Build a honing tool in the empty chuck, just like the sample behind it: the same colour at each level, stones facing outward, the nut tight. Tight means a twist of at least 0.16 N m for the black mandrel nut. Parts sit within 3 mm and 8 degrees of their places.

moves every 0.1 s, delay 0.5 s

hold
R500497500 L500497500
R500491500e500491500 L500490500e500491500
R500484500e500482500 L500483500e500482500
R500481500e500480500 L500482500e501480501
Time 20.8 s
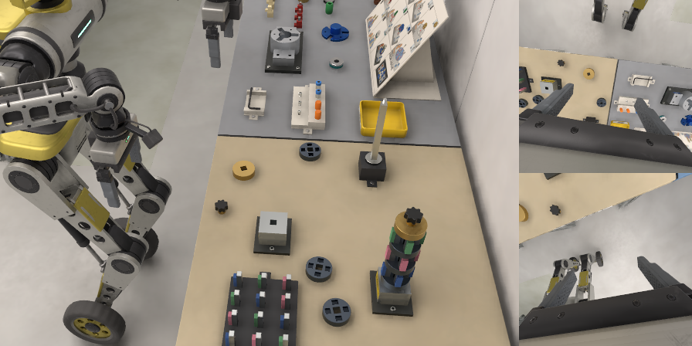C546 R432699436500600500482500402110e365640410 L476676515500600500518500598110e459639583

R500485500e500485500 L500486500e501485501
R500493500e500492500 L500493500e500492500
L500498500
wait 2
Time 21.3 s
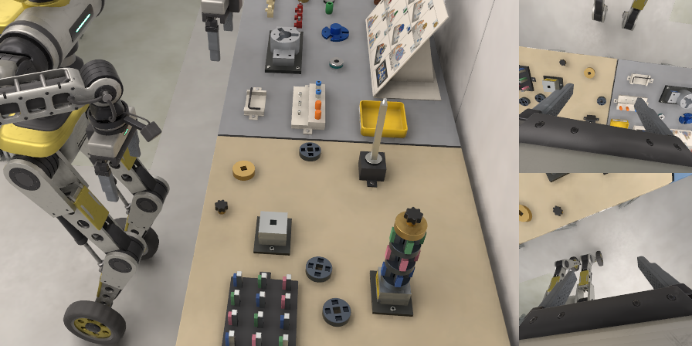C546 R432693436500600500481500402110e365634410 L476670515500600500518500598110e459633583

hold
hold
B500500493
B500500479
L500500499 B500500462
R499500499 B500500448
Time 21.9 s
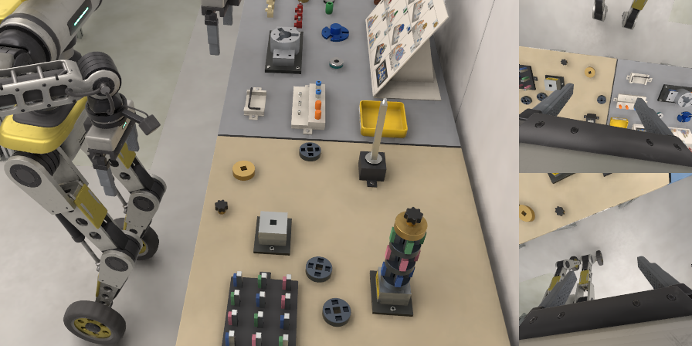C546 R432691436500600500481500402110e365632410 L476668515500600500518500598110e459631583

R499500499 L499500499 B500500438
B500500432
R499500500 B500500430
L500500499 B500500432
B500500438
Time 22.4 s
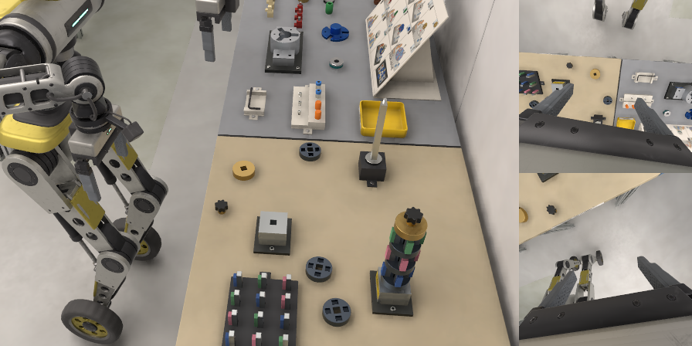C546 R419691429500600500469500405110e352632411 L472668501500600500530500595110e464631573

B500500448
L501500501 B500500462
R501499500 B500500478
L501500501 B502500493
R502500500 L501500501 B512500500
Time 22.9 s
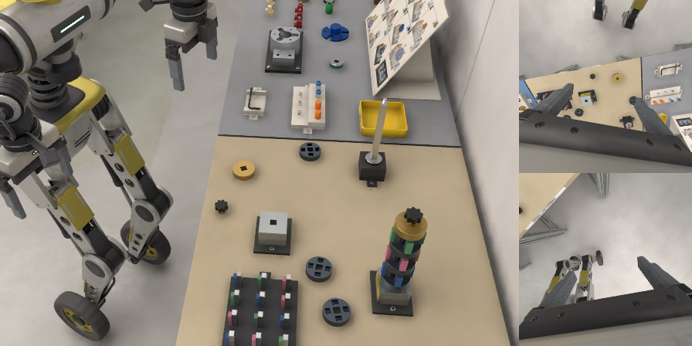C546 R391691420500600500447500415110e321632419 L461668477500600500553500585110e470631548

L501500501 B527500501
B542500500
B552500500
B557500500
B556500500
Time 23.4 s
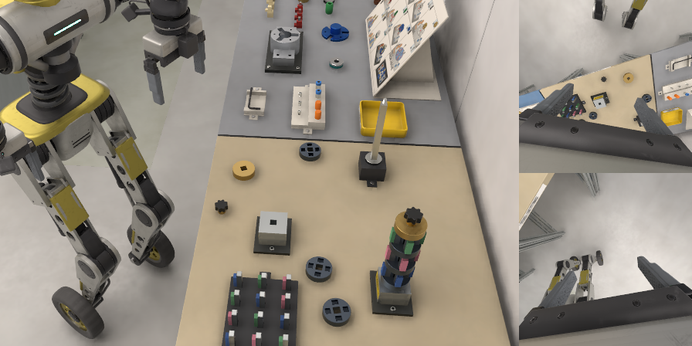C546 R387691418500600500442500418110e314632422 L460668471500600500558500582110e473631540

B551500500
B541500500
B527500500
B512500500
R498499502 B501500507
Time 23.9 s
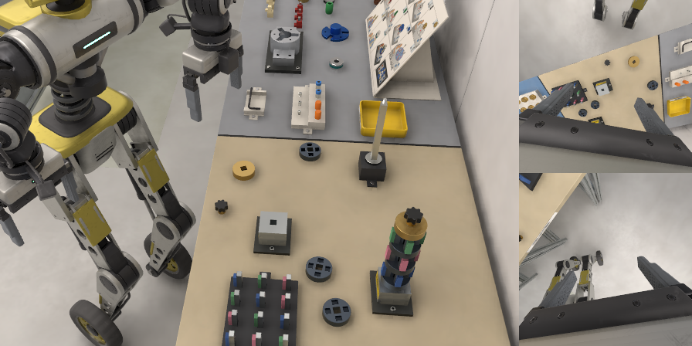C546 R409691402500600500442500418110e337632407 L481668456500600500558500582110e495631524

B498500522
B499500539
R502500500 L503501501 B500500553
R502500500 B501500562
B501500568
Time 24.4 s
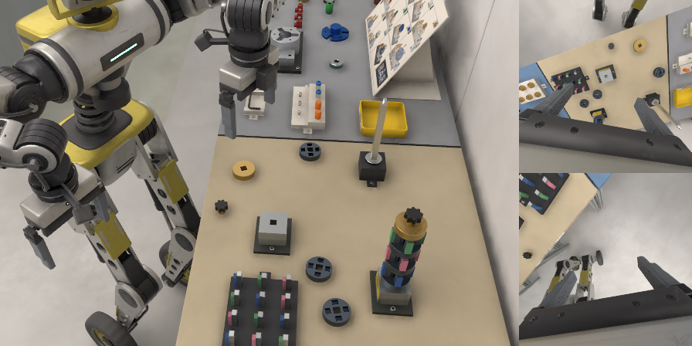C546 R420691395500600500443500418110e348632399 L492668450500600500556500583110e505631517

B501500569
B500500565
R500500500 B500500556
B500500544
B500500530
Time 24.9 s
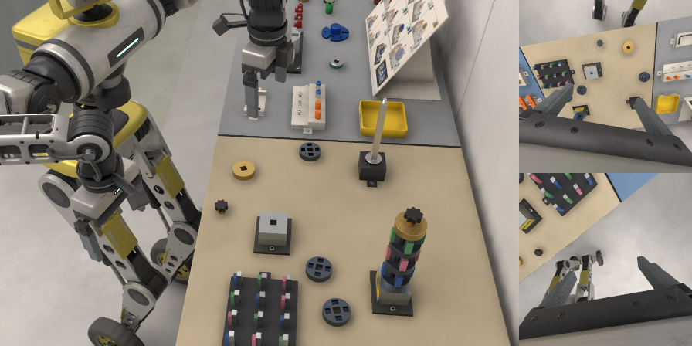C546 R445691402500600500463500407110e371631391 L504668471500600500537500593110e502631538

R499500499 L500500499 B500500514
L499500498
hold
L500500500
R500500500
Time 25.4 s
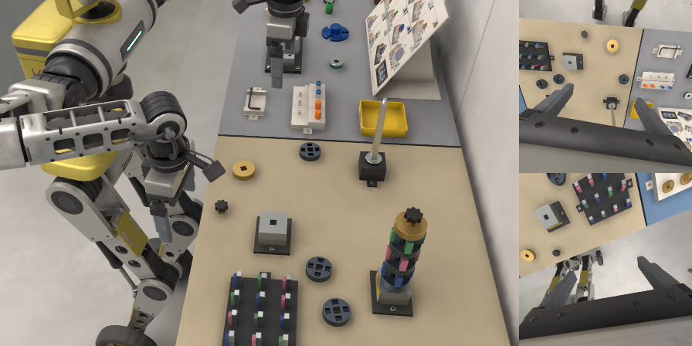C546 R463691411500600500478500402110e395631387 L509668488500600500521500598110e495631556

hold
hold
hold
R501500499
R503502497500498498500
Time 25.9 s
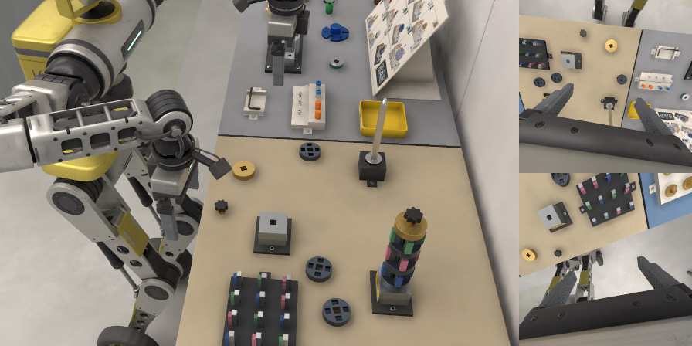C546 R463691411500600500479500402110e395632387 L509668488500600500521500598110e494631556

R507504494500497495500e499516494
R510506491500495493500e497526490
R513507487500495491500e497532490
R516509485499494490500e498538490
R518511484499494489500e497546490
R518512482499496488500
R517512481498497488500
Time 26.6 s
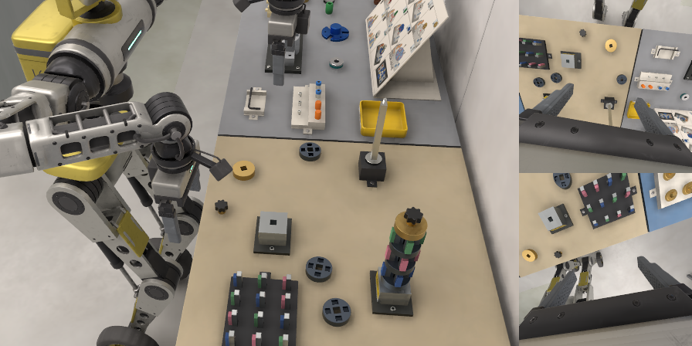C546 R466692408506600500483501401110e394638384 L509668488500600500521500598110e494631557

R516513482497498488500
R515514484498499490500
R512513486498500492500
R509511488498501493500e500535506
R506510490498501494500e501533507
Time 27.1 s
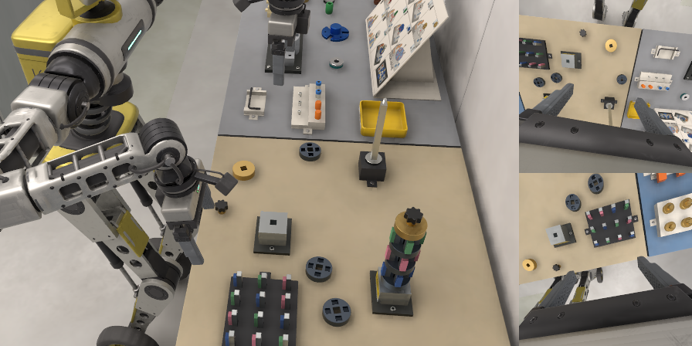C546 R474697400525597501492503400110e393662380 L509668488500600500521500598110e494631557

R504507493499501496500e501521506
R502503497e501509503
R501502499
hold
hold
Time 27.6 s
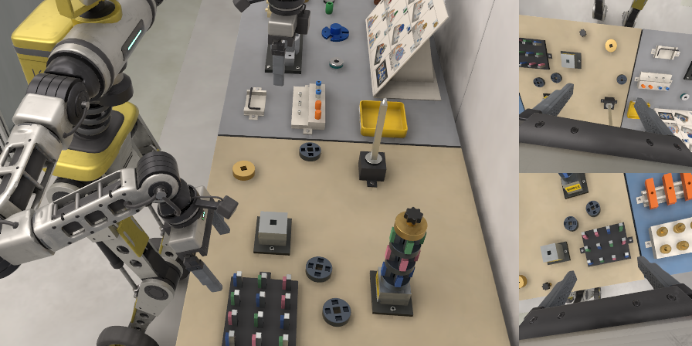C546 R481705392541591497493500400110e393683383 L509668488500600500521500598110e494632557

hold
hold
L499500499
L498501497499498501500
L496503495498496502500
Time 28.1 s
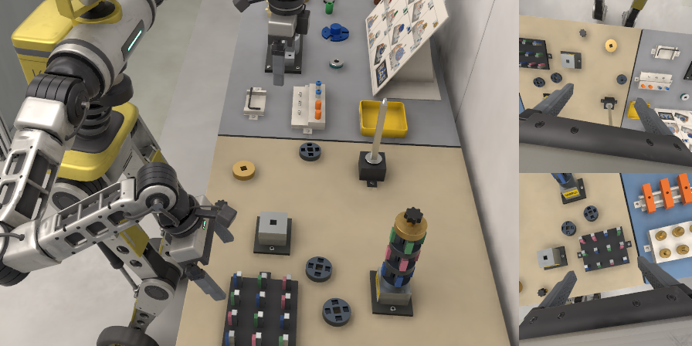C546 R482706391542591497493500400110e393685383 L509668488500600500521500598110e494631557

L494504493497495503500
L491505491496493504500e500499501
L489506488495491505500e499498501
L487507486495489506500e499499500
L484507484494487507500
R500499500 L482507483494484509500e501501499
L480507482494482511500e500500500
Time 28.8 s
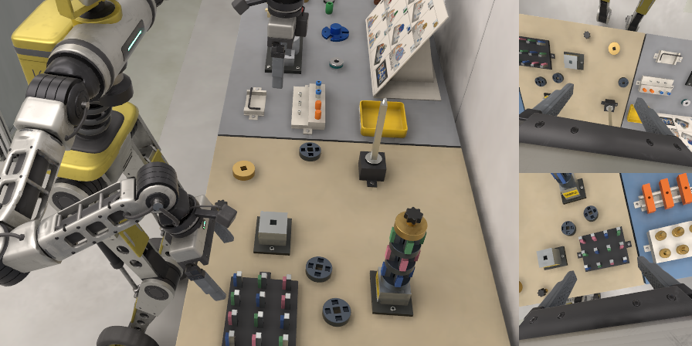C546 R482706391542591497493500400110e393685383 L507670486497600496515504599110e495632556

L478507480494481513500e500500500
L476507479495479515500e500500500
L475506479496477517500e501501500
L474504478496474520500e501502501
L474503478497472522500e501502501
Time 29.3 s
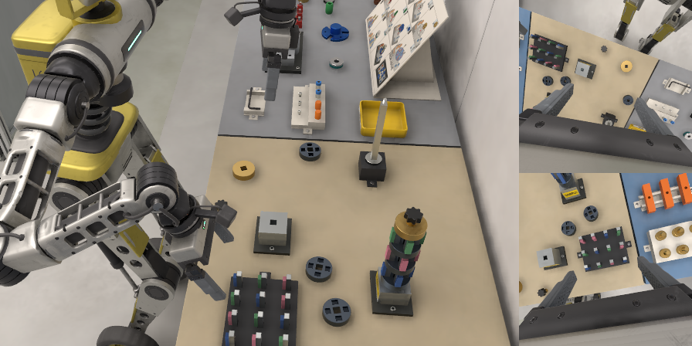C546 R482706391542591497493500400110e393685383 L499673477486598484489514598110e494632556

L474502478499471524500e501502500
L475500477501469527500e501502500
L477499477503467530500e501502500
L480498478505466532500e501502500
L483498479507466534500e501502500
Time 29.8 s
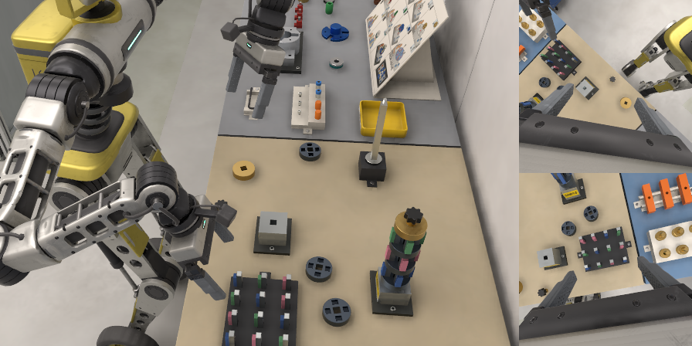C546 R481706391542591497493500400110e393685383 L485677465467588465444511582110e495632556

L487498479509465536500e501502500
L492499480510464538500e501502500
L496501481511463539500e501502501
L502503483512463541500
L507506485513462542500
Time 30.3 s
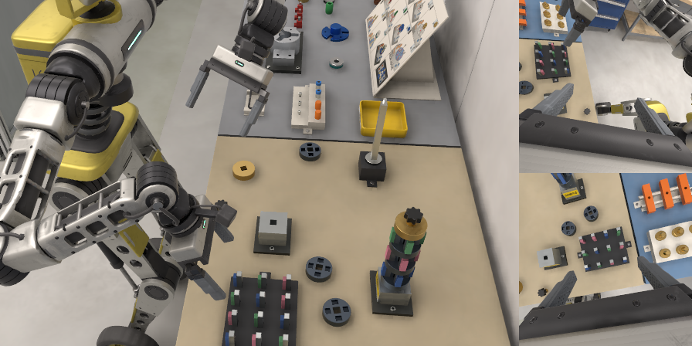C546 R482706391542591497493500400110e393685383 L473676453453568444412467535110e495633556

L513508487514462543500
L518508487512461544500
L523505486508459543500
L527502487504459539500
L530501491502460536500e501504497
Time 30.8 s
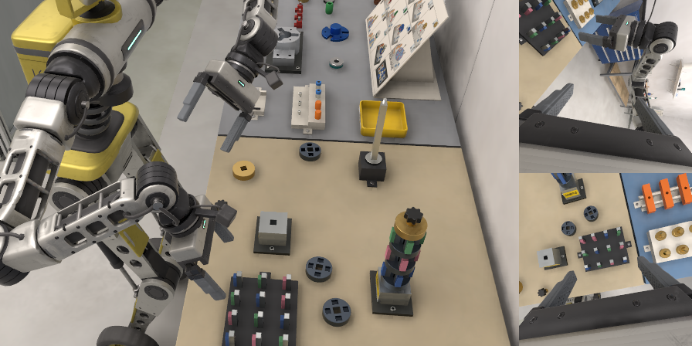C546 R482706391542591497493500400110e393685383 L472677442459545420467411468110e495634555

L531504497501461534500e500502497
L531509504501461532500e500502496
L530514511501462531500e501503497
L528518517501463529500e501504497
L525521522501463526500e501504496
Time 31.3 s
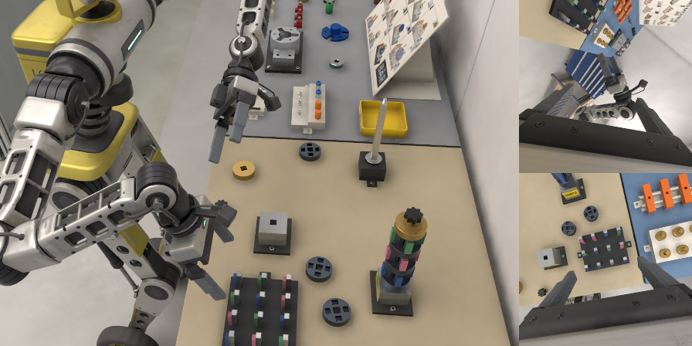C546 R481706391542591497493500400110e393685383 L483680436490536407555424465110e496636554

L522522526501464523500e500503495
L518521530501466520500e500502496
L514521533501467518500e500502497
L510520535501468515500e500502496
L508519535502470512500e500502496
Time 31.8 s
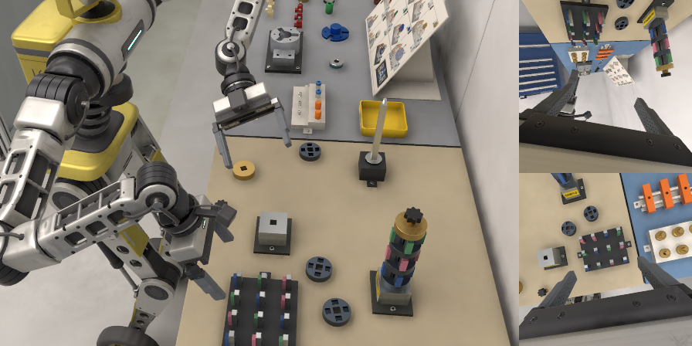C546 R482706391542591497493500400110e393685383 L499687441533543416593471522110e497638553

L505516535502473510500e500502497
L503513534502475508500e500502497
L501510533503477506500e500501497
L500508530503480504500e500501498
L499506527502482502500
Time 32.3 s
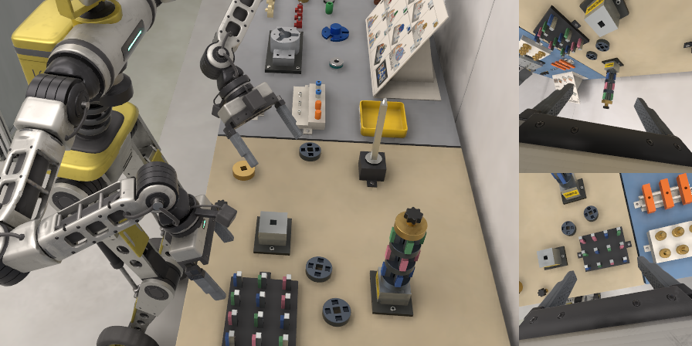C546 R481706391542591497493500400110e393685383 L507699461561561450563501578110e497639551

L498505523502484502500
L498503520502487501500
L498502516502490501500
L499502513502493500500
L499501508501495500500
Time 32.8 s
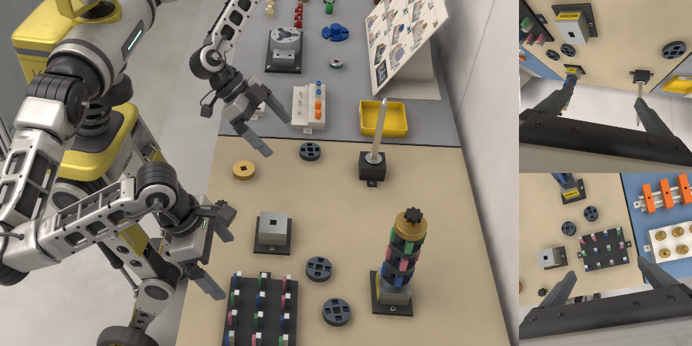C546 R481706391542591497493500400110e393685383 L507704476568569477530503595110e497640550

L499501504
L500500502500499500500
hold
L500500500
hold
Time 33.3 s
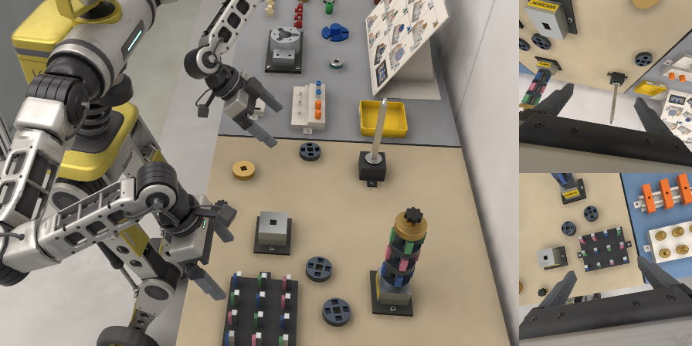C546 R482706391542591497493500400110e393685383 L506706486570571493509500600110e497641550

hold
L501500500
L509503501
L519507503
L534512506
L547516508e505508520
L555519509e505511520
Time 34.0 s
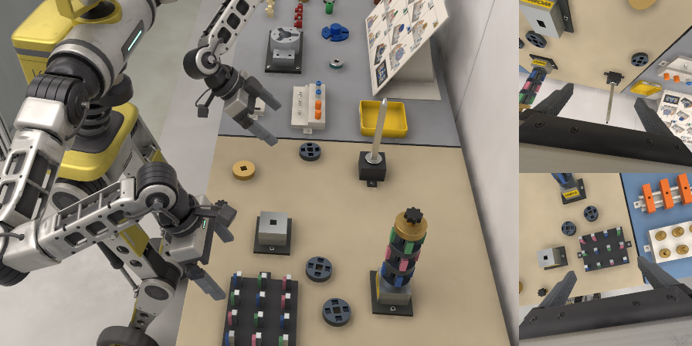C546 R481706391542591497493500400110e393685383 L506706486571571494508500600110e497641550

L558520509e504512516
L559520510500500500500
L558520510500500500460
L553519508500500500460
L545518506500500500460e502515499
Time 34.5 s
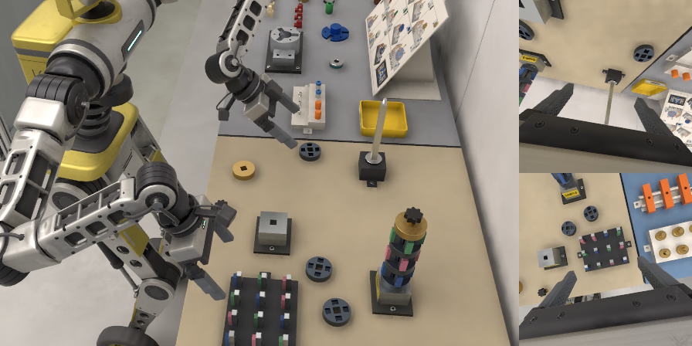C546 R482706391542591497493500400110e393685383 L522711489571571494508500600110e499645558

L530513504500501499460e501509498
L516508501
L506504499
hold
hold
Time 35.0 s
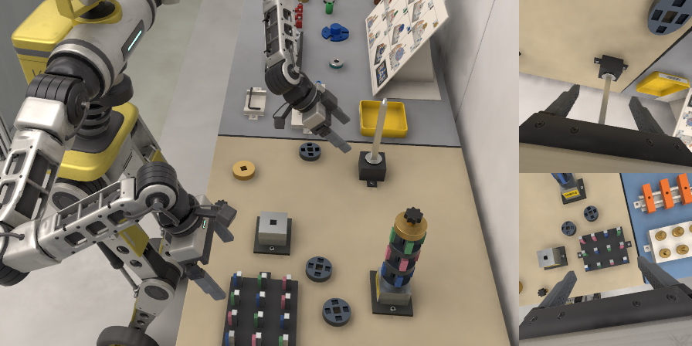C546 R482706391542591497493500400110e393685383 L552722495570571495508500600070e501654562

hold
hold
L502502500
L505504499
L509508499499499501500
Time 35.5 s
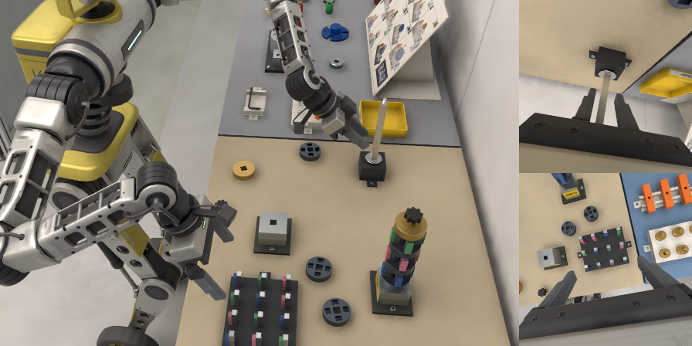C546 R481706391542591497493500400110e393685383 L559726495571570494509500600034e501656561

L512511498
L513513498500500500500
L512513498
L509510499
L506506500
L503503500
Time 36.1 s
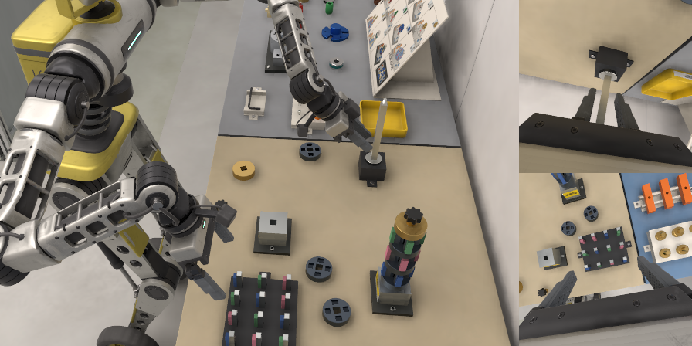C546 R481706391542591497493500400110e393685383 L563730495570571494507501600034e501659560

hold
hold
L500500500500500500466
hold
hold
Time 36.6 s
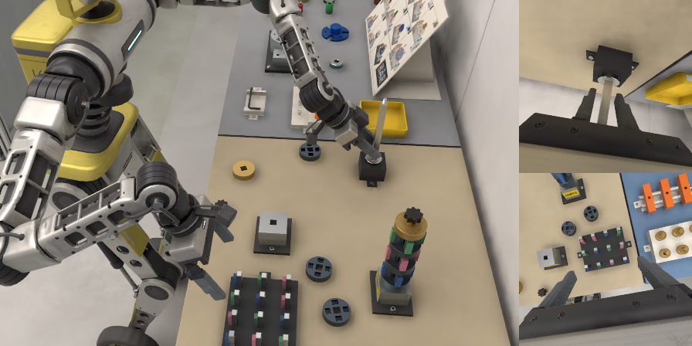C546 R482706391542591497493500400110e393685383 L567733495570571494508500600034e501663557

hold
hold
hold
L500493500
L500486500
L500476500e500484503
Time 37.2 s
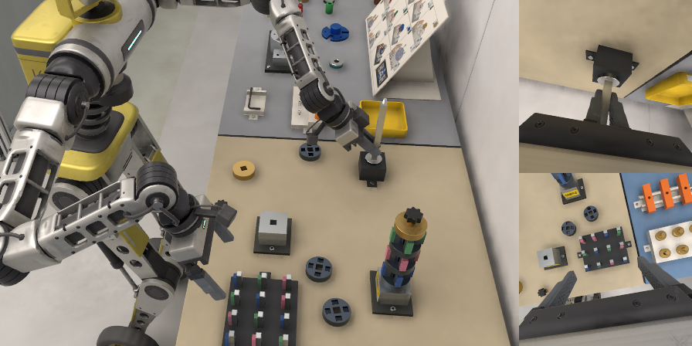C546 R481706391542591497493500400110e393685383 L567733495570571494508500600014e501663557

L500473500e499481504
L499475499
L496481497500502500500
L487483490500509500500
L477484481500517500500
L465488471500525499500e499489511
L455494463500531500500e499491508
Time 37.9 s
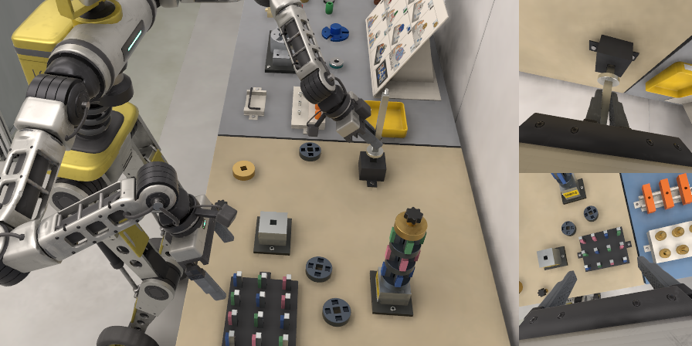C546 R482706391542591497493500400110e393685383 L566723495570571494508500600014e501656559

L451497460500535500500e499493505
L450498459499536500500e499494501
L449498459499536500500e499494495
L449498459500535500500e498491488
L451498461500534500500e497489482
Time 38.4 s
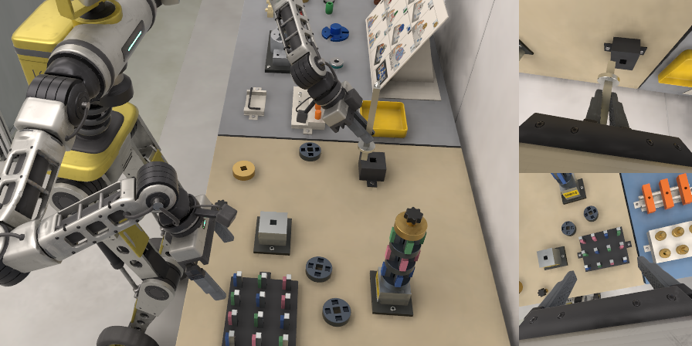C546 R482706391542591497493500400110e393685383 L555717484566571474537500593014e501651564

L454498464500532500500e495486477
L458498468499529500500
L462499470499526500500e501513485
L466500473499524500500e506535493
L472504479499520500500e506543495
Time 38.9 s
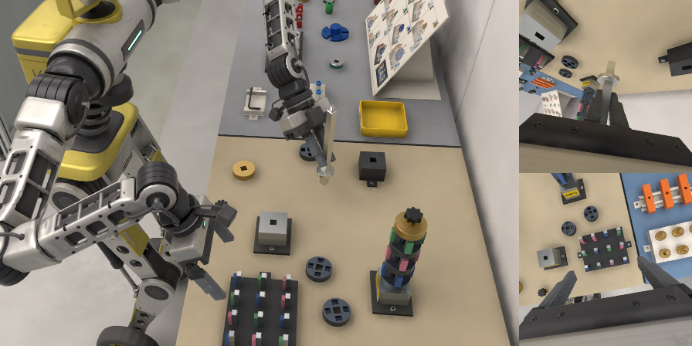C546 R482706391542591497493500400110e393685383 L525717460532571437589500545014e500647559

L479507485499515500500
L489508492500508500500
L496506497
L500503500
hold
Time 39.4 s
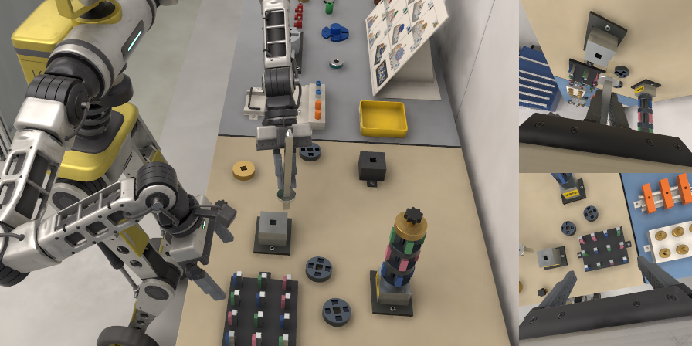C546 R482706391542591497493500400110e393685383 L507717445502571430600500503014e500656552

L500499501499500499500
hold
hold
L500499500
hold
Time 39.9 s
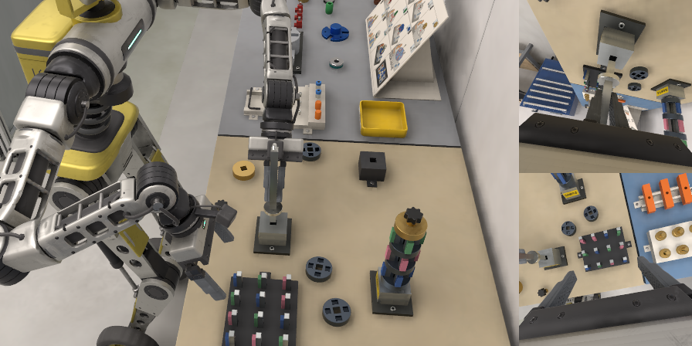C546 R482706391542591497493500400110e393685383 L503720442495571430600501493014e500661550

hold
L500502502
L500505503
L501505502
L500502499
L500500498
L500501498
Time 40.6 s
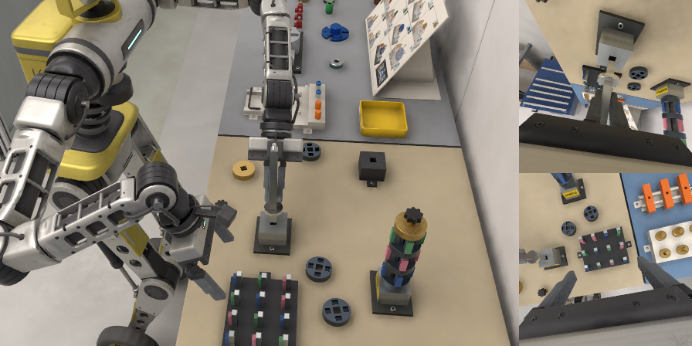C546 R482706391542591497493500400110e393685383 L503720442496571429600500493014e501661550

L500503500
L500505501
L500505500500500501500
hold
hold
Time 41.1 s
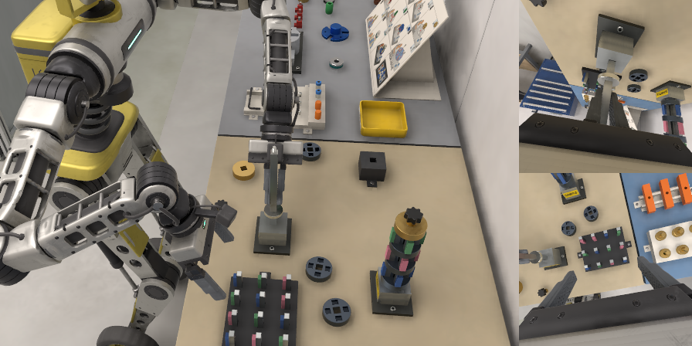C546 R482706391542591497493500400110e393685383 L504722442495571429600500493014e500663550

hold
hold
hold
hold
L499498500
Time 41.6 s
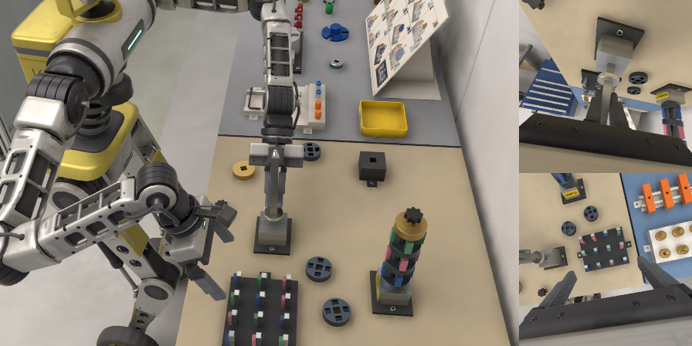C546 R482706391542591497493500400110e393685383 L504724443495571430600500493014e500664550

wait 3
L500504500
L500509500
L500514499
L499515499
L499511499e499506498
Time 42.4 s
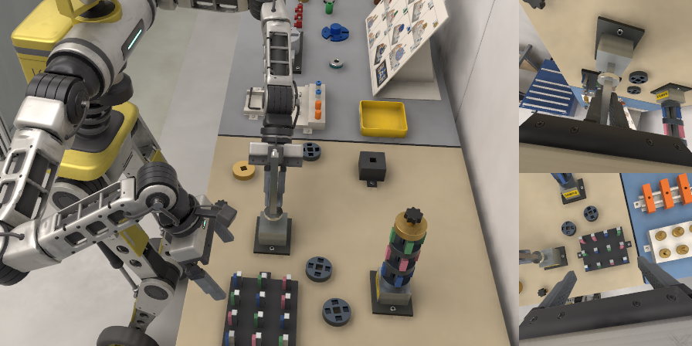C546 R482706391542591497493500400110e393685383 L503724443495571430600500493014e500664550

L499506499e500501498
hold
hold
hold
L500499500499500500500
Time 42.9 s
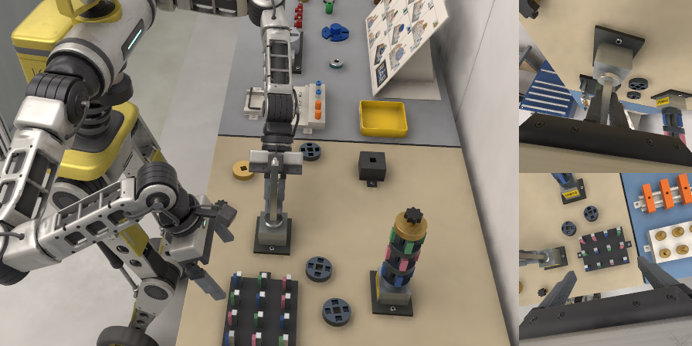C546 R482706391542591497493500400110e393685384 L504731443495571430600500493014e500668549

hold
L500500499500500500520
L500500499500500500500
hold
hold
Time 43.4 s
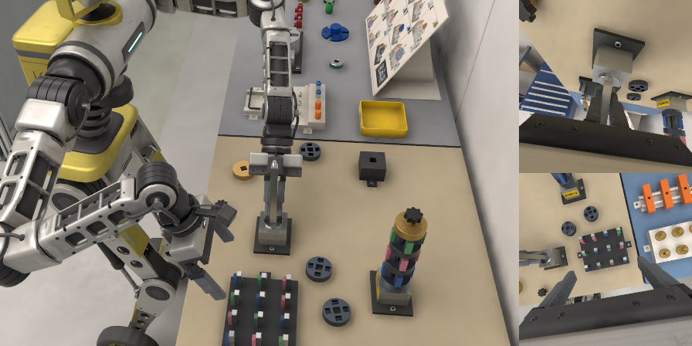C546 R482706391542591497493500400110e393685383 L503731443495571430600500493014e500667549

hold
hold
hold
hold
hold
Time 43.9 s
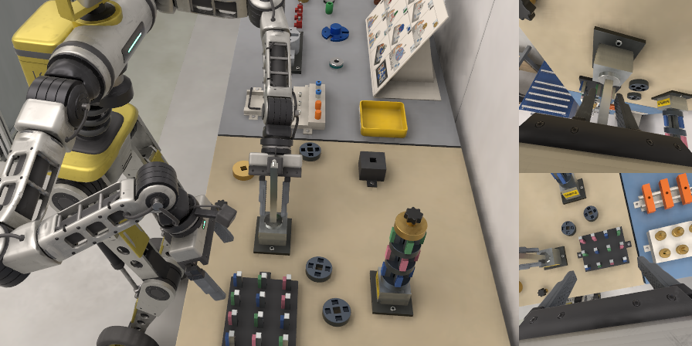C546 R482706391542591497493500400110e393685383 L503731442495571429600500493034e500668548

L500501501
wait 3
L501494506
L501488512
L502487514501501500500
L503491514503502500500
L507495523512506498500
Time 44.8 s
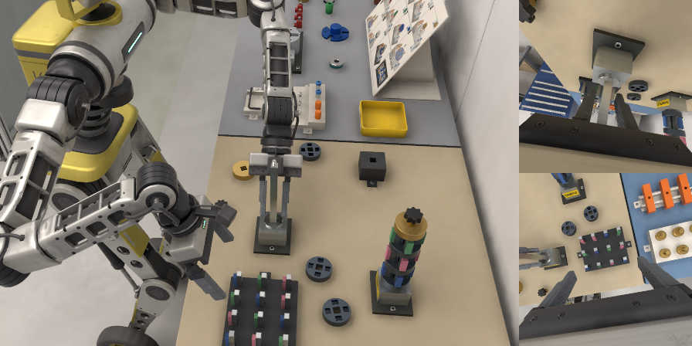C546 R482706391542591497493500400110e393685383 L503732443495571430600500493034e500668549

L511498535521512496500
L516504546531518493500e498480492
L519511552538522490500e495477479
L521513554541524485500e492476469
L523513556540524481540e491479469
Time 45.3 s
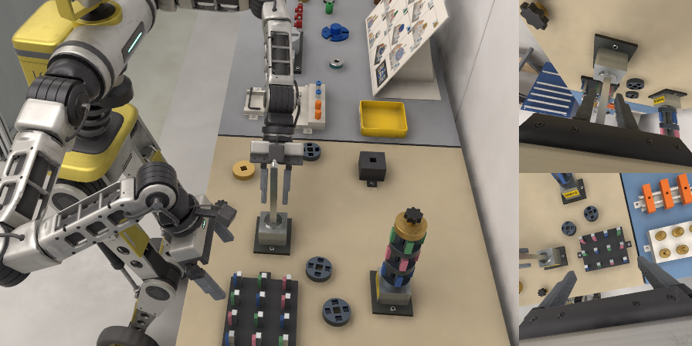C546 R482706391542591497493500400110e393685383 L505727449494574433600500491034e501664555

L525512556539524477540e489480473
L526512556537525473537e489483475
L526511555534525470500e494494485
L525510553531524469500e502512499
L522511545524521470500e506524505
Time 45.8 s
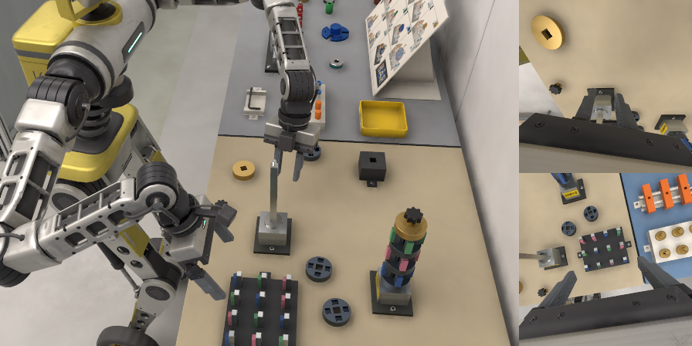C546 R482706391542591497492500400110e393685383 L513731475496600491589499455034e499653545

L518512535517517474500e507530509
L511511521510511483500e505525508
L504509510505505492500e502516503
L501505503502502497500e500507499
Le500504499
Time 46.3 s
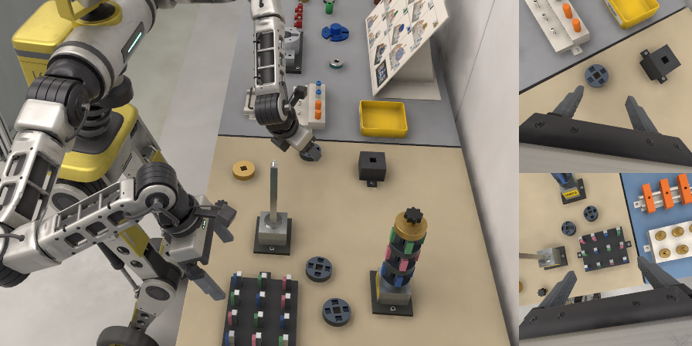C546 R482706391542591497493500400110e393686383 L527738507556572541558500419076e498654541

hold
hold
hold
hold
L500503500
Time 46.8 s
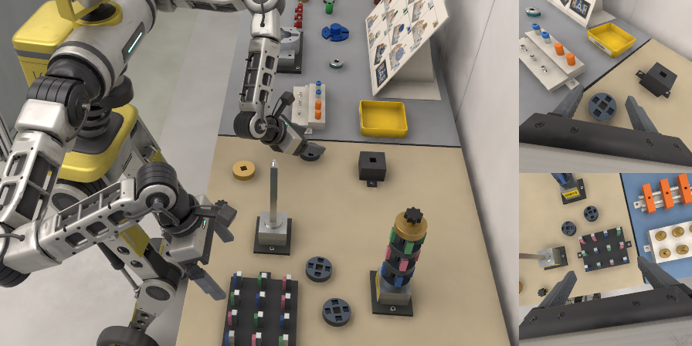C546 R481706391542591497493500400110e393686383 L530741512571557540549500413076e499661543

L500507500e501510502
L500513500e501519504
L501516500e500519501
L501514500
L500510500
L500505500
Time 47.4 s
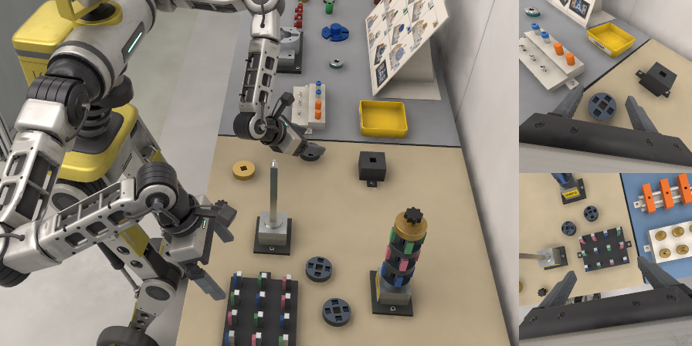C546 R481706391542591497493500400110e393686383 L530743512571557540549500413076e499663543

hold
hold
L499500500500499500460
L500500500500499500460
L500500500500500500460
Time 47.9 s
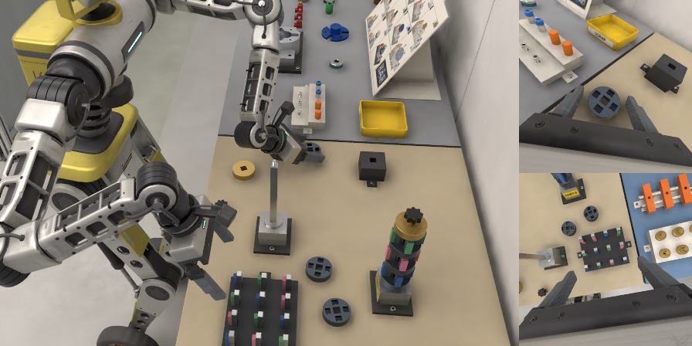C546 R481706391542591497493500400110e393685383 L530749512571557540549500413076e499669544

L500500500500500500490
L500500500500500500490
L500500500500500500490
hold
hold
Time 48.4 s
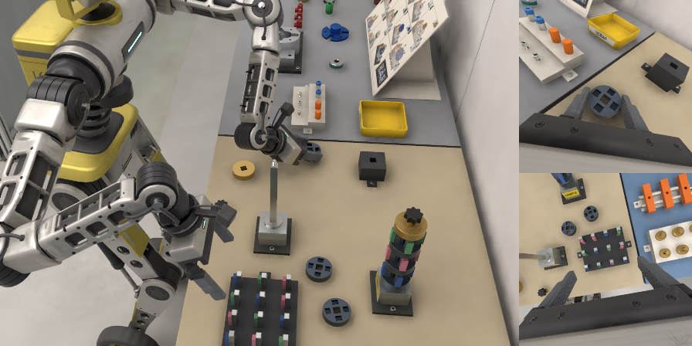C546 R482706391542591497493500400110e393685383 L530749512571557541550500413055e499669543

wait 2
L500495500
L500490500500501500500
L499485497500503500500
L497482491500506500500
L493472480500514500500
L489463469500522499500
L486458461500528499500
L484457455500531500500
L483456454500532500500e493460504
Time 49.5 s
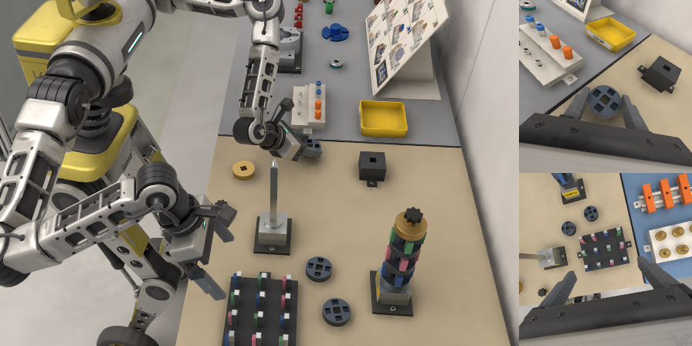C546 R482706391542591497493500400110e393685383 L529743511573558537546500411055e499665544

L483455455500533500500e491461507
L482454456500532499500
L483453457500532499500
L483453459500531500500
L483454460500530500500
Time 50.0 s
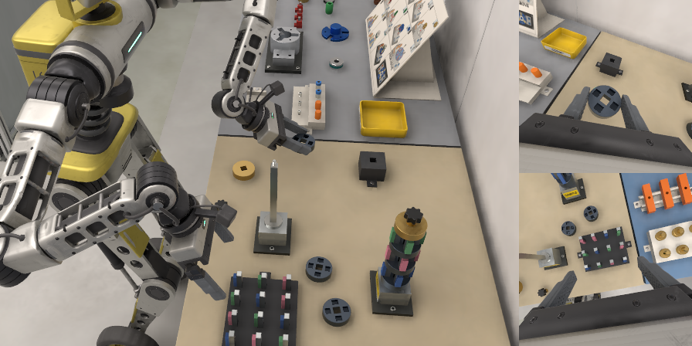C546 R482706391542591497493500400110e393686383 L521719487581557492490500401055e497646545

L484458459499529500500
L485464459499529500500
L485473458500527500500
L485481459500525500500
L488494466499520501500e496497486
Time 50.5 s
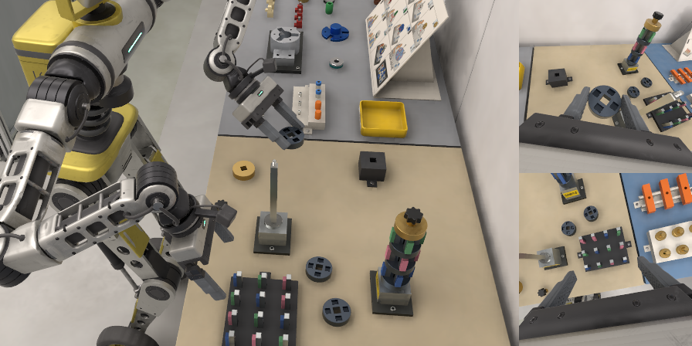C546 R482706391542591497493500400110e393685383 L513697467567557452441501419055e492629553

L492504476499513501500e499503486
L497509488500506500500
L500509496500502500500
hold
hold
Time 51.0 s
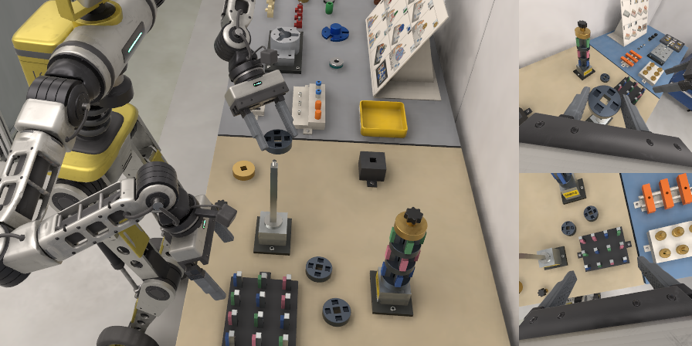C546 R481706391542591497492500400110e393685383 L505685444535557426410500457055e489623551

hold
hold
hold
hold
hold
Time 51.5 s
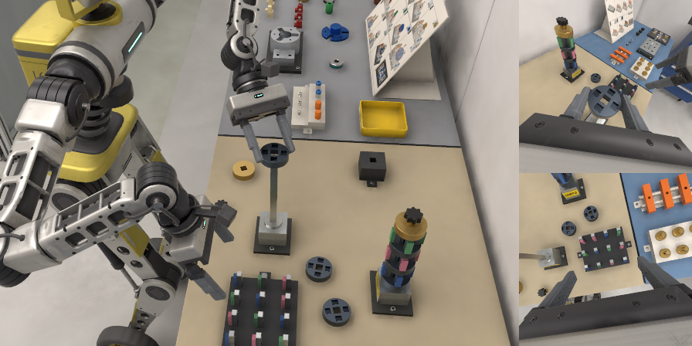C546 R482706391542591497493500400110e393686383 L504687442533557425408500460055e490626549

L500502500
L500504500
L500508500500499500500
L499511500
L499514500
L500516500
L500523500
L500531500
L500539500
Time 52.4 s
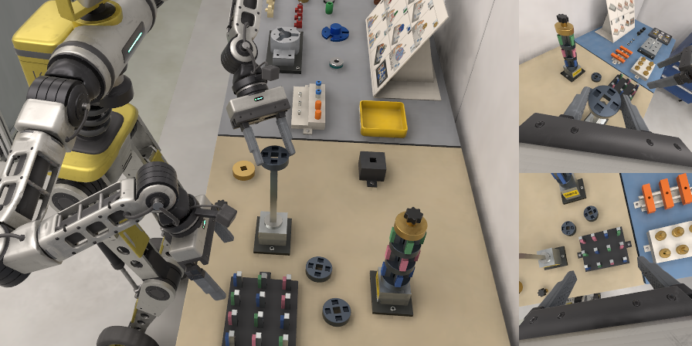C546 R482706391542591497493500400110e393686383 L504692442533557425409500460055e491629548

L500544500
L500547500
L500547500
L500546501
L500542501
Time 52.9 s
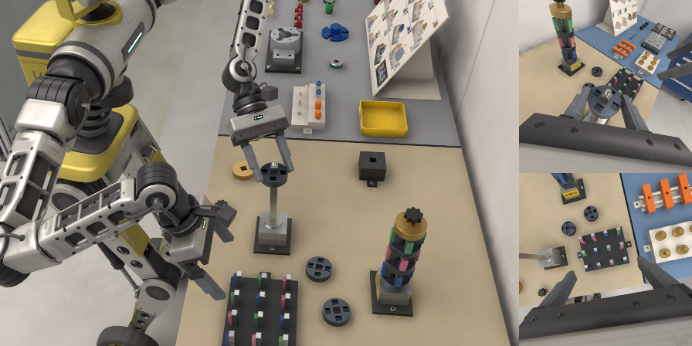C546 R482706391542591497493500400110e393686383 L504705442533557425409500460055e496642547

L500531500
L499519500
L499509500
L500504500
hold
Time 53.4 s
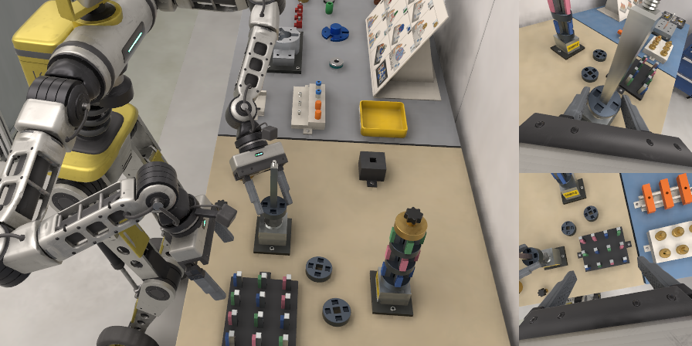C546 R482706391542591497493500400110e393686383 L505730442533557425409500460055e499664545

hold
L500502500500500500521
hold
hold
hold
hold
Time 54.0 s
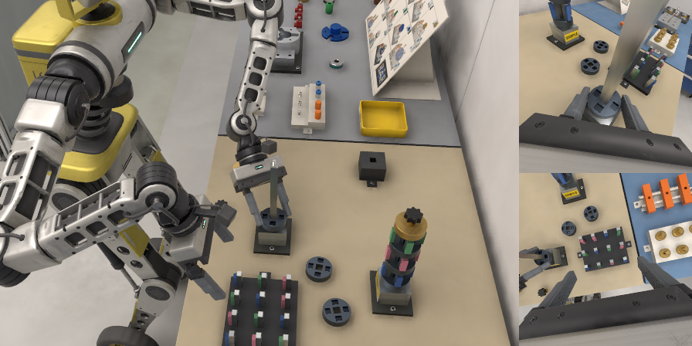C546 R481706391542591497493500400110e393685383 L504735442533557425409500460055e499669545

hold
R501506504 L497495506
R502513509 L495490513
R504524517 L495489515500499500500
R505533524 L495491514501497501500
R506540528 L496492518503488502500
R507542530500500500460 L496493524505477503500
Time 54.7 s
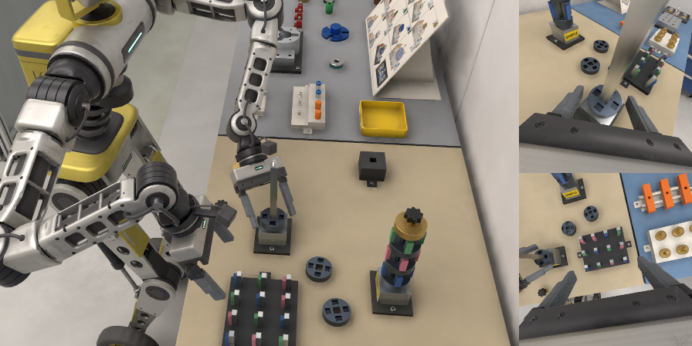C546 R482706391542591497492500400110e393686383 L504736442533557425408500460076e499669546

R506539527500500500460 L497496529506464505500
R505533521500500500460 L499500531508455507500
R503523513500500500460 L499503532508450510500
R501514506500500499466 L498503532506449511500
R500506502 L497503532503448511500
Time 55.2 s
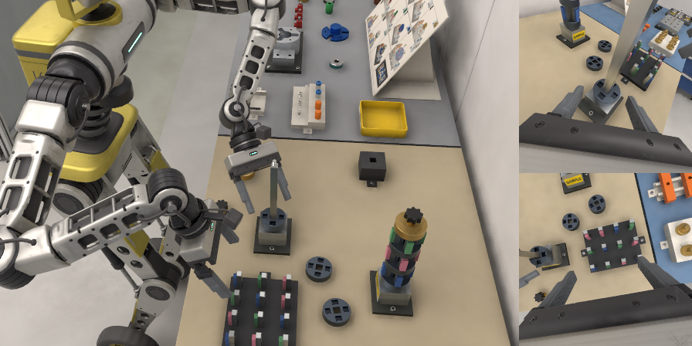C546 R484725404542591497492500400099e394692385 L501730453544561434417500444076e500664549

L497503530501448511500
L496504528500448510500e492502483
L495504527498448509500e494482483
L495502524497448506500e496477488
L494502521497448504500e497486492
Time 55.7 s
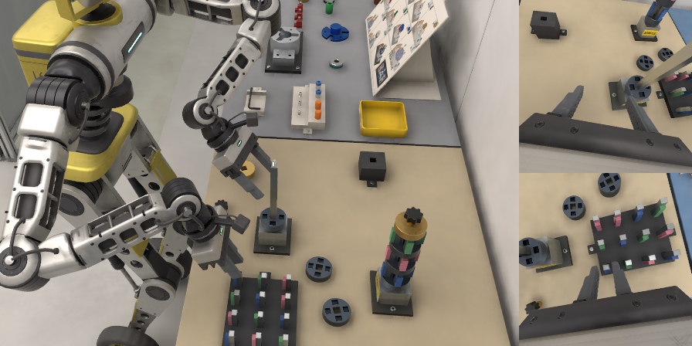C546 R486736411542590496492500400025e395699388 L500730468566574487482499402076e496671535

L494503519498448503500e498489495
L493503516498448501500e501500502
L493503514500448500500e502504505
L492504512501448500500e503503505
L493503509503448500500e504507510
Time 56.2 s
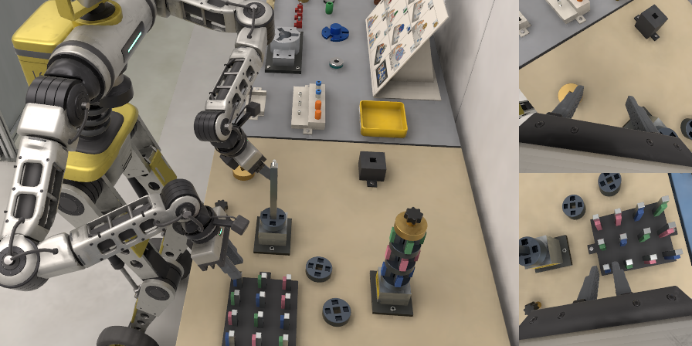C546 R485736411542590496492500400025e395699388 L498732482538584538571500430076e493667529

R500501500 L492504507504448502500e506512515
L492504506505448504500
L492503504506449504500
L492503502505449506500
L492503500504449508500e510513541
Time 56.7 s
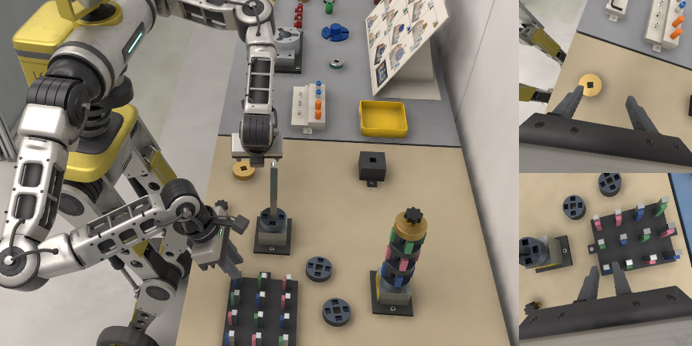C546 R486736411543590496492500400025e395699388 L494734490490585552598500519076e494668531

L493504500503449509500e508515551
L493504499501449509500
L493504499499449510500
L494503499497449510500
L495503499496449508500e485511572
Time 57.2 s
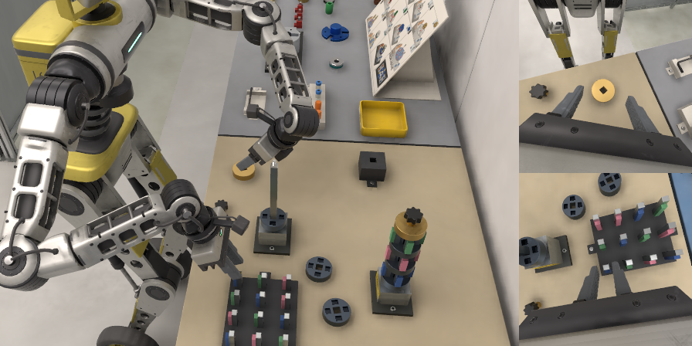C546 R486736411543590497492500400025e395699388 L490736492442577525540501592076e499675547

L496503500495450506500e480504568
L497506502495455504500e478501557
L498507502496464503500e481500540
L498507501497477502500e488500523
L499506501498489501500e495500509
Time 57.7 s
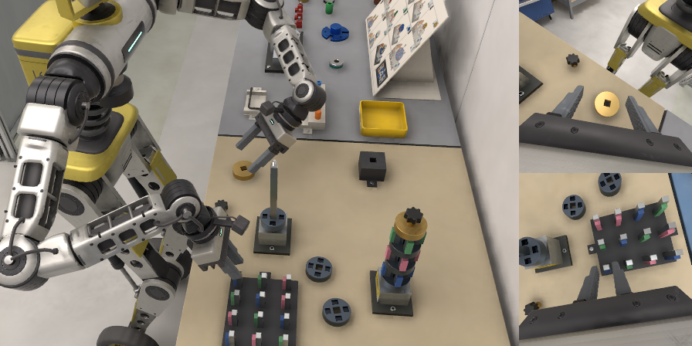C546 R486736411542590497492500400025e395699388 L486738491439564454440500580076e496684582

L500504500499496500500e498501503
hold
hold
hold
hold
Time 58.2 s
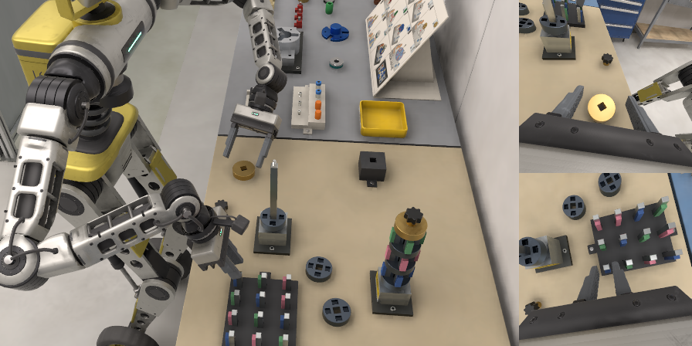C546 R486736411543590496492500400025e395699388 L485741492470558424407500536076e488684600

R500503500
R500507500500499501500
R500512500
R500514500500499500500
R500513499
R500509500
hold
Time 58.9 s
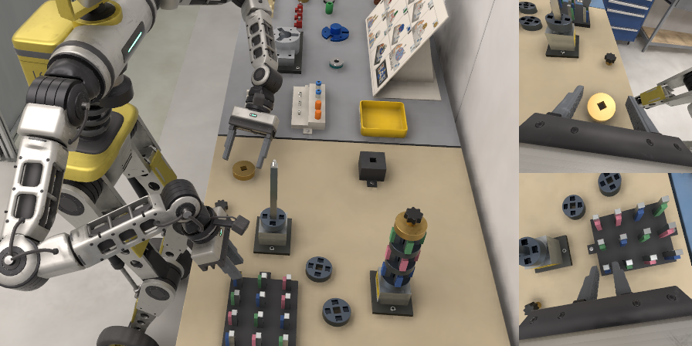C546 R486737411542591497493500400025e395699389 L485741492472557423406500534076e488684600

R500501500
hold
R500500500500500500475
hold
hold
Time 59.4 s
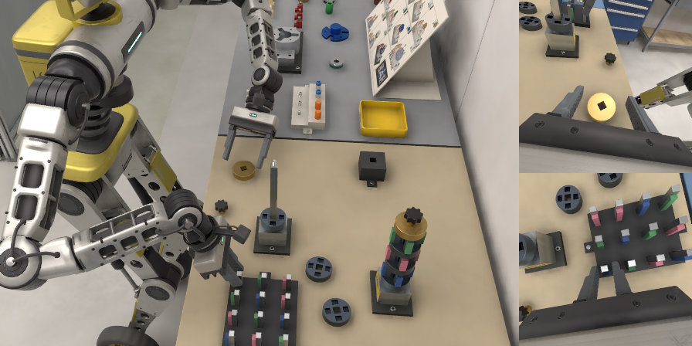C546 R486743411542591497494500400025e395701390 L485741492472557423406500534076e488684600

hold
hold
hold
R500495500
R500490500
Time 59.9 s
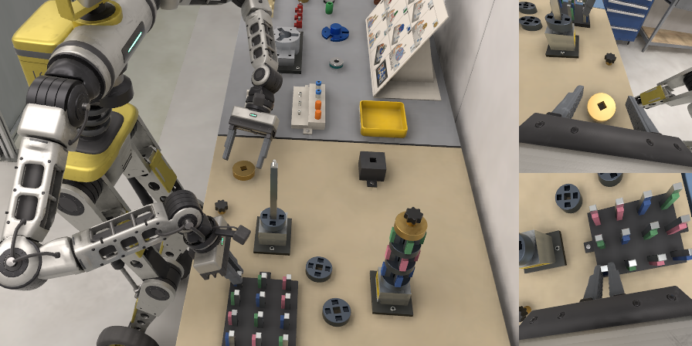C546 R486743411542591497494500400011e395701390 L485741492472557423406500534076e488684600

R501488504500504500500
R502487511501510501500
R505484524501522502500
R507480534500532501500
R507481533500531500500
R504486527500524500500e545516520
R503489524500521501500e540500509
R504489524501520500500e542477495
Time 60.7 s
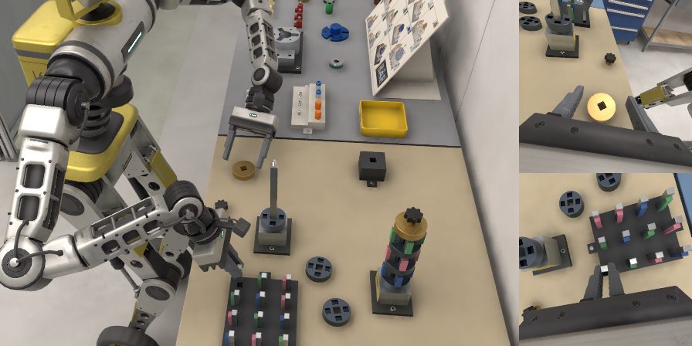C546 R486737414540591493483500402011e402705392 L485741492472557423406500534076e488684600

R504490524501520500500e544457485
R503491523501520501500e545450487
R503490523502520502500e544451496
R505490526503522502500e544455506
R508489528503525502500e544460516
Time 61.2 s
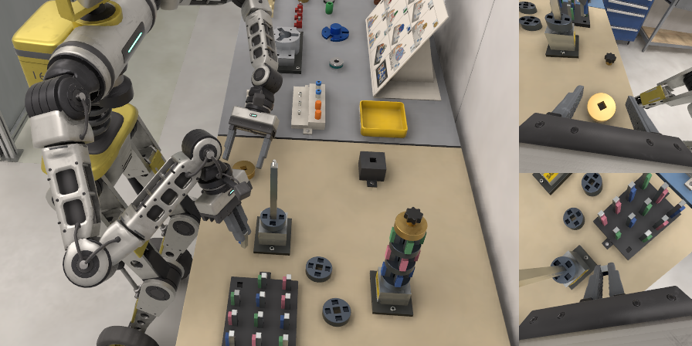C546 R489729430532591475438500422011e427709399 L485741492472557423406500535076e488684600

R513489527502527501500e540467522
R517491523502527500500e533475524
R521496515500527499500e527481524
R523500507498525499500e521487522
R520505499497520500500e515489517
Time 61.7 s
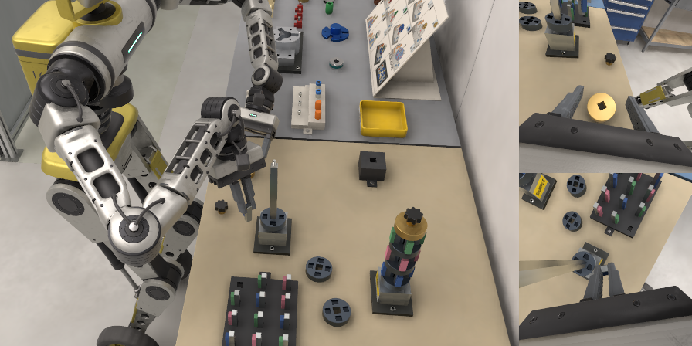C546 R492723445516592466410499456011e451685400 L485741492472557423406500534076e488684600

R514509494497514500500e508491509
R507509492498507499500e502492501
R502507495e499493497
R500504497500500500500
hold
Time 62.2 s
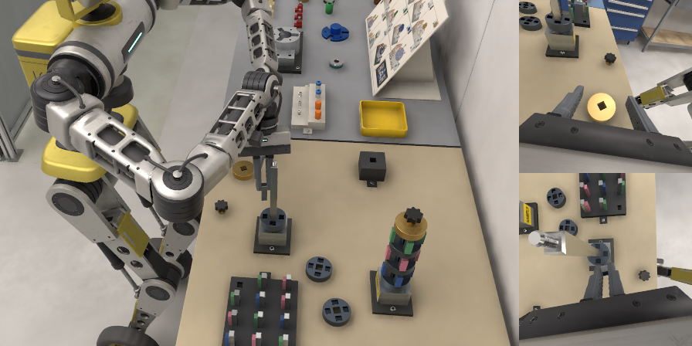C546 R501721452500592461400499498011e465675412 L485741492472557423406500535076e488684600

hold
hold
hold
hold
hold
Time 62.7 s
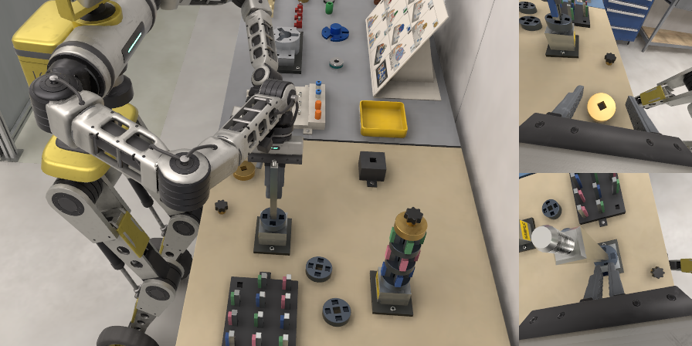C546 R504724449497591459400500507011e465672412 L485741492472557423406500535076e488684600

R500501500
R500503500e501497501
R500503500e501492500
R501502500e501492500
R500501499e500493499
R500502499e500493499
R500502499e501495501
R500503500e501495501
R500504500
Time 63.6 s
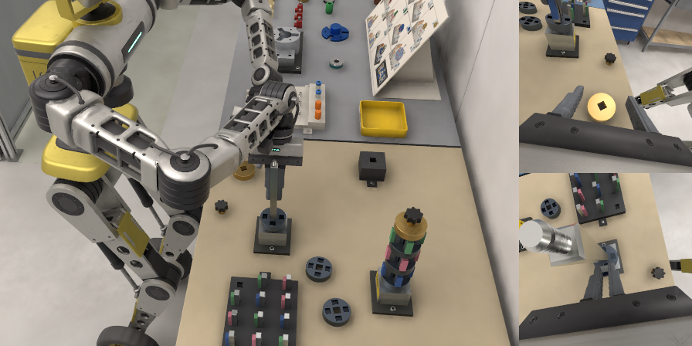C546 R504725449497591458400500507011e465670412 L485742492472557423406500534076e488684600

R500504500
L500500500
hold
hold
R500500500500500500514
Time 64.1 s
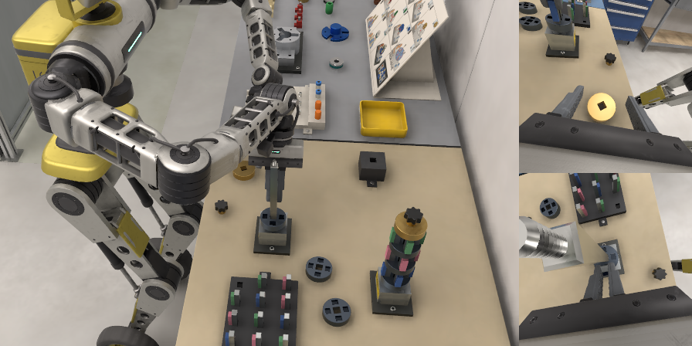C546 R504727449497591459400500507011e466667412 L485742492472557423406500534076e488684600

hold
hold
hold
hold
hold
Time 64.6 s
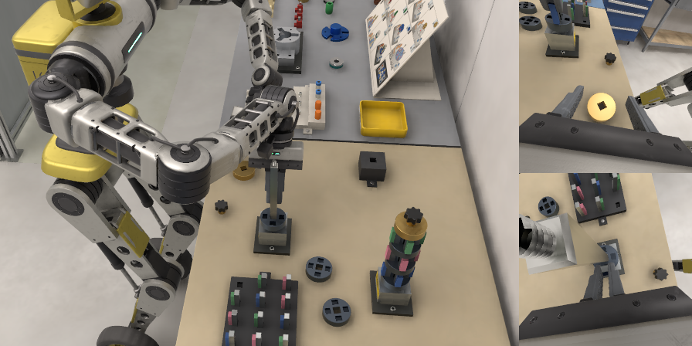C546 R504728449497591459400500507025e466668412 L485742492472557423406500534076e488684600

R500492504e502490502
R500485507e505482506
R500485508e504482507 Le501498499
R499489507500498500500e503486505
R491490505501493500500e497485497
R482489503502487500500e492486490
R473494493502477500500e481490476
R469500481502468501500
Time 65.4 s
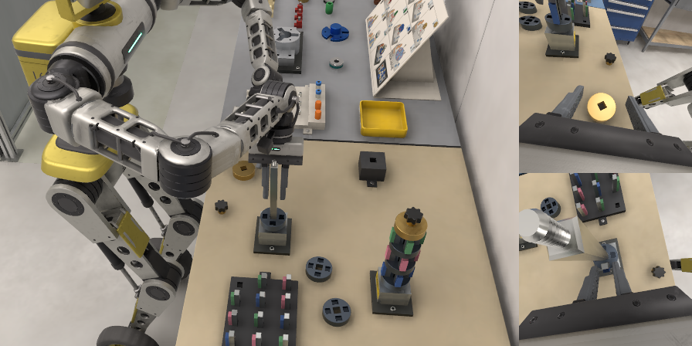C546 R504723451497591459400500507025e467662414 L485741492472557423406500534076e488684600

R474506467501463501500
R484511458500460500500
R495514450498459498500
R502516445497460497500
R507516442497461497500
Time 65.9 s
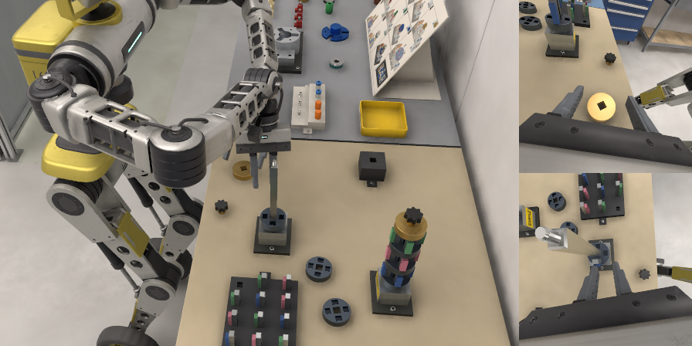C546 R495719450508592461402500480025e459656404 L485742492472557423406500534076e488684600

R510517441497462497500
R512517444499465499500
R512516450500470501500
R510513464500479501500
R507511479500488501500
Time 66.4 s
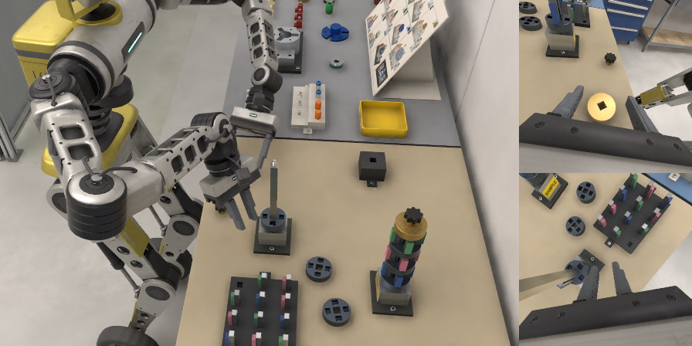C546 R491726425535591475441501419025e424661382 L485742492472557423406500534076e488684600

R503506491499494501500
hold
R500500500500500500500
hold
hold
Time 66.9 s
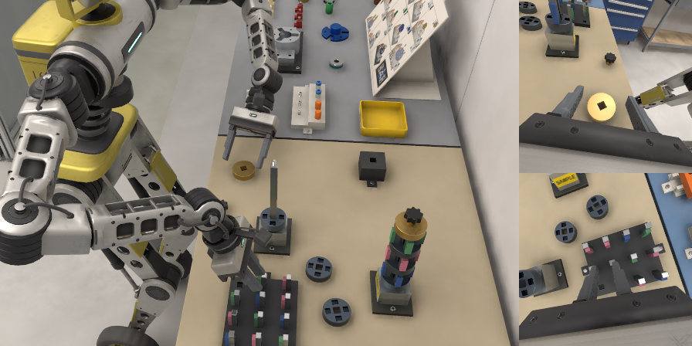C546 R497734400543590496489501401025e408664379 L485742492472557423406500534076e488684600

R500503500
R500507500500499500500
R500512500
R499515500500499501500
R499513500
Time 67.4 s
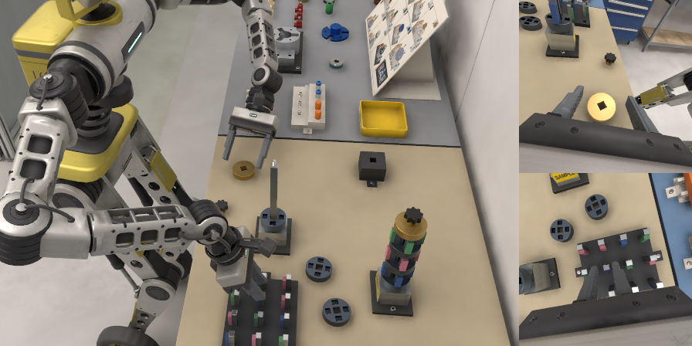C546 R497735399542590497492500400025e409664379 L485742492472557423406500534076e488684600

R500509500
hold
hold
R500500500
R500500500500500500475
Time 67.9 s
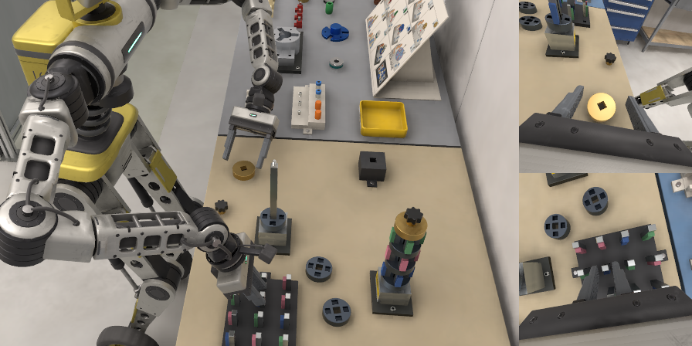C546 R497741399542591498494500400025e410665379 L485742492472557423406500534076e488684600

hold
hold
hold
hold
hold
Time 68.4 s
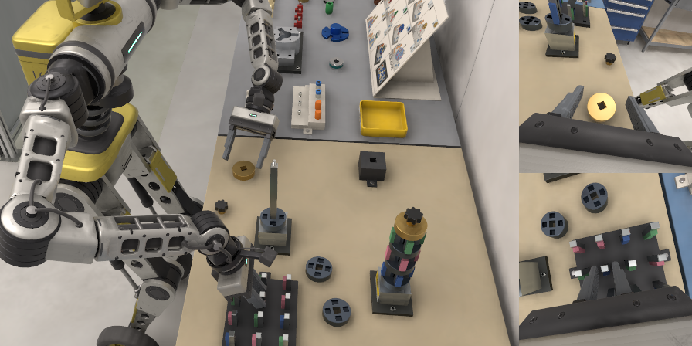C546 R497742399542591497494500400012e411665380 L485742492472557423406500534076e488684600

R500495500
R500490500
R499486501
R499483503
R498475509500500499500
R497467517
R497469530e503491500 Le500500500
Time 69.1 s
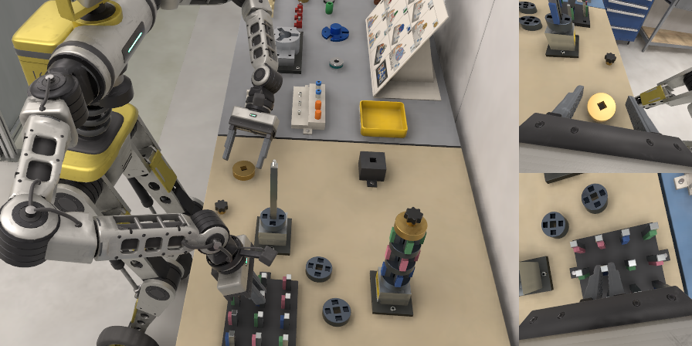C546 R497740399542591497494500400011e410665379 L485742492472557423406500534076e488684600

R498476540
R498484549
R497491554
R498495558
R501497557e547491512
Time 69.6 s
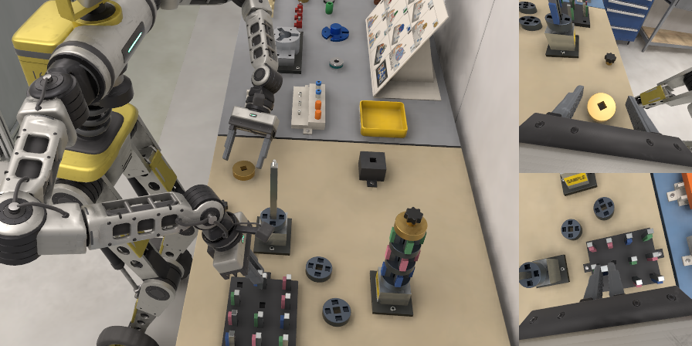C546 R496727406543590498494500400011e408663379 L485742492472557423406500535076e488684600

R506501547501500501500
R509506533
R508508517
R506506506
R503504501
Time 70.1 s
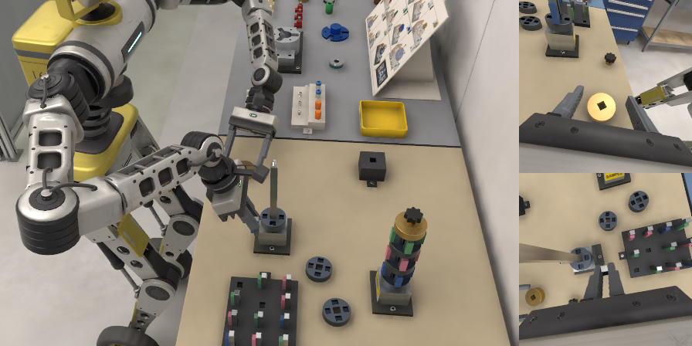C546 R495722435542590497494500400011e426659383 L485742492472557423406500534076e488684600

hold
hold
hold
hold
hold
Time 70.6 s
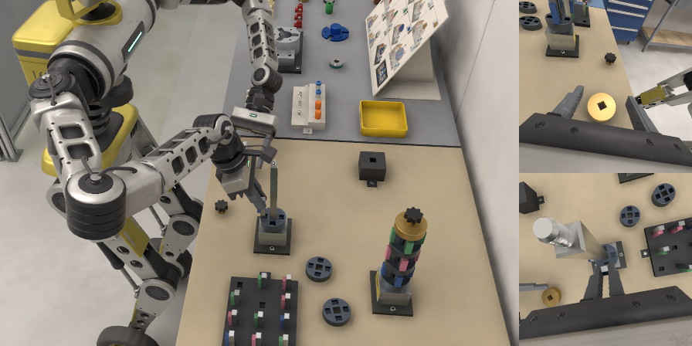C546 R498725444542591498493501400011e436659387 L485742492472557423406500534076e488684600

hold
R500501500499501500500
R501502500
R501502500
R501502499
R501502500
R501502500
R501503500
R500503500
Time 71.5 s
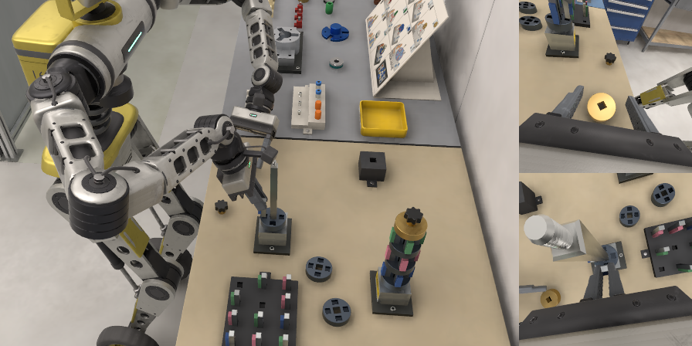C546 R498725444542591497493500400011e437659387 L485742492472557423406500534076e488684600

R500503500
R500503500
R500502500500501499500
R500501500
R500500500500500500500
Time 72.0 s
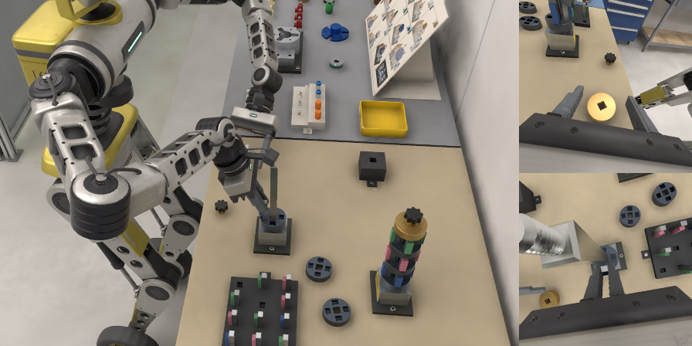C546 R499727444542591497493500400011e437660387 L485742492472557423406500534076e488684600

hold
hold
R500500500500500500514
hold
hold
hold
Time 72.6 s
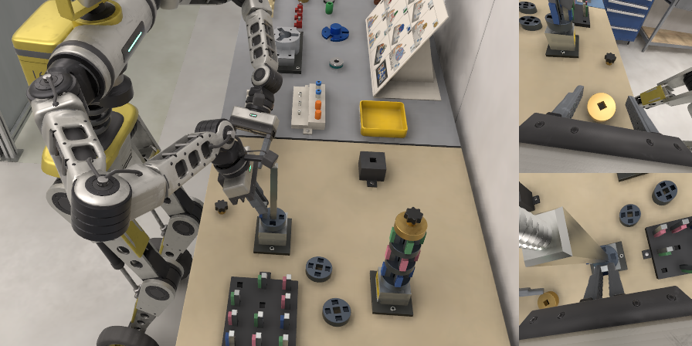C546 R499728444542591497492500400011e438660387 L485742492472557423406500534076e488684600

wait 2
R496492500
R493485500
R492485500
R492489497
R494491485
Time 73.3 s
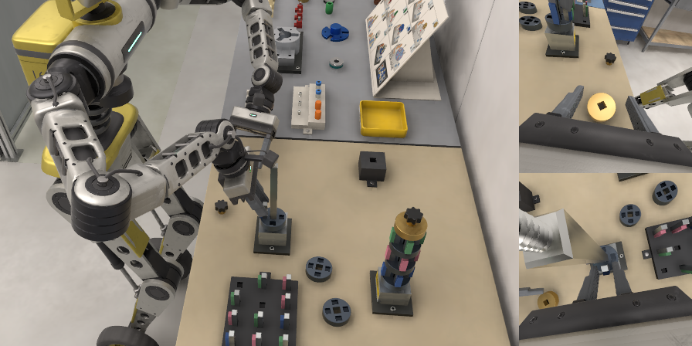C546 R499728444542591497492500400025e438660387 L485742492472557423406500534076e488684600

R496493470e469497489
R503500456e465501489
R510508445e465507490
R515515440e472508493
R517517440e481507496
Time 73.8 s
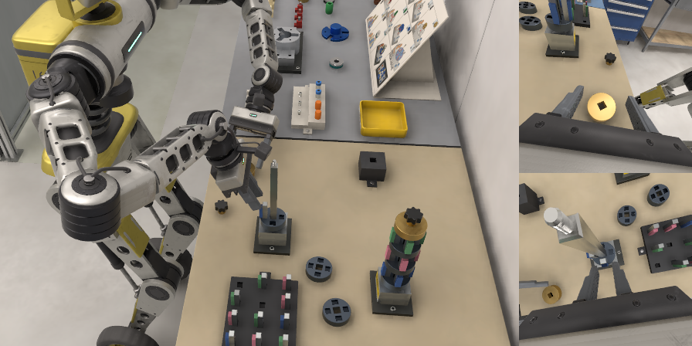C546 R495721440542591497492500400025e432658385 L485742492472557423406500534076e488684600

R517517440e489505498
R517516441499500499500
R515516446
R512516455
R508513471
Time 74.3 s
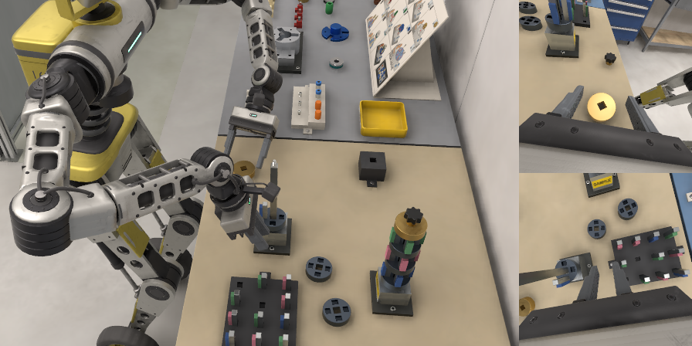C546 R502726410542591497492500400025e416661380 L485742492472557423406500534076e488684600

R505509486
R502504495
hold
hold
hold
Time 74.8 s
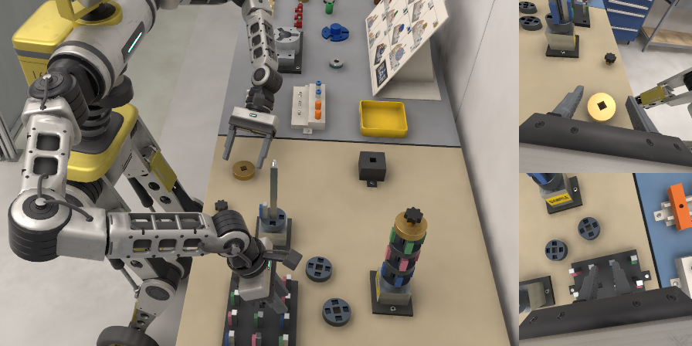C546 R508734388542590497492500400025e416663380 L485742492472557423406500534076e488684600

hold
R500504501500501500500
R500508501
R500513501
R500516500
R500514500
R500510500
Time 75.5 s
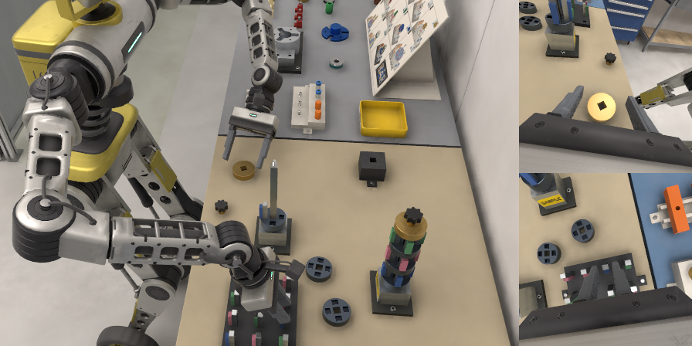C546 R509735386543590496492499400025e417664380 L485742492472557423406500534076e488684600

R500504500500501500500
hold
hold
R500500500
R500500500500500500475
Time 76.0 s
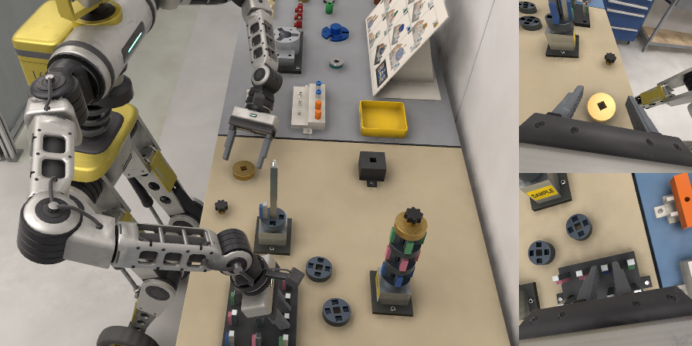C546 R509742387543590496492499400025e419666381 L485742492472557423406500534076e488684600

hold
hold
hold
hold
hold
R500495500
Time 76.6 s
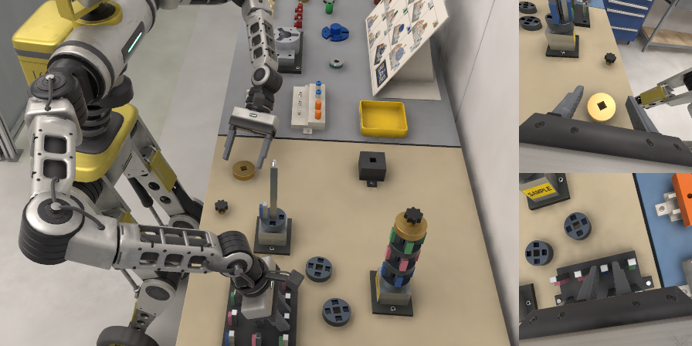C546 R509743387542590496491499400011e419666381 L485742492472557423406500534076e488684600

R500490500500499500500
R501486501500496500500
R501483503500490500500
R502476506500478501500
R502470511500466501500e499492500 Le500500500
R502472517500457501500e505493501
R502477523500452500500e515495503
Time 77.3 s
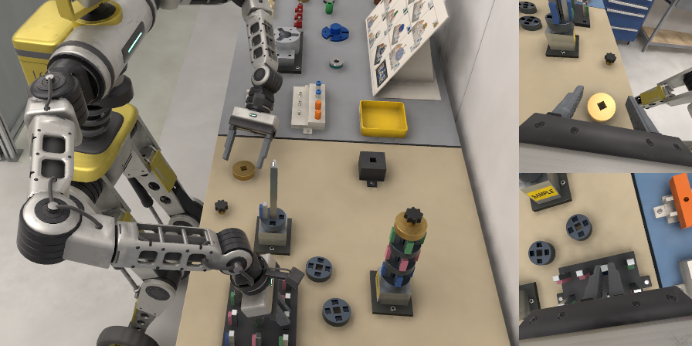C546 R509739387542590497493499400011e418665381 L485742492472557423406500534076e488684600

R502485529501449500500
R503490532500449500500
R503495535500449500500
R503497536500449500500
R503499537500449500500e543500519
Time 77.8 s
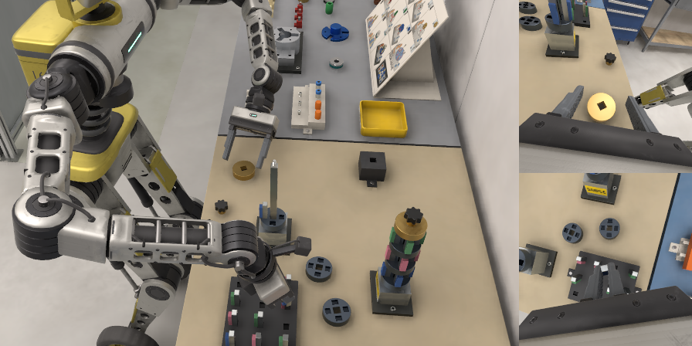C546 R510725396533591526562500421011e420662381 L485742492472557423406500534076e488684600

R504499537500449499500e544500522
R505498536500449499500e543501527
R504498536500450500500e543501531
R503498535500450500500e541498534
R502497534500450500500e536497535
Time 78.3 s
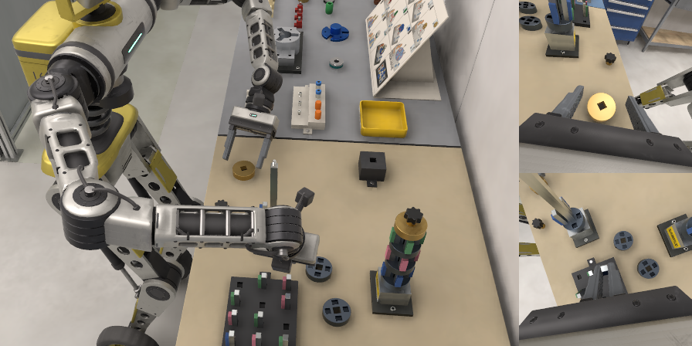C546 R511723415497591542600501505011e439663388 L485742492472557423406500534076e488684600

R500498532500451500500e529499533
R497500530501454500500e524499529
R494504524501464501500e514499520
R493507516500476500500
R493508508500488500500
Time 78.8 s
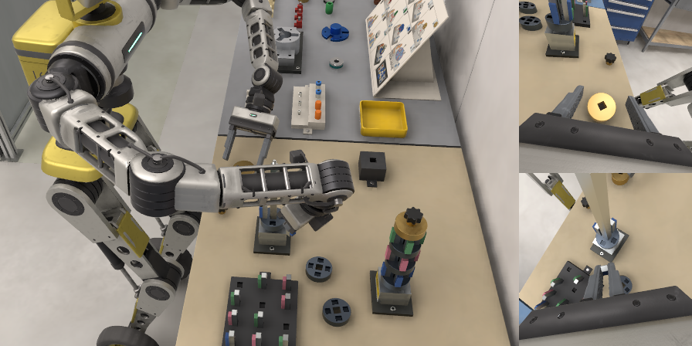C546 R512721432467591526562501578011e460662405 L485742492472557423406500535076e488684600

R495507503
hold
R499501500501500500500
hold
R500500500500500500500
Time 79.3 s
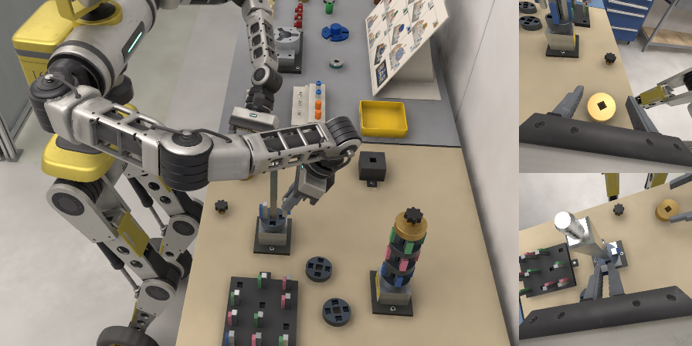C546 R509724443457590503509501600011e467663414 L485742492472557423406500535076e488684600

hold
hold
R500499500
hold
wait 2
R501501500500499500500
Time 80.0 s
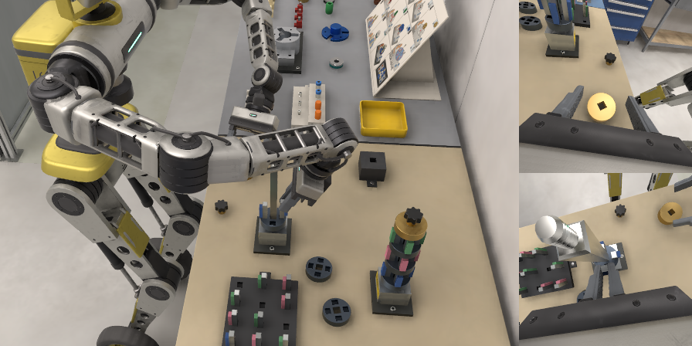C546 R509725443457590504509500600011e467663414 L485742492472557423406500534076e488684600

R501502501501499499500
R500503501
R499502500
R499502500
R499502500
R499503500
R500503500
R500504500
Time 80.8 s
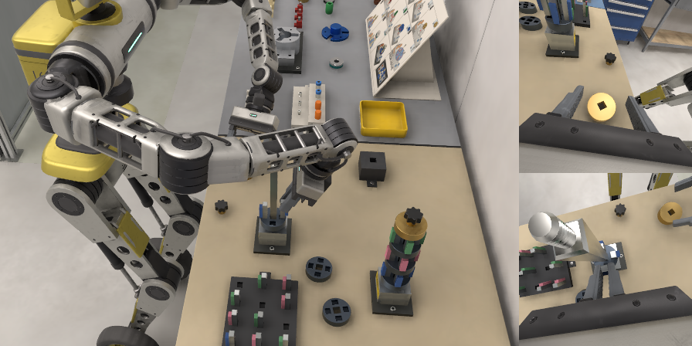C546 R509725444458591504508499600011e466664413 L485742492472557423406500534076e488684600

R500503500
R500502500
hold
hold
hold
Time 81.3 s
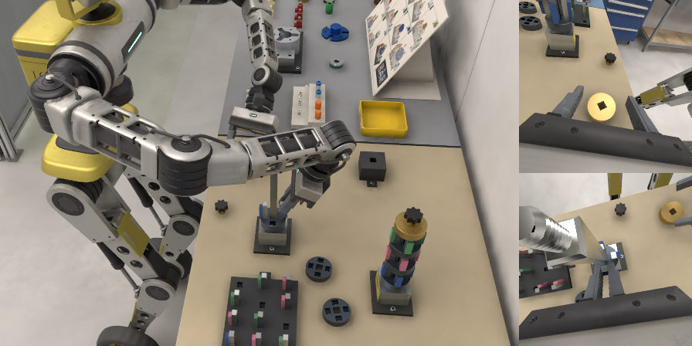C546 R508727444458591504508499600011e466664413 L485742492472557423406500534076e488684600

R500500500500500500514
hold
hold
hold
hold
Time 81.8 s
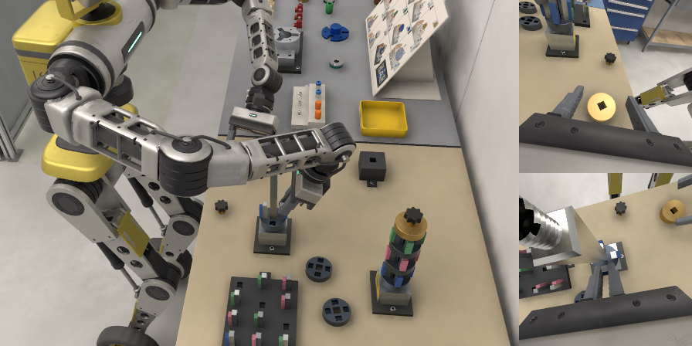C546 R508728444458591504508499600012e466665413 L485742492472557423406500534076e488684600

hold
R504492500
R507485499
R508485499
R507489497500503500500
R504490491500512500500
R501491483500522500500e491495486
R494496474500534500500e480495472
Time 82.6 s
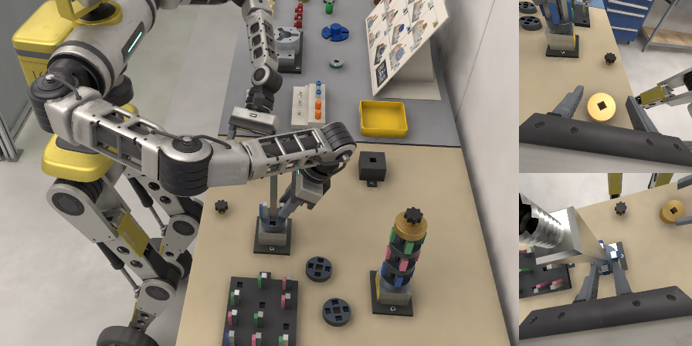C546 R510724443458591504508499600025e467664414 L485742492472557423406500534076e488684600

R488502469500544500500
R484505466500549500500
R483507465500550500500
R482508465500550501500e447503463
R482508465500550501500e446500469
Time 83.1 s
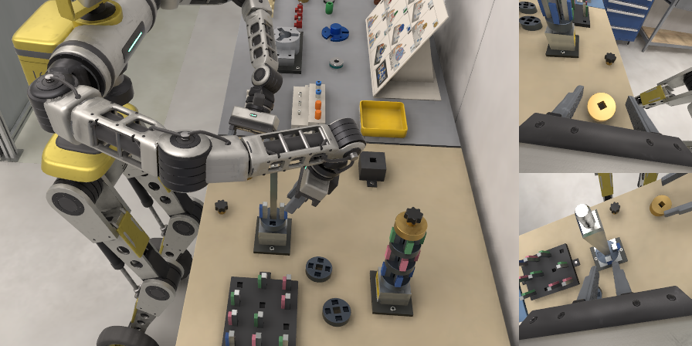C546 R512720438460591514531499595025e463661409 L485742492472557423406500534076e488684600

R483508465500550500500e443499474
R482508465500550500500
R482508465500550500500
R482509464501550500500
R483508464501551500500
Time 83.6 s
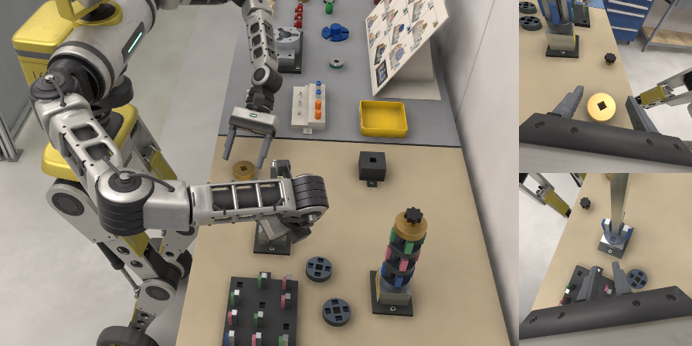C546 R503723419486591540594500533025e437663387 L485742492472557423406500535076e488684600

R482508463500551501500
R482508463500550501500
R482509464500549500500
R484510468501544500500
R487511474501536500500
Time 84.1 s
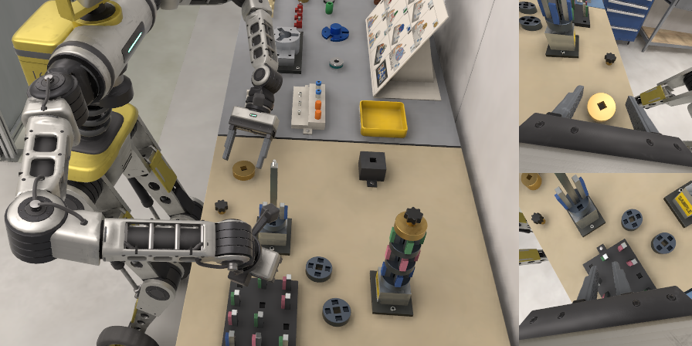C546 R494728400525590535582499443025e407664379 L485742492472557423406500534076e488684600

R492511483500524500500
R495509491500512500500
R498505497500505501500
hold
R501500500500500500500
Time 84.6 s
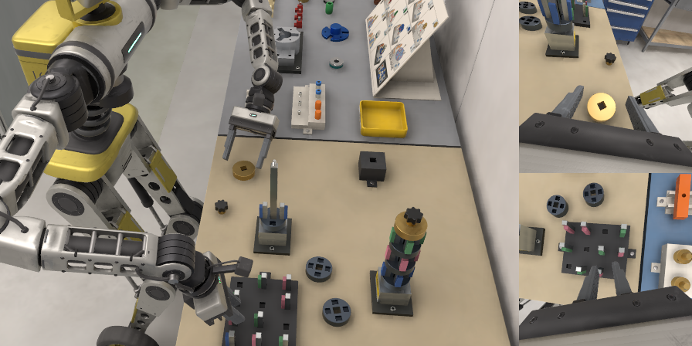C546 R485732381543590504509500400025e391665380 L485742492472557423406500534076e488684600

R500500500
hold
hold
hold
R500503500
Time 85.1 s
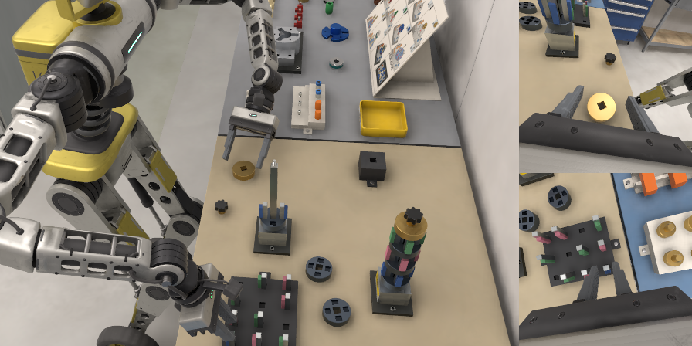C546 R484735378542590496492500400025e391665380 L485742492472557423406500534076e488684600

R499506500
R499512500500499500500
R499515500
R499513500
R499509500
R500505500
hold
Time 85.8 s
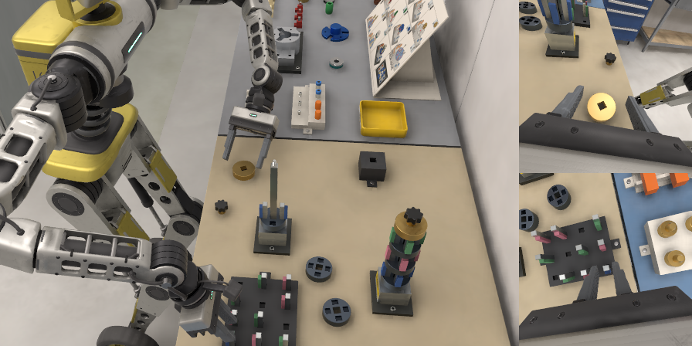C546 R483737378543590497492500400025e391666380 L485742492472557423406500534076e488684600

hold
R500499500500500501475
hold
hold
R500500500
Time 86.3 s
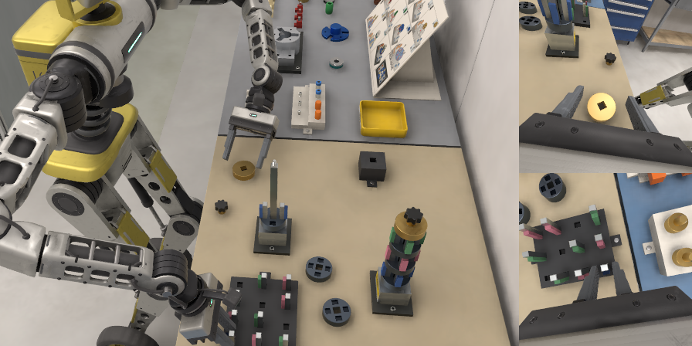C546 R483743378542590497493500400025e393666380 L485742492472557423406500534076e488684600

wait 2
R500495500
R500490500
R502486501500498499500
R505483504500494499500
R510475511500485500500
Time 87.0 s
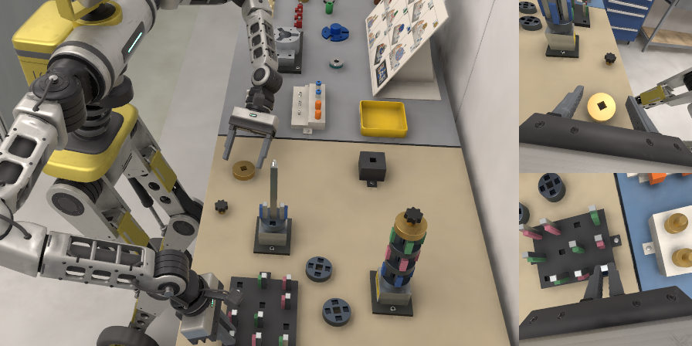C546 R483742378542591497493500400011e393666380 L485742492472557423406500534076e488684600

R516467520500476500500
R519468533500467500500
R520474545500461500500
R518484553500458500500e533493498 Le500500500
R517491557500458500500
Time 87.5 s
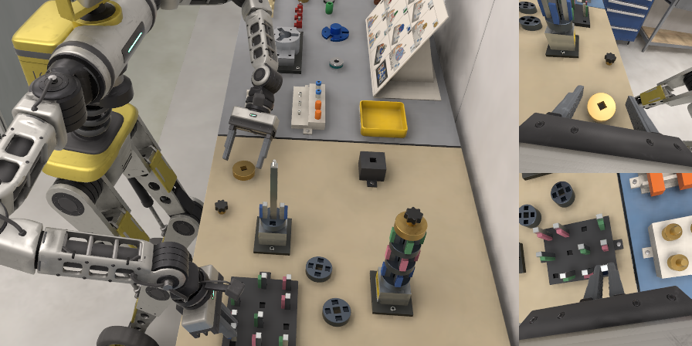C546 R485734380542591501504500400011e392665380 L485742492472557423406500534076e488684600

R516495558500459500500
R514499559500460501500
R515499557500461500500
R515500553501464500500
R512503543501473500500e541500513
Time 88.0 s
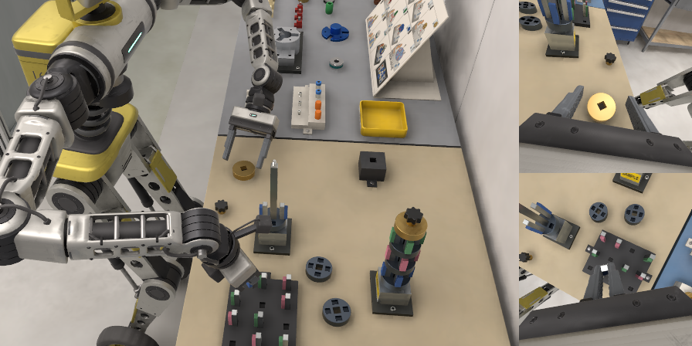C546 R495722404531591528568499427011e407663379 L485742492472557423406500534076e488684600

R508506531500482500500e529500511
R504507518500491499500e516499507
R501506509e507501503
hold
R500501500500500500500
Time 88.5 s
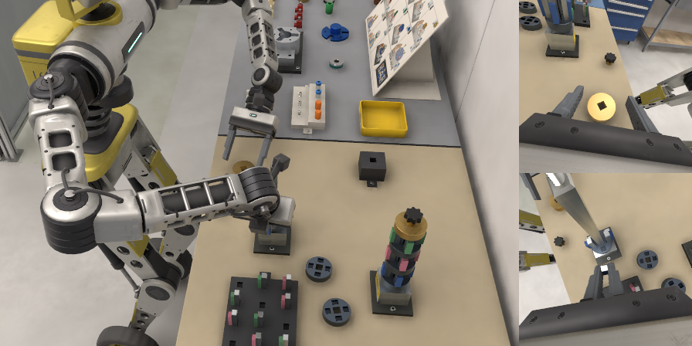C546 R502722435505591542599501488011e432662385 L485742492472557423406500534076e488684600

hold
R500500500
hold
hold
hold
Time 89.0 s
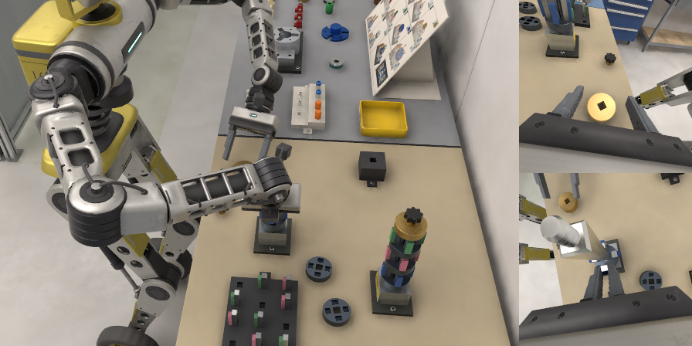C546 R503724438503591542600500493011e436662387 L485742492472557423406500535076e488684600

R501501500
R501502500500499500500
R501503501
R500503501
R500502501
R500502501
R500502501
R500503500
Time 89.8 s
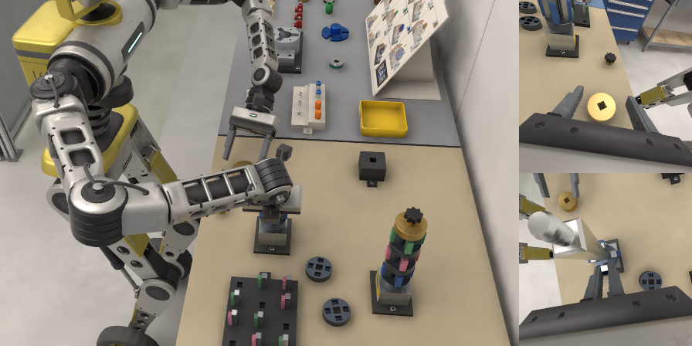C546 R503725439502591542600500494011e437663387 L485742492472557423406500534076e488684600

R500504500
R500504500
hold
hold
hold
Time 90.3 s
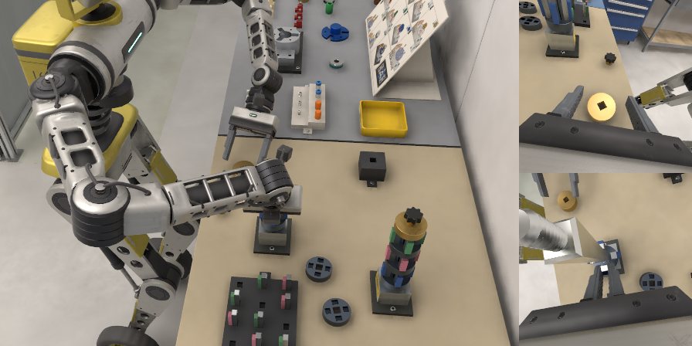C546 R503726439502591542600500494011e437663387 L485742492472557423406500534076e488684600

R500500500500500500514
hold
hold
hold
hold
hold
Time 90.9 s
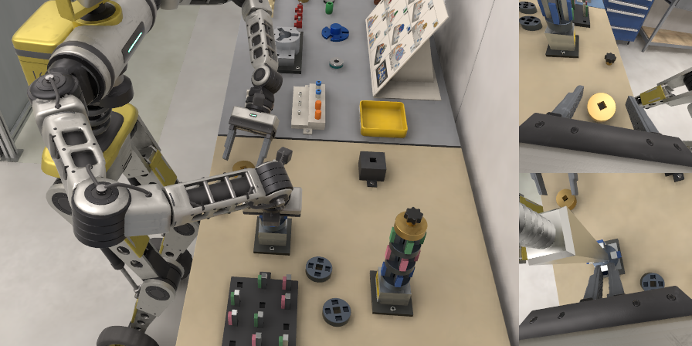C546 R503728439502591542600500494025e437664387 L485742492472557423406500534076e488684600

R500492496
R499485493
R499485491499500500500
R501491490497499500500
R508496481490497500500
R515501471481495501500
R524510462470491501500e531486518
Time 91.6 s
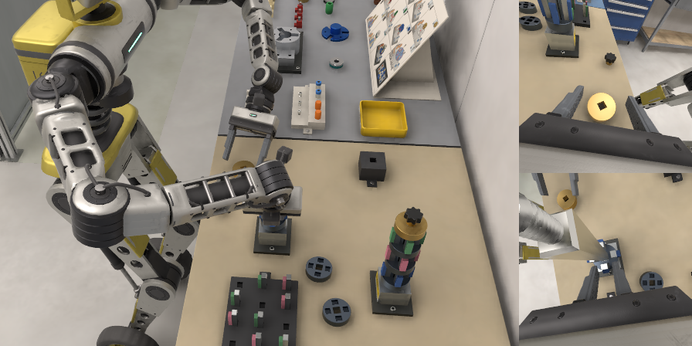C546 R503724437503591542600500494025e436663387 L485742492472557423406500534076e488684600

R531518456461489500500e538486525
R535522452457488497500e539493528
R536522451457488495540e535501528
R535522452457488493540e531505528
R535521455458487492540e528512528
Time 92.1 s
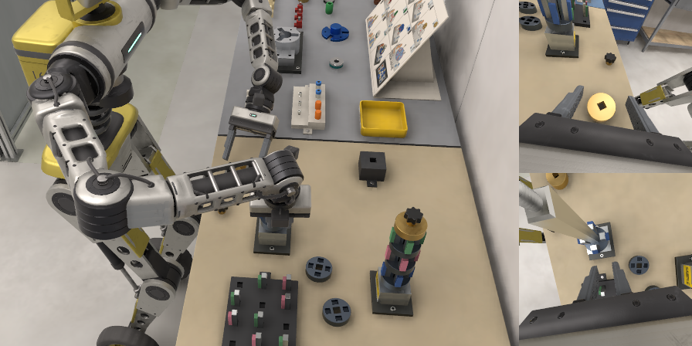C546 R509724425500599516600500502025e443659390 L485742492472557423406500534076e488684600

R530519464462488491521e522524523
R523518475469490491500e514532517 Le499502501
R514514487481494494500e508528511
R507509495490497496500e503517506
R502506499e502509503
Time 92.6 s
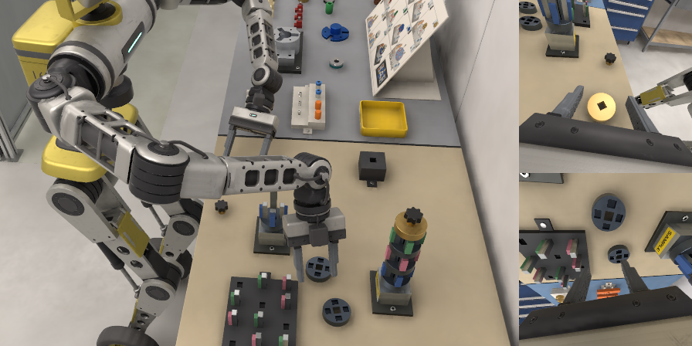C546 R528735400514581443597500524065e461659406 L485742492472557423406500534076e488684600

Re500504500
hold
hold
hold
R500504500
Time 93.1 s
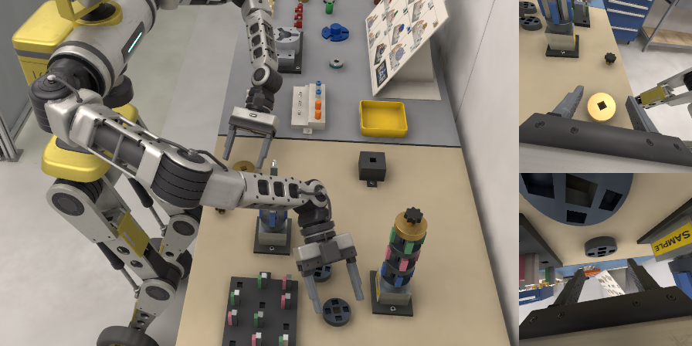C546 R535741393527557423594500533076e465671411 L485742492472557423406500535076e488684600

R500508500
R500513500
R500515500
R500514501
R500509500
R500505500
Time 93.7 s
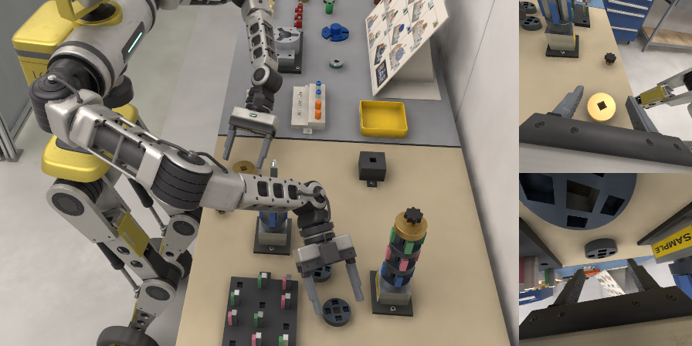C546 R535742393528557423594500533076e465672412 L485742492472557423406500535076e488684601

hold
hold
R500499500500500500460
R500500500500500500460
R500500500500500500460
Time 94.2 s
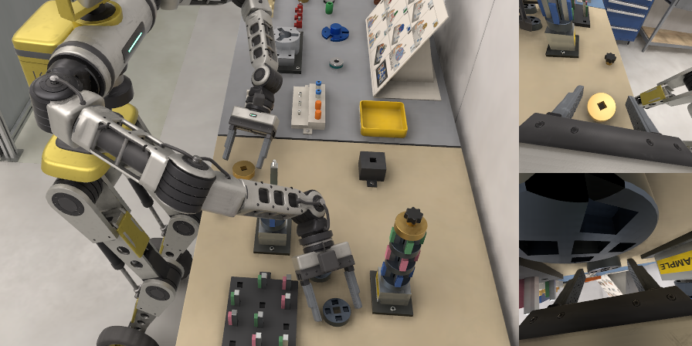C546 R535749393528557423594500534076e465676413 L485742492472557423406500534076e488684600

R500500500500500500490
R500500500500500500490
R500500500500500500490
hold
hold
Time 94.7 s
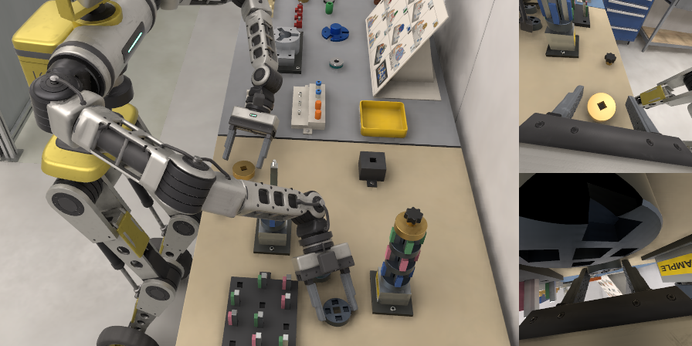C546 R535749393528557423594500534056e465676413 L485742492472557423406500534076e488684601

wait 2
R500495500
R499490500
R498487499502504501500
R495486500504510501500
R489480502508521501500
R482477506512533501500
R477477513514542500500
R475480521515547498500e513496520
R475481527513550495500
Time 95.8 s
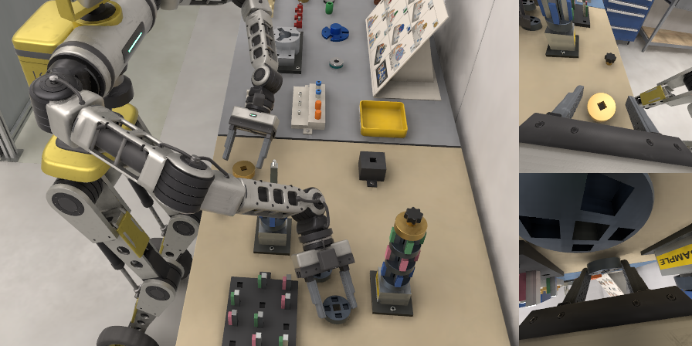C546 R534745393524559423596500529056e465673412 L485742492472557423406500535076e488684601

R476481530511551493500
R477480531508551493500
R479477531506551493500
R481473530504552493500e490485481
R482470528502552494500e485475473
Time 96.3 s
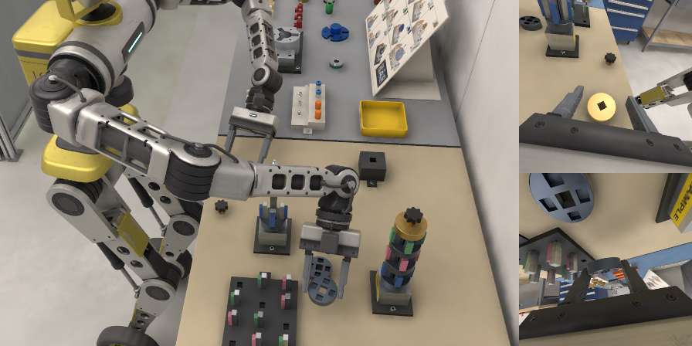C546 R522733401471578445588499452056e470671420 L485742492472557423406500534076e488684600

R482465526500552496500e479471470 Le500500500
R484462524500553498500e476476470
R487458522501552500500e473482471
R489456520502549502500e474485474
R491457518504545505500e474488478
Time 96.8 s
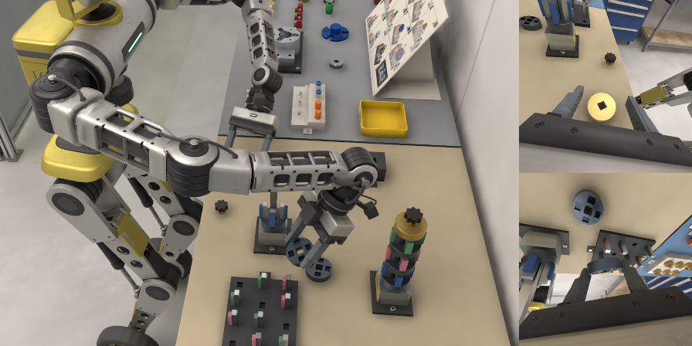C546 R512722415453587488522499402056e466665413 L485742492472557423406500535076e488684600

R493460517507540507500e476491482
R496464518511535507500
R498470522514531508500
R499478527518527508500
R500487530520522507500
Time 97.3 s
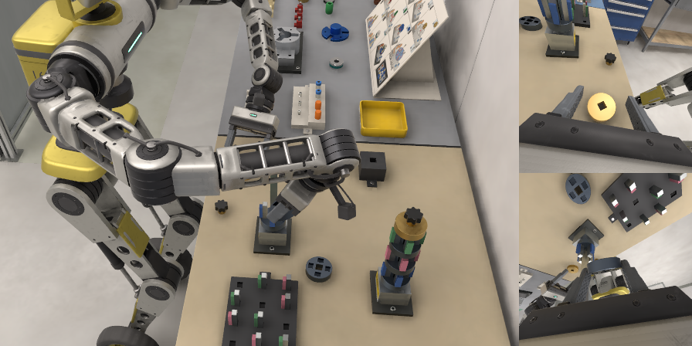C546 R505698428465587534429500429056e453655398 L485742492472557423406500535076e488684600

R501498525518515504500
R501507519513509502500
R501510511507505501500
R500508504
R500504500501500500500
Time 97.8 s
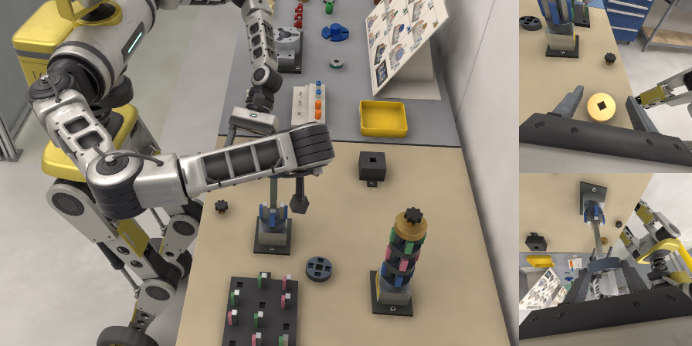C546 R503685439480571568404499473056e442656391 L485742492472557423406500535076e488684601

hold
hold
hold
hold
hold
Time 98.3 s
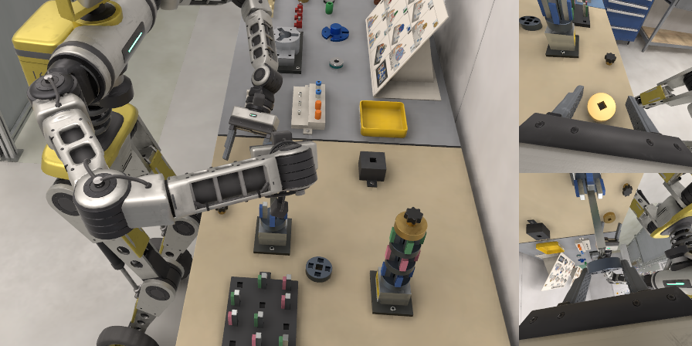C546 R503688446487558580401499485056e440661389 L485742492472557423406500534076e488684601

hold
R499502500
R499505500501500500500
R499509500
R499512500
R500516500
R500521500
R500530500
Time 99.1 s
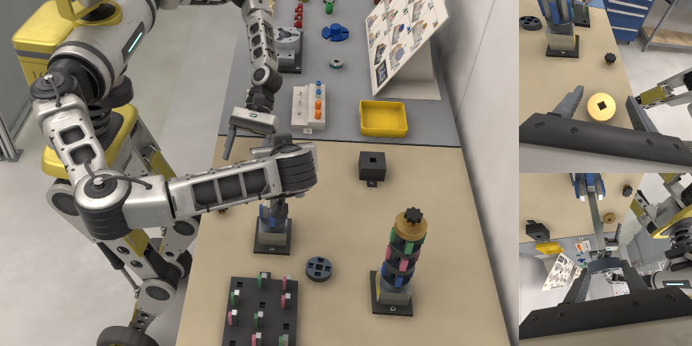C546 R503689446487558581401499485056e440661388 L485742492472557423406500534076e488684601

R500540500
R500547500
R500547500
R500537500e502512503
R500525500e504508503
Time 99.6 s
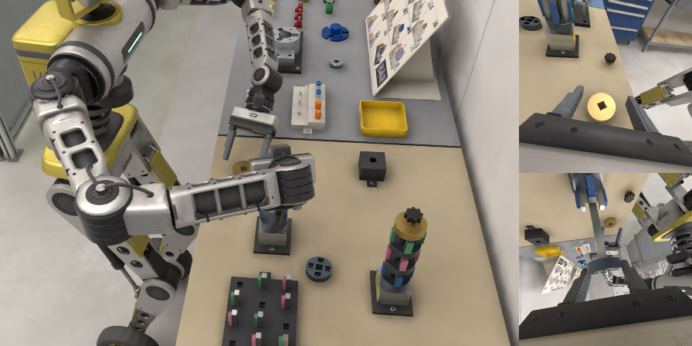C546 R503698446487557581401500485056e439666388 L485742492472557423406500534076e488684601

R500513500e503504502
R500506500
R500502500
hold
hold
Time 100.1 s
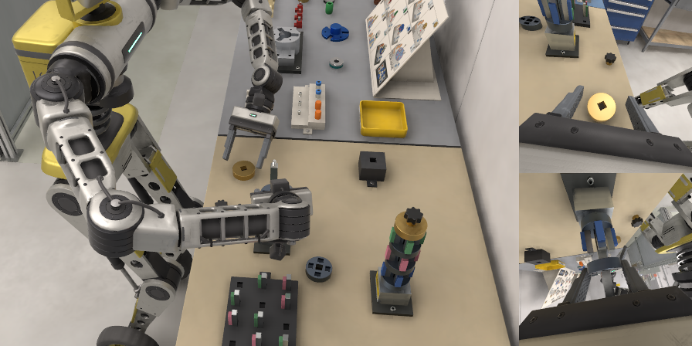C546 R503720446487557581401499485056e441674390 L485742492472557423406500534076e488684601

R500500500500500500520
hold
hold
hold
hold
hold
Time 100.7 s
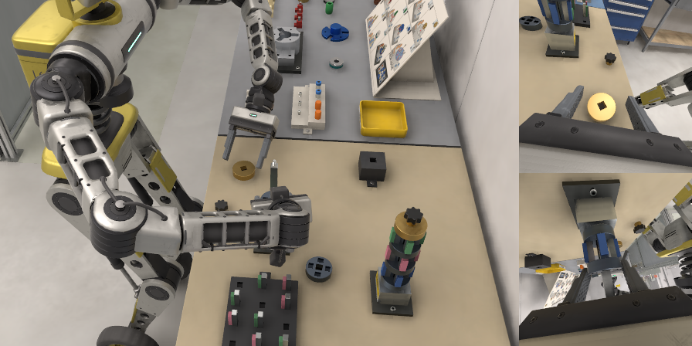C546 R503722446487557581401500485067e441674390 L485742492472557423406500534076e488684600

R500495493
R501491486
R502490485
R502492486499498500500
R503495483493492498500
R503498478486486496500
R503505475479478493500
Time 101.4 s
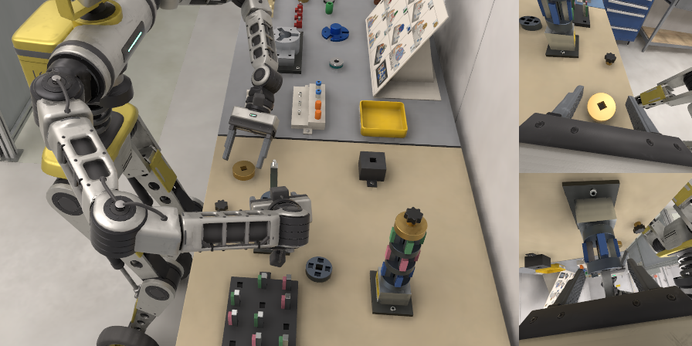C546 R503721444487557581401500485076e440674390 L485742492472557423406500535076e488684600

R503512474473471490500e521481514
R503515474470468485500e514480509
R504515474471466481460e503483502
R505516473474466477460e490489493
R506516473477466474460e479491486
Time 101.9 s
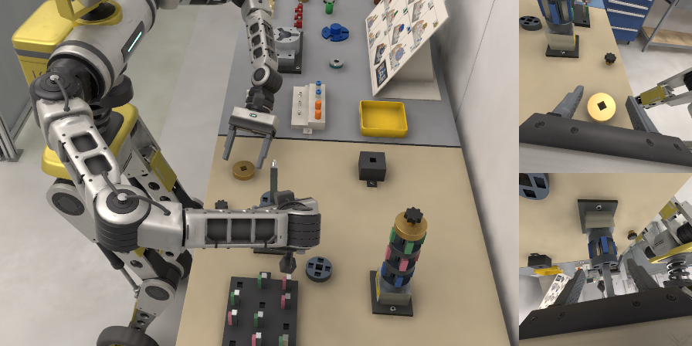C546 R505718434479569570405501470076e446669393 L485742492472557423406500534076e488684600

R506515474481466471488
R506514476485467470500
R505514480490471473500
R504514484494477477500
R503511490497485485500
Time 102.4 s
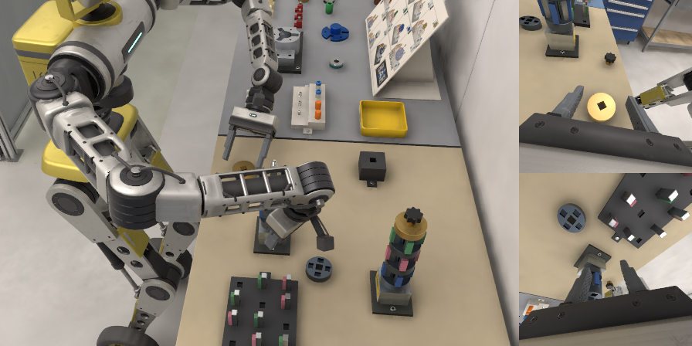C546 R507726420485598512439501420036e446662392 L485742492472557423406500535076e488684601

R501508495499492493500
R501504498500497497500
R500502500500500499500
hold
R500500500
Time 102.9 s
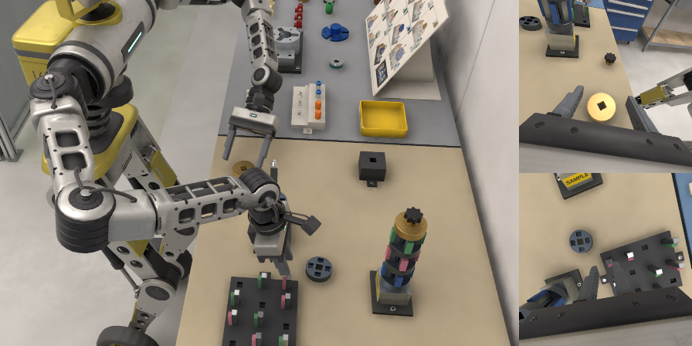C546 R510734409532595496488500401025e428665383 L485742492472557423406500535076e488684600

hold
hold
R500503500
R500507499
R500512499500501501500
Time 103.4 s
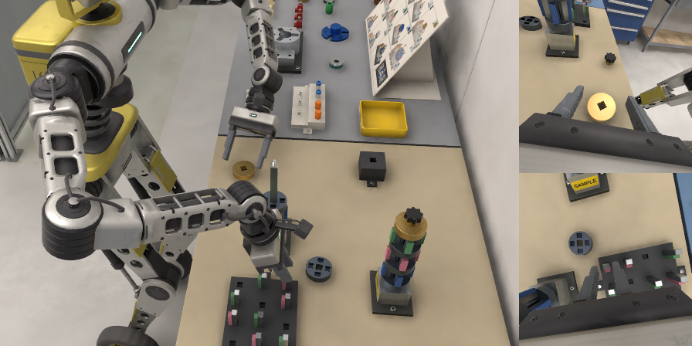C546 R510736409536593497493500400025e427665383 L485742492472557423406500534076e488684600

R500515500
R500514500
R500509500
hold
R500501500
R500500500500500500475
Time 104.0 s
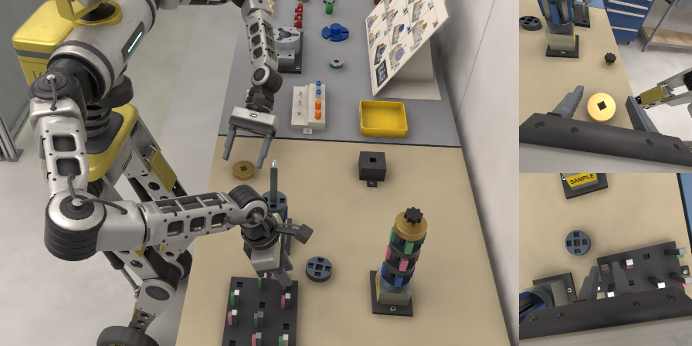C546 R510740409535594497492500400025e428667383 L485742492472557423406500534076e488684600

hold
hold
hold
hold
hold
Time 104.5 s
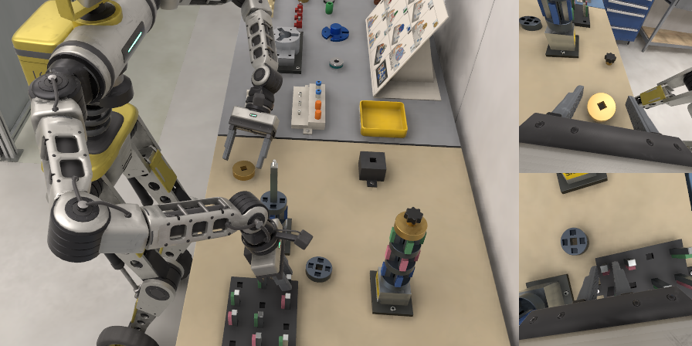C546 R510743409535594497492500400024e428668383 L485742492472557423406500534076e488684600

R500495500
R500490500
R500486503500503500500
R501483507501506501500e505491501
R503473514501513504500
R505462521501520505500
R508454528502526505500
R510452532502531505500
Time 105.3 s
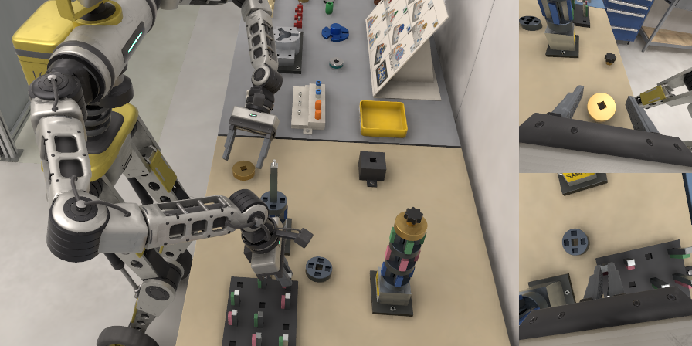C546 R510740409535594496491500400011e428667383 L485742492472557423406500534076e488684600

R511456537502534503500e540479524
R511464541501535502500e540477529
R509474542500534500500
R507483541500532500500
R503490537500530499500
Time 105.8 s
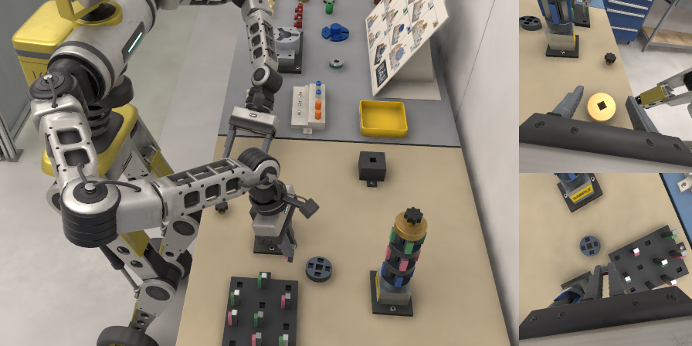C546 R513719421524596487452500412011e440659389 L485742492472557423406500535076e488684601

R498496532499528499500
R491501526498526499500
R485504521497526499500
R479505513496524499500
R476506506495520500500e502496504
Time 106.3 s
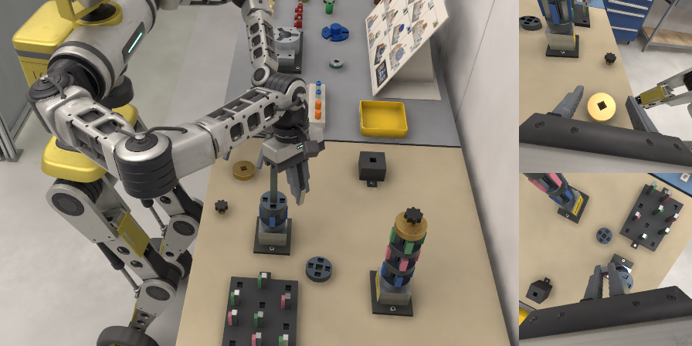C546 R517706443512596476410500456011e459651405 L485742492472557423406500535076e488684601

R479508498496514500500e499498499
R484509494498509500500
R491509493
R497507495
hold
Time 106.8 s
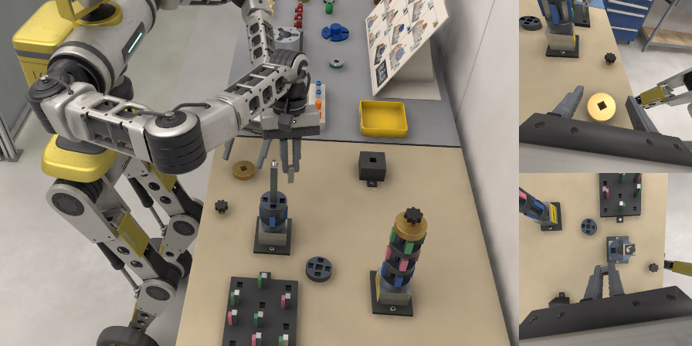C546 R510707452502595468400501496011e464650413 L485742492472557423406500535076e488684601

R500501499499501500500
hold
R500500500500500500500
hold
hold
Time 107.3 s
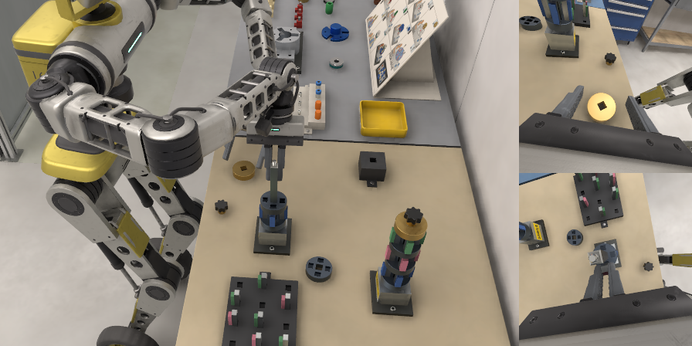C546 R504711450498594465400501507011e463651410 L485742492472557423406500534076e488684601

hold
R501501501
R501503501499500501500
R501503501
R500502500500499500500
R500502499
R500502498
R500503499
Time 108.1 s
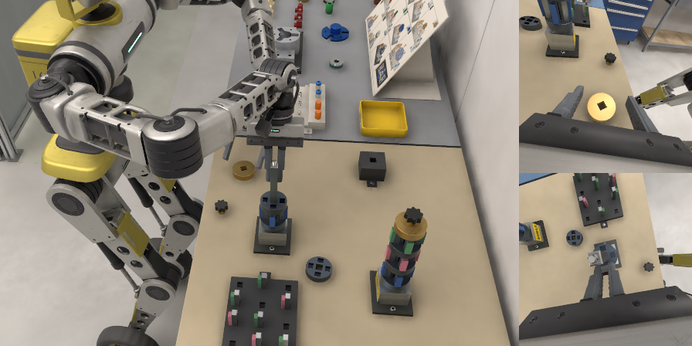C546 R504712450498593465400500508011e463652411 L485742492472557423406500535076e488684600

R500503500
R500504500
R500503500
R500502500
hold
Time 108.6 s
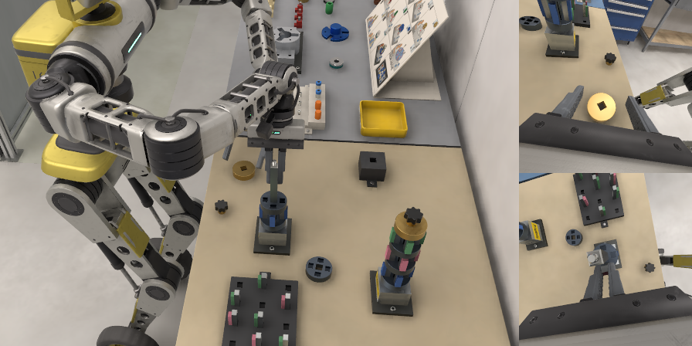C546 R504713449498594465400500507011e463652411 L485742492472557423406500535076e488684600

hold
R500500500500500500514
hold
hold
hold
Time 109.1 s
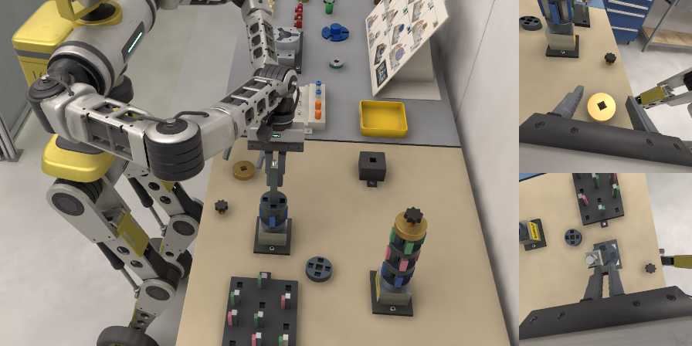C546 R504715449498593465400500507011e464653411 L485742492472557423406500534076e488684601

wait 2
R500492503
R501485506
R501485507
R501490506
R506490506500498500500
R513488505501494500500
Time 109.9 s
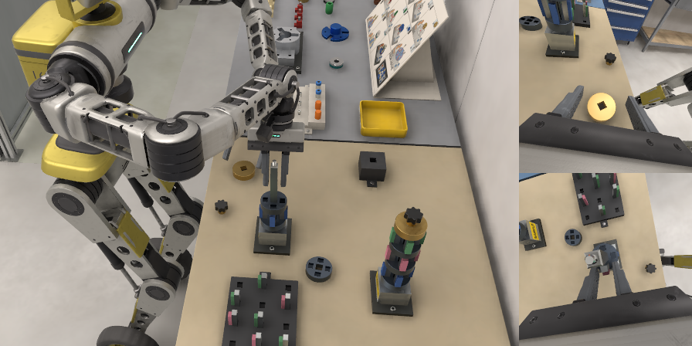C546 R504714449498593465400500507025e464653411 L485742492472557423406500534076e488684601

R523489500502487500500
R529492491502481500500
R527496481502475500500e493497491 L500500500
R520499473502470500500
R510503466501468500500
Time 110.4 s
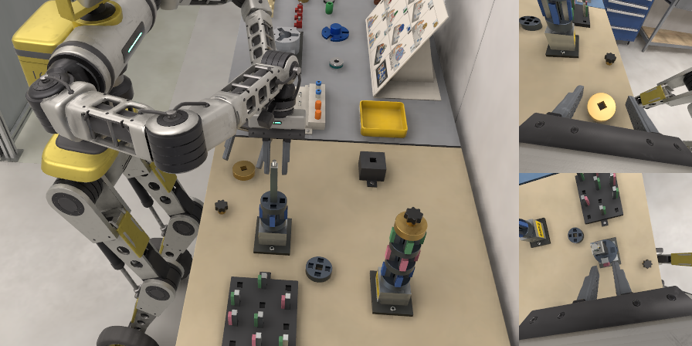C546 R507706453499594465400500503025e465650414 L485742492472557423406500534076e488684600

R501508462501468500500
R494514460500468500500
R489519459499469500500
R486525457499469499500e457513467
R486531455499468499500
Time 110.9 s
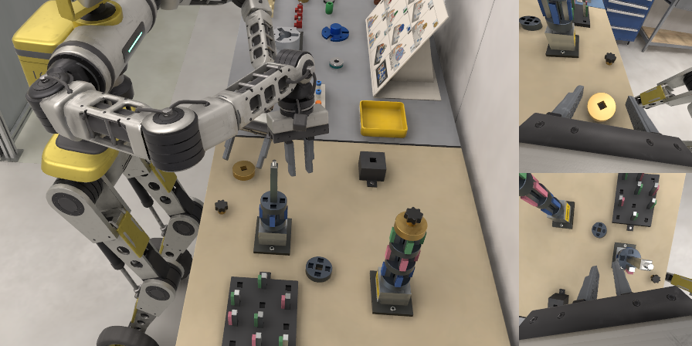C546 R519705442514595471410500457025e460650407 L485742492472557423406500534076e488684601

R487536453499469499500
R489538454499470498500
R491536458499474498500
R494531464499479498500
R497523477500486499500
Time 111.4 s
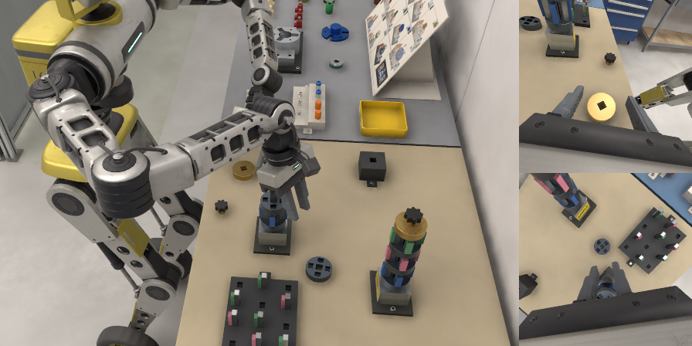C546 R514714422527594482444500417025e439657388 L485741492472557423406500534076e488684601

R499514488500493500500
R500506496
R500502499499499500500
hold
hold
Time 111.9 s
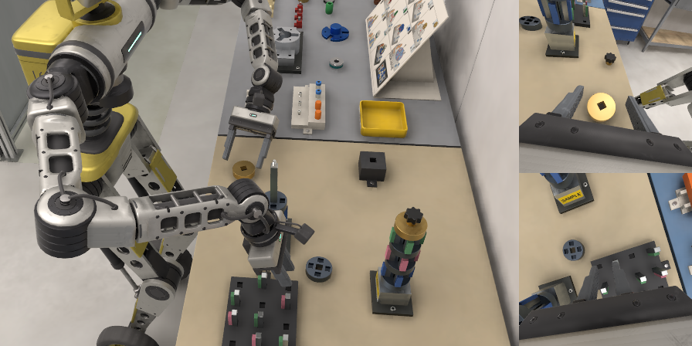C546 R510733400535593496488500401025e423665382 L485742492472557423406500534076e488684601

hold
R500503500
R499507500
R499512500
R499515499
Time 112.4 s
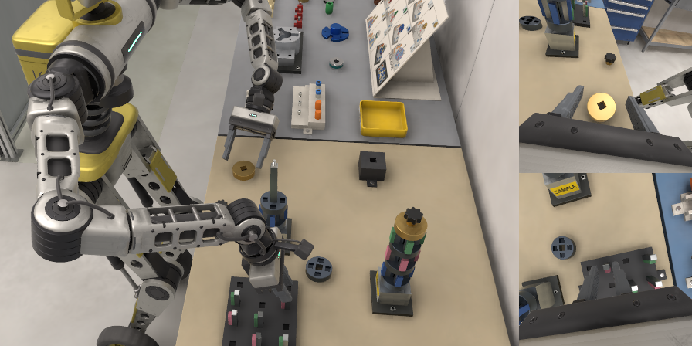C546 R510736398536593497492500400025e423665382 L485742492472557423406500534076e488684601

R500513499
R500509499e501498500
hold
R500501500
hold
R500500500500500500475
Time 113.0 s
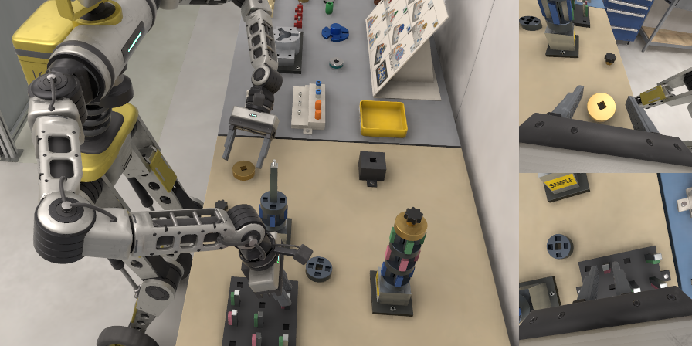C546 R510741398535593497492500400025e424667382 L485742492472557423406500534076e488684601

hold
hold
hold
hold
hold
R500495500
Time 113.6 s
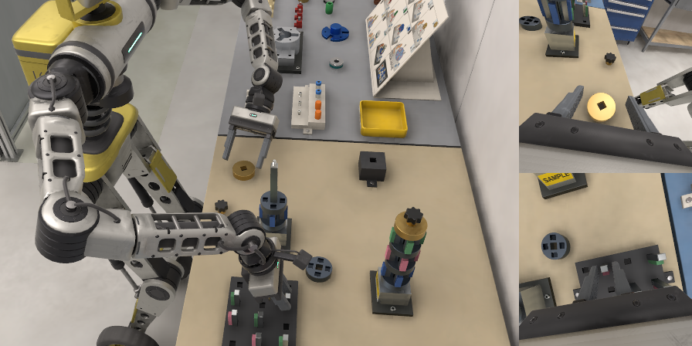C546 R510743398536593497492500400011e424667382 L485742492472557423406500535076e488684601

R500490501
R499487504
R497485510
R493477522
R489470534500500499500
R486466542
R484466545500499500500
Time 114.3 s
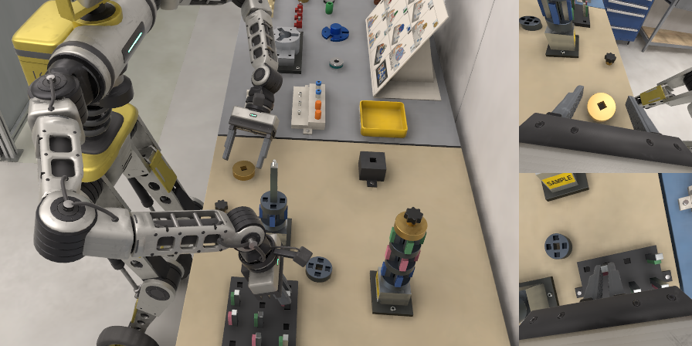C546 R509739398536593497492500400011e424666382 L485742492472557423406500534076e488684601

R483468544
R483471540
R484474535501499501500e508488503
R486477534e512485505
R491482534e518487507
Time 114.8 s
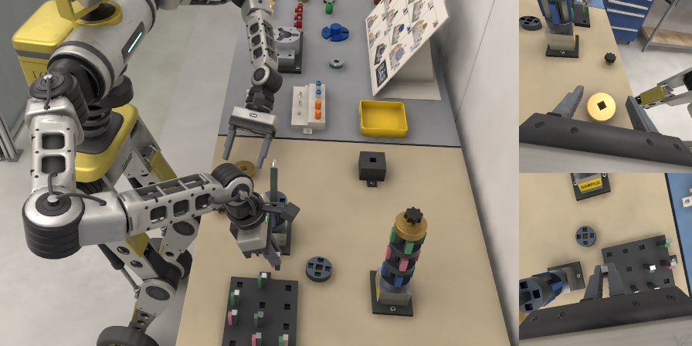C546 R502722419537593497493499400011e421662381 L485742492472557423406500535076e488684601

R497488534e525490510
R504496527e526495511
R509504519500500500500
R509507509
R506506503
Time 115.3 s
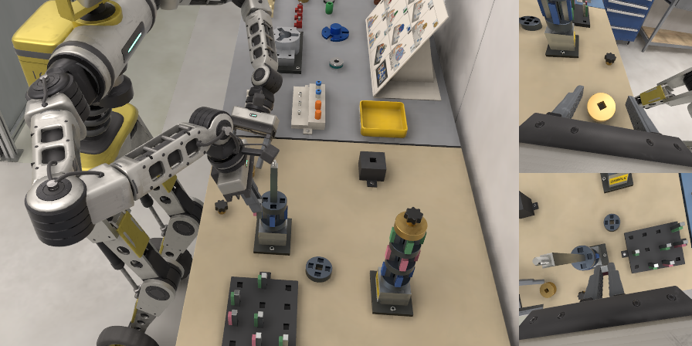C546 R495710438536593498494500400011e427656383 L485742492472557423406500535076e488684601

hold
hold
R500500500
hold
hold
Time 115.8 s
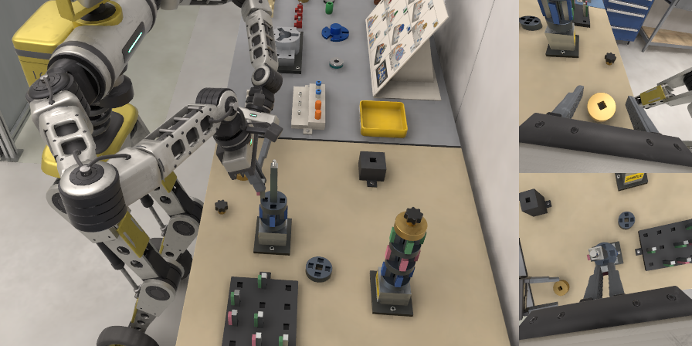C546 R498711445536593497494500400011e436655387 L485742492472557423406500534076e488684601

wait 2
R500501500500501500500
R501503500
R501503500
R502502500
R502502500
R501502500
R500502500
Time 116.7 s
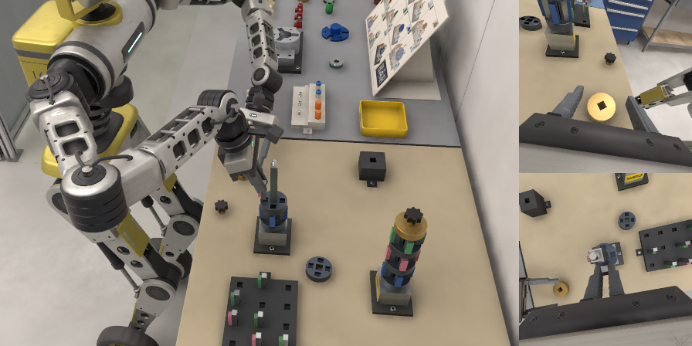C546 R498712445536593497493500400011e437655387 L485742492472557423406500534076e488684601

R500503500
R500505500
R500504500
R500502500
hold
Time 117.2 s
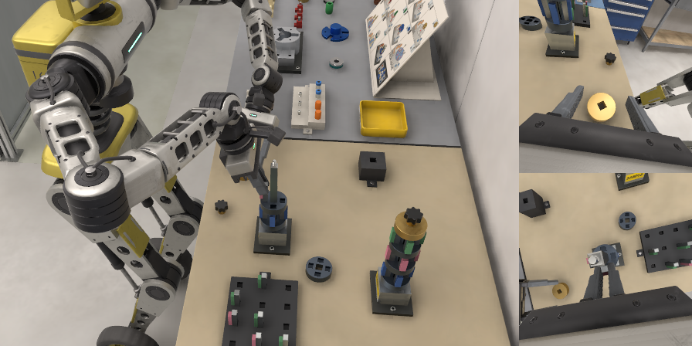C546 R499713445536593497493500400011e437656388 L485742492472557423406500534076e488684601

hold
R500500500500500500514
hold
hold
hold
hold
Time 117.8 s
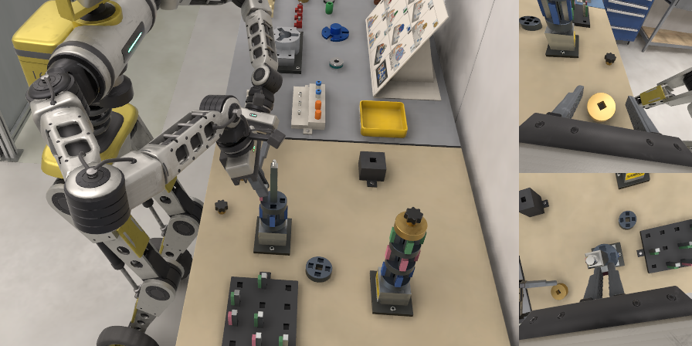C546 R499715445536593497493500400011e437656388 L485742492472557423406500534076e488684601

hold
R497492500
R494485500
R492485499
R491490497
R488495486
R484500473
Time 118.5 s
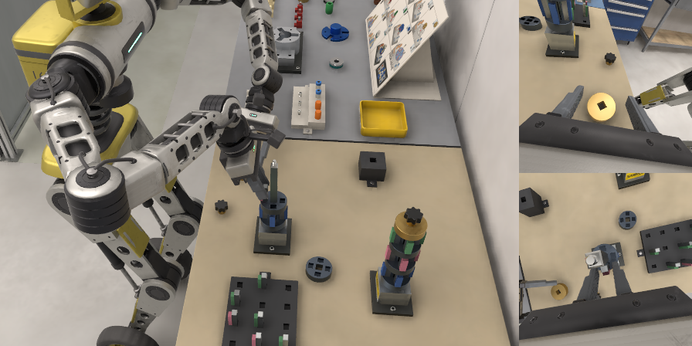C546 R499714445536593497493500400025e437656387 L485742492472557423406500534076e488684601

R484511459
R487522449
R489528444
R491529443
R491529443500501500500
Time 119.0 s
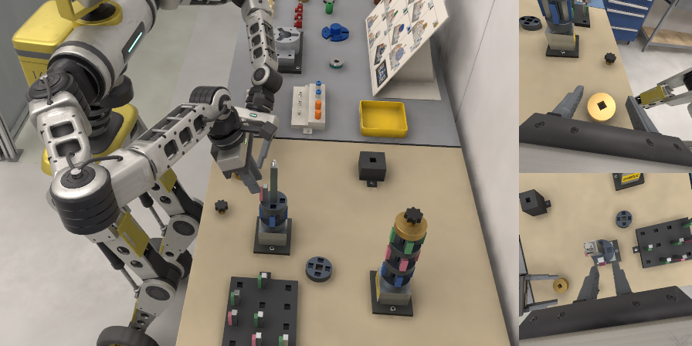C546 R493709440536593497493500400025e427656384 L485742492472557423406500534076e488684601

R491529444
R491528449
R492526456
R494521470
R497514483
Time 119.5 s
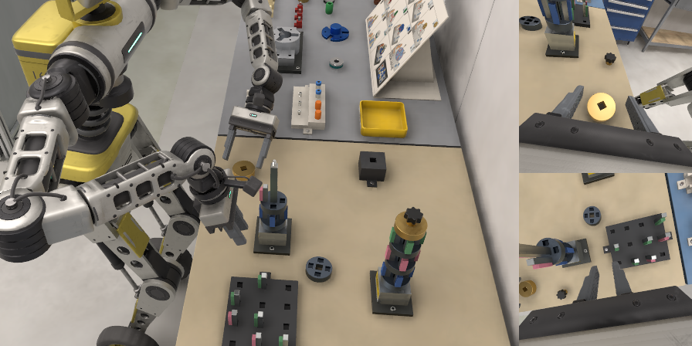C546 R487723409536593498493500400025e403664379 L485742492472557423406500534076e488684601

R499507493
hold
hold
hold
hold
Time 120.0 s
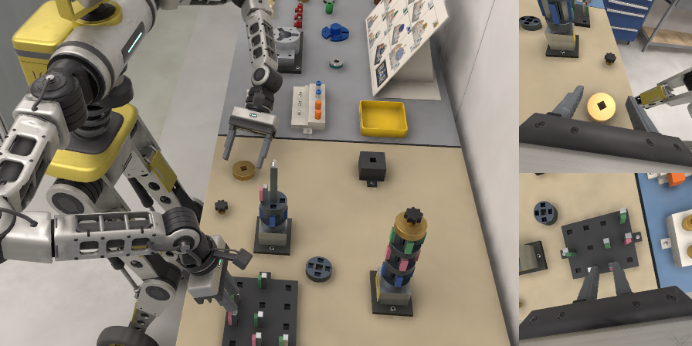C546 R484735390536593498492500400025e395665380 L485742492472557423406500534076e488684601

R501503500
R501507501
R500512501500499501500
R500515500
R500513500
R500509500
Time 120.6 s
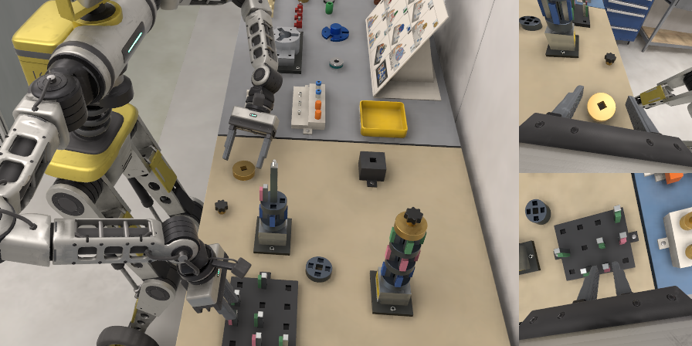C546 R484736389536593497492500400025e395665380 L485742492472557423406500534076e488684601

hold
hold
R500500500
R500500500500500500475
hold
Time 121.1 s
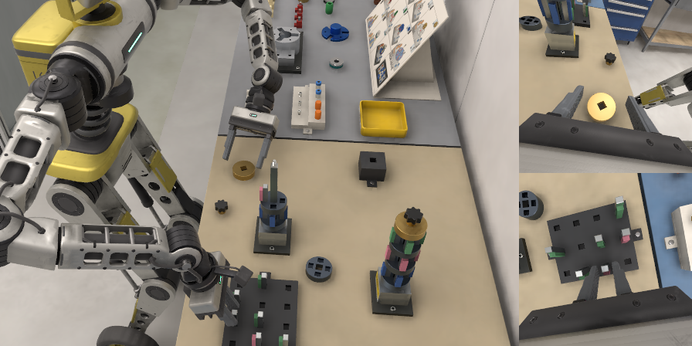C546 R484742389535594497493500400025e398666379 L485742492472557423406500534076e488684601

hold
hold
hold
hold
R500495500
R500490500500499500500
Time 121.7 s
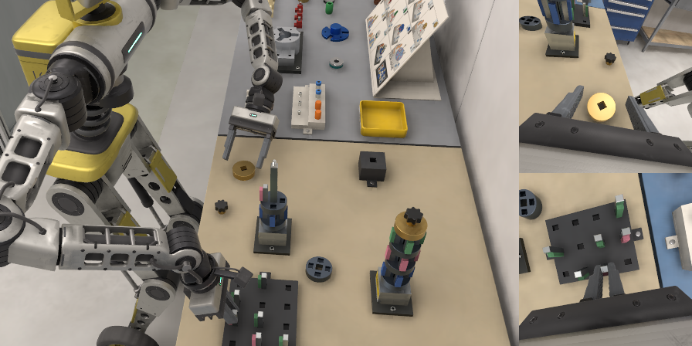C546 R484743389535594497493500400011e398666379 L485742492472557423406500534076e488684601

R502487501500496500500
R505484503500490500500
R510477507500479501500
R515471512500467501500
R518470519500457501500e522492499 Le500500500
R518472524499452501500
R519475528499450500500
R518480533500449501500
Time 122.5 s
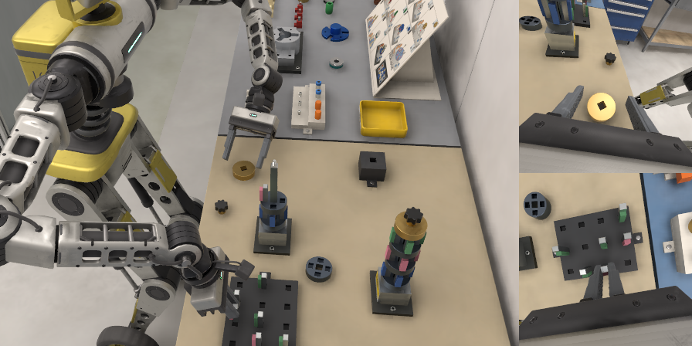C546 R485736390535594501504500400011e397665379 L485742492472557423406500534076e488684601

R518482535500449500500
R518484536500449500500e550491511
R519485536500450500500e553489516
R520486536500450500500
R519487536500450500500
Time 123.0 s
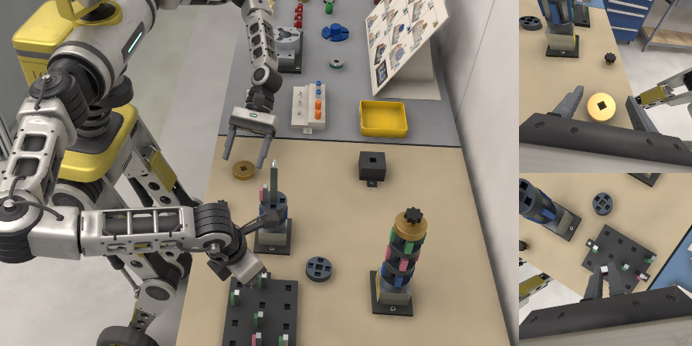C546 R494722402521594526577500436011e414662380 L485742492472557423406500534076e488684601

R518488535501450500500
R516489533501450500500e549494535
R514491532501450500500e543494537
R509494529500451500500e535495535
R504499526500454500500e527499530
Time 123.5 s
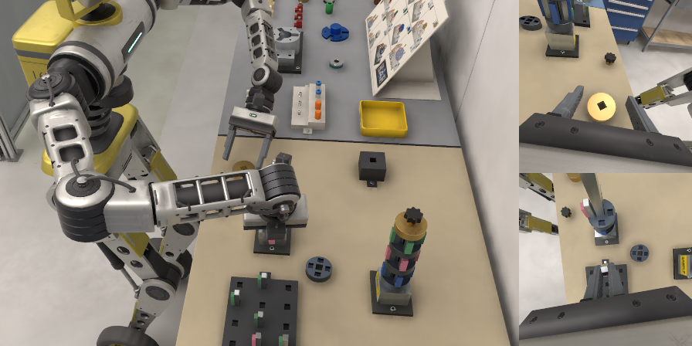C546 R504713422490594532597501525011e442658390 L485742492472557423406500534076e488684601

R499504519500464500500e517500520
R495507513501476500500e506501508
R494508506501488500500
R495507502
R497504500
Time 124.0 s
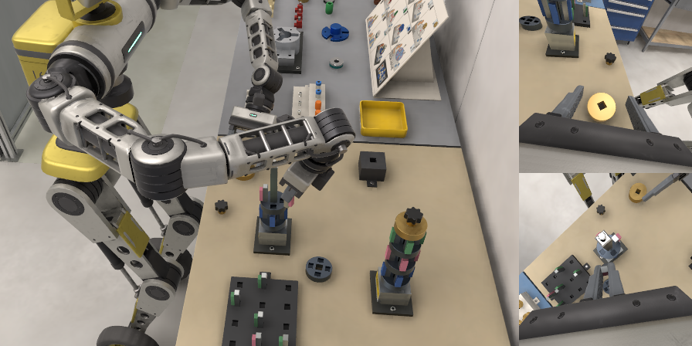C546 R511709440466594509531502595011e462656409 L485742492472557423406500534076e488684601

R499501500500500500500
hold
hold
hold
hold
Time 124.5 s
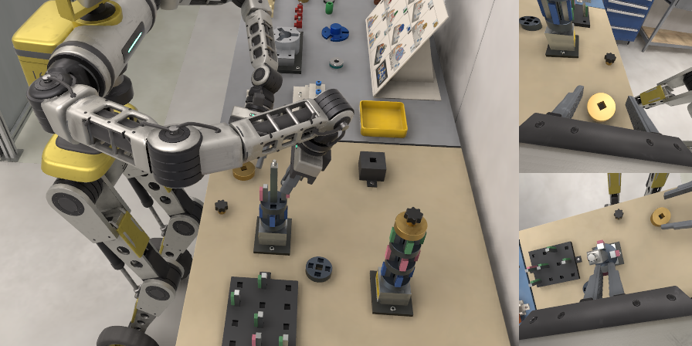C546 R509712444465593502508501600011e464657410 L485742492472557423406500535076e488684601

R500499500
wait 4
R501501500501499500500
R501502500
R499502500
R498502500
R499502500
R500503500
R500503500
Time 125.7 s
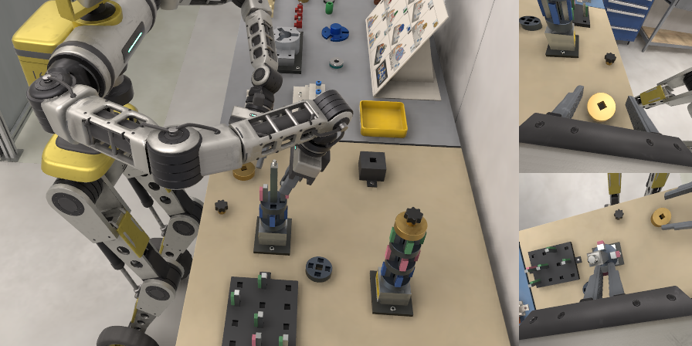C546 R509712444464593503507500600011e464657410 L485742492472557423406500534076e488684601

R500504500
R500504500
hold
hold
hold
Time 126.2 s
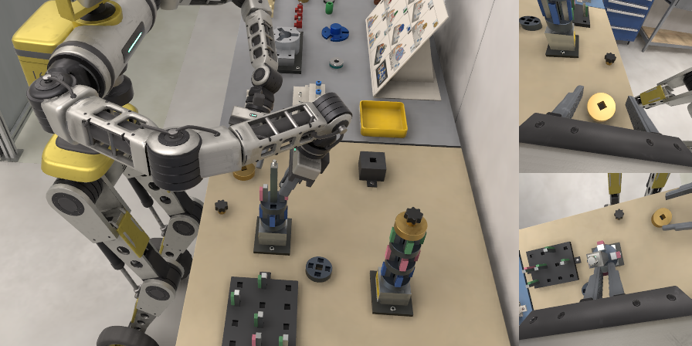C546 R508713444464593503507500600011e464658410 L485742492472557423406500534076e488684601

R500500500500500500514
hold
hold
hold
hold
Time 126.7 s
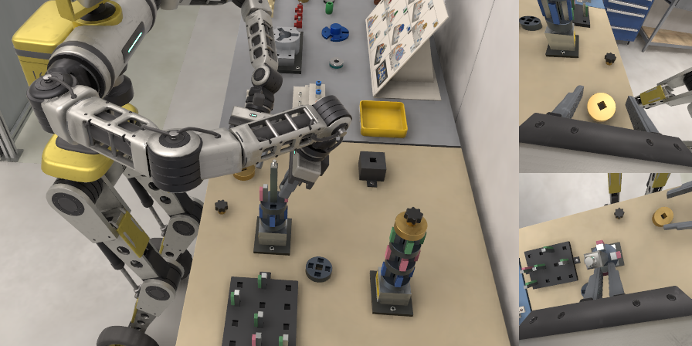C546 R508715444465593503507500600011e464658410 L485742492472557423406500534076e488684601

hold
R503492499
R506484499
R507484499500501500500
R506489498500504500500
R506491491500512500500
R505493483500522501500
R501499474500534501500e484500481
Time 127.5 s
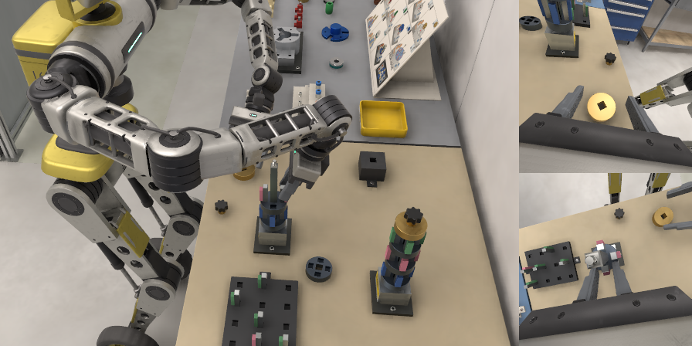C546 R510711443465593503507500600025e464657411 L485742492472557423406500534076e488684601

R496507468500544500500e475503470
R492512465500549500500e465505464
R490515464500550500500e460507464
R489515465500550500500e458506467
R489516465500550500500
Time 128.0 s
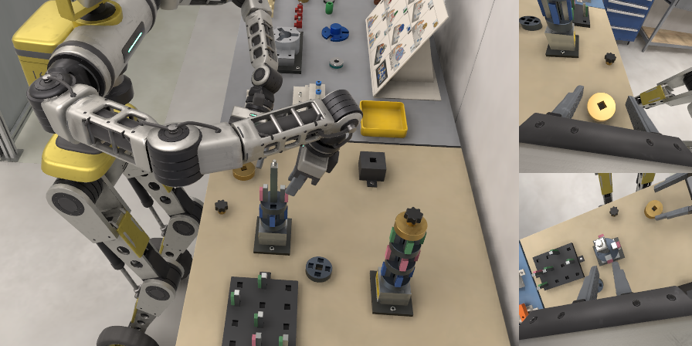C546 R512707437466593514539500592025e462656408 L485742492472557423406500534076e488684601

R489517464499550500500
R489517463499550500500
R488517463500550500500e456503484
R488517463500550500500
R489516463500550500500
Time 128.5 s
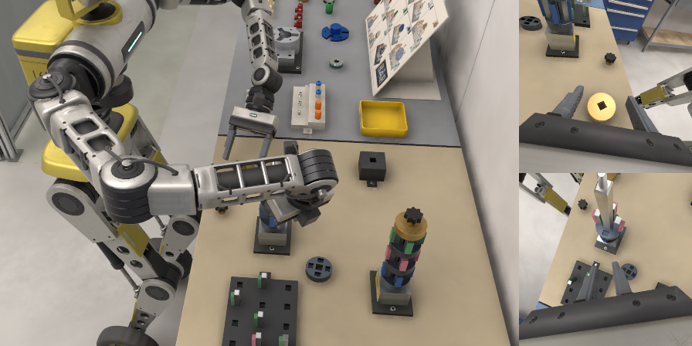C546 R508715418491593535597500524025e441659389 L485742492472557423406500534076e488684601

R489516463500550500500
R489516462500550500500
R489515463500550500500
R490516467500544500500e485500499
R491516473501536500500
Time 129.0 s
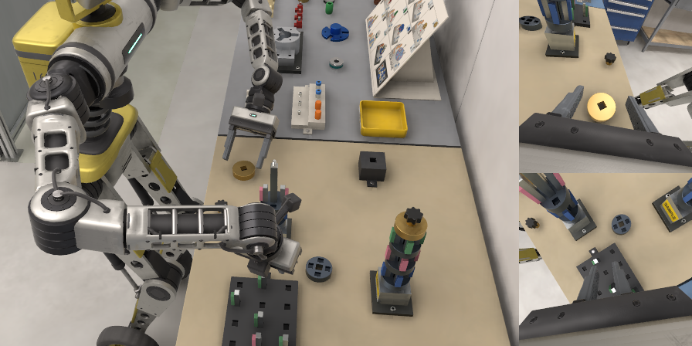C546 R502724397523594527577500436025e418662381 L485742492472557423406500535076e488684601

R494513482500524500500
R497510491500512500500
R499505497500505500500
hold
hold
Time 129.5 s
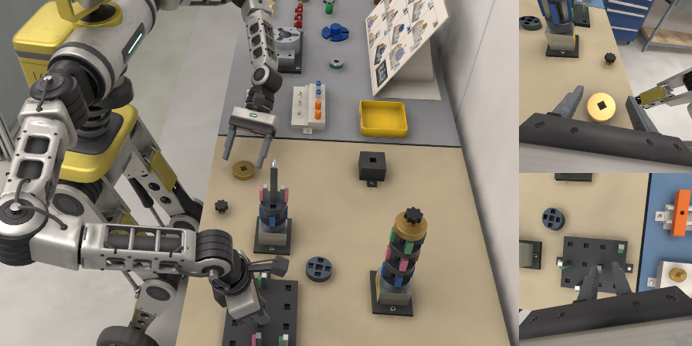C546 R497732380536593503510500400025e407664379 L485741492472557423406500534076e488684601

hold
hold
R500503500
R499507501500499500500
R499513501
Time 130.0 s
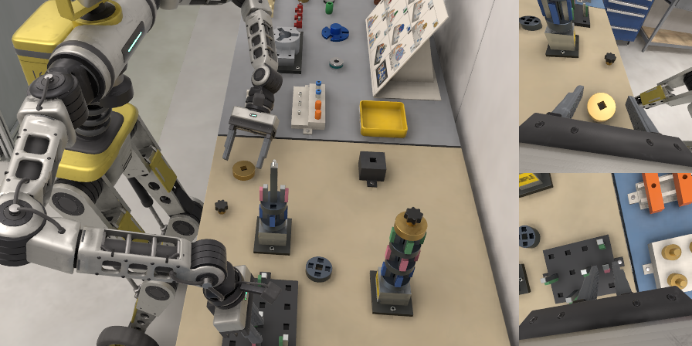C546 R496735377536593497492500400025e407664379 L485742492472557423406500535076e488684601

R499516500
R499513500
R500509500
hold
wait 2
R500500500500500500475
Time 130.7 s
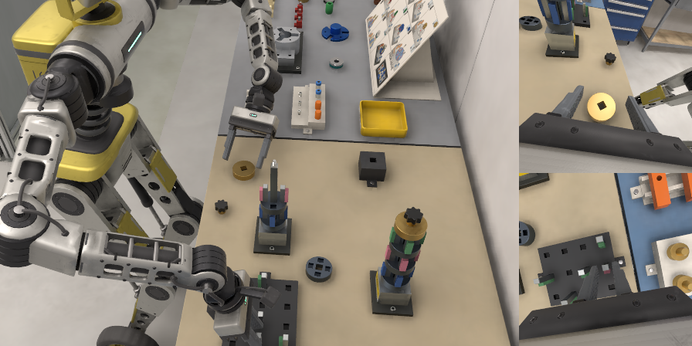C546 R495741377536593497493500400025e408665379 L485742492472557423406500534076e488684601

hold
hold
hold
hold
hold
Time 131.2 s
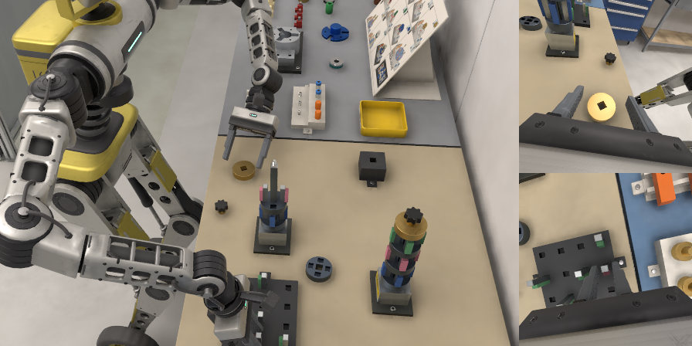C546 R495743377536593497493500400023e408666379 L485742492472557423406500534076e488684601

R500495500
R500490500
R501485501500497500500
R501481504500493500500
R502471513500484500500
R505463524500474501500
R507464538500466501500
R508469549501461500500
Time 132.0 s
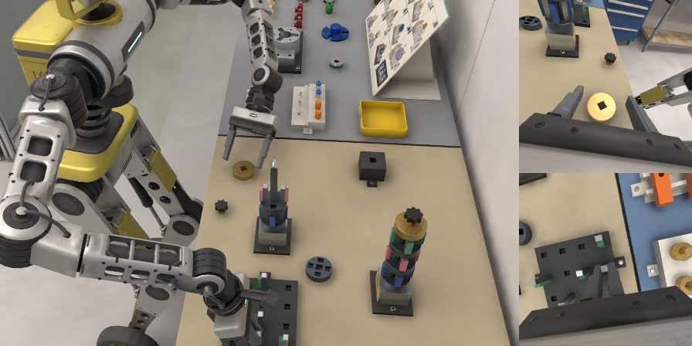C546 R495740377536593497493500400011e407665379 L485742492472557423406500534076e488684601

R508476556501459500500e520492502
R508480559500459500500e526491503
R508483556500462500500e532491505
R507484551501465501500e531493506
R505485544501470501500e529493507
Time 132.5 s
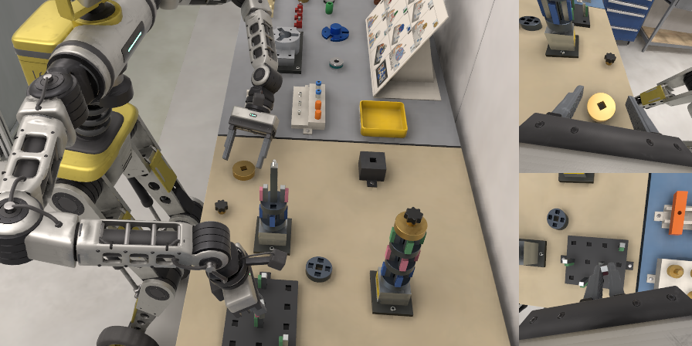C546 R498722393532594515544500410011e409663379 L485742492472557423406500534076e488684601

R504487538501474500500e527494508
R505489534500477500500e526494509
R505493531500479500500
R504499527501484500500
R502504521501490500500
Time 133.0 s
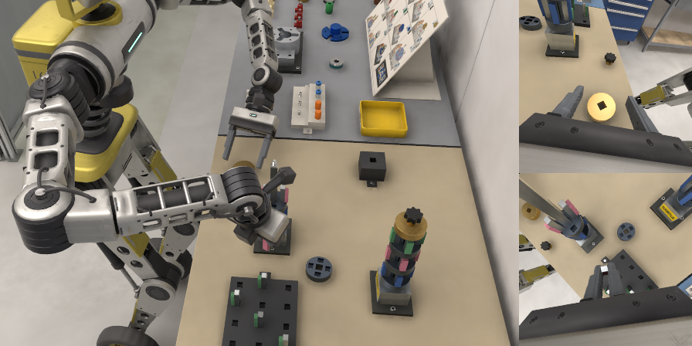C546 R501713419515594531588501453011e424658382 L485741492472557423406500535076e488684601

R501506513500495500500
R501505507
R500503503
hold
hold
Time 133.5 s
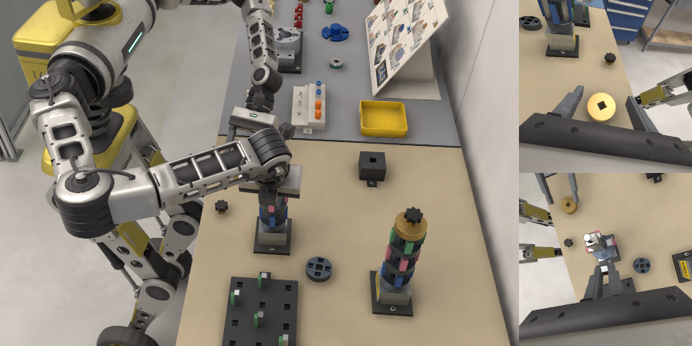C546 R503710436502593536599502489011e436657387 L485742492472557423406500535076e488684601

hold
hold
hold
hold
R501501499500500499500
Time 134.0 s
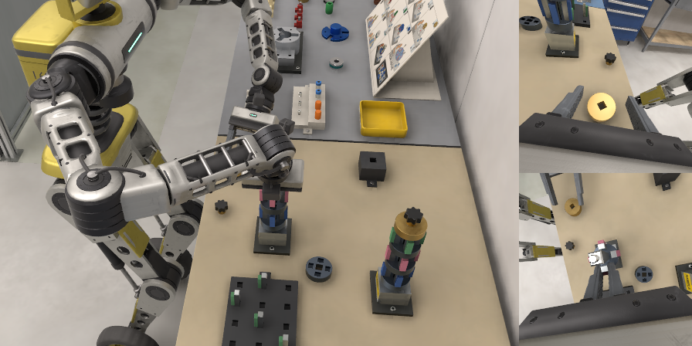C546 R503712439502593535600501492011e437657388 L485742492472557423406500534076e488684601

R501502499501500498500
R501503500
hold
R500502501
R500502501
R500503501
R500503500
R500504500
R500503500
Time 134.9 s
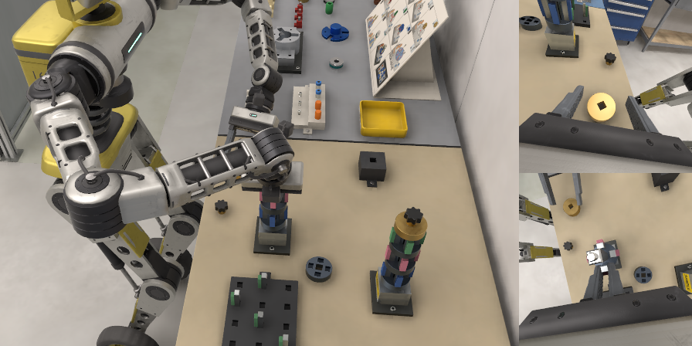C546 R503713439503593536600500492011e437658387 L485742492472557423406500534076e488684601

R500502500
hold
hold
R500500500500500500514
hold
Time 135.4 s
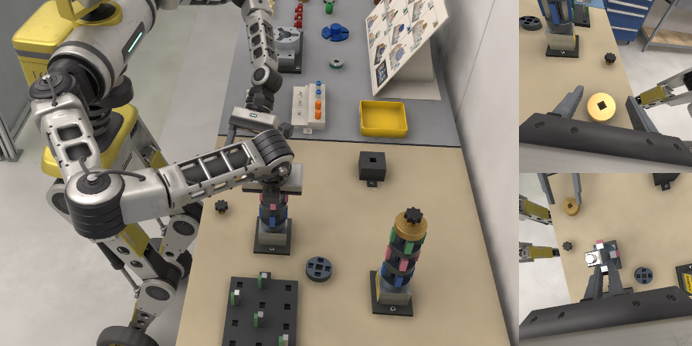C546 R503714439503593536600500492011e437659387 L485742492472557423406500534076e488684601

hold
hold
hold
hold
R500492497
R499485494
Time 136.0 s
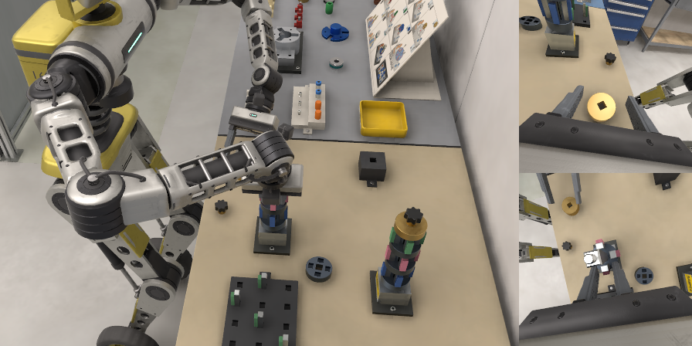C546 R503715439503593536600500492025e437659387 L485742492472557423406500534076e488684601

R499484492499501500500
R501488491499503500500
R504489486496512501500e495489499
R507489480492523502500e496486500
R511493478489534504500
R513500479487543507500
R514505482487548510500
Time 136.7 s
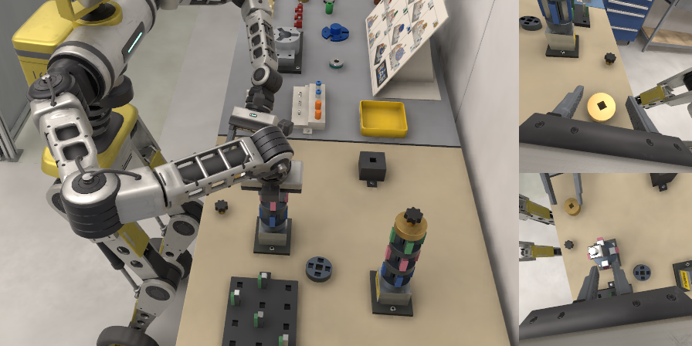C546 R503709436504593535599500490025e435657387 L485742492472557423406500535076e488684601

R513507485488549512540e525488516
R511510489491549514540e530491520
R510512492494549516540e532498522
R508516494497549517513e532504523
R508517497499548517500e530509523
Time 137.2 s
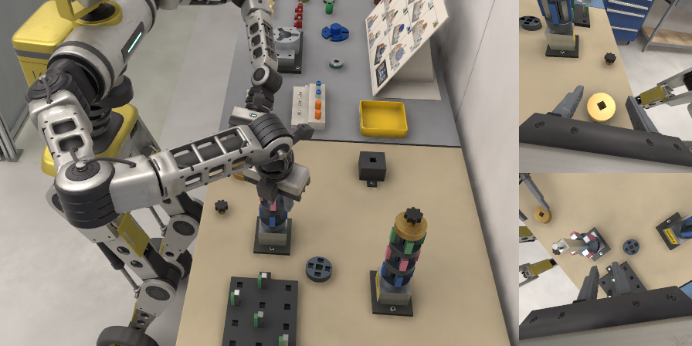C546 R508706426510599514578500438025e439651389 L485742492472557423406500534076e488684601

R508517499502548516500e526516520
R509518500505548515500e522519518
R509520501509549514500
R510520502511549513500
R510520502513548511500
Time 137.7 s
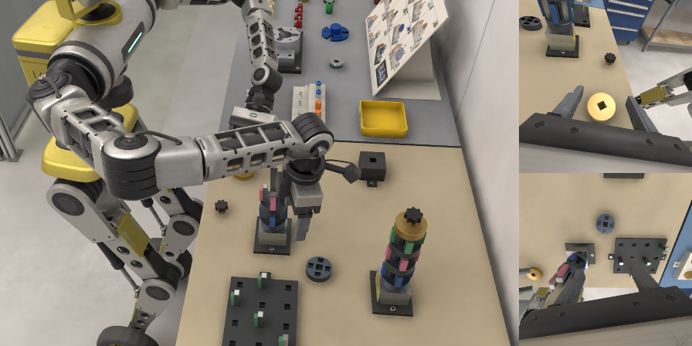C546 R514714421483598503489501401076e455651401 L485742492472557423406500534076e488684601

R511520502515548508500
R511520501517548505500e477521477
R512520501518548502500e467517469
R513520501518548499500e457518466
R513518499518547496500e450525467
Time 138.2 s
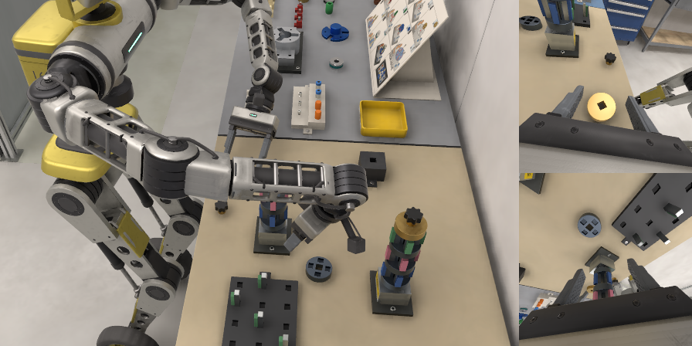C546 R519723422474590536420500441076e462664407 L485742492472557423406500534076e488684601

R512517498515542494500e452526475
R510517497511534493500e461523484
R507512498506521494500e476517493
R503509499503510496500e488512498
R502505500501504498500
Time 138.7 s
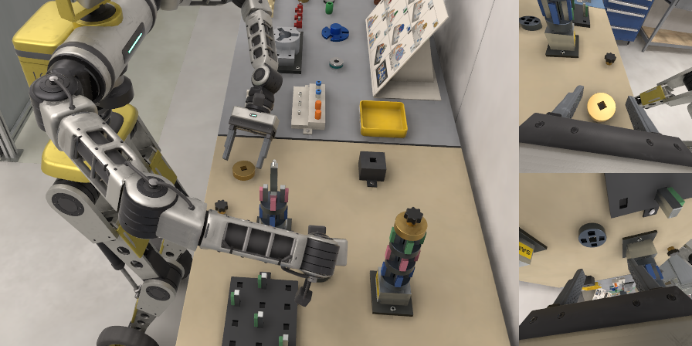C546 R525734423518570569403500526076e444676392 L485741492472557423406500534076e488684601

hold
hold
hold
hold
R500503501
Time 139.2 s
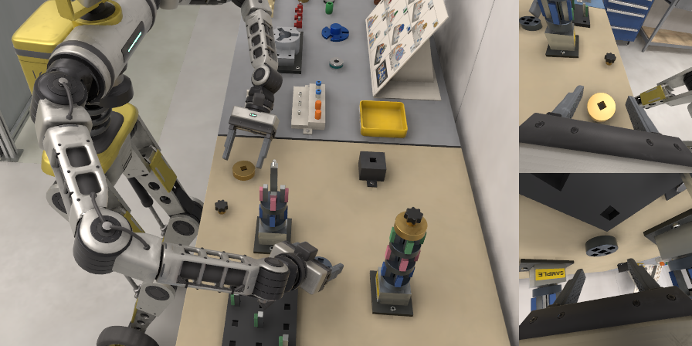C546 R529741422553557563424500565076e433684388 L485742492472557423406500534076e488684601

R499507502
R499512502
R500515501
R500514501
R500510501e500510503
hold
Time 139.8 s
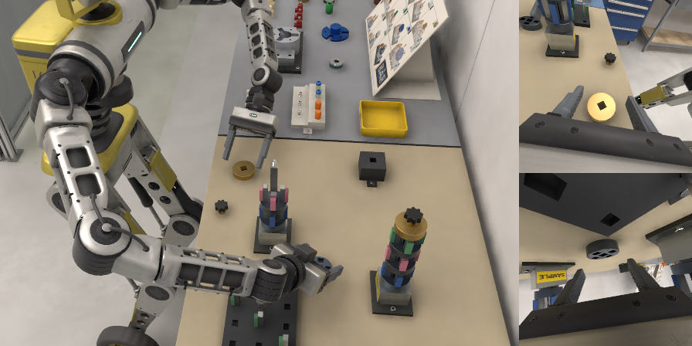C546 R529743422553557562424500565076e433684388 L485742492472557423406500534076e488684601

hold
hold
R500500500500500500460
R500500500500500500460
R500500500500500500460
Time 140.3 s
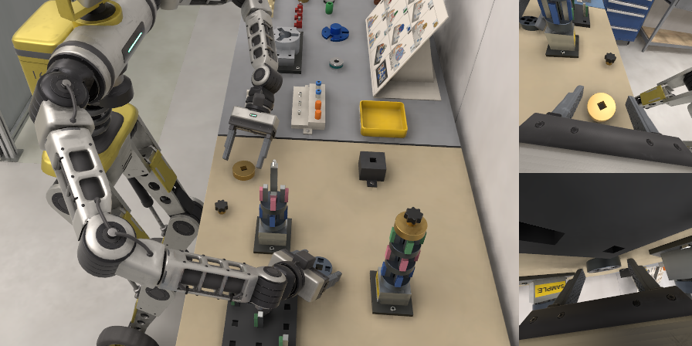C546 R529749423553557562424500565076e433689390 L485742492472557423406500535076e488684601

R500500500500500500490
R500500500500500500490
R500500500500500500490
hold
hold
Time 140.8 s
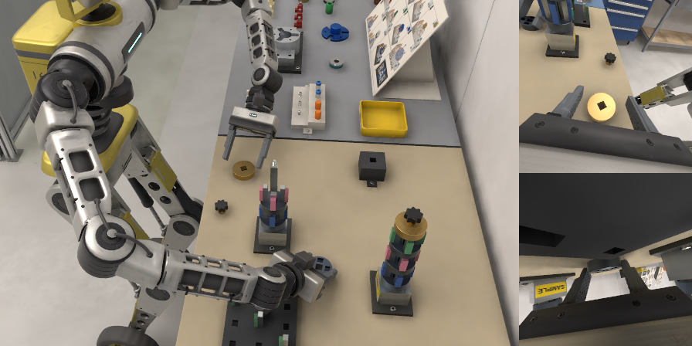C546 R529749423553557562424500565055e433689390 L485742492472557423406500534076e488684601

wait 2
R500496500
R499490500
R499484501
R497480502500499500500
R492467506500498500500
R487454509500496500500
R484445511501495500500
R482442511501494500500
R482441511500494500500e485474492
R484442510500495500500
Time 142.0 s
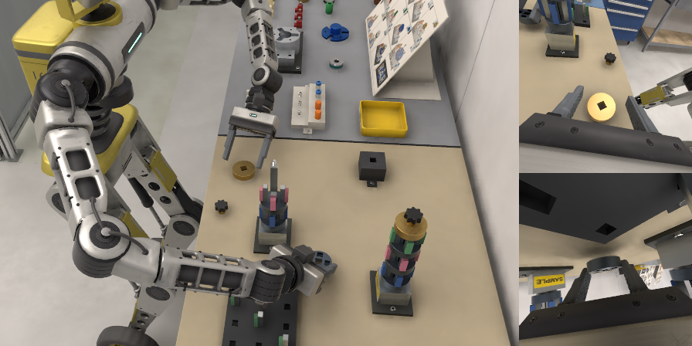C546 R527739424552558563423500564055e430683387 L485742492472557423406500535076e488684601

R486447510501496500500
R487454509501496500500
R489461510500496500500
R489466511
R488471514501498500500
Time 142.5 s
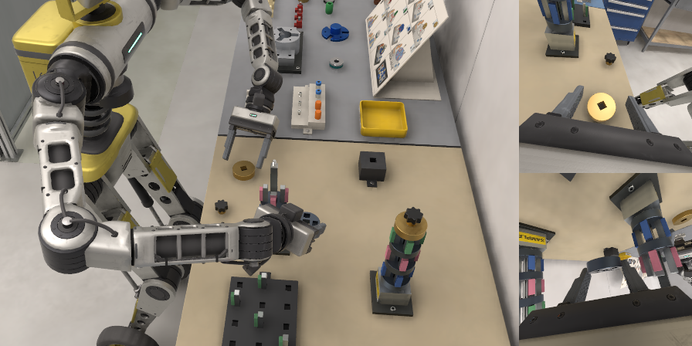C546 R518708429546558567417501557055e422670382 L485741492472557423406500535076e488684601

R487476518
R486484523
R487492524
R489501519500501500500
R492507514
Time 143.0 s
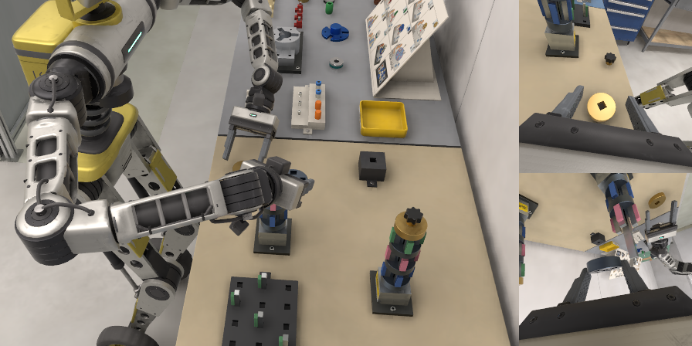C546 R512689434543557570415500553055e418665381 L485742492472557423406500534076e488684601

R496509507
R499508502
R500505500
hold
hold
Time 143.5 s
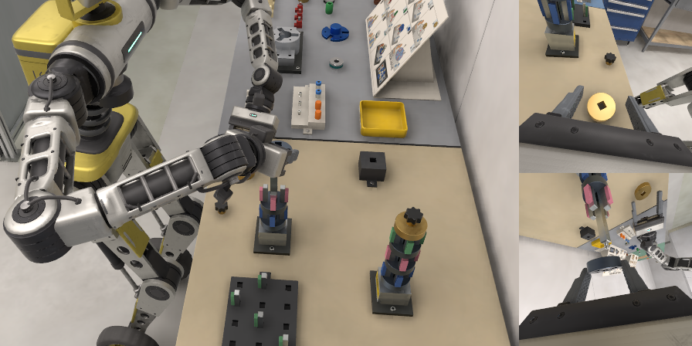C546 R505685445543557570415500552055e415664380 L485742492472557423406500535076e488684601

hold
hold
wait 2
R500502500
R500505500
R500509500
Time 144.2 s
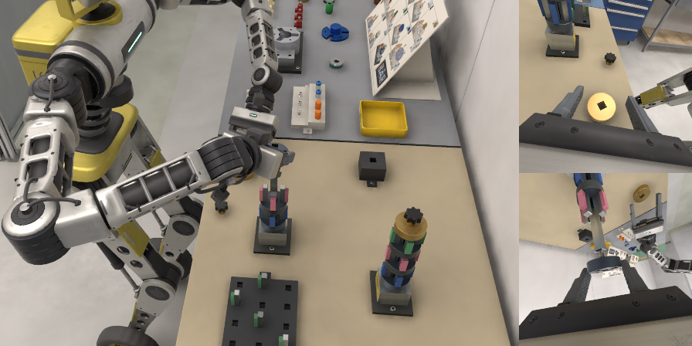C546 R505687446543557570415500552055e415665380 L485742492472557423406500534076e488684601

R500512500500500499500
R500516500
R500519500
R500527500e500503500
R500534500
R500529500
R500521500
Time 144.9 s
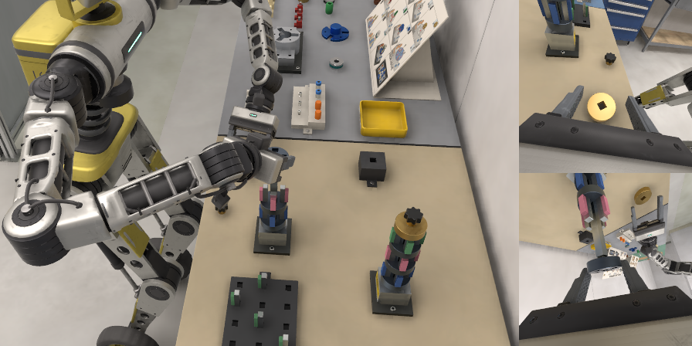C546 R505692446543557570415500552055e415666380 L485742492472557423406500534076e488684601

R500511500
R500505500
hold
hold
R500501500500500500521
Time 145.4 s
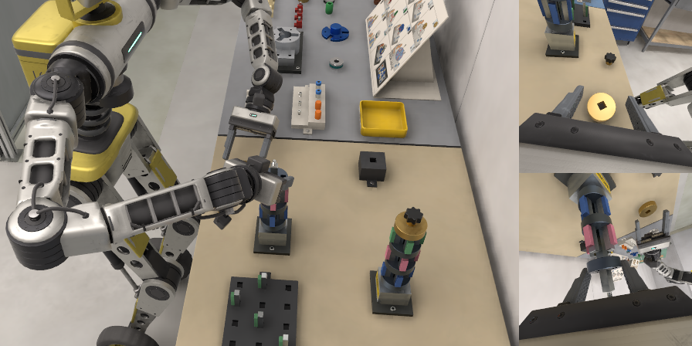C546 R505707446543557570415500552055e415669380 L485742492472557423406500534076e488684601

hold
hold
hold
hold
hold
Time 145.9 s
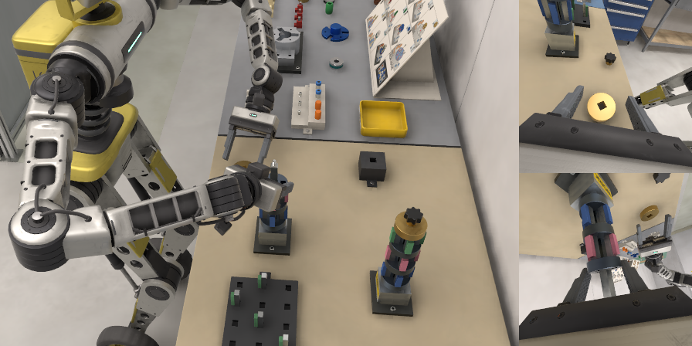C546 R505709446543556570415501552060e415669380 L485742492472557423406500534076e488684601

R496494494
R493490488
R492490487
R493493489499497501500
R492497486495490503500
R492501481490482505500
R493510480484471506500
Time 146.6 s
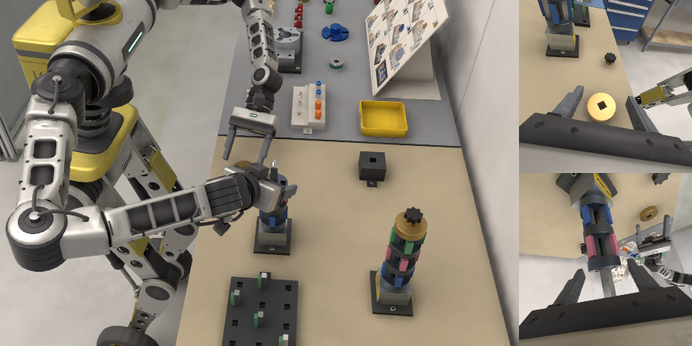C546 R504707444544557570415501552076e412669380 L485742492472557423406500535076e488684601

R494518479478462506500e547498509
R496523479475458503500e550496513
R496524479474457499460e544493514
R496524478475457495460
R498523477476457491469
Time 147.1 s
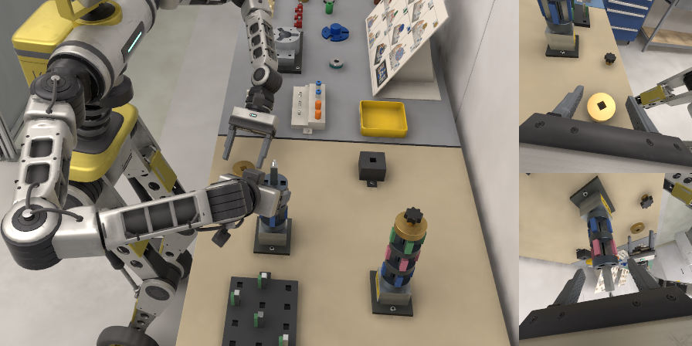C546 R499707435521569570404501528076e417668381 L485742492472557423406500534076e488684601

R499523478477457488500
R499523479479457484500
R500523479483457481500
R500522479486458480500e474500489
R500521482490463480500
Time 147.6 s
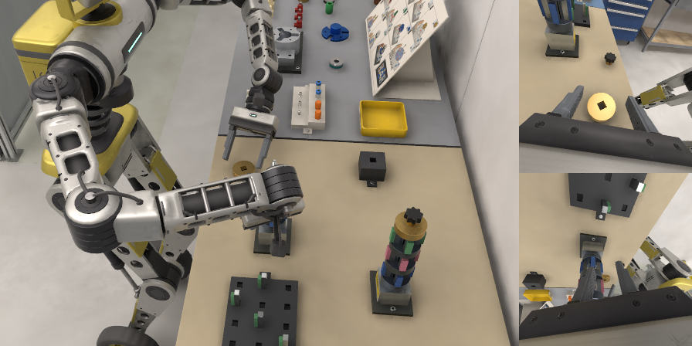C546 R498719423484594531413502451025e437666387 L485742492472557423406500535076e488684601

R500519486494469483500
R500515491498480489500
R500511496499490494500
hold
hold
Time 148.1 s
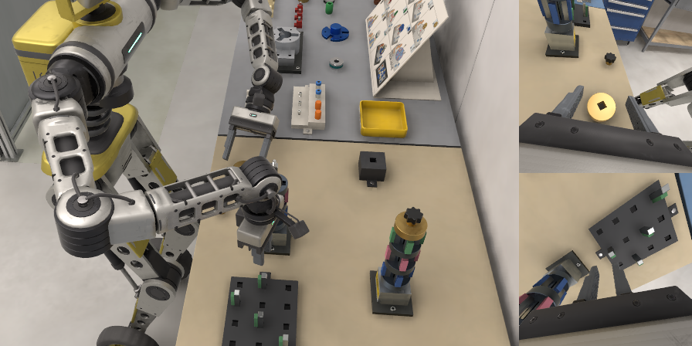C546 R498732412513599497478500402025e428667383 L485742492472557423406500535076e488684601

R500500499500500500500
hold
hold
hold
R500503500e500496500
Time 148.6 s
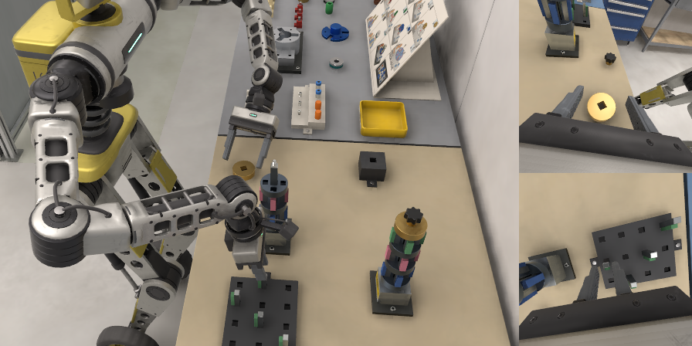C546 R498736410521598498492500400025e422668382 L485742492472557423406500534076e488684601

R500507500
R500512499501499501500
R499515499
R500512500
R500509500
hold
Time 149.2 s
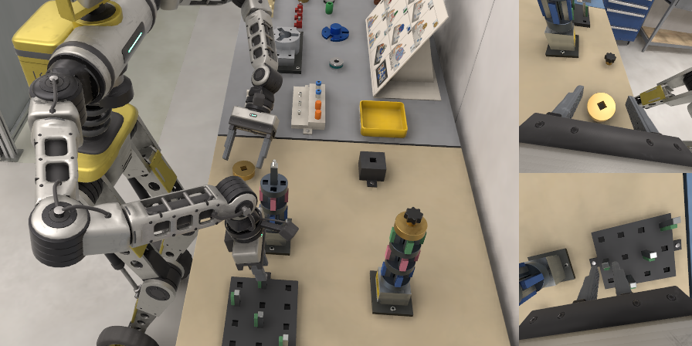C546 R498736410521598498492500400025e422668382 L485741492472557423406500534076e488683600

hold
R500500501500500500475
hold
hold
hold
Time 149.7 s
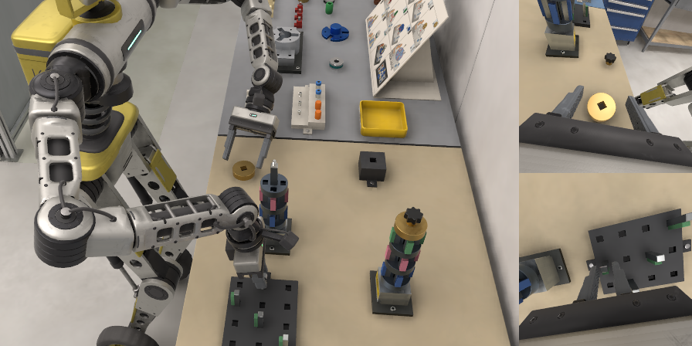C546 R498743409520598499493500400025e423669382 L485742492472557423406500534076e488684600

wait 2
R499495500
R499490500
R500487503500503500500
R499483508500507500500
R496473518500515501500
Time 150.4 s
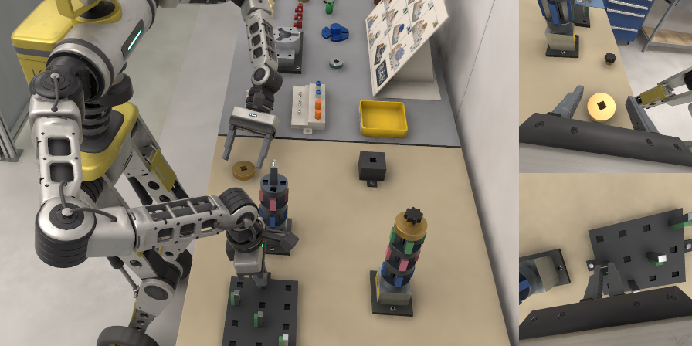C546 R498743410520598499493500400011e423669382 L485742492472557423406500534076e488684600

R492463526500524501500
R488455530501531501500
R485452532501535502500e516483504 Le500500500
R486452534501537502500
R489455535502536502500
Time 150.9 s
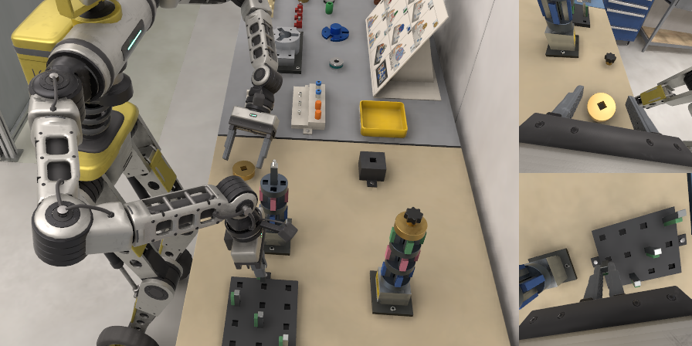C546 R497734413519598497481500402011e423667382 L485742492472557423406500534076e488684600

R493461535502532502500
R498468534501528501500
R504475532501525501500
R509481530501523500500e530484521
R514485527501523500500
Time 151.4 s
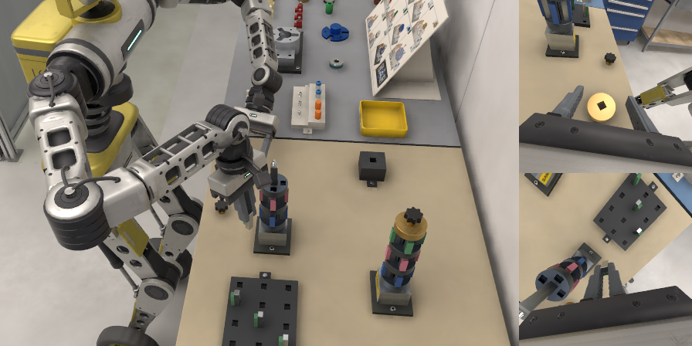C546 R490709431513599488427501432011e433659385 L485742492472557423406500535076e488684600

R519488523500523500500e527485524
R523494516498523499500e523482524
R525499508497521499500e519488521
R521504500497516499500e513497514
R515508494498511500500e507502507
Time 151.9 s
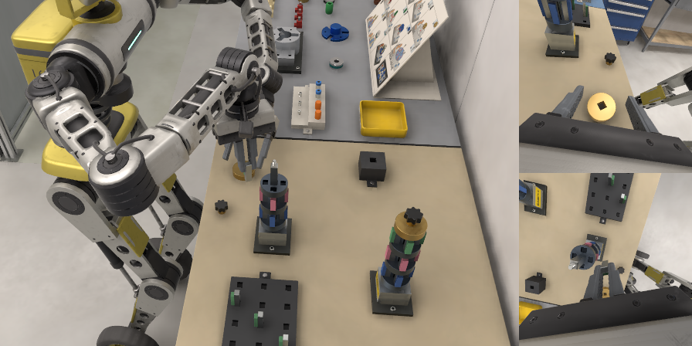C546 R492696447505599485404501472011e449651396 L485742492472557423406500534076e488684600

R508509493499506499500
R502507495
hold
hold
hold
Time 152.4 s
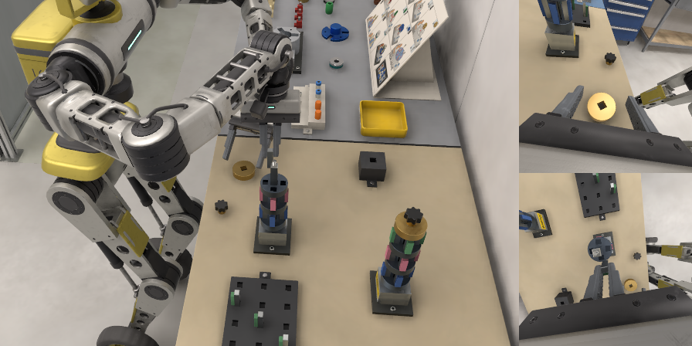C546 R503696451500598480400501506011e458647406 L485742492472557423406500534076e488684600

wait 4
R501502500500500501500
R502504499
R502504499
R500503499
R500502499
R500502499
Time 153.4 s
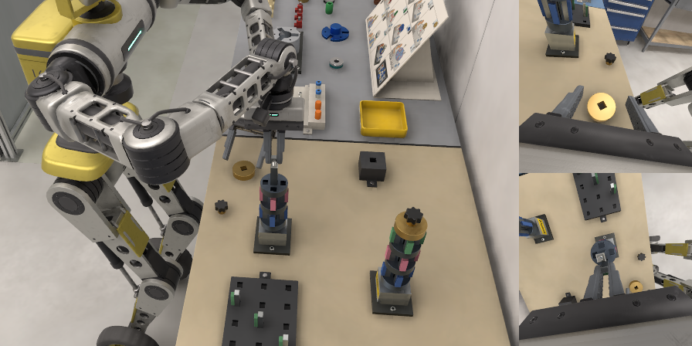C546 R504698450500598480400501508011e458648405 L485742492472557423406500534076e488684600

R500503499
R500504499
R500504500
R500503500
R500502500
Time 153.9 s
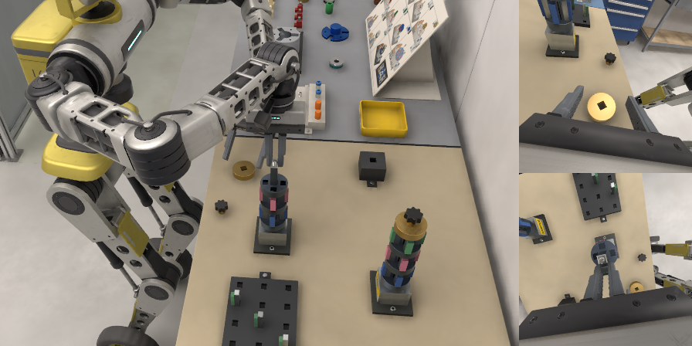C546 R504700449499598480400501508011e458649405 L485742492472557423406500534076e488684600

hold
hold
R500501500500501500514
hold
R500501500500500500500
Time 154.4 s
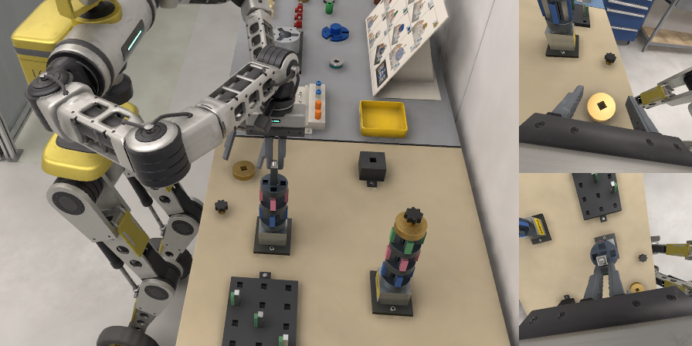C546 R504701449499598480400501508011e458650405 L485742492472557423406500534076e488684600

hold
R500500500
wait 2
R500491502
R500484503
R500485504
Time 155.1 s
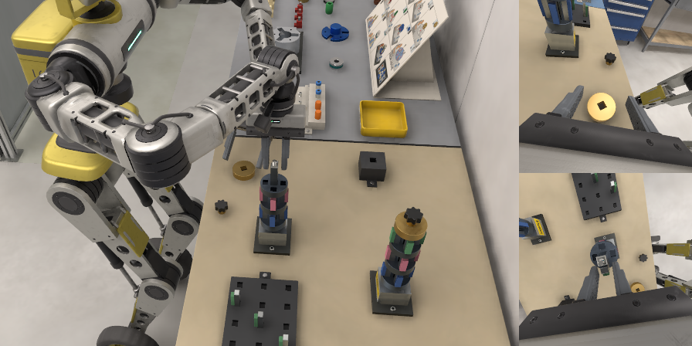C546 R504702449499598480400501508025e458650405 L485742492472557423406500534076e488684600

R499490504500499500500
R495490505500496500500e498488502
R489489505500492500500e494482500
R480494501500486500500e488490491
R474502494500479500500e482500482
R474511485500475501500e476508475
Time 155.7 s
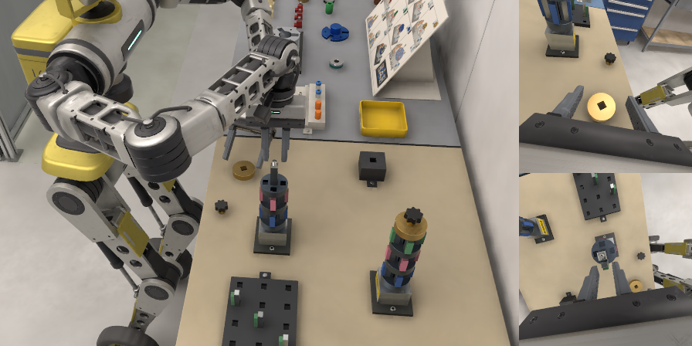C546 R504696451499598480400501508025e459647406 L485742492472557423406500534076e488684600

R477517478500473501500e471513472
R483522472500474501500e469517473
R489525467500475500500e465517474
R493529463500474500500e462520476
R495531460500472500500e459524478
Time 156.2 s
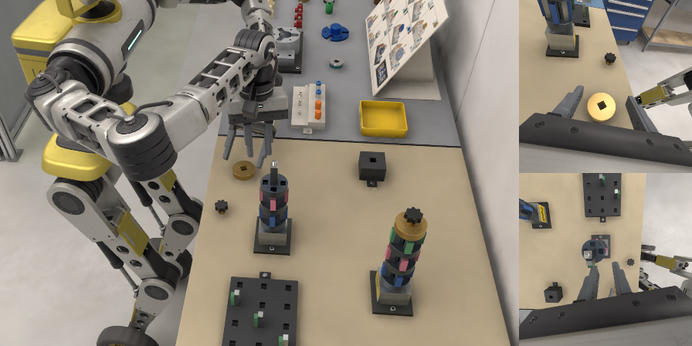C546 R494695449506598480403501477025e451644399 L485742492472557423406500535076e488684600

R495534456500469500500
R495536453499467500500
R494537452499466500500
R494537454499466500500
R494535459499469500500
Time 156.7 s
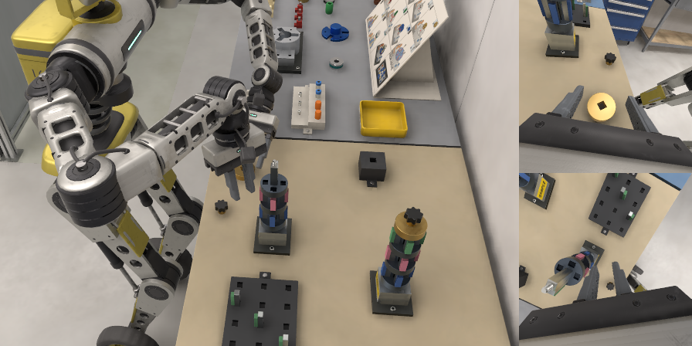C546 R488709430514598486425501433025e432655385 L485742492472557423406500534076e488684600

R495530467499475500500
R496522479500484500500
R498513489500492499500
R500506496
R500502499
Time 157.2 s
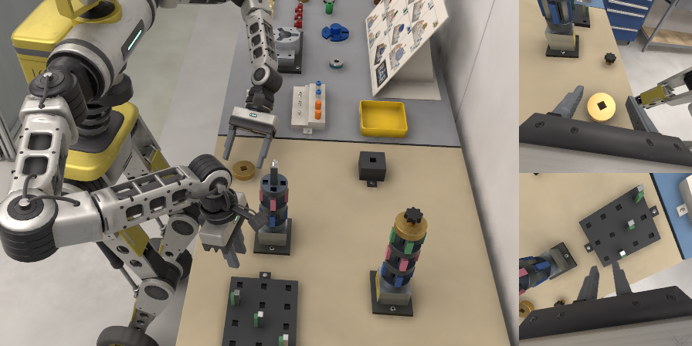C546 R485729406520598495477500403025e410663379 L485742492472557423406500534076e488684600

hold
hold
hold
R500503500
R500506500500499501500
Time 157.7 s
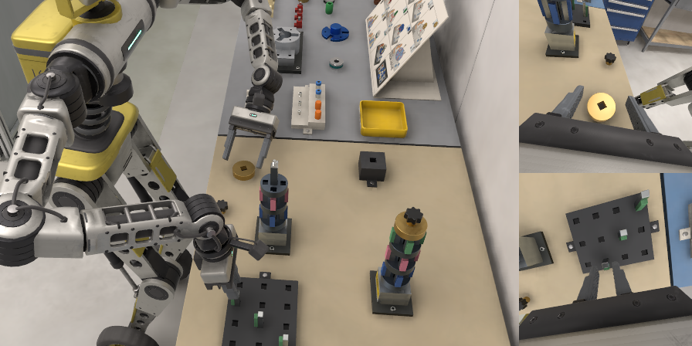C546 R484736400521598498492500400025e406665379 L485742492472557423406500534076e488684600

R500511500
R500514500
R499513500
R500508500
R500504500
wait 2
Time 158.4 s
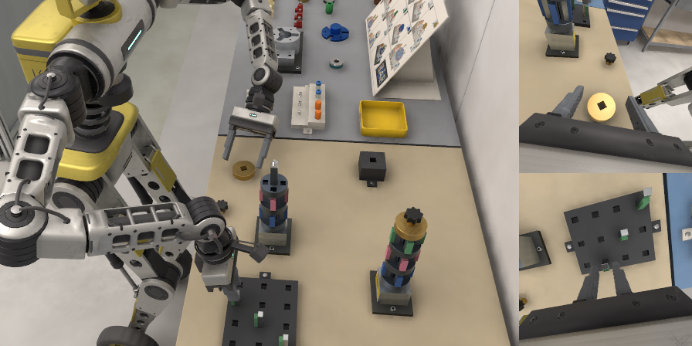C546 R484739400520598499493500400025e408665379 L485742492472557423406500534076e488684600

R500500500500500500475
hold
hold
hold
hold
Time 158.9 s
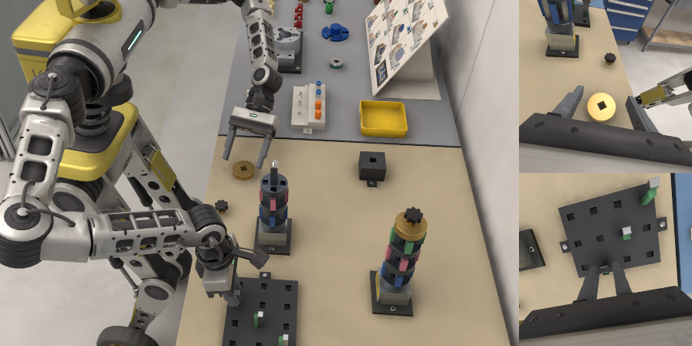C546 R484743400520598498493500400025e408666379 L485742492472557423406500534076e488684600

hold
R500495500
R500490501
R501486503
R502482508
R504473520
R507463531e513491500
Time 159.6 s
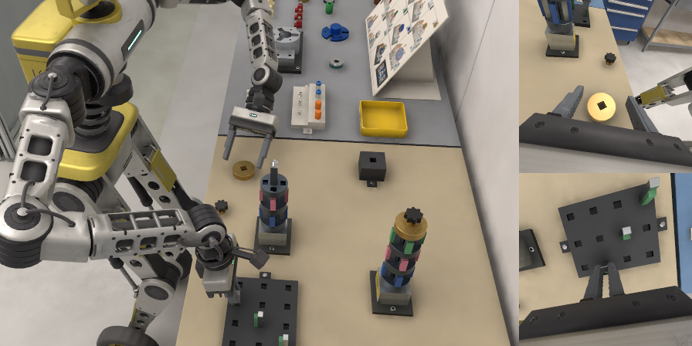C546 R484742400520598499493500400011e408666379 L485742492472557423406500534076e488684600

R508457539e521487502 Le500499501
R509454542
R508454541500500501500
R507455539
R505462534
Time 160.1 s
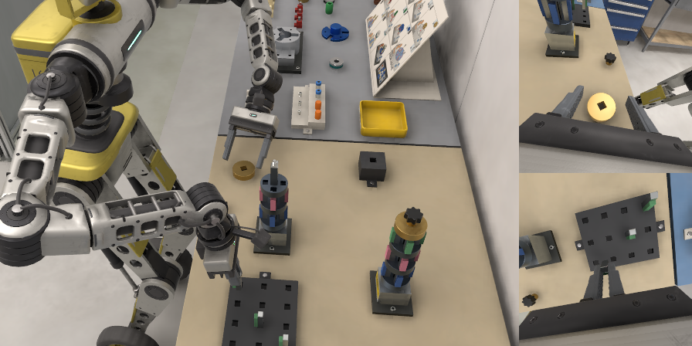C546 R486727410520598498493500400011e410663379 L485741492472557423406500534076e488684600

R505469528
R505475524
R507480522
R509485522e521488510
R511490521e521489511
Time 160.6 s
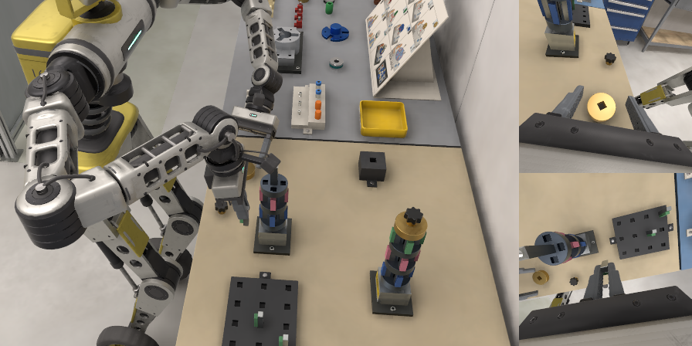C546 R490704430519598498493500400011e424656382 L485742492472557423406500534076e488684600

R513498517e519494510
R513505512e516500508
R510508506e510501505
R506507502
R503503500
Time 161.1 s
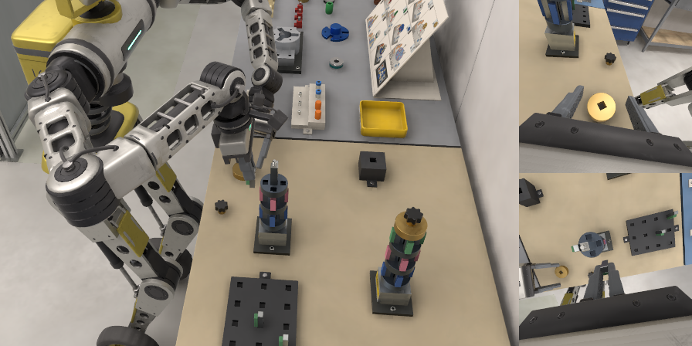C546 R494695442519598498493500400011e436649388 L485742492472557423406500534076e488684600

hold
hold
R500500500
hold
hold
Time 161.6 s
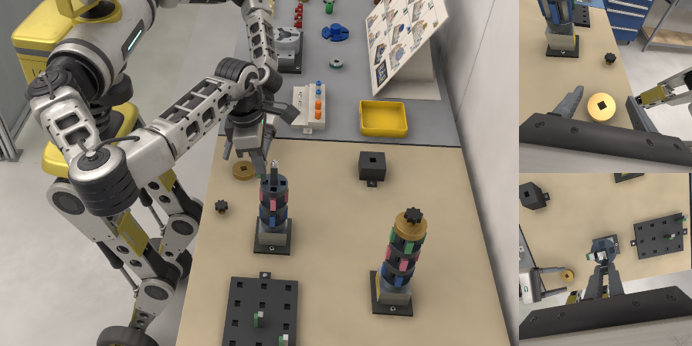C546 R498698445519598498493500400011e441650390 L485742492472557423406500534076e488684600

hold
R500502500500498499500
R501504499500497499500
R501504499
R501502500
R501502500
R501502500
R501503500
R501503500
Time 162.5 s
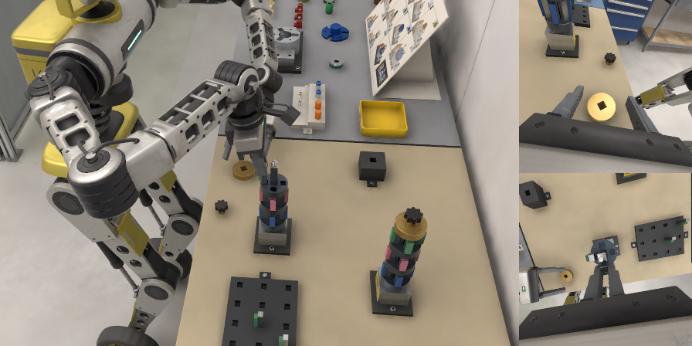C546 R498699444520598499495500400011e440650390 L485742492472557423406500534076e488684600

R500503500
R500503500
hold
hold
R500501499500500500514
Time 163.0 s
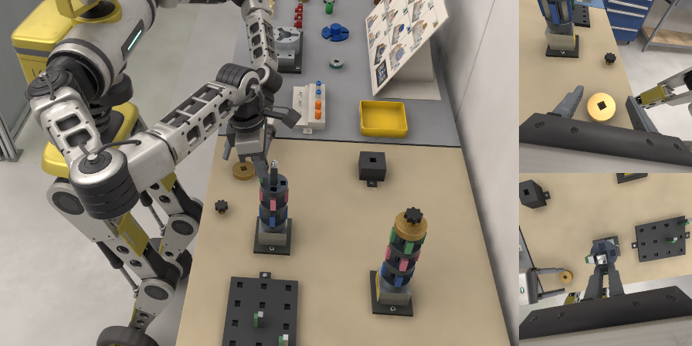C546 R498701444520598499495500400011e441651390 L485742492472557423406500534076e488684600

hold
R500501500
hold
hold
hold
R499492500
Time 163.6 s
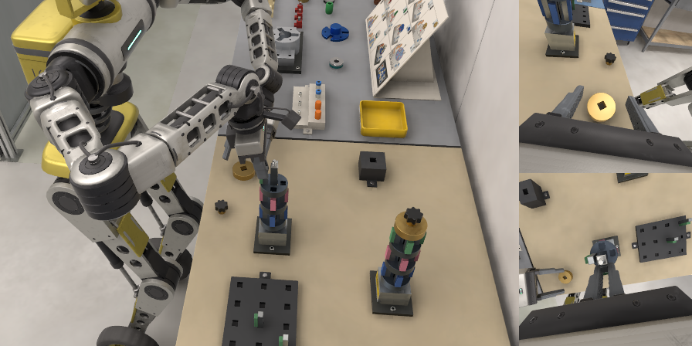C546 R498702444520598499495500400025e440651390 L485742492472557423406500534076e488684600

R497484500
R495483499
R493488497
R491493486
R489498475500499500500
R490510463
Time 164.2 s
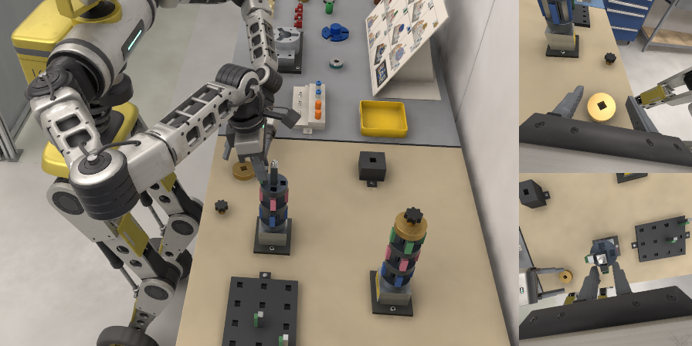C546 R498697444521598499495500400025e440650390 L485742492472557423406500534076e488684600

R494523454
R499533451500501500500
R503538452
R504540454500501500500e480513495
R504540454e482509496
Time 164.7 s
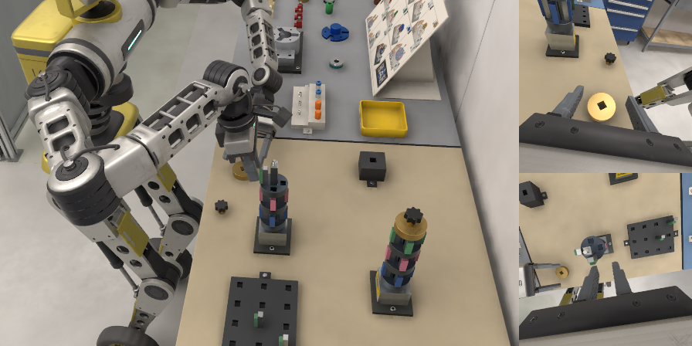C546 R493696434521598499496500400025e430652385 L485742492472557423406500535076e488684600

R504540453500502499500
R503539453
R502536458
R502532466
R502523479499501499500
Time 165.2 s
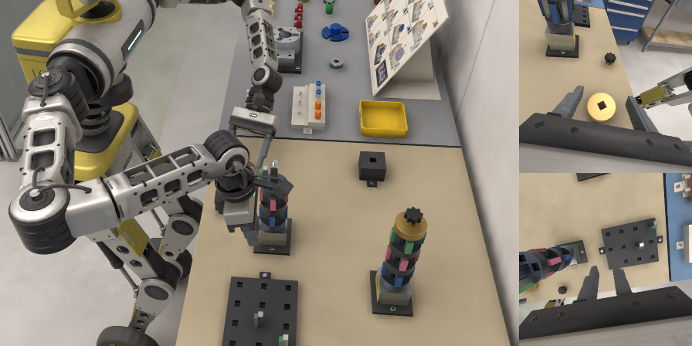C546 R495717408520598499495501400025e417660380 L485742492472557423406500534076e488684600

R501514490
R501506496
hold
hold
hold
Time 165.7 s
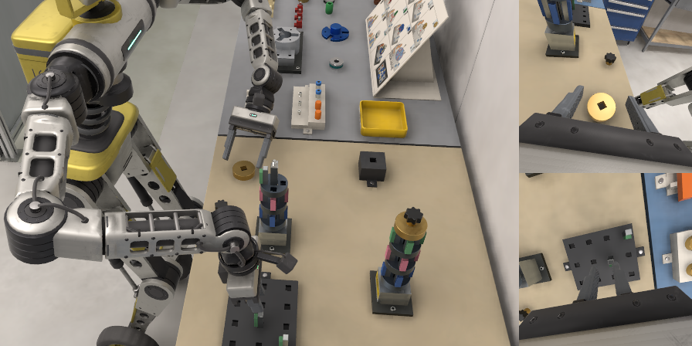C546 R496735389521598499493500400025e415665380 L485742492472557423406500534076e488684600

hold
R499503500500500501500
R499506501
R498511501
R499514500
R499512500
R500508500
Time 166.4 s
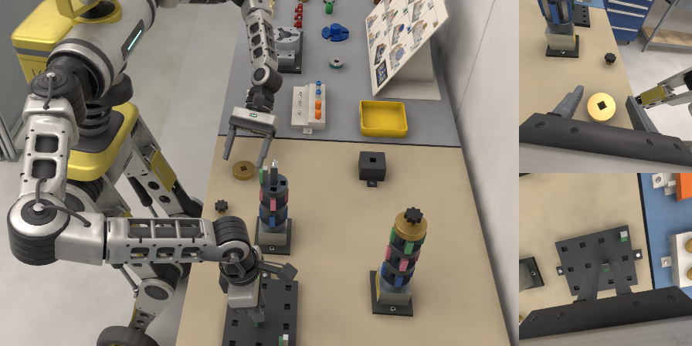C546 R496736388521598498493500400025e415665380 L485742492472557423406500534076e488684600

R500504500
hold
hold
R500500500500500501475
hold
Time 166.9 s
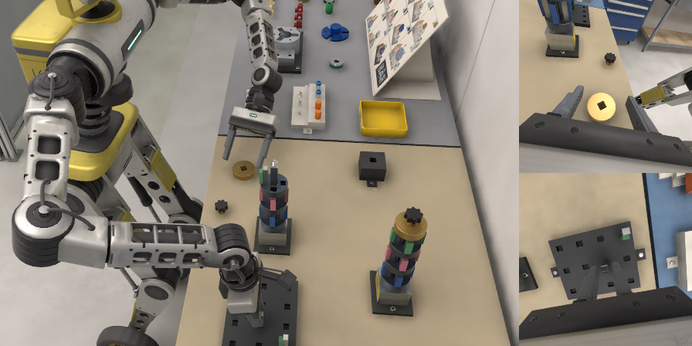C546 R496742388521598498493500400025e416667380 L485742492472557423406500534076e488684600

hold
hold
hold
hold
R500495500
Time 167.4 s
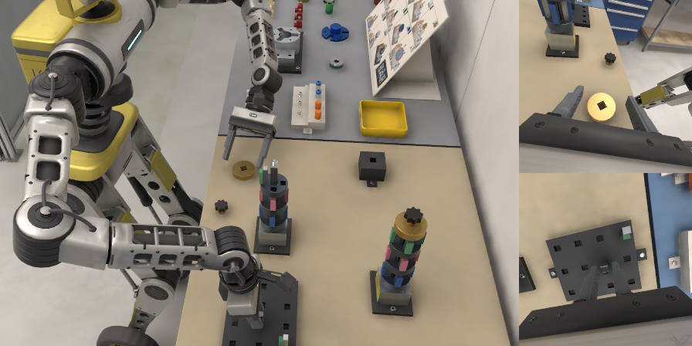C546 R496743388520598498493500400011e417667380 L485742492472557423406500534076e488684600

R500490501
R501487503500496500500
R503486506500490500500
R506482513500478500500e504494500
R508476520500466500500e508493501
R510474526500457500500e511493501
R510475530500452500500e515494503
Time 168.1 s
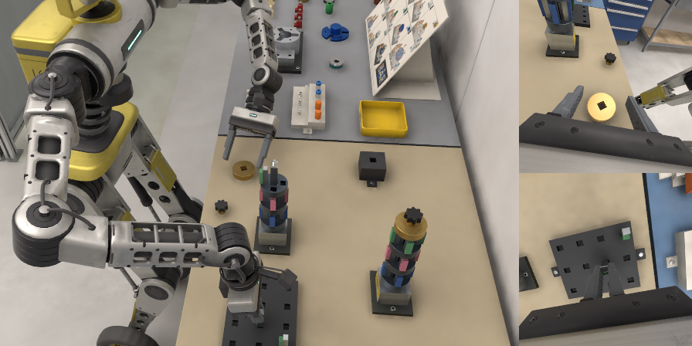C546 R496738389520598499497500400011e416666380 L485742492472557423406500534076e488684600

R510475531500449500500e518495504
R510474531500449500500e522494506
R510474531500449500500e526493508
R511473530500449500500e531491511
R512471530500449500500e534491514
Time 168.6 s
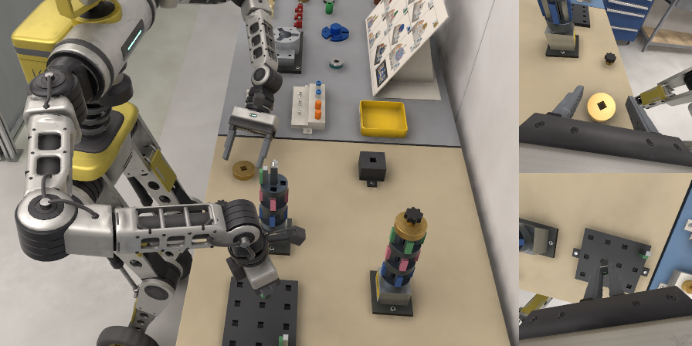C546 R500727400517598511556500417011e421663381 L485742492472557423406500534076e488684600

R513470529500449499500e533489516
R513470529500449499500e533488519
R513471529499450499500e535486523
R512473529499450499500
R510476529500449499500
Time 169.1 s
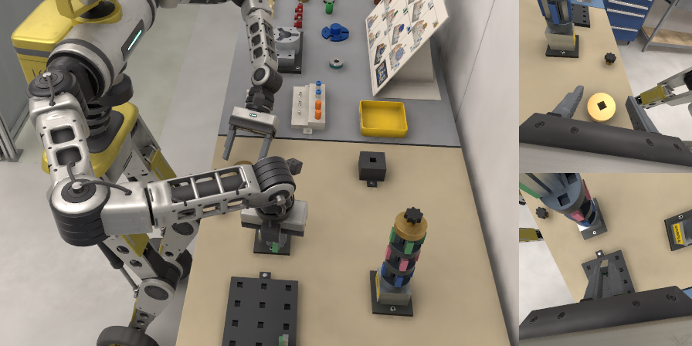C546 R506712416500598520600500498011e436659386 L485742492472557423406500534076e488683600

R506483530500450500500
R502490530500454500500e522493522
R497498524500464500500e513495514
R494505517500476500500
R493508508501488500500
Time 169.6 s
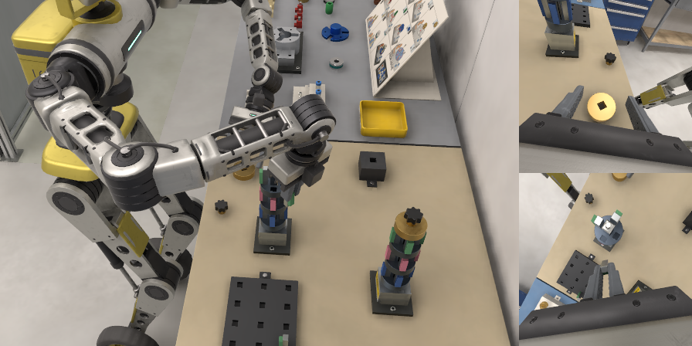C546 R512697434484598511552499585011e453653399 L485742492472557423406500534076e488684600

R495506503501495500500
R497503500
hold
hold
hold
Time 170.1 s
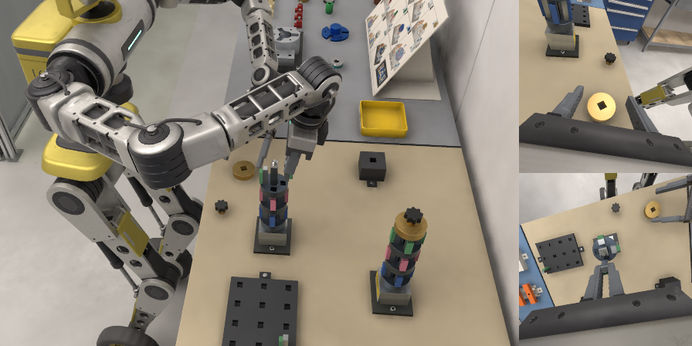C546 R510697443481598502506499600011e459651405 L485742492472557423406500534076e488684600

R500500500
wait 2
R501503501499501501500
R501505501499502501500
R500505501
hold
R499502500
R499502500
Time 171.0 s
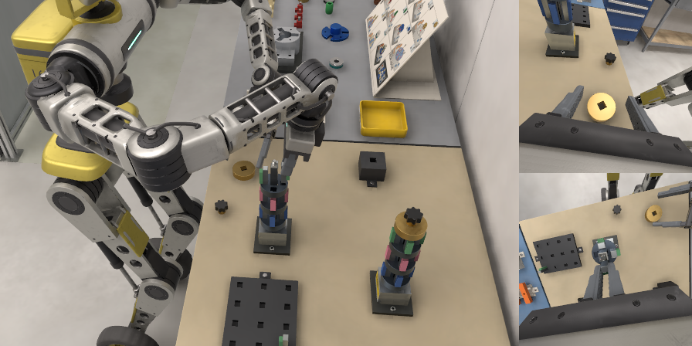C546 R509698443480598502506499600011e459652405 L485742492472557423406500534076e488684600

R499503500
R500503500
R500503500
R500503500
R500502500
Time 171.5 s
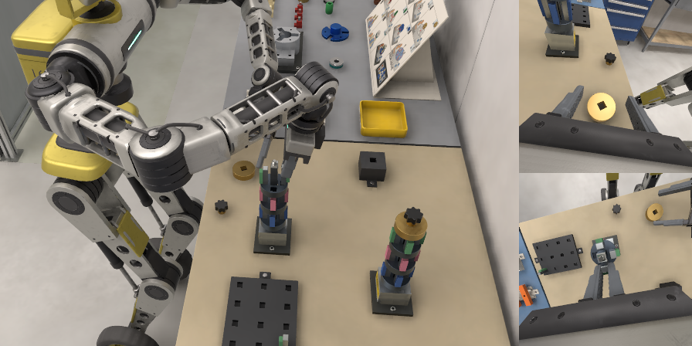C546 R509700444480598502507500600011e459653405 L485742492472557423406500534076e488684600

hold
hold
R500501500500500500514
hold
hold
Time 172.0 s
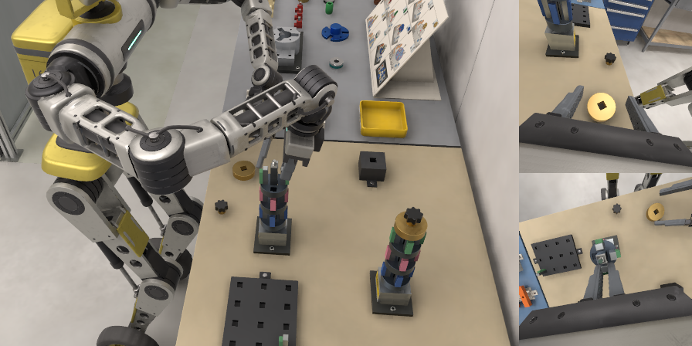C546 R509701444480598502507500600011e459654405 L485742492472557423406500534076e488684600

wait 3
R502491500
R504483500
R505483499500501500500
R505489497500503500500
R507493491500512501500
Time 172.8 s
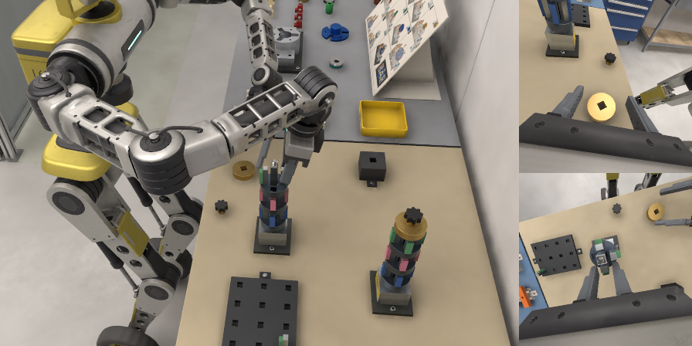C546 R509702444480598502507500600025e459654405 L485742492472557423406500534076e488684600

R508495483500523500500e496496496
R506503474500535500500e487499487
R502512467500545500500
R499519464500549500500
R497522463499550500500
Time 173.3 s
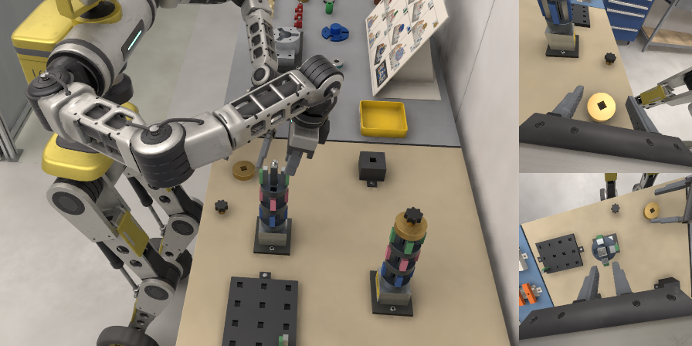C546 R512695442480598503515500599025e460651406 L485742492472557423406500534076e488684600

R495524463499550500500e472510477
R494525463500550500500e469508478
R494525463500550500500e471510481
R494526463500550500500e473509484
R495526463500550500500
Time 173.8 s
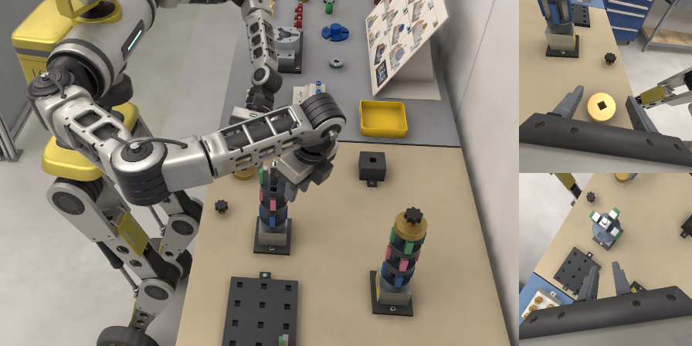C546 R513703423490598517587500550025e450655396 L485742492472557423406500534076e488684600

R495524463500550500500
R496523462500550500500
R496523462500551500500
R496523462500551500500e486504494
R496523463500549500500e490502497
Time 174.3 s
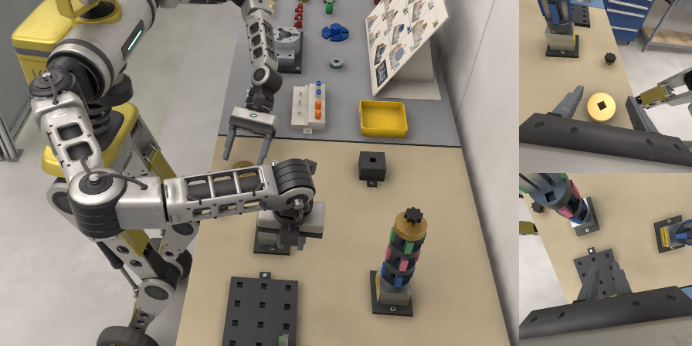C546 R510717403508598519591500459025e435660386 L485742492472557423406500534076e488684600

R496522467500544500500e494502498
R496522473500536500500
R497517482499523500500
R498511491499512500500
R500505497500505500500
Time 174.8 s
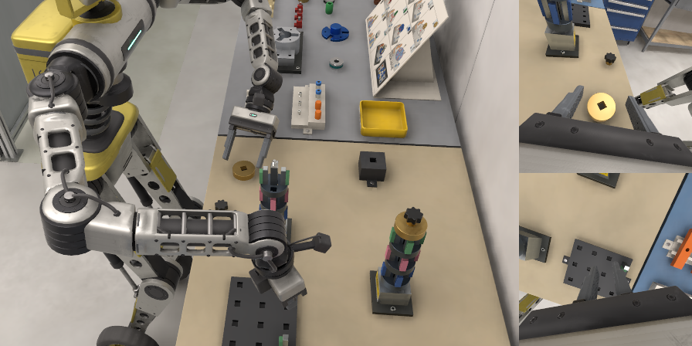C546 R509728384519598506530500405025e427663383 L485741492472557423406500534076e488683600

hold
hold
hold
hold
R500503500
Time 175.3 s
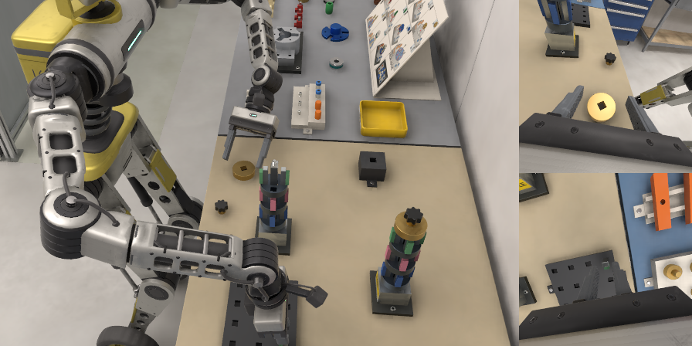C546 R507736376520598498492500400025e426665383 L485742492472557423406500535076e488684600

R500507500
R499512500500500499500
R500515500
R500513500
R500509501
R500504501
hold
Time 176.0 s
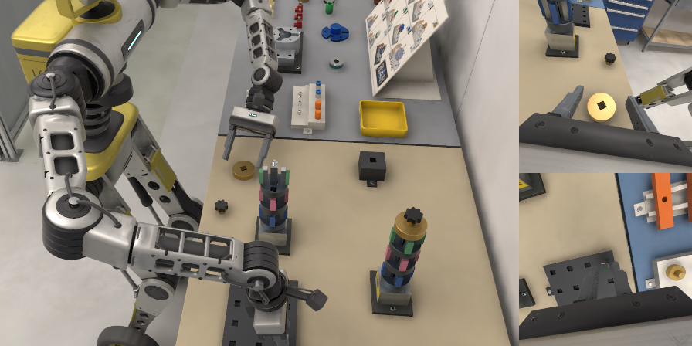C546 R507739376521598498492500400025e427666383 L485742492472557423406500534076e488684600

hold
R500500500500499500475
hold
R500500500500500500500
hold
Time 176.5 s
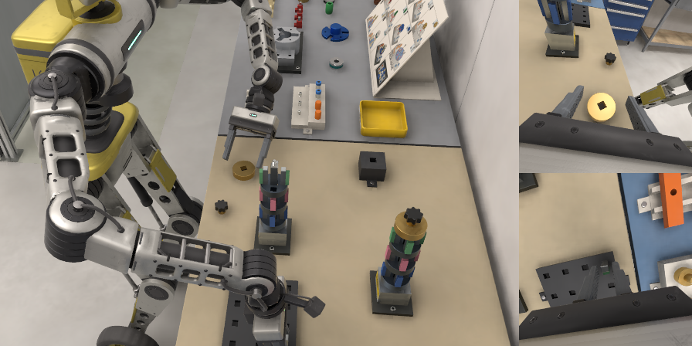C546 R507743376521598498492500400025e427667383 L485742492472557423406500534076e488684600

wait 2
R500495500
R500490500
R500487503500497500500
R500484509500493500500
R499476522500484500500
R498469534500474500500
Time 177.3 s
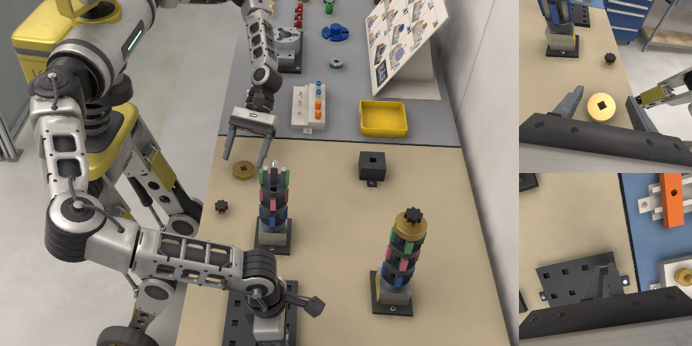C546 R507742376521598498492500400011e427667383 L485742492472557423406500534076e488684600

R498465543500467500500
R497463548500463501500e501488501
R497462550500462501500e506487502
R497461550501462500500e509488503
R497463547501464500500e514487505
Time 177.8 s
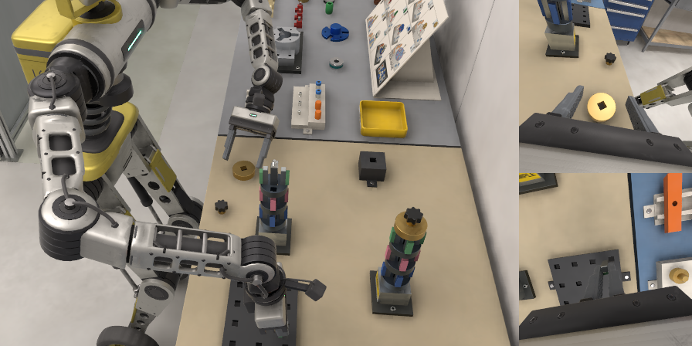C546 R507733383521598502510500400011e424664382 L485742492472557423406500535076e488684600

R497465543501467501500e516488506
R498470536500472501500
R499475530500477500500
R499481526500480500500
R498485524500481500500
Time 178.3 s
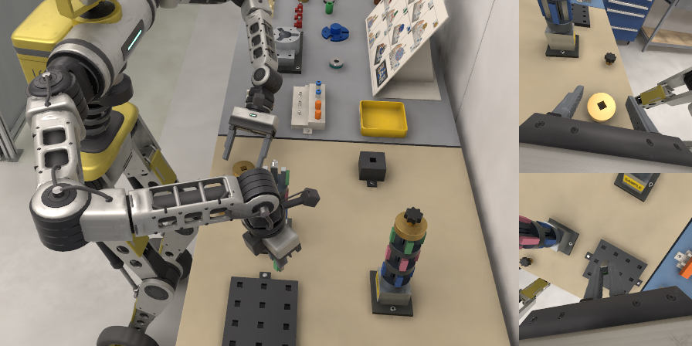C546 R505712408515598515571500429011e427658383 L485742492472557423406500534076e488684600

R499488524501482500500
R499491524501483500500
R500498522500487500500
R500504519500491500500
R500506512
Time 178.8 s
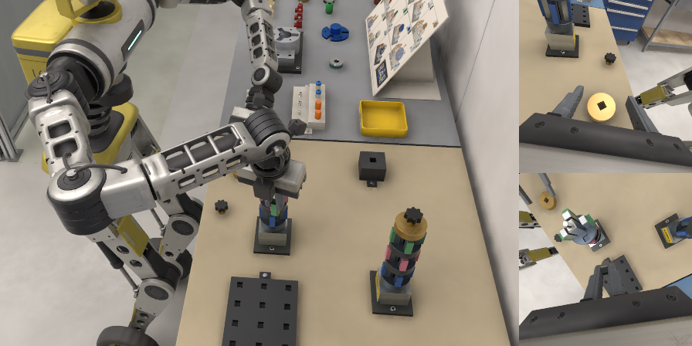C546 R504699426506598520595500469011e435653387 L485742492472557423406500535076e488684600

R500505506
R500504502500500500500
hold
hold
hold
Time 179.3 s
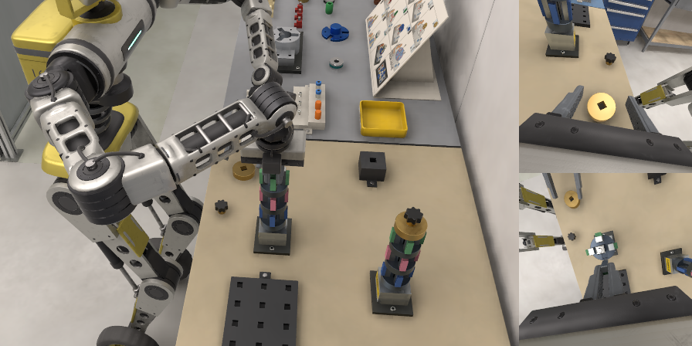C546 R503697437501598521600500493011e441653390 L485742492472557423406500534076e488684600

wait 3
R501501500500499500500
R501502501500498500500
R501503501
R500502501e499496500
R500502501e499496500
R500501502
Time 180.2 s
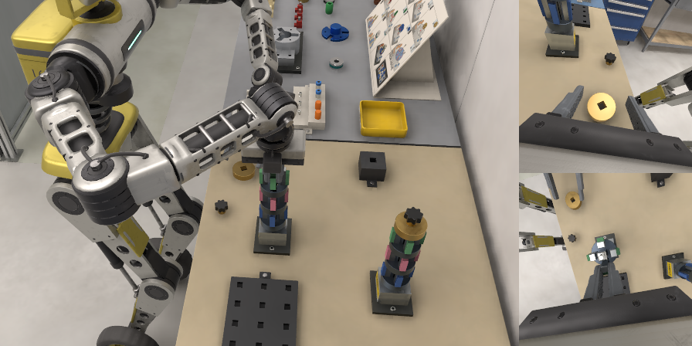C546 R503698438501598521600500494011e441654390 L485742492472557423406500534076e488684600

R500503501
R500503500
R500503500
R500503500
R500503500
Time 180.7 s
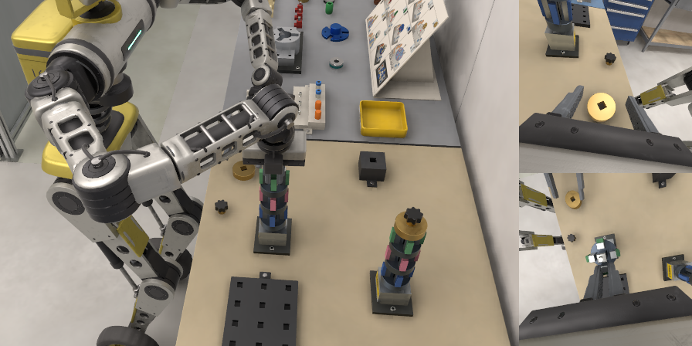C546 R503700439501598521600500495011e441653390 L485742492472557423406500534076e488684600

R500501500
hold
hold
R500500500500500500514
hold
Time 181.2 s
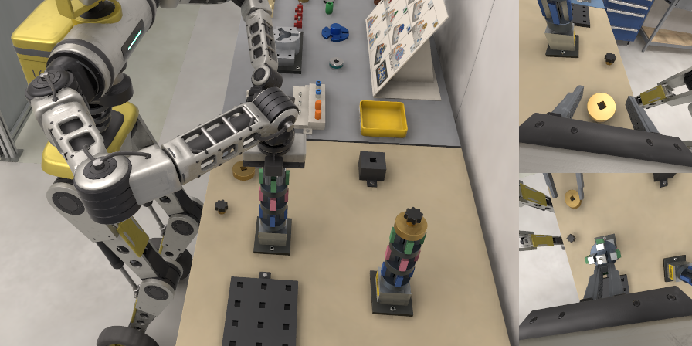C546 R503701439501598521600500495011e441654390 L485742492472557423406500534076e488684600

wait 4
R500491498 L500504500
R500484496 L500508500
R499484495500501500500 L501513500
R498489494500504500500 L501516500
R495493490499513500500 L500514500
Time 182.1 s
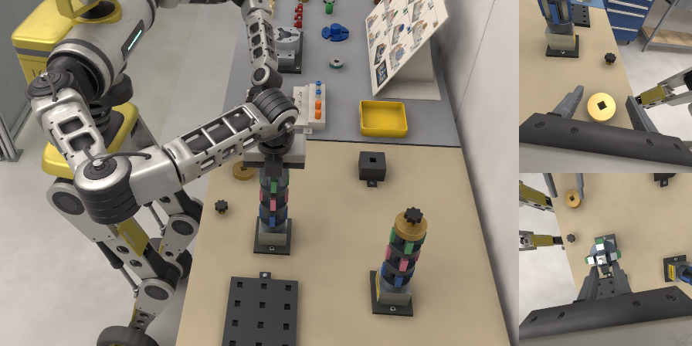C546 R503701439501598521600500495025e441654390 L485742492472557423406500534076e488684600

R491497487499524500500 L501509500
R487505485498536501500 L500504500
R483513484498545502500 L500501500500500500460
R481518484498550502500e474502490 L500501500500500500460
R480520485498551502500 L500500500500500500460
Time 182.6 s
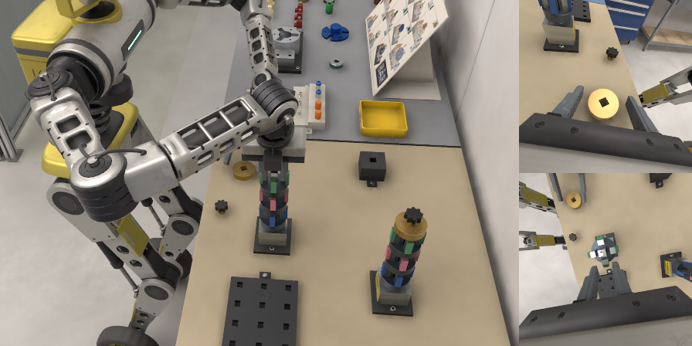C546 R503695436502598521600500490025e439652389 L485748492472557423406500535076e487688599

R480520486498551503500 L500500500
R480520486499551503500
R480520485500551503500
R480520485500551503500 L500500500500500500460
R480520486500552503500e487504497 L500500500500500500490
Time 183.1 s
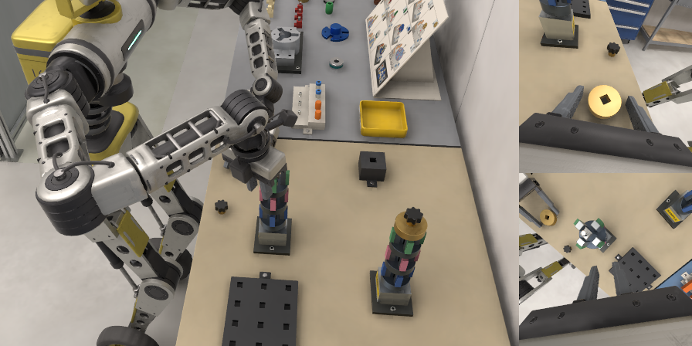C546 R495700428513599511565500424025e426653383 L485749492472557423406500535076e486689599

R479520486501552503500e487503498 L500500500500500500490
R479520486502551503500 L500500500500500500490
R480520486503551503500
R480520486502551502500
R480519486502551501500
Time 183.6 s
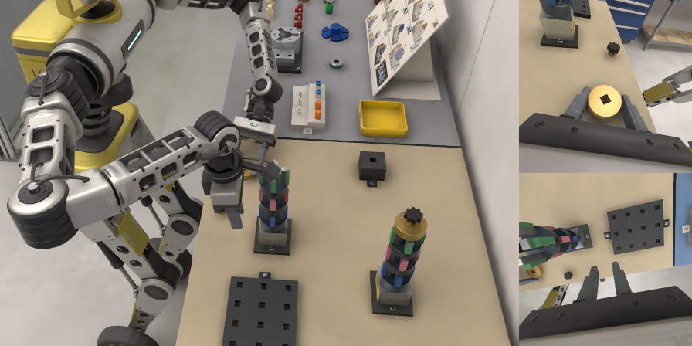C546 R484711420511599497476500403025e417657381 L485749492472557423406500535055e486689599

R479519486503551501500
R480519486503551500500
R481518487502549499500
R483517489502545499500
R487513491502534499500
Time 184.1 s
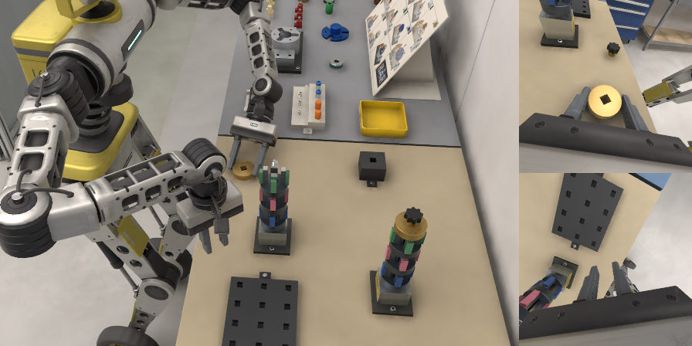C546 R473722412502600494407500463025e408661379 L485749492472557423406500535055e486689599

R492508494501522500500
R496504497501511500500
hold
hold
hold
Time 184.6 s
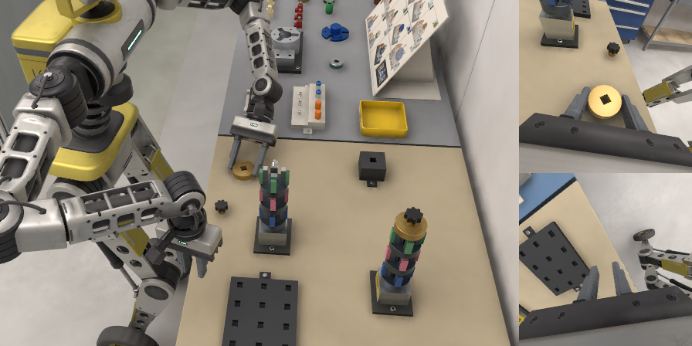C546 R463732405500600499413500549025e396664380 L485749492472557423406500535055e486689599

L500495500
L500490500
L501485497
L502482493500502500500
L504471485499504500500
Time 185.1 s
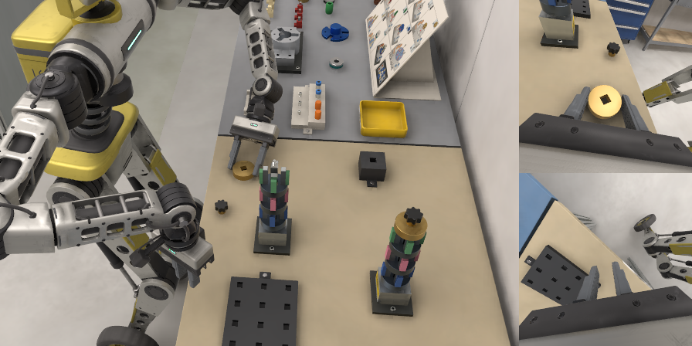C546 R462734404500600500421500561025e395664380 L485749492472557423406500535055e486689599

L507460477499505500500
L509453471500506500500
L511450467500507500500e519477468
L511448466499508500500
L510448466499508500500
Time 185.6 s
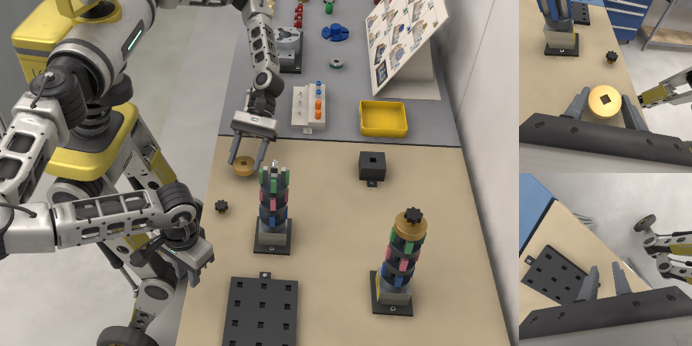C546 R462733404500600500421500561025e395664380 L486740489470557424407500537055e489684597

L509449468499507501500
L508449469499507500500
L508453471499506500500
L508458473499506500500e504478465
L509465473500505500500e502480463
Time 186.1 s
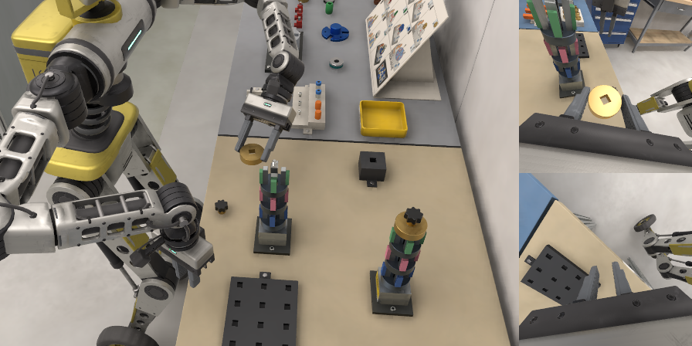C546 R462733404500600500420500561025e395664380 L492711470458557429414500551055e498674581

L509471472500505500500
L510480470500505500500
L512489470500505500500
L510499476
L507507484500502499500
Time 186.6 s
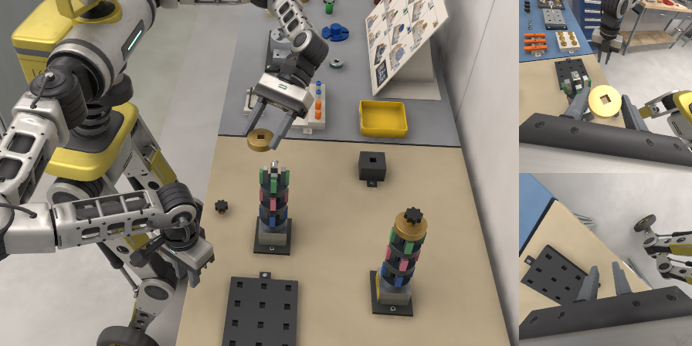C546 R462734404500600500420500561025e395664380 L497690456451556434420500560055e501663561

L504509492
L502508497
hold
hold
hold
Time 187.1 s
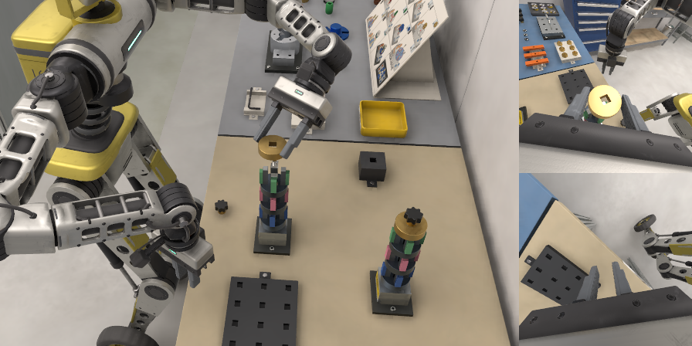C546 R462734404500600500420500561025e395664380 L502686443446557438425500566055e498661541

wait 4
L500501500
L499504500
L499508500
L499510501
L500512500
L500512500
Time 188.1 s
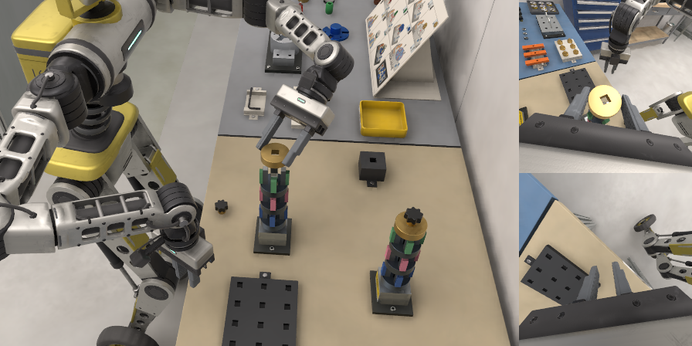C546 R462734404500600500420500561025e395664380 L502688442446557438425500566055e498663540

L500509500
L500507500
L500505500
hold
L500501500
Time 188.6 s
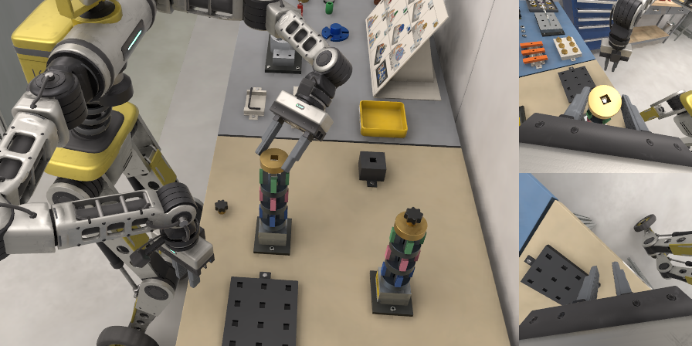C546 R462734404500600500420500561025e395664380 L502694442446557438425500566055e498666540

hold
hold
L500501500500500500521
hold
hold
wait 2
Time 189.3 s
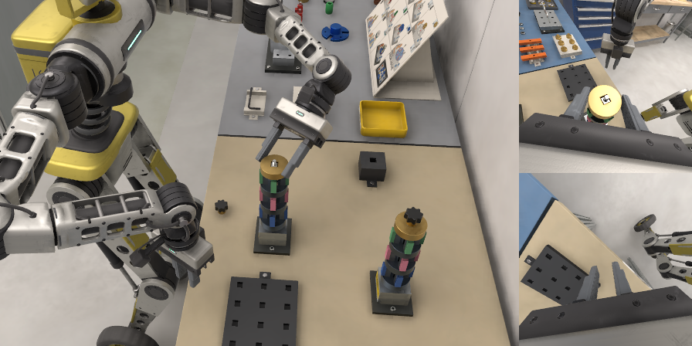C546 R462733404500600500420500561025e395664380 L502696442446557438425500566055e498667540

hold
R500500504500493500500 L504495505
R501501508500483500500 L509490511
R502501514500470500500 L510489512
R503502518500459500500 L509492511
R504502521500452500500 L512492519e504493515
R505502522500449500525e518497498 L518491530e506494524
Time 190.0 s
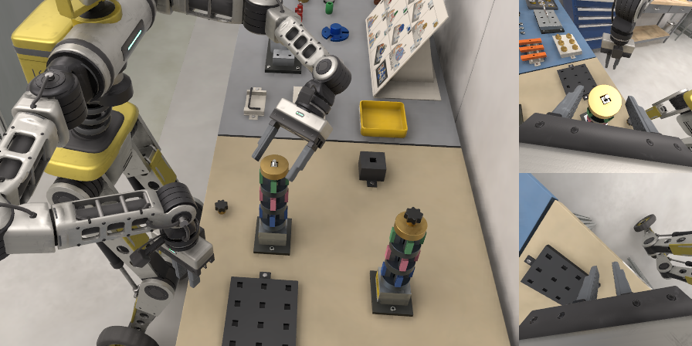C546 R462734404500600500418500558025e395664380 L503696443446557438425500566076e498667541

R505502523500447500500e519495499 L521492542e507497533
R506502522500447500500e520496500 L522496548e506499536
R506503522500448500500 L522498548e503499535
R506502522500448500500 L519499544
R506502522501448500500 L513499534
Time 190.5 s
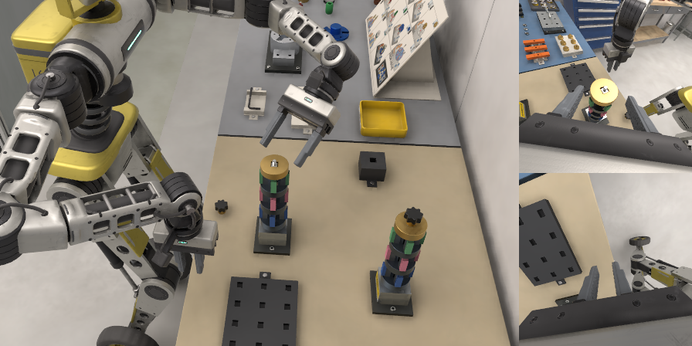C546 R463735414499600500401499485040e402664379 L509690453446557438425500566076e500664548

R506502523501448500500 L509500522
R505503523500448499500e524498503 L504500510
R505503523500448499500e524497505
R505502524500448500500e525497506 L500500500
R504502524500448501500e527499507
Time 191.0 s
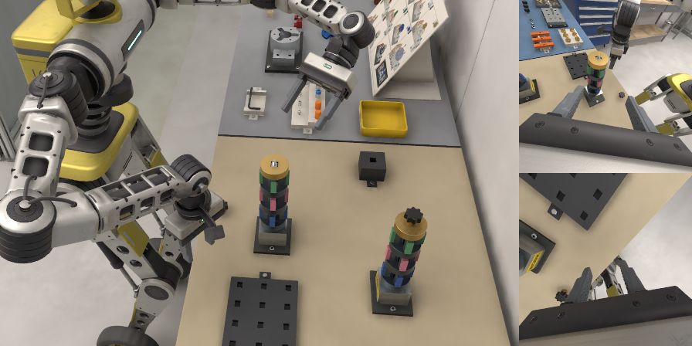C546 R466736425500600499449499414050e414663380 L519689475446557438425500566076e501664565

R503502524500448501500e527499509
R502503524500448501500e527496510
R501503524499448500500
R502502523499448500500
R501502522499448500500
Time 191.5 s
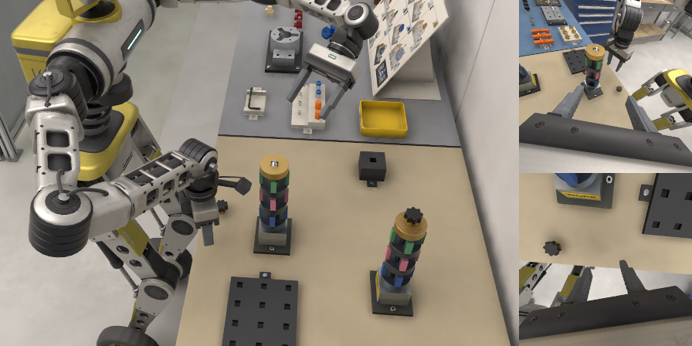C546 R468737438500600500542500409050e428662383 L520689480446557438425500566076e501664567

R501502521499448500500e525496516
R500502521499448500500
R501502519499448500500
R501502516499448499500
R501501515500448499500e513495511
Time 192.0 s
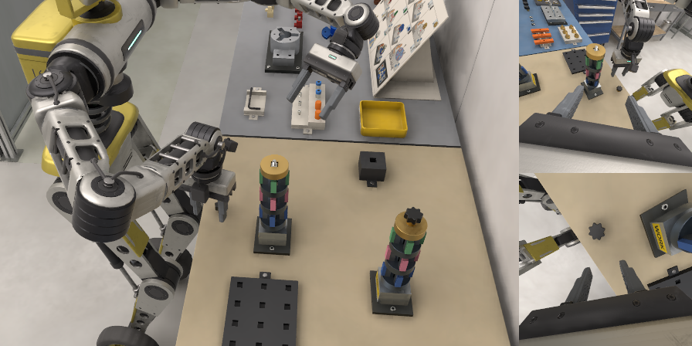C546 R469738450500600498599500484050e442661390 L520689479446557438425500566076e501664566

R501500513500448500500e511491509
R502499510500448500500e508492508
R504499507501448500500e504493505
R504499504501448501500e502492503
R505498500500447501500
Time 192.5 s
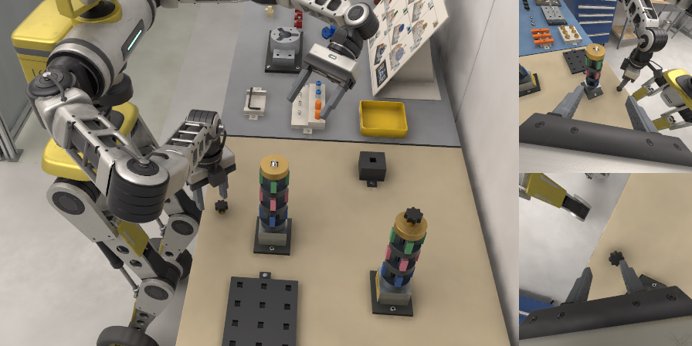C546 R469739461503600497568500573050e452659397 L520689479446557438425500566076e501664566

R506498498499448501500
R507501495499454502500
R506503495499462502500
R504505496499475501500
R502506498499487501500
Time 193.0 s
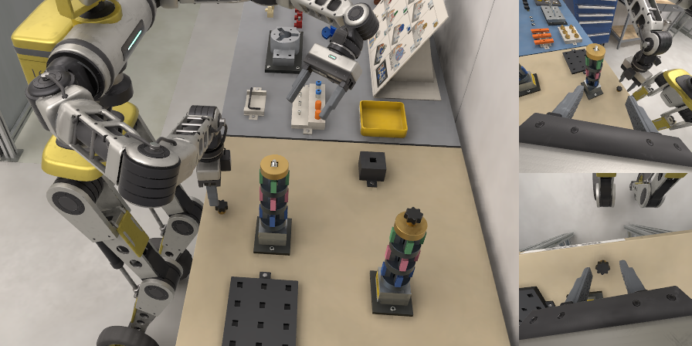C546 R471739465503600501478500598050e455654400 L520689479446557438425500566076e501664566

R501504499
hold
hold
hold
hold
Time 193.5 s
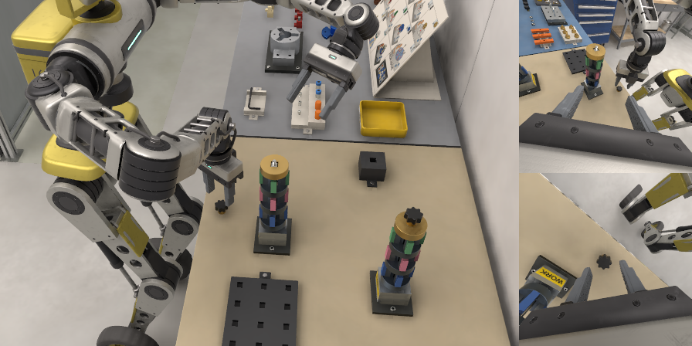C546 R474741463500600500421500561050e455654401 L520689479446557438425500566076e501664567

R500504500
R500508500501500499500
R500513500
R500516500
R500514500500501500500
R500510500
hold
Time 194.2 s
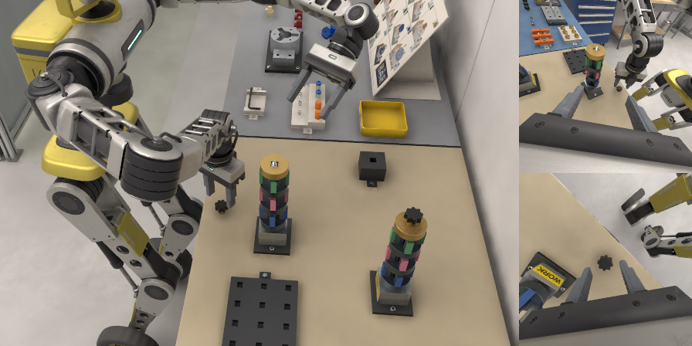C546 R474742463500600500421500561050e456655401 L520689479446557438425500566076e501664567

R500501500
hold
R500500500500500500460
R500500500500500500460
R500500500500500500464
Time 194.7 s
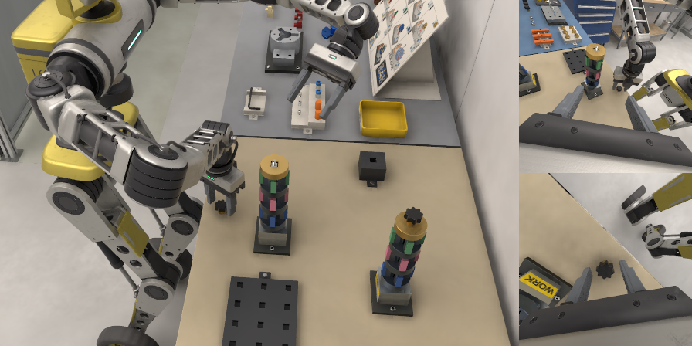C546 R474749463500600500421500561050e457659401 L520689479446557438425500566076e501664567

hold
hold
hold
R500495500
R500490500
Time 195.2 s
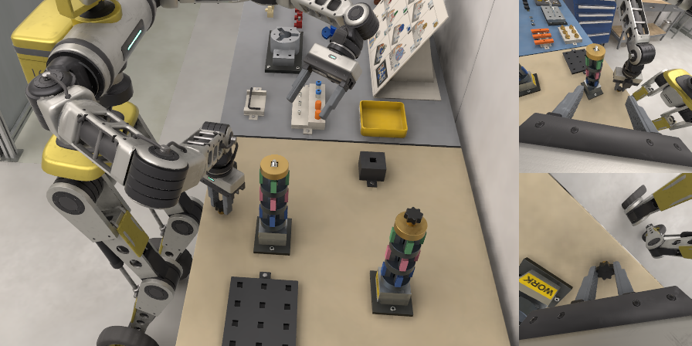C546 R474749463500600500421500561029e457659401 L520689479446557438425500566076e501664567

R501486499500501500500
R502481497500503500500e494487496
R504469494501507500500e489479494
R507456490501510499500
R511448486500513499500
R513445483500514500500
R514444483500514501500
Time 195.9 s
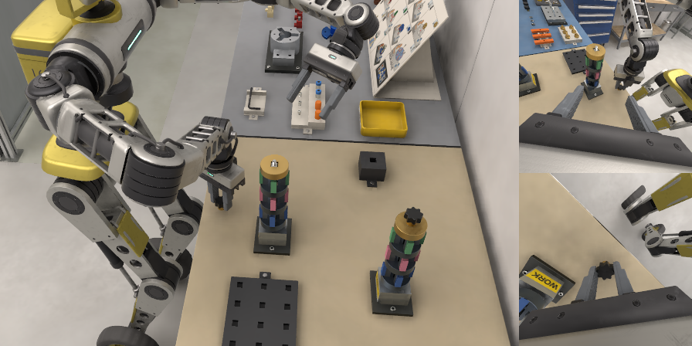C546 R475743462501600501422500563029e455655400 L520689479446557438425500566076e501664567

R514445484500514501500e482478496
R515448485499514501500e486477500
R517451486499513500500
R521455488499512501500
R526461488500511501500
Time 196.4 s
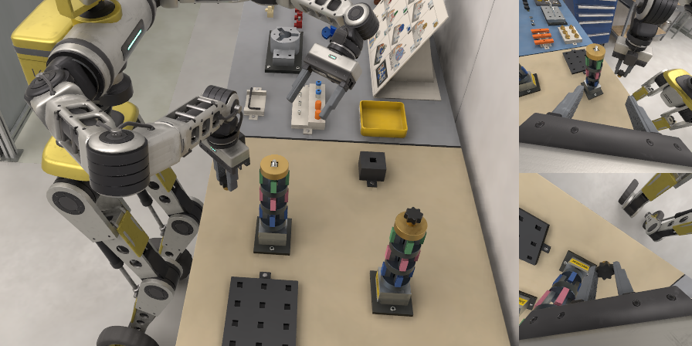C546 R480715455502600502439500579029e443643394 L520689479446557438425500566076e501664567

R532471489500510501500
R534481490499508500500e514491514
R529493492499505500500e513495512
R520503494499503499500e510500507
R510508497
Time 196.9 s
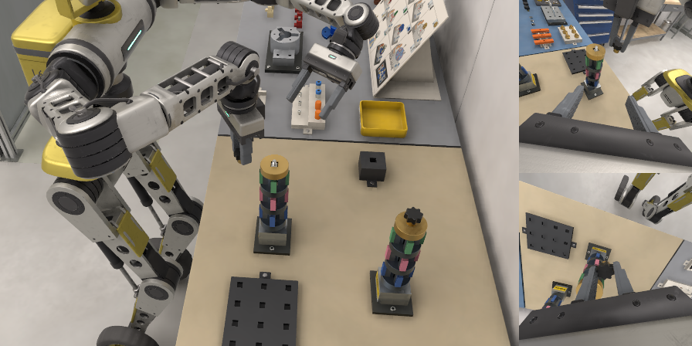C546 R493688447500600501461499592029e440634396 L520689479446557438425500566076e501664567

R503507499
R501504500
hold
hold
hold
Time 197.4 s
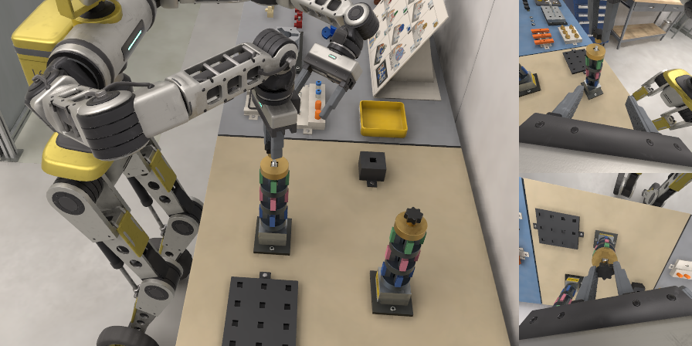C546 R504687444501600500468500595029e446632401 L520689479446557438425500566076e501664567

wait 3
R499501500501499501500
R499503500501498501500
R500505500
R500505500500499500500
R499505500
R500504500
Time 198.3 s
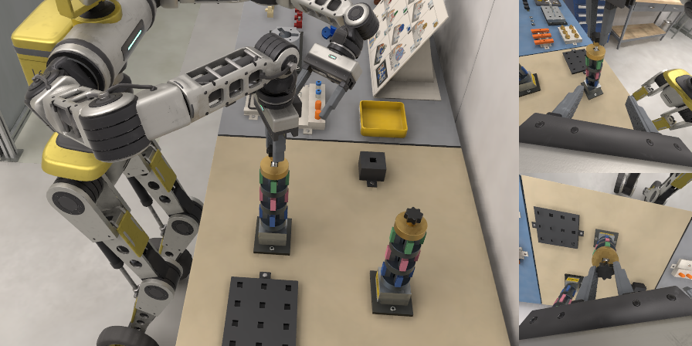C546 R504687444500600500467500595029e446633400 L520689479446557438425500566076e501664567

R500502500
hold
hold
R500502500501512500500
R500502500501525500500
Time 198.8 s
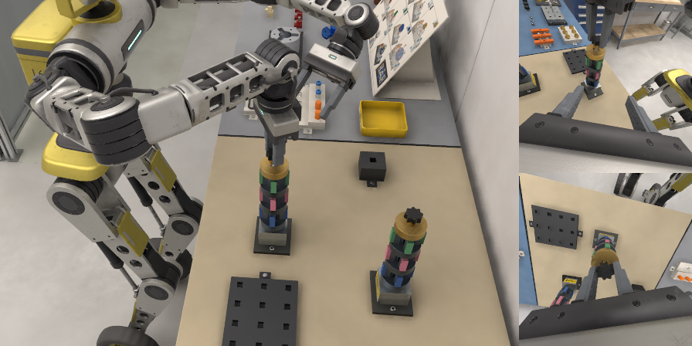C546 R504690444500600501466500594029e446634400 L520689479446557438425500566076e501664567

R500502500500539501500e498493502
R500502500500551501500
R499502500500557501500e497490504
R500502500501557501500
R500502500501557501500e498490505
R500501500500558501500
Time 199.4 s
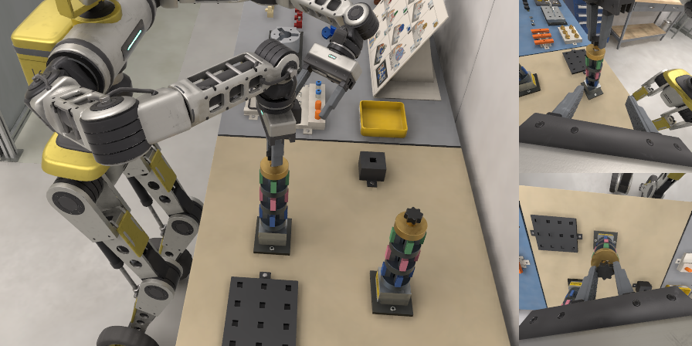C546 R504690444500600500499500600029e446632400 L520689479446557438425500566076e501664567

R500501500500558501500e498490505
R500501500501557501500
R500501500501557501500
R500501500500557501500
R500501500500557501500
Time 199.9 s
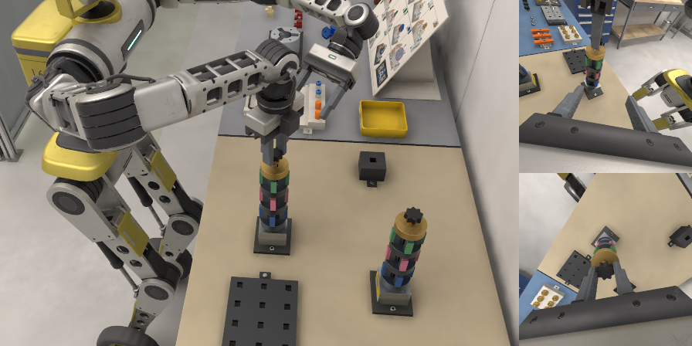C546 R504690444500600500586500551029e445627403 L520689479446557438425500566076e501664566

R500501500501557501500e501502499
R500501500501557501500
R500501500501557501500e500503498
R500501500501557501500
R500501500501557501500e500503498
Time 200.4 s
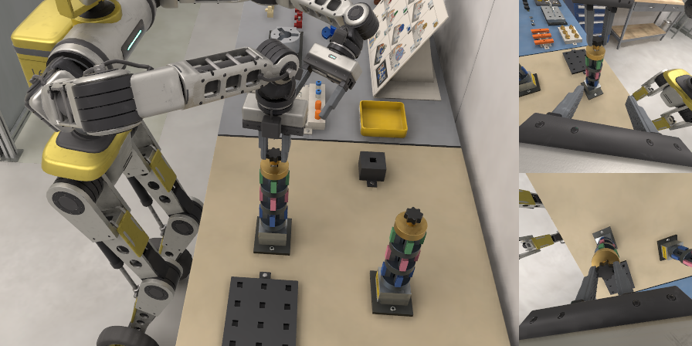C546 R504690444500600500586500449029e444623405 L520689479446557438425500566076e501664566

R500501500501557501500
R500501500501557501500e500502499
R500501501501557501500
R500501500501557501500e500503498
R500501500500557500500
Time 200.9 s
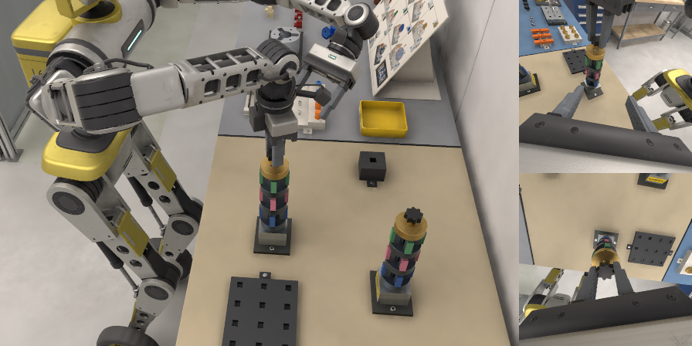C546 R504690444500600500509500400029e444624405 L520689479446557438425500566076e501664567

R500501500500557500500e500503497
R500501500500557501500
R500501499501555501500
R500501500500545500500
R500501500500532500500
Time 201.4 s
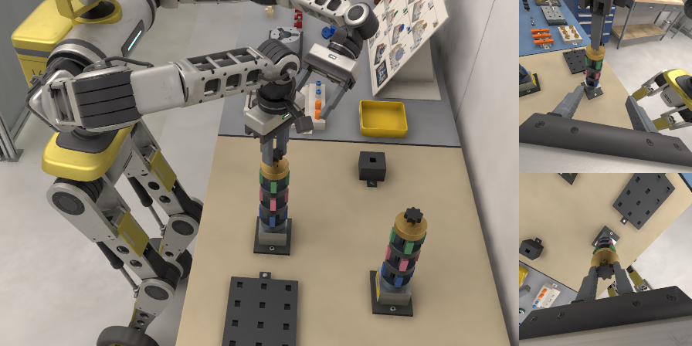C546 R504690444500600500412500453029e444624405 L520689479446557438425500566076e501664567

R500501500500517501500
hold
R500501500500501500500
hold
hold
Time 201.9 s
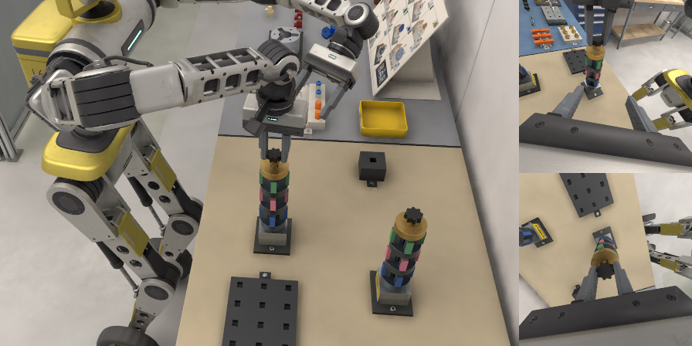C546 R504690444500600500406500533029e444622406 L520689479446557438425500566076e501664567

R500501500500499500514
hold
hold
hold
hold
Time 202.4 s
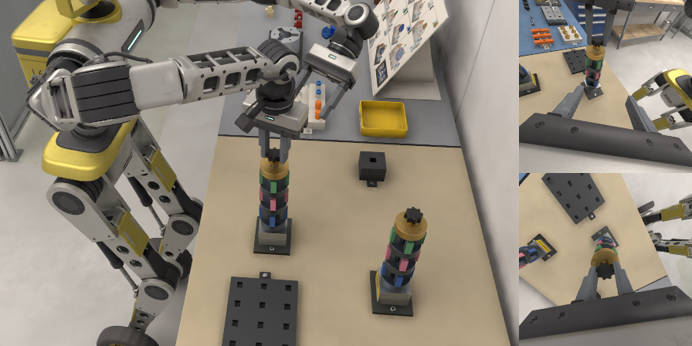C546 R504690444500600500410500543029e444622406 L520689479446557438425500566076e501664567

hold
R500499500501498500500
R500500500501488500500e500500500
R500500500500476500500
R500500500500461500500
R500500500500450500500
R500500499500445499500e502510494
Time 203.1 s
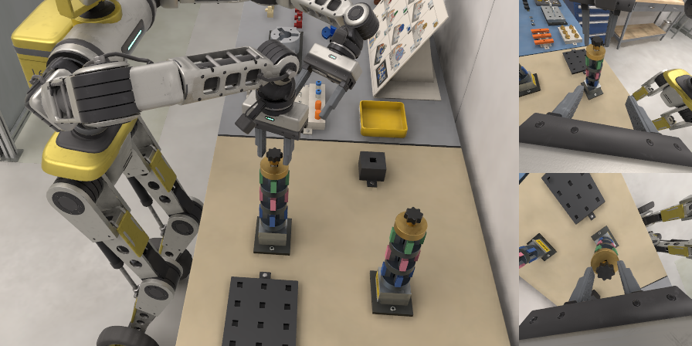C546 R504690444500600501409500541043e444622406 L520689479446557438425500566076e501664567

R500500500500443499500
R500500500500443500500
R500501500500443500500e502509496
R500500500500443499500
R500500501500443499500
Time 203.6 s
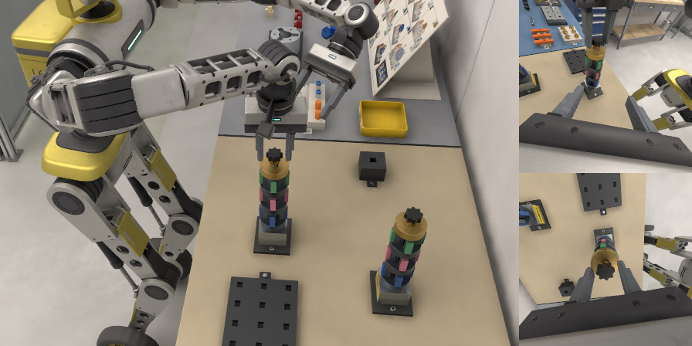C546 R504690444500600501402500479043e445626403 L520689479446557438425500566076e501664567

R500500500500444500500e502508497
R500500499500444500500
R500500500500443500500e502508497
R500501500500443500500
R500500500500443499500e502506498
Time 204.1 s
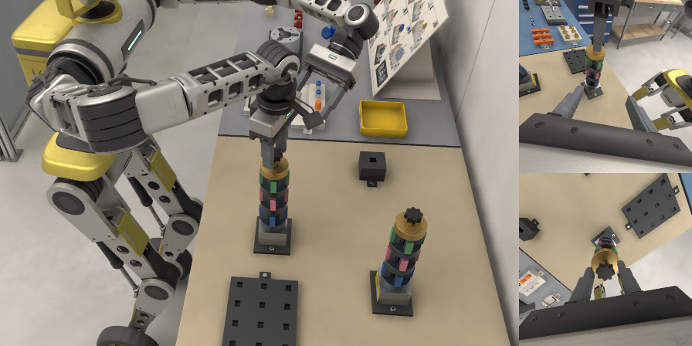C546 R504690444500600501471501404043e446632401 L520689479446557438425500566076e501664567

R500500500500443499500
R500500500500443500500
R500501500500444500500e502506499
R500500500501444500500
R500499500500443499500
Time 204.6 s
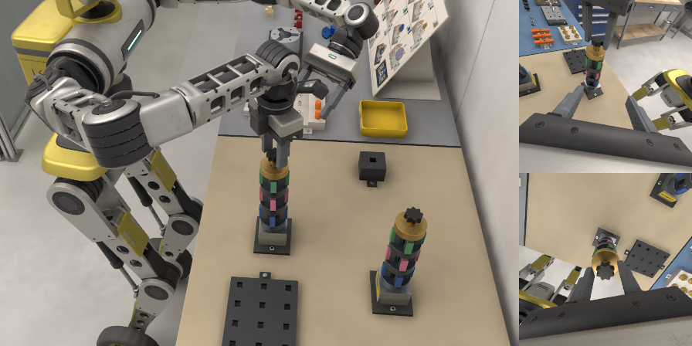C546 R504690444500600501569501428043e447636399 L520689479446557438425500566076e501664567

R500500500500443499500e501505499
R500501500500443499500
R500500500500443500500
R500500500500443500500e501505499
R501500500500443499500
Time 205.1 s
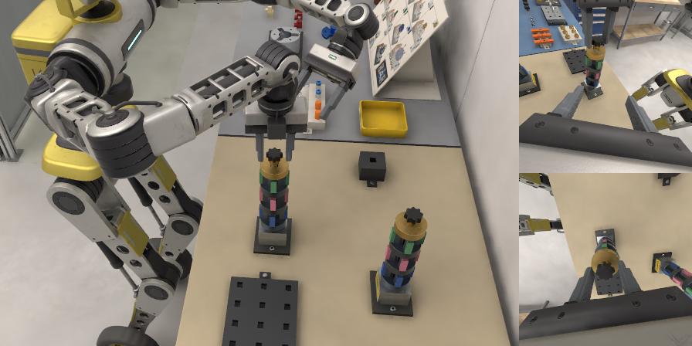C546 R504690444499600501597500524043e448640398 L520689479446557438425500566076e501664567

R500500500500445499500
R499500500500455500500e501505499
R500500500500468500500
R500500500500483500500
R500500500500494500460
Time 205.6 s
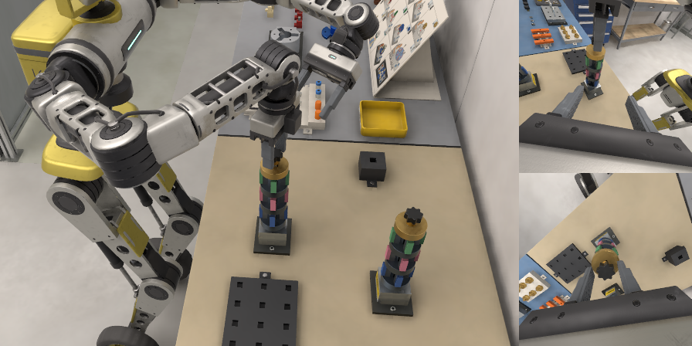C546 R504690444500600501526499597043e449643398 L520689479446557438425500566076e501664567

R500500500500499500460
R500500500500500500471
hold
hold
hold
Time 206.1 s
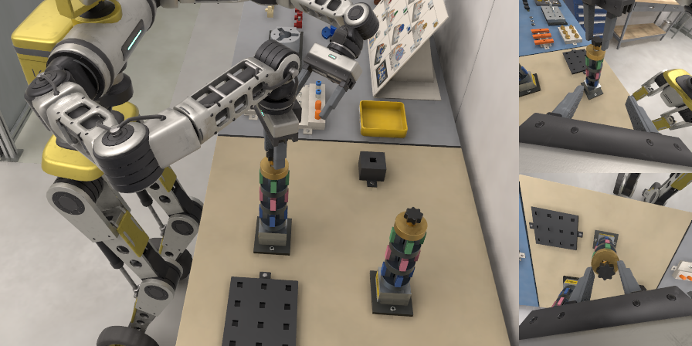C546 R504690444500600500465499594029e449645397 L520689479446557438425500566076e501664567

R500500500500503500500
R500500500500512500500
R500500500500524500500e499495501
R500500500500539500500
R500500500500551500500
R500500500500556501500e498493501
R500500500500557501500
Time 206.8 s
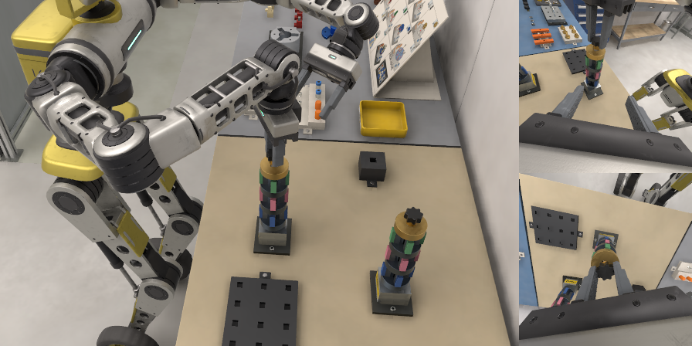C546 R504690444500600500472500596029e449645397 L520689479446557438425500566076e501664567

R500500500500557501500
R500500500500557501500e498493501
R500500500500557501500
R500500500500557501500
R500500500500556501500e498493502
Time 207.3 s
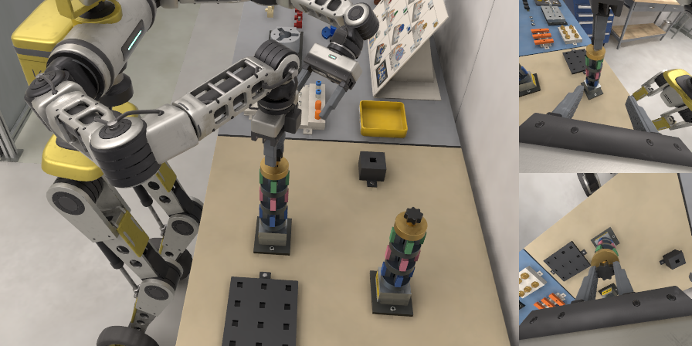C546 R504690444500600501558500581029e448642398 L520689479446557438425500566076e501664566

R500500500501556501500
R500500500501557501500e498492502
R500500500500557501500
R500500500500557501500
R500500500501557501500e498492503
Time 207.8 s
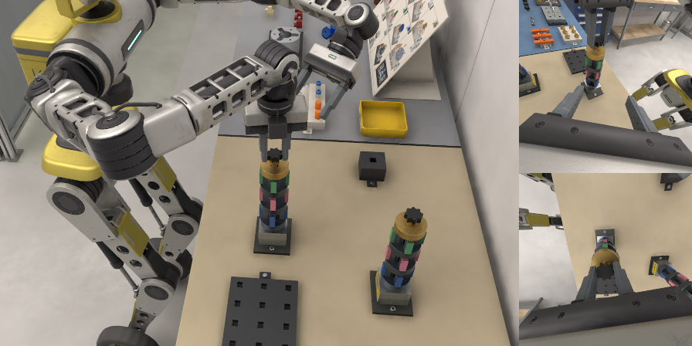C546 R504690444500600500598500479029e447638399 L520689479446557438425500566076e501664566

R500500500501557501500
R499500500501557501500
R499500500501557501500e498491503
R500500501501557501500
R500501501501557501500
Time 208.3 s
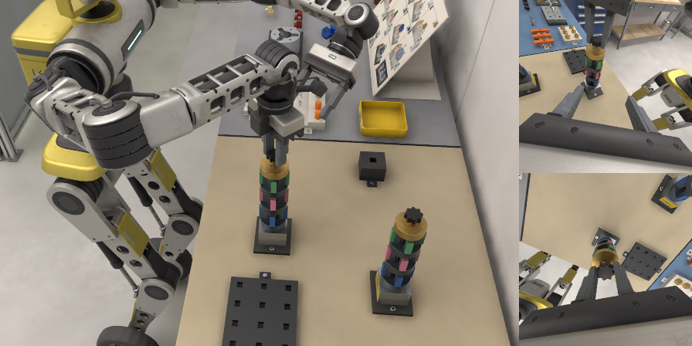C546 R504690444500600500540500408029e446634400 L520689479446557438425500566076e501664566

R500500500501557501500e498491504
R500500500501557501500
R500501500501557501500e497489506
R500501500500557500500
R500501500500555500500
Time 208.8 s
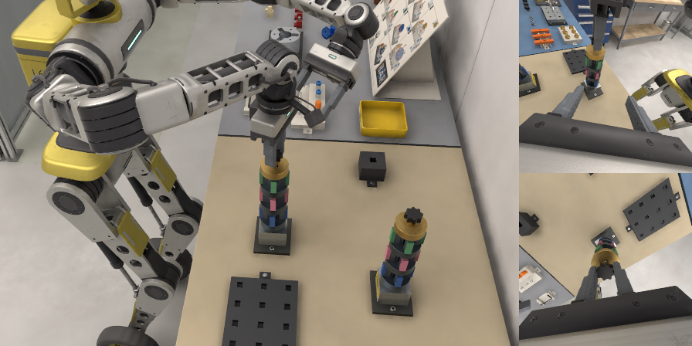C546 R504690444500600500439500421029e446630402 L520689479446557438425500566076e501664566

R500500500500545501500
R500500500500532501500e499493504
R500500500500517500500
R500500500500506500500
hold
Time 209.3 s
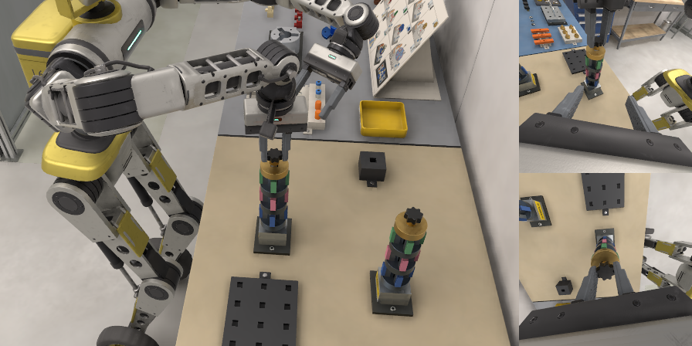C546 R504690444500600500401500513029e444624405 L520689479446557438425500566076e501664566

hold
R500500500500500500514
hold
hold
hold
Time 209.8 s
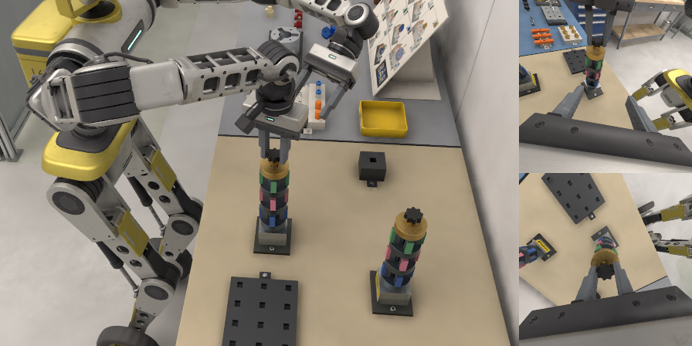C546 R504690444500600500409500542029e444622406 L520689479446557438425500566076e501664566

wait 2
R500500500500493500500
R500500500500482500500
R500501500500468500500
R500501500501455500500e501508495
R500500500501447500500
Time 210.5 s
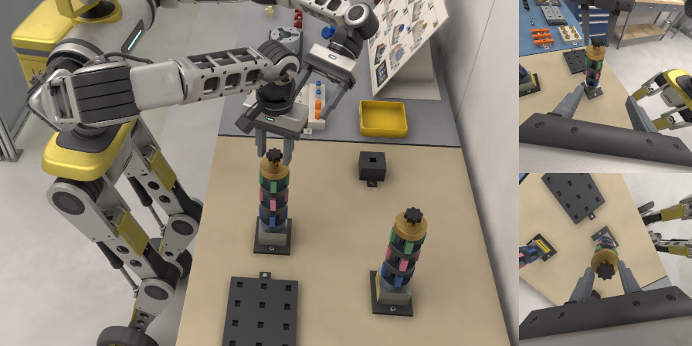C546 R504690444500600500409500542043e444622406 L520689479446557438425500566076e501664567

R500499500500444499500
R500500500500443499500e502510495
R500500500500443500500
R500500500500443500500e503508497
R500500500500443499500
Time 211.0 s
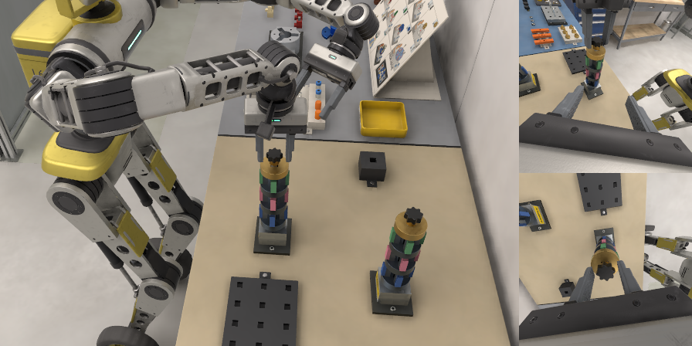C546 R504690444500600501405500469043e445626403 L520689479446557438425500566076e501664567

R500501500500443499500
R500500500500443500500e502508497
R500500500500444500500
R500500500500444500500
R500500500500443499500e502507498
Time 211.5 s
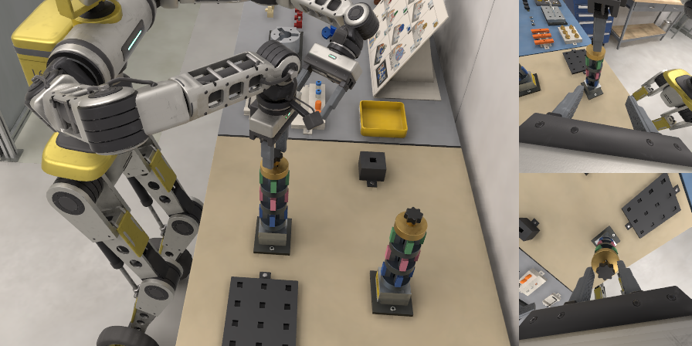C546 R504690444500600501471501404043e446631401 L520689479446557438425500566076e501664567

R500500500500443499500
R500500500500443500500e501506498
R500501500500443500500
R500500500500443499500e502506499
R500500500500443499500
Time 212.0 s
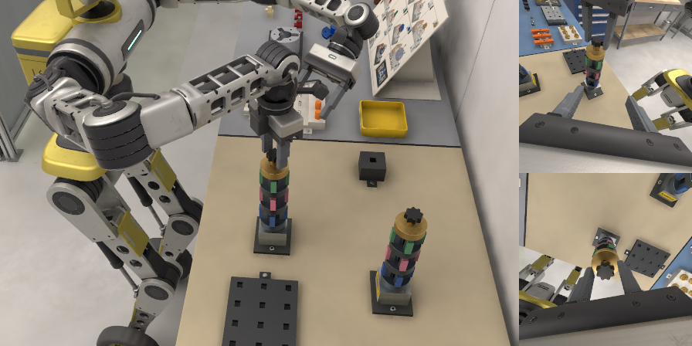C546 R504690444500600501569501428043e447636399 L520689479446557438425500566076e501664567

R500500500500444500500e501505499
R500500500500444500500
R500500500500443500500
R500500500500443499500e501504499
R500500500501443499500
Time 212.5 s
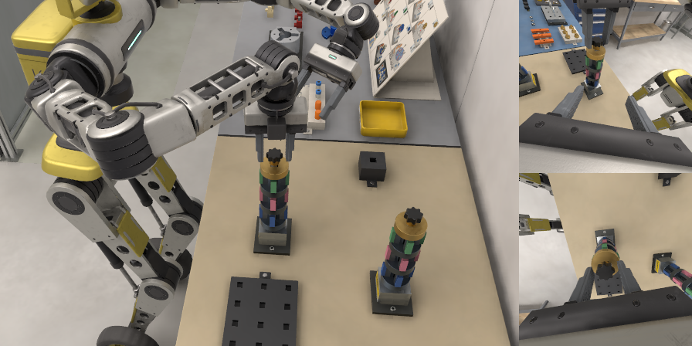C546 R504690444500600501597500525043e448640398 L520689479446557438425500566076e501664567

R500500500501443499500
R500501500500450500500e501505499
R500500500500461500500
R500499500500475500500
R500500500500489500500
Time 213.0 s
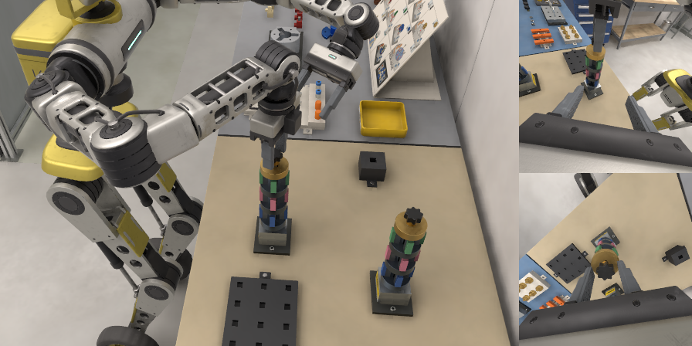C546 R504690444500600501516499599043e449643398 L520689479446557438425500566076e501664566

R500501500500498500460
R500500500500500500460
R500500500500500500471
hold
hold
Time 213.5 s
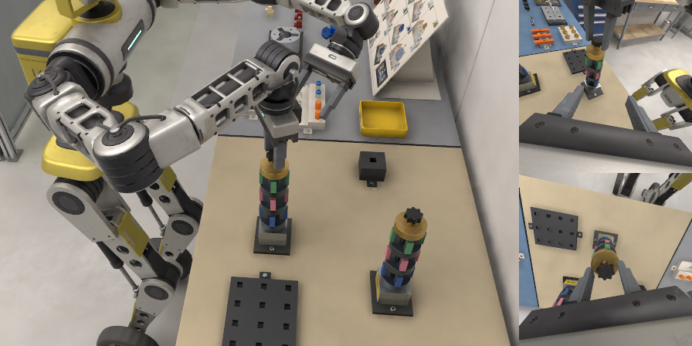C546 R504690444499600501466499594043e449645397 L520689479446557438425500566076e501664567

hold
R500500500500507500500
R500500500500518500500
R500500500500532500500e499495501
R500500500500545500500
R500500500500553500500
R500500500500556501500e499492502
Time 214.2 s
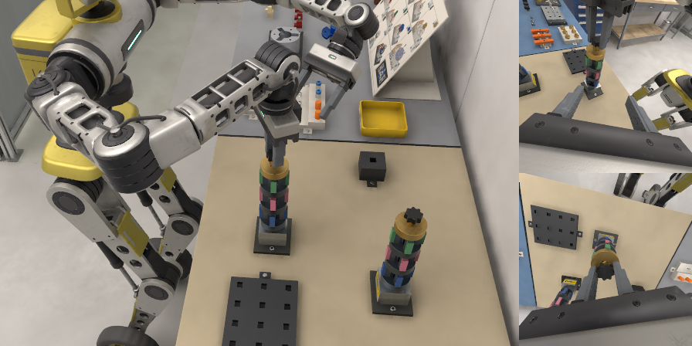C546 R504691444499600501469499595029e449645397 L520689479446557438425500566076e501664567

R500500500500557501500
R500500500500557501500
R500500500500557501500e499493502
R500500500500557501500
R500500500500557501500
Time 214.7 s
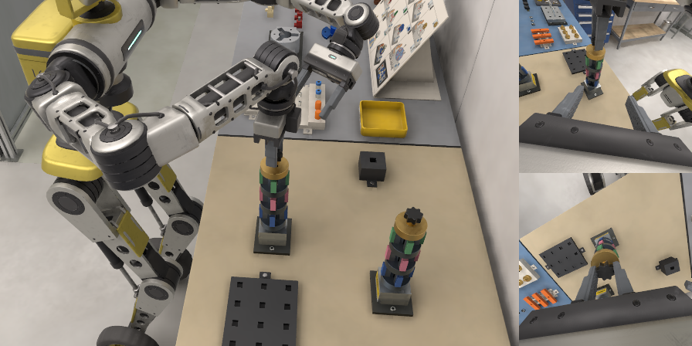C546 R504691444500600501549499587029e448642398 L520689479446557438425500566076e501664567

R500500500500557502500e499493502
R500500500501557502500
R499500500501557501500
R499500500500557501500e498492503
R500500500501557502500
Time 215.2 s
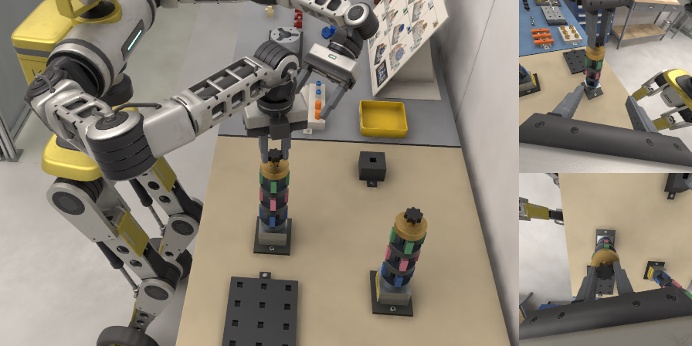C546 R504691444501600500600499500029e447639398 L520689479446557438425500566076e501664566

R500500500501557502500e498491503
R499500500501557501500
R499500501501557501500
R500500501501557501500e499492504
R500500500501557501500
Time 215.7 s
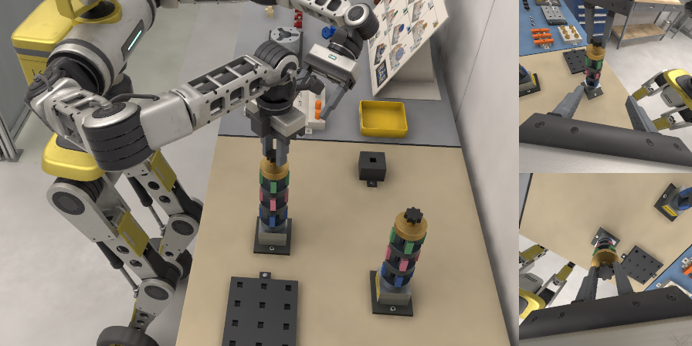C546 R504691444500600500539500408029e447635400 L520689480446557438425500566076e501664566

R500500500501557501500e498490504
R500500500501557501500
R500500500501557501500
R500500500500557500500e497490506
R500500500500557500500
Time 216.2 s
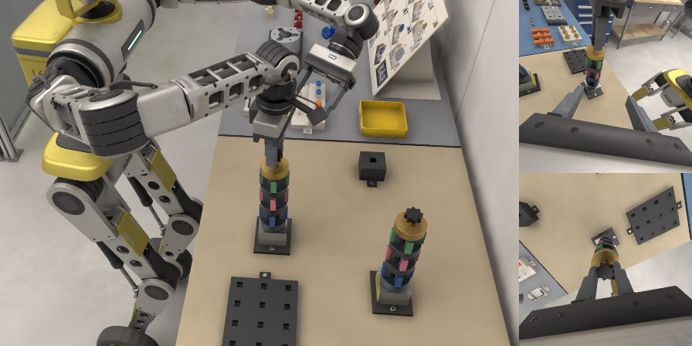C546 R504691444500600500448500415029e446630401 L520689479446557438425500566076e501664566

R500500500500550501500
R500500500500539501500e499491505
R500500500500525500500
R500500500500511500500
R500500500
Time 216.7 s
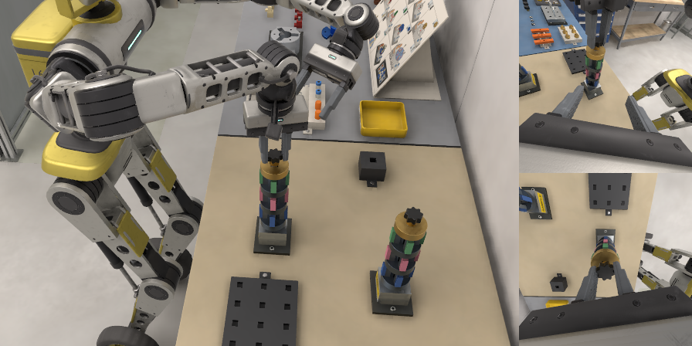C546 R504691444500600500400500504029e444625404 L520689480446557438425500566076e501664566

hold
hold
R500500500501500500514
hold
hold
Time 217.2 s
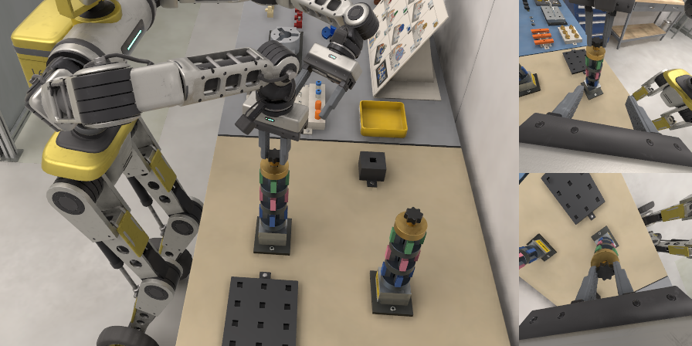C546 R504691444500600500410500543029e444622406 L520689479446557438425500566076e501664566

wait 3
R500500500500493500500
R500500500500482500500
R500500500500468500500
R500500500500454500500e502507496
R500500499500446499500
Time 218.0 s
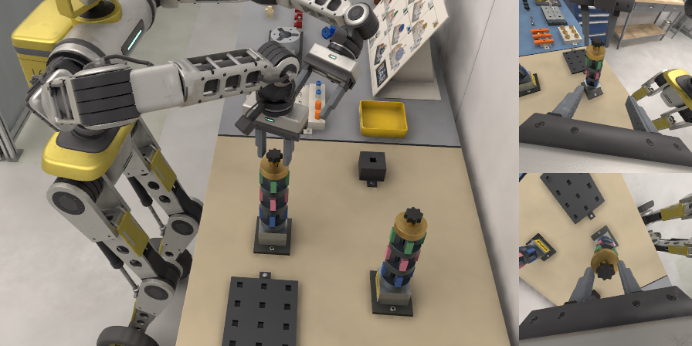C546 R504691444500600501409500542043e444623405 L520689479446557438425500566076e501664567

R500500500500443499500
R500501500500443500500e502510496
R500500500500443500500
R500499501500443499500
R500500500500443499500e502508496
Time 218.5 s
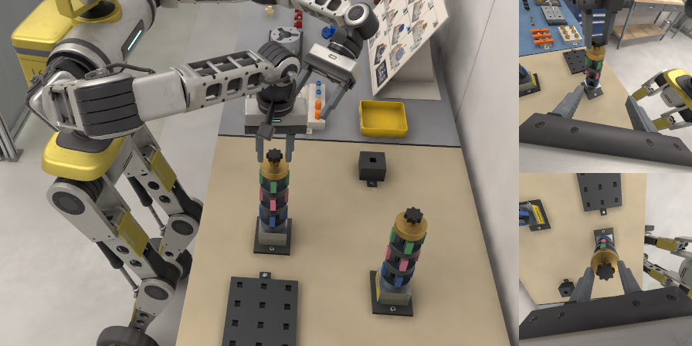C546 R504691444500600501402500478043e445626403 L520689479446557438425500566076e501664567

R500501500500443500500
R500501500500443500500e502507497
R500500500500443499500
R500499500500443499500
R500500500500443500500e502508498
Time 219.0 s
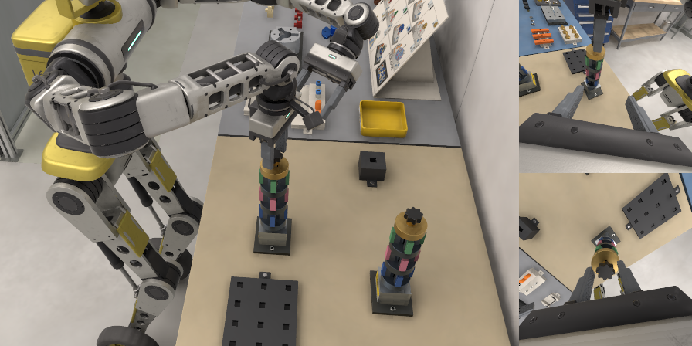C546 R504691444500600501472501404043e446632401 L520689479446557438425500566076e501664567

R500500500500443500500
R500500500500442500500e501505499
R500500500500442499500
R500500500500443499500
R500501500500443500500e501506498
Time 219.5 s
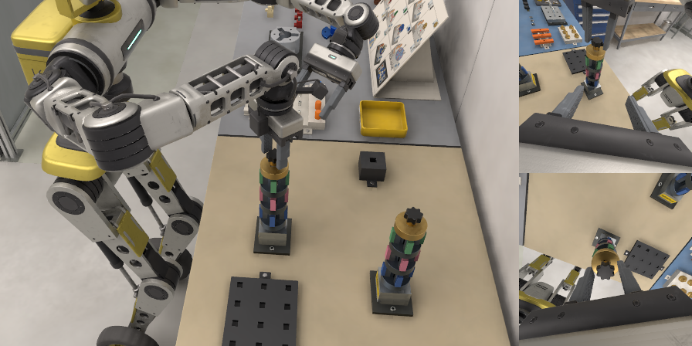C546 R504691444500600501570501429043e447636399 L520689479446557438425500566076e501664567

R500500500500443500500
R500500500500443500500
R500500500500449499500e501505499
R500500500500458499500
R500500500500472500500
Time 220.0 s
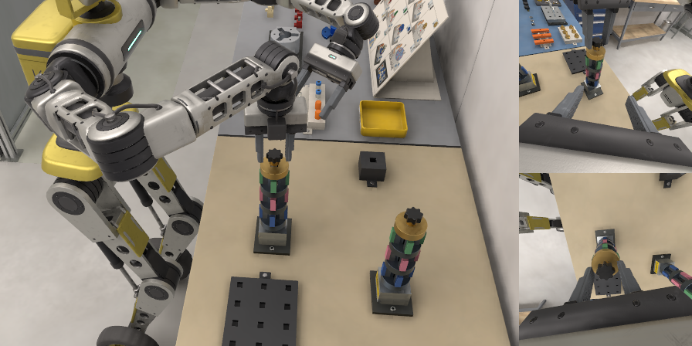C546 R504691444500600501596500527043e448640398 L520689479446557438425500566076e501664567

R500500500500488500500
R501500500500497500460
R500500500500500500460
R500500500500500500462
hold
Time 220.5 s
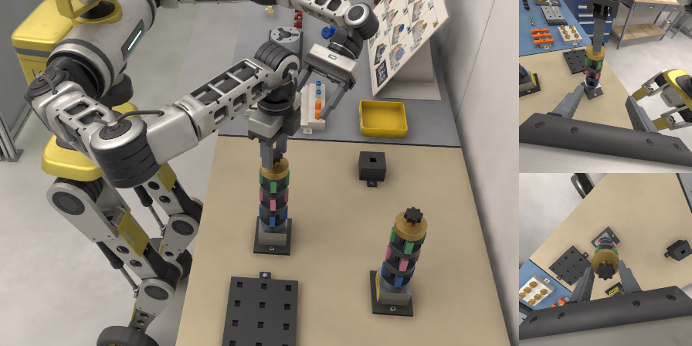C546 R504691444500600500545500590043e449643398 L520689479446557438425500566076e501664567

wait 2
R499500500500507500500
R499500500500518500500
R500500500500532500500e498493501
R500500500500546501500
R500500500500554501500
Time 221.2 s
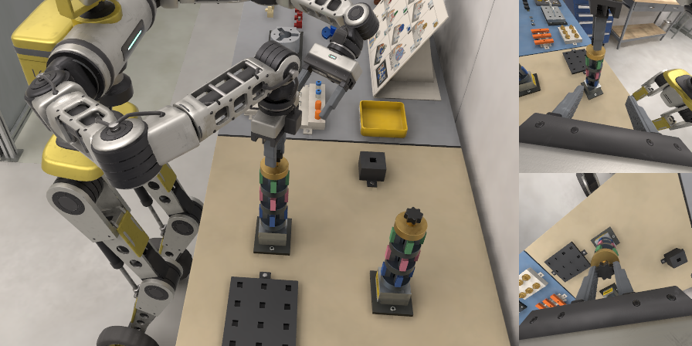C546 R504691444500600500542500591029e449643398 L520689479446557438425500566076e501664566

R500500500500557501500e498494501
R500500500500557501500
R500501501500557501500
R500501500500557501500e498492502
R500501500501557501500
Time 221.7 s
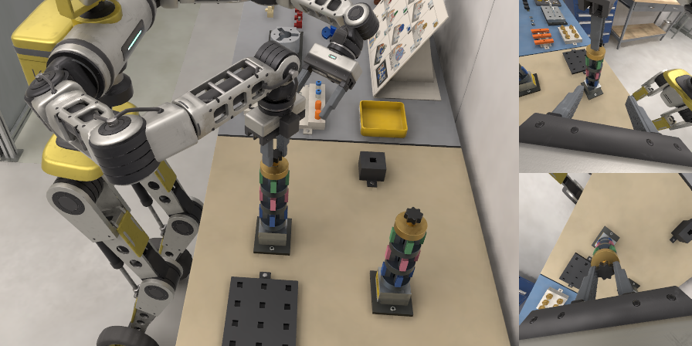C546 R504691444500600500584500555029e448641398 L520689479446557438425500566076e501664566

R500501500501558501500
R500501501500558501500e498492502
R500501501500557501500
R500501500501557501500e498491503
R500501500501557501500
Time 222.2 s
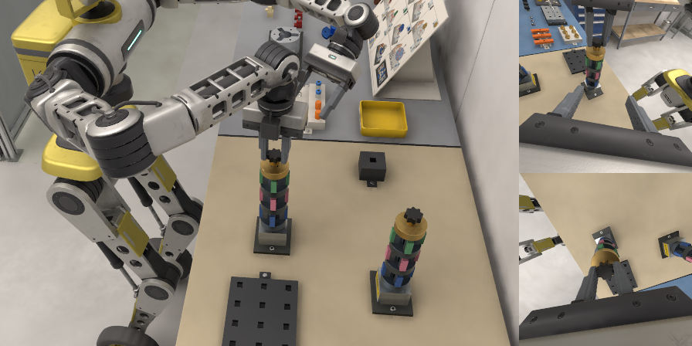C546 R504691444500600500589500454029e447637399 L520689479446557438425500566076e501664566

R500501500501557501500
R500501500501557501500e499492504
R500501500501557501500
R500501500501558501500
R500501500500558501500e498490505
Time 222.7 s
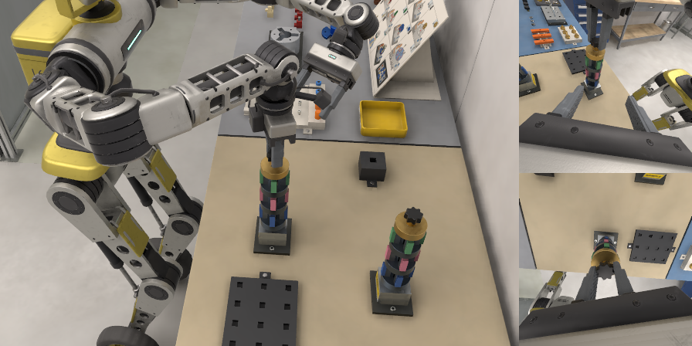C546 R504691444500600500503500400029e446632400 L520689479446557438425500566076e501664566

R500501500500557501500
R500501500500557501500e497489506
R500501500501552501500
R500501500501542500500
R500501500500528500500
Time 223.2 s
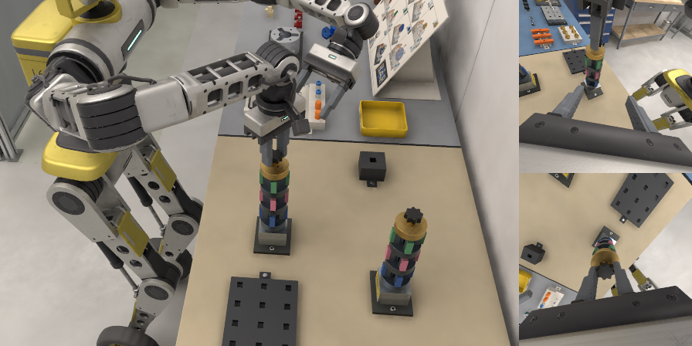C546 R504691444500600500414500449029e445628403 L520689479446557438425500566076e501664567

hold
R500501499500503500500
hold
hold
R500501500500499501514
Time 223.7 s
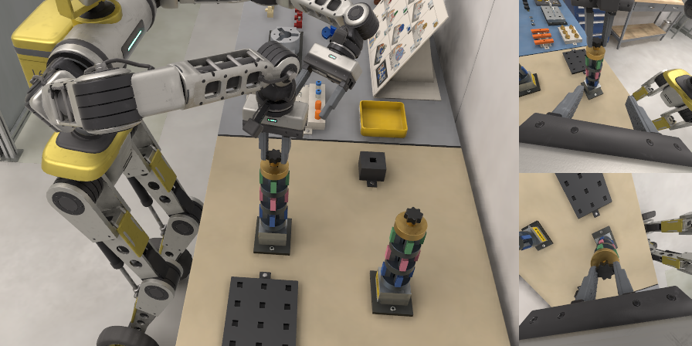C546 R504691444500600501408500540029e444624405 L520689479446557438425500566076e501664566

hold
hold
R500499500
hold
hold
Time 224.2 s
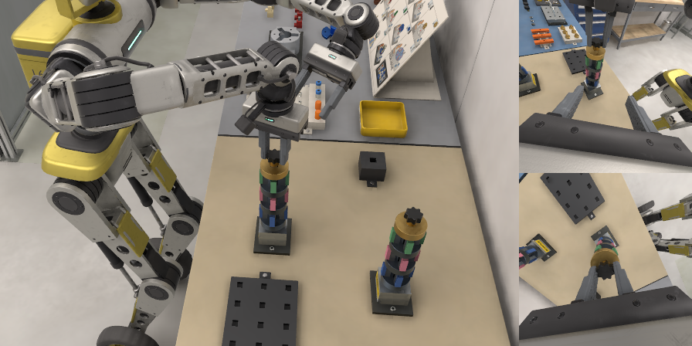C546 R504691444500600501410500543029e444623405 L520689480446557438425500566076e501664566

hold
R500500500500492499500
R500500500500480499500e500501498
R500500500500465500500
R500500500500451500500
R500501499500445500500e502511494
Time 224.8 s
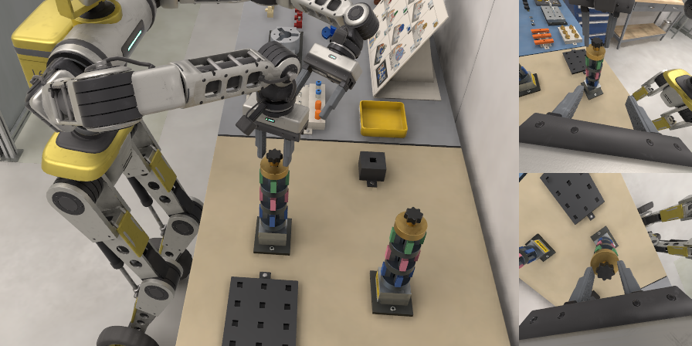C546 R504691444499600501409499542043e444624405 L520689479446557438425500566076e501664566

R500500499500443499500
R500500500501443499500e501508496
R500500500500443500500
R500500500500443500500
R500500500500443500500
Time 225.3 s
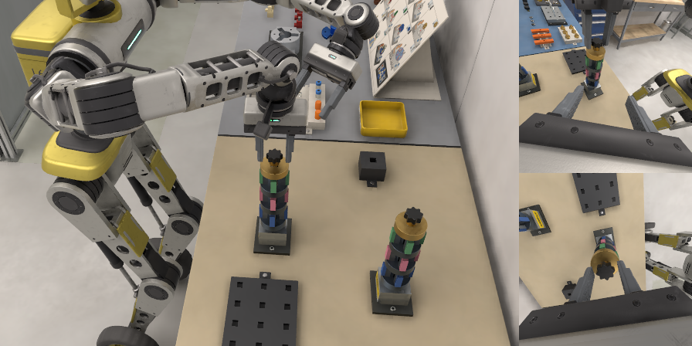C546 R504691444500600501401500484043e445627403 L520689479446557438425500566076e501664567

R500500500500443500500e502508497
R500500500500443499500
R500500501500443499500e501506498
R500501500500443500500
R500500500500442500500
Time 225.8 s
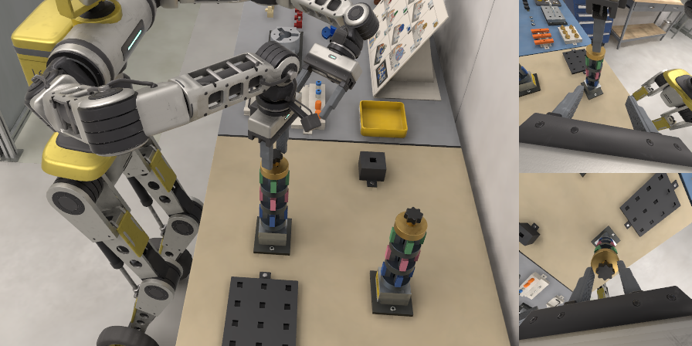C546 R504691444500600501476501403043e446633400 L520689479446557438425500566076e501664567

R500500500500443500500e501506498
R500500500500443499500
R500500500500443499500
R500501500500443500500e501506498
R500500500500443500500
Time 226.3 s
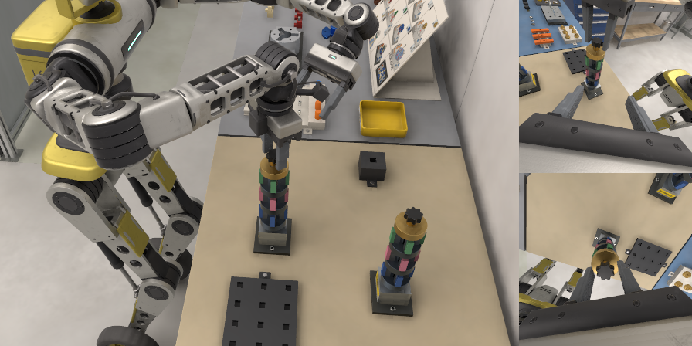C546 R504691444499600501566501425043e447637399 L520689479446557438425500566076e501664567

R500500500500443500500
R500500500501443499500e500505498
R500500500501450499500
R500500500500460499500
R500500500499475500500
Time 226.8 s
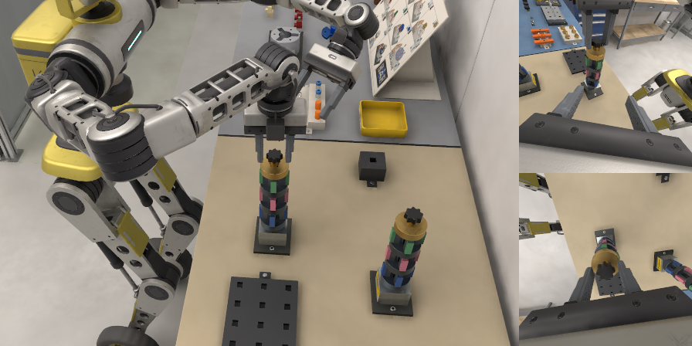C546 R504691444500600501595500531043e448640398 L520689479446557438425500566076e501664566

R500500500500490500460
R500500500500498500460
R500500500500501500490
R500500500500501500490
R500500500500500500490
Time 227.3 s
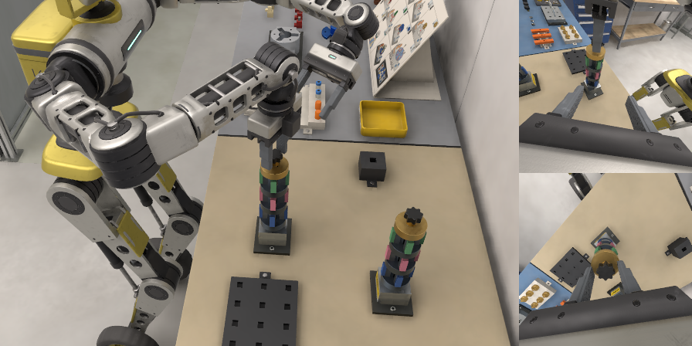C546 R504691444500600501546499589043e449643398 L520689479446557438425500566076e501664566

hold
hold
R500500500500508500500
R500500500500519500500
R500500500500533500500e498493501
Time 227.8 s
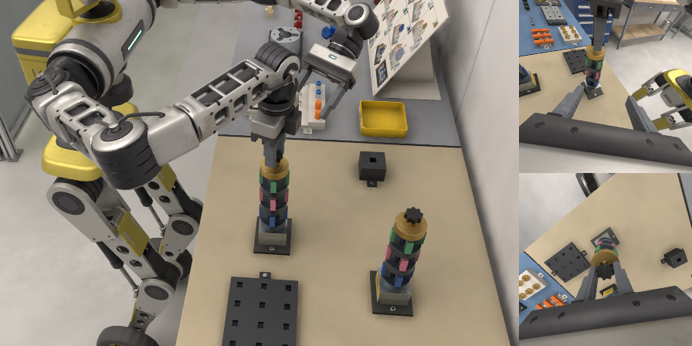C546 R504691444500600501542500591029e449643398 L520689479446557438425500566076e501664567

R500500500500546501500
R500500500500553501500
R500500500500555501500e498494501
R500501500500555501500
R500501500500555501500
R500501500500555501500e499493502
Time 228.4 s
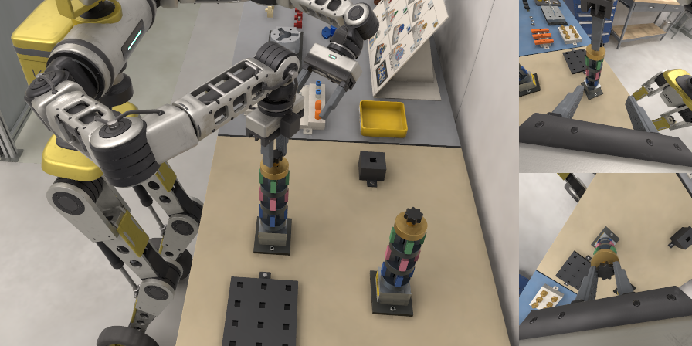C546 R504691444500600501584500554029e448641398 L520689479446557438425500566076e501664566

R500501500500555501500
R500501500500555501500e498492502
R500501500501555501500
R500501500501555501500
R500501500501555501500e499492503
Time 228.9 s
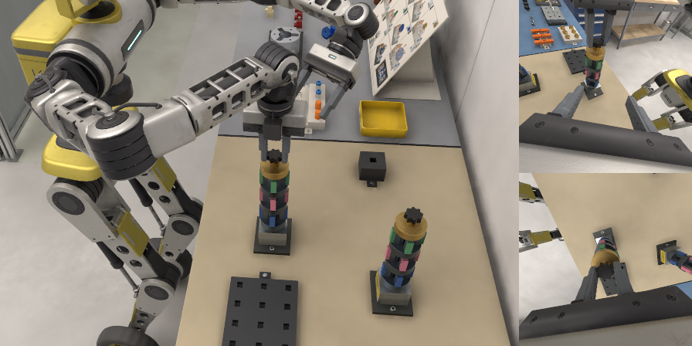C546 R504691444501600500594500466029e447638399 L520689479446557438425500566076e501664566

R500501500501555501500
R500501500501555501500
R500501500501555501500e498492504
R500501500501555501500
R500501500501553501500
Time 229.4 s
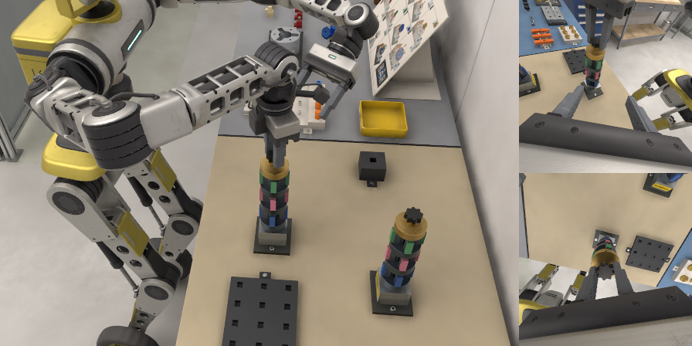C546 R504691444501600500510500400029e446634400 L520689479446557438425500566076e501664566

R500501500501550501500e498492503
R500501500501540501500
R500501500501527500500
R500501500501518500500
R500501500501513500500
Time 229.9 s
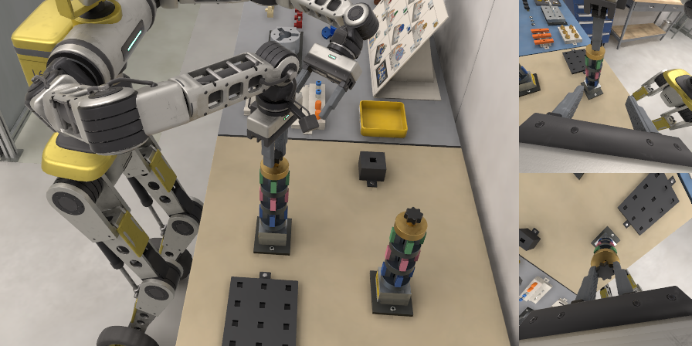C546 R504691444500600500427500431029e446630402 L520689480446557438425500566076e501664567

R500501500500510500500
R500501500500507500500
hold
R500501500501501500500
hold
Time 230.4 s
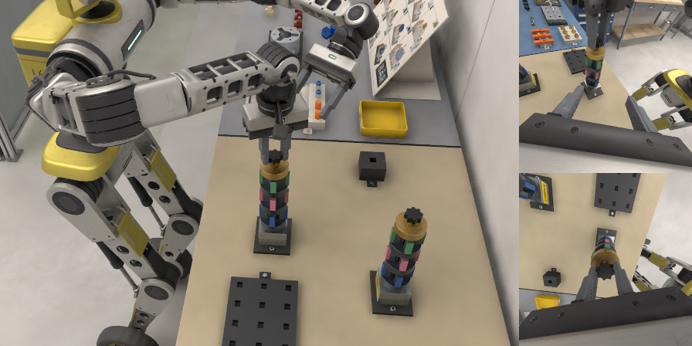C546 R504691444500600500403500476029e445628403 L520689479446557438425500566076e501664566

hold
R500501500500502500500
R500501500501504500500
R500501500501506500500
R500501500500507500500
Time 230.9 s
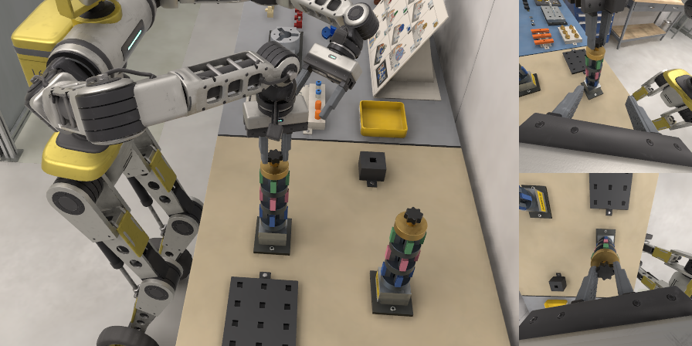C546 R504691444500600500402500481029e445627403 L520689479446557438425500566076e501664566

R500501499500505500500
Re499497501
hold
hold
R500500499500502500521
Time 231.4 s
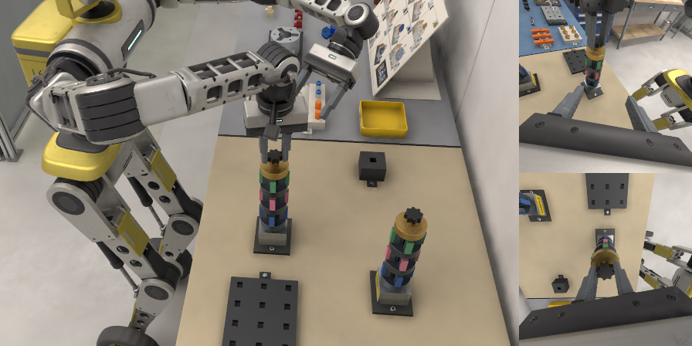C546 R504691444500600501401500488029e445627403 L520689479446557438425500566076e501664567

hold
hold
hold
R500500501
hold
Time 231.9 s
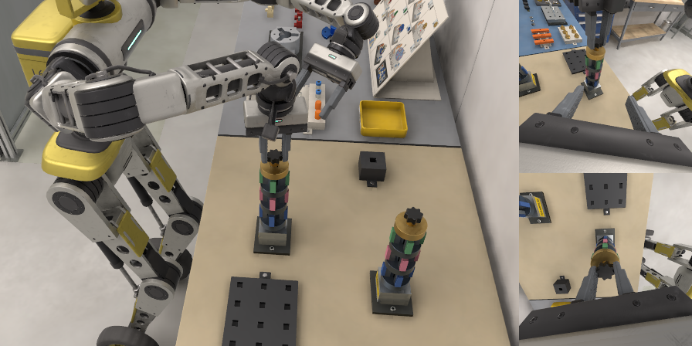C546 R504691444500600501401500489030e445626403 L520689480446557438425500566076e501664567

hold
hold
R500491500
R500483500
R498482500500499500500
R493485501500497500500
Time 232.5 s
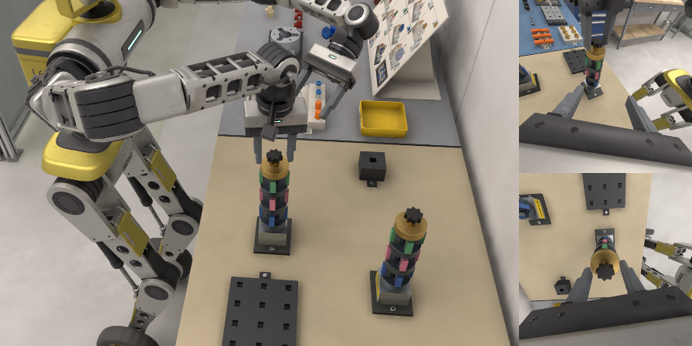C546 R504691444500600501400500491050e445626403 L520689479446557438425500566076e501664566

R480484502500491500500
R466482503500484500500
R453483505500479500500e469496484
R448487506500477500500e467499484
R457492505500480501500e474502487
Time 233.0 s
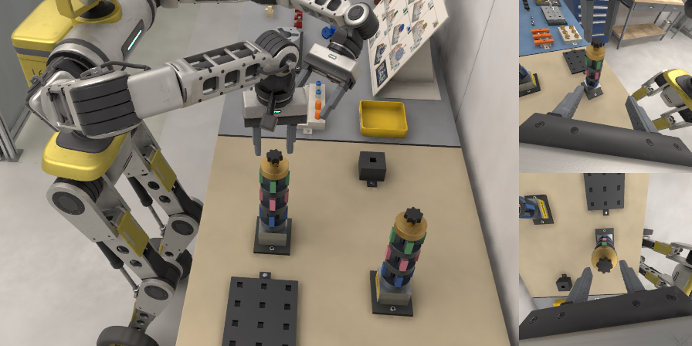C546 R501684444500600501401500487050e443624403 L520689479446557438425500566076e501664567

R471495503500486501500
R486498502
R495500500500498501500
R500500500
hold
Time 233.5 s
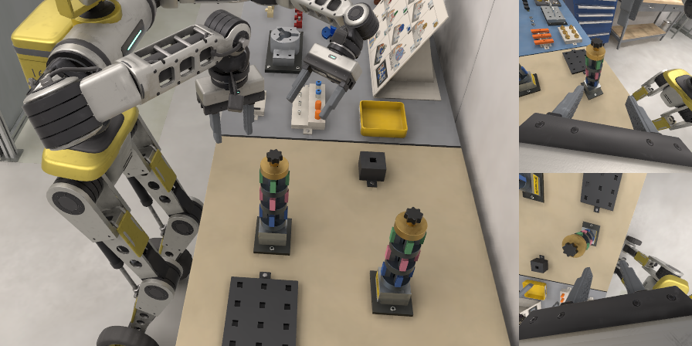C546 R480677446501600501411501455050e428624395 L520689479446557438425500566076e501664566

hold
hold
hold
hold
hold
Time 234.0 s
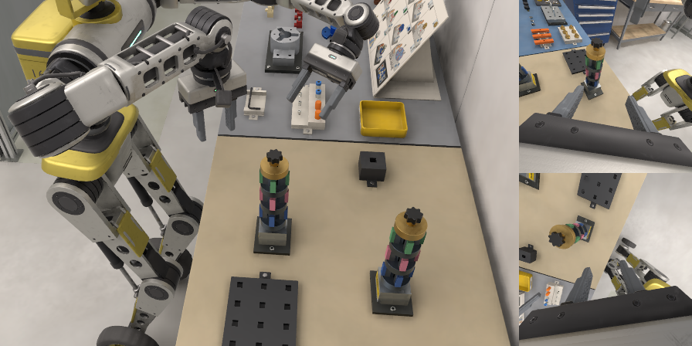C546 R476676447500600501414500450050e427624394 L520689479446557438425500566076e501664566

hold
hold
hold
hold
hold
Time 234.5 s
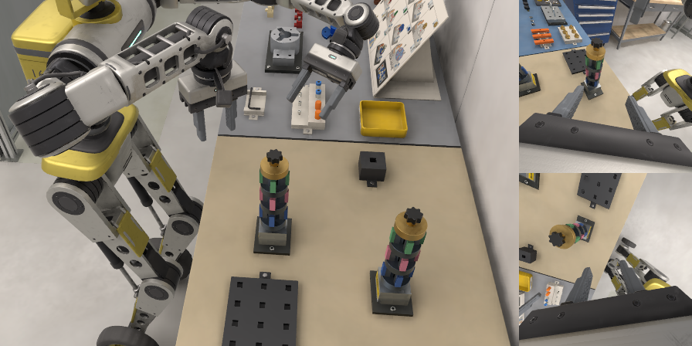C546 R476676447499600501413500450050e427624394 L520689479446557438425500566076e501664566

hold
hold
hold
hold
hold
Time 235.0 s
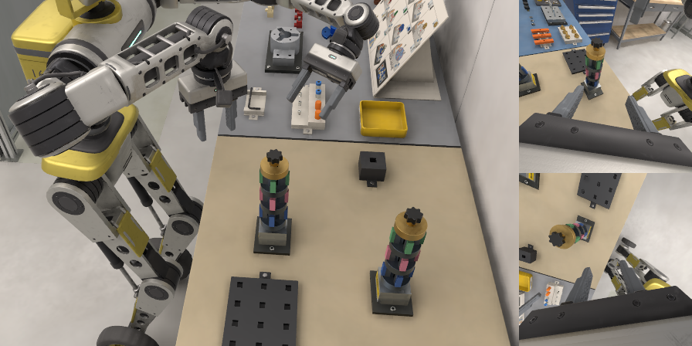C546 R476676447499600501413500450050e427624394 L520689479446557438425500566076e501664567

done
